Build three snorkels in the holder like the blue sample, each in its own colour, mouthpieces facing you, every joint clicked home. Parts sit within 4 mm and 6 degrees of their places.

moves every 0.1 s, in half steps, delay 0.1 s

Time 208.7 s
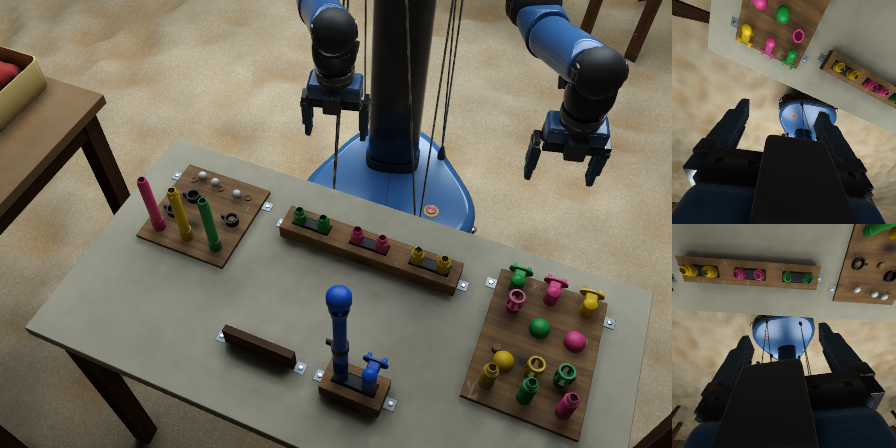C553 R496720472500600500401500516094e484687547 L593714438500600500401500516094e588679514

hold
B501504498
B505513492
L502500499 B509526483
B514538476
B517547471
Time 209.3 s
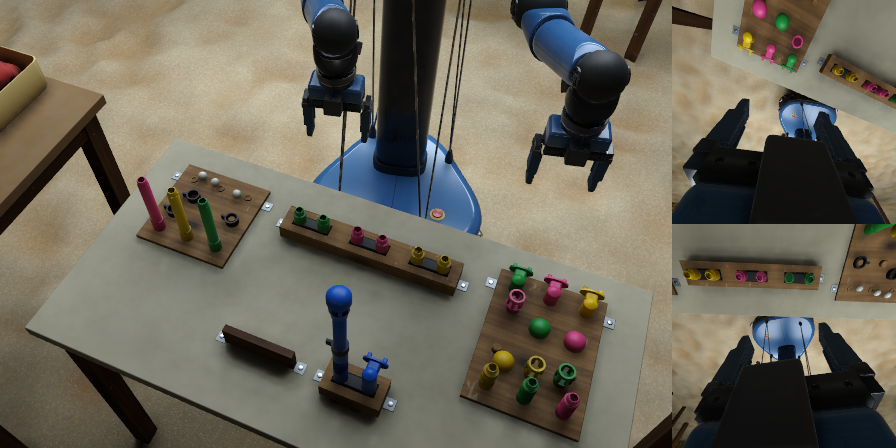C553 R498720469501600499402501520094e491687544 L594713431501600500402501521094e594679507

B520553467
B521556464
B521556464
B520552466
B518546469
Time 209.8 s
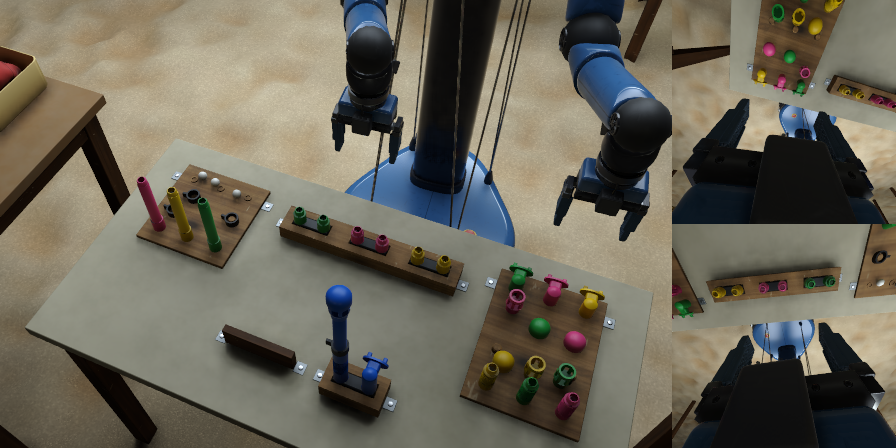C553 R512720456500600500406500534094e513687533 L602714404500600500406500535094e610679482

B514538475
B510528482
B506516490
hold
hold
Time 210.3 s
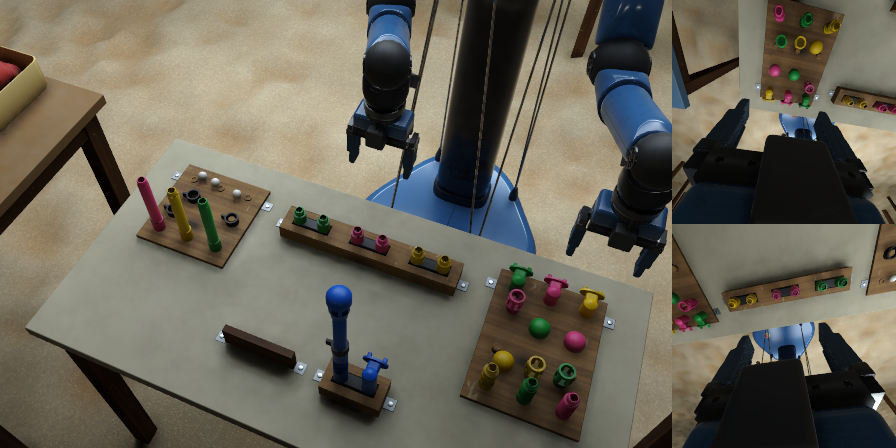C553 R516720451500600500408500539094e522687527 L603715395500600501408499539094e615679471

B500500500
R497506504e500506500 L497504504e500506500
R503520496e500520500 L503522496e500520500
R506536495e500534500 L506540495e500534500
R504546498e501540502 L503548496e501542502
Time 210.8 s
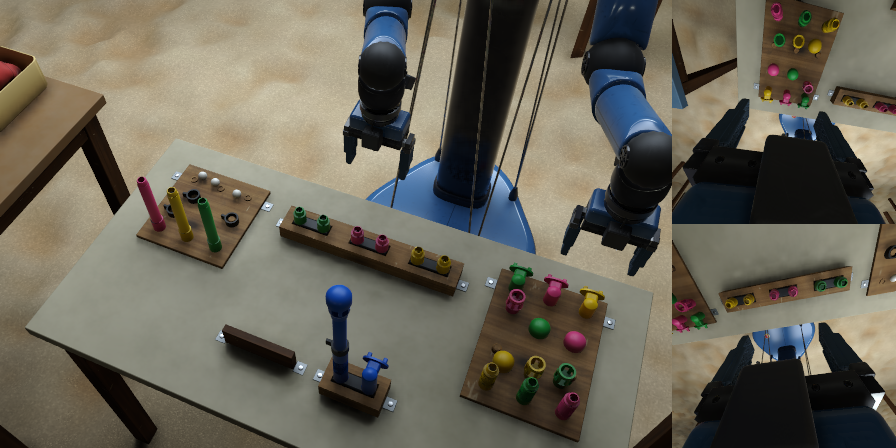C553 R515725452500600500408500539094e522691528 L602719396500600500408500539094e615683471

R498548501e501542502 L498548501e501542502
R497544504e500540500 L497542504e500542500
R497538504e500540500 L497536504e500540500
R500538500e500540500 L501538502e500540500
R502540499e500540500 L502540499e500540500
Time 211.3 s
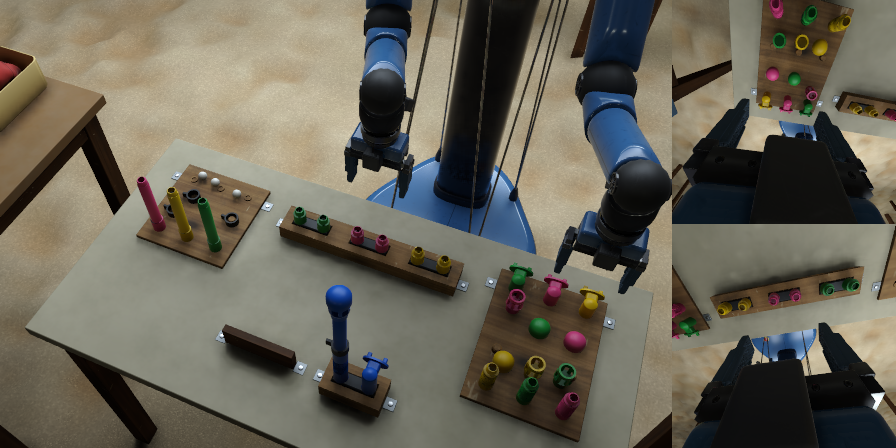C553 R515738452500600500408500539094e522702528 L602733396500600500408500539094e616695471

R502534499e499540498 L502534499e499538498
R500518500e500532496 L500518500e500530496
hold
hold
hold
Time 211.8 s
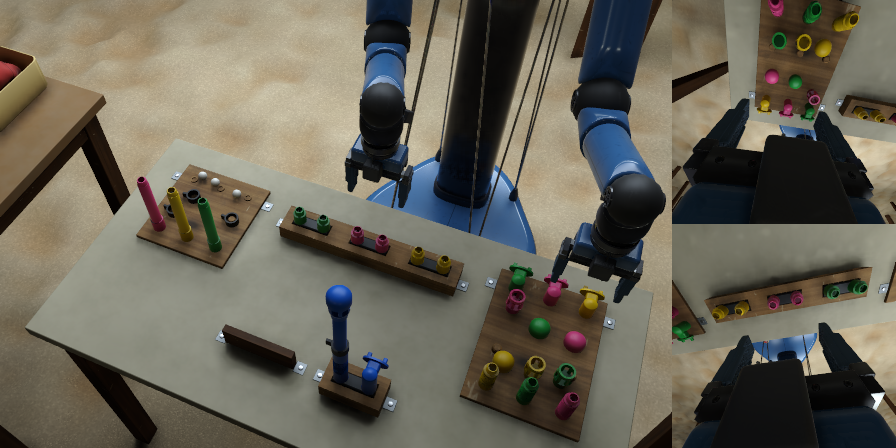C553 R515742452500600500408500539094e522709527 L602736396500600500408500539094e615701471

hold
hold
R474506506496502502460 L509514505496500502460
R442510514493504503460 L514530511493500503460
R417512521489504505460 L518540516489500505460
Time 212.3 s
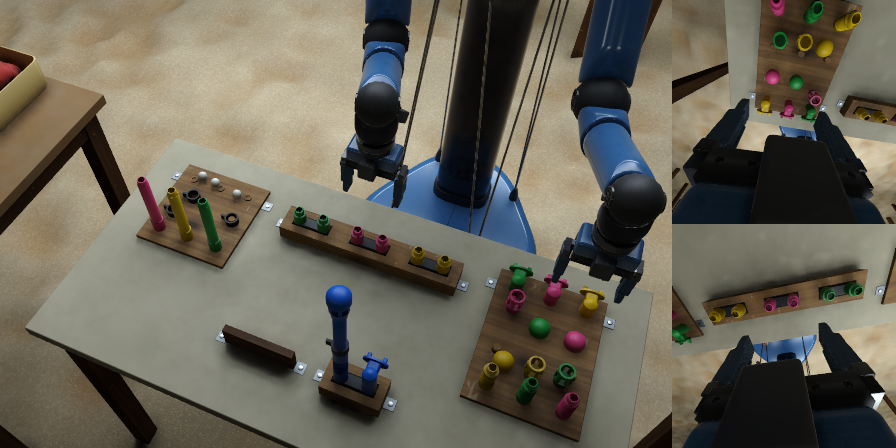C553 R507743454498600496409500540094e520710530 L604741397498600497408500539094e617703474

R401516525488506508500 L525546519486500504500
R395518525486506509500 L527550520486500504460
R392518524486506509500 L527552520487500506467
R393516522486508509500 L531552519486500507500
R394516519486508509464 L530552517486500507500
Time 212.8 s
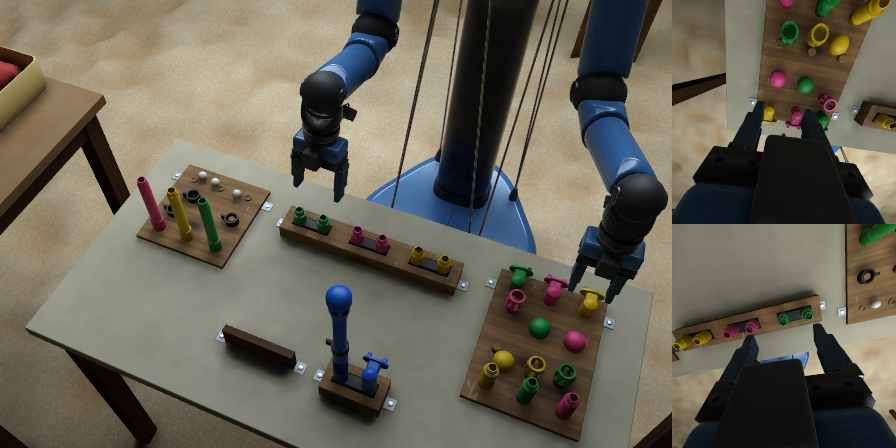C553 R477748460491598484411500546058e515712539 L612755403493598484408500539053e622710489

R392516520487506510500 L529552519486500504500
R392516520485506511500 L525550521486500504500
R390516516485508509500 L523552520486502507500
R390516514485508509500 L523552520487502506500
R390516510485508509500 L519542517488500503500
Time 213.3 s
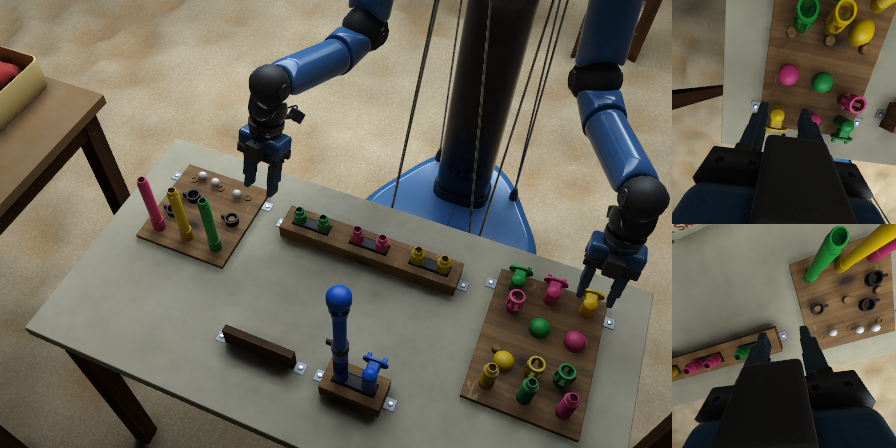C553 R450752465482594472414499552044e510712542 L618768408488595473408500540044e624714503

R390516506485508509500 L512530512490500502500
R389516504485508509500 L505516506
R393516502485508509500 L501506502
R411512500486506509500
R436508499490504507500
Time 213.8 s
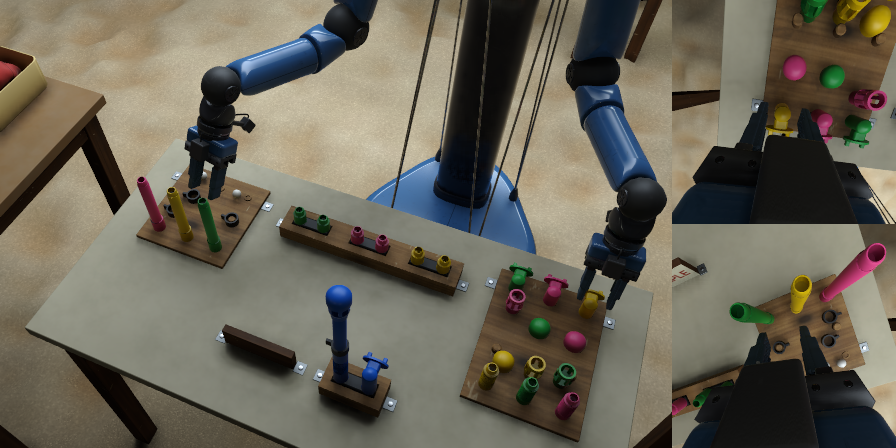C553 R421757466473588461418500557044e499709540 L620772409487594469408500540044e625714507

R466502498
hold
R500498500
hold
L501502502
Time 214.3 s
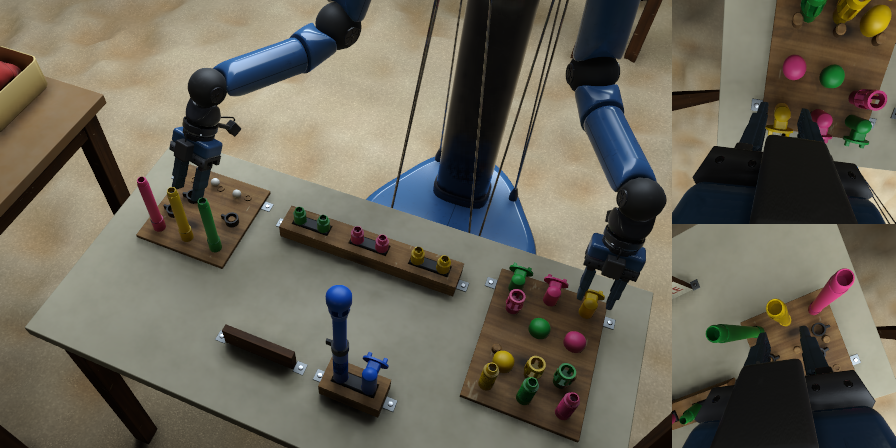C553 R417757466471587460419500558044e497708539 L620772409487594469408500540044e625714507

L502518504
L502538504500498500500
L501542502
L500538500
L500528500
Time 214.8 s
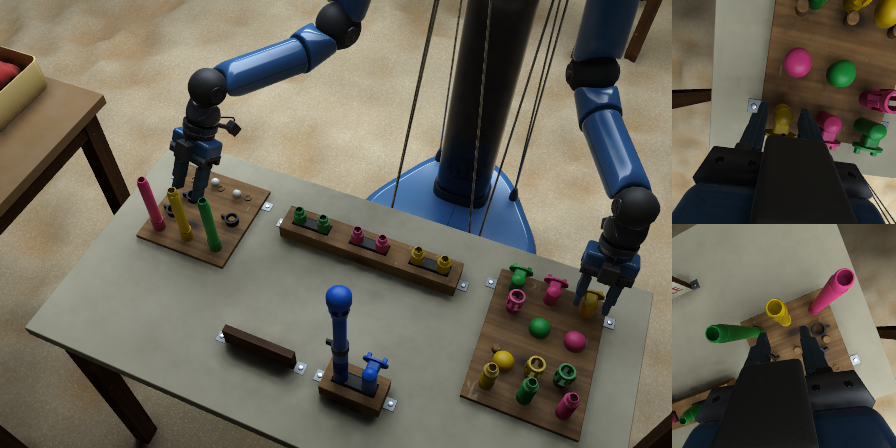C553 R417757466471587460419500558044e497708539 L620782410487594469408500539044e625714507

L501518502
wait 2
L500500500
hold
L500500500501500502460
L500498500501500502460
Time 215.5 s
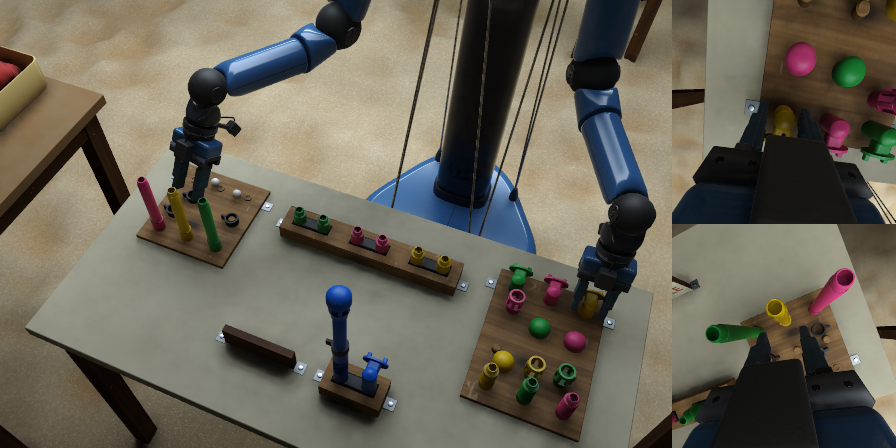C553 R417757466471587460419500558044e497708539 L620784410487594469408500539044e625714507

L500498500500500500460
L500500500500500500461
hold
hold
L500496500
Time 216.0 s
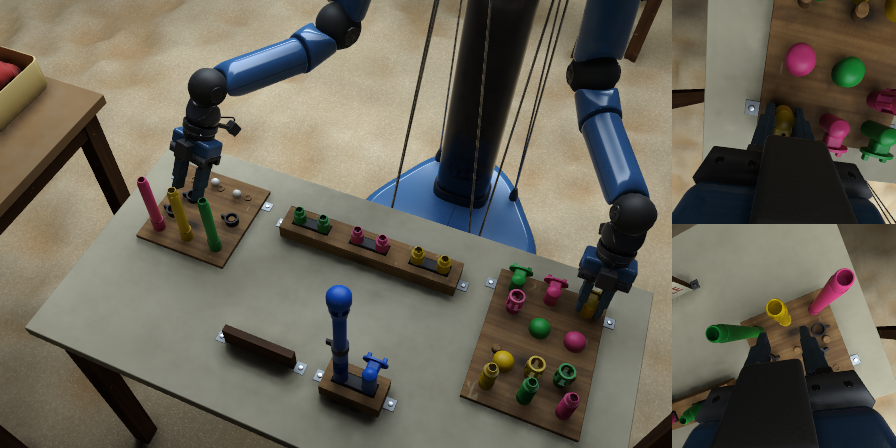C553 R417757466471587460419500558044e497708539 L620783410486594469408499539027e625714507

L500472500
L498444501499500498500
L486432507
L468434513
L446444517
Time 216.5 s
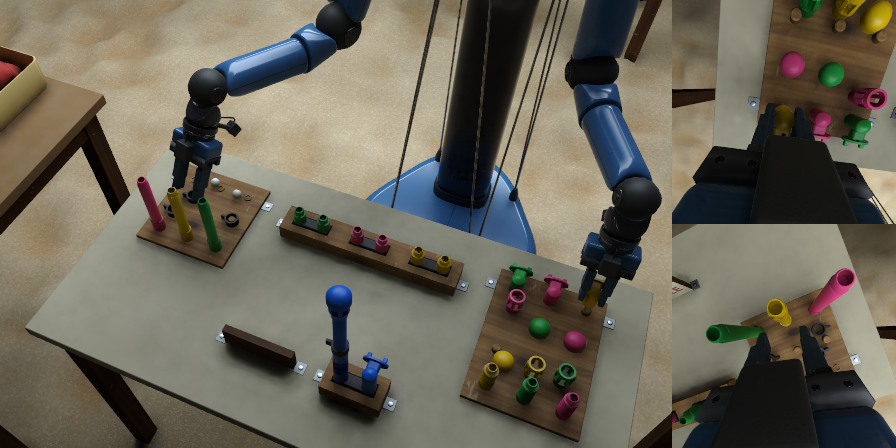C553 R417757466471587460419500558044e497708539 L617770411487594468408501539027e624715510

L424456522
L413466526
L408474526
L409480527
L409486527
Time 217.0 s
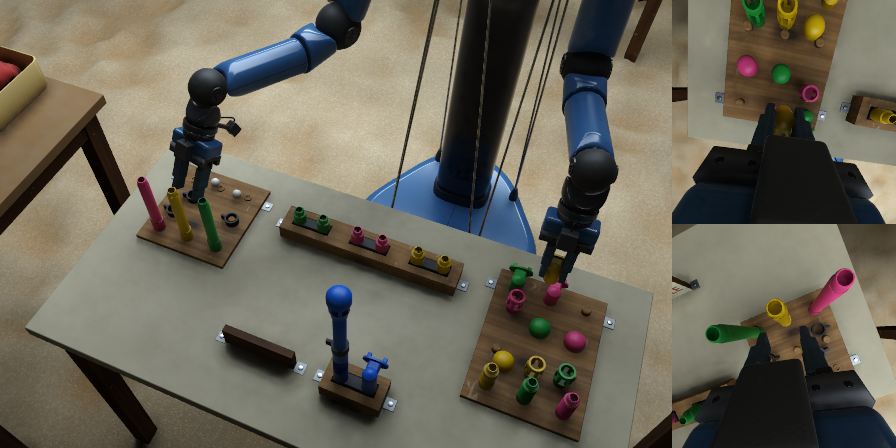C553 R417757466471587460419500558044e497708539 L593761418488594468408501539027e622715513

L407488528
L405490529
L405494529
L408496530
L408500530
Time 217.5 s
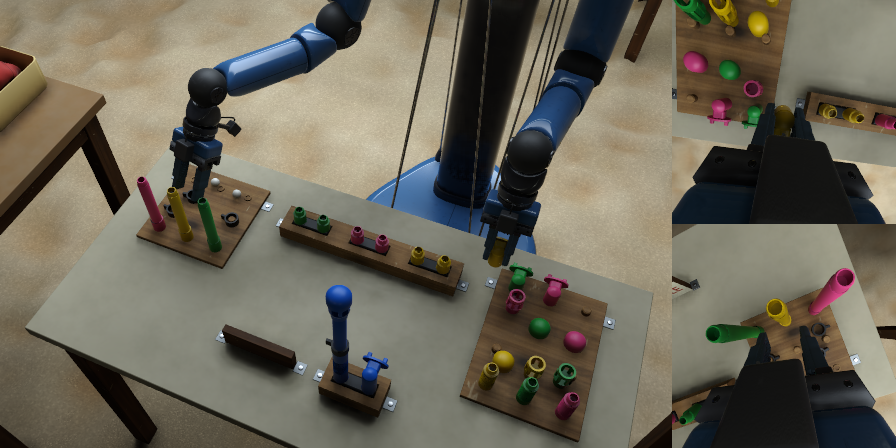C553 R417757466471587460419500558044e497708539 L567758426487594468408501539027e618715511

L411504531
L426506526
L447508518
L471504509
L492500502
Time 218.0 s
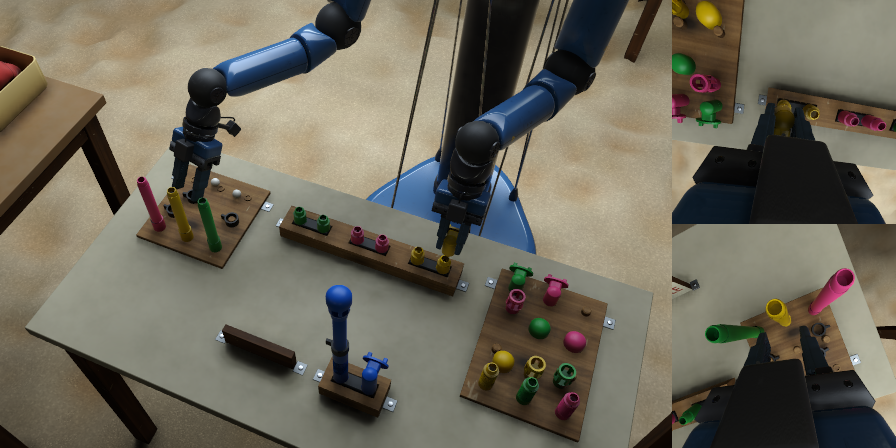C553 R417757466471587460419500558044e497708539 L549760432487594468408501539027e613714508

hold
hold
hold
hold
L500524500
L502544499501498502500
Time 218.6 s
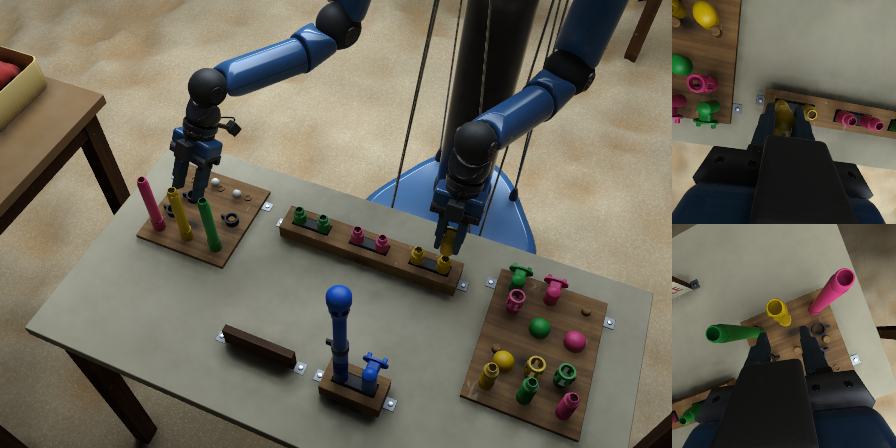C553 R417757466471587460419500558044e497708539 L549761432487594468408500539027e613714508

L502538499
L500526500
L501524502
L501530502
L501536502502500499500
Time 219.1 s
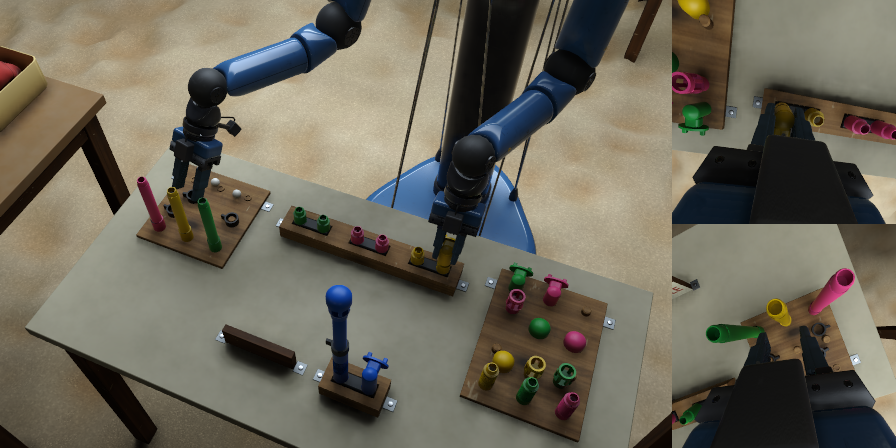C553 R417757466471587459419500558044e497708539 L550769432486594468408499538027e613714508

L501544502505500497500
hold
hold
R497504493 L501520502502502499500
L501506502500502500500
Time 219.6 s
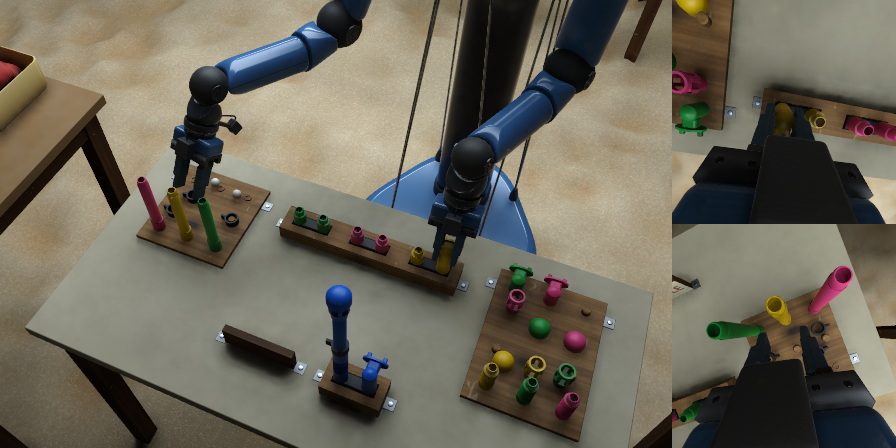C553 R417757467471587459419500558044e497708539 L550770432487594468408500538027e613714508

L501502502
hold
hold
hold
L501502502500500500518
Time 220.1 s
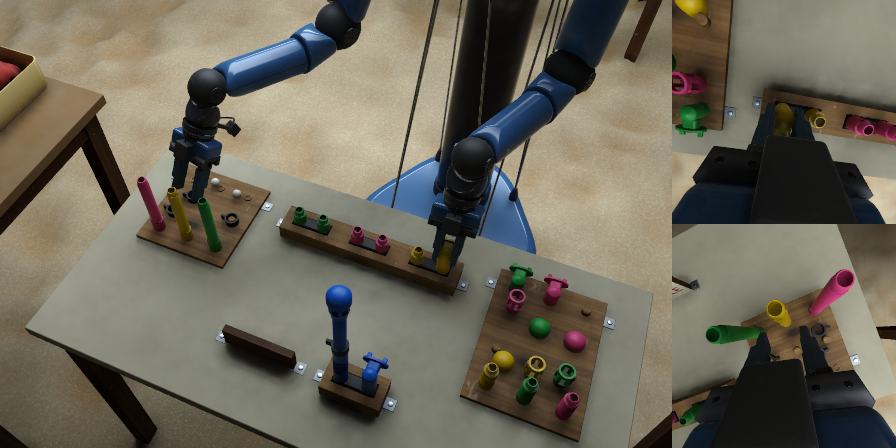C553 R417757466471587460419500558044e497708539 L550770432486594468408500539027e613714508

hold
hold
hold
L500500500
hold
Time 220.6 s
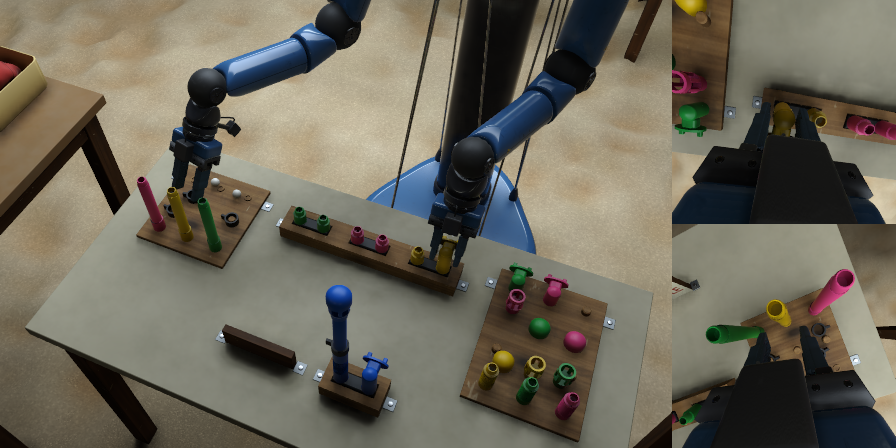C553 R417757466471587460419500558044e497708539 L550770432487594468408500539045e613714508

L501496502
L503478507
L506456508
L510444498496500502500
L515442475491500504500
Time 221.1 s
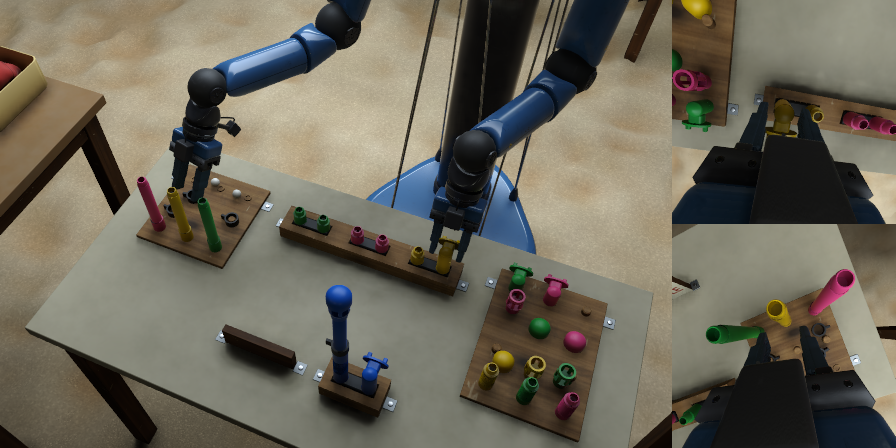C553 R417757466471587460419500558044e497708539 L551764433486594468408500539045e614714509

L517454443489500505500
L519470418487500506500
L520486407486500504500
L521496404486500504500
L523506407487500506500
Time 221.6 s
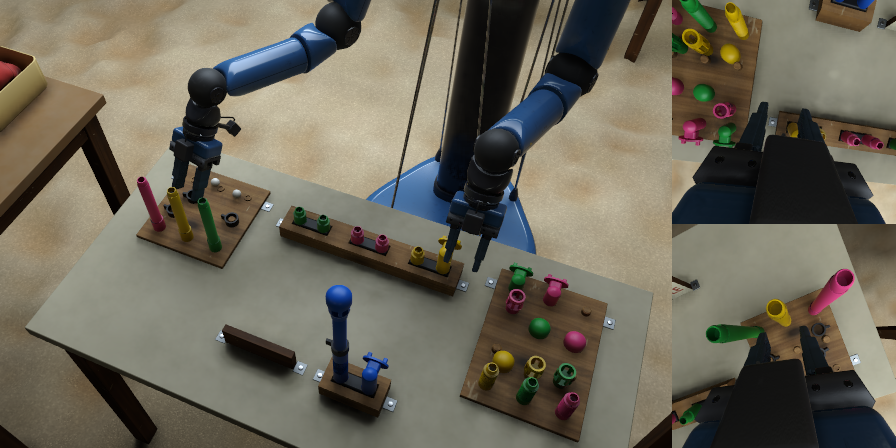C553 R417757466471587460419500558044e497708539 L556755414482589458408500539045e612713502

L524514409487500506500
L524520409485498505500
L522526410485498505500
L521532413487500506500
L521534417487500506500
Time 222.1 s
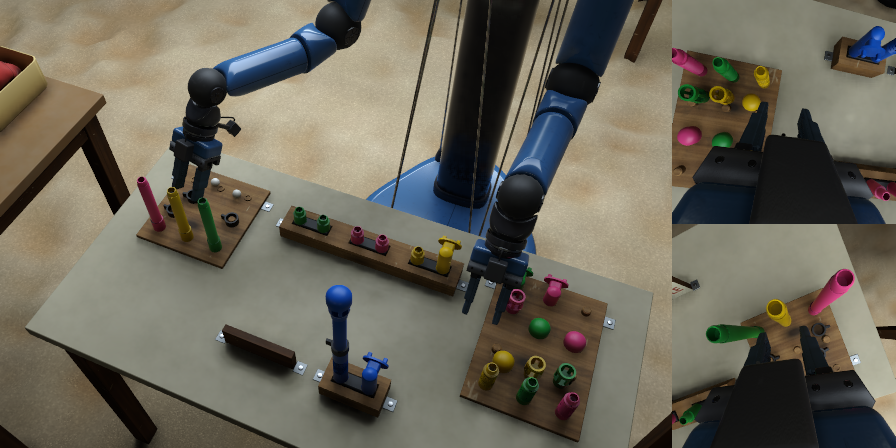C553 R417757466471587460419500558044e497708539 L562760388477582447408500539045e610709490

L519532433488500503500
L516526455490500502500
L509514478
hold
hold
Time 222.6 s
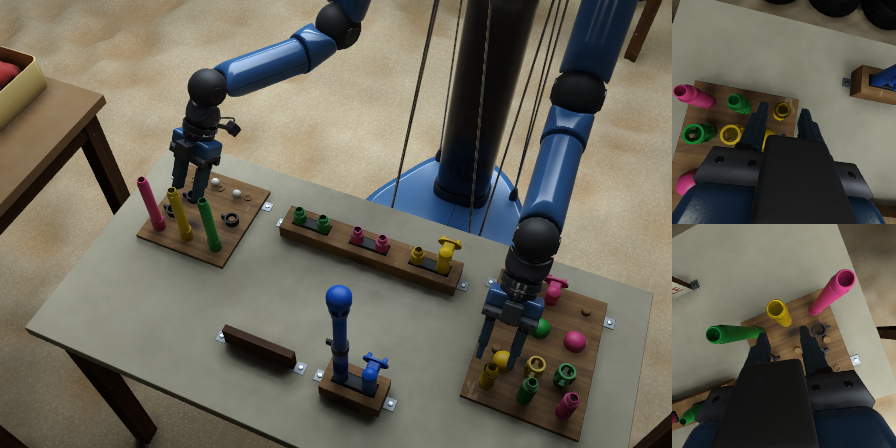C553 R417757466471587460419500558044e497708539 L566766375475577441408500539045e609706483

hold
L497520495
L497538488
L496540486
L495536489
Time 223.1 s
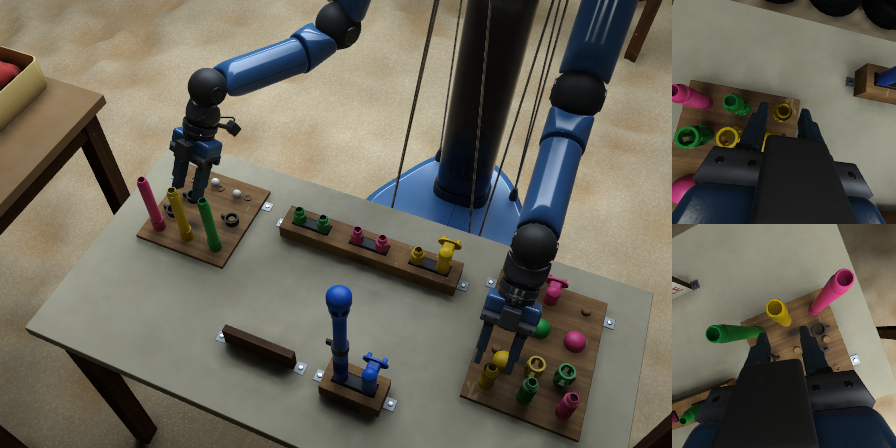C553 R417757466471587460419500558044e497708539 L565772373475577441408500539045e608704479

L497526493
L498516496
hold
hold
hold
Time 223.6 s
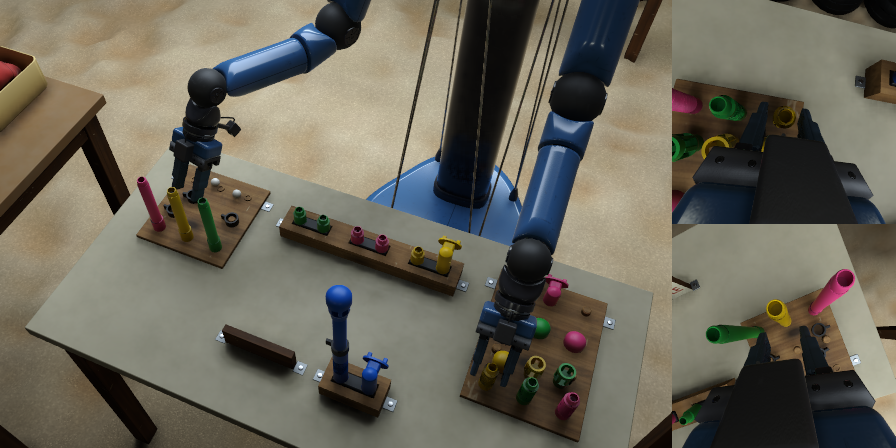C553 R417757466471587460419500558044e497708539 L565777372475577441408500539045e607702475

hold
L500500500500500500460
L500500500500500500460
L500498500500500500460
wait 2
L500500500500500500470
hold
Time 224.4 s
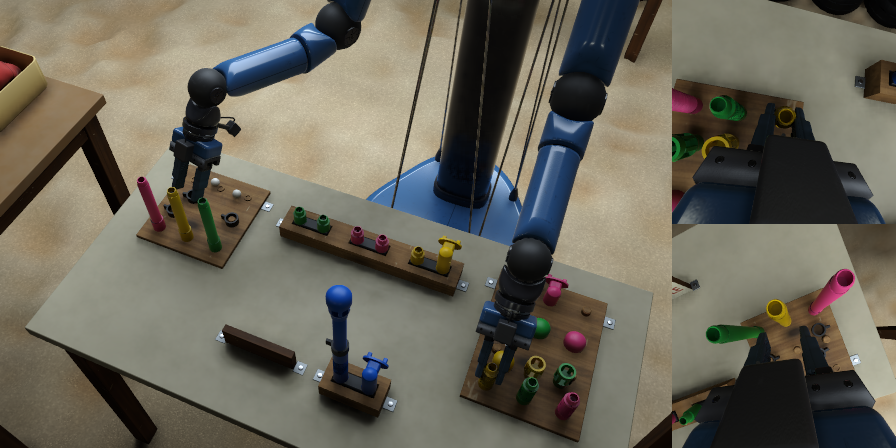C553 R417757466471587460419500558044e497708539 L565777372475577441408500539026e607702475

hold
L500484500
L500458500
L495440513500502500500
L488438530500504500500
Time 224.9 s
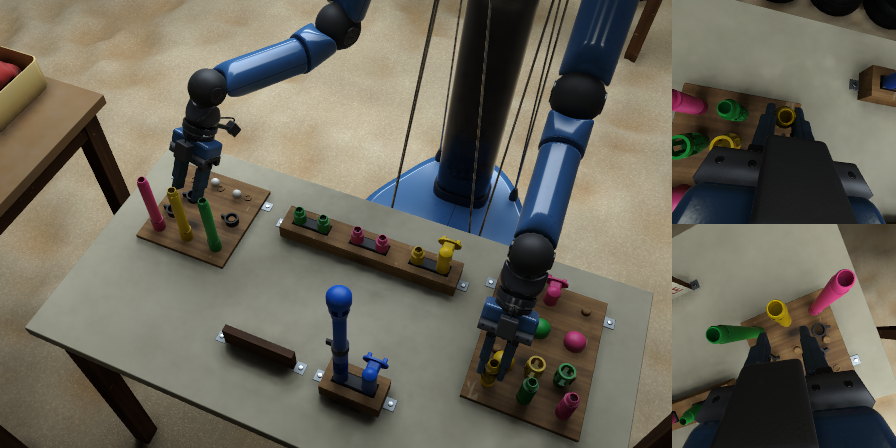C553 R417757466471587460419500558044e497708539 L564767374475577441408500540026e608704479

L479444550500506500500
L471446565500508500500
L467452575500508500500
L462460580500508500500
L461468582500508500500
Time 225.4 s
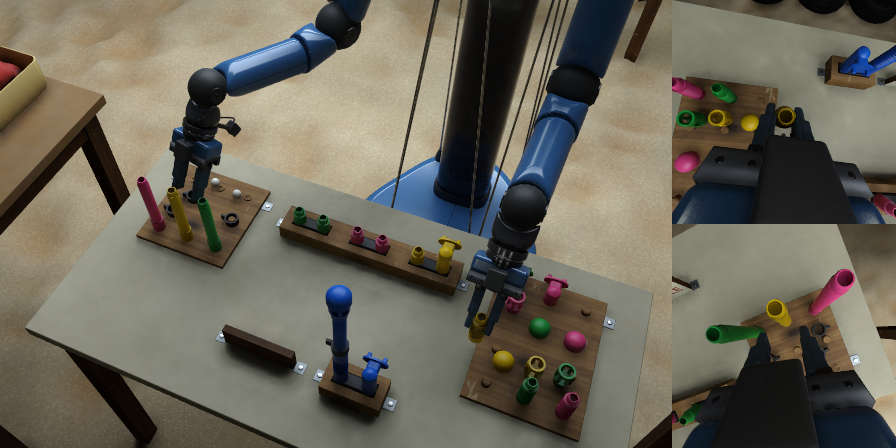C553 R417757466471587460419500558044e497708539 L556755391471577443411500545026e611711495

L463476586501508502500
L462484589501508502500
L460486588500508500500
L460484588500508500500
L461482587500508500500
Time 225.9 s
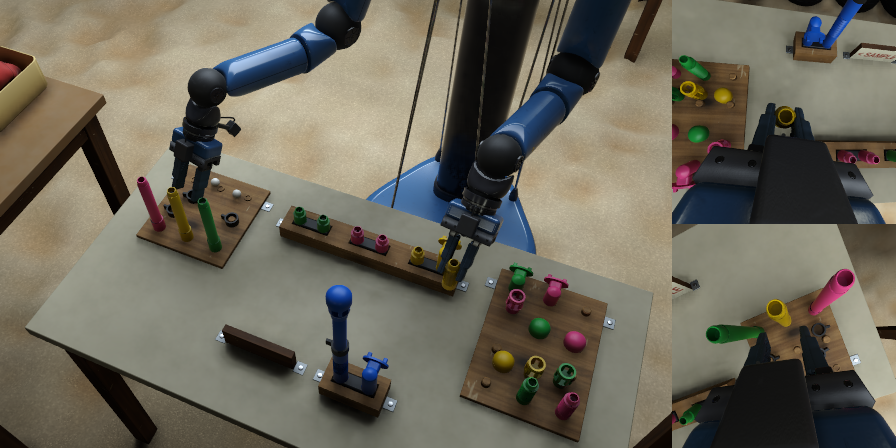C553 R417757466471587460419500558044e497708539 L546749415467577445414500552026e615714509

L463484586500508500500
L463492586501508502500
L466508573501506502500
L477524550500506500500
L489526527
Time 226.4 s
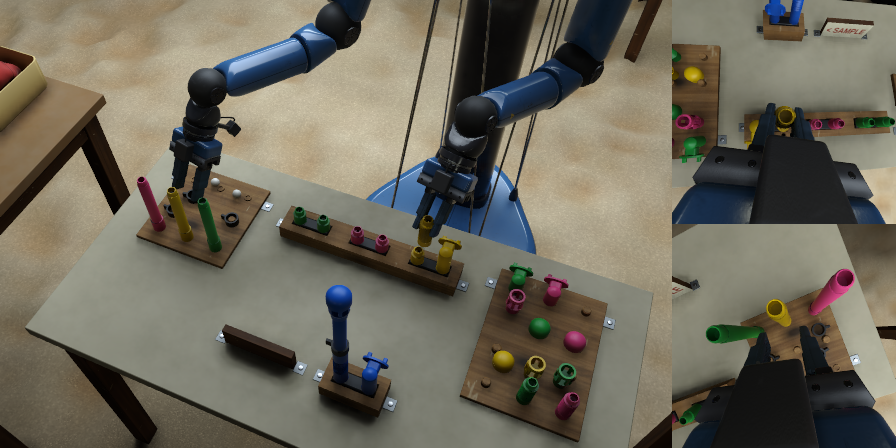C553 R417757466471587460419500558044e497708539 L537751437463577447418500557026e620715516

L495514509
L498504501
hold
hold
L501530502
L501558502
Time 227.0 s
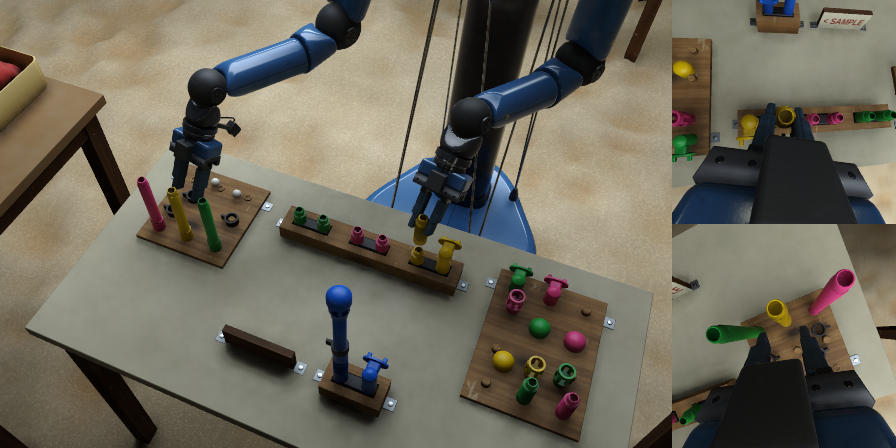C553 R417757466471587460419500558044e497708539 L536752437463576447418500558026e621715517

L500550500501500502500
L500530500
L501526502502500499500
R499502498 L501530502
R487512482 L501536502505502497500
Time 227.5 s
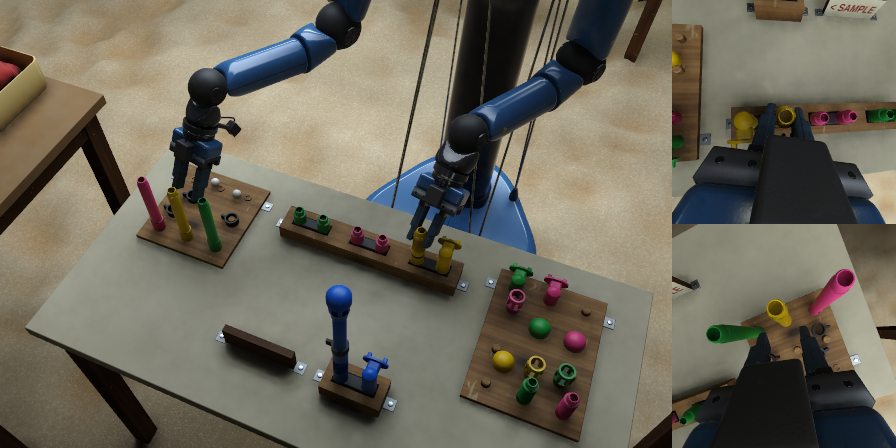C553 R417757466471587460419500558044e497708539 L536762437463576447418500557026e621715517

R474522464 L501542502507502497500
R471526458 L501540502507500497500
R476526463 L504538503
R480520472 L503522501505500497500
R487514482 L501506502503500501500
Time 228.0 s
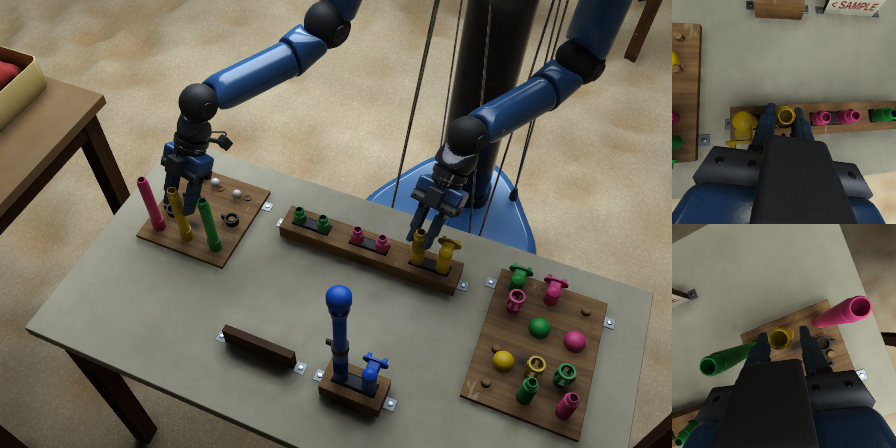C553 R411763458471587459419500558044e489702531 L536763437463576447418500558026e621715517

R493506490 L501502502
hold
hold
hold
R500500500498500501460 L501502502502500499519
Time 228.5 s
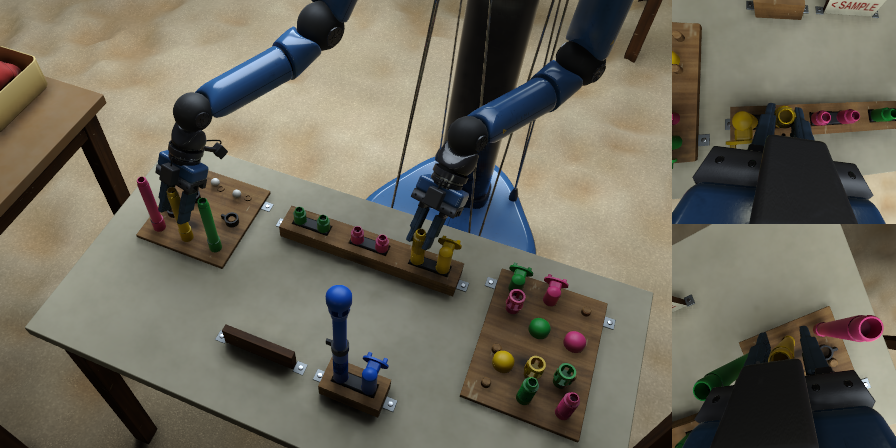C553 R410764456471587460419500558044e488702531 L536763437463576447418500558026e621715517

R500500500498500501460
R500500500500500500460
hold
R500498500500500500470
hold
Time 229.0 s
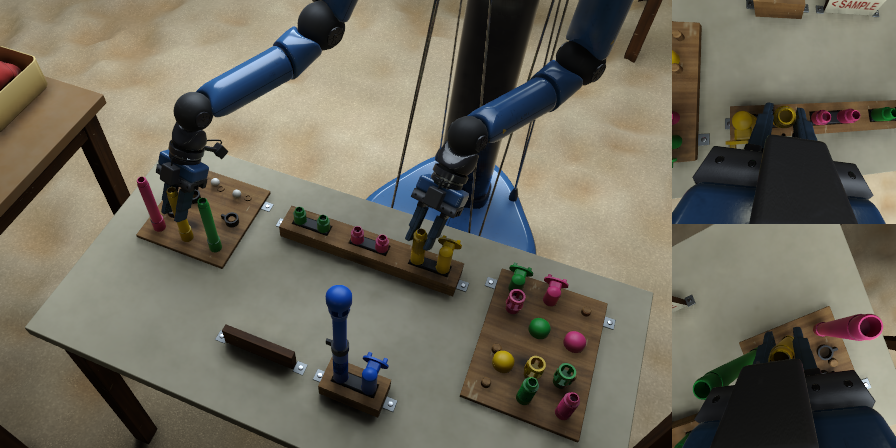C553 R410764456471587459419500558026e488702531 L536764437463577448418500558044e621715517

R500496500 L501496502
R500472500 L508480512
R503444501 L517464523
R516430506502498499500 L524462528500498500500
R531428510502494499500 L531468528504498498500
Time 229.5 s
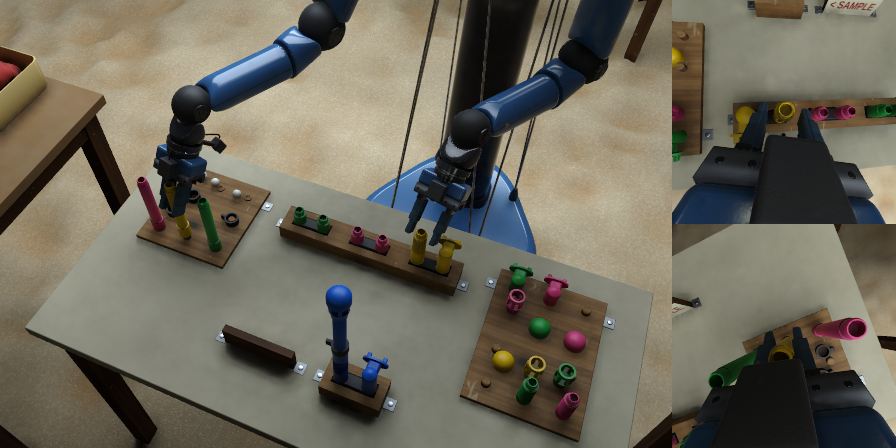C553 R411753457471587459418500558026e490703532 L539758441463577448418500557045e625715520

R552432516500490500500 L542476524507496497500
R573440519500490500500 L553484519507494497500
R586452519500490500500 L560492514507496497500
R592462521500490500500 L563498508506496495500
R597468518500490500500 L565504502506494495500
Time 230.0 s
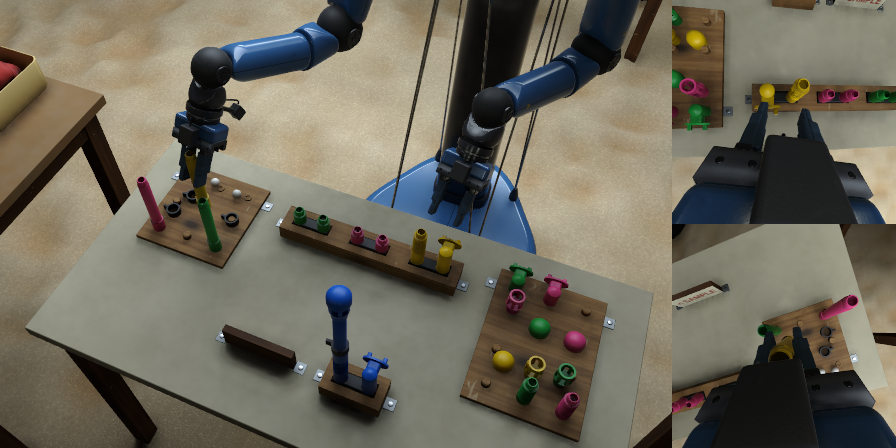C553 R431738462475587457413500550026e502710540 L554754446468582452416499554045e633715527

R599472513499490498500 L565508496507494497500
R601476508501490497500 L561512489507496497500
R602480501502490499500 L560514483506496495500
R602482492500490500500 L558514477506494495500
R601484484499488498500 L555514472507494497500
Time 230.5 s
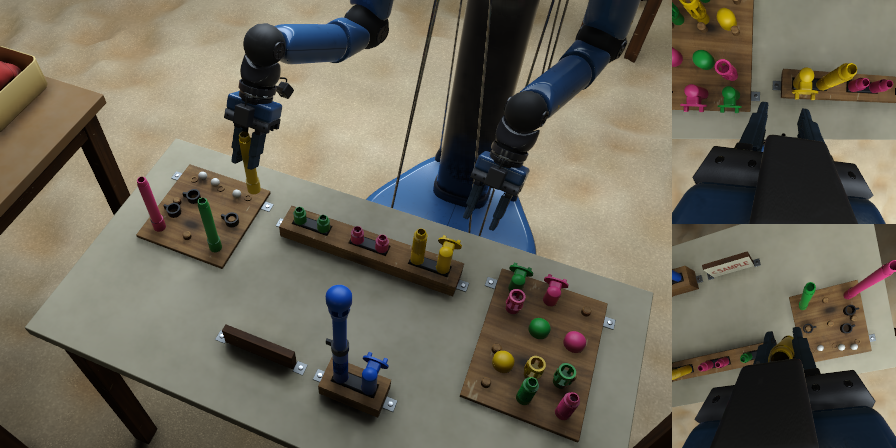C553 R456732463478587455410499543026e515714548 L570757443473585456414499550045e634714533

R599484475499488498500 L554516468507496497500
R597486467500490500500 L553518466506496495500
R597488461500490500500 L550518465506494495500
R595488457499490498500 L547520464506494495500
R592488456499490498500 L547522464506496495500
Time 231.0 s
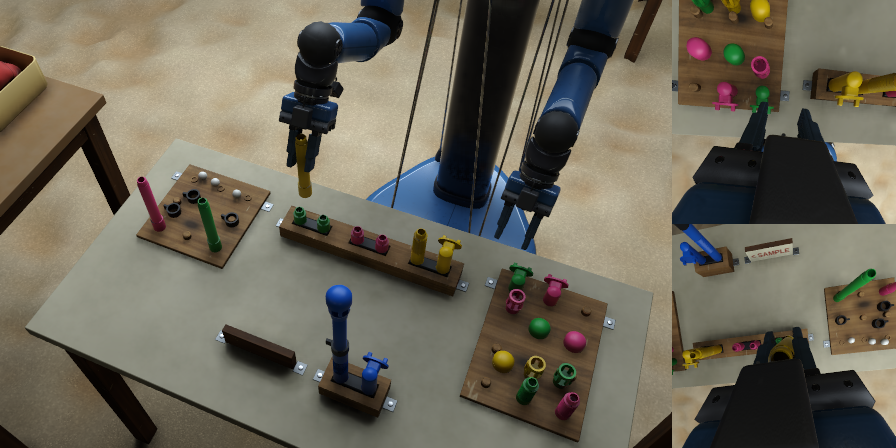C553 R484727455483587453406499534026e520714548 L584761434478589460411498546045e628714530

R593490458500490500500 L547522464506496495500
R596490459500490500500 L547524464507494497500
R597488461499490498500 L545524463507494497500
R597490466501490497500 L541524461506496495500
R595490466500490500500 L539524460506496495500
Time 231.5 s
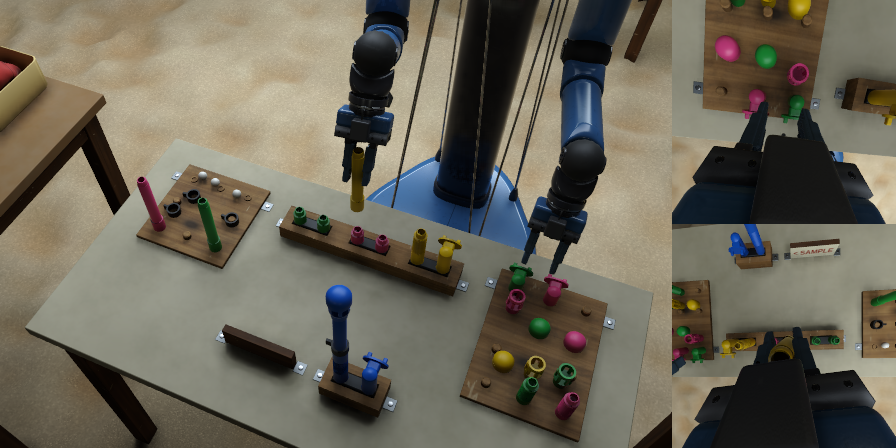C553 R513724443488587452403500524026e524713540 L598769423483593466409499542045e624715521

R596488468500488500500 L532520465505496496500
R595488471499490498500 L521514475504496498500
R579490476499492498500 L511506486502498499500
R558492482500494500500
R531496490500496500500
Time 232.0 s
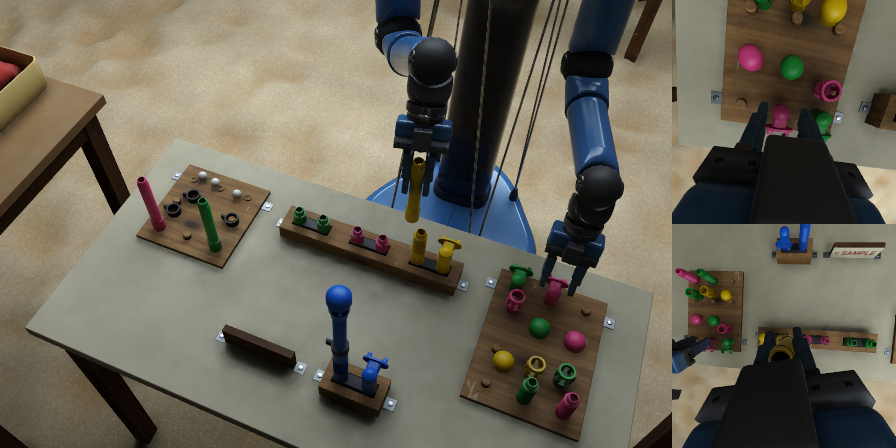C553 R534722435491587451401500517026e529710533 L604773417486594469408499540045e623715514

hold
hold
R498498501
R500504500
R500536500
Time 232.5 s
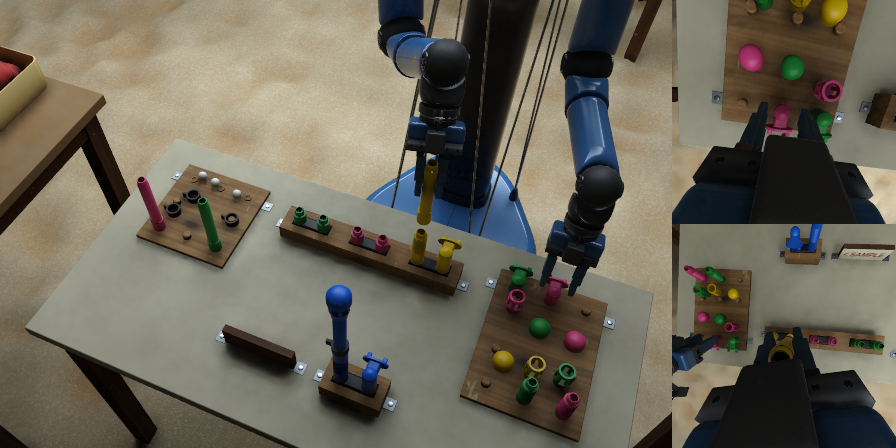C553 R537722435492587451401500516026e530710532 L603772417486594469408499540045e623715514

R498564501
R496554502
R499532503502500499500
R501526502
R500530500 L500504500
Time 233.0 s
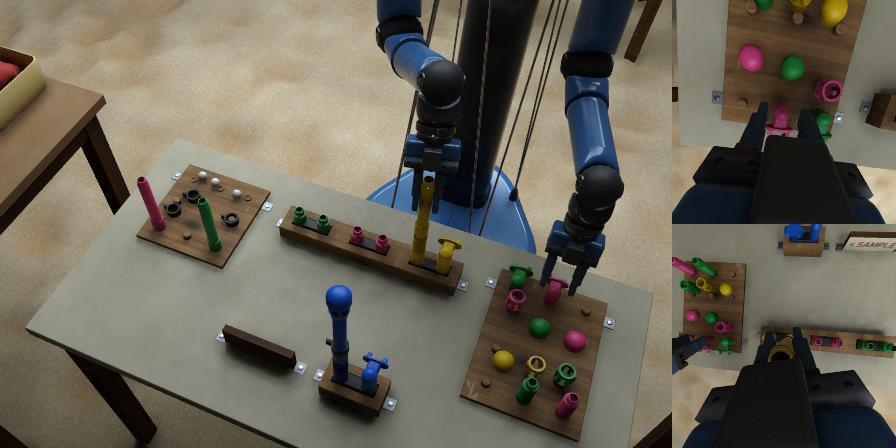C553 R536733435492587451401500516026e529712537 L603772417486594469408499540045e623715514

R501538502504500498500 L500520500
R501546502508500498500 L499538498
R498546501 L498544496
R498536501 L498542496
R498520501504500500500 L498532496
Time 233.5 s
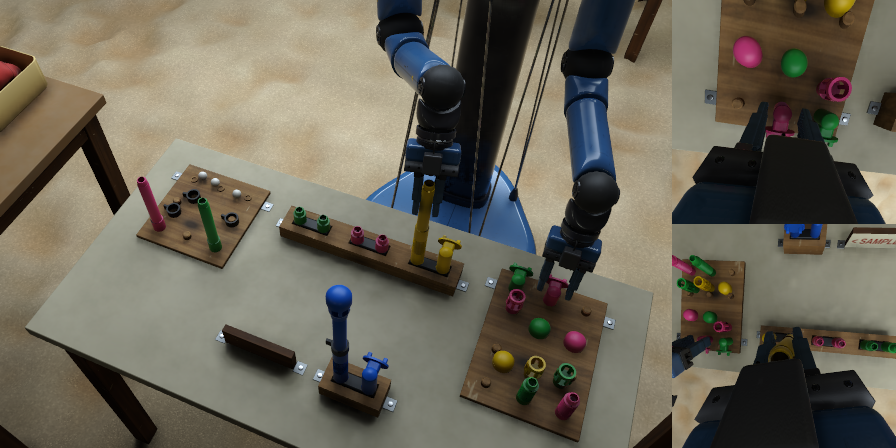C553 R537735435492587451401500516026e529712537 L603780417486594469408499540045e623715514

R499504503500500500500 L500520496
R498500501
L500502500
hold
hold
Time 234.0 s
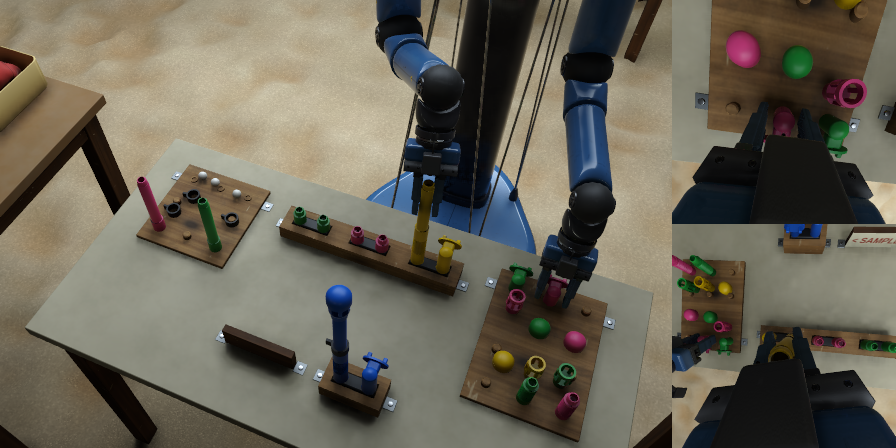C553 R536735435493587451401500516026e529712537 L603784417486594469408499540045e623715513

R500500500501500502518 L500498500500500500460
L500500500500500500460
L500500500500500500460
hold
L500498500500500500464
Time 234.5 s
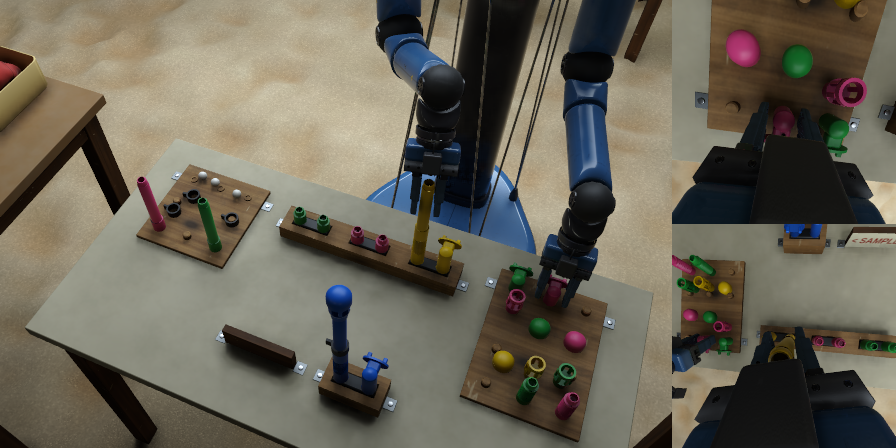C553 R536735435492587451401500516044e529712537 L603784417486594469408499540029e623715513

hold
R500498504 L500496500
R502486519499500498500 L500472500
R505470535 L498446501
R503460554 L488438508
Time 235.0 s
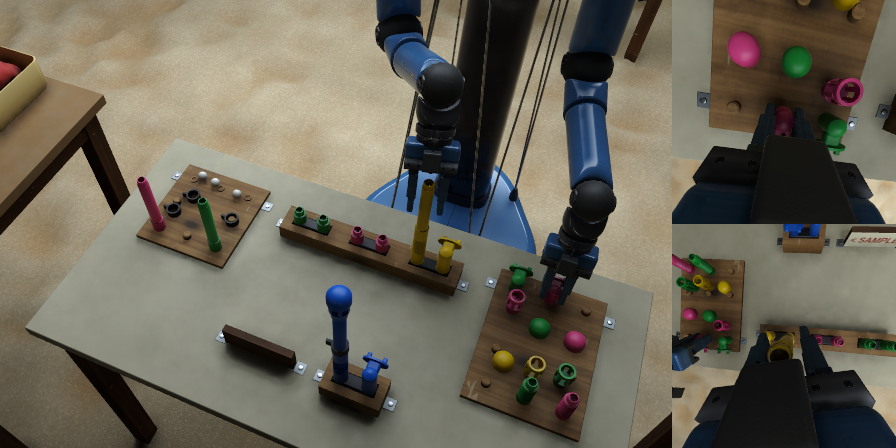C553 R537733437493587451401500516044e529713540 L603779417486594469408499540027e623715514

R497460570498502501500 L477442517
R481474582 L460448528
R461490587498502501508 L447456538
R443510580498504501500 L439464544
R429528569496504502500 L437470545
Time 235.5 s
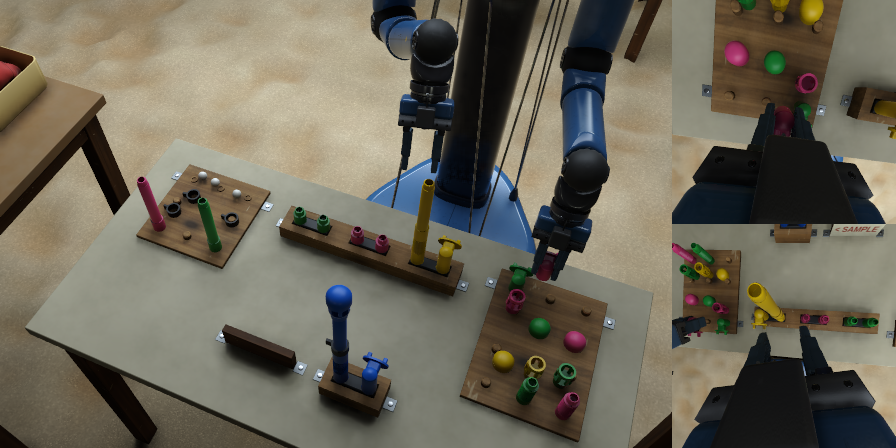C553 R531726458492586450401500517044e525715559 L593765424486594468408500540027e624715519

R420538555496504502500 L438474547
R417544544496504502500 L439476549
R412546533496504502500 L437480550
R408544526495506503500 L436482548
R407544518495506503500 L432486543
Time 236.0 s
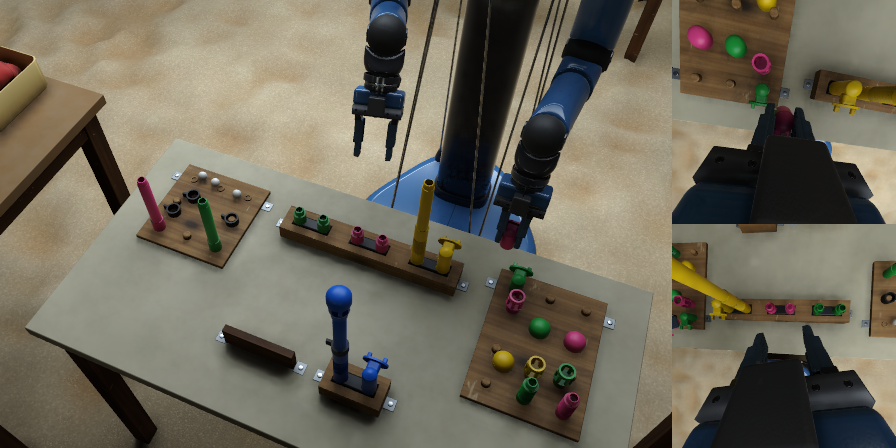C553 R508737471489584447402500521052e528714578 L576758438486594468408500540027e626715523

R404544512495506503500 L428490539
R403542506495506503500 L425492533
R403542501495506503500 L424494531
R401544496493508503500 L421494530
R402546493493508503500 L422496528
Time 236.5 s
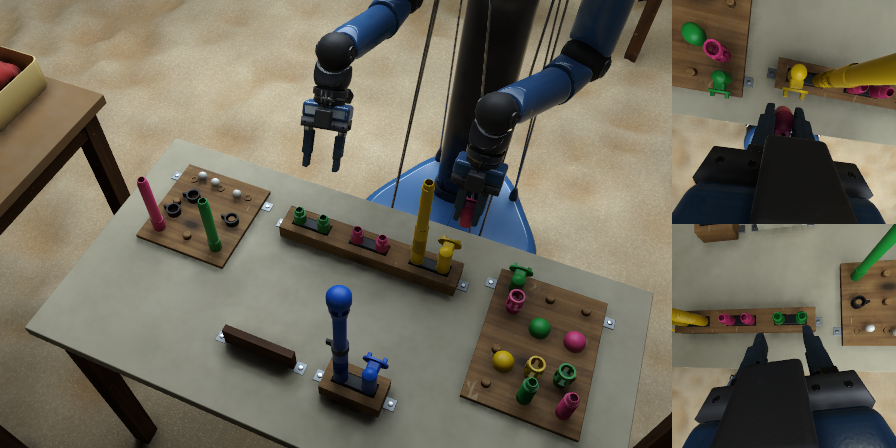C553 R482749474485581443403500526052e533714573 L555755448486594468408500540027e622715517

R405546492493508503500 L421498524
R405546490493508503500 L420500518
R404546488493508503500 L418502510
R405546487493508503500 L419506501
R405546485491508504500 L422512486
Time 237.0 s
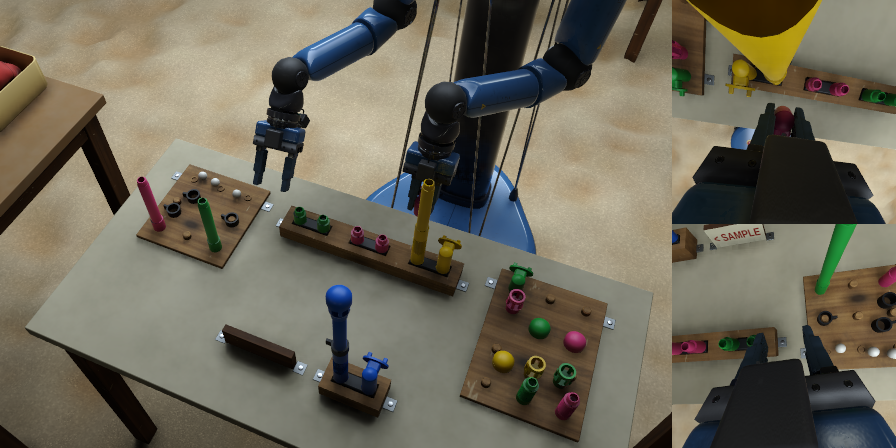C553 R452764471478575438406500534052e525715561 L531756452486594469408500540027e607713510

R406544484491510504500 L430518473
R423536487493508503500 L448518469
R445524491495506503500 L468516471
R471512496 L487508482
R493502499
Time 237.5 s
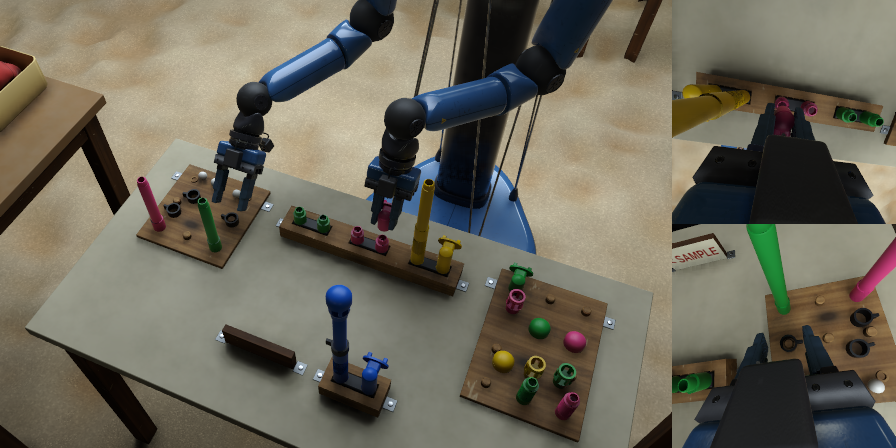C553 R434773468472571435408500540052e514714553 L518760445486594469408500540027e596709503

L503498501
hold
hold
hold
L501524497
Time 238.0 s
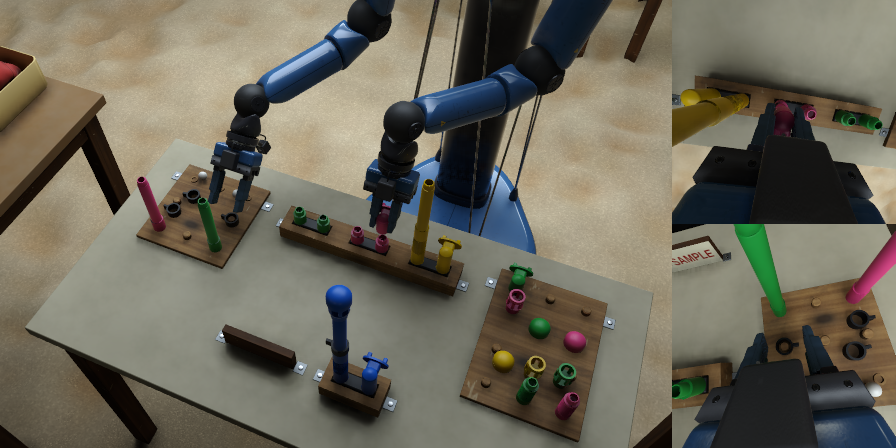C553 R434773468472571435408500540052e513714553 L518760445486594469408499540027e596709503

L502544499
L502538499
L500526500
L500524500
R500502500 L501528502
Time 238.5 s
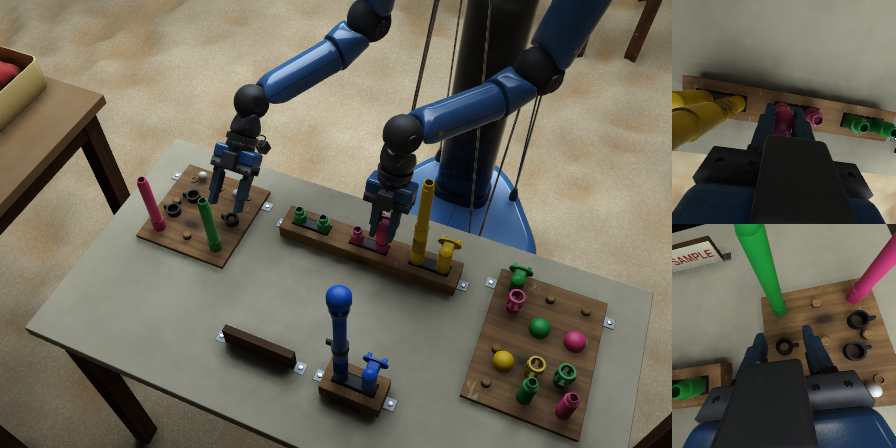C553 R434772468472571435408500540052e513714553 L518769445486594468408500540027e596709503

R498520496 L501536502502500499500
R498538492 L501544502
R497546493 L504538503505500497500
R496544495 L504536503
R496532497 L503520501502500499500
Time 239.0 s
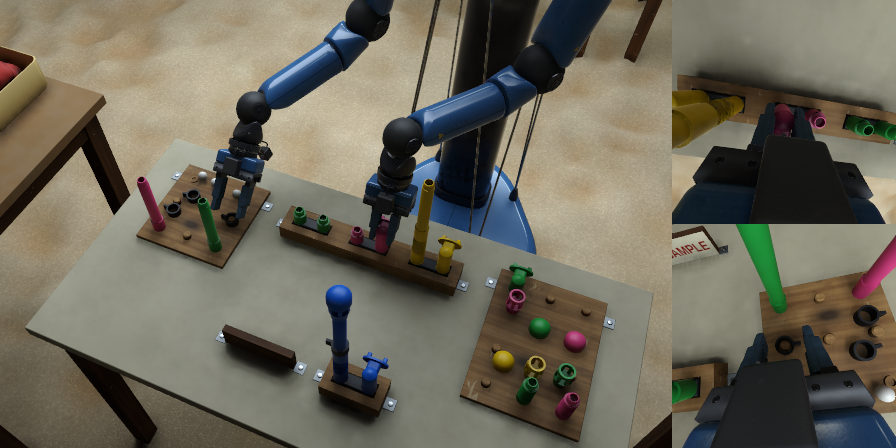C553 R434781468472570435408500539052e511713551 L518770445486594468408500539027e595709503

R498522496 L503504501
R499510498 L501502502500500500500
L501500502
hold
hold
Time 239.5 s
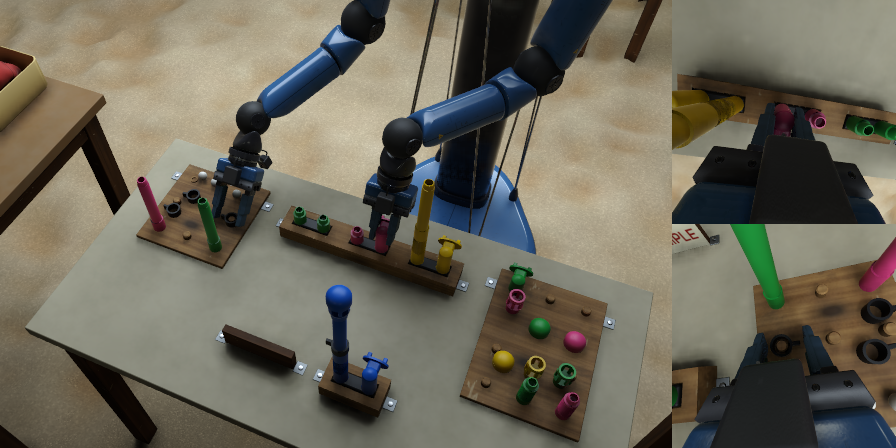C553 R434784468472571435408500540052e510714551 L518770445486594468408500539027e596709503

hold
R500500500500500500460 L500500500500500500517
R500500500500500500460
R500500500500500500460
hold
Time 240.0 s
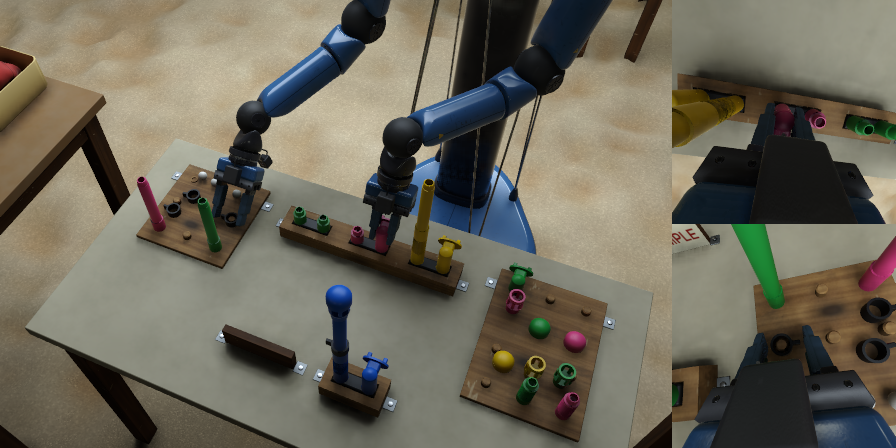C553 R434784468472571435408500540048e510713551 L519770445486594468408500539027e596709503

R500500500500500500460
R500500500500500500490
R500496500500500500490 L501496502
R500476500500500500490 L503478507
R504454500 L507456514
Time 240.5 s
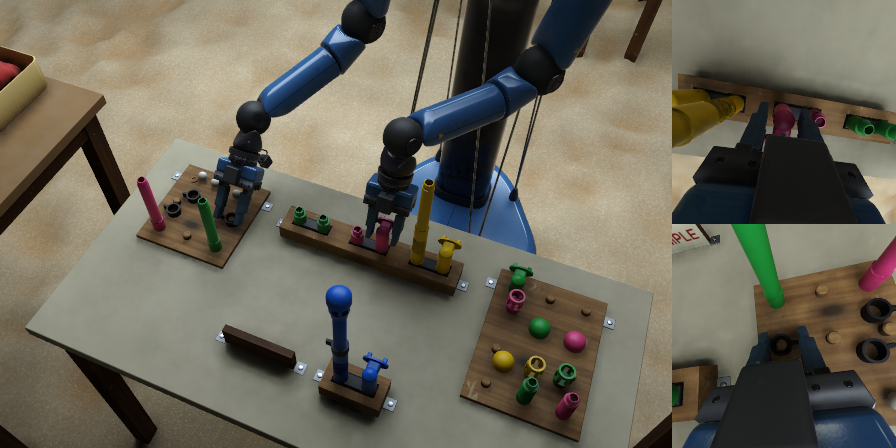C553 R434783468472571435408500540040e511714551 L519769445486594468408500539044e597710504

R522442494 L512438521498498501500
R538440487498500501500 L521424521496496502500
R553440482 L540418519494496501500
R563438479 L557420513492496502500
R567438477498500501500 L573432501492496502500
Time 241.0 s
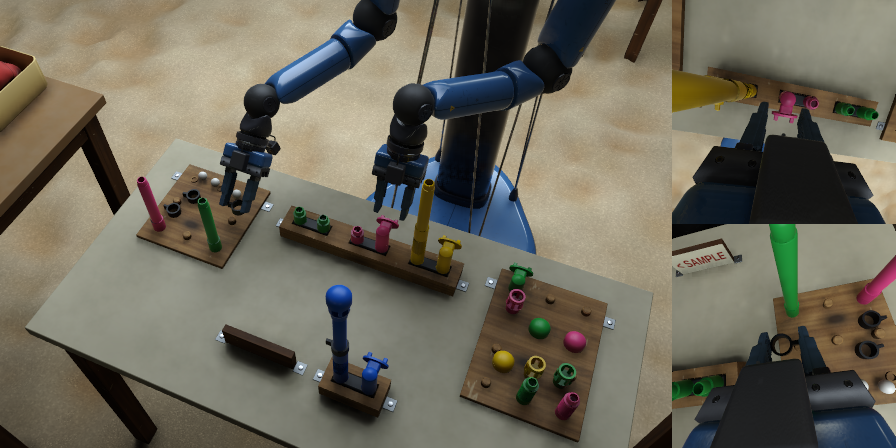C553 R443767465471570435408500540040e520715557 L526750451485592464407500537044e605712509

R567440477496500500500 L589450487494496501500
R569442477 L597472472494496501500
R570444476498498501500 L598488460494496501500
R570446476 L595500449492496502500
R570448476498500501500 L592508441492494502500
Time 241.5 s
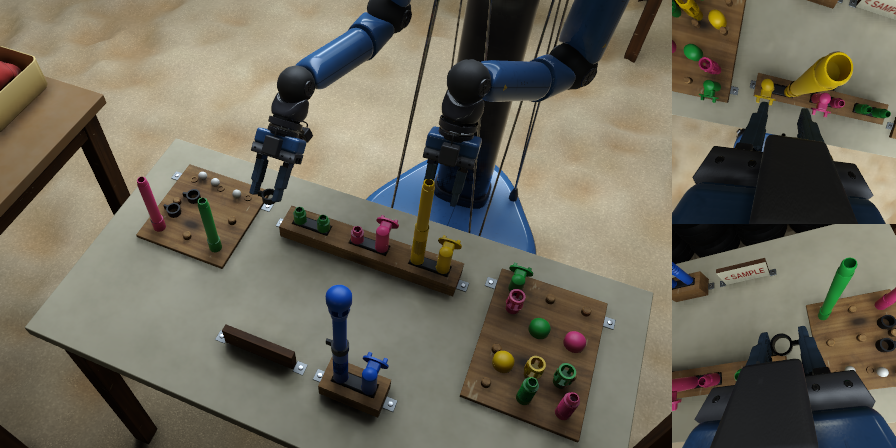C553 R463750458471569433408500540040e526715563 L551740444485589458406500534044e620715516

R573448477 L584512434494494501500
R575450476497500499500 L575514425494496501500
R575452476497498499500 L567518417492496502500
R575454476498498501500 L560522412492496502500
R577456475 L551524407492496502500
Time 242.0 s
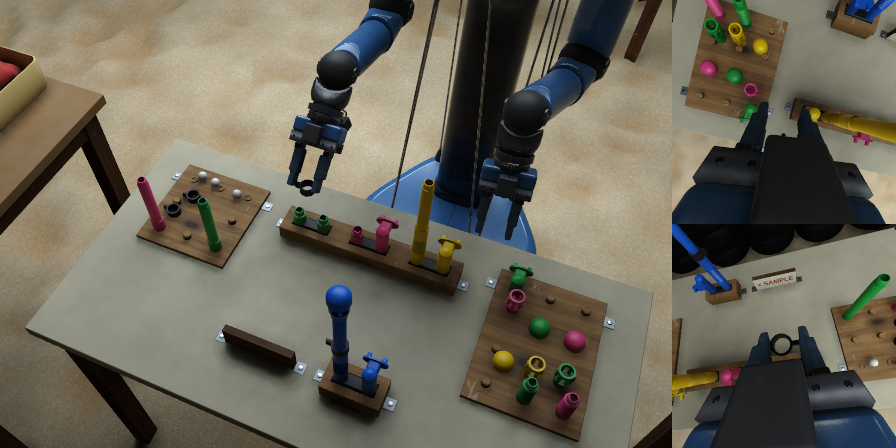C553 R485735451470567432408500540040e526715565 L573745421485586451405500530044e622715516

R578456474498500501500 L546528405492496502500
R578456474 L543530404492494502500
R577456475498498501500 L541532403492494502500
R577454475 L539532404492496502500
R575452476497500499500 L539534404492496502500
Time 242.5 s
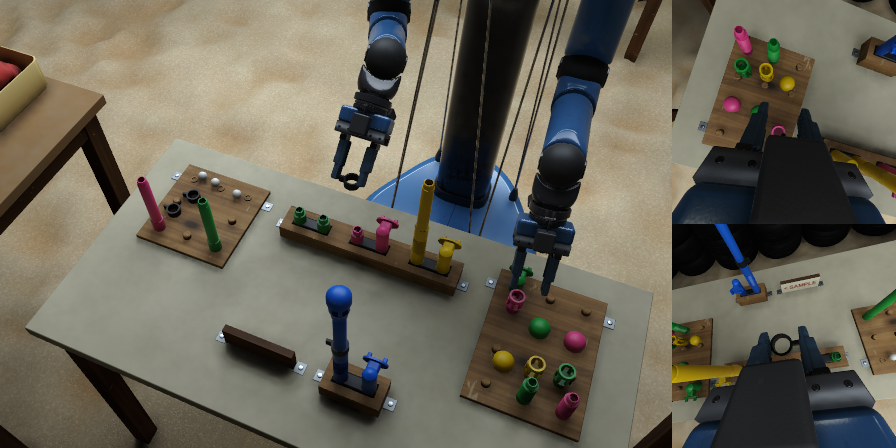C553 R507722444470566431408499540040e525715558 L586754395485582445403500526044e619714503

R575452476497500499500 L537536405492496502500
R576452478 L535536406492496502500
R576452478498500501500 L534536404492496502500
R574456478 L533534407494496501500
R564474485 L527528421495496503500
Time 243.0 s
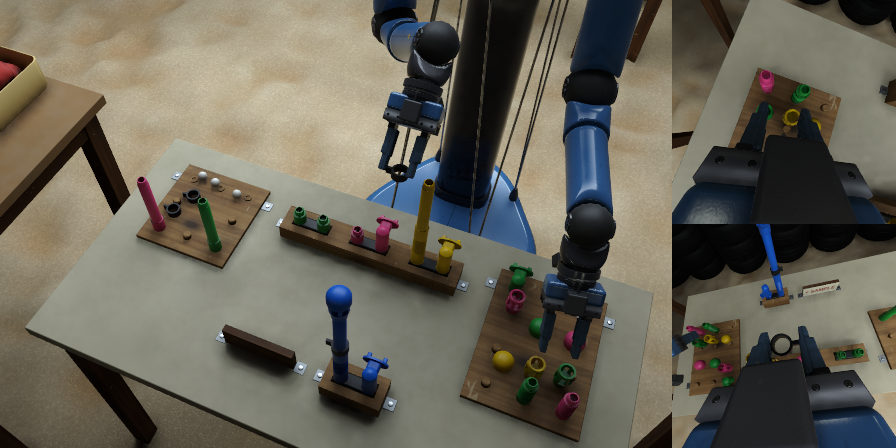C553 R528709438469565430408500540040e529714545 L596764369486578439403500522044e618707483

R549494492 L517520443
R525500497498498501500 L508508470497498499500
R507500501
R499500503 L496498502
hold
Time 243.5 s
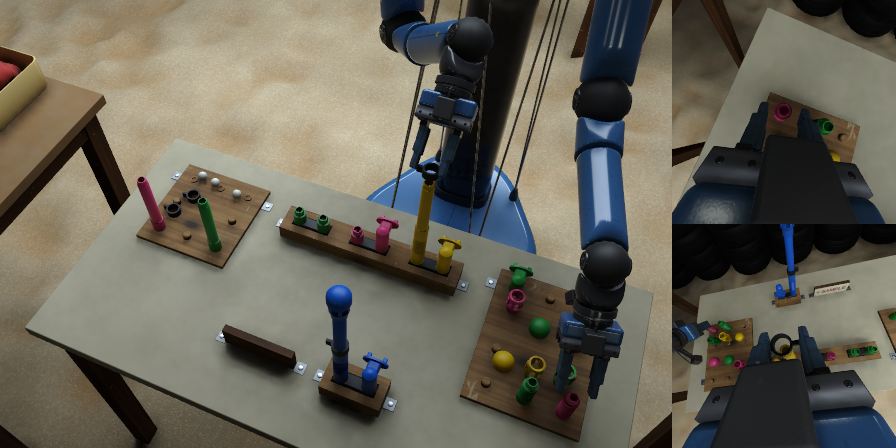C553 R535708437470564429408500539040e531713543 L599766361487577437402500521044e618703475

hold
hold
hold
R500500500 L499500498
hold
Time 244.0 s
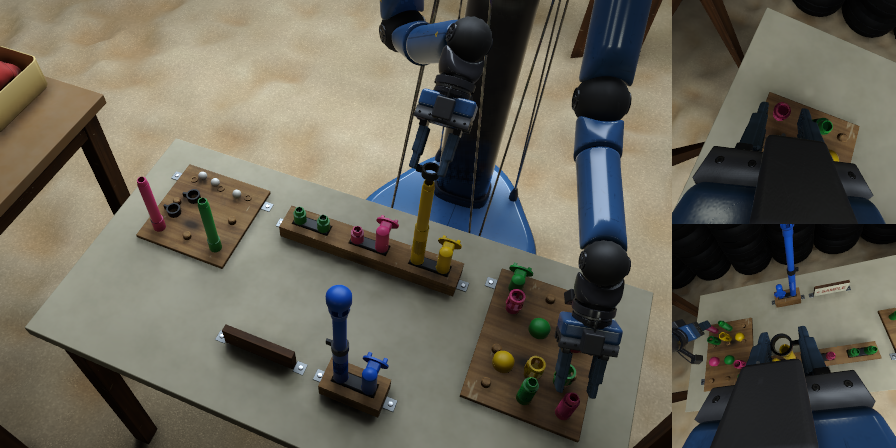C553 R535708437470564429408500539040e531713543 L598767361487577437402500521044e617703475

hold
hold
R502518499491500504500
R503536501481500507500
R500534504485498505500
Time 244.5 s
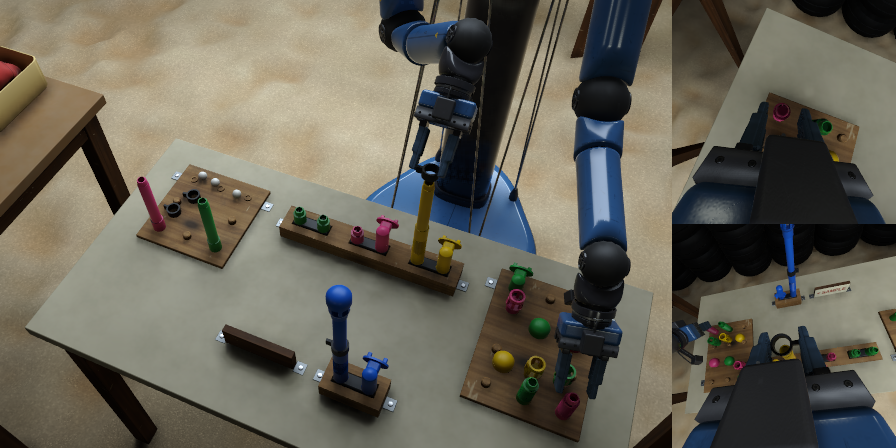C553 R535711436468560427408500539040e530714548 L598767360487577437402500521044e617703474

R500524504 L501498502
R500516500
R500510496 L500504500
R498508496503500501500 L499520494
R499512498506500499500 L501534488501502502500
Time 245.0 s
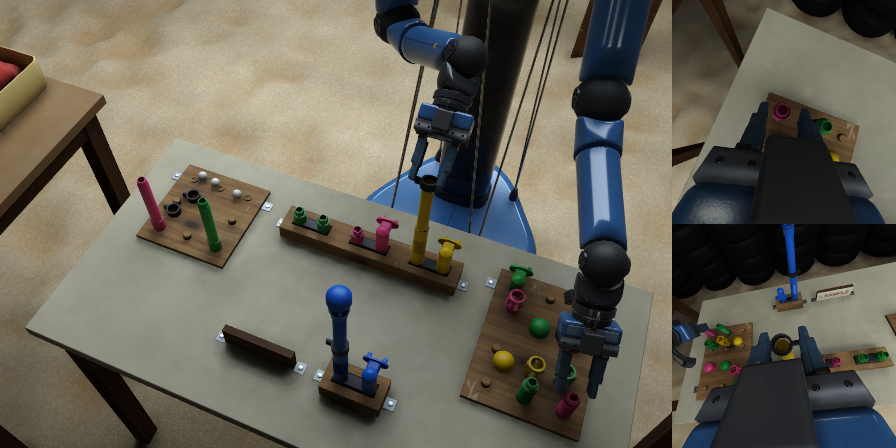C553 R535716436468556423408500539040e529714550 L598767361487577437402500521044e617702473

R499516498514500493500 L500538487
R499522498523500492500 L496538486500500500500
R498528496523500492500 L495530489
R496530497519500493500 L498518492
L500508496
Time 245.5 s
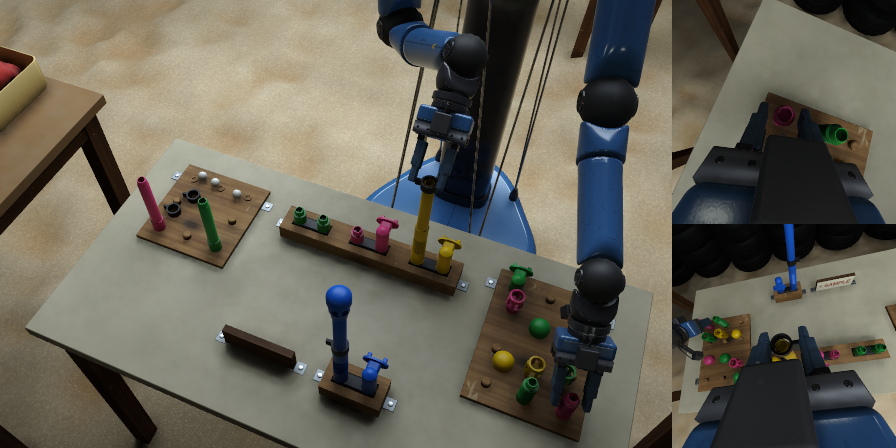C553 R535717436472567431408500538040e530713544 L598777358486576437402500521044e616697465

R498526501
hold
hold
hold
hold
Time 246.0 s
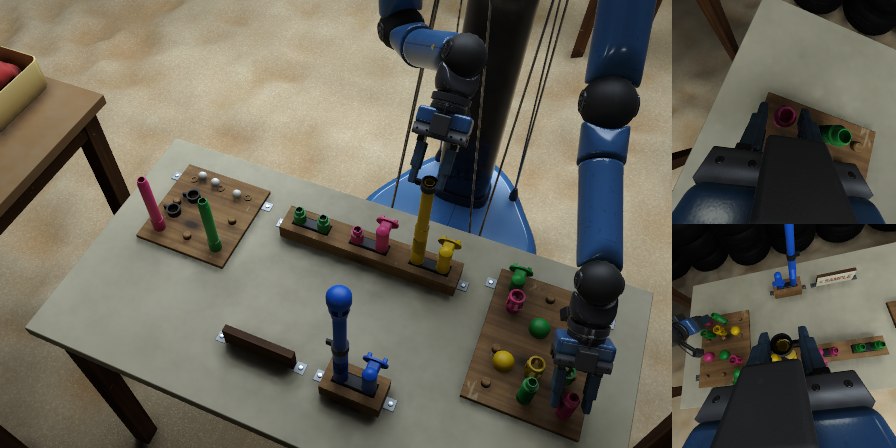C553 R535717436472568432408501538040e530713544 L598777358486576437402500521044e616697465

L498504496
L497504495
hold
L498502496
hold
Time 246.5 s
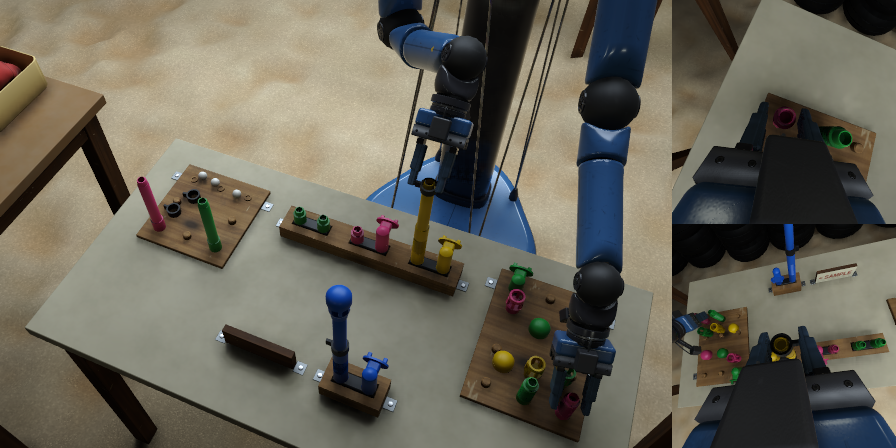C553 R535721436472569434408500539040e530714544 L598777357486577437402500521044e616696465

hold
hold
R501542502
R500588500 L501498502
R500606500
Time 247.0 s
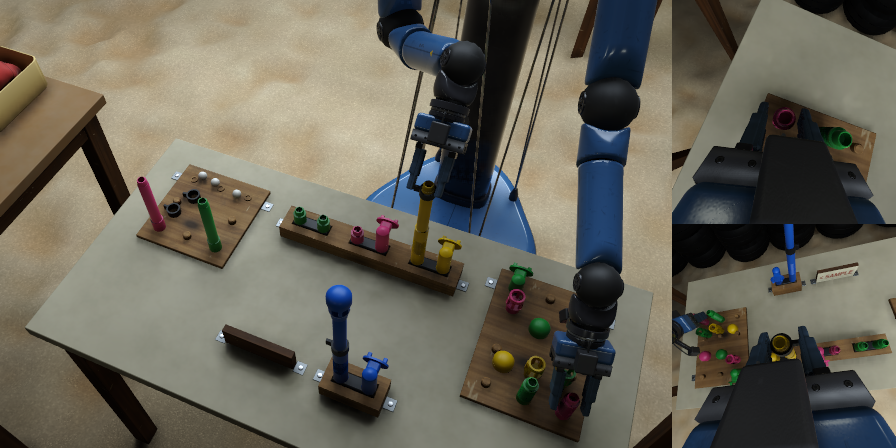C553 R535730436472570434408500539040e529714547 L598777357486577437402500521044e616697465

R499600503
R499572503 L501500502
R501540502
R501516502
hold
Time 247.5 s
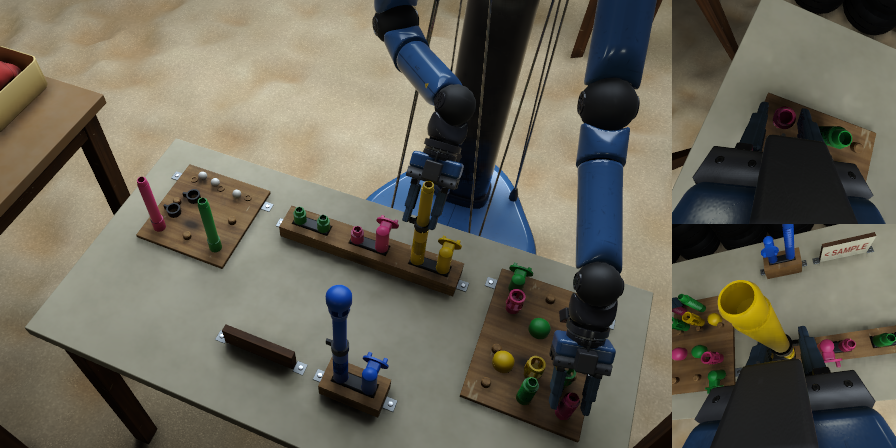C553 R535747436472570434408500539040e528715551 L598777357486577437402500521044e616697465

hold
R500500500502500499512 L500500500500500500460
L500500500500500500460
L500500500500500500460
hold
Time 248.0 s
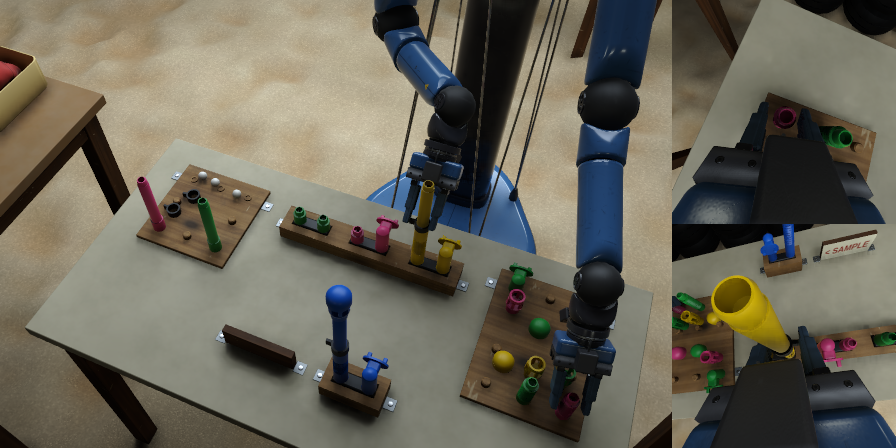C553 R535747436473570434408500539040e528715551 L598777357486577437402500521044e616697465

L498498501500500500460
hold
R502498504 L500496500
R507488519 L500472500
R513478538 L499444503
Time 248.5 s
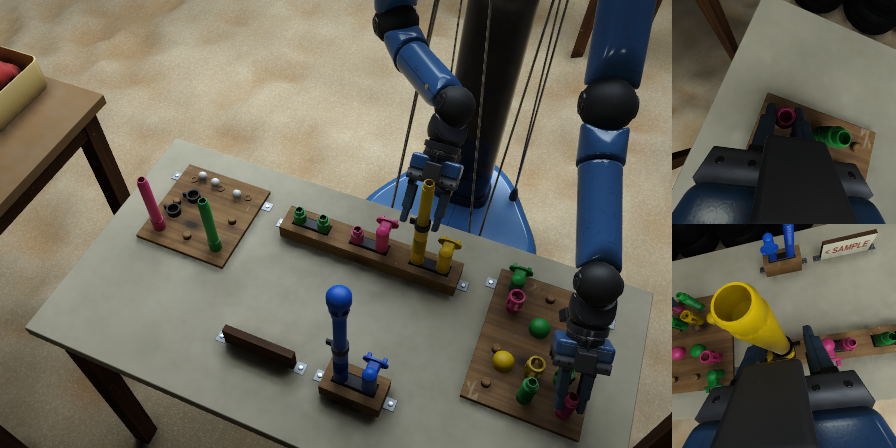C553 R535747437473570434408500539052e528715552 L598776357486577437402500521026e617698467

R515470555500502500500 L486430513500504500500
R510468568502504499500 L470426525500506500500
R487470577504504498500 L457424536500508500500
R462474578505506497492 L451422541500510500500
R438482571505506497500 L445422543500510500500
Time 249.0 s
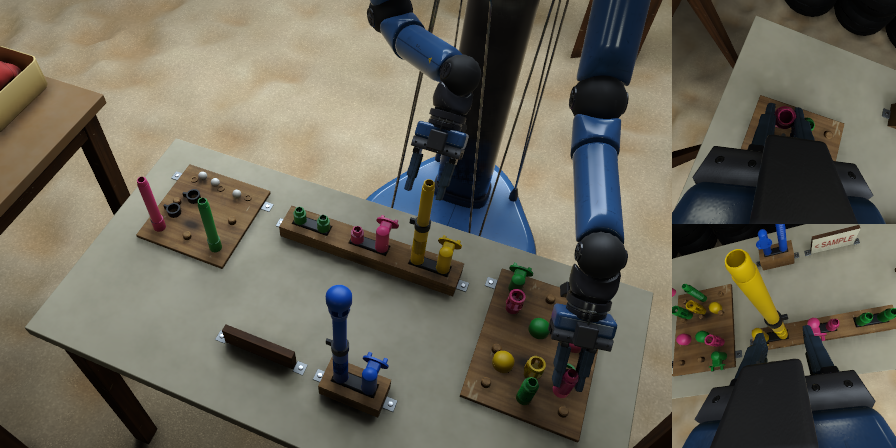C553 R535739454472572436409500541052e523715566 L591756364483577438403500526026e616705479

R424492560504506498500 L444424544500510500500
R415498549504506498500 L443428547500508500500
R411500540504506498500 L442428550500508500500
R407504533505506497500 L441432552500510500500
R406506526505504497500 L438434551501510502500
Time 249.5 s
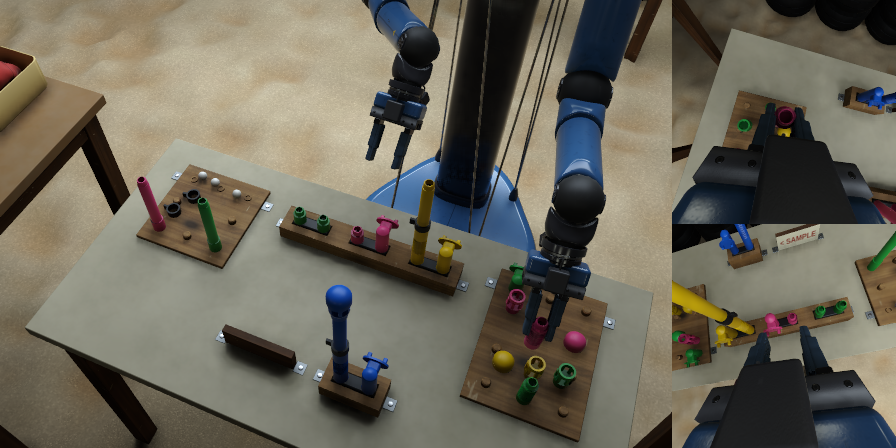C553 R513737469470575441411501546044e524713581 L575735377478577440406500534026e613708487

R405508523504504498500 L437438554501510502500
R402508517504506498500 L435442559500510500500
R402510513504506498500 L432450563500510500500
R402512508504506498500 L429456565500510500500
R403514506504506500500 L426466568500510500500
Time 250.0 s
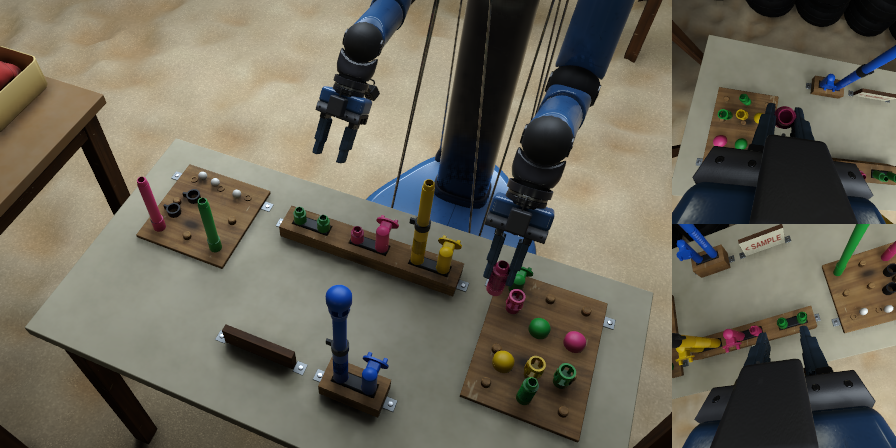C553 R483740474470578445413502550044e532714577 L556718396472577442410500544026e608709491

R403514501506506499500 L425476571500510500500
R403516501505506497500 L423486572500510500500
R405518500504506498500 L422496570501510502500
R404518499504506498500 L422504570501510502500
R404518499505506497500 L425512571500510500500
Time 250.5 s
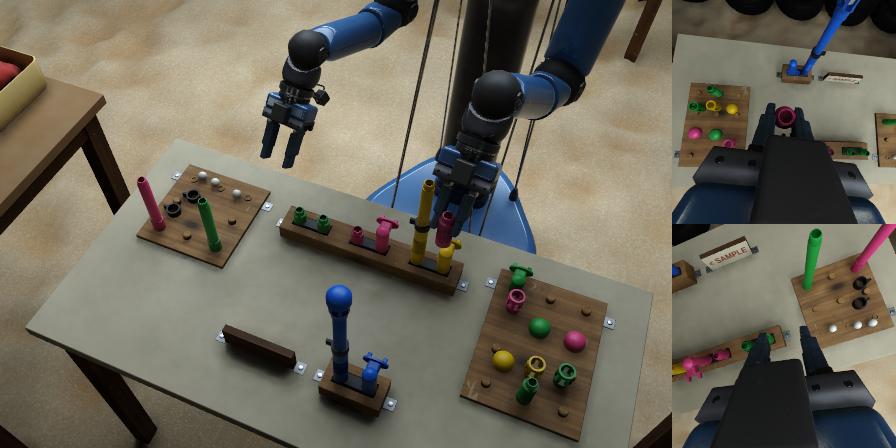C553 R459745475469581450416501554044e526715562 L536715414467576445414500551026e602710497

R405518500505506497500 L427526570500510500500
R405520500504506498500 L430538568500510500500
R404520499504506500500 L436550566500510500500
R406520498506504499500 L443558562501510502500
R406520498505504497500 L451568561501510502500
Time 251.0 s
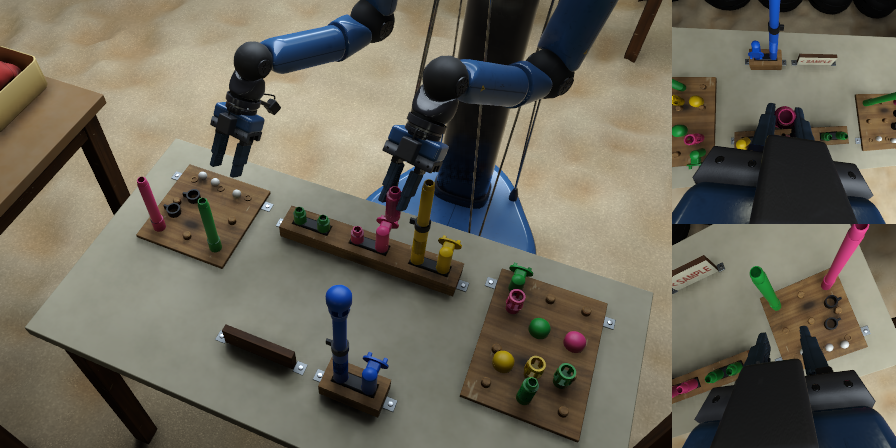C553 R429751474469584456419501558044e510713549 L516727434462577448419500559026e601711505

R406520498504506498500 L458574557500510500500
R406520498504506498500 L463580553500510500500
R410520496504506498500 L468580550500510500500
R425516496504504498500 L476568542501508502500
R445512497504504498500 L483552530
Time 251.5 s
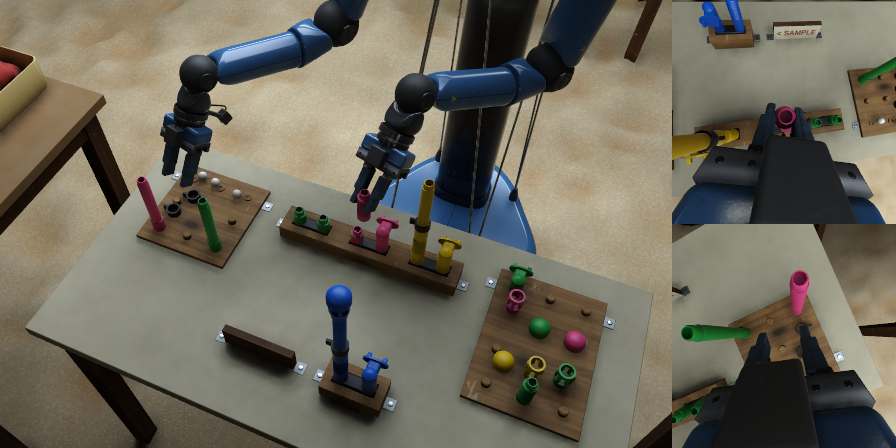C553 R404757473469586460421501562044e490705539 L506748448458576451425500566026e603712510

R472504498 L493526514500502500500
L500506504
R501498502
hold
hold
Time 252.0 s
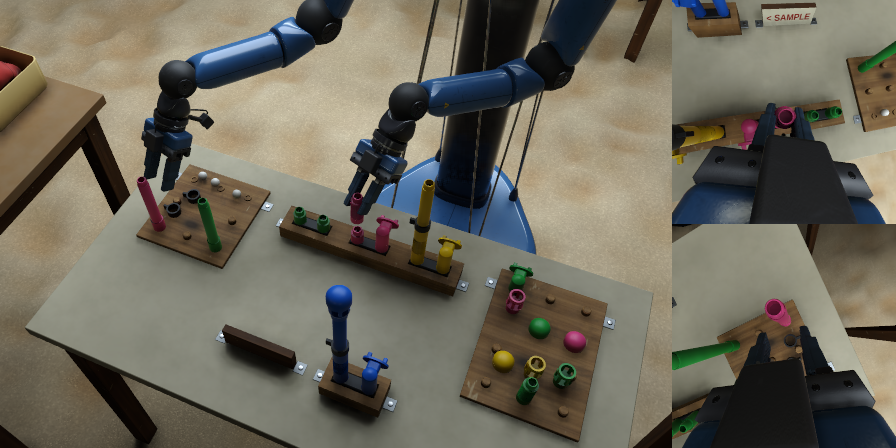C553 R401757473469587461422500563044e487704538 L505752450457576452425500566026e603712510

hold
L501498502
L502496504
L501496502
hold
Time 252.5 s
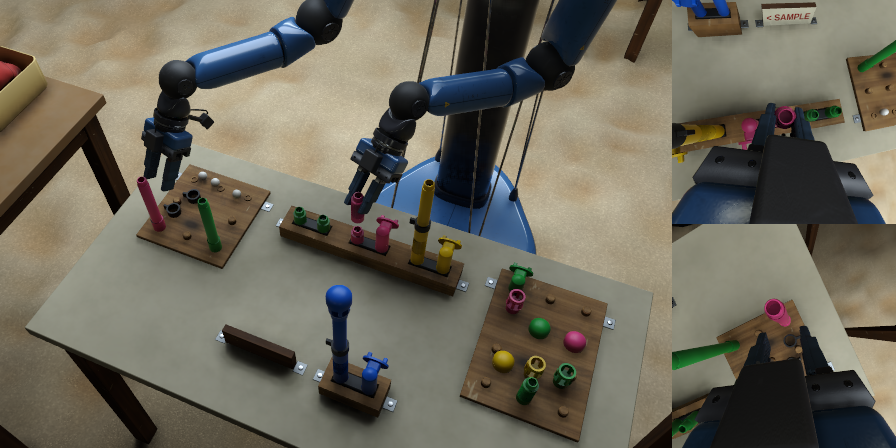C553 R401757473469587461422500563044e487704538 L505751451457576452425500566026e603712511

hold
L500532500
L500562500502502499500
L500554500
L500530500
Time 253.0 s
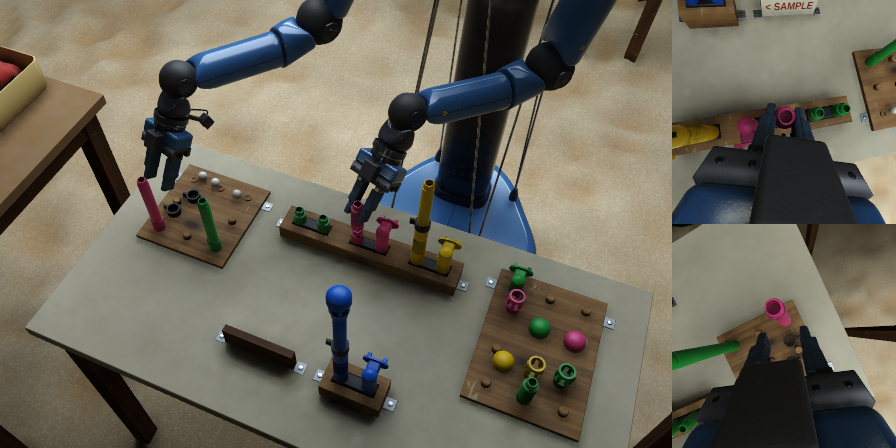C553 R401757473469587461422500563044e487704538 L505761450457577453426500567026e603712510

L501524502
R498502496 L501528502502500499500
R486512480 L501536502505500497500
R472522464 L504544503506500495500
R467526458 L503542501
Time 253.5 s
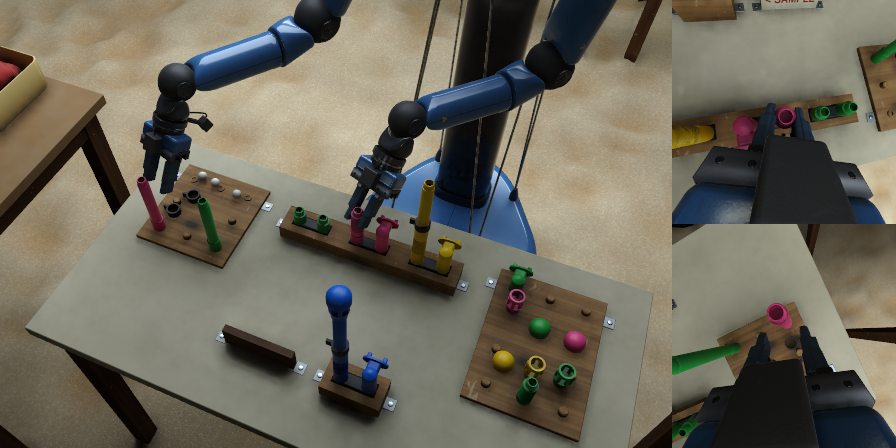C553 R398759470469587461422500563044e483700535 L505764450457577452426500567026e602712510

R471526463 L504534503
R478520473 L504520503504500498500
R486512484 L503504501502500499500
R494506492 L501500502502500499500
hold
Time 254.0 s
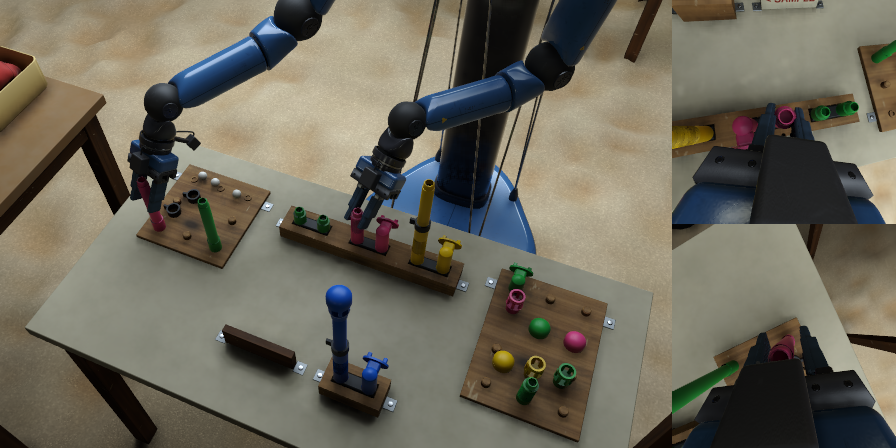C553 R393764463469587461422500563044e476694529 L505764450457577452426500567026e603712510

hold
L501500502
hold
hold
R499500503
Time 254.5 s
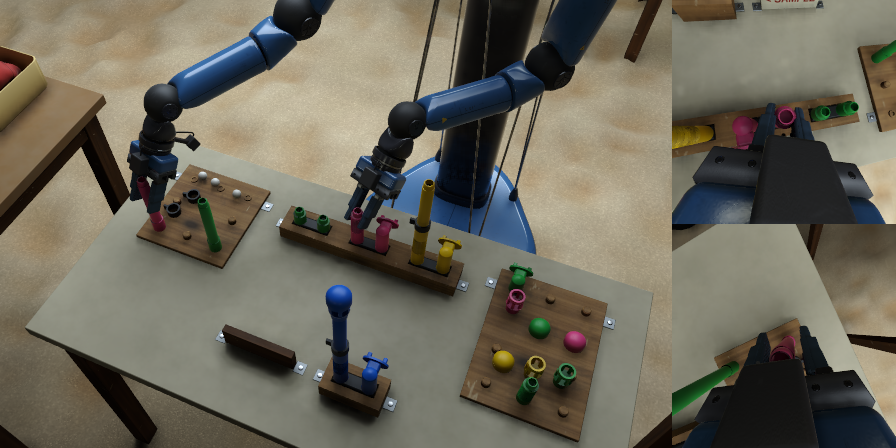C553 R393764463469587461422500563044e476694529 L505764450457577452426500567026e603712510

R499500503
hold
hold
R500500500501500502460 L501500502502500499519
R500500500501500502460
R500500500500500500460
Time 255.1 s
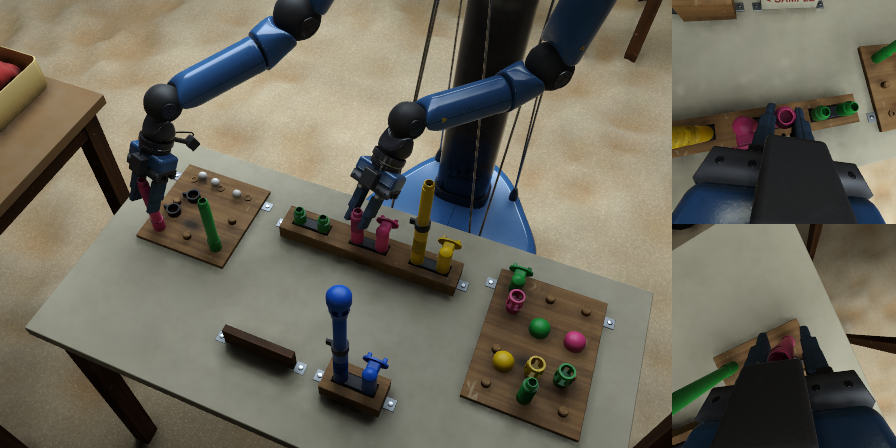C553 R393764463468587461422499563044e476694529 L505764450457577452426500567026e603712510

hold
R501498502500500500470
hold
R500494500 L501496502
R500470500 L510480511
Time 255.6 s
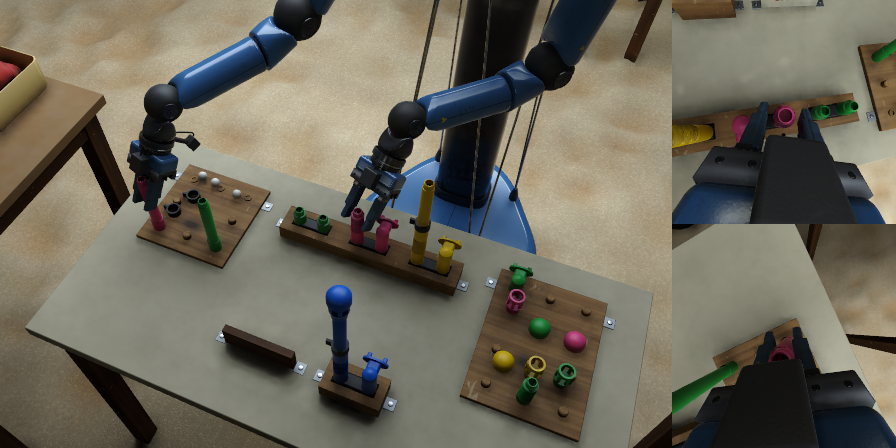C553 R393764464469587461422500563025e477694529 L505764451457577453426500567045e603712510

R504446500 L521464521
R522434501500496500500 L534460526500498500500
R546436498500494500500 L548464526504496498500
R568442494500492500500 L563472521507494497500
R586450490499490498500 L576482515506492495500
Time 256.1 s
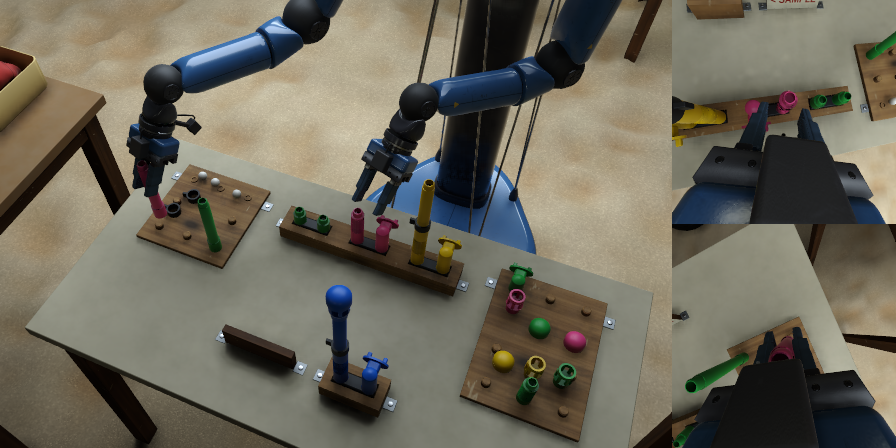C553 R402747463470587460420499560025e485701533 L516754457460579454424499565045e613714515

R594456489499490498500 L581492508506492495500
R599462489500490500500 L582498501506492495500
R600466491500490500500 L582504497506492495500
R600468488500488500500 L582508492506492495500
R600470488499488498500 L581512484507492497500
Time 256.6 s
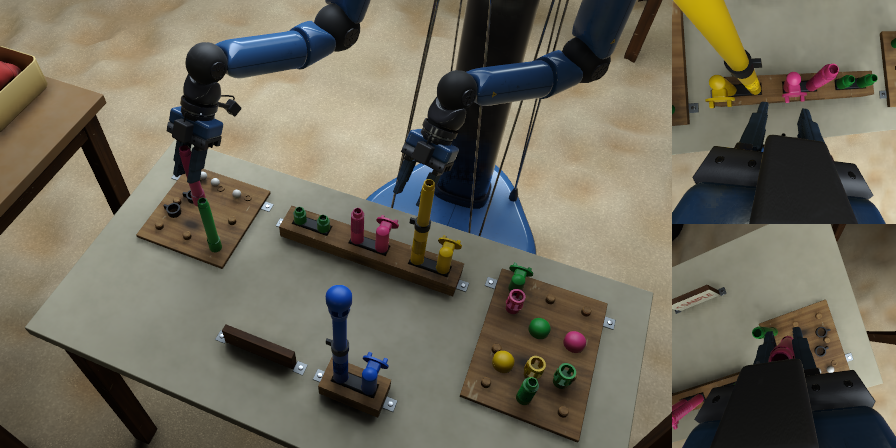C553 R426737461473587458415499553025e500709538 L537753458466583456420499559045e628715521

R602474487499490498500 L580514478507492497500
R601476485500490500500 L575516471506492495500
R602478483500490500500 L572520466508492494500
R602480481499490498500 L570522460508492494500
R602480481499490498500 L567522455506490495500
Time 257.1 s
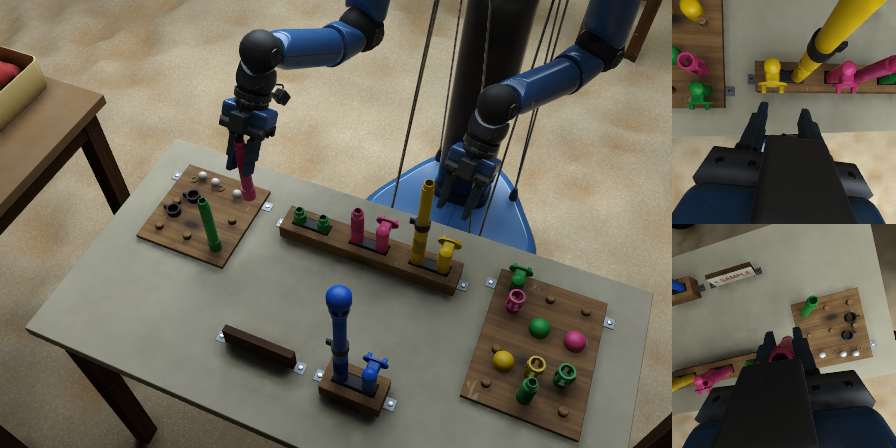C553 R457730456478586455410500544025e512712543 L560759449473588461415498552045e632714528

R602480483502490499500 L564522452506490495500
R602482481500490500500 L561524451506492495500
R602484481499488498500 L559526448508492494500
R600482482499488498500 L557526447508492494500
R600482482500490500500 L554528446506490495500
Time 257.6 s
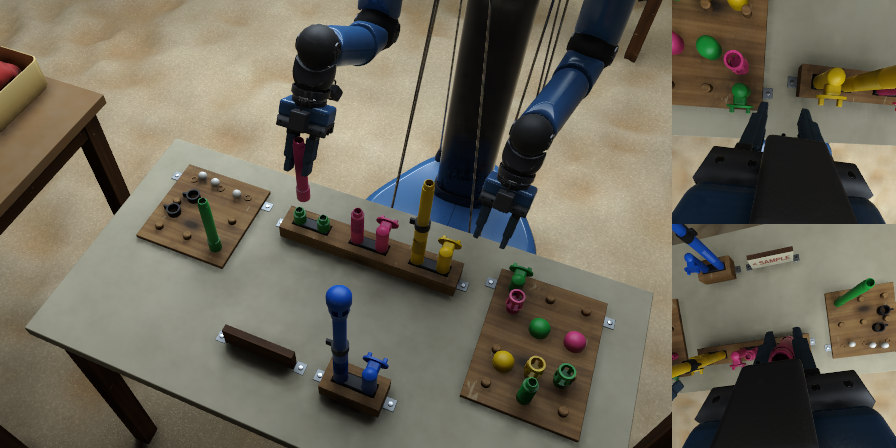C553 R483725452482587453406500535025e519713544 L575765436480591465411498546045e627715525

R599484484500490500500 L552530447506490495500
R583488488500492500500 L543526455506492495500
R560492492501494497500 L529520468505496496500
R533496495 L515510484501498497500
hold
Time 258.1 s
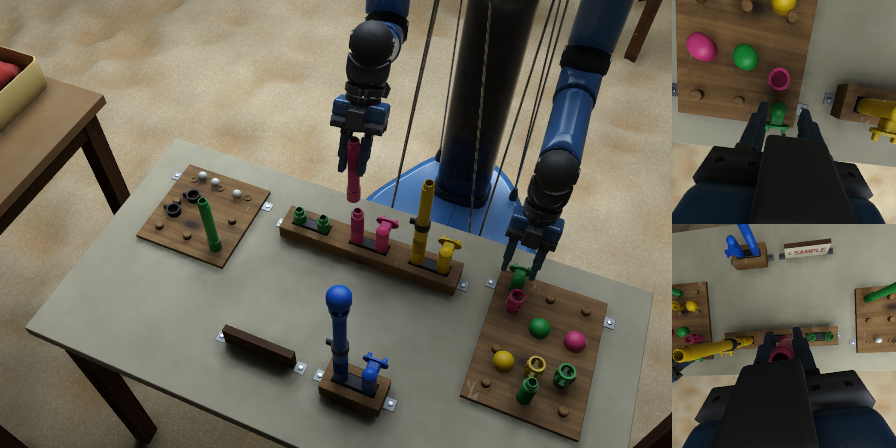C553 R505722448486587452404500529025e522713543 L587772424485594469408499540045e623715517

hold
hold
hold
hold
R500536500499500503500
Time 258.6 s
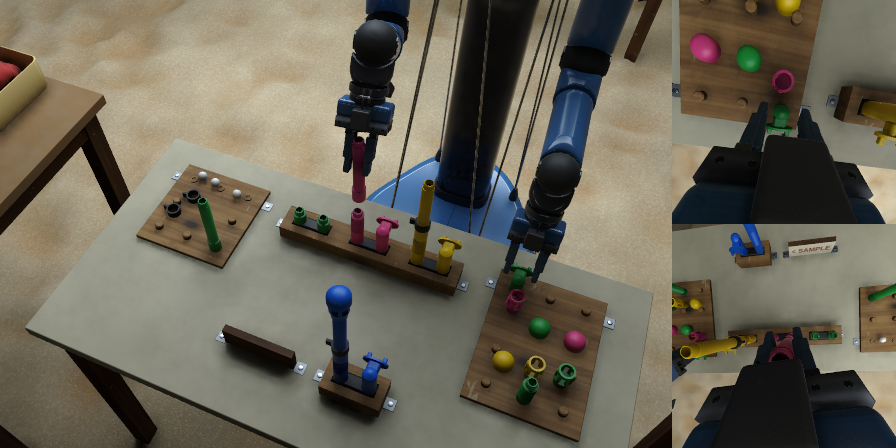C553 R505722448486587452404500529025e522713543 L587772424486594469408499540045e623715517

R499568498500500504500
R498556501
R501532502
R500526500502500499500
R500530500 L502504499
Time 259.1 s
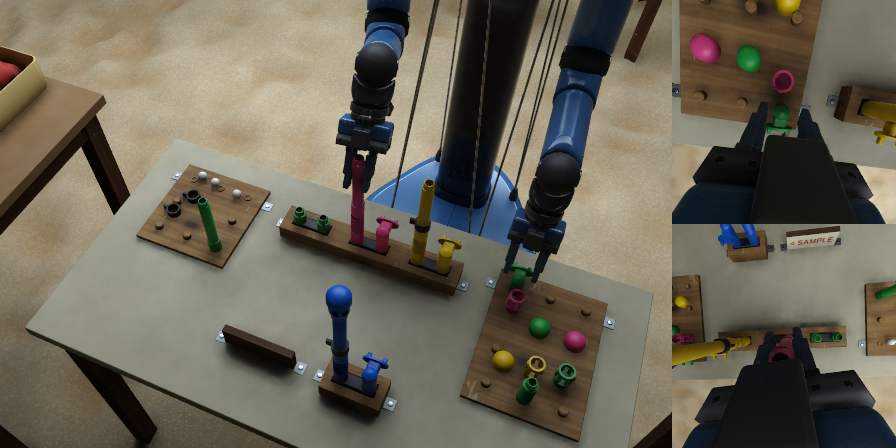C553 R505734448484587452404499529025e523714549 L587772424486594468408499540045e623715517

R501538502504500498500 L501520497
R501546502507500497500 L498538496502500499500
R498546501 L498544496
R498536501 L497540495
R499520503504498498500 L498532496
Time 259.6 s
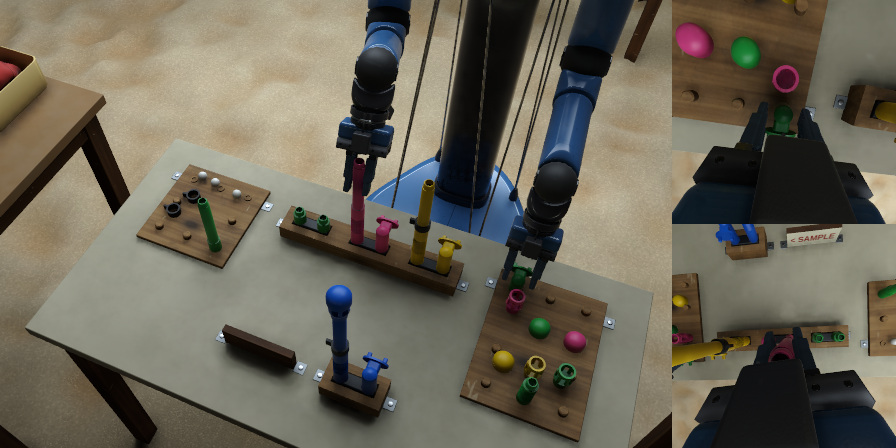C553 R505735448485587453404499529025e523714549 L587781424486594469408499540045e623715516

R499504503500498500500 L496520497
R498500501 L497508499
hold
hold
hold
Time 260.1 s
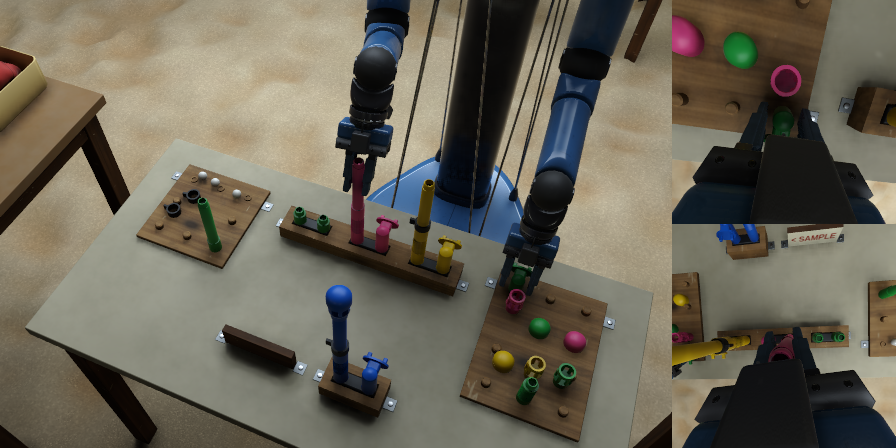C553 R505735448486587452404499528025e523715549 L587783424486594469408499540045e623715516

hold
R500500500
R500500500501500502519 L500502500500500500460
L500500500500500500460
L500500500500500500460
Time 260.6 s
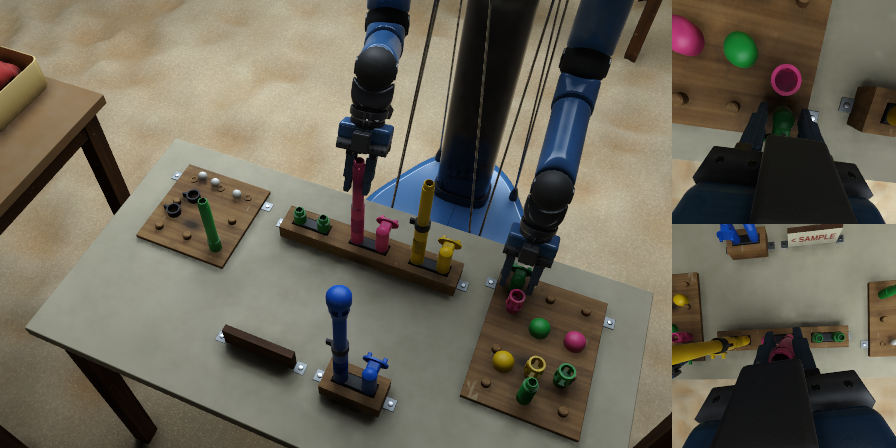C553 R505735448485587452404499528025e523714550 L587783424486594469408499540045e623715516

hold
L500500500499500498467
hold
R502492510 L500484500500500500500
R508478527 L500454500
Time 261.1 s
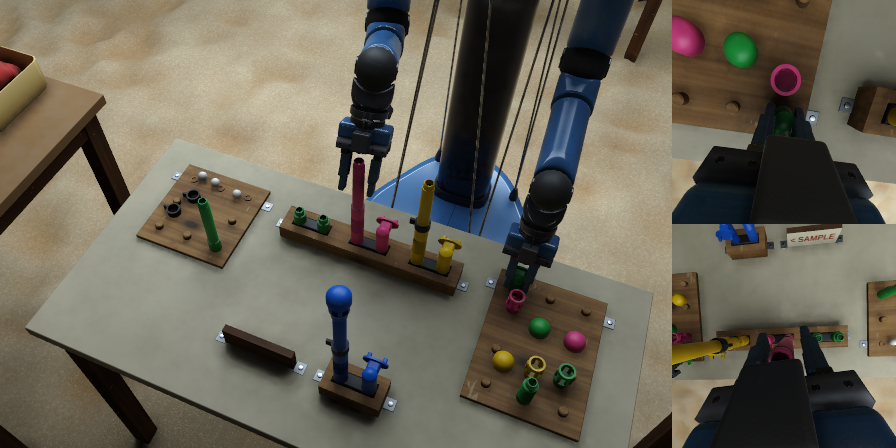C553 R505734449485587452404499528044e523715550 L587782424487594469408500540027e623715516

R512466545497500499500 L494438510
R511458561 L478438524
R498466576498502501500 L461446538
R475484587498502501500 L446456550
R451506583496502502508 L437466558501500502500
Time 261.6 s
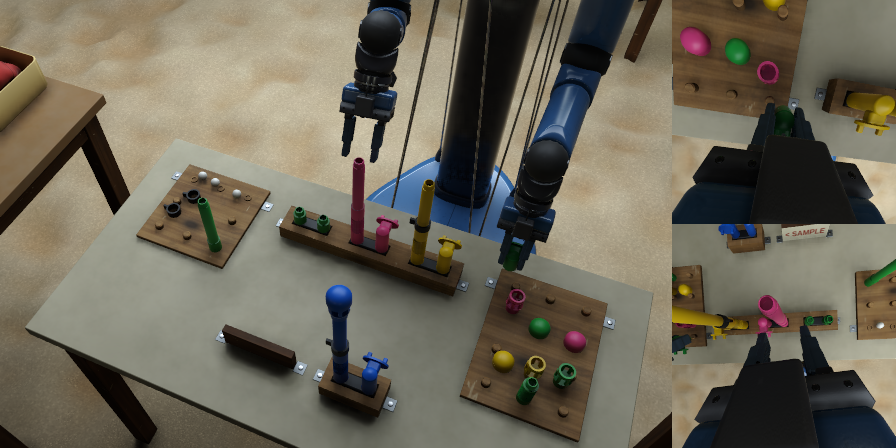C553 R503726470484585450404499529044e525715565 L577766433487594469408500540027e625715520

R432528567496502502500 L431472561
R418540552496504502500 L431476561
R411546537496504502500 L430478562
R408546526496504502500 L429482560
R403544519496504502500 L427484556
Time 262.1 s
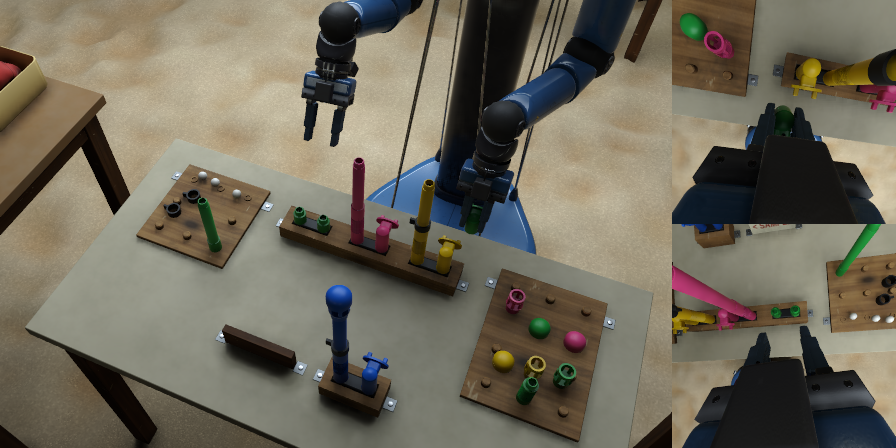C553 R482737481482583448405499531048e534714575 L560760449486594469408500540027e626715521

R400542512495504504500 L424486554
R399540506495504504500 L418490552
R399540501495504503500 L413492541
R397540498495504503500 L410496529
R399542492495504503500 L408502521
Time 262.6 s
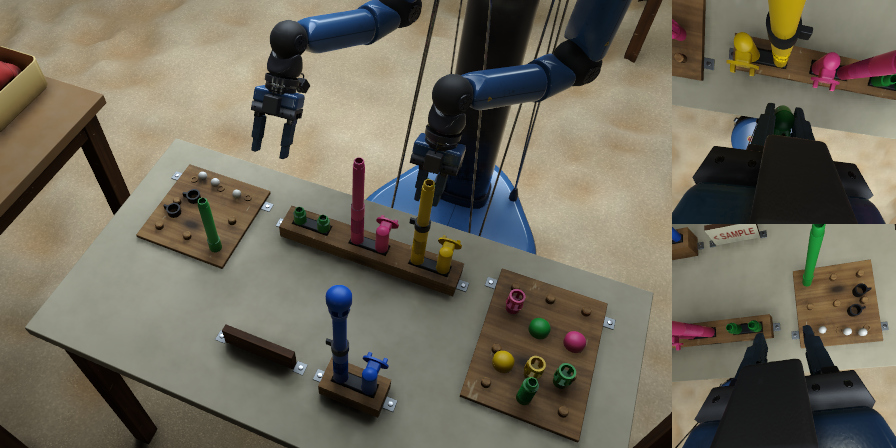C553 R452749483478580444406499535052e529715564 L534758462486594469408500540027e615715515

R402544489495504503500 L407504519
R403544486495506503500 L407500519
R402546484493506503500 L406498522
R404546483493504503500 L407500518
R404544483493506503500 L408500510
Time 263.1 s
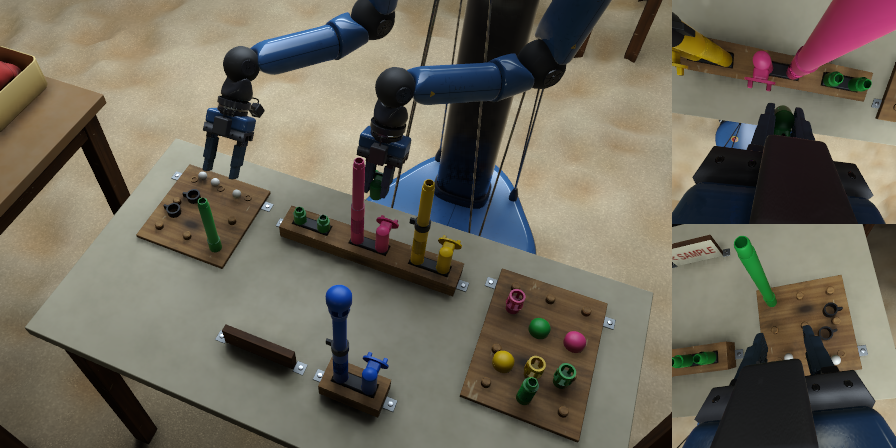C553 R427761479475576440408500538052e512714554 L510758467487594469408500540027e594710510

R401542483493506503500 L409502494
R400542481493506503500 L411504476
R412536482495506504500 L426506464
R430526487495504504500 L448506460
R455514490496502502500 L472504469
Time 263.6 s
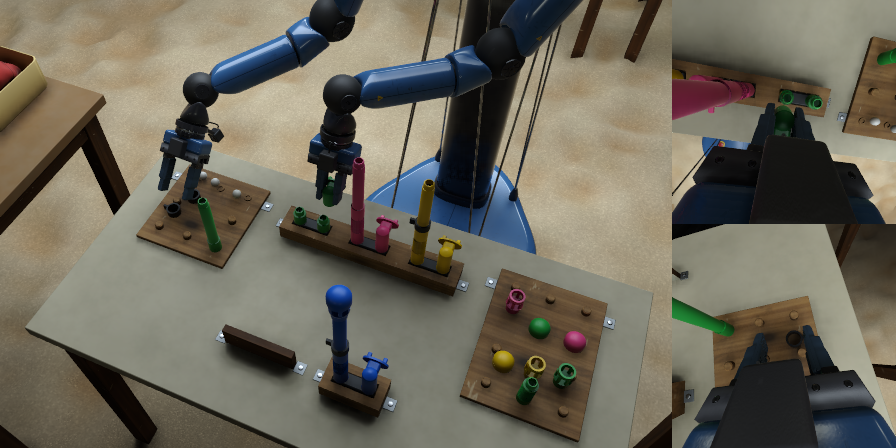C553 R402772476469571437410500543052e490707545 L489760461487594469408500540027e573697503

hold
hold
hold
hold
L499500498
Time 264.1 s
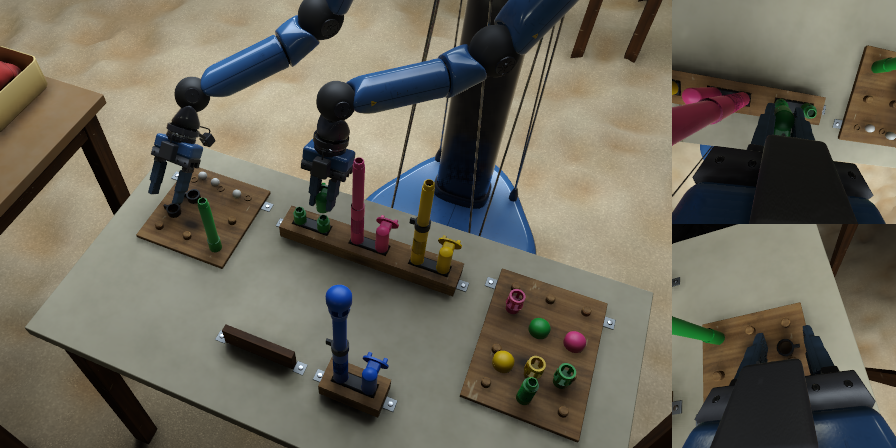C553 R400772475469571436410500544052e487705544 L488760459486594469408499540027e571696502

R497502499
hold
R499498498
hold
hold
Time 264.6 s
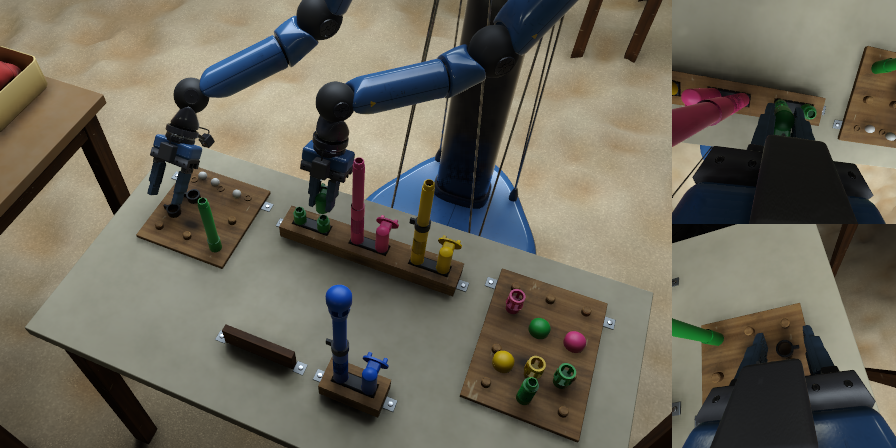C553 R400772475469571436410500544052e487705544 L488760459486594469408499540027e571696502

hold
L500524500
L501546497
L501540497
L500526500
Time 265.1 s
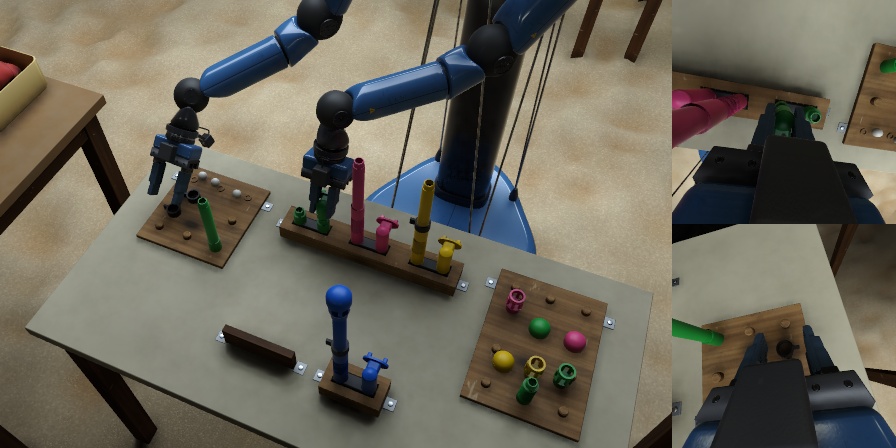C553 R400772475469571436410500544052e487705544 L488767458486594469408500540027e570695501

L501524502
R501502502 L501530502502500499500
R501520502 L501538502
R497540499500502500500 L503546501
R495548498 L503544501
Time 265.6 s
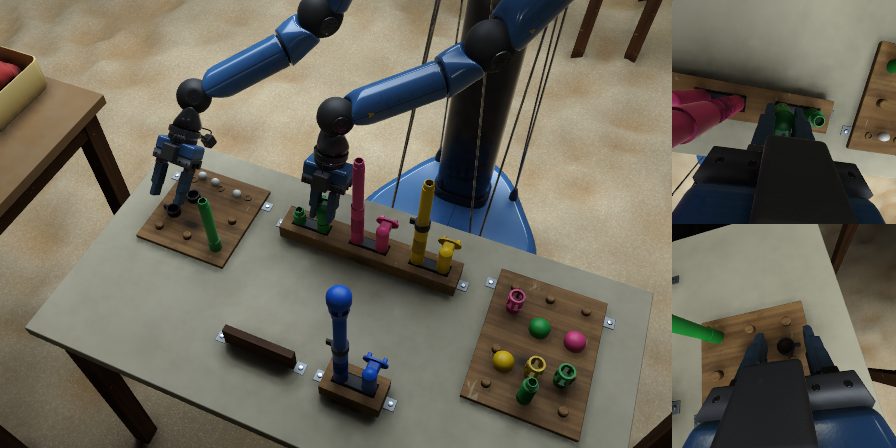C553 R401776475468570436410499544052e486704543 L487770458486594468408499539027e567693501

R494546496 L503536501
R496536495 L503520501
R494522496 L503504501
R497512499 L503500501500502500500
hold
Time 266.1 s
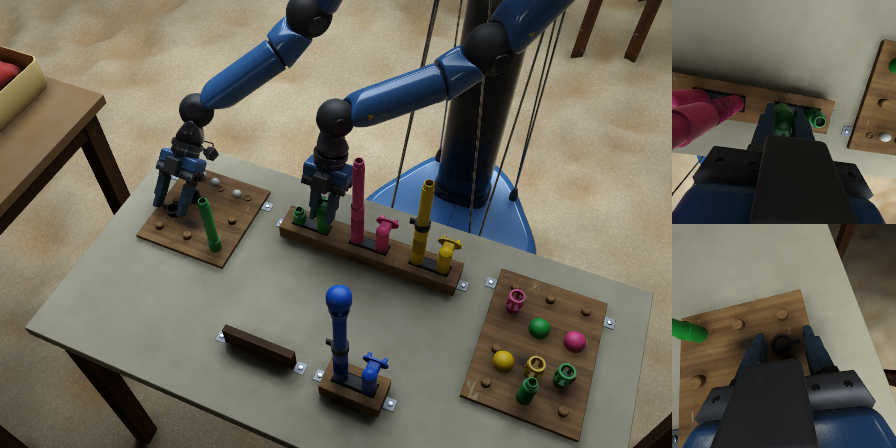C553 R400784475468571437410500544052e481702541 L487770458486594469408500540027e569695501

hold
L501500502500500500500
hold
hold
hold
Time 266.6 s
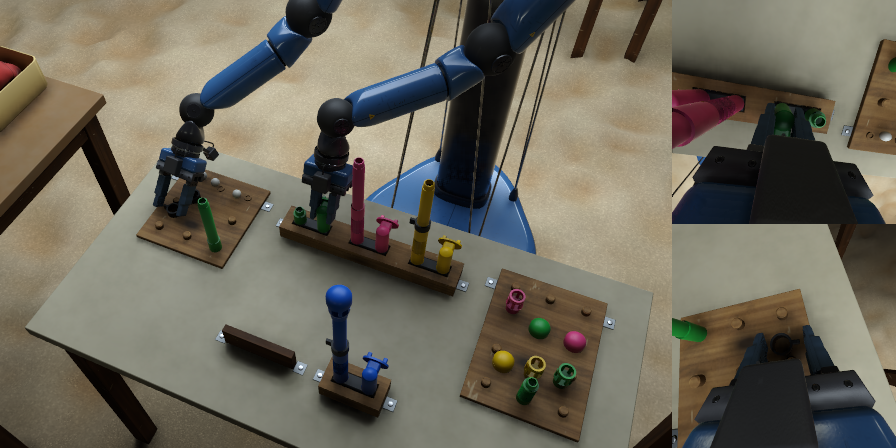C553 R400784475468571437410500544052e481702541 L488770458486594469408500540027e569694501

L501502502
hold
hold
hold
R500500500500500500460 L501502502502500499518
R500500500500500500460
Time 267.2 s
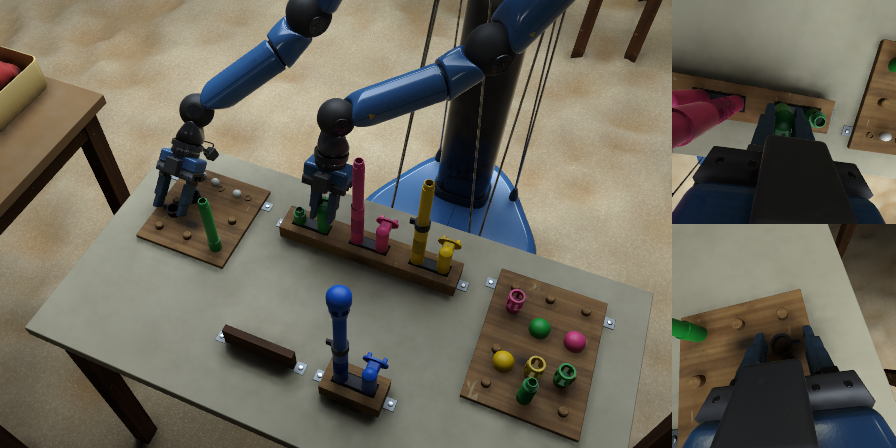C553 R400784475468571437410500544052e481702541 L488770459486594469408500540027e569694501

R500500500500500500460
hold
hold
R500498500500500500490
R500486500500500500490 L501486502
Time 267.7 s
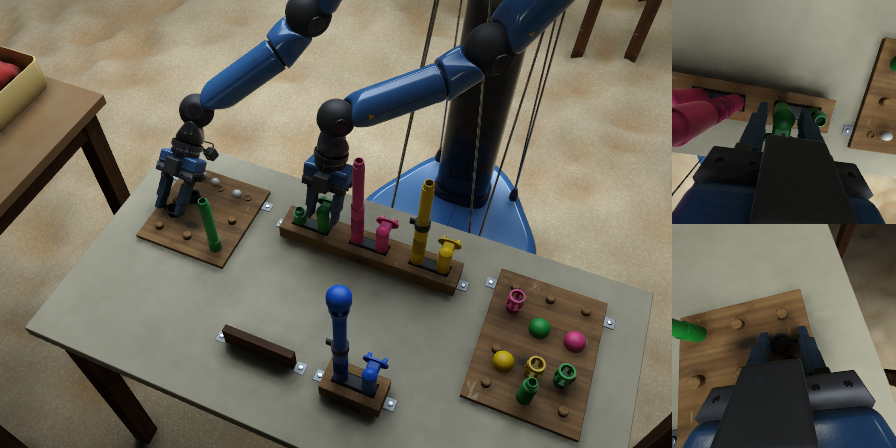C553 R400784475468571437410500544040e481702541 L488770459486594469408500540045e569694501

R501464502500500500490 L504466509498500501500
R511448499 L510446517
R528446493498500501500 L519430522496500502500
R543448488 L532422525495498503500
R552446484498498501500 L547418524494498501500
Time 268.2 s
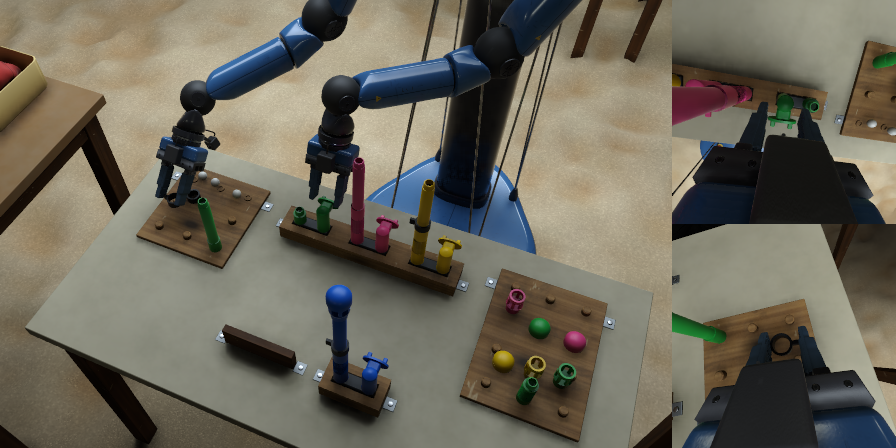C553 R405771474468570436410499544040e493708545 L492755463485593467408499539045e577701506

R556446482498498501500 L561424518494498501500
R559448483 L578436510494498501500
R559448483498498501500 L591452501494500501500
R560448483496498502500 L600468492494498501500
R562450482 L604482482494498501500
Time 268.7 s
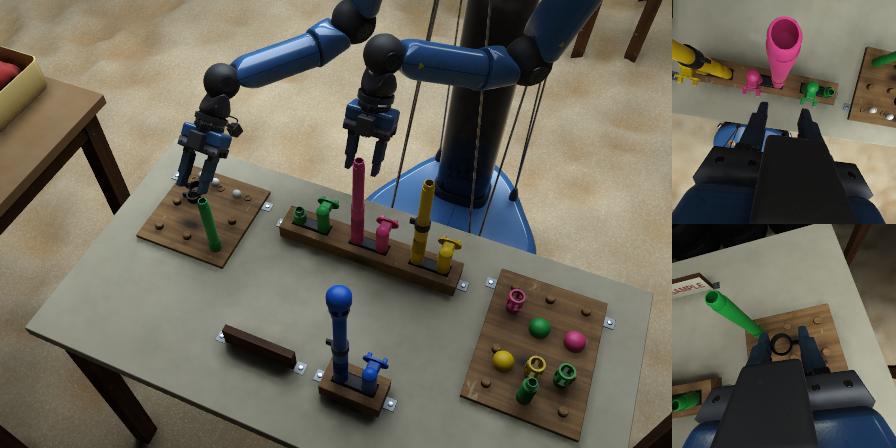C553 R422756469468569435410499543040e508713550 L514739465484591461408500538045e596710511

R562452482 L603494474494498501500
R562452482498498501500 L599502462494498501500
R563454484 L594508451495498503500
R563456484 L587514441495498503500
R565458483497498499500 L579518434494498501500
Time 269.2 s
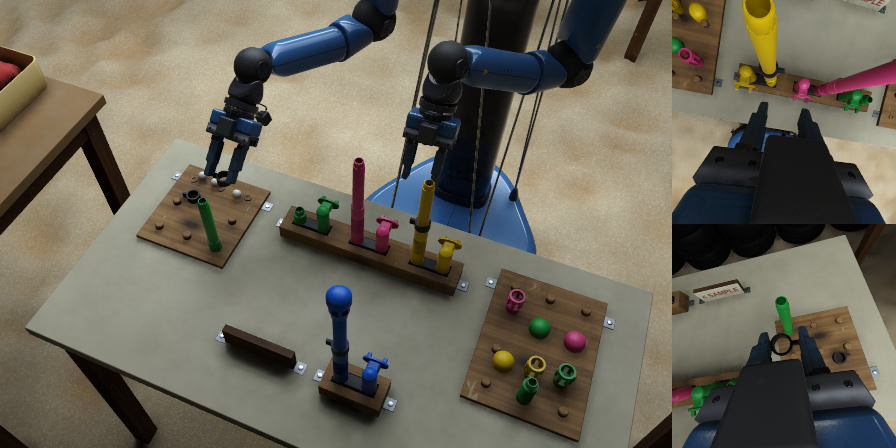C553 R441742464468568434410499543040e518715555 L543740452482588456407499537045e617715516

R565458483 L569522426494498501500
R567460482 L560524416494498501500
R567462482498498501500 L556528412492498502500
R567462482 L551530412492498502500
R569462483 L549530411494498501500
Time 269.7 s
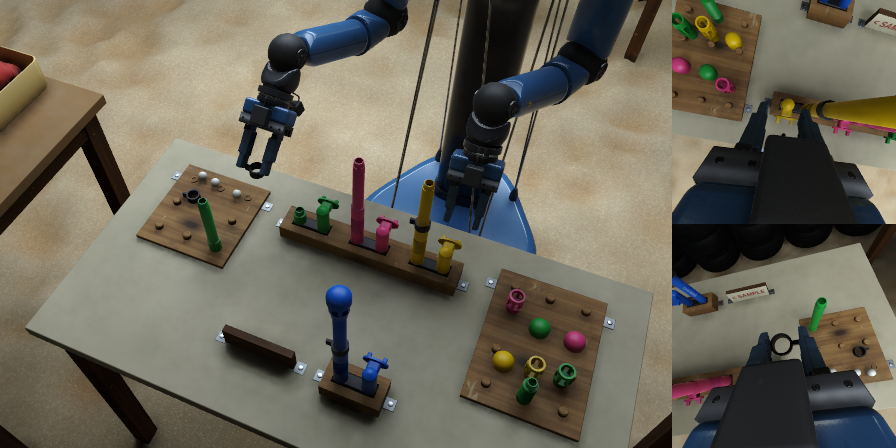C553 R458732460469567433409499542040e524715560 L558747431481585451407500536045e622715517

R570462485498498501500 L548528409495498503500
R568462485 L548530409493500503500
R568462485497500499500 L546530410492500502500
R567460484497500499500 L543530409494498501500
R566460485498498501500 L542530405494498501500
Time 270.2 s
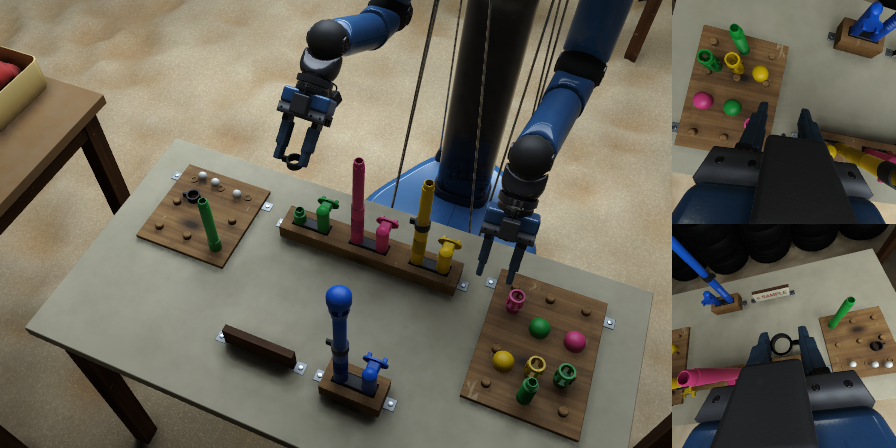C553 R479720455468566431409500541040e525715562 L572756403480582446406500535045e619714508

R567458486 L537530405493498503500
R567456486498498501500 L534530402493498503500
R567458486 L529528402494498501500
R569462487 L524528400494498501500
R563474488498498501500 L519526409495500503500
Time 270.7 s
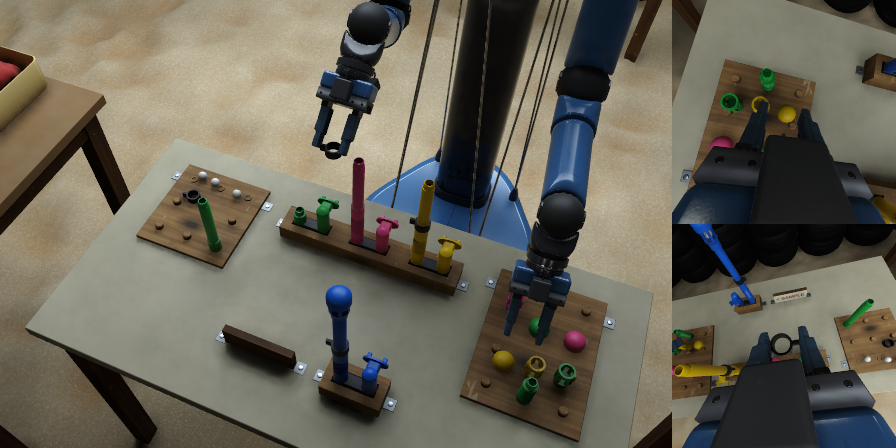C553 R498709451469564430409499541040e524715559 L581764376479578441406500534045e615710490

R550490490 L512520428496500502500
R532500494 L506510455
L500502482498500501500
R501500502
hold
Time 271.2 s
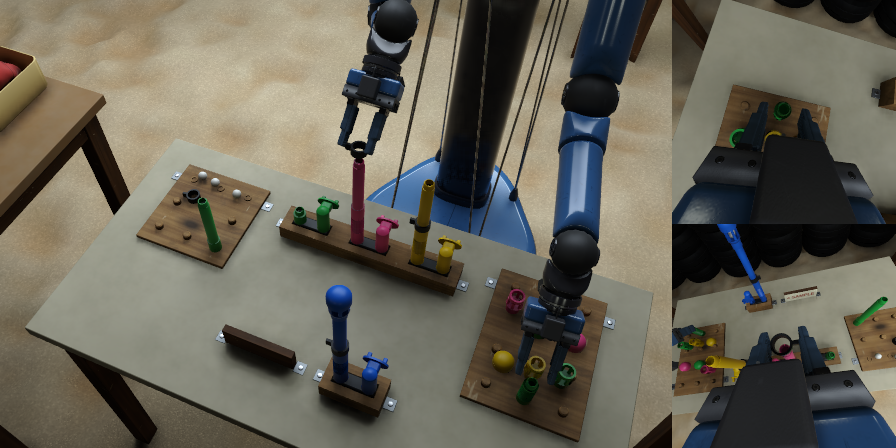C553 R504708450469564430408499540040e525715558 L582767368478577440406500534045e614705480

hold
hold
R501520502490500502500
R503536505481500507500
R503534507486500507500
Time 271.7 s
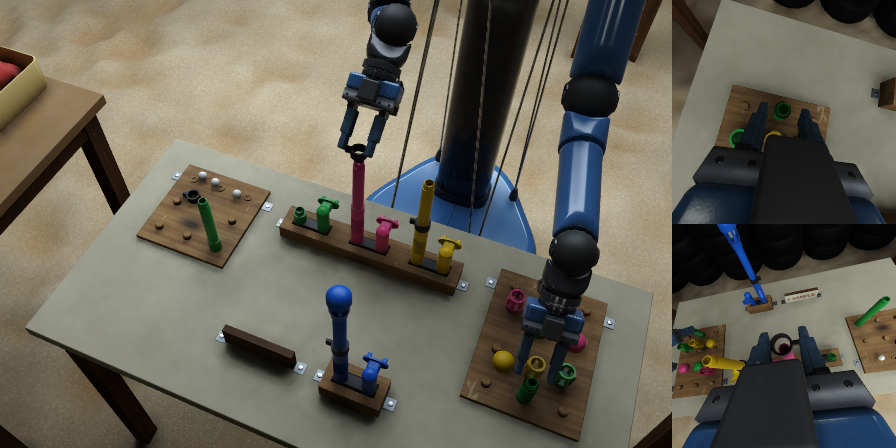C553 R504713450467558426408500540040e525715565 L582767368478577440406500534045e614705480

R503524505
R500516500
R500510496 L501504497
R498508496502500499500 L498518492
R498508496505500497500 L496534486
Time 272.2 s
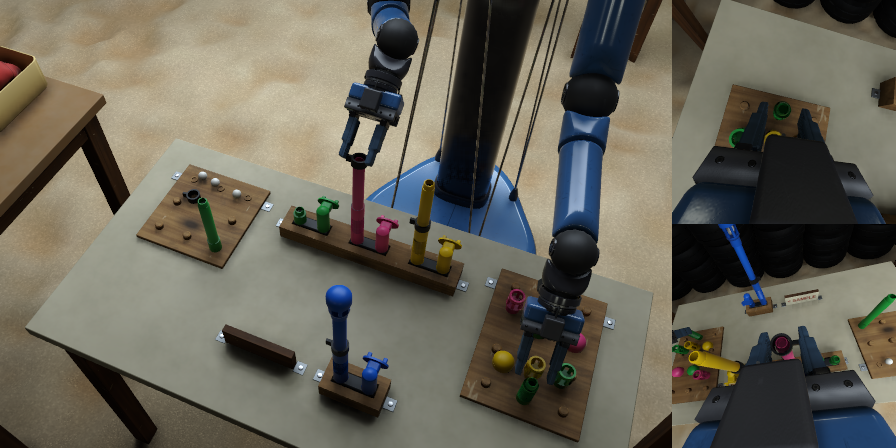C553 R504717451467557424408500540040e525715569 L582768367478577439406500534045e614705478

R499510498513500494500 L496540486
R500510500520500491500 L497534488
R500512500520500491500 L498526492
R499512498514500493500 L498518496
hold
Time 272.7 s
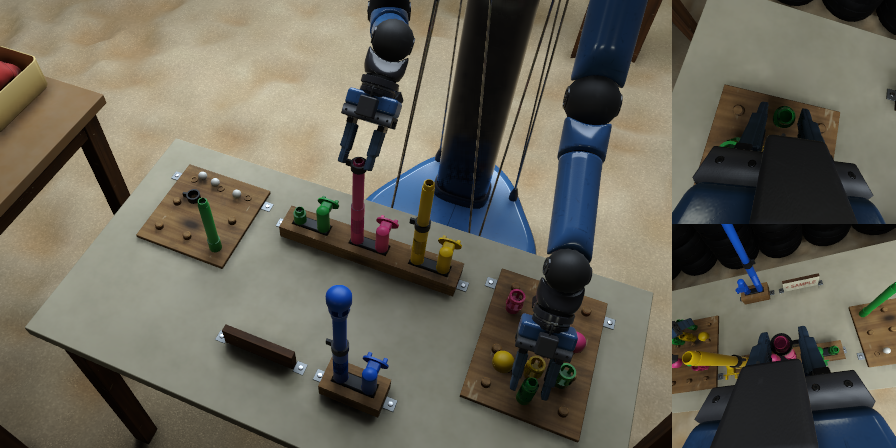C553 R504720450471569434408500540040e525715561 L581777364478577439406500534045e612701471

hold
R501500502
hold
R500506500
R499544498
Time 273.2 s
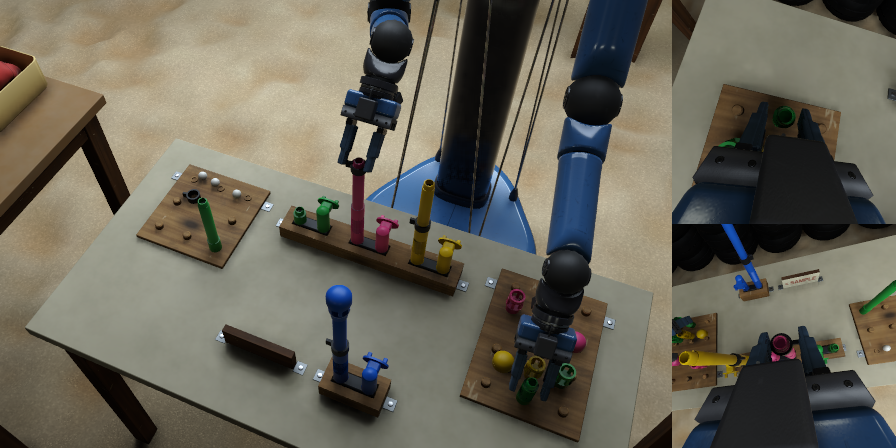C553 R504721450471569434408500540040e525715561 L581777365478577439406500534045e612700471

R499584498
R500602500 L500500500
R501600502
R501572502
R500540500
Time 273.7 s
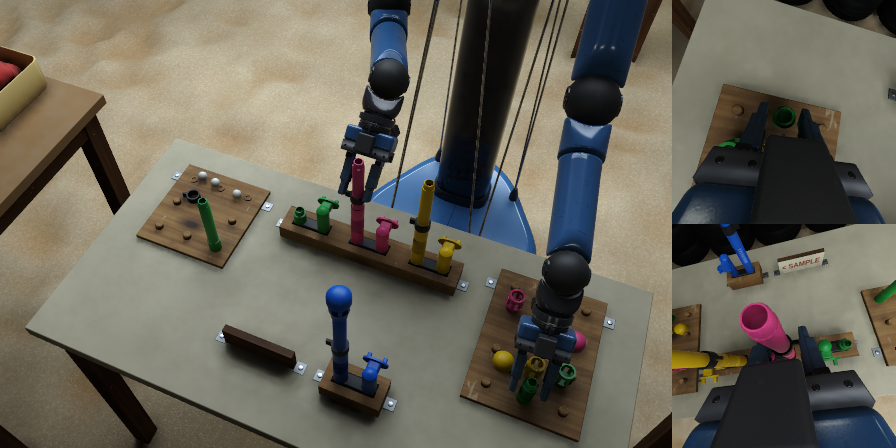C553 R504746450471569434408500540040e525715568 L581777365478577439406500534045e612700471

R500516500
hold
hold
R500500500500500500512 L500498500500498500460
L500498500500498500460
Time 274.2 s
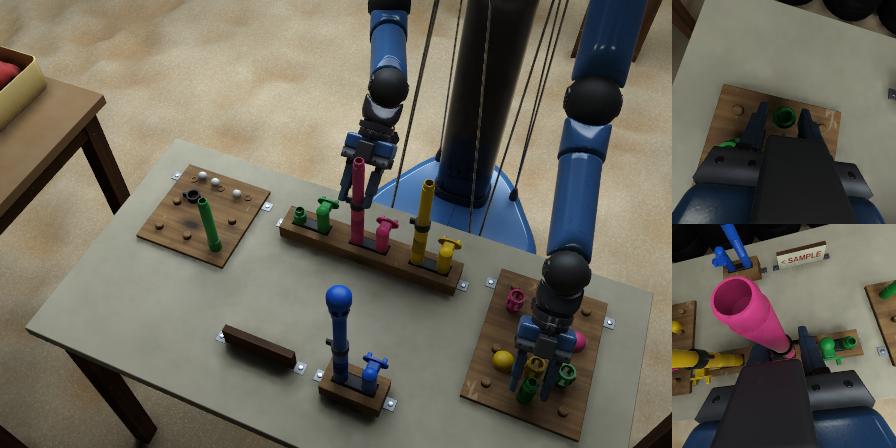C553 R504747450471569434408500540040e525715568 L581777364479577439406500533043e612700471

L500500500500500500460
L500500500500502500464
hold
hold
R501498502 L500496500
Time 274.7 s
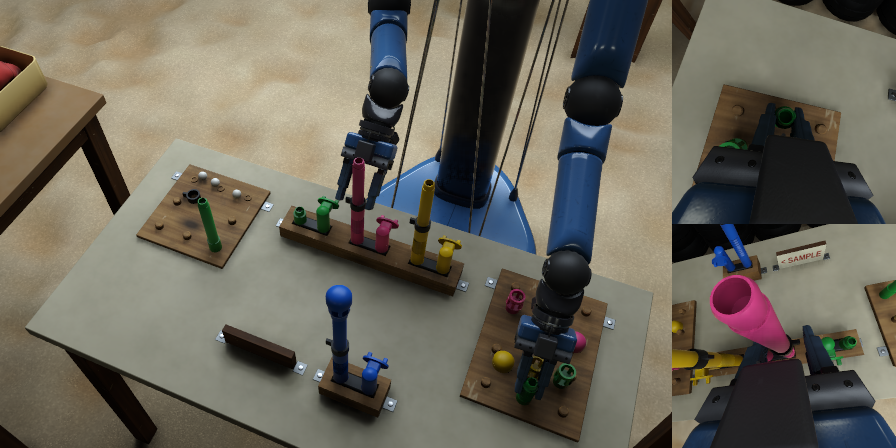C553 R504747450471569434408500540052e525715568 L581777364478577439406500534025e612700471

R509488518 L500472500
R515478537 L497444504
R514476549502500499500 L488426512
R509478551504502498500 L476422525500502500500
R497484555505504497500 L462424536500504500500
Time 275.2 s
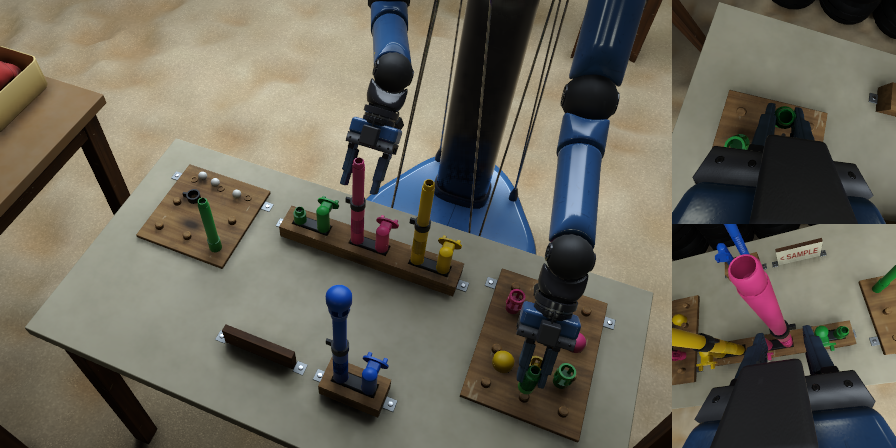C553 R507742460471570435409500541052e525714577 L579762367478577440406500534025e613705479

R481488558505504497492 L447426547500504500500
R465496552505502497500 L439430553500506500500
R452502545505502497500 L436434557500506500500
R443506534505504497500 L435438559500506500500
R439508525505504497500 L433440560500508500500
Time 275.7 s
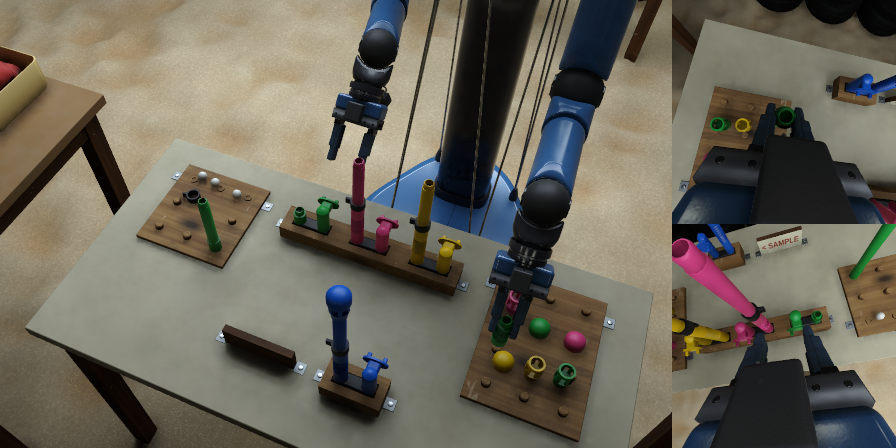C553 R496742473472574440410501543044e530712585 L562743382475577441408500538025e610709489

R436512515505504497500 L431442561500508500500
R435512508505504497500 L429442560500508500500
R433512503505504497500 L427444561500510500500
R434512500505504497500 L429446560500510500500
R435514498506504499500 L428446563501510502500
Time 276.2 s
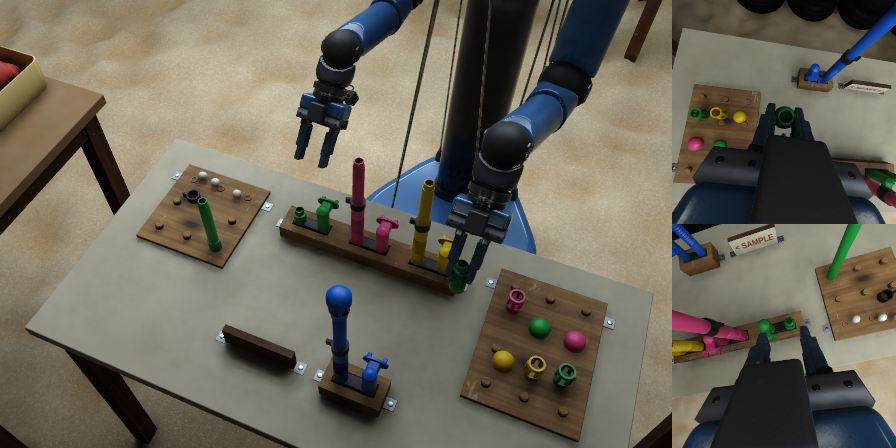C553 R476745475472579445411501546044e533714576 L541725401470576443412500547025e605709494

R435514493506504499500 L428448563501510502500
R435514489505504497500 L426450564500510500500
R438514485505504497500 L424452564500510500500
R439514482505504497500 L422460565500512500500
R440514480505504497500 L421466568500514500500
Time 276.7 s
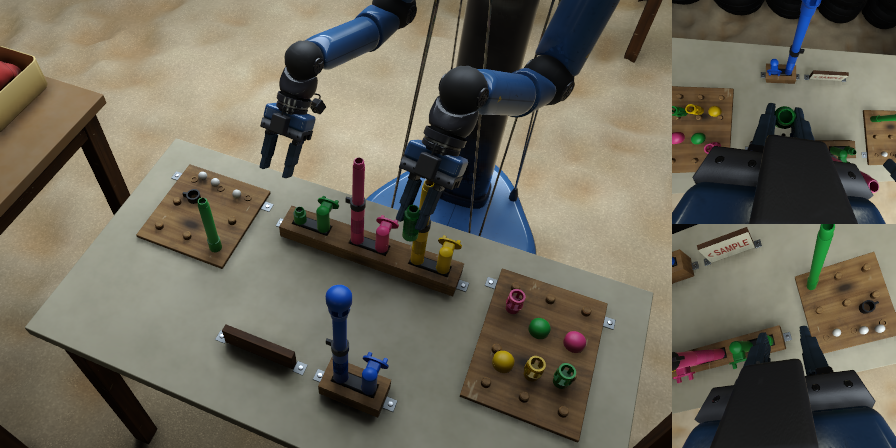C553 R459750471472582450413501549044e526715563 L520713419464576446417500556025e596707495

R441514477504504498500 L421474571500514500500
R442516476504502498500 L421482572500512500500
R442516476505502497500 L421496572500514500500
R443516474505504497500 L422510574501516502500
R442516472505504497500 L428530572503516501500
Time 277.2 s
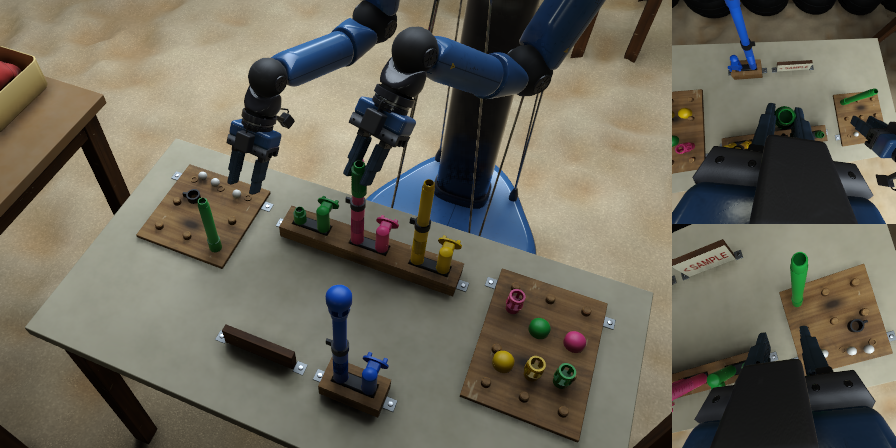C553 R444754465473585454414501552044e514714550 L500711438458576451424500565025e587705500

R445516473505504497500 L432546567500516500500
R457512478 L436560561500516500500
R468510484504502500500 L442572556501516502500
R483504492 L451582550501518502500
L455588545500518500500
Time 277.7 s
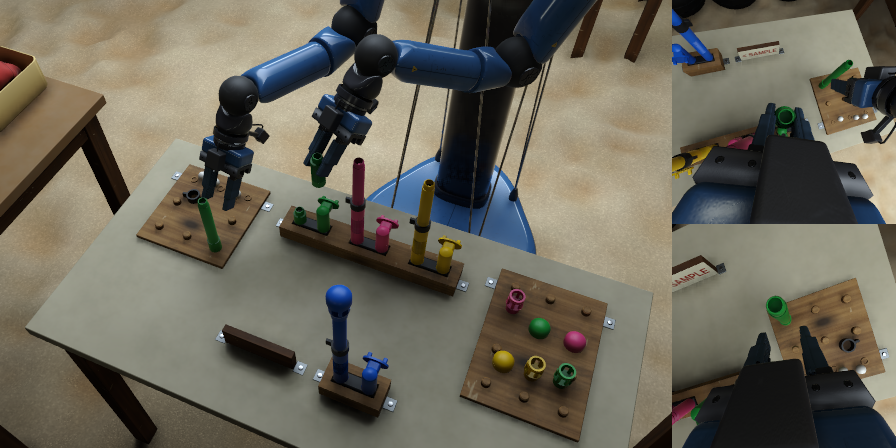C553 R433758459473587458415500553044e505711541 L482731456451577459436500577025e584705505

L461590543500518500500
R500500500 L463588539501518502500
L472576529501516502500
L480558518500512500500
L489530510
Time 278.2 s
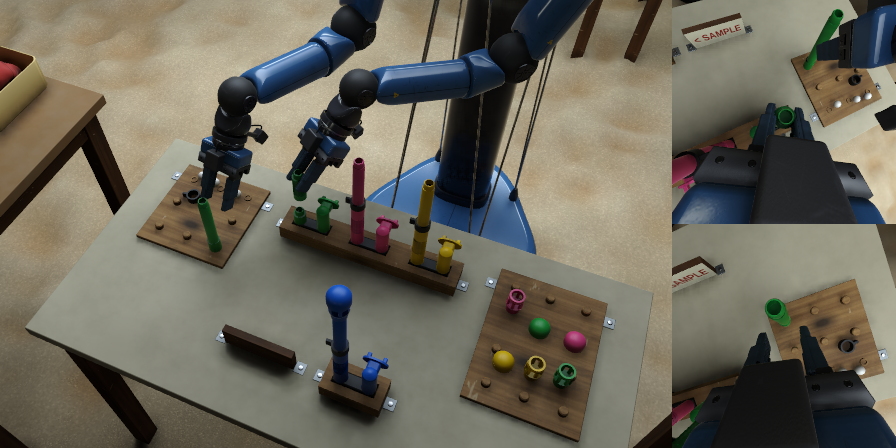C553 R433758459473587458416500554044e505711541 L474751464446577466447500585025e582704507

hold
hold
L502500499
hold
hold
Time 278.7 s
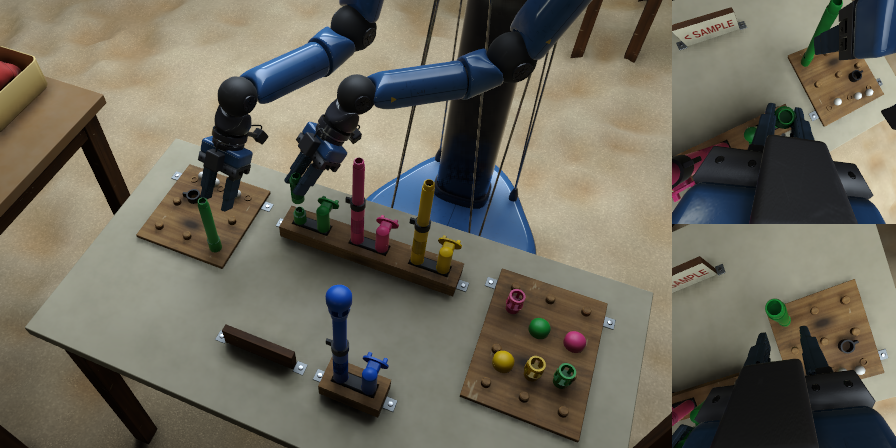C553 R433758459473587458416500553044e505711541 L473752464445577466447500585025e582704507

R501498502
hold
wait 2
L500530500500502500500
L501558502
L503550501
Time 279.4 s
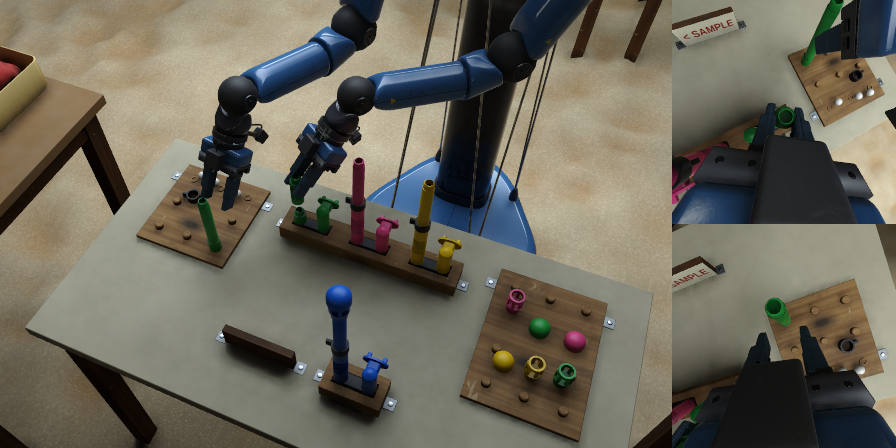C553 R433757460473587458416500554044e505711541 L474757464445577466448500585025e582704507

L501530502
L500524500502500499500
R498500496 L503530501
R488510479 L503540501503500496500
R478522462499500498500 L503548501504500494500
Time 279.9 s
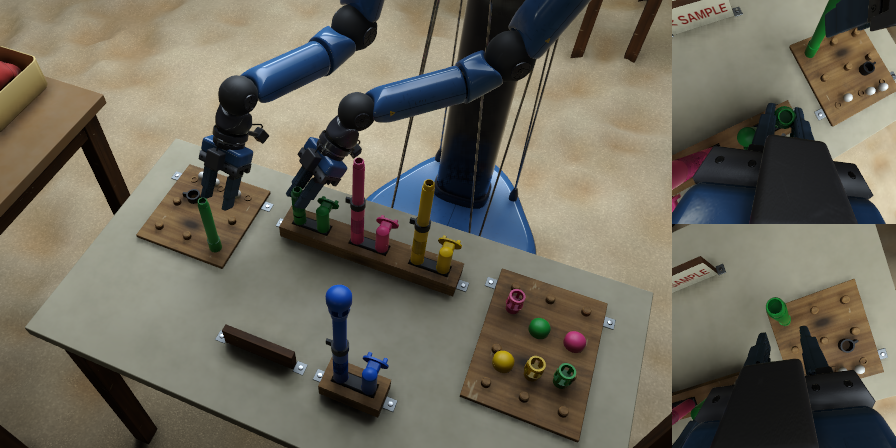C553 R433757459473587458416499553044e504710539 L474762464444576466448500586025e580703506

R471528456 L503548501506500493500
R470528461 L503538501
R480522472 L504522503503500496500
R488514484 L504506503502500499500
R492506493 L503502501
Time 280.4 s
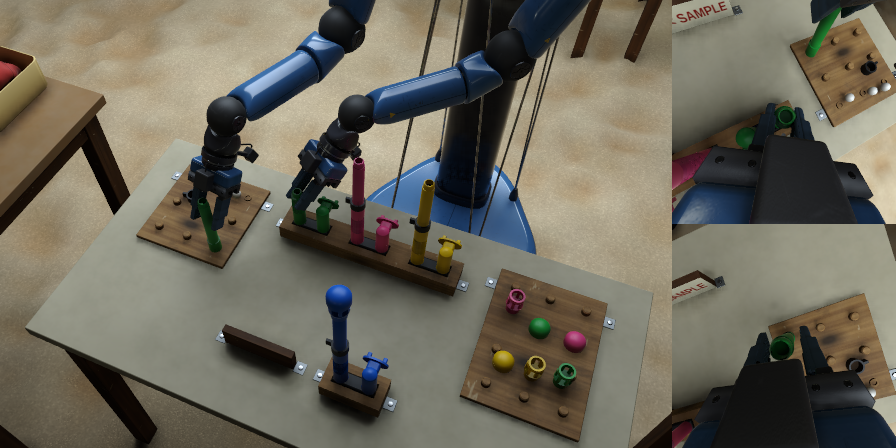C553 R427764449474587458416500554044e497706532 L473764464444576466448500585026e581703507

hold
hold
hold
L501500502
hold
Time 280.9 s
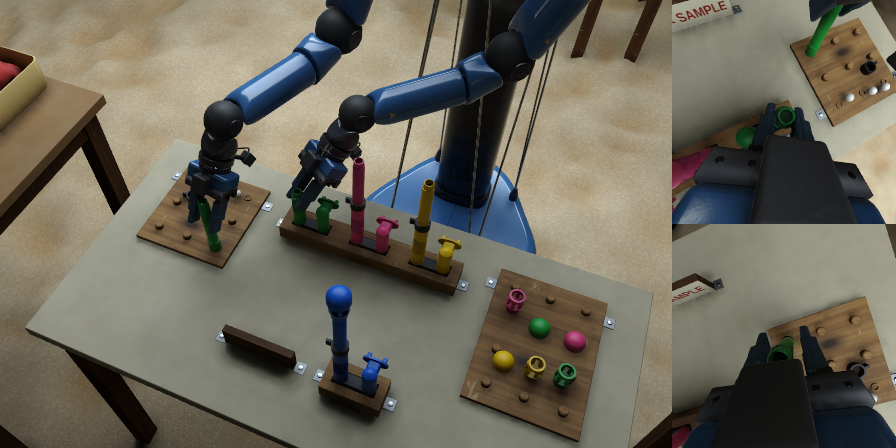C553 R427764449474587458416500554044e497706532 L474764464444576466448500585026e581703506

R500500500500500500460 L501500502501500497519
R502498499500500500460
R502498499500500500460
hold
R500500500500500500460
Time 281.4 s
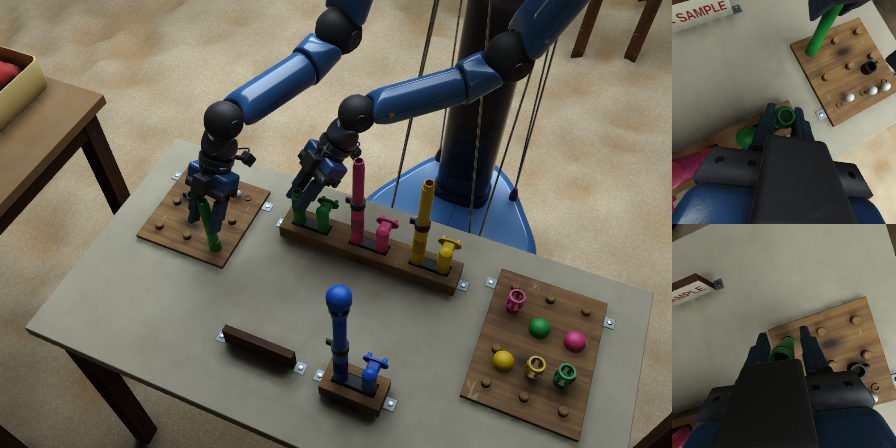C553 R427764449474587458416500554034e497706532 L473764464445576466448500585026e581703507

R501500502500500500473
hold
L500498500
R500484500 L506490504
R500456500 L519472511499500503500
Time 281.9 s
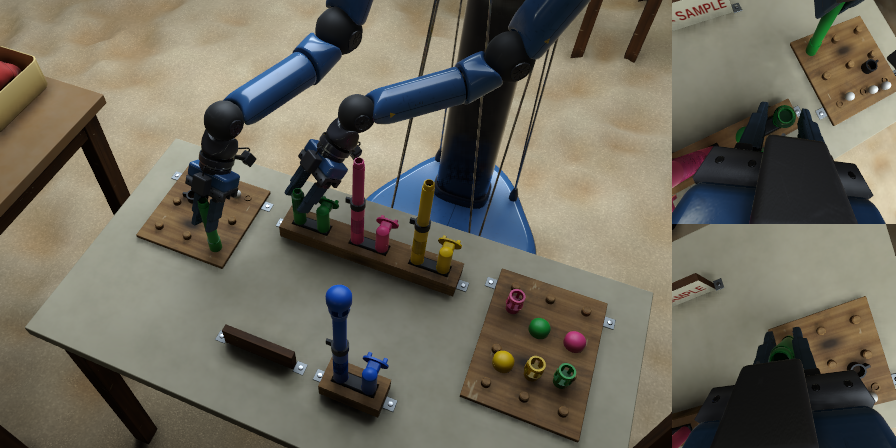C553 R427763449474587458416500554026e497706532 L474764464445577466448500585045e582704507

R505442502 L535454517499496503500
R516444506500498500500 L546440518500486500500
R528452509500496500500 L558432515502478499500
R538454511500496500500 L568424508502474499500
R543454511500496500500 L574420498502474499504
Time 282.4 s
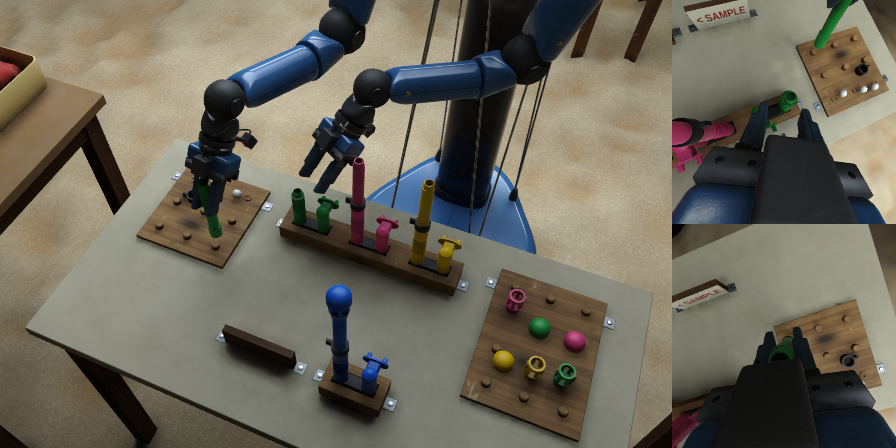C553 R431749451474587457415500552026e501708535 L486748468449576461438499579045e594710512

R547458511 L577422490502472499500
R550460512500496500500 L580424482502472499500
R550460512 L582426477502472499500
R549462515500496500500 L582428468500472500500
R551462514500496500500 L583434461500472500500
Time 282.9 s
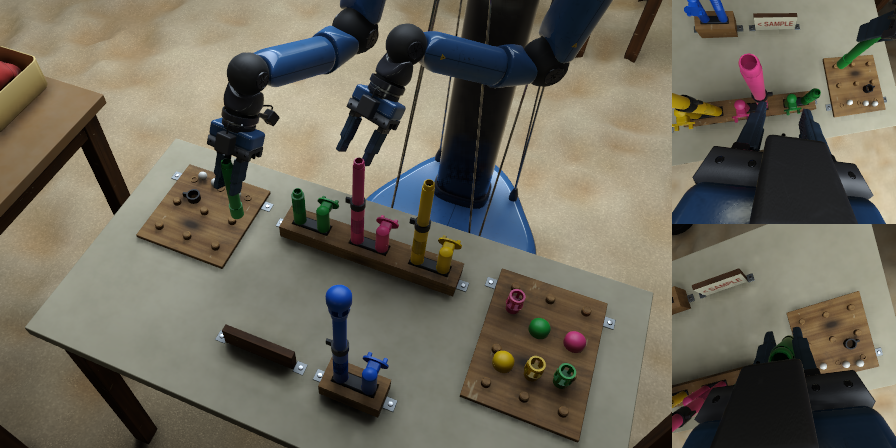C553 R446736454476587456413500549026e507711539 L510725463461577449419498559049e603712513

R553466515500496500500 L584438454502472499500
R552468513500496500500 L584444445501472497500
R553468515499496498500 L582454435501470497500
R555468514499496498500 L580466427502470499500
R555470514500496500500 L580480420502472499500
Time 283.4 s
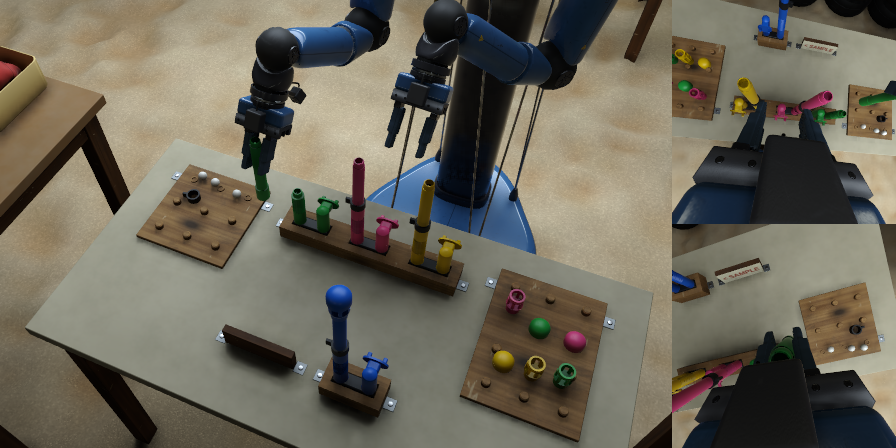C553 R461727459477586455411500546026e514713544 L533711448476578443406498535049e605713510

R557472513502496499500 L575494416502472499500
R551476514502496499500 L572510413501472497500
R541484512 L570524414501472497500
R526490508500498500500 L565538418500472500500
R510494502 L563552422500472500500
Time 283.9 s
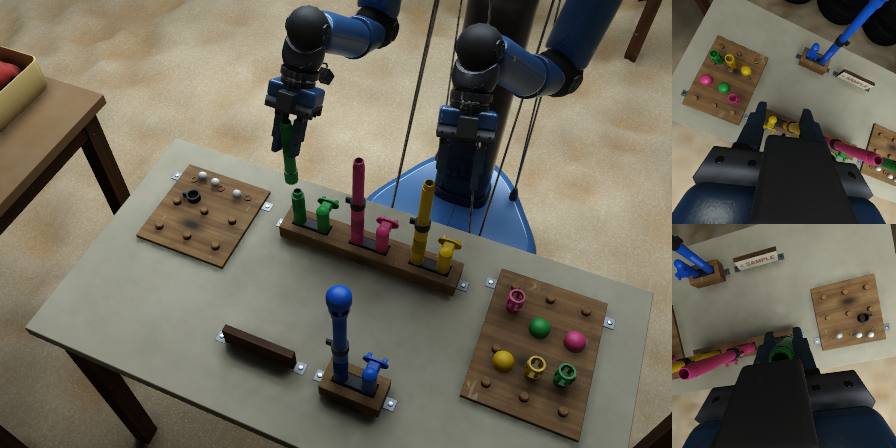C553 R473722462478587455410500543026e517714548 L551714427491580440401498512049e607712504

L560562425502472499500
L555566430502474499500
L553570433500474500500
R500500500 L553576433500472500500
L552578436502472499500
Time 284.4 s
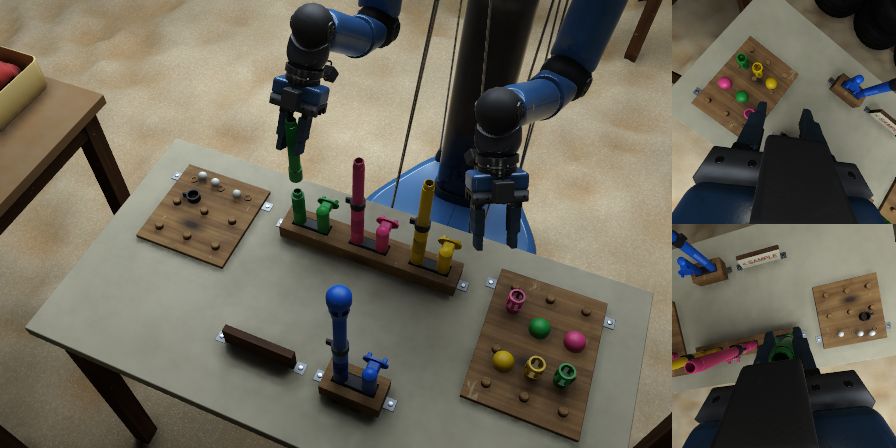C553 R473721462479587455410500543026e517714547 L567732407506581441401498486049e609712500

L547576436502474499500
L544578435500474500500
L544580435500472500500
L543578437502472499500
L543578436502474499500
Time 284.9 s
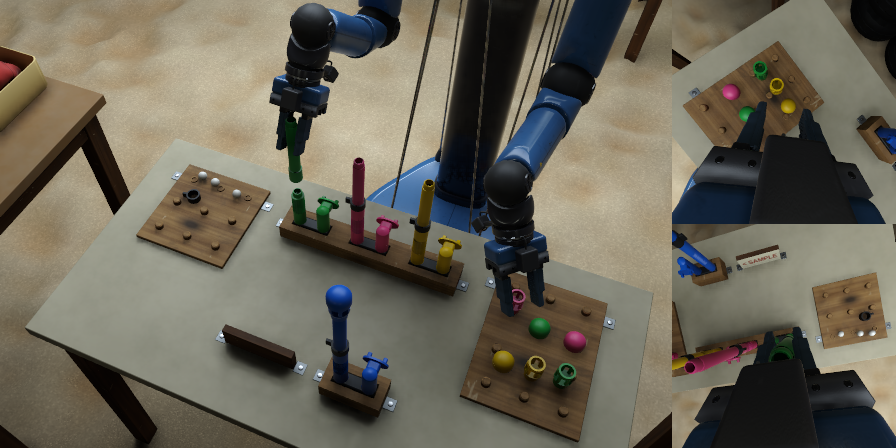C553 R474721462479587455410500543026e517714547 L580754389522582447408499461049e607708488

L537570443500476500500
L530556455500482500500
L518536472500488500500
L506514488
hold
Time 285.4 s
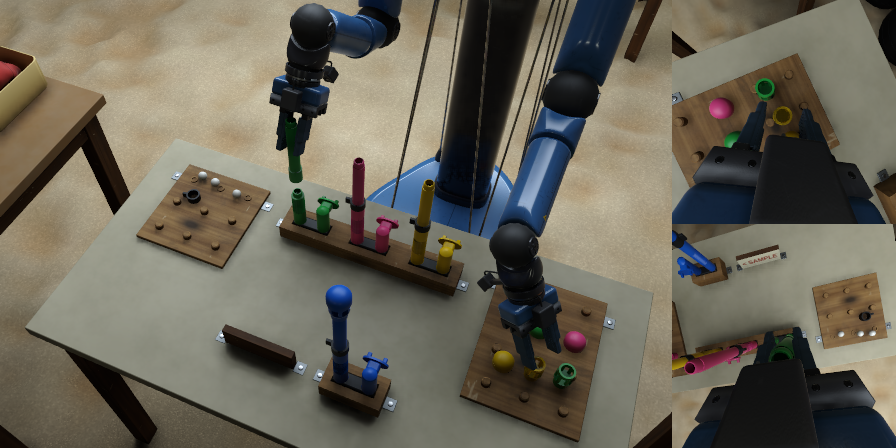C553 R474721462479587455410500543026e517714547 L588769376531582452416500445049e603701475

hold
hold
L500500500
R500520500
R500554500499500498500
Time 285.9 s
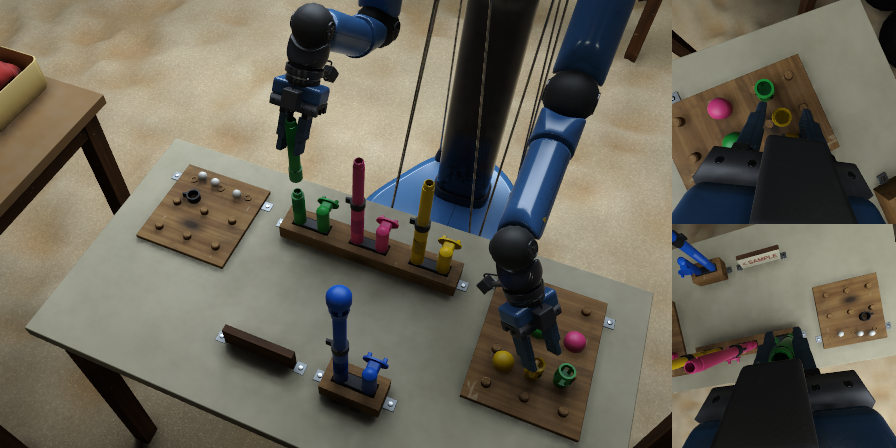C553 R474723462479587455410500543026e518714548 L588769377531582452416500445049e603701475

R500562500
R501542502
R501526502
R500526500502500499500
R500534500 L500512500
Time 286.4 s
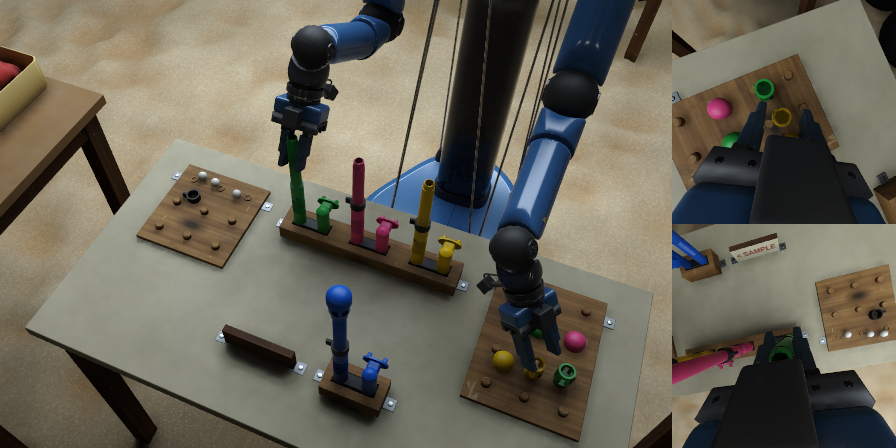C553 R473733462479587454410501543026e520715553 L588769377531582452416500445049e603701475

R500542500505500497500 L499530498
R500546500 L497542495
R497540499 L496544495
R498528501 L494538496
R501510502502500499500 L496526497
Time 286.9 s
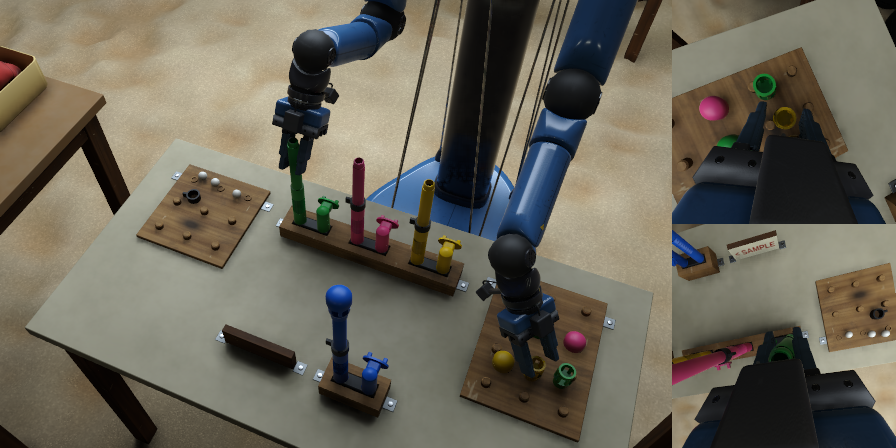C553 R474735462479587455410501543026e520715553 L589778377531582452416500445049e601697470

R501500502500500500500 L496514497
hold
hold
hold
hold
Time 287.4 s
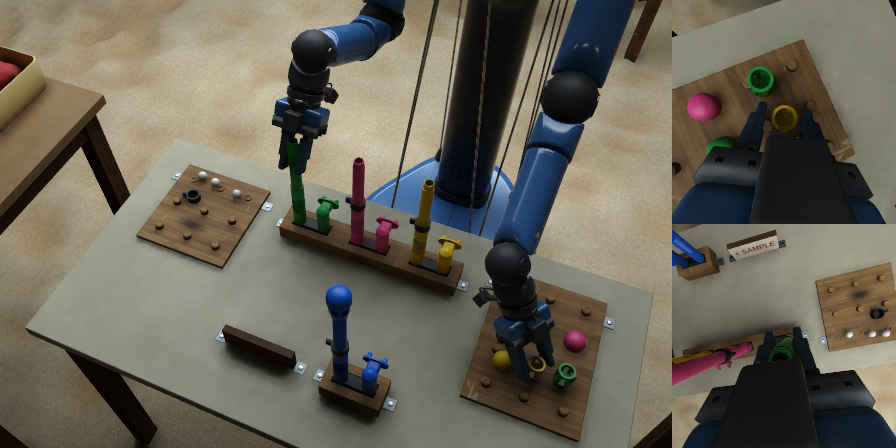C553 R474735462479587455410501543026e521715553 L588780377531582452416500445049e600697470

hold
R500500500500500500516 L500500500500500500460
R500500500 L500500500500500500460
L500500500500500500460
hold
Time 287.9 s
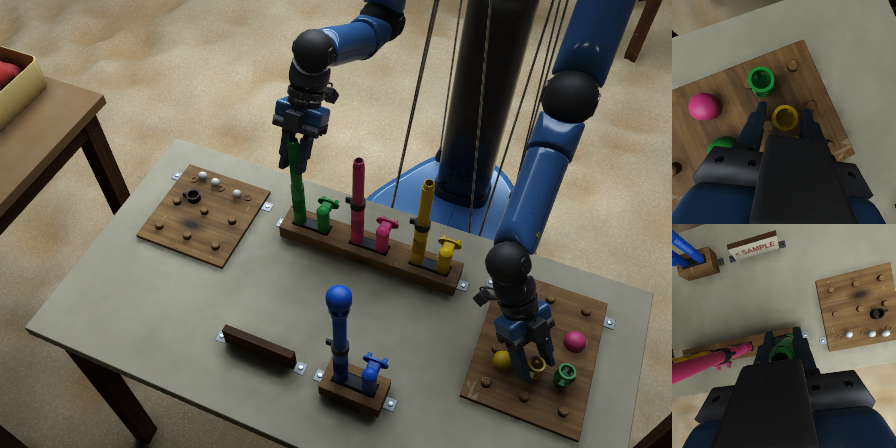C553 R474735462479587455410501543026e521715554 L588780377531582452416500445045e600697470

L500498500500500500463
hold
R501496502 L500496500
R508484516 L500472500
R516472534 L501444502500502500500
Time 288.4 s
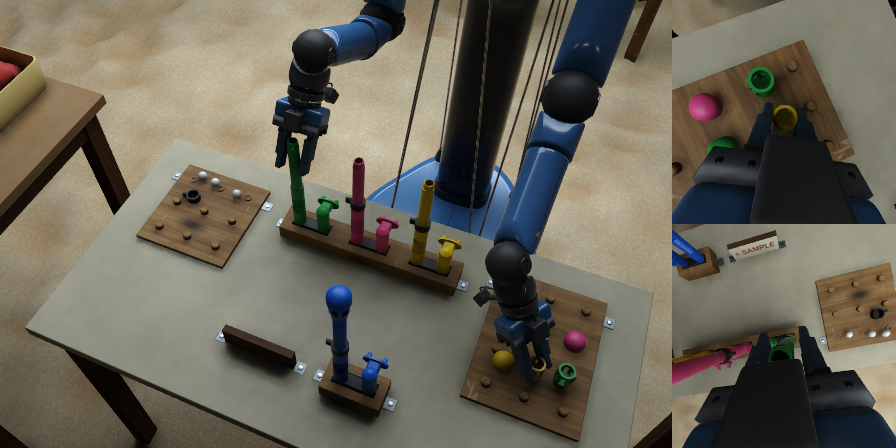C553 R474734462479587455410501543042e521715554 L588779376531582452416500445032e601698471

R519462551498504501500 L493430512500512500500
R516460563498506501500 L481424525500524500500
R499474573499510503500 L470420534500530500500
R478496579497512504500 L461416540499534498500
R453522569497514504500 L457416545499536498500
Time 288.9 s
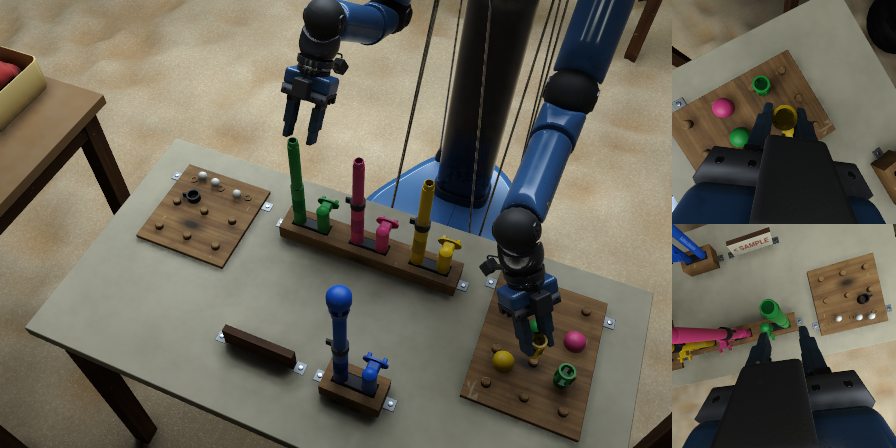C553 R476726479475586455412500548042e528715566 L583759382521582447407499462032e607707486

R435542550497516504500 L456418547500536500500
R424552536497516504500 L452420549500536500500
R420554527498518505500 L451424552500536500500
R416552520496520506500 L450428554502536499500
R416552513494522507500 L448430558502536499500
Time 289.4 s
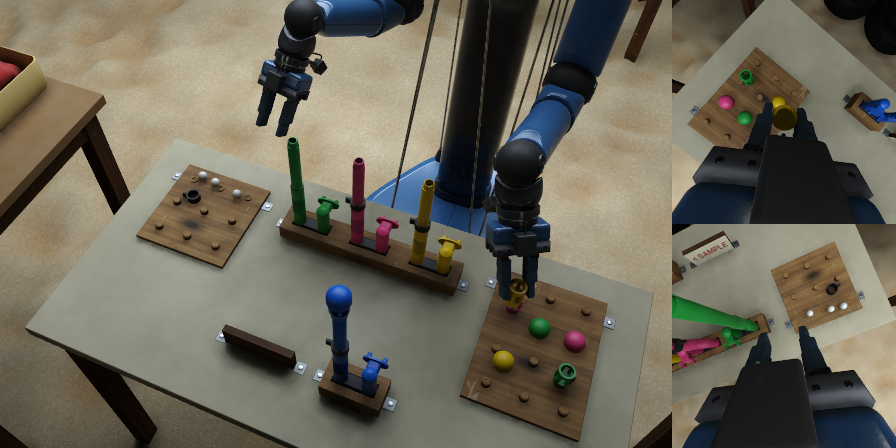C553 R457738491465583457421499561042e532715568 L571736396502582442400499496032e609711496

R415554507494524507500 L445432561500536500500
R416554500494526507500 L444434564500536500500
R417556493494528507500 L445436566500538500500
R419560487495530509500 L443438567500538500500
R422560484495530509500 L443438567502536499500
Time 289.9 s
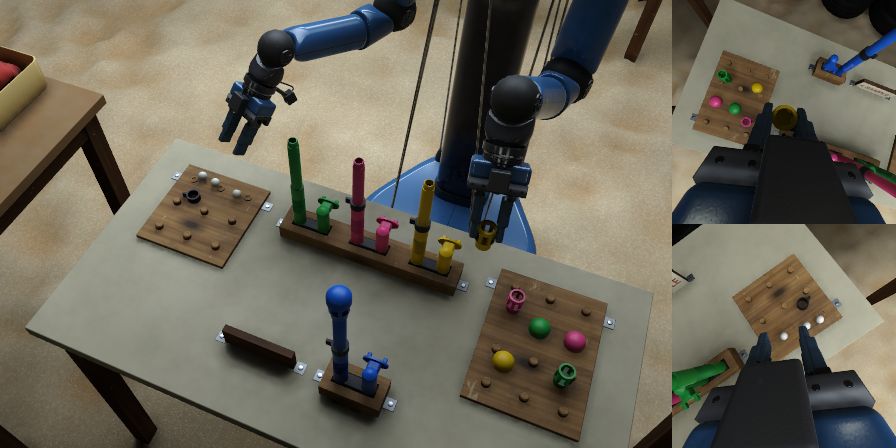C553 R432755491449578464441498580042e525715561 L554716416480581445406500534032e608712500

R425558482494530510500 L443438567502536499500
R427556481494532510500 L440444570500536500500
R432552479493532508500 L438452569500536500500
R445542482494526507500 L446476559500530500500
R460530486496518506500 L458498546503522501500
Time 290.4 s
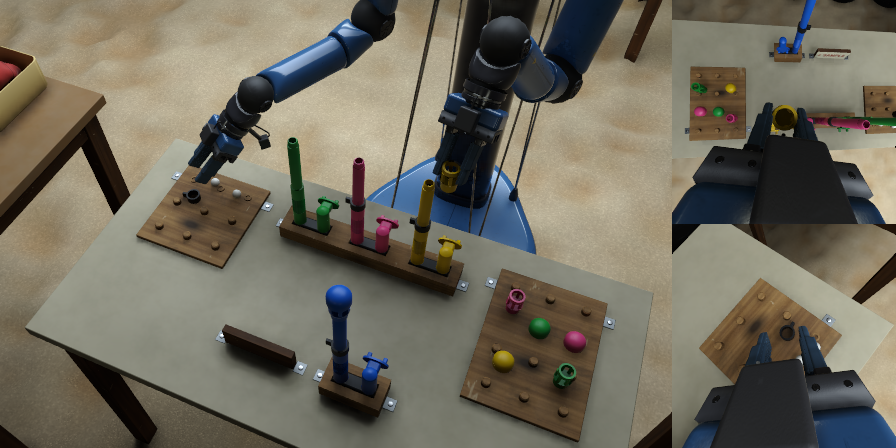C553 R414769487435572475464500593042e512714551 L540702433465582454420500560032e602710499

R480514490497510504500 L477504526501512502500
L494502507500504500500
hold
hold
L500526500
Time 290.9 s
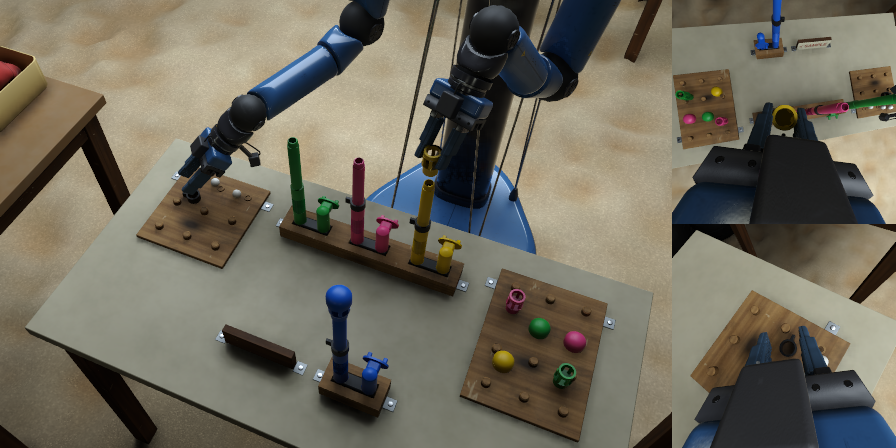C553 R410772486432570479470500595042e509713548 L536703437462582457425500566032e602710500

L501552497
L502546499
L503528501501500502500
L500524500
R500502500 L500528500502500499500
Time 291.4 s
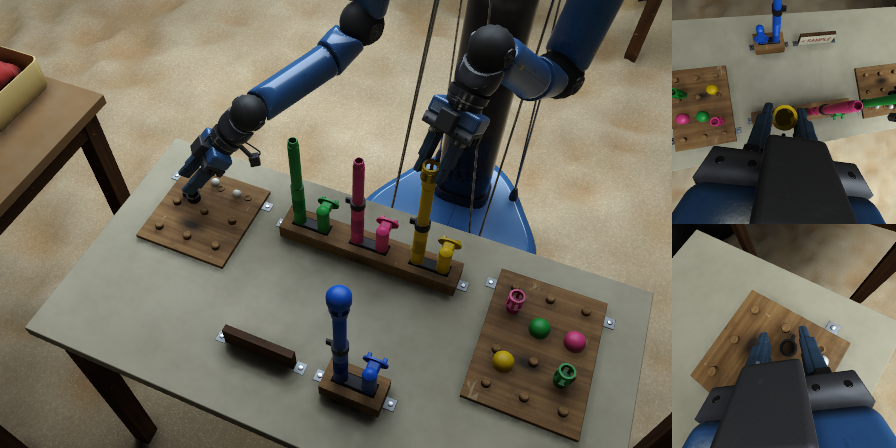C553 R410772486432570479470500595042e509713548 L536713437462582457425499566032e607712505

R500520500 L500530500503500496500
R500538500 L499540498505500496500
R499544498 L499542498
R498542496 L500536496506500495500
R499532494 L501514497505500496500
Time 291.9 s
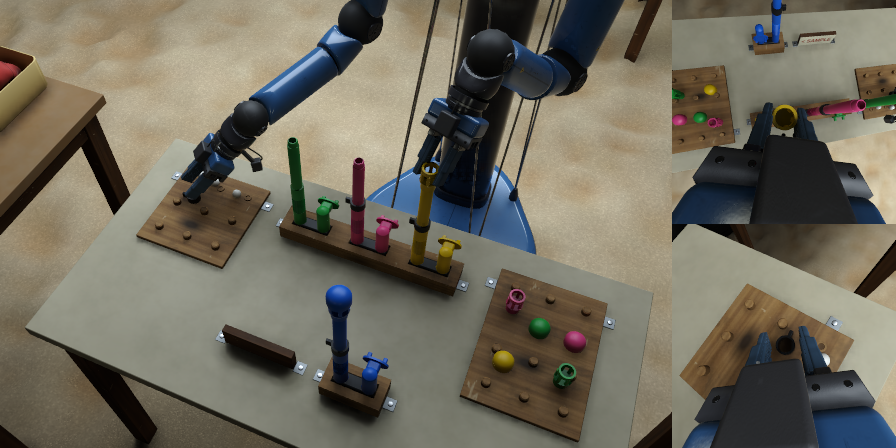C553 R410780487432570478470501595042e507712547 L536714438461581456425500566032e608712505

R499520494 L502494499504500498500
R499508498 L502488499
R501500502
hold
hold
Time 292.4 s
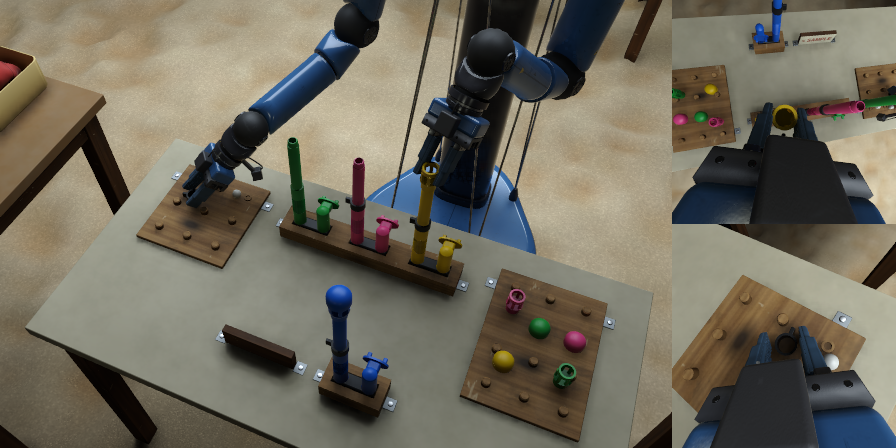C553 R410784486432571479470500595042e507712546 L536713437462582457425499566032e607712504

hold
hold
hold
L500504500500500500500
L501510502
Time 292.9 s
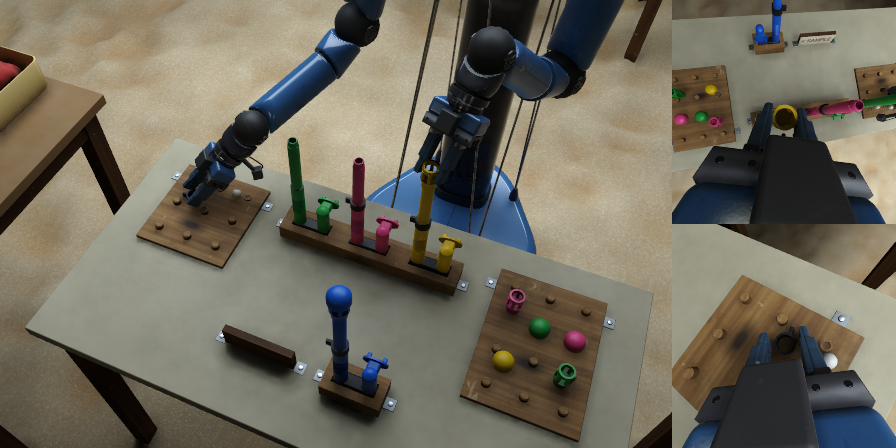C553 R410784486432571479470500595042e507712546 L536713437461582457425499566032e607712505

R501500502500500500460 L501506502500500500516
R500500500500500500460
R500500500500500500460
L500500500500500500500
R500500500500500500470
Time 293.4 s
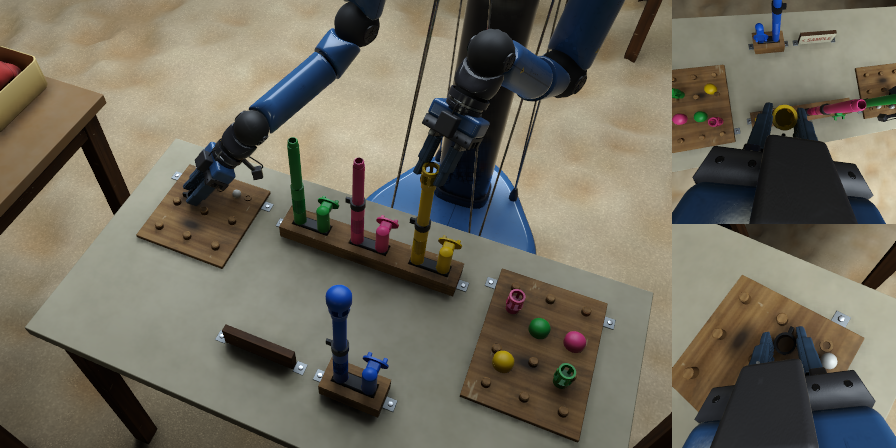C553 R410784486432571479470500595030e507712546 L536714437461581457425499566032e608713505

hold
hold
hold
R500486500 L505490506
R501462502 L514472516
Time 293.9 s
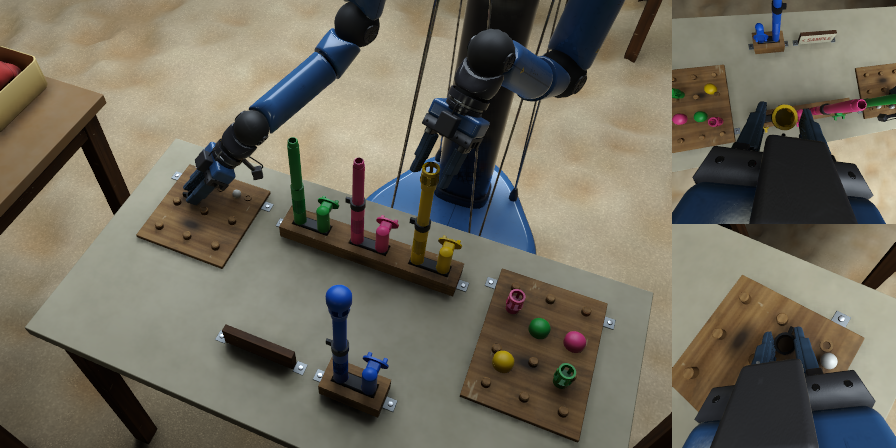C553 R410782486432570479470500595030e507712546 L537713438461581457425499566048e608713505

R504442500500502500500 L527464525500498500500
R512430497 L540468532500494500500
R522420494499504503500 L553492533500492500500
R531414490 L561526526500492500500
R540412486499504503500 L567550515500492500500
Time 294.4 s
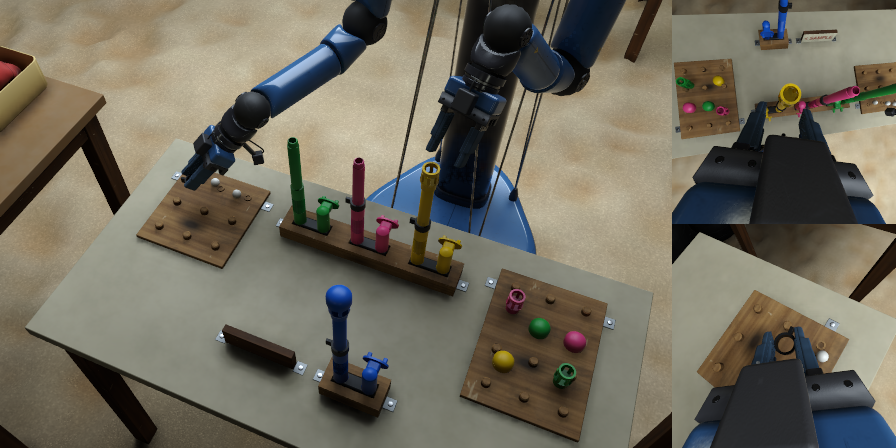C553 R415763484431570480472500596030e513714551 L549710445464581455422499562048e615714512

R546412485499504503500 L566560504500490500500
R548416484499504503500 L563562492500490500500
R549418481501506502500 L559564479500492500500
R552422480501506502500 L554564468499490498500
R554424479499504503500 L546566463499490498500
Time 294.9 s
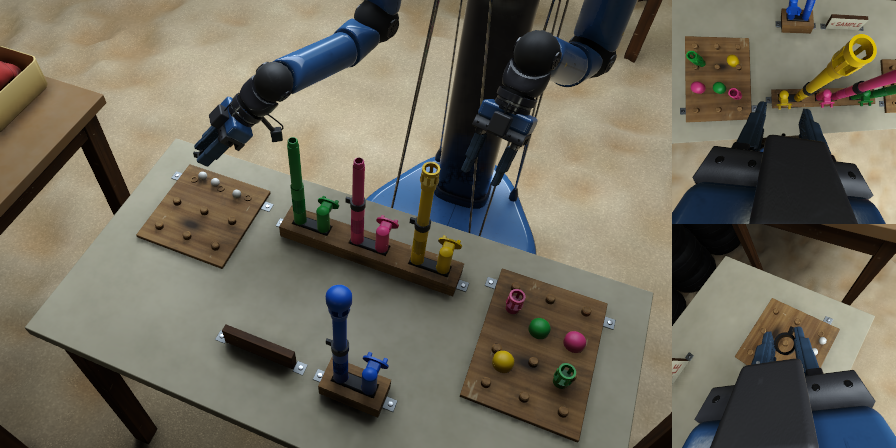C553 R427741480429568482476500597030e518715552 L564726443467581452417499556048e629715526

R557426480499504503500 L542568458502490499500
R560426478501504502500 L539566457500490500500
R566430476499504503500 L537568456500490500500
R569436474499504503500 L533568453499492498500
R571440473501506502500 L529568453499492498500
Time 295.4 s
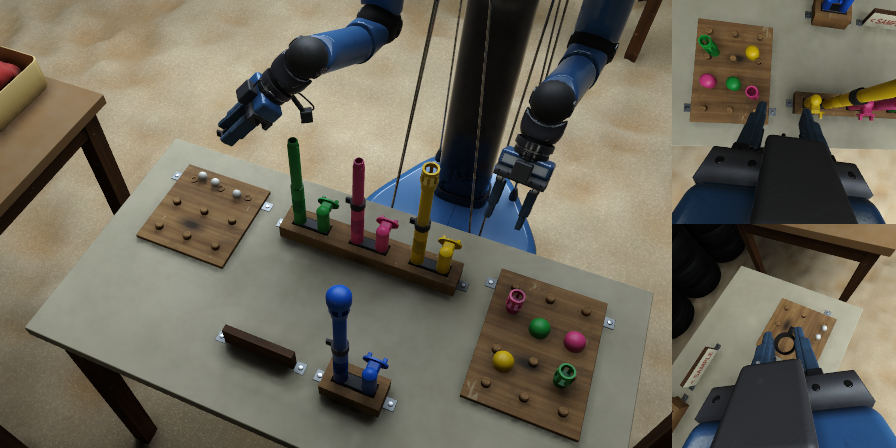C553 R447719474427566484480501598030e519714549 L576747430473582449412500547048e629715528

R575444471501506502500 L526568452500490500500
R579450470499504503500 L524568449500490500500
R582456468499504503500 L524568447500490500500
R576476473501504502500 L519558451500492500500
R559498479501504502500 L513544461499494498500
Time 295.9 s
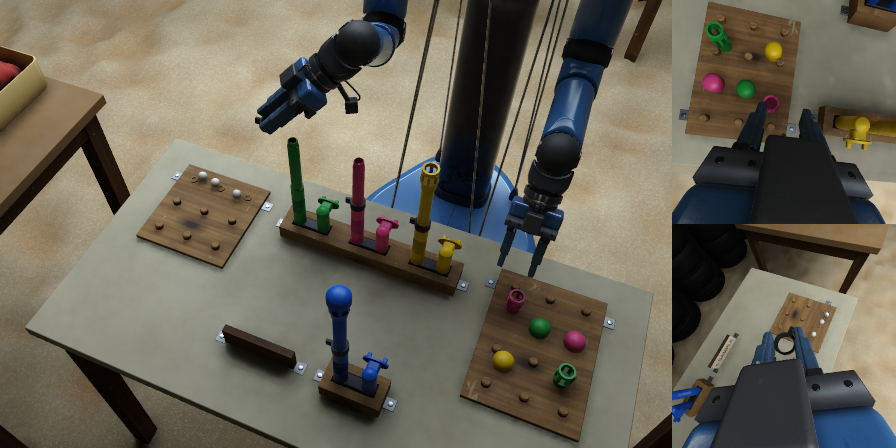C553 R466707467425565487484500599030e522713540 L582764417477582448408499540048e625715521

R538508487 L506528475499496498500
R515506495 L502510490
L500500500
hold
hold
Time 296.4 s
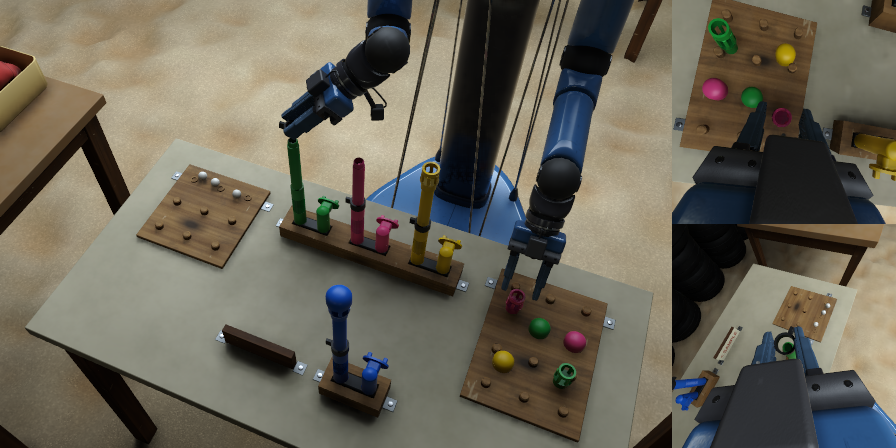C553 R473708465424564489485500599030e523712539 L584769412478582447407500538048e624715518

hold
R504518498498500514500
R506536499496498524500
R505534502497498517500
R502524504
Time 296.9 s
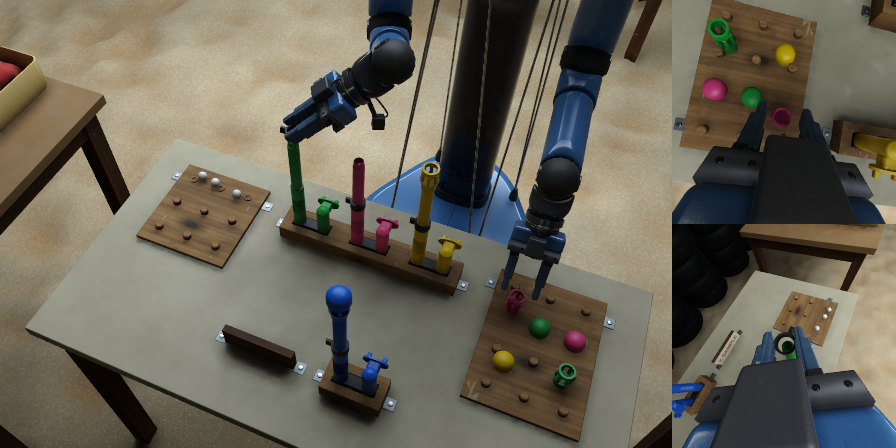C553 R474713465418556487484500599030e524714545 L584769412478582447407500538048e624715518

R500516500
R497512499 L500504500
R497508499501500497500 L500520500
R497506499502500495500 L502536499
R497508499502500486500 L502542499
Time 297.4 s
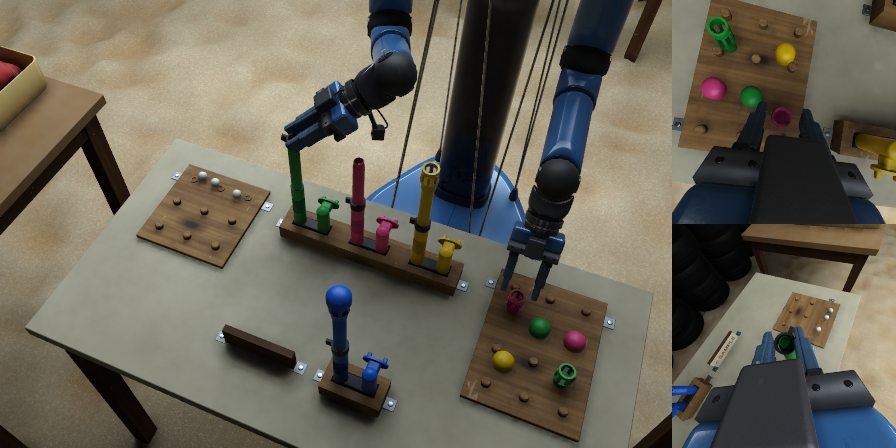C553 R474717465418556487484500599030e524714546 L584772412478582447407500538048e624715518

R498510501503500479500 L500538500
R498512501503500479500 L498528501
R497512499501500484500 L500518500
R500508500 L500508500
hold
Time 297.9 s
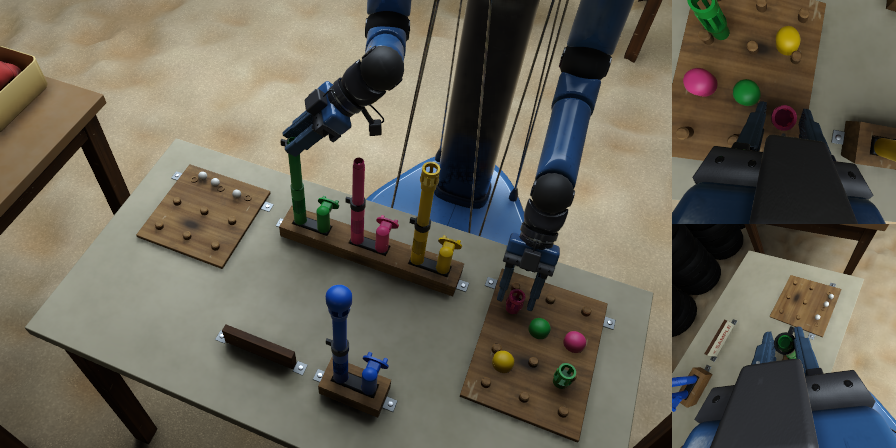C553 R473720464428569488484500599030e523713543 L584780412478582447407500538048e623715517

hold
hold
hold
R498544501
R498588501
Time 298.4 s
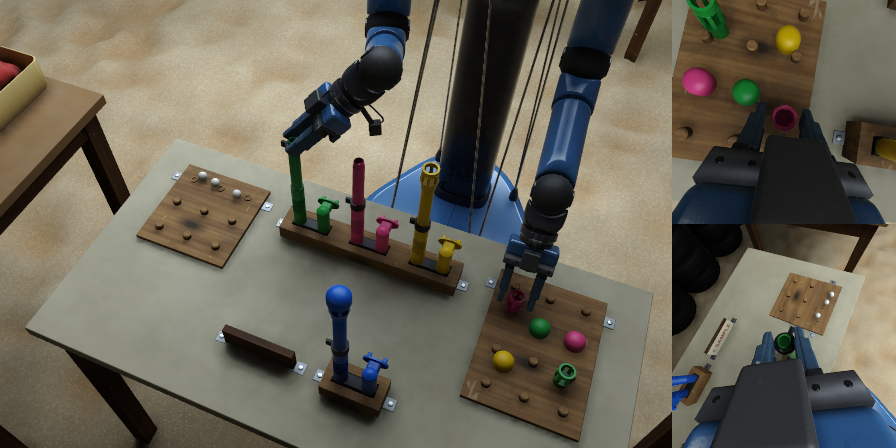C553 R473727465428568489485500599030e523714545 L584780412478582447407500538048e623715517

R498606501
R498600501
R498572501
R500540500
R500516500
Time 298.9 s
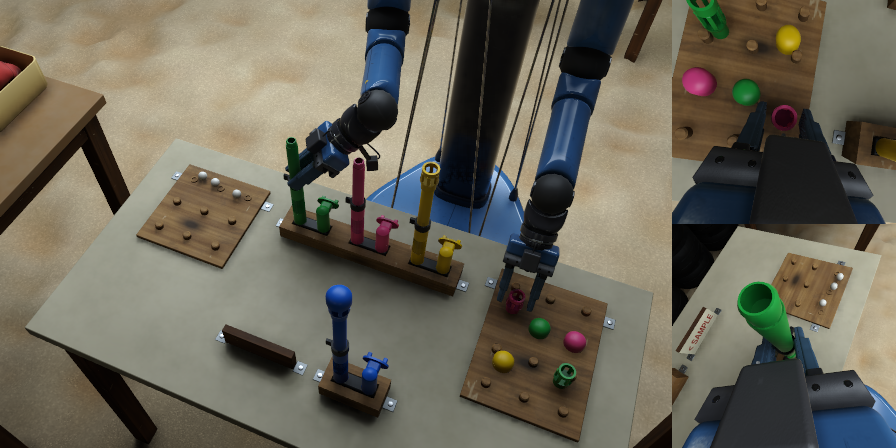C553 R472747464428568488484500599030e524715550 L584780412478582447407500538048e623715517

hold
R501500502500500500512 L500500500500498500460
L500500500500498500460
L500500500500500500460
hold
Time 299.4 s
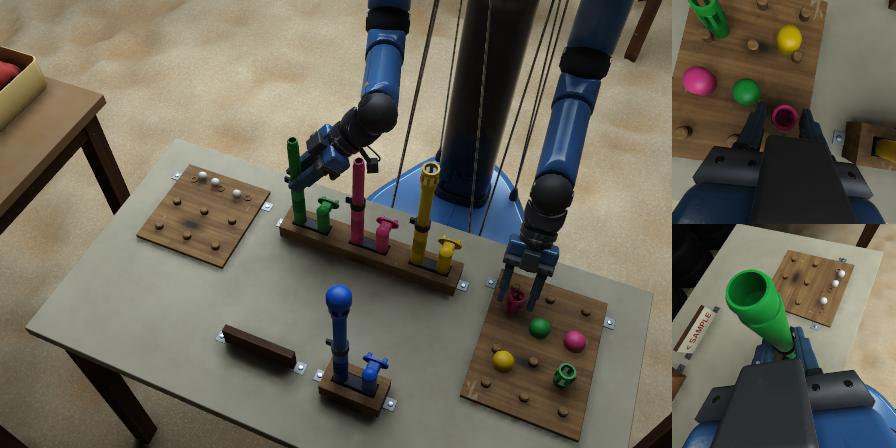C553 R473747465428568488484500599040e524715551 L584780412479582447407500537033e623715517

L500500500500500500463
hold
R503498501 L500494500
R519488502 L500470500
R538478506 L498444501
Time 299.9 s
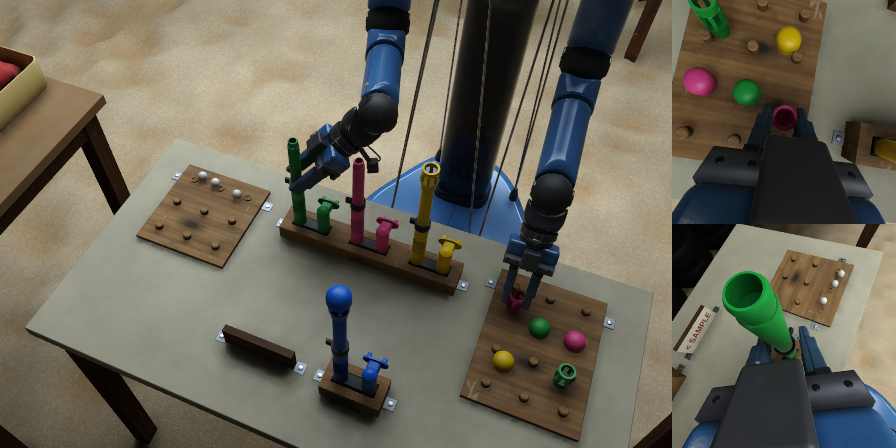C553 R474746465428568489484500599042e524715551 L584778412479582447407500537032e623715517

R547476511501496497500 L493426499500504500500
R546480518501494497500 L483416497500506500500
R534494535503492496500 L467408496500508500500
R517508550502492495492 L451406494500508500500
R494522554502492495500 L439410493500508500500
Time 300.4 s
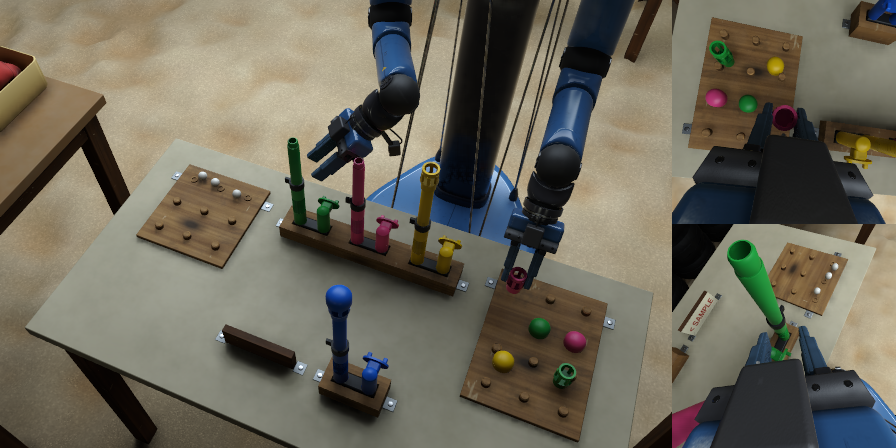C553 R485743473431571485479500598042e525715560 L577754411476582448409500542032e622715515

R476530551502492495500 L433414494500510500500
R465534548502492495500 L427418495501510502500
R460534541502490495500 L423422496501508502500
R457534536502490495500 L421426502500508500500
R453532531500492496500 L418428508500508500500
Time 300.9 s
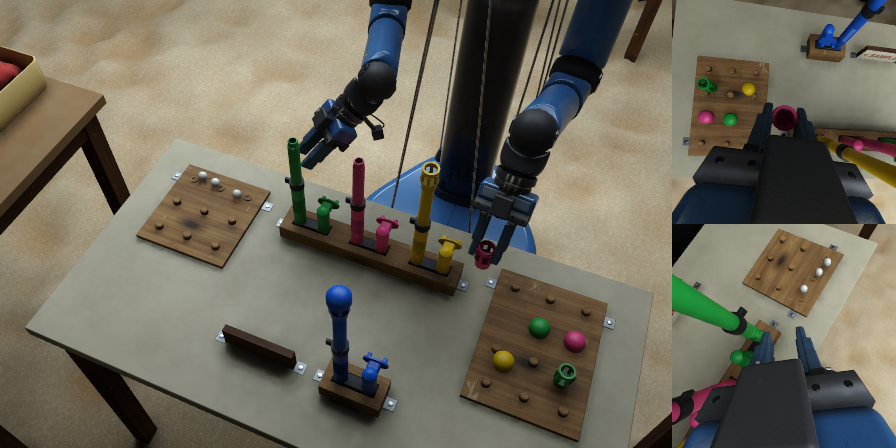C553 R475752485436575481470499595034e527714575 L556732411472582450413500550032e613713502

R448530525501492497500 L415432518500510500500
R444530518503492496500 L418436528500510500500
R442530512502492495500 L419436540500508500500
R441528506500492496500 L423436547500508500500
R442528503503490496500 L425440553501510502500
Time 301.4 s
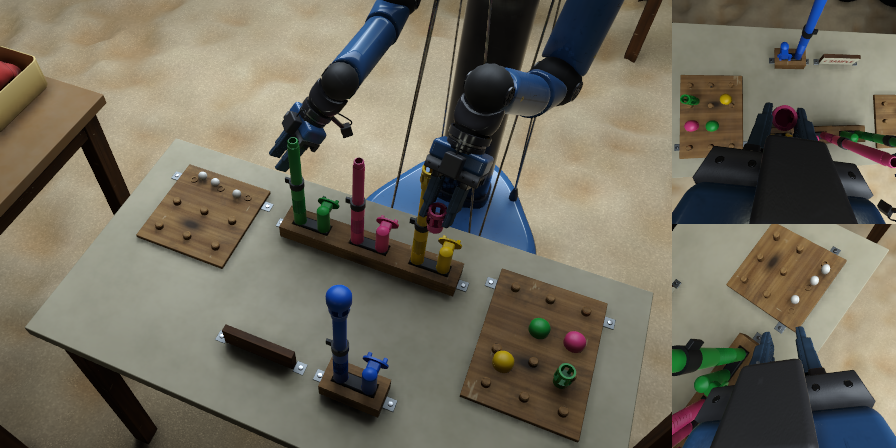C553 R458762489442578476462499592034e531714574 L531711421467582453418500557032e600708495

R441528501503490496500 L428444558501510502500
R440528500500492496500 L427452565500508500500
R441528497502492495500 L429464574500508500500
R443528492502492495500 L430480582500508500500
R444528489501492497500 L435494584500508500500
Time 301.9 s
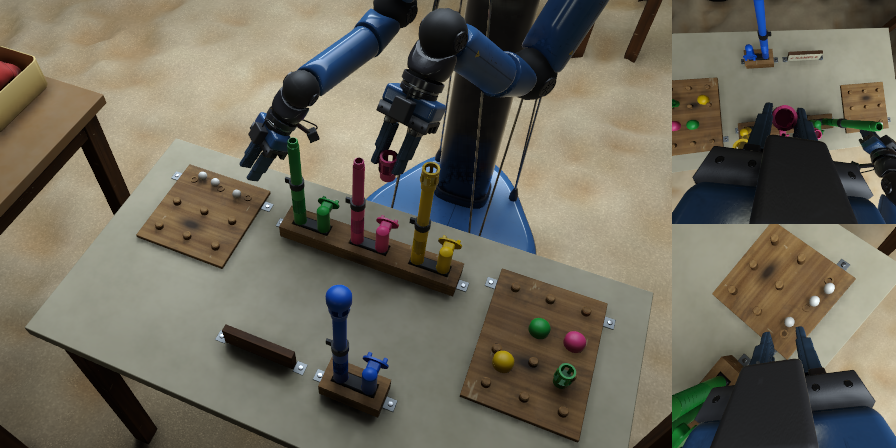C553 R441770488448581473454500589034e527715563 L512702441464582455423501564032e587704497

R455522488501492497500 L449504570500508500500
R468514489501494497500 L465508552501506502500
R483506492 L482506528
hold
hold
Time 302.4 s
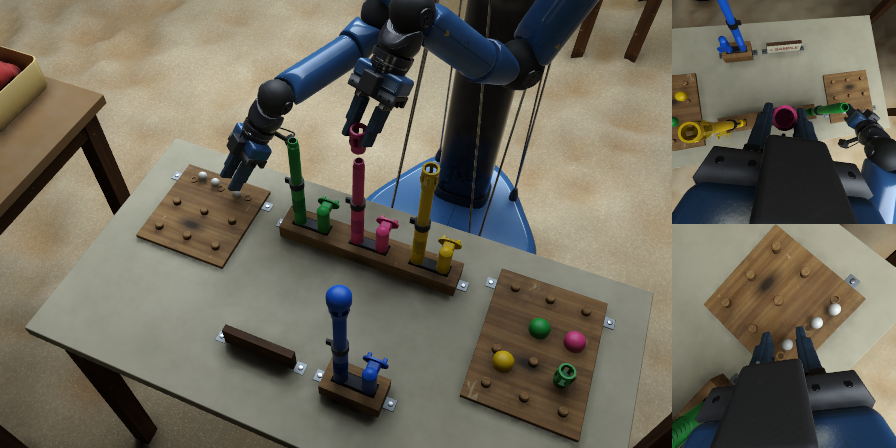C553 R435773486450582472451500587034e521715558 L505703451462582457425500566032e585704502

hold
hold
hold
L500526500500502500500
L502552499
L502546499
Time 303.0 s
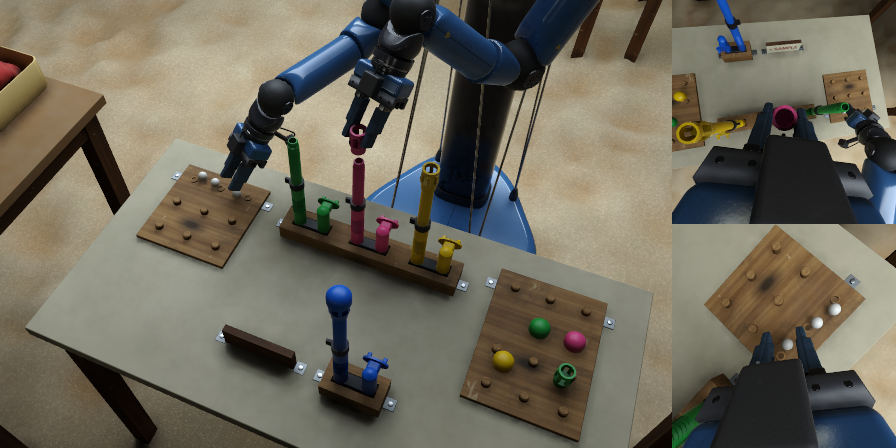C553 R435773486450582472451500587034e521715558 L505707451462582457426500567032e588706503

L500528500
L500524500502500499500
R500502500 L498528501
R500518500 L498530501503500496500
R500536500502500499500 L500540500
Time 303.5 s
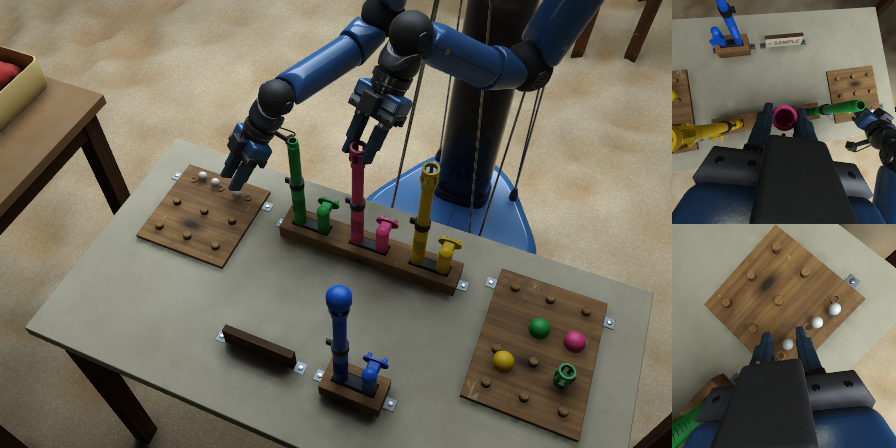C553 R435773486450582471451500587034e521715558 L505714450461581457425499567032e590707504

R499546498 L501542497506500495500
R497544495 L500536496
R497534495 L501514497505500496500
R496520497 L502494499503500496500
R497508499 L500488500502500499500
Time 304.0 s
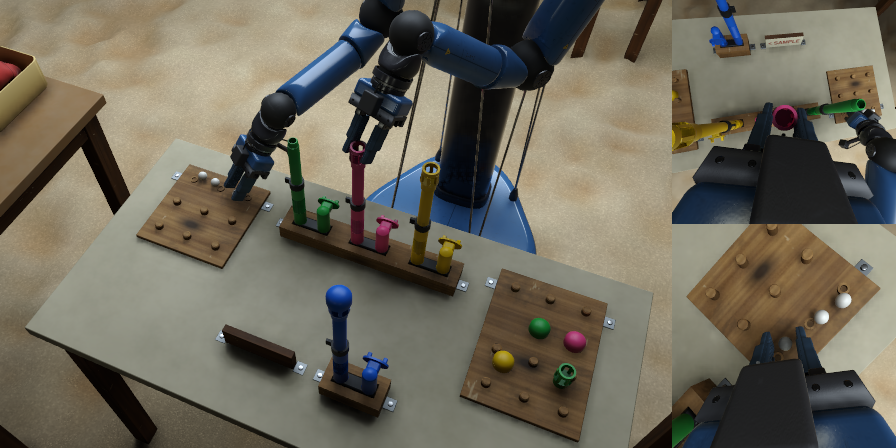C553 R435784486450582472451500587034e520715556 L505714451461582457425500567032e590707504

hold
hold
hold
hold
hold
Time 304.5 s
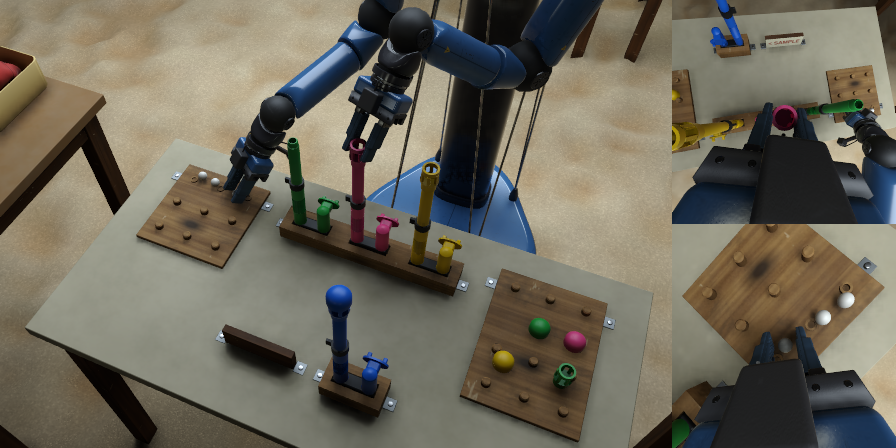C553 R435784486450582472451500587034e520715556 L505713451461582457426500567032e589707504

hold
L501504502500500500500
L501508502
R503500501500500500466 L501506502500500500516
hold
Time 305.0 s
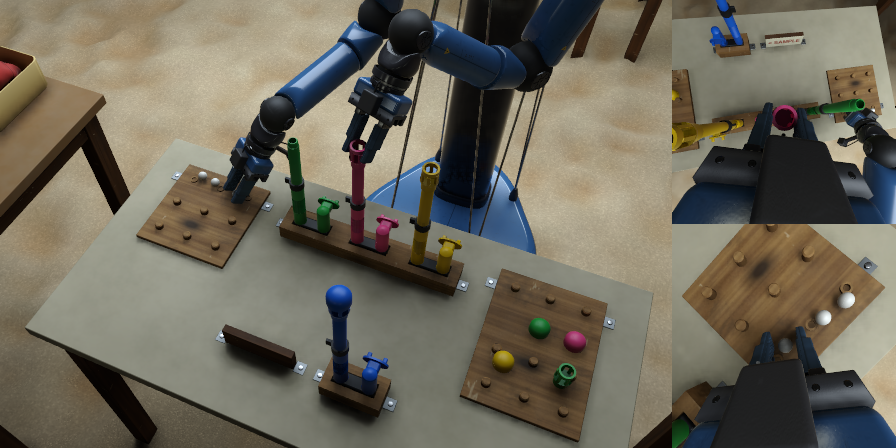C553 R435784486450582472451500587034e520715556 L505714451462582457426500567032e590707504

R500500500
L500500500
hold
hold
R500486500 L507490506
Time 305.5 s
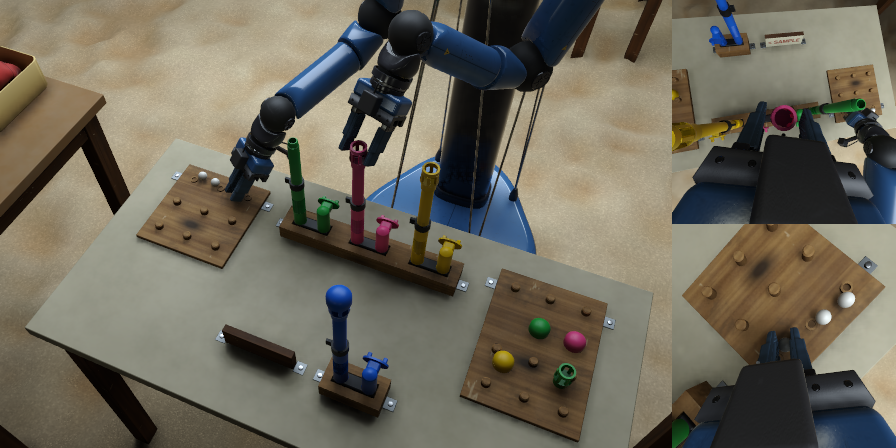C553 R435784486450582472451500587019e520715556 L505714451462582457426500567048e590707504

R500462500 L514472516
R508442498500496500500 L530458521500498500500
R522432496500488500500 L551452520500496500500
R539424493500482500500 L577462513500494500500
R557420489500480500500 L597480499500490500500
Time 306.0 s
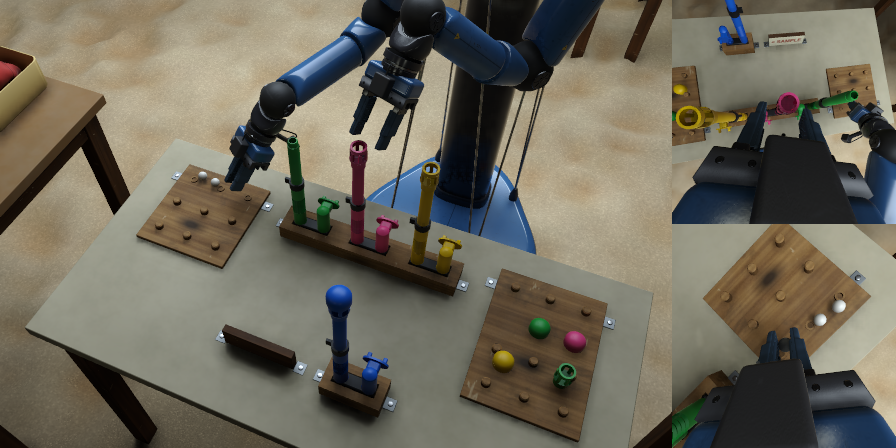C553 R439768485453582468444500583018e524715560 L516704455463582456424500565048e593709505

R568422485500478500500 L607498483500490500500
R573426486500478500500 L607516469500490500500
R575428485500478500500 L601530461500490500500
R577430481499476498500 L596538455499490498500
R577430481499476498500 L589546449499490498500
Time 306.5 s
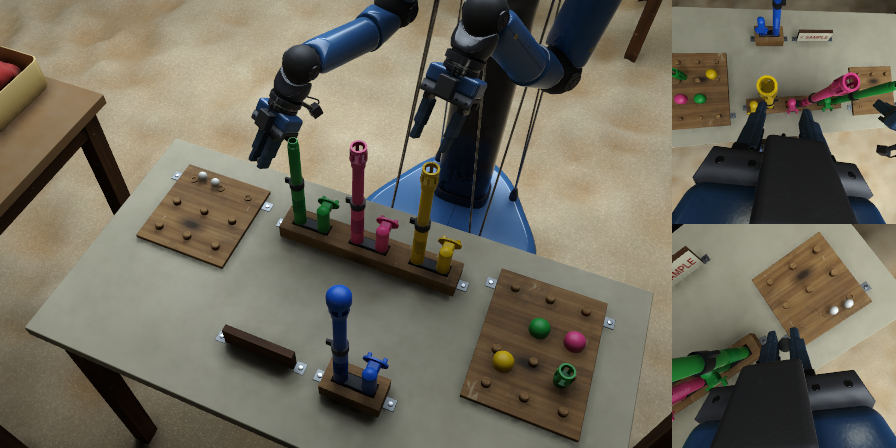C553 R460747481460582459428500569018e530715568 L545709447467582453418499557048e612714510

R579432480500478500500 L583550446500490500500
R580432478500478500500 L576554442500490500500
R579434476499478498500 L572558437499490498500
R578436472499478498500 L566560434499490498500
R579436470500480500500 L562560429500490500500
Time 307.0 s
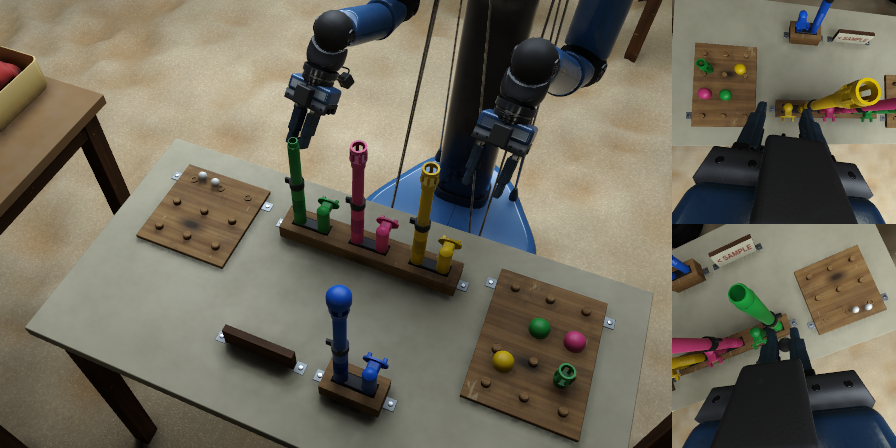C553 R482728475470582451415500552018e529715570 L566724430471582450413499550048e622715516

R579436465500480500500 L558560426500490500500
R581440462502478499500 L555560423499490498500
R580442458502478499500 L549560422499490498500
R580444454499480498500 L546560419500490500500
R583448450499480498500 L545560417498490501500
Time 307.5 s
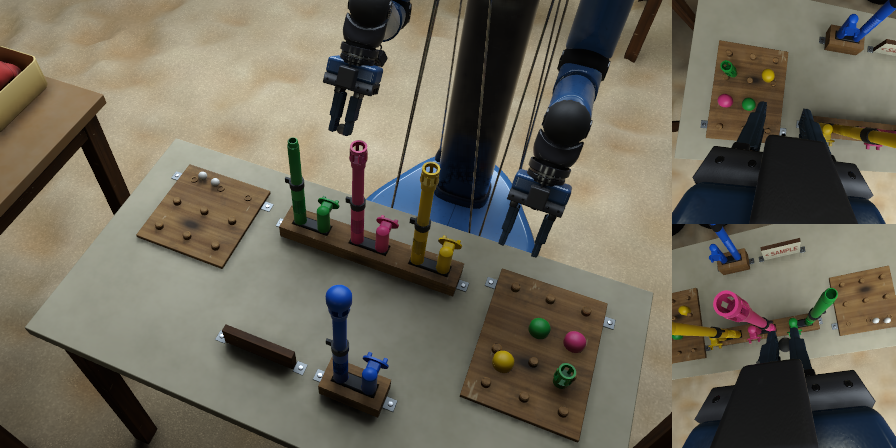C553 R502713466478582447407499537018e524715557 L579740411475582449409499542048e621715511

R582452448499478498500 L545560417497492499500
R580456445500478500500 L543562418499492498500
R580462440500480500500 L543560418499490498500
R579472434499480498500 L543560418500490500500
R576482427499480498500 L541562419500490500500
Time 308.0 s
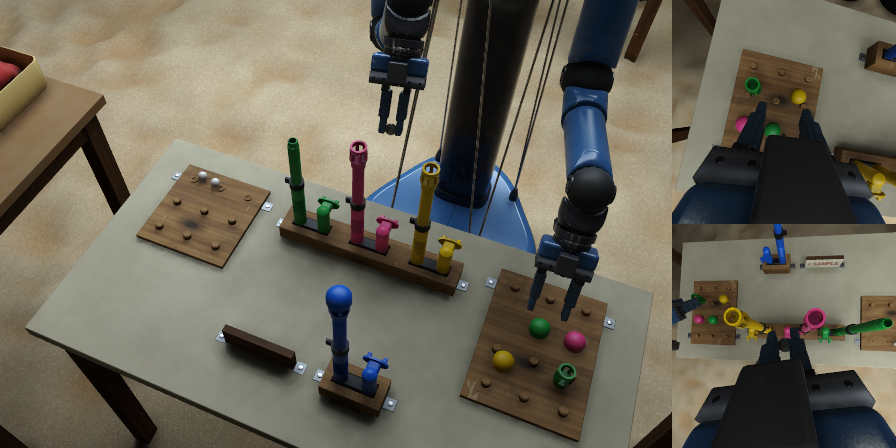C553 R524701451489582444402499518018e527712536 L592757388480582446406500534048e620712496

R563494428500482500500 L537554427499492498500
R545502441500486500500 L530542442499494498500
R525506464499492498500 L518526463
R508504485 L504508485500498500500
L499498498
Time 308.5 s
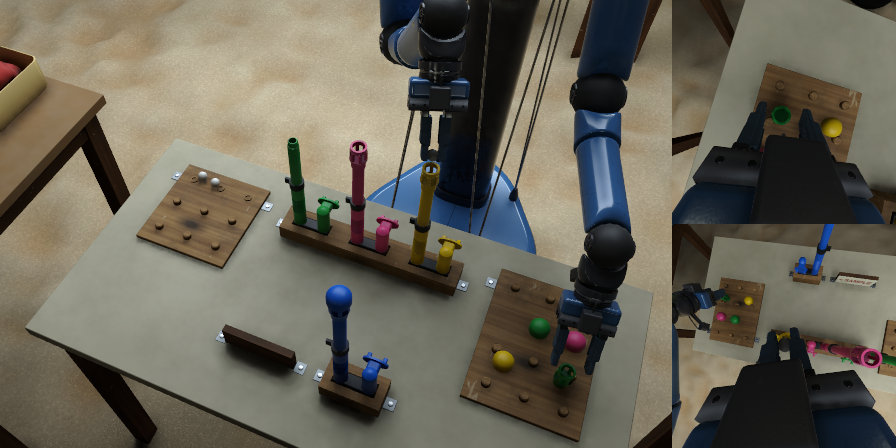C553 R537701436497582444400500505018e530708526 L600770373483582445404500529048e620707483

hold
hold
hold
R499512498500498500500 L499520498
R498524501 L499538498
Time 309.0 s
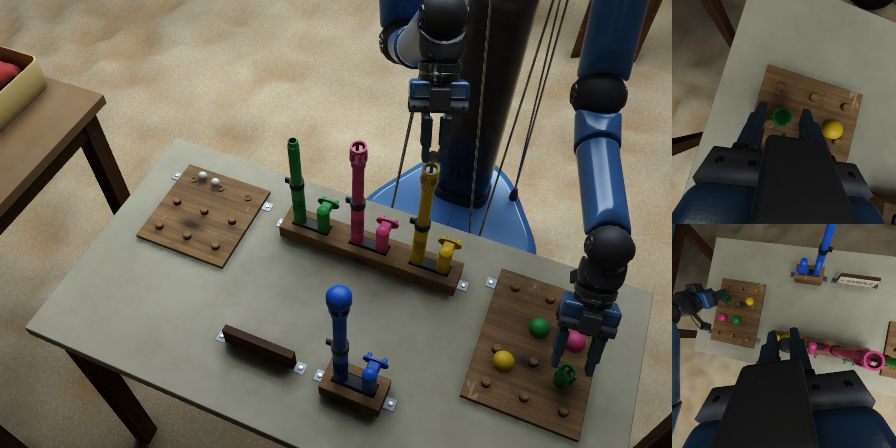C553 R537701436497582443400500505018e530708527 L600770373484582445404500528048e619707482

R496524502 L498542501
R498516501 L498536501
L500528500
L501518502
R500500500 L501508502
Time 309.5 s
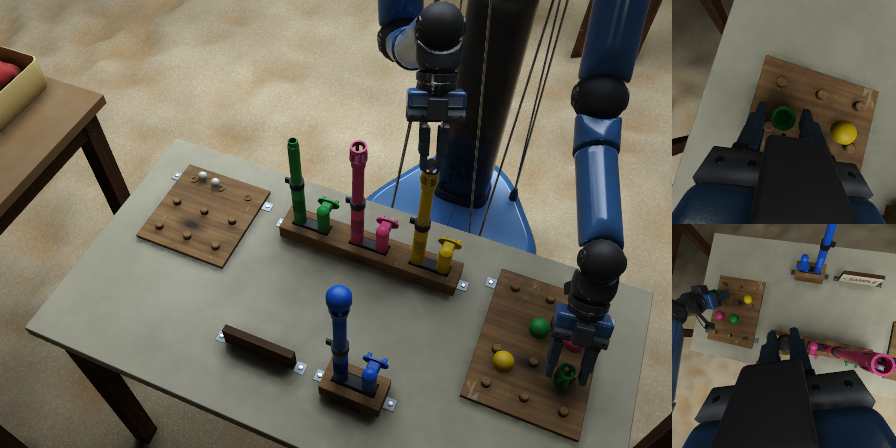C553 R537706436498582443400500504018e529709529 L600780372484582445404500528048e619706480

hold
L500500500
hold
R500500500499500503516 L500498500498500501460
L500498500498500501460
R501500502500500500500 L501500502500500500460
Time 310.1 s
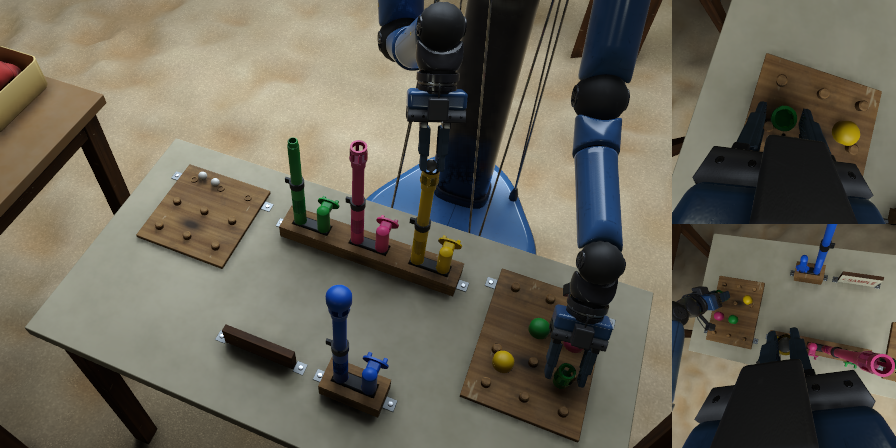C553 R537706436497582443400499504021e530709530 L600780373483582445404500528043e619706480

hold
L500500500500500500464
hold
R501496502 L500496500
R502480513 L500472500
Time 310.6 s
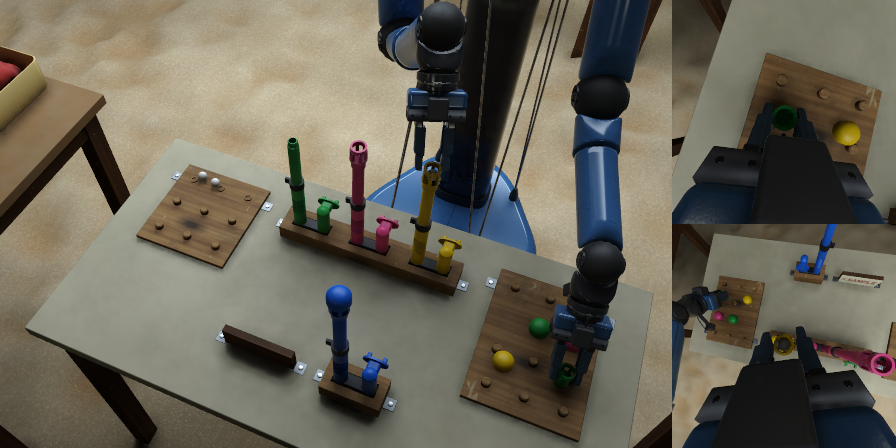C553 R537706436497582443400499505034e530709530 L600780373483582445404500528033e619706480

R499466525500502500500 L498444501
R482472542500512500500 L483428510502504499500
R465486552500522500500 L466424521500510500500
R449504560498530501500 L446424532500512500500
R436516561498534501500 L434424538500512500500
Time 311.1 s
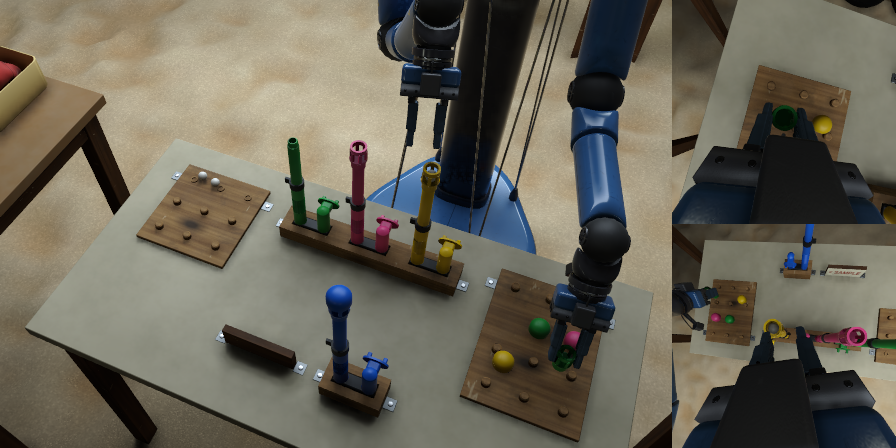C553 R528701449486581444403499523034e529711535 L591759378480582446406500535033e618709487

R429524560499534503500 L427428543500514500500
R427528556499534503500 L424432545500514500500
R426534555499534503500 L422434546500514500500
R425538551499534503500 L422436546500514500500
R423540547501534502500 L420438546501514502500
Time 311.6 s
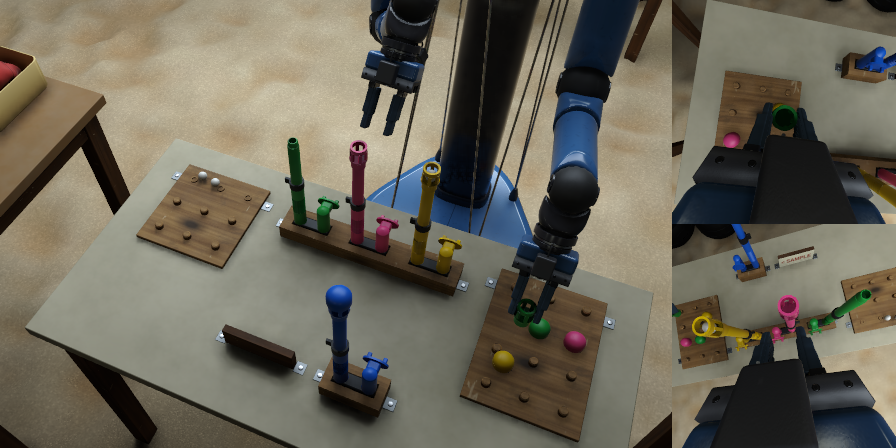C553 R507711465468581450415498553034e525715553 L570741391473582449411500547033e614711493

R419544545499536503500 L419440549501514502500
R418548541499534503500 L417444550500514500500
R418550537498534501500 L416446551500514500500
R419550534499534503500 L416448551500514500500
R421552533499532503500 L416450551502514499500
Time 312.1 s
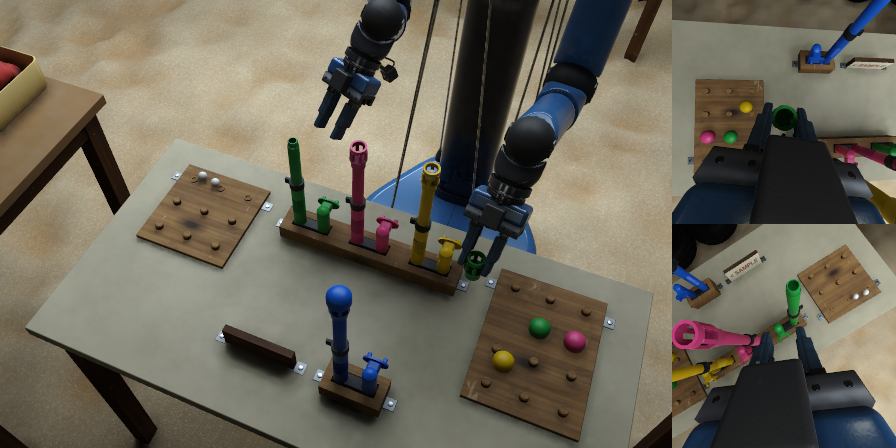C553 R487723474453580462434498576034e526715566 L549727404468582452418500557033e608710494

R419554529499530503500 L415452554503512501500
R419554529499530503500 L415454554501514502500
R421554529499530503500 L415454554500514500500
R421554529498530501500 L416454555500514500500
R421554529498530501500 L414454556500514500500
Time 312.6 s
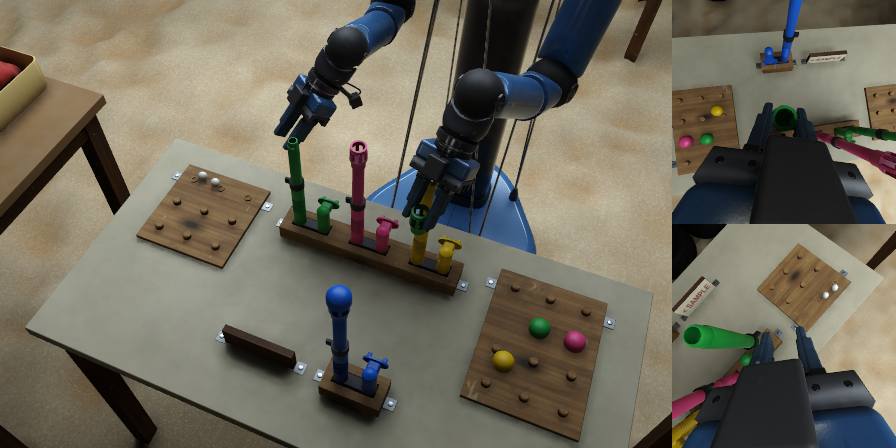C553 R462740484442579478462498592034e527715568 L523712420461582458426500568033e596706492

R419554529499528503500 L414454556501514502500
R420554531499528503500 L415460560501512502500
R421554530499528503500 L418468565500514500500
R423552530499526503500 L418474570500514500500
R421552530498526501500 L419480571500514500500
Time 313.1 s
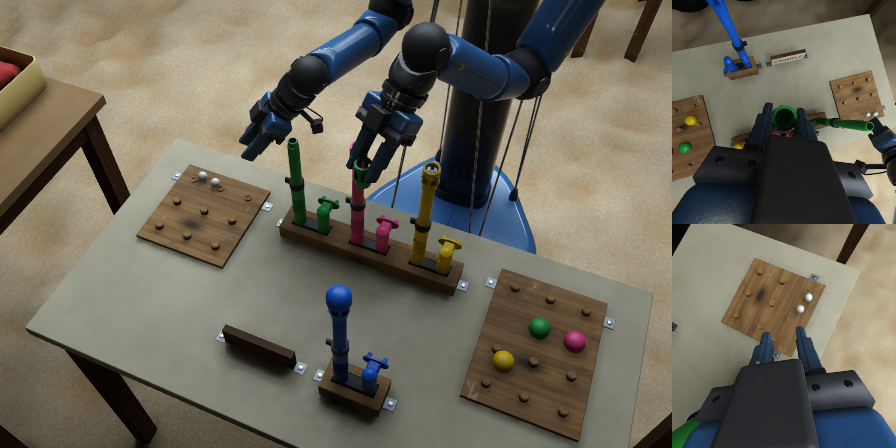C553 R442754492437577492485499599034e525715562 L502704436457582463435500576033e583701493

R421552529498524501500 L419488576500514500500
R421552529501524502500 L419496578501512502500
R420552527501524502500 L422500579501512502500
R421548524498522501500 L426502577500514500500
R434540520498518501500 L440506566500512500500
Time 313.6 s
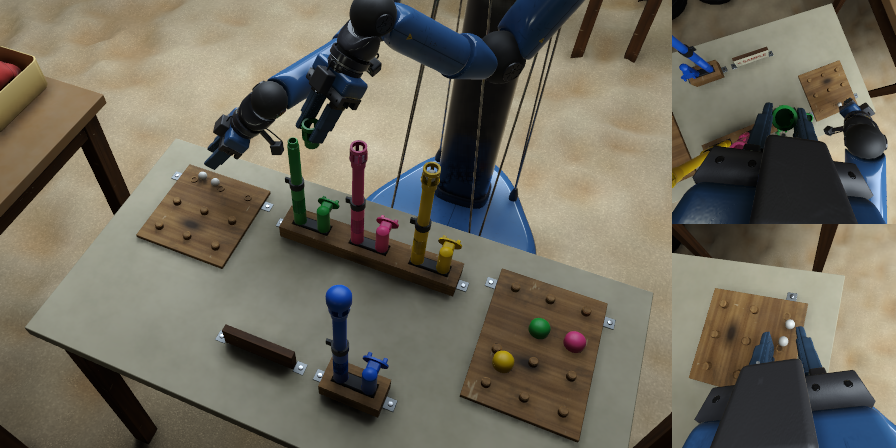C553 R418770501436577507510500599034e515714552 L478703460452582469446500584033e572696500

R453528513498514501500 L457504549501508502500
R476514505 L479502525
R493502499 L496500506500502500500
hold
L502498499
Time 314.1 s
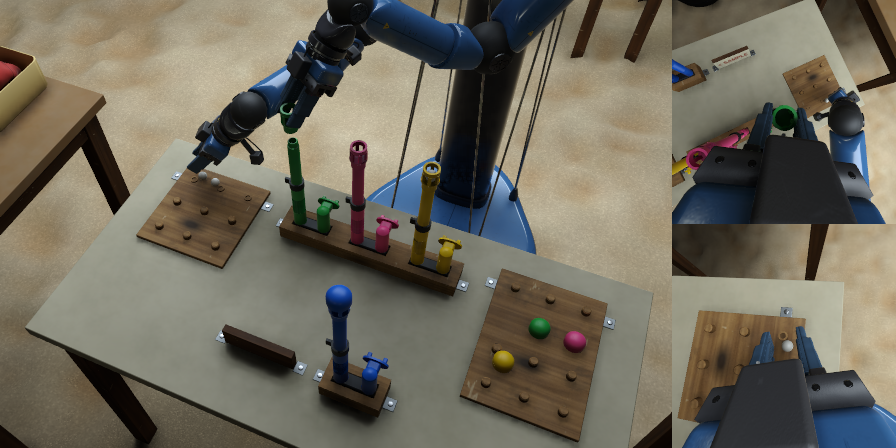C553 R413773502437577509514500599034e510713548 L474703464451582470448500585033e569695502

hold
hold
hold
L500498500
hold
hold
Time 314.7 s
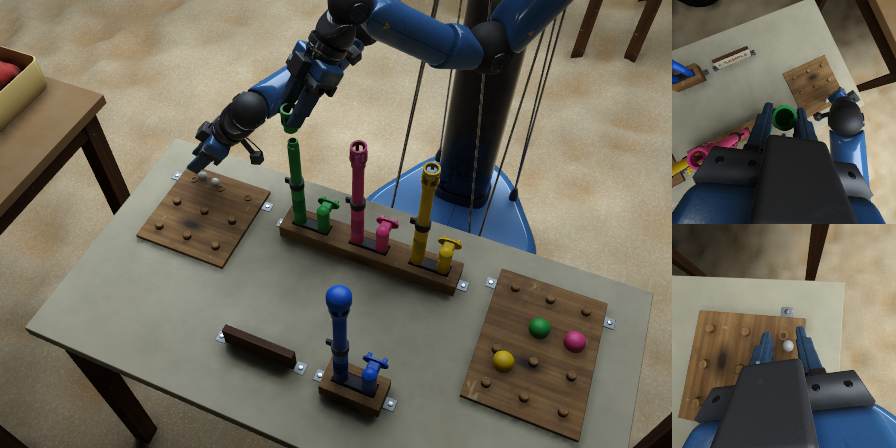C553 R413773502437577509514500599034e510713548 L474703464451582470448500585033e569694502

hold
L500526500
L500550500501500502500
L502544499
L503530501
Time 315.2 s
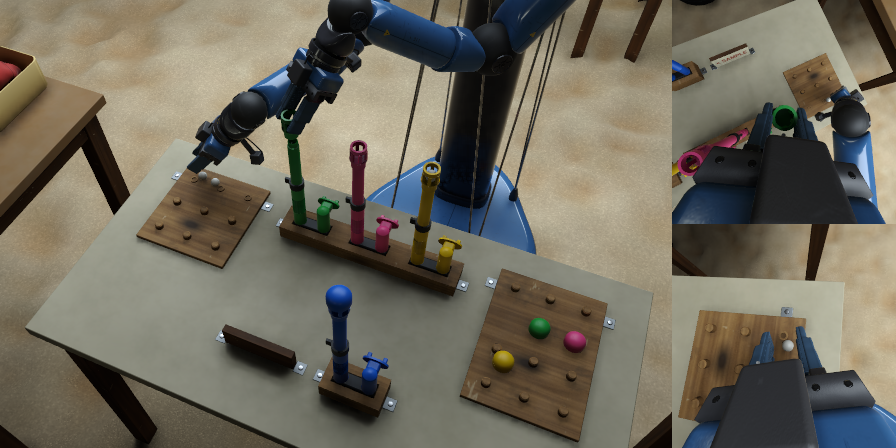C553 R413773502437577509514500599034e510713548 L474710464451582471448499585033e572697503

L500526500501500497500
R500502500 L498528501
R498520501 L498528501503500496500
R498538501 L500540500
R497544499 L500542500504500494500
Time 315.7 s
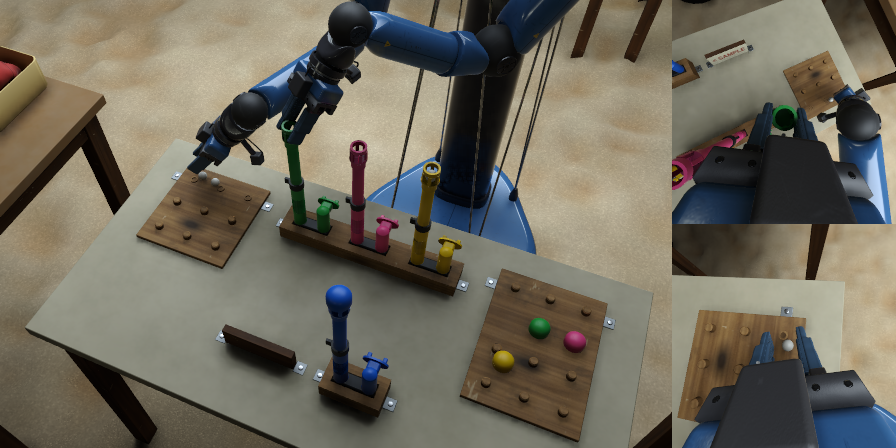C553 R413775502436577509514500599034e509713547 L473714464450582470448499585033e572697503

R496542497 L502538499
R496534495502500499500 L500514500505500496500
R496522497 L503492501502500499500
R499510498 L503488501
hold
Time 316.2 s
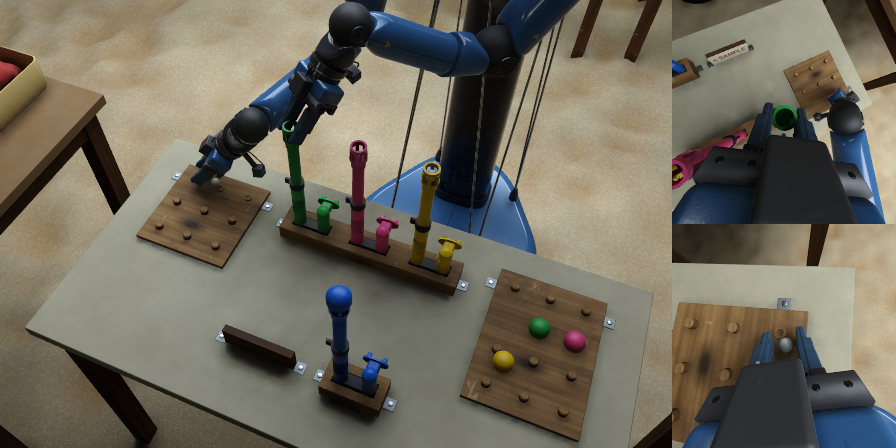C553 R413784502437577510514499599034e507712546 L473713464451582470448500585033e572698503

L504492503
hold
hold
hold
hold
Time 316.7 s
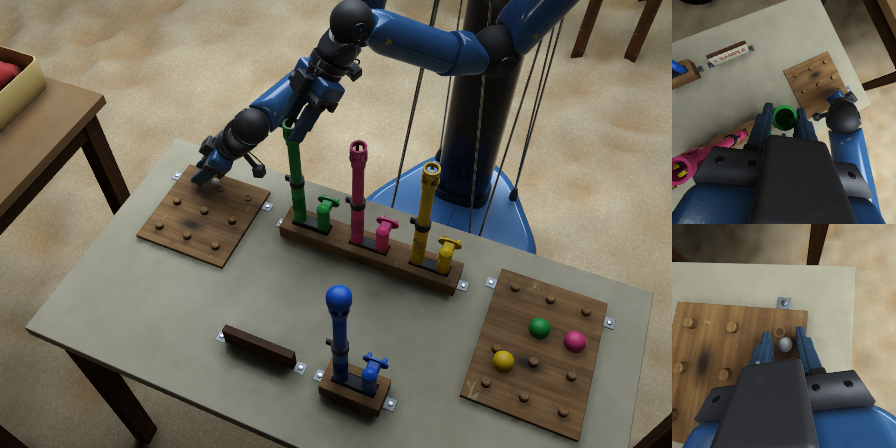C553 R413784502437577510514500599034e507712546 L474712464450582470448500585033e572697503

L501504502
R500498500500500500466 L501508502500500500516
L501506502
hold
L501500502500500500500
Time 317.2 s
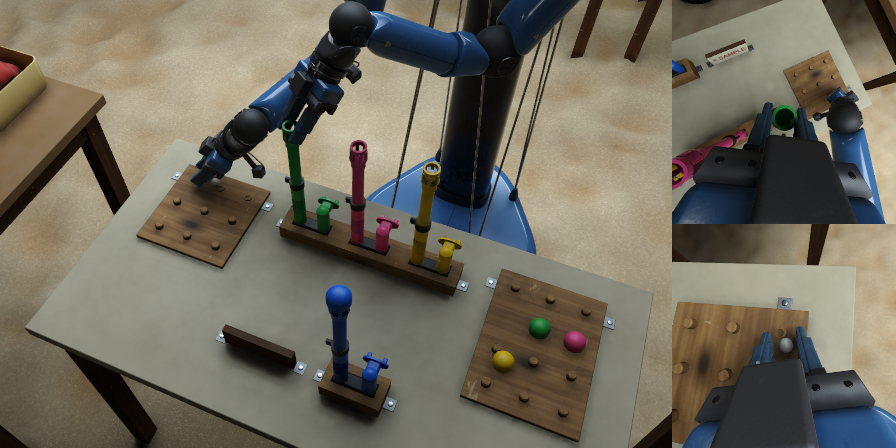C553 R413784502437577510514499599034e507712546 L474714464450582470448500585047e573698504

hold
hold
R501496502 L503496501
R501476502 L512480506
R502452499 L525464510
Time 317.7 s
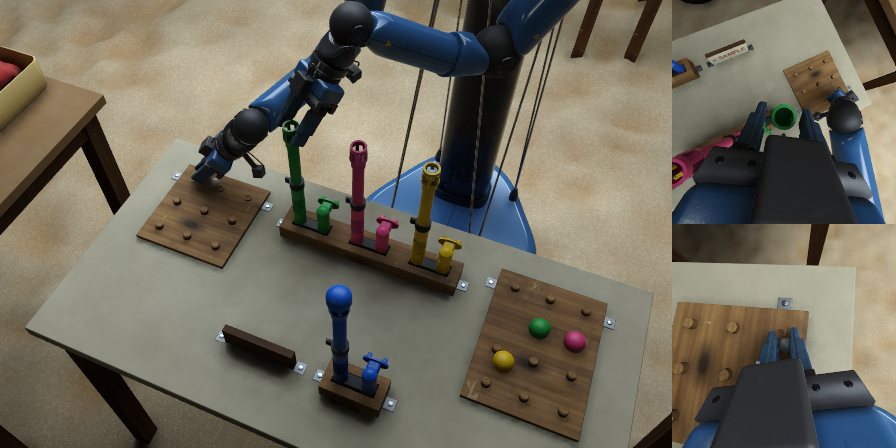C553 R413783502437577510514499599018e508712547 L474713465451582470448500585049e573698504

R504434494500490500500 L541450507500496500500
R506424490501482502500 L557444495500490500500
R511420481501476502500 L572454470500488500500
R517414470500474500500 L584470447500488500506
R524416462500474500500 L584486429500488500500
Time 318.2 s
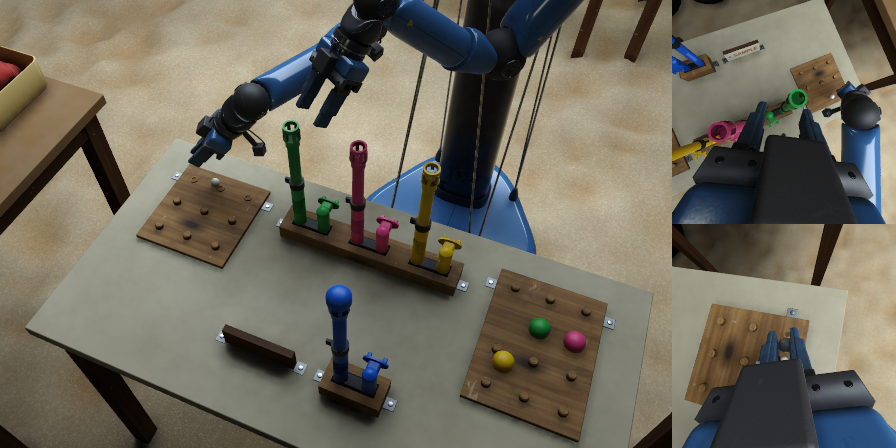C553 R415763499436577500499499600018e513714551 L489700462452581467442500582049e578701502

R531420457500472500500 L581498422500488500500
R537424452500472500500 L580504420499486498500
R538426449500472500500 L578510421499486498500
R541430447500472500500 L576516422500488500500
R545434446500474500500 L576520422500488500500
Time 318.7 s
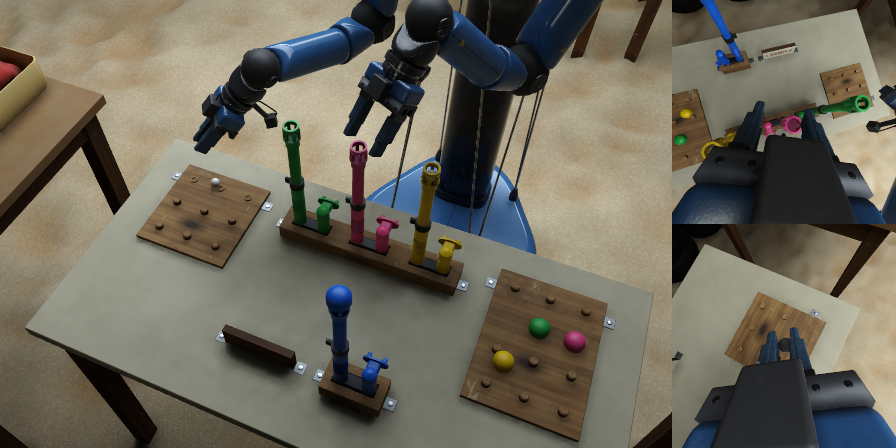C553 R425741486438577483473499596018e515714551 L511701440457581461433500574055e589705496

R549436444500474500500 L575528425500486500500
R549438444500472500500 L574534427499486498500
R553440444499472498500 L574544432499488498500
R557442447499472498500 L571550435500488500500
R562444449500472500500 L566560438500486500500
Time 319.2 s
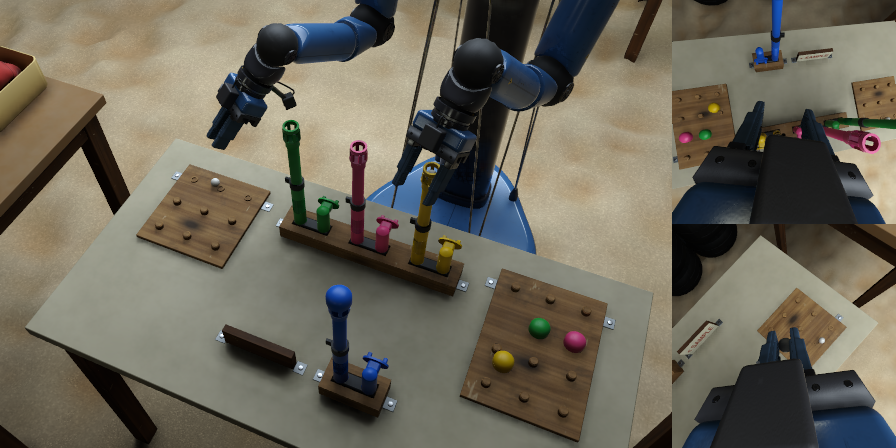C553 R441722469446577466446499584018e514713547 L534712418462582456424499565055e601708494

R566448451500472500500 L560566441500486500500
R571450453500474500500 L557572442499488498500
R576454455500474500500 L553576444499488498500
R581462460500472500500 L550580447500486500500
R583466465499472498500 L549580450498486501500
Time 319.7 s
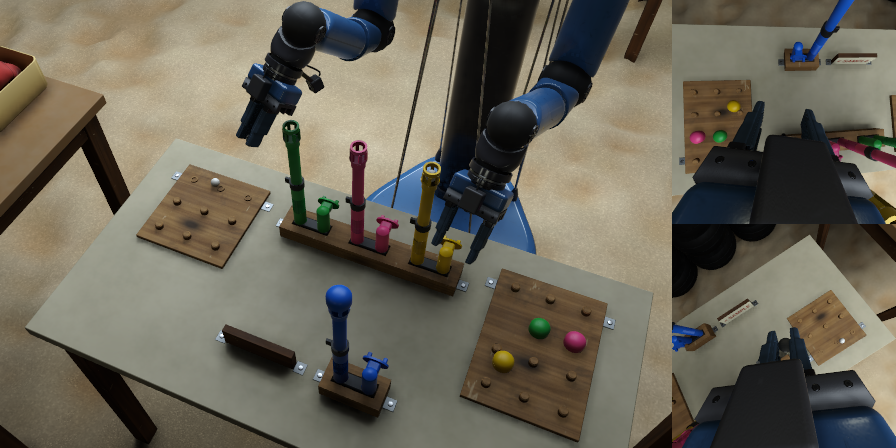C553 R459710457455577454428499570018e515712541 L548731404468582453417500556055e608710494

R587468470499472498500 L550582452498488501500
R591472473500472500500 L551584454499488498500
R593476476500472500500 L552584456499488498500
R595480482499472498500 L550584456500488500500
R596484488499472498500 L551586458500486500500
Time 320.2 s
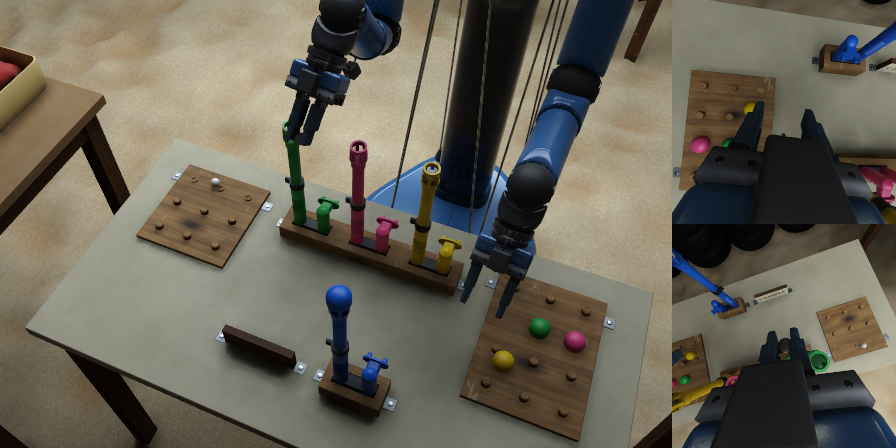C553 R487702449470576443411499546018e519712538 L564757389474582449411500545055e612710492

R593490496500474500500 L550582461500488500500
R578496505500478500500 L540568468498490501500
R557500508500484500500 L529550477497492499500
R529500506499490498500 L515524489499496498500
L503506496
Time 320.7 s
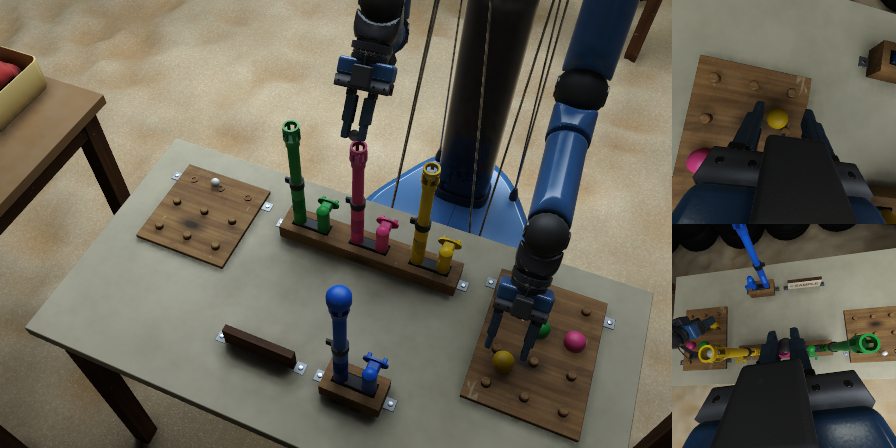C553 R505700449480576438404499529018e523713541 L574773382479582446407500537055e612708487

hold
hold
R499514498 L500518500
R499524498 L500538500
R498522501 L500542500
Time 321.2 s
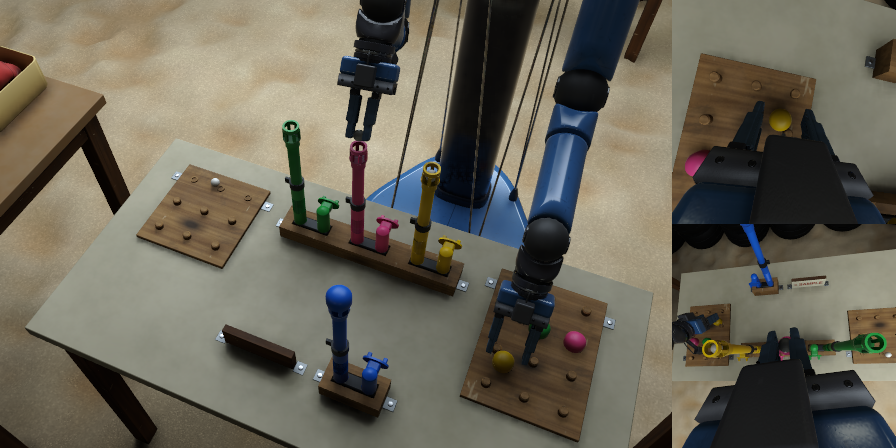C553 R505703449482576438404500528018e523713543 L574776381479582447407500537055e612708485

R498516501 L500538500
L501530502
R501502502 L500516500
L500506500
hold
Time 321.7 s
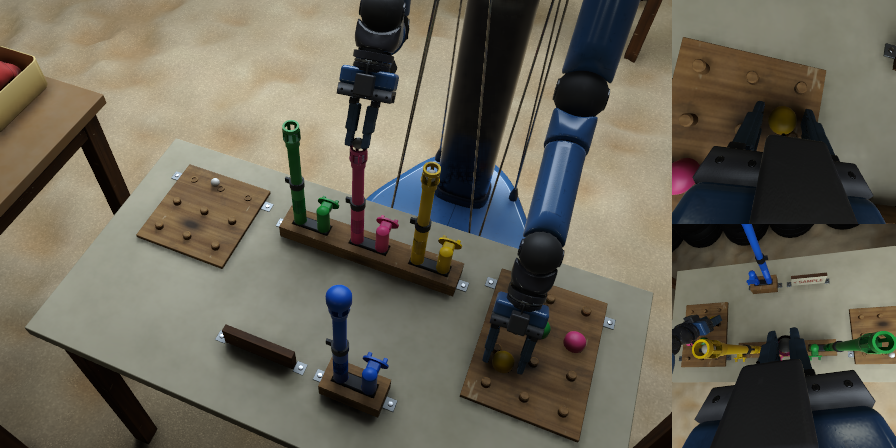C553 R505705449482576438404500528018e523714545 L574784381479582446407500537055e611706482

hold
R500500500503500501516 L498500501500500500460
L498500501500500500460
R500498500500500500500 L500500500500500500460
R500498500
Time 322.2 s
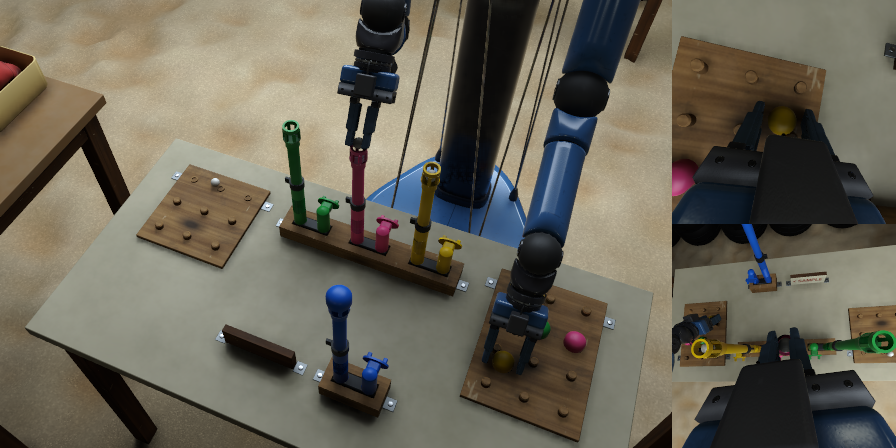C553 R505705449481577439404499528018e523714544 L574784381479582446407500537052e611706482

R500500500 L501498502500500500460
L500498500500500500461
L500500500
hold
R501496502 L500496500
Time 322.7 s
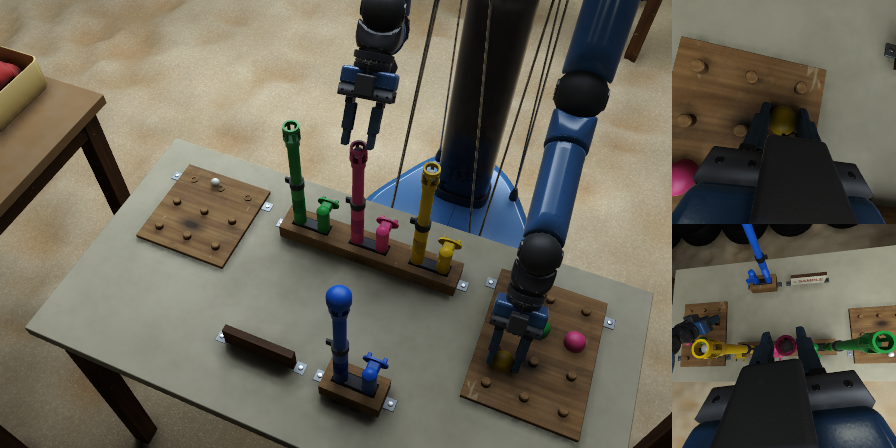C553 R505705449481577439404499528034e523714544 L574784381479582446407500537039e611706482

R505482515 L500474500
R502466528498502501500 L501452502
R478462533500514500500 L495440509499502503500
R448466531500526500500 L487438519497504504500
R422476526500532500500 L480434527496504506500
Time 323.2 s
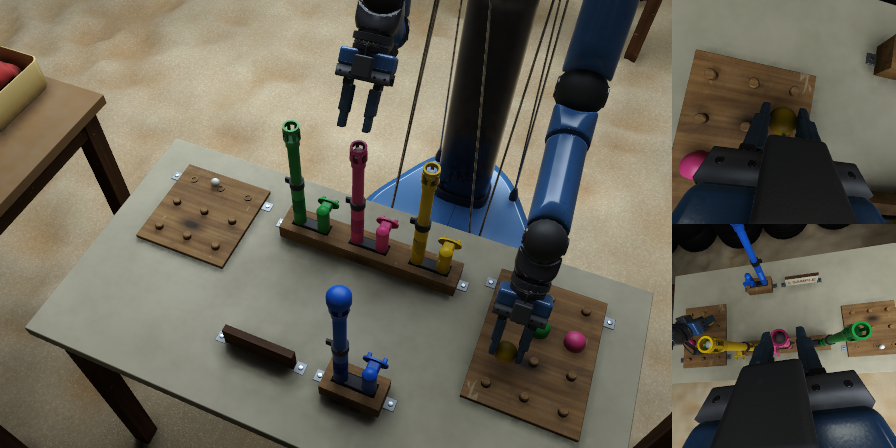C553 R500698456475576440408499538034e522713543 L572772383477581446408499538039e613709489

R404488521500534500500 L478430533496504506500
R398500517500536500500 L475428536498506505500
R398510517500538500500 L475428536498506505500
R398522517500538500500 L474430539496506506500
R402534517500538500500 L472430540496506506500
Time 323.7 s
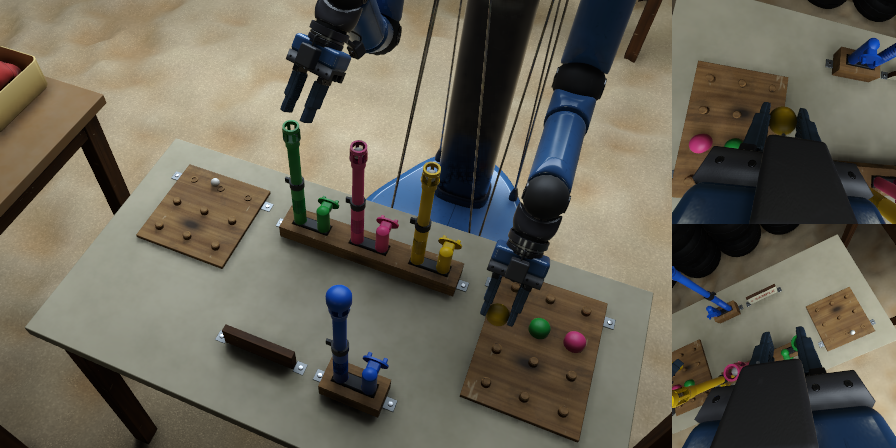C553 R472699461457577452426500567034e517712540 L566752393470578445410495543039e615712499

R407548519501538502500 L474432539496506506500
R412562524501538502500 L472432540496506506500
R421572529500536500500 L471434542497504508500
R429576533500536500500 L472434544499506507500
R437580541501536502500 L472436544498506505500
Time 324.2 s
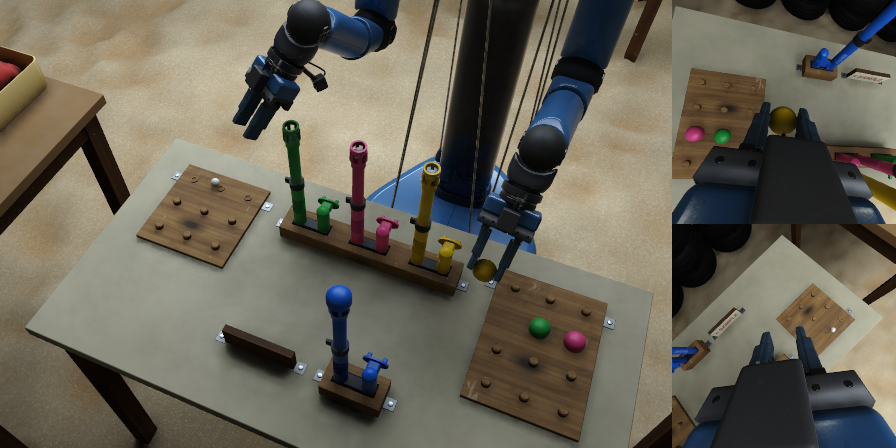C553 R447718469442577473457500590034e515713544 L557731406461574444413491548039e616714505

R444582544501536502500 L470436545496506506500
R450586548500534500500 L470436545496506506500
R455588550500534500500 L470436545496506506500
R457588549500534500500 L469436546496506506500
R459590548500532500500 L470436545498506505500
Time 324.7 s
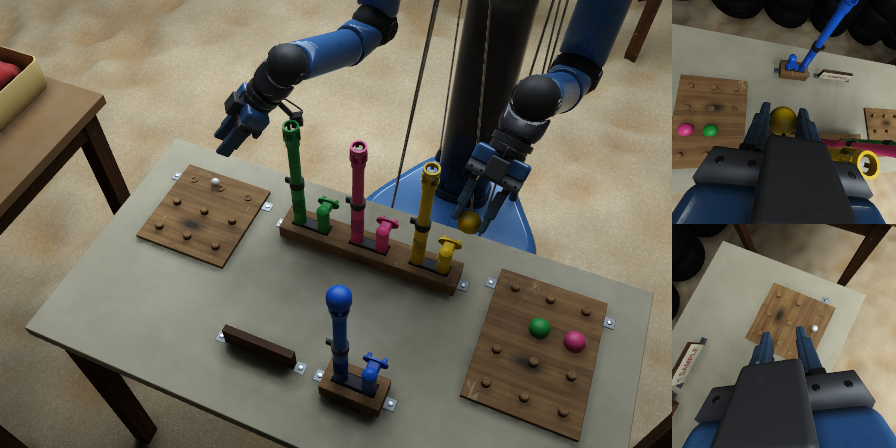C553 R434740481437577491486500599034e516714549 L550715418455570444416488553039e616714508

R461590549500532500500 L470434545498506505500
R465590548500532500500 L470436545496504506500
R465592543500532500500 L468442550496504506500
R466588540500530500500 L466452554496506506500
R473572532500524500500 L468476548498506505500
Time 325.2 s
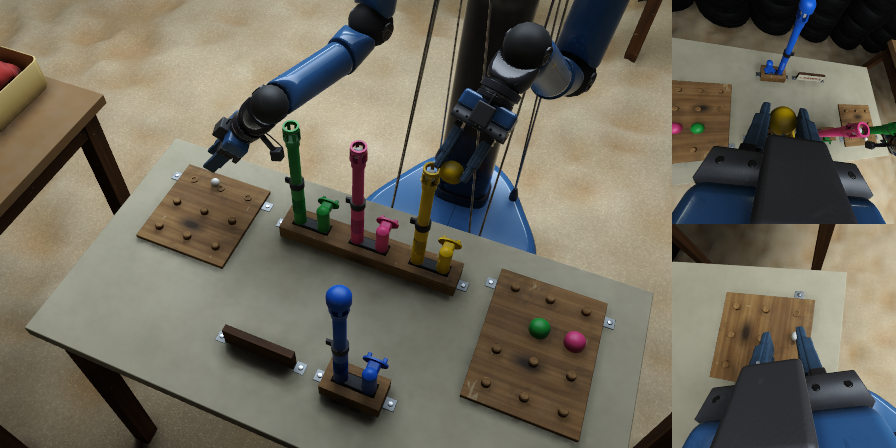C553 R424765494437577511517500599034e513713548 L541699432449565444419485557039e613714507

R481554525500518500500 L476496538500504504500
R490528511 L488502521
R499508503 L497500508
L501500502
R502498499500500500500
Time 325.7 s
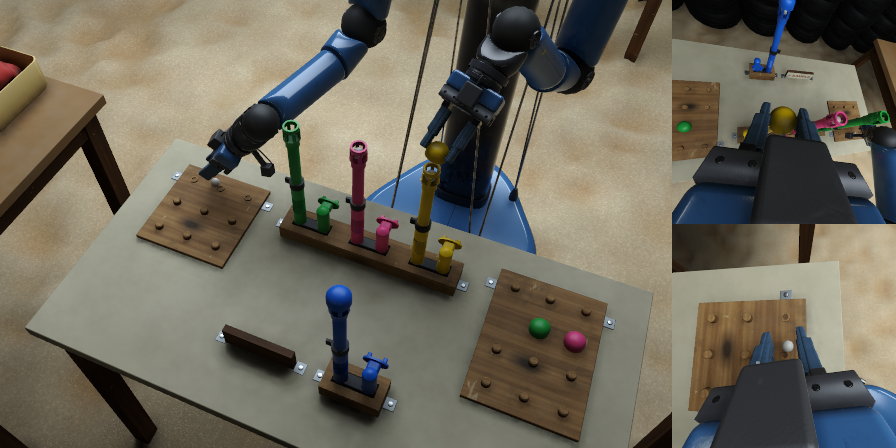C553 R421773497438577516525500597034e510713546 L538698437447564445420484558039e613714509

hold
hold
L504516500493500514500
L509528500489500527500
L510526502490500520500
R501498502 L504518503
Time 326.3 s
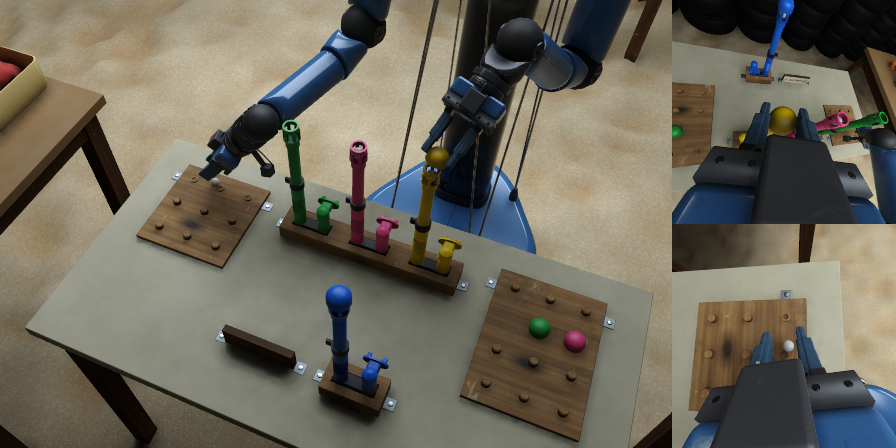C553 R421773497438577516525500597034e510713546 L539702437440555442423478559039e623715518

L489512496
L479506492503500496500
L481504493507500486500
L491504495511500473500
L497504499515500466500
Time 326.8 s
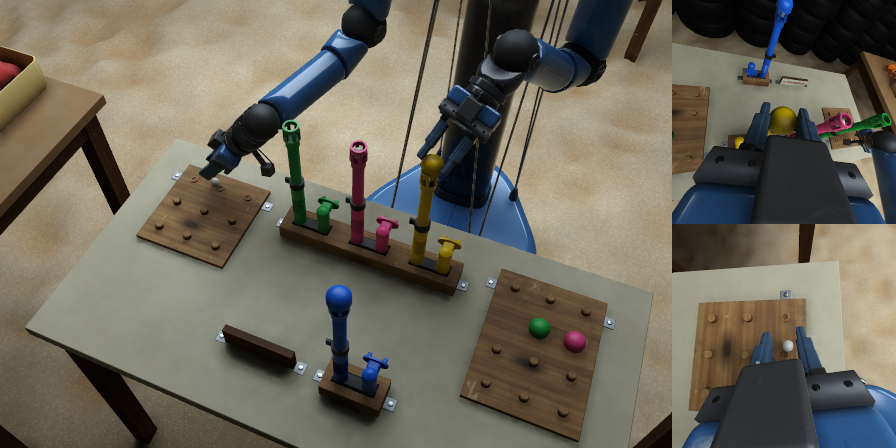C553 R421773497438577516525500597034e510713546 L536705436443560443421481559039e617715513

L497504499514500465500
L500508500514500465500
L501512502513500467500
L499518503509500478500
R500502500 L498522501505500491500
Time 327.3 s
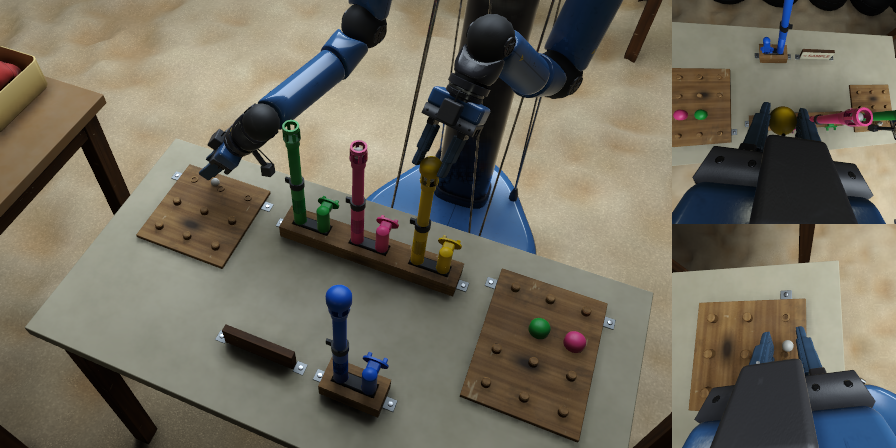C553 R421773497438577516525500597034e510713546 L536707436465581452418499558039e603711502

R500518500 L501528502505500497500
R501536497 L502534499505500497500
R500544496501500502500 L500534496
R497542495 L499530494
R498532496500500500500 L500512496504500498500
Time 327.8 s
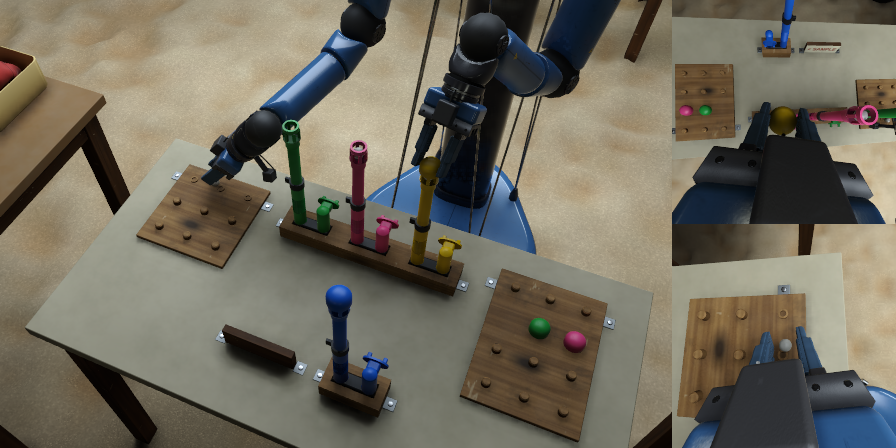C553 R421780498438576516525500597034e509712544 L536708437466581452418500558039e603711502

R498520496 L502492499500500500500
L500488500
hold
R502498504 L502494504
hold
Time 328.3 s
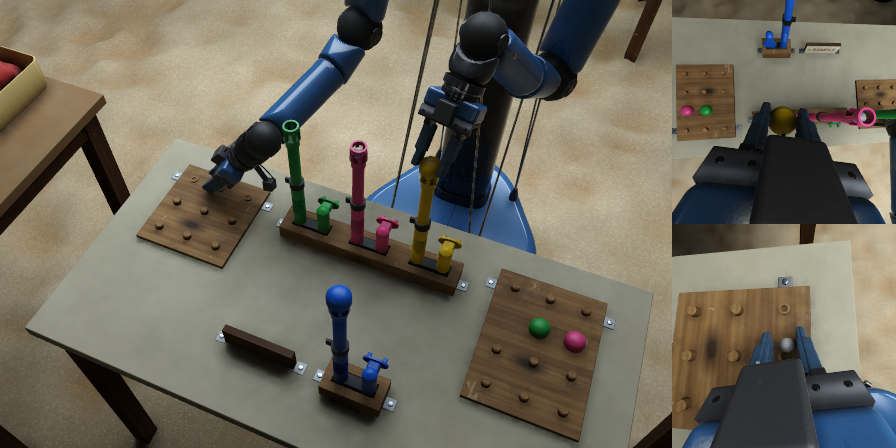C553 R421784497438577516525500597034e508712543 L536706436467582453418500558039e602711502

hold
hold
hold
L501498497
hold
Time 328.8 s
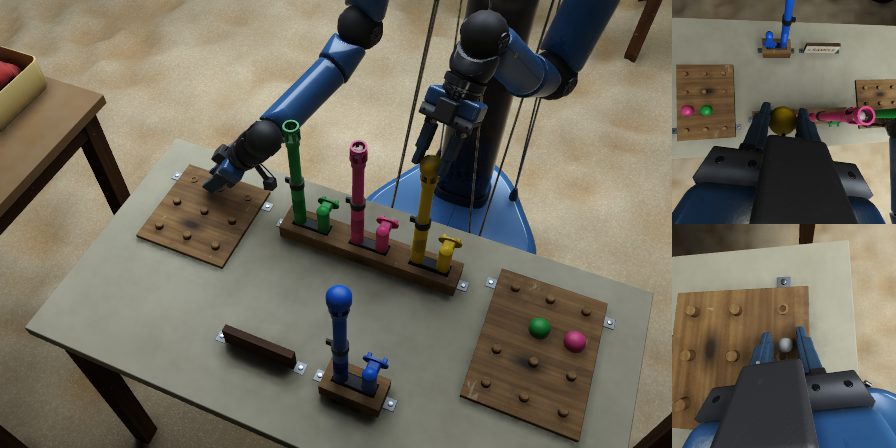C553 R421784497438577516525500597034e508712543 L536706436467582453418500558039e602711502

hold
hold
hold
L500506500
R500498500500500500466 L500510500500500500516
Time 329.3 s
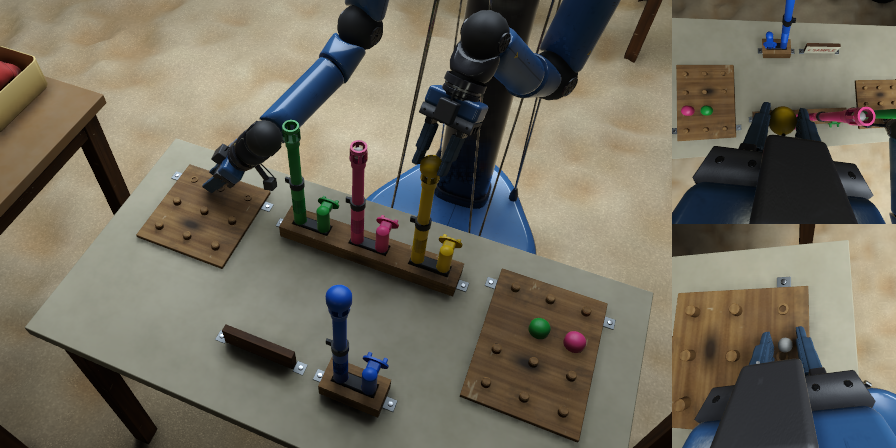C553 R421784497438577516525500597034e508712543 L536706436466582453418500558039e602711502

L500506500
hold
hold
hold
hold
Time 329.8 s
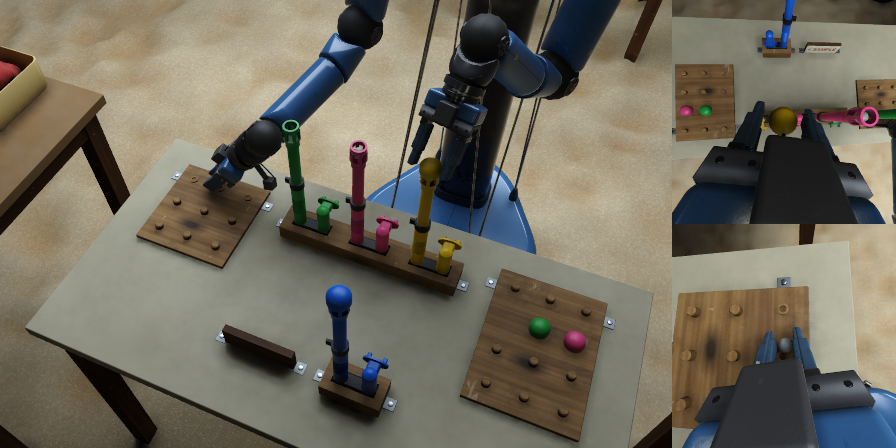C553 R421784497438577516525500597019e508712543 L536707436467582453418500558055e603711502

R500496500 L503496501
R500476500 L510482511
R502456499500498500500 L519466522
R506446495500488500500 L540466528500496500500
R513444490500478500500 L562480528500494500500
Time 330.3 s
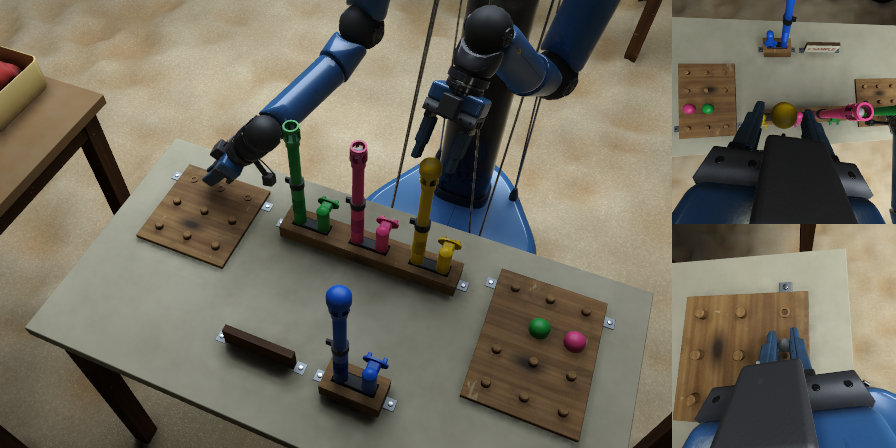C553 R421777497438577515523500597018e511713546 L539702439467581453418500557055e603711503

R520440486500470500500 L582510519500492500500
R525434482500466500500 L594536507500492500500
R526432479500464500500 L595554495500490500500
R527432478501464502500 L588560485500490500500
R529432477501466502500 L581564475499490498500
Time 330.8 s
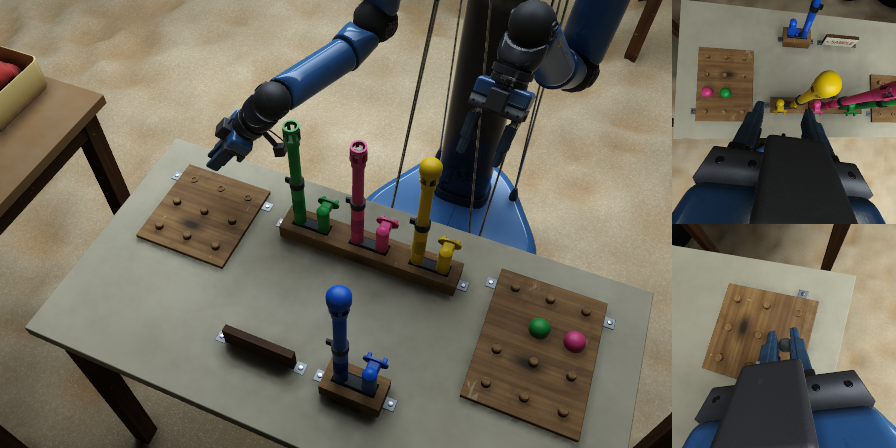C553 R428757491436577493489500599018e519715555 L565712441470581450413499550055e622715517

R530432475500466500500 L575566467499492498500
R532432474500466500500 L571568458502492499500
R535430475500464500500 L566570449500490500500
R536426474500464500500 L562570444500490500500
R540426472500466500500 L557568442499490498500
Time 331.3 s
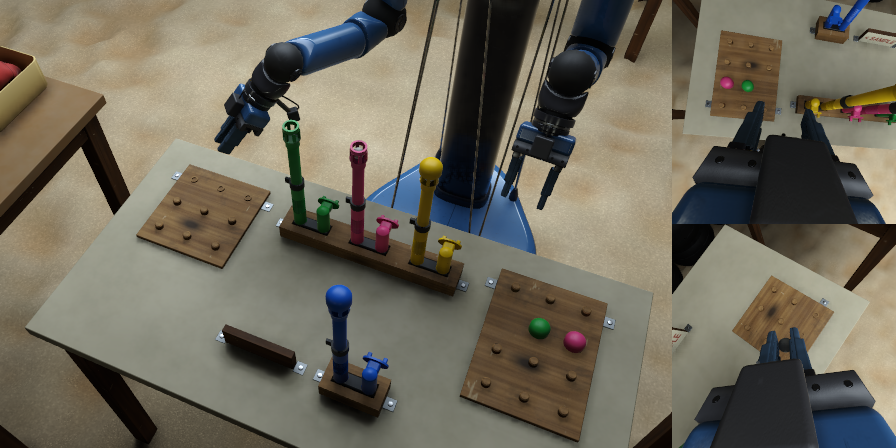C553 R438737484442576472456499590018e522715559 L584731428475582448409499542055e627715526

R544426471499466498500 L552568438499490498500
R545426470499464498500 L552570436500492500500
R551424467500464500500 L549570435500492500500
R554422465500466500500 L547572436499490498500
R558424464502466499500 L544572435499490498500
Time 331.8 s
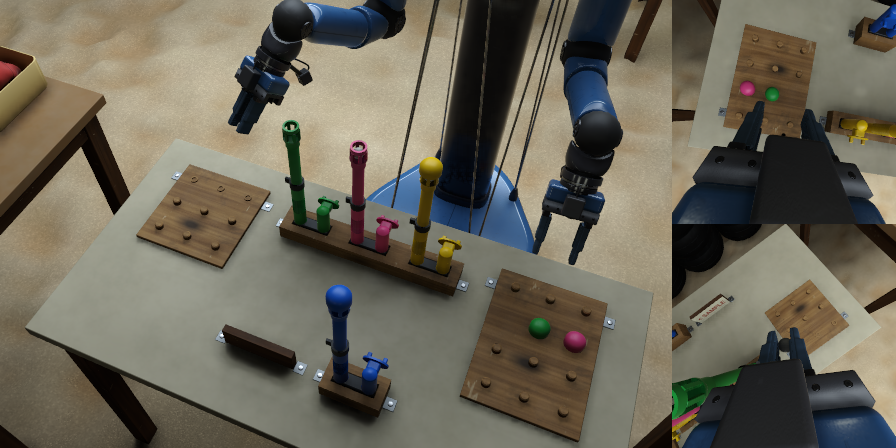C553 R450718477453576456431500573018e520715555 L597749413479582446406499535055e624715520

R562426462500466500500 L544572433499490498500
R569434459500468500500 L541572432499490498500
R573444457499470498500 L538570436500492500500
R565468460499476498500 L530558446500494500500
R552492469500482500500 L520542458499494498500
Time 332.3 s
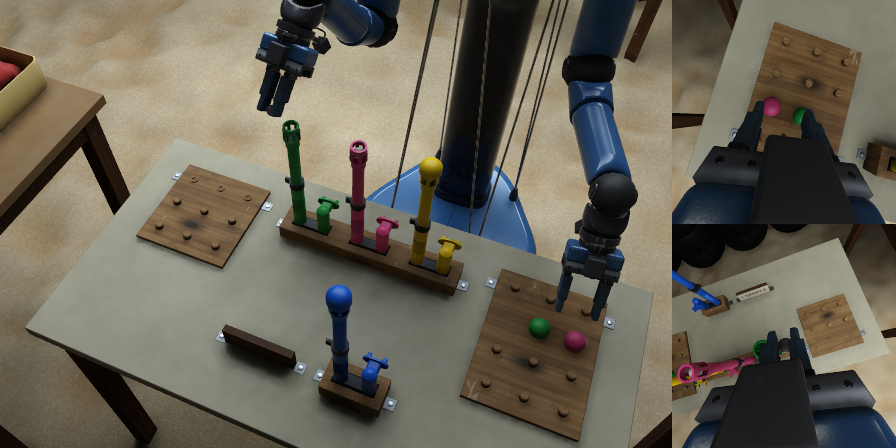C553 R469701466468576444413500548018e516713546 L609769395484582445404499527055e623714506

R527502483500490500500 L509522478
R507502497 L502504495
hold
hold
hold
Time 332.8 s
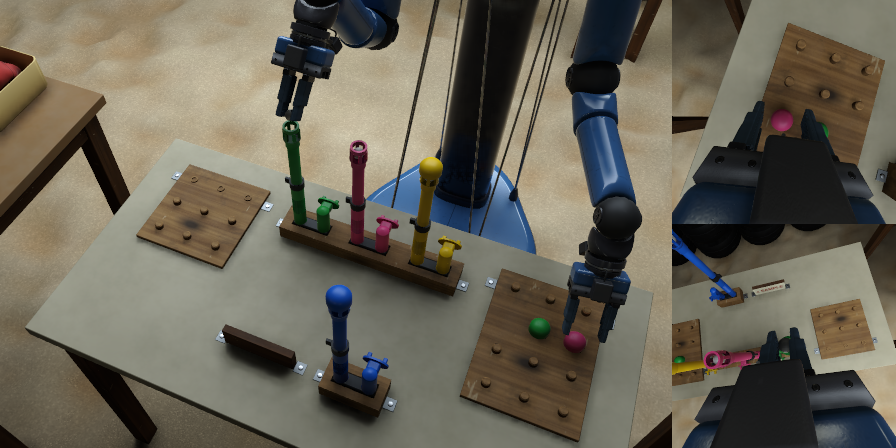C553 R474701463472576442410500543018e516713546 L611773391486582444403500525055e623714503

hold
hold
R499500498
hold
R500498500 L500500500
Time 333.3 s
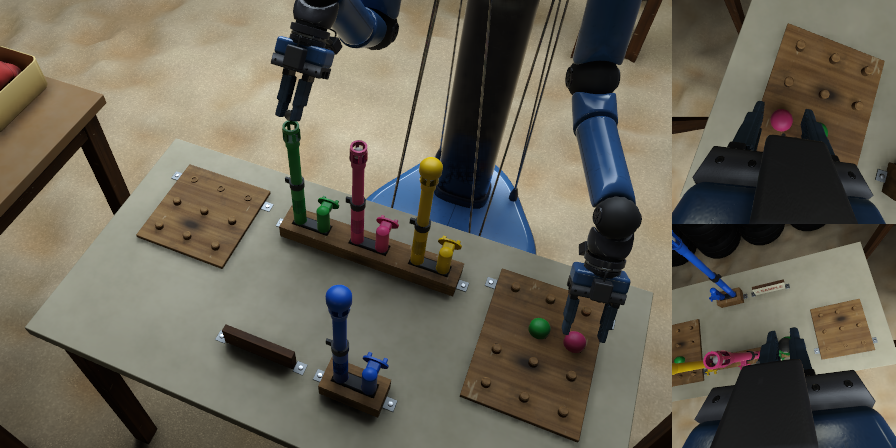C553 R474701462472576442410499543018e516713545 L611773391486582444403500525055e623714503

hold
hold
R500512500 L498518501
R498522501 L498538501501500502500
R498522501 L498544501
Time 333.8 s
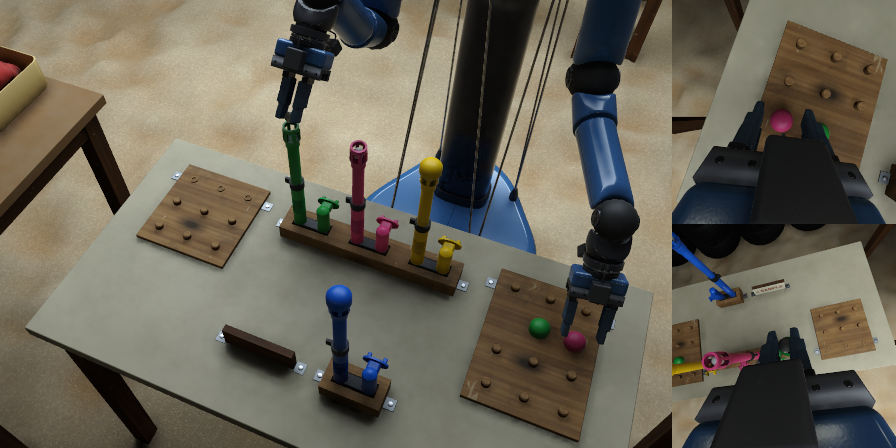C553 R474703462472577442410499543018e517714547 L610778391485582444403500525055e623714502

R500516500 L500538500
L499528503
R500502500 L501518502
L500508500
hold
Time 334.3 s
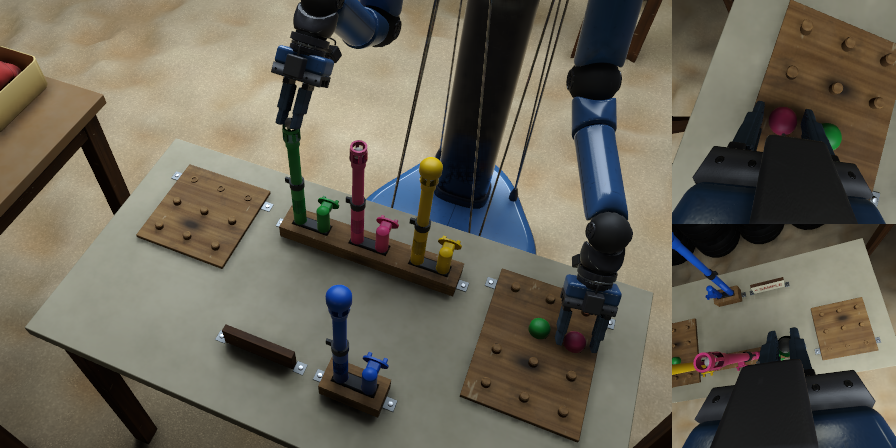C553 R474705462472576442410499543018e518714549 L610785391485582445403499525055e623713500

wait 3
R500498500500500500516 L500500500500500500460
L500500500500500500460
L500498500500500500460
hold
L501500502
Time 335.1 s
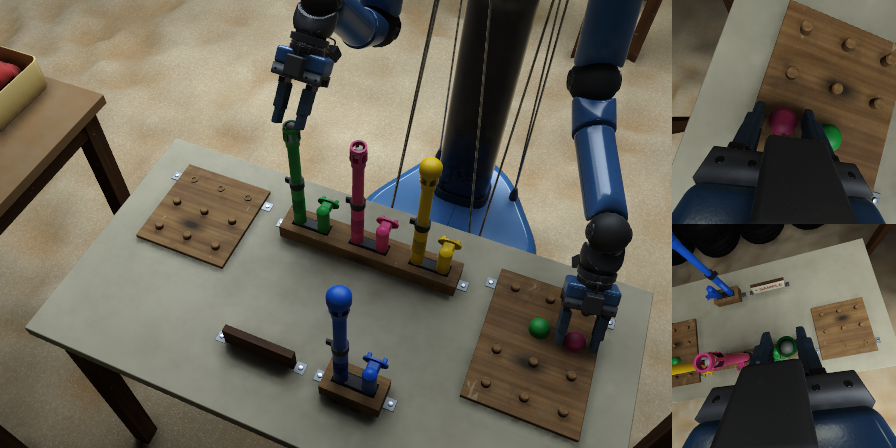C553 R474705462472576442410499543034e518714549 L610784391485582445403500525042e623713500

L501500502500500500460
L500500500500500500490
L500500500500500500490
R503492507 L500488500500500500490
R509474520 L500464500
R507466530502502499500 L489442501498502501500
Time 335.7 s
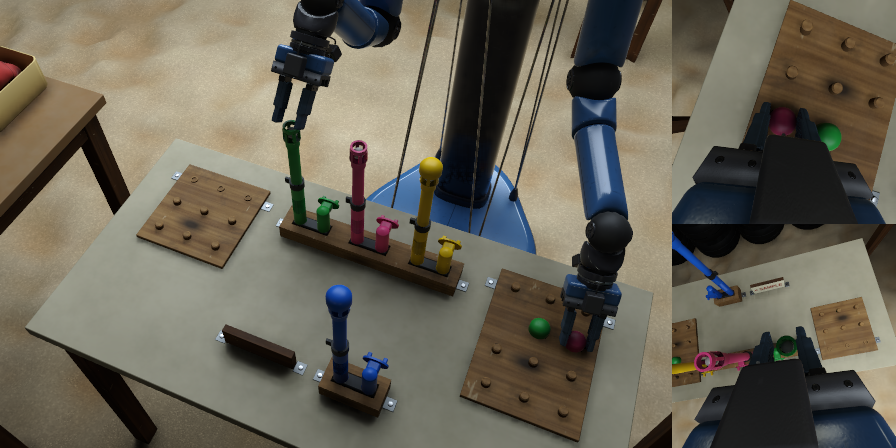C553 R474704463472577442410499543034e518714549 L610782391485582445403500525039e623713501

R497472535502504499500 L472430507497506504500
R481494531502506499500 L452424511497508504500
R464520517503508496500 L438418514498508505500
R451530519503508496536 L428418516496510506500
R446522532504508498500 L424420518496510506500
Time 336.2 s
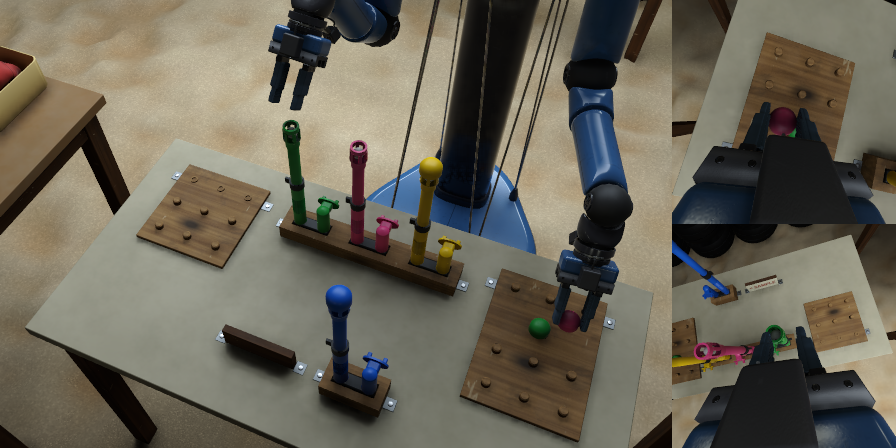C553 R469702471470578445412500548034e517714550 L599762394479580444405497531039e622714506

R445518543504508498500 L424422518496510506500
R443520543504508498500 L422424521496510506500
R443524538504508498500 L421426524496510506500
R442526536504508498500 L419428525495512504500
R440528533504510498500 L416432524497512504500
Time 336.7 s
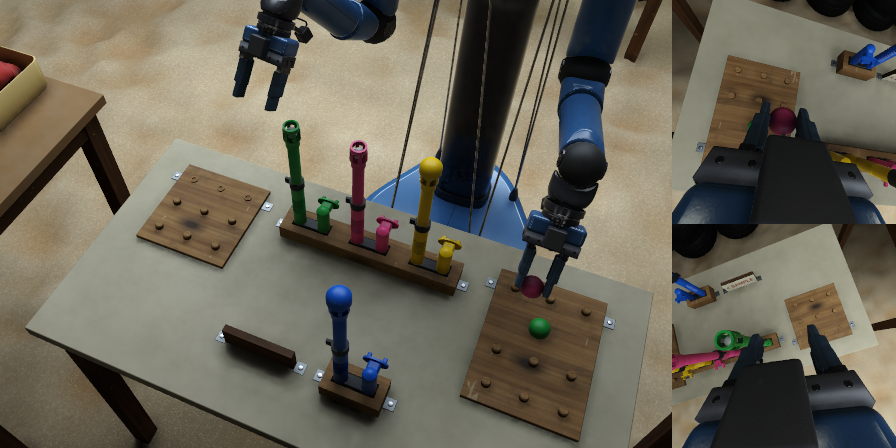C553 R454709481468580450416501554070e515714553 L577740400470577443409494540039e619714507

R439530531502510499500 L415434527498510505500
R446528526502508499500 L414434529496510506500
R457522520504506498500 L416434533496510506500
R473512513 L417436535496510506500
R489504505 L418438537496510506500
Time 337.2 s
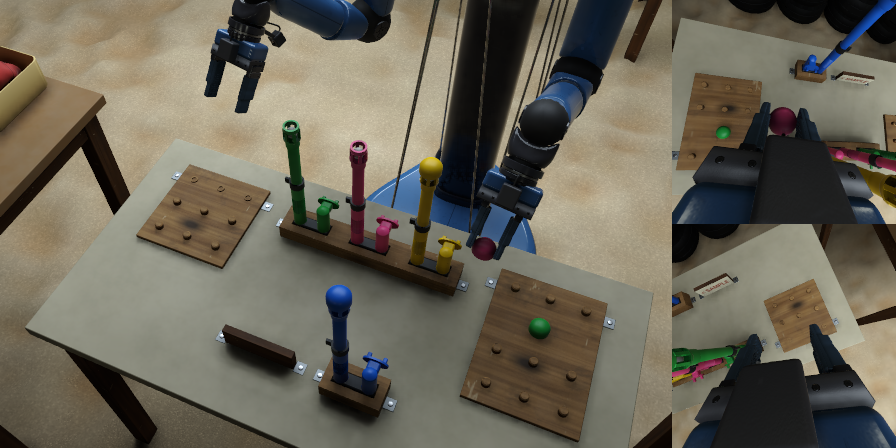C553 R439716488466582454420501560070e512714553 L553722408461573444413491549039e613713502

L418436541496510506500
L420438546498510505500
L423442552498512505500
L424446558496512506500
L424454569496510506500
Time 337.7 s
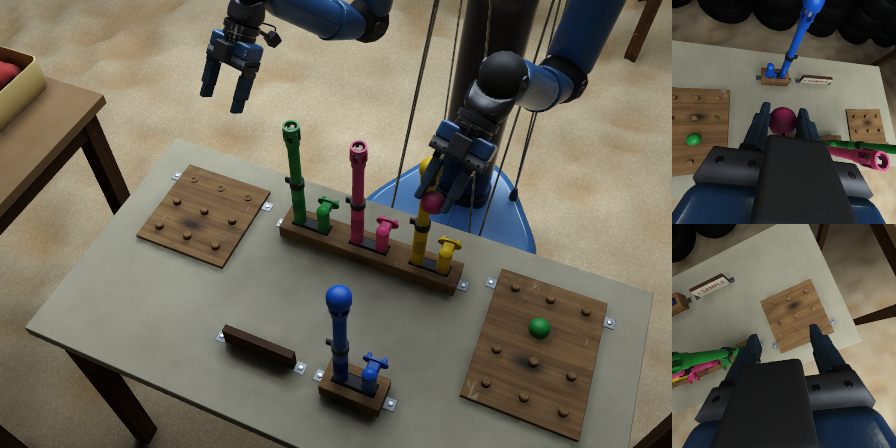C553 R439716489466582454420500560070e512714553 L531705421452569446419489557039e604711500

L428466576495510504500
L430478582496510506500
L434488586498510505500
L443496580497510504500
L455502563497508504500
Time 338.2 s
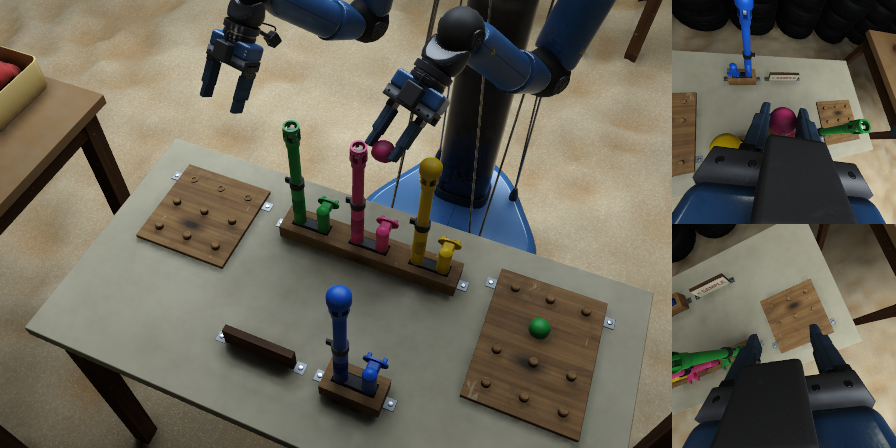C553 R439716489466582454420500560070e512714553 L511698443444565448425487565039e598710505

L470504540499506503500
L490502516
L499500503
hold
hold
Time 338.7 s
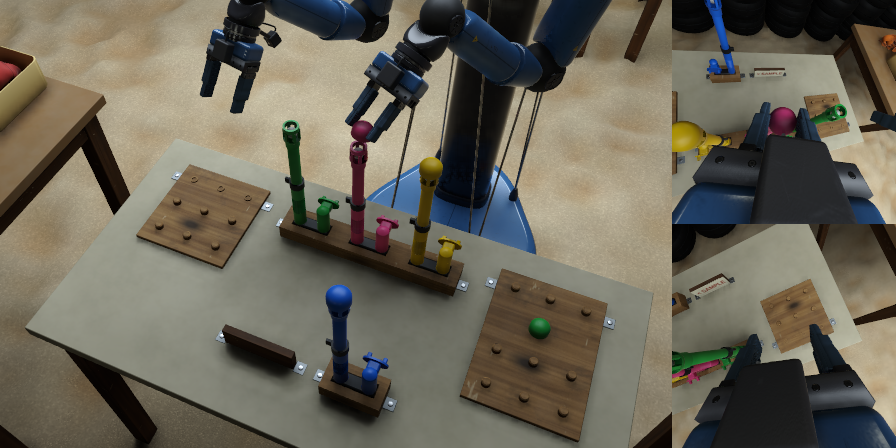C553 R439716489466582454420500560070e512714553 L506699451441564450428487568039e598710507

L504512500494500516500
L509524500489500527500
L509524500491500519500
L504518500497500508500
R500500500 L491512495
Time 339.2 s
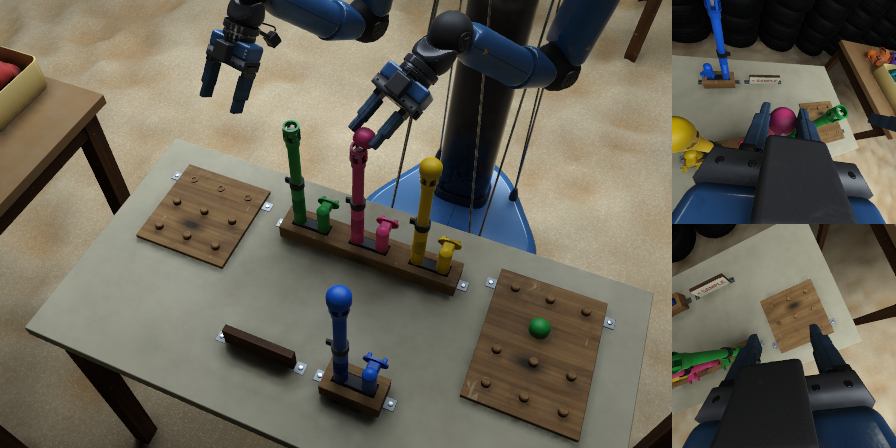C553 R439716489466582454420500560070e512714553 L508703451433552447430481568039e608713512

L479506492501500497500
L481504493506500484500
L490504498511500471500
L496504500515500466500
L497506499514500465500
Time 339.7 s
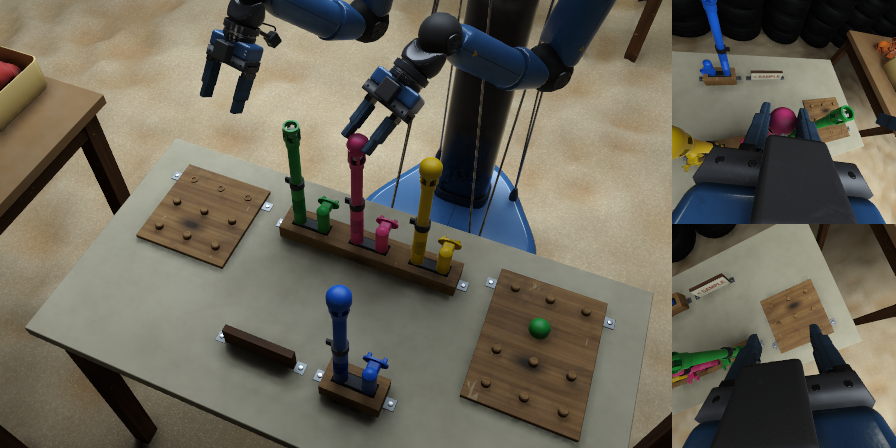C553 R439716489466582454420500560070e512714553 L504705449442564450427487568039e597710507

L499508498514500465500
L501512502513500467500
L503518501509500478500
L503522501505500491500
L503528501503500496500
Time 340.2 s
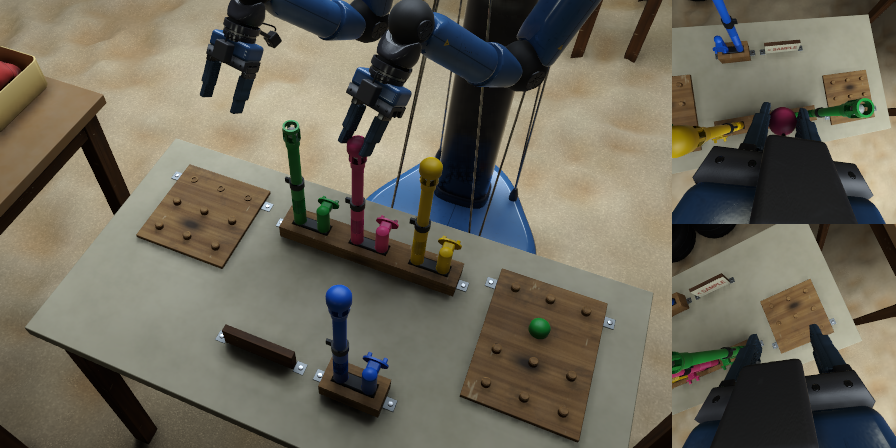C553 R439716489466582454420500560070e512714553 L504707449461582458426500567039e586705502

L502536499
L501536497505500496500
L500532496
L500512496503498496500
L502494499500498500500
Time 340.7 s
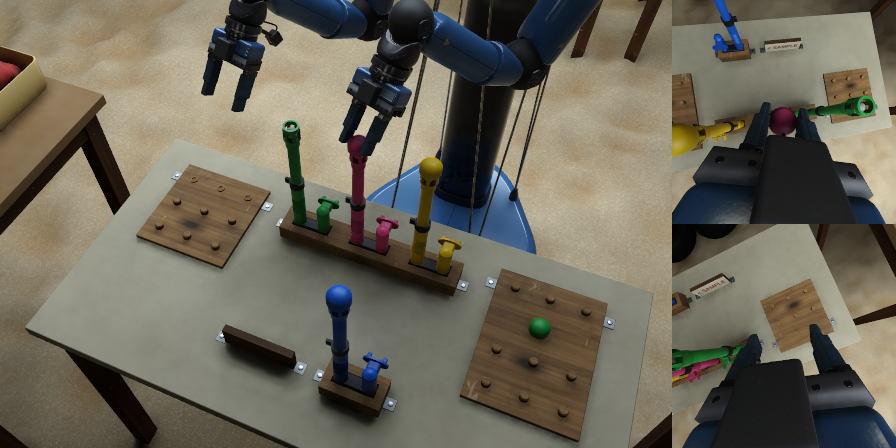C553 R439716489466582454420500560070e512714553 L504707450461582458426500567039e586705502

L502490499
L503490501
hold
L501498502
L500498500
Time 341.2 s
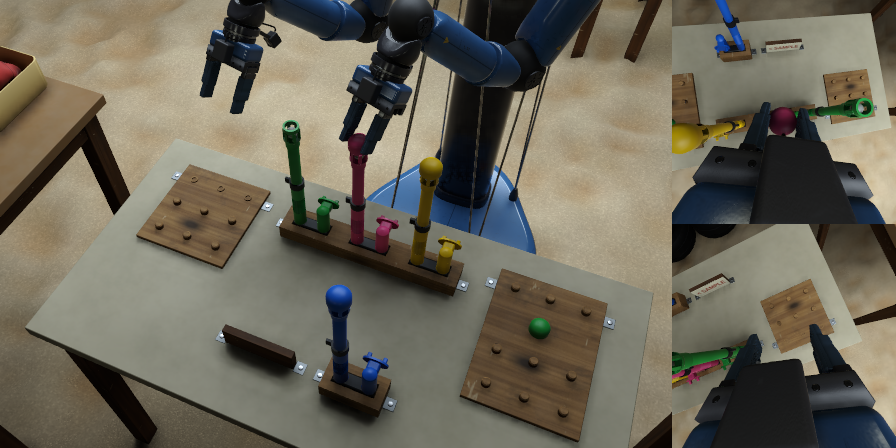C553 R439716489466582454420500560070e512714553 L504706450461582457425499566039e586705502

L499490498
L499478498499500503500
L504476500494500516500
L508478503488500530500
L512480506486500535500
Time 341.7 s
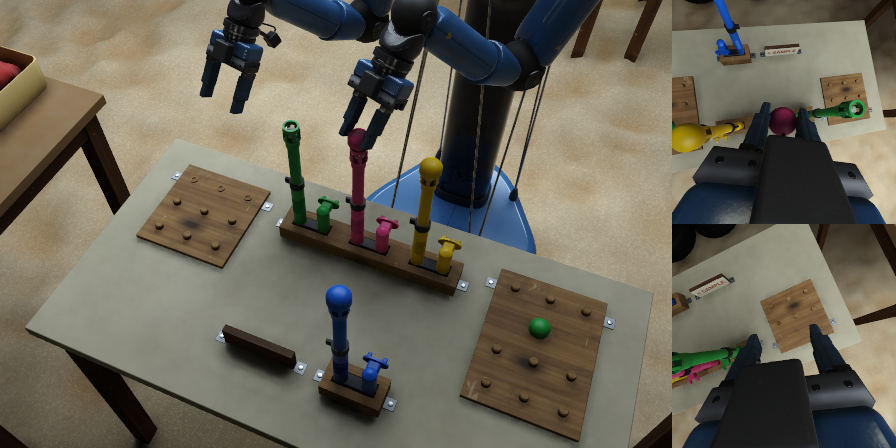C553 R438716489466582454420500560070e512714553 L505702450455577455425495566039e590707503

L512482506487500533500
L508488503491500519500
L503496501497500508500
hold
L497502499
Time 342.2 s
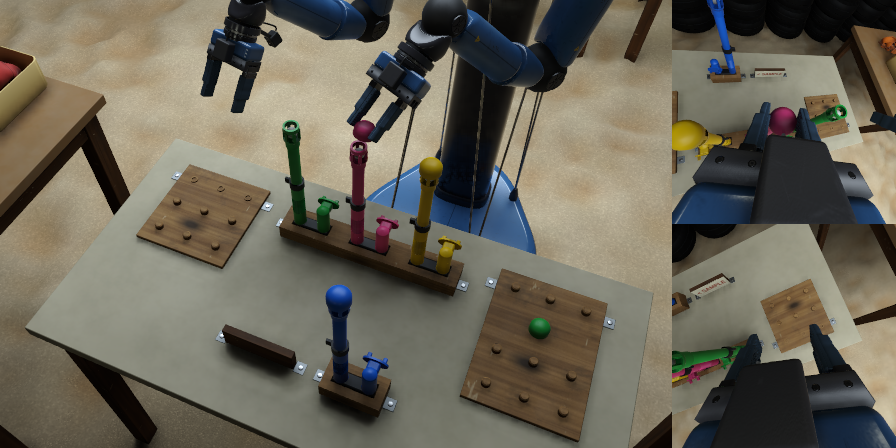C553 R439716489466582454420500560070e512714553 L507698451441563449427486567039e598711507

L500502500498500501500
L503514501493500514500
L505526502490502525500
L507524501491502519500
L503518501
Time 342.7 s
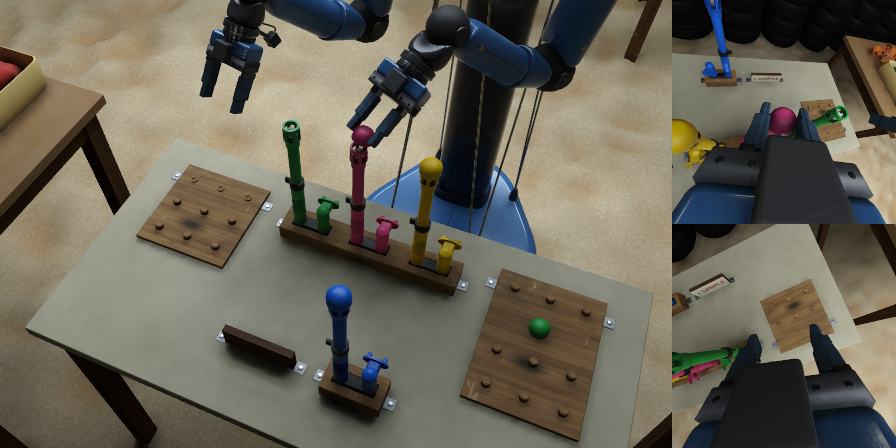C553 R439716489466582454420500560070e512714553 L507703451433552447430481569039e608713512

L489512496
L480506494501500497500
L482504495506500484500
L492504497511500471500
L495504498514500465500
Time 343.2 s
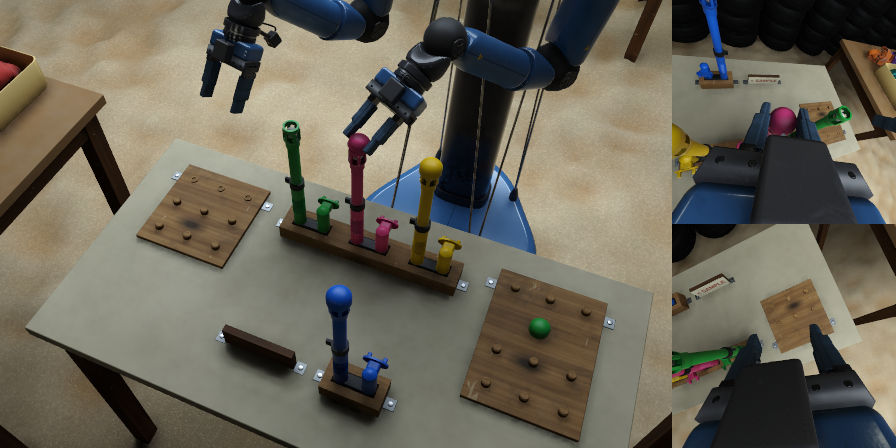C553 R439716489466582454420500560070e512714553 L504705449438558448428484568039e601711508

L496506497514500465500
L500508500514500465500
L501512502513500467500
L501518502510500480500
L503526501505500491500
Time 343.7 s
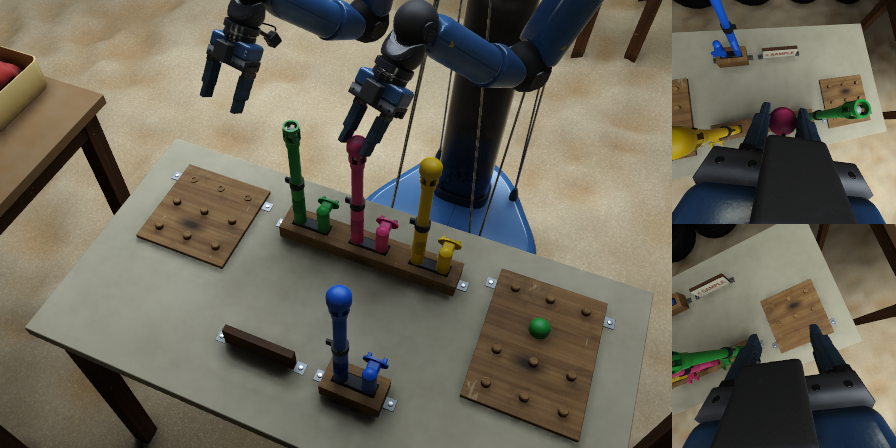C553 R439716489466582454420500560070e512714553 L504707449461581457426499567039e586705502

L503534501505500496500
L502542499
L500542496
L500538496
L500512496503498496500
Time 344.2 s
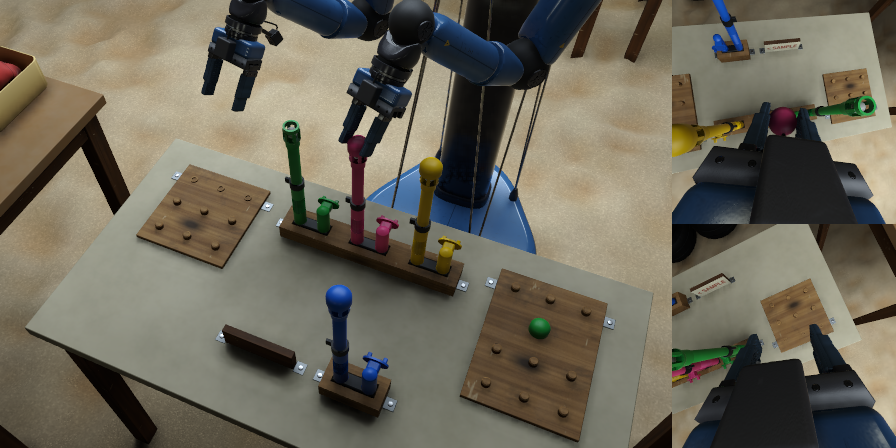C553 R439716489466582454420500560070e512714553 L504708450461581457426499567039e587705502

L502490499500498500500
L502486499
hold
L501492502
hold
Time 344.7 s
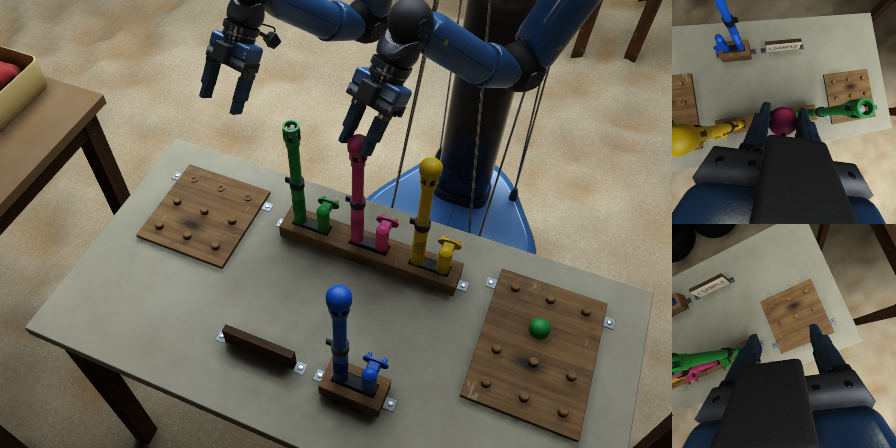C553 R439716489466582454420500560070e512714553 L504706450461582457425499567039e586705502

L500498500
hold
hold
hold
hold
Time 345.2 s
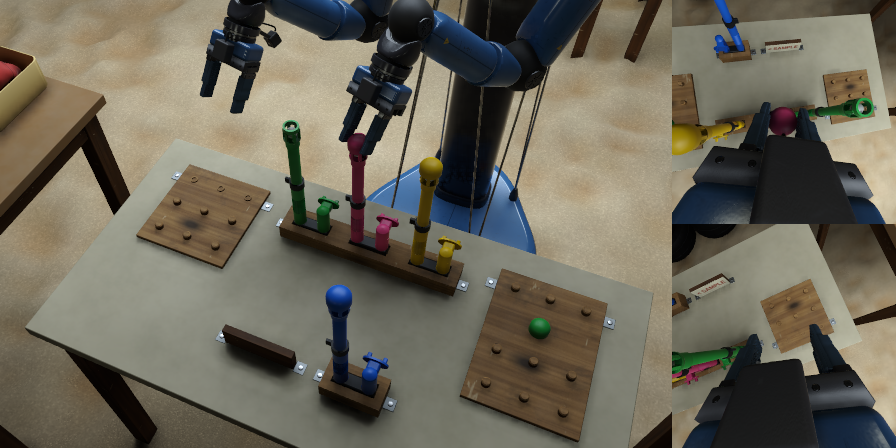C553 R439716489466582454420500560070e512714553 L504706449461582457425499567039e586705502

L500506500
L500514500500500500516
L500510500
hold
hold
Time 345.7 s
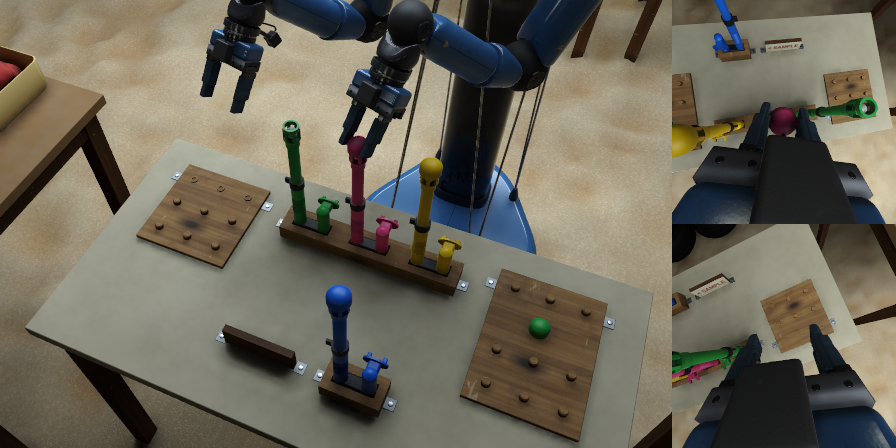C553 R439716489466582454420500560070e512714553 L504708449461582457425499567045e587705502

hold
L500500500
L501496502
L509480509
L522464518
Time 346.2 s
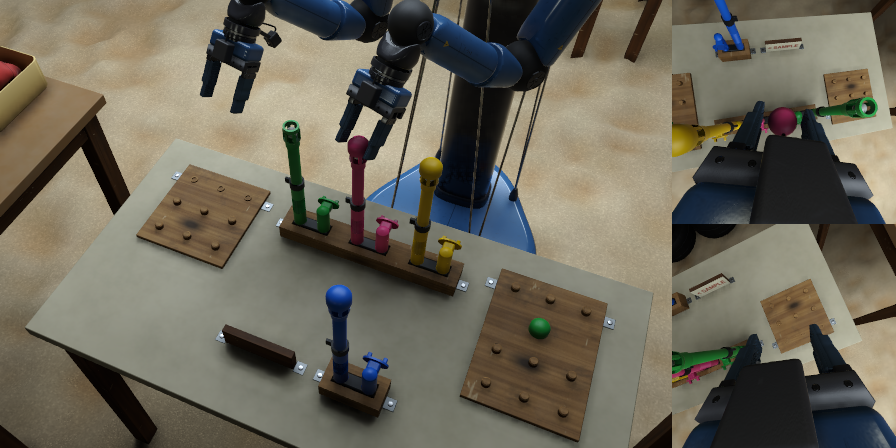C553 R439716489466582454420500560070e512714553 L505706450461582457425499567055e586705502

L543464526500498500500
L564476527500494500500
L584500518500492500500
L596526508500490500500
L600544497499490498500
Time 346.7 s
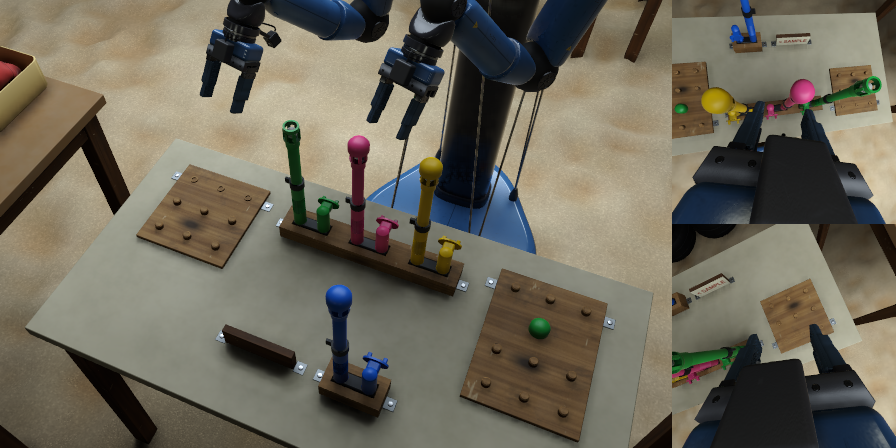C553 R439716489466582454420500560070e512714553 L524704456463581455422499562055e598710507

L596552488501490497500
L589556478502490499500
L584558467500490500500
L580560458499490498500
L575562453499490498500
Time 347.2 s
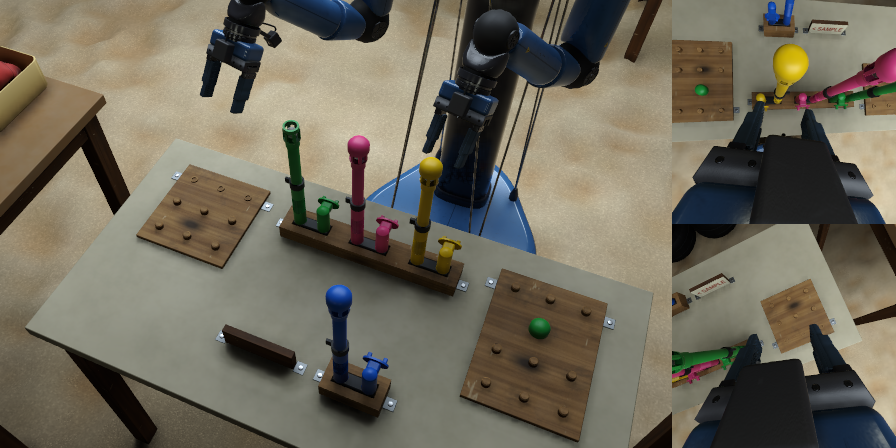C553 R439716489466582454420500560070e512714553 L548719448468582452416499555055e620715516

L571564449500490500500
L567562444500492500500
L563564442499492498500
L562564440499490498500
L560564439498490501500
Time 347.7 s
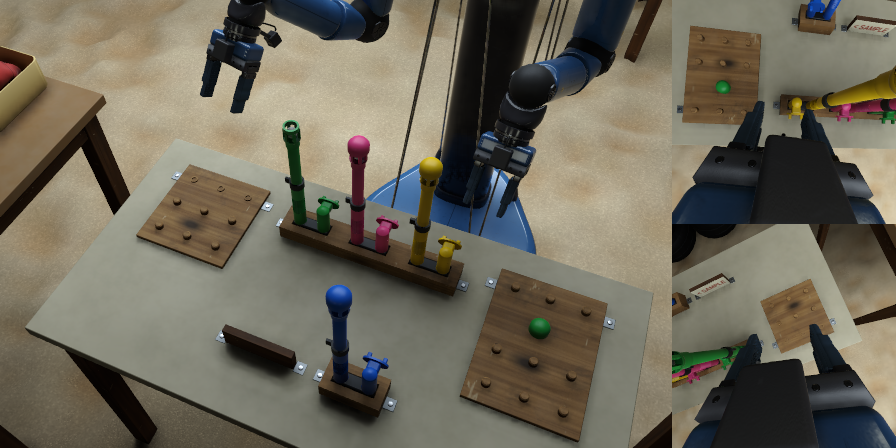C553 R439716489466582454420500560070e512714553 L569739431473582450412500547055e627715523

L559566437498490501500
L557566438499490498500
L554566437499490498500
L551568434500490500500
L548568433500490500500
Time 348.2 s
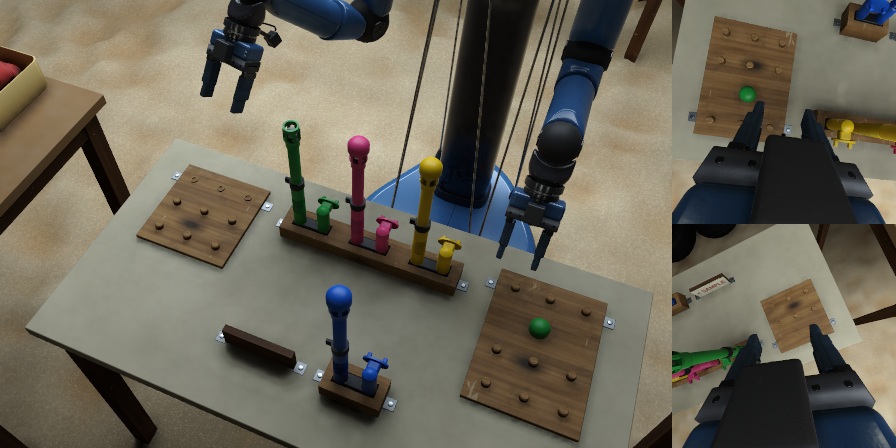C553 R439716489466582454420500560070e512714553 L583756415477582447408499539055e624715520

L548568433499490498500
L546566434499492498500
L538554445499494498500
L528540460500494500500
L514520478
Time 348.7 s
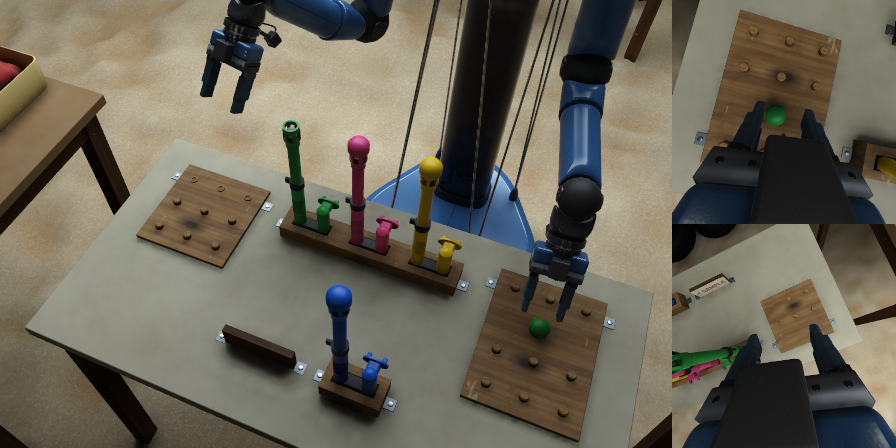C553 R439716489466582454420500560070e512714553 L594773399481582446405499532055e622715509

hold
hold
hold
hold
hold
L500520500
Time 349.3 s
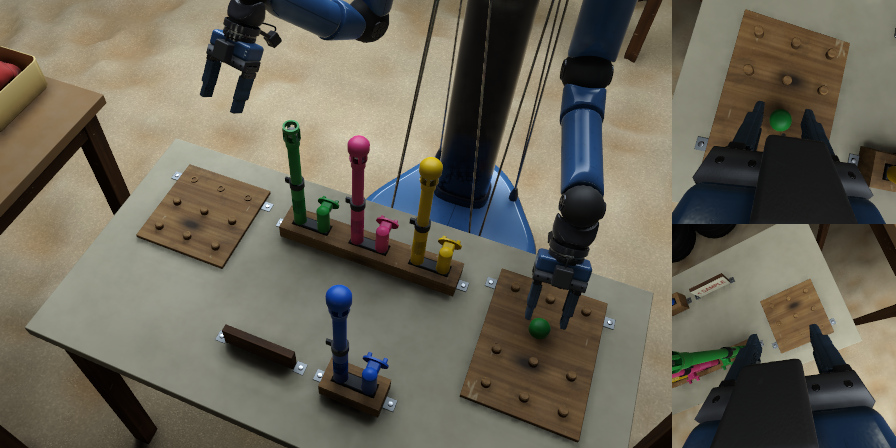C553 R439716489466582454420500560070e512714553 L594773399481582446405500532055e622714508

L500538500
L500542500
L500538500
L501530502
L501518502
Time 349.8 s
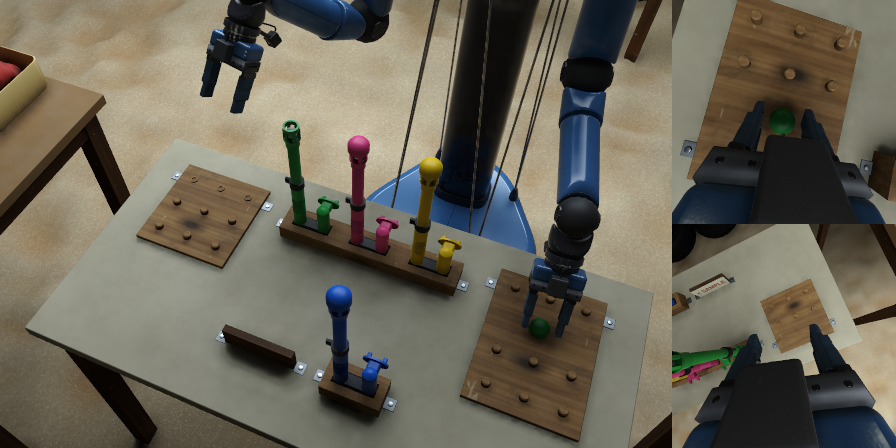C553 R439716489466582454420500560070e512714553 L594784399481582446405500532055e621714506

L500508500
hold
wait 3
L500500500500500500460
L500500500500500500460
L500498500500500500460
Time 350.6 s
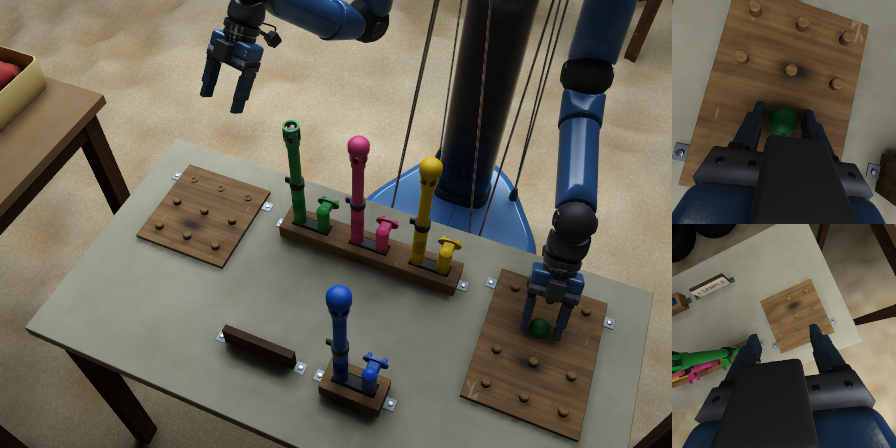C553 R439716489466582454420500560070e512714553 L594785398481582446405500532045e621714505

L500498500500500500460
L501500502500500500461
hold
L500486500
L499464498
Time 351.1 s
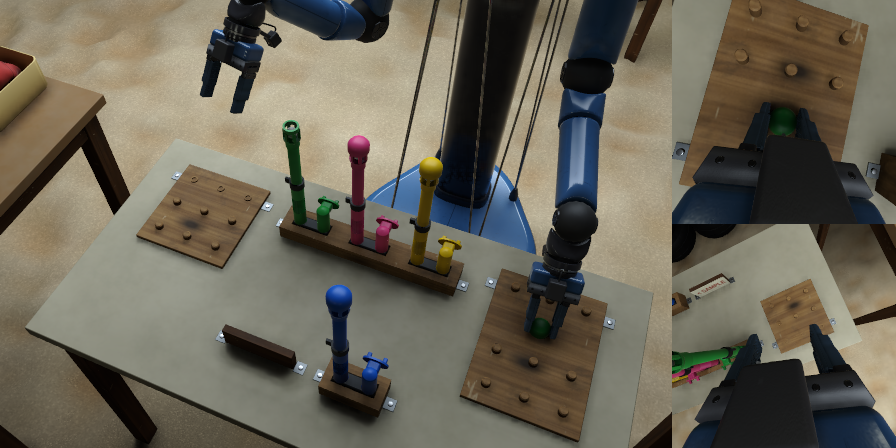C553 R439716489466582454420500560070e512714553 L594784399481582446405500532039e621714506

L491446509498502501500
L475436527498506501500
L461432543497510504500
L448428553495514504500
L442430560495514504500
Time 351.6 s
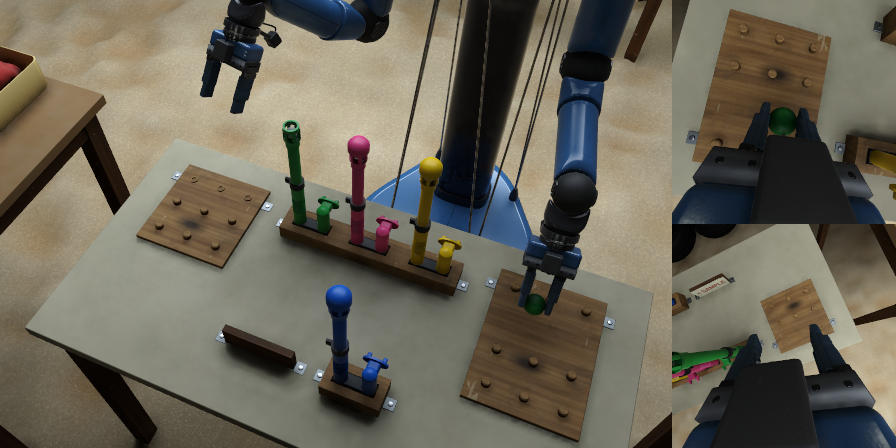C553 R439716489466582454420500560070e512714553 L585764409475580445408499540039e623715516

L437432563495514504500
L435436564496514506500
L433438565496514506500
L431440566498514505500
L427444565498514505500
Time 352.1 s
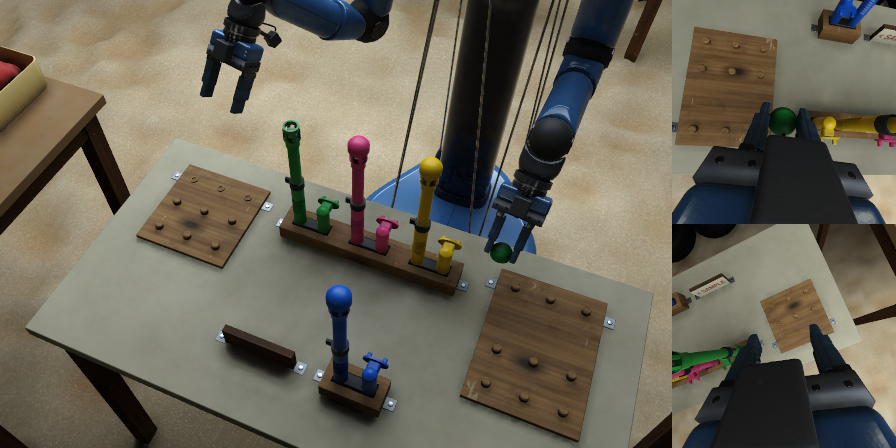C553 R439716489466582454420500560070e512714553 L568748425466577446413497550039e628715525

L424446564495514504500
L424448564495516504500
L422450564496516506500
L421452562498514505500
L419452563498514505500
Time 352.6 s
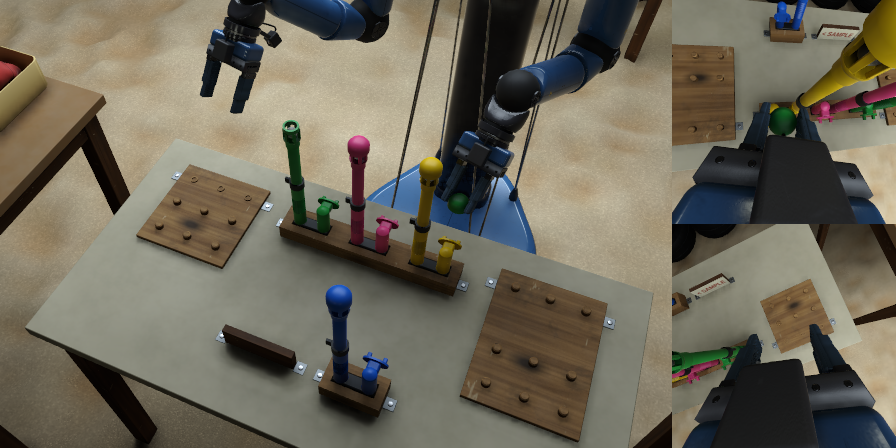C553 R439716489466582454420500560070e512714553 L545732445455573449422495562039e630715524

L416452562496514506500
L415454558495514504500
L414454556495514504500
L412454553498514505500
L411454551498514505500
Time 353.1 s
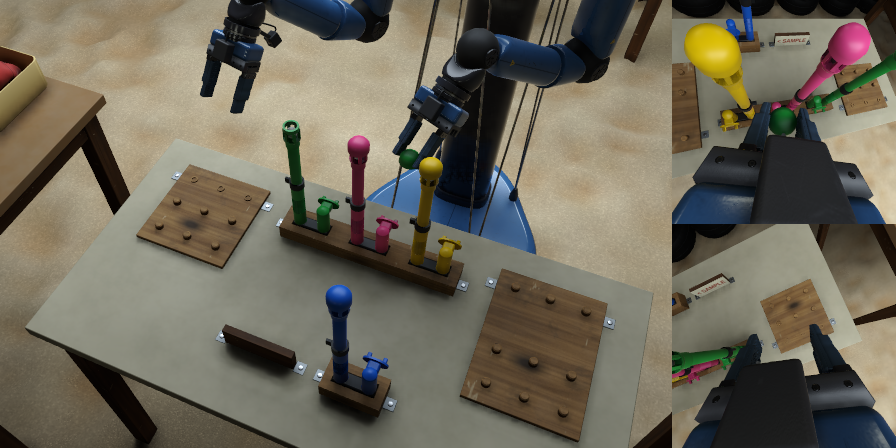C553 R439716489466582454420500560070e512714553 L524721459446569452430494571039e620715518

L408452544495514504500
L406452535495514504500
L404452526497514504500
L401454516498514505500
L398456504496514506500
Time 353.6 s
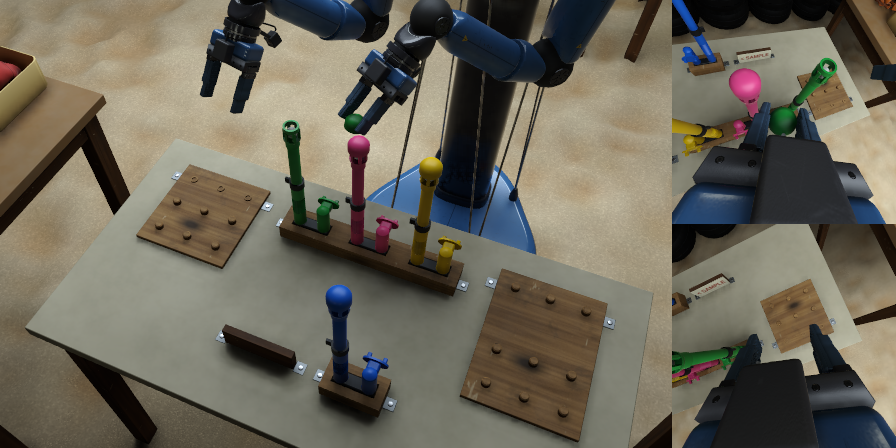C553 R439716489466582454420500560070e512714553 L497708468438565457440494580039e599711512

L398456490495514504500
L411462485495514504500
L430472482497510504500
L457482485499506503500
L483492492
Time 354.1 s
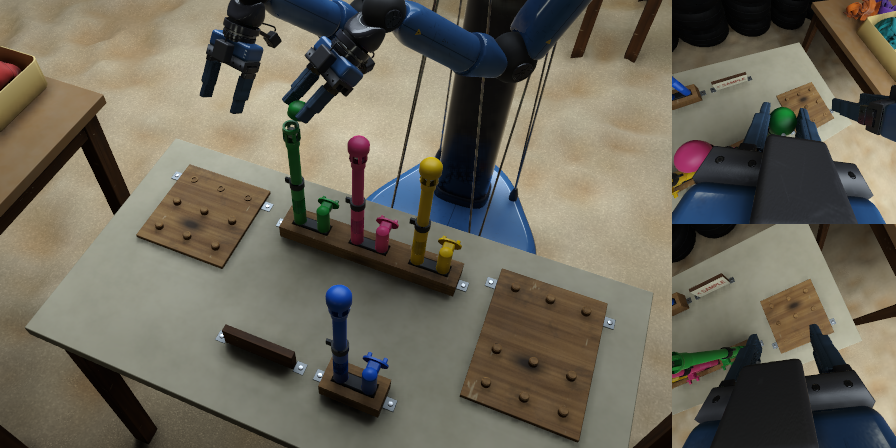C553 R438716489466582454420500560070e512714553 L475699465431562462448495586039e581703507

hold
hold
hold
hold
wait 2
L501500502
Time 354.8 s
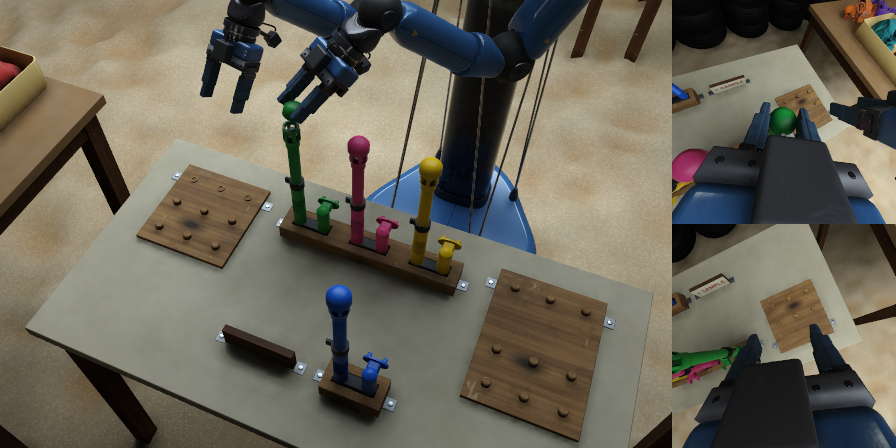C553 R439716489466582454420500560070e512714553 L475699464431562462449495586039e581703506

hold
hold
hold
L504514500493500514500
L507526501489500527500
L507524501492500521500
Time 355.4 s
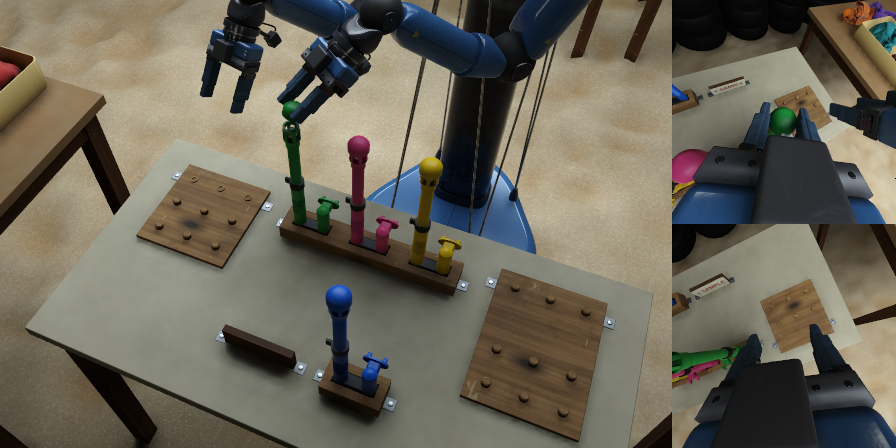C553 R438716489466582454420500560070e512714553 L475702465425553460449494586039e587707509

L503516501
L491512495
L481506491501500497500
L481504493506500484500
L490506498511500471500
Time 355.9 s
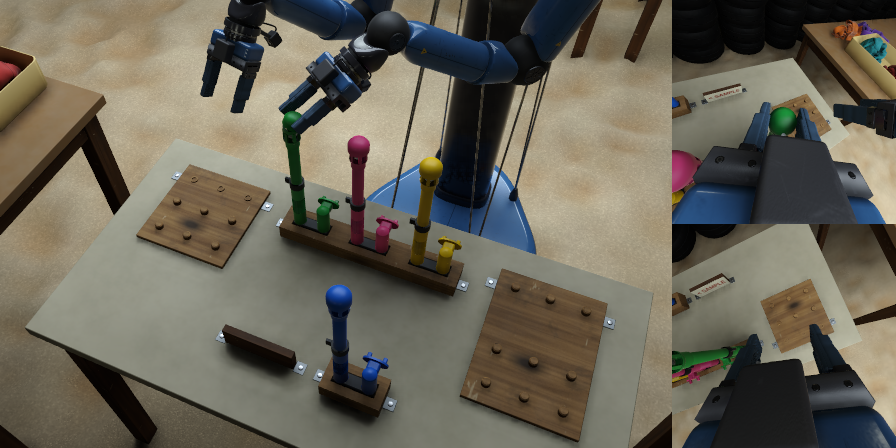C553 R439716489466582454420500560070e512714553 L473705464425552460449493586039e586706508

L496504500513500467500
L497506499514500465500
L500510500514500465500
L503512501513500467500
L503518501509500478500
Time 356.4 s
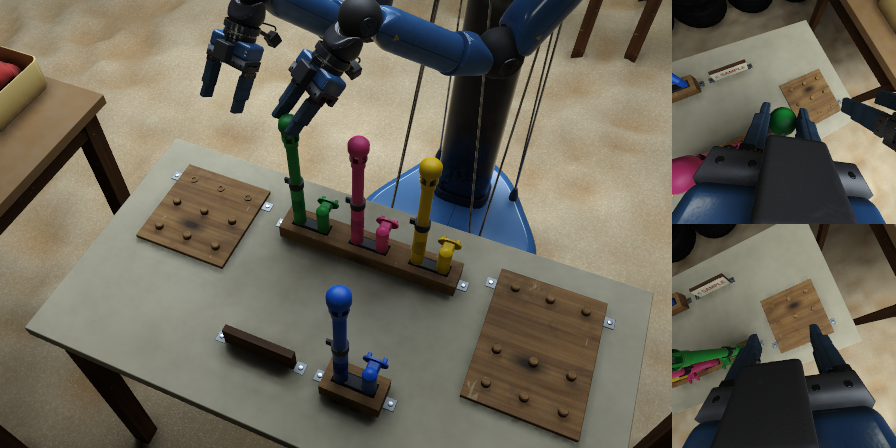C553 R439716489466582454420500560070e512714553 L472707463448580469448500585039e571696503

L503526501506500488500
L503534501
L500542500503500496500
L499544498504500494500
L499538498
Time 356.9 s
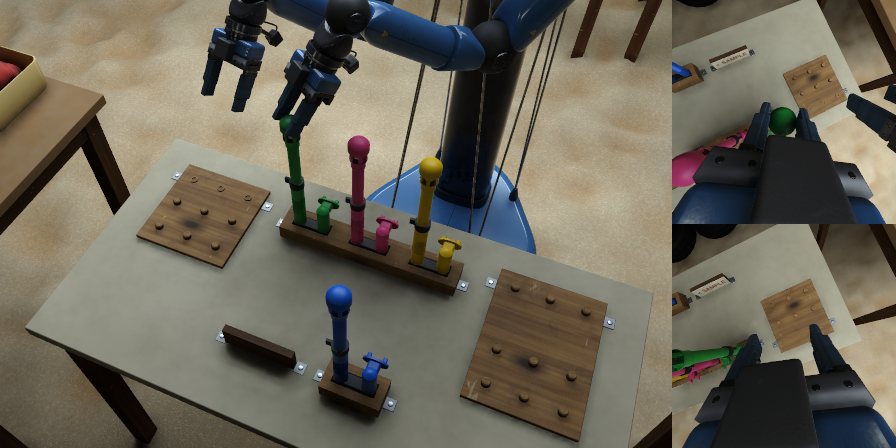C553 R439716489466582454420500560070e512714553 L472708464451582470448500585039e569694502

L501516497503500496500
L502494499500500500500
L502488499
hold
hold
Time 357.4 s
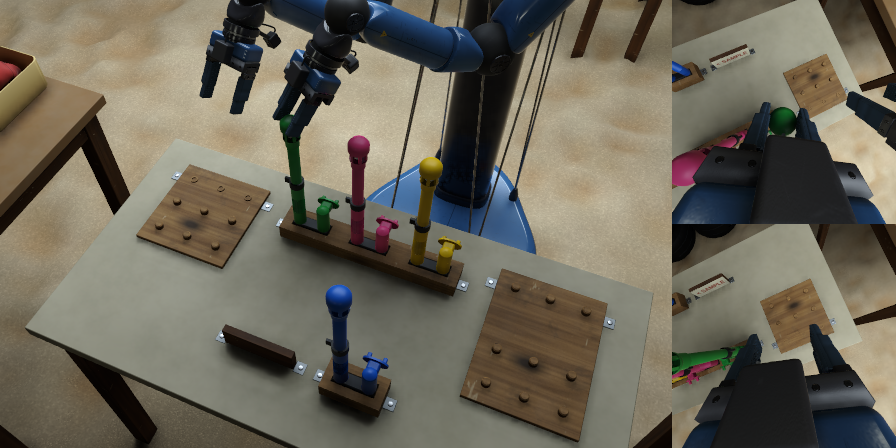C553 R438717488466582454420500560070e512714553 L472707463452582470448500585039e569695502

hold
hold
hold
L500506500
L501510502500500500515
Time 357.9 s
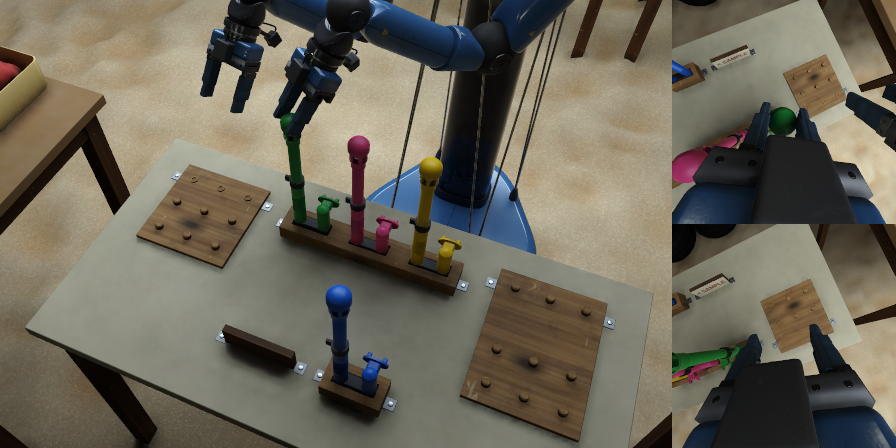C553 R439716489466582454420500560070e512714553 L473707464451582470448500585039e569695502

hold
hold
hold
hold
L500502500
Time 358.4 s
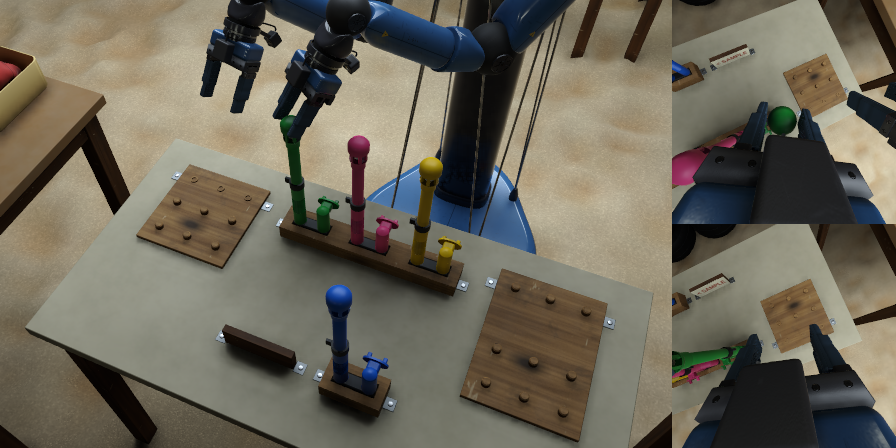C553 R439716489466582454420500560070e512714553 L473708464451582470448500585054e570695503

L503498501
L512482507
L524460513500500500516
L533438518
L538426520
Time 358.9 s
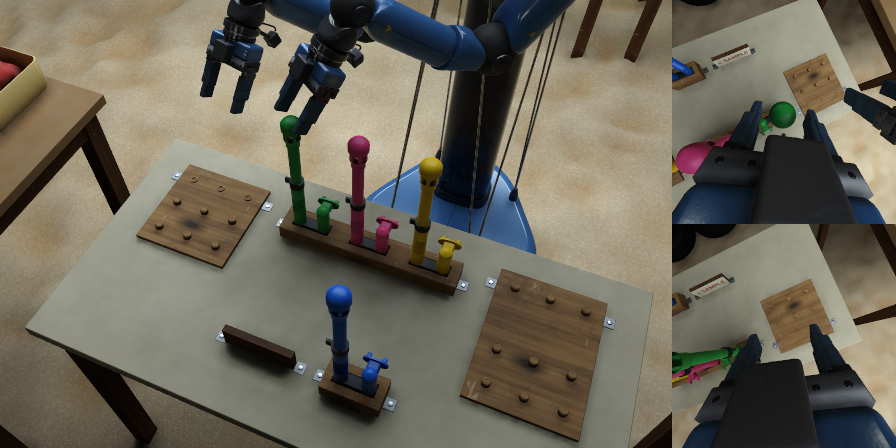C553 R439716489466582454420500560070e512714553 L477702466451582470448500585070e570696503

L531432514
L520446506
L509470500
hold
L500500500
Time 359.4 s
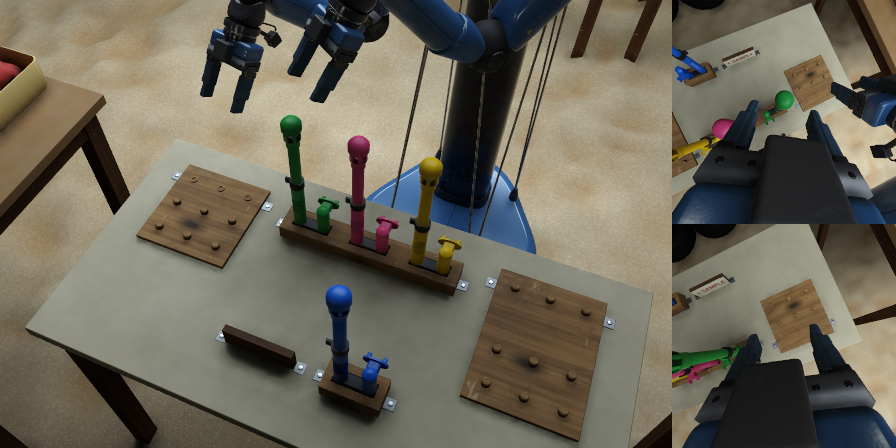C553 R439716489466582454420500560070e512714553 L482688468451582470448500585070e568694503

hold
hold
hold
hold
hold
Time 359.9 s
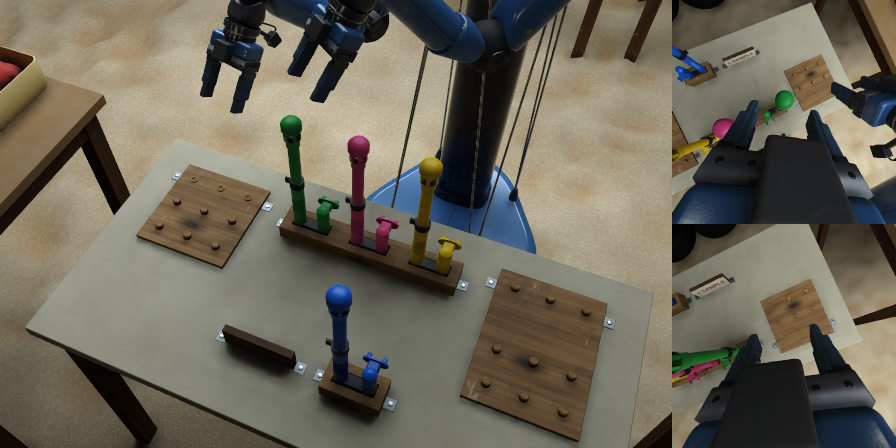C553 R439716489466582454420500560070e512714553 L482688468451582470448500585070e568694503

hold
hold
hold
hold
hold
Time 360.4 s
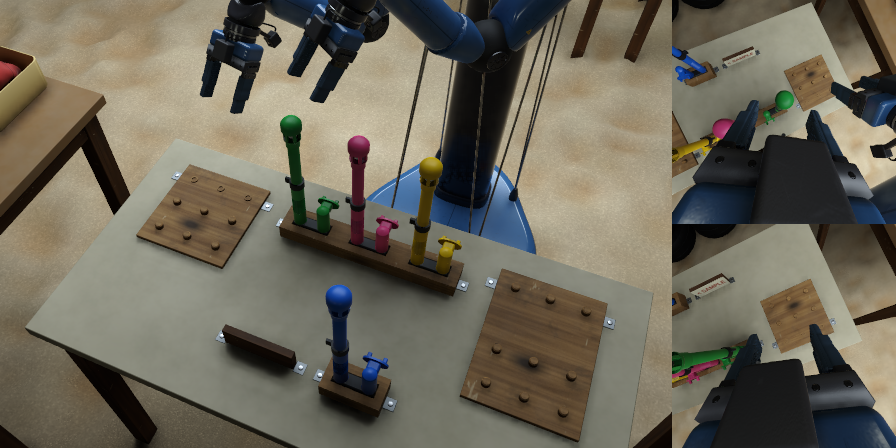C553 R439716489466582454420500560070e512714553 L482688468451582470448500585070e568694503

hold
hold
hold
hold
hold
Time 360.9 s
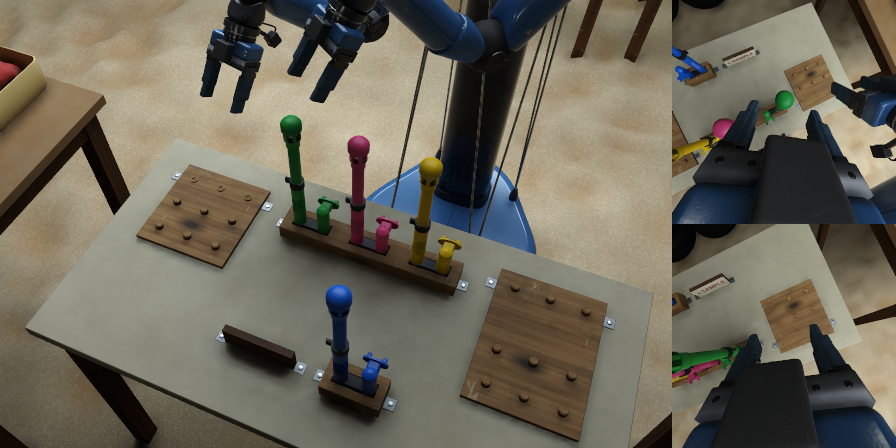C553 R439716489466582454420500560070e512714553 L482688468451582470448500585070e568694503

done
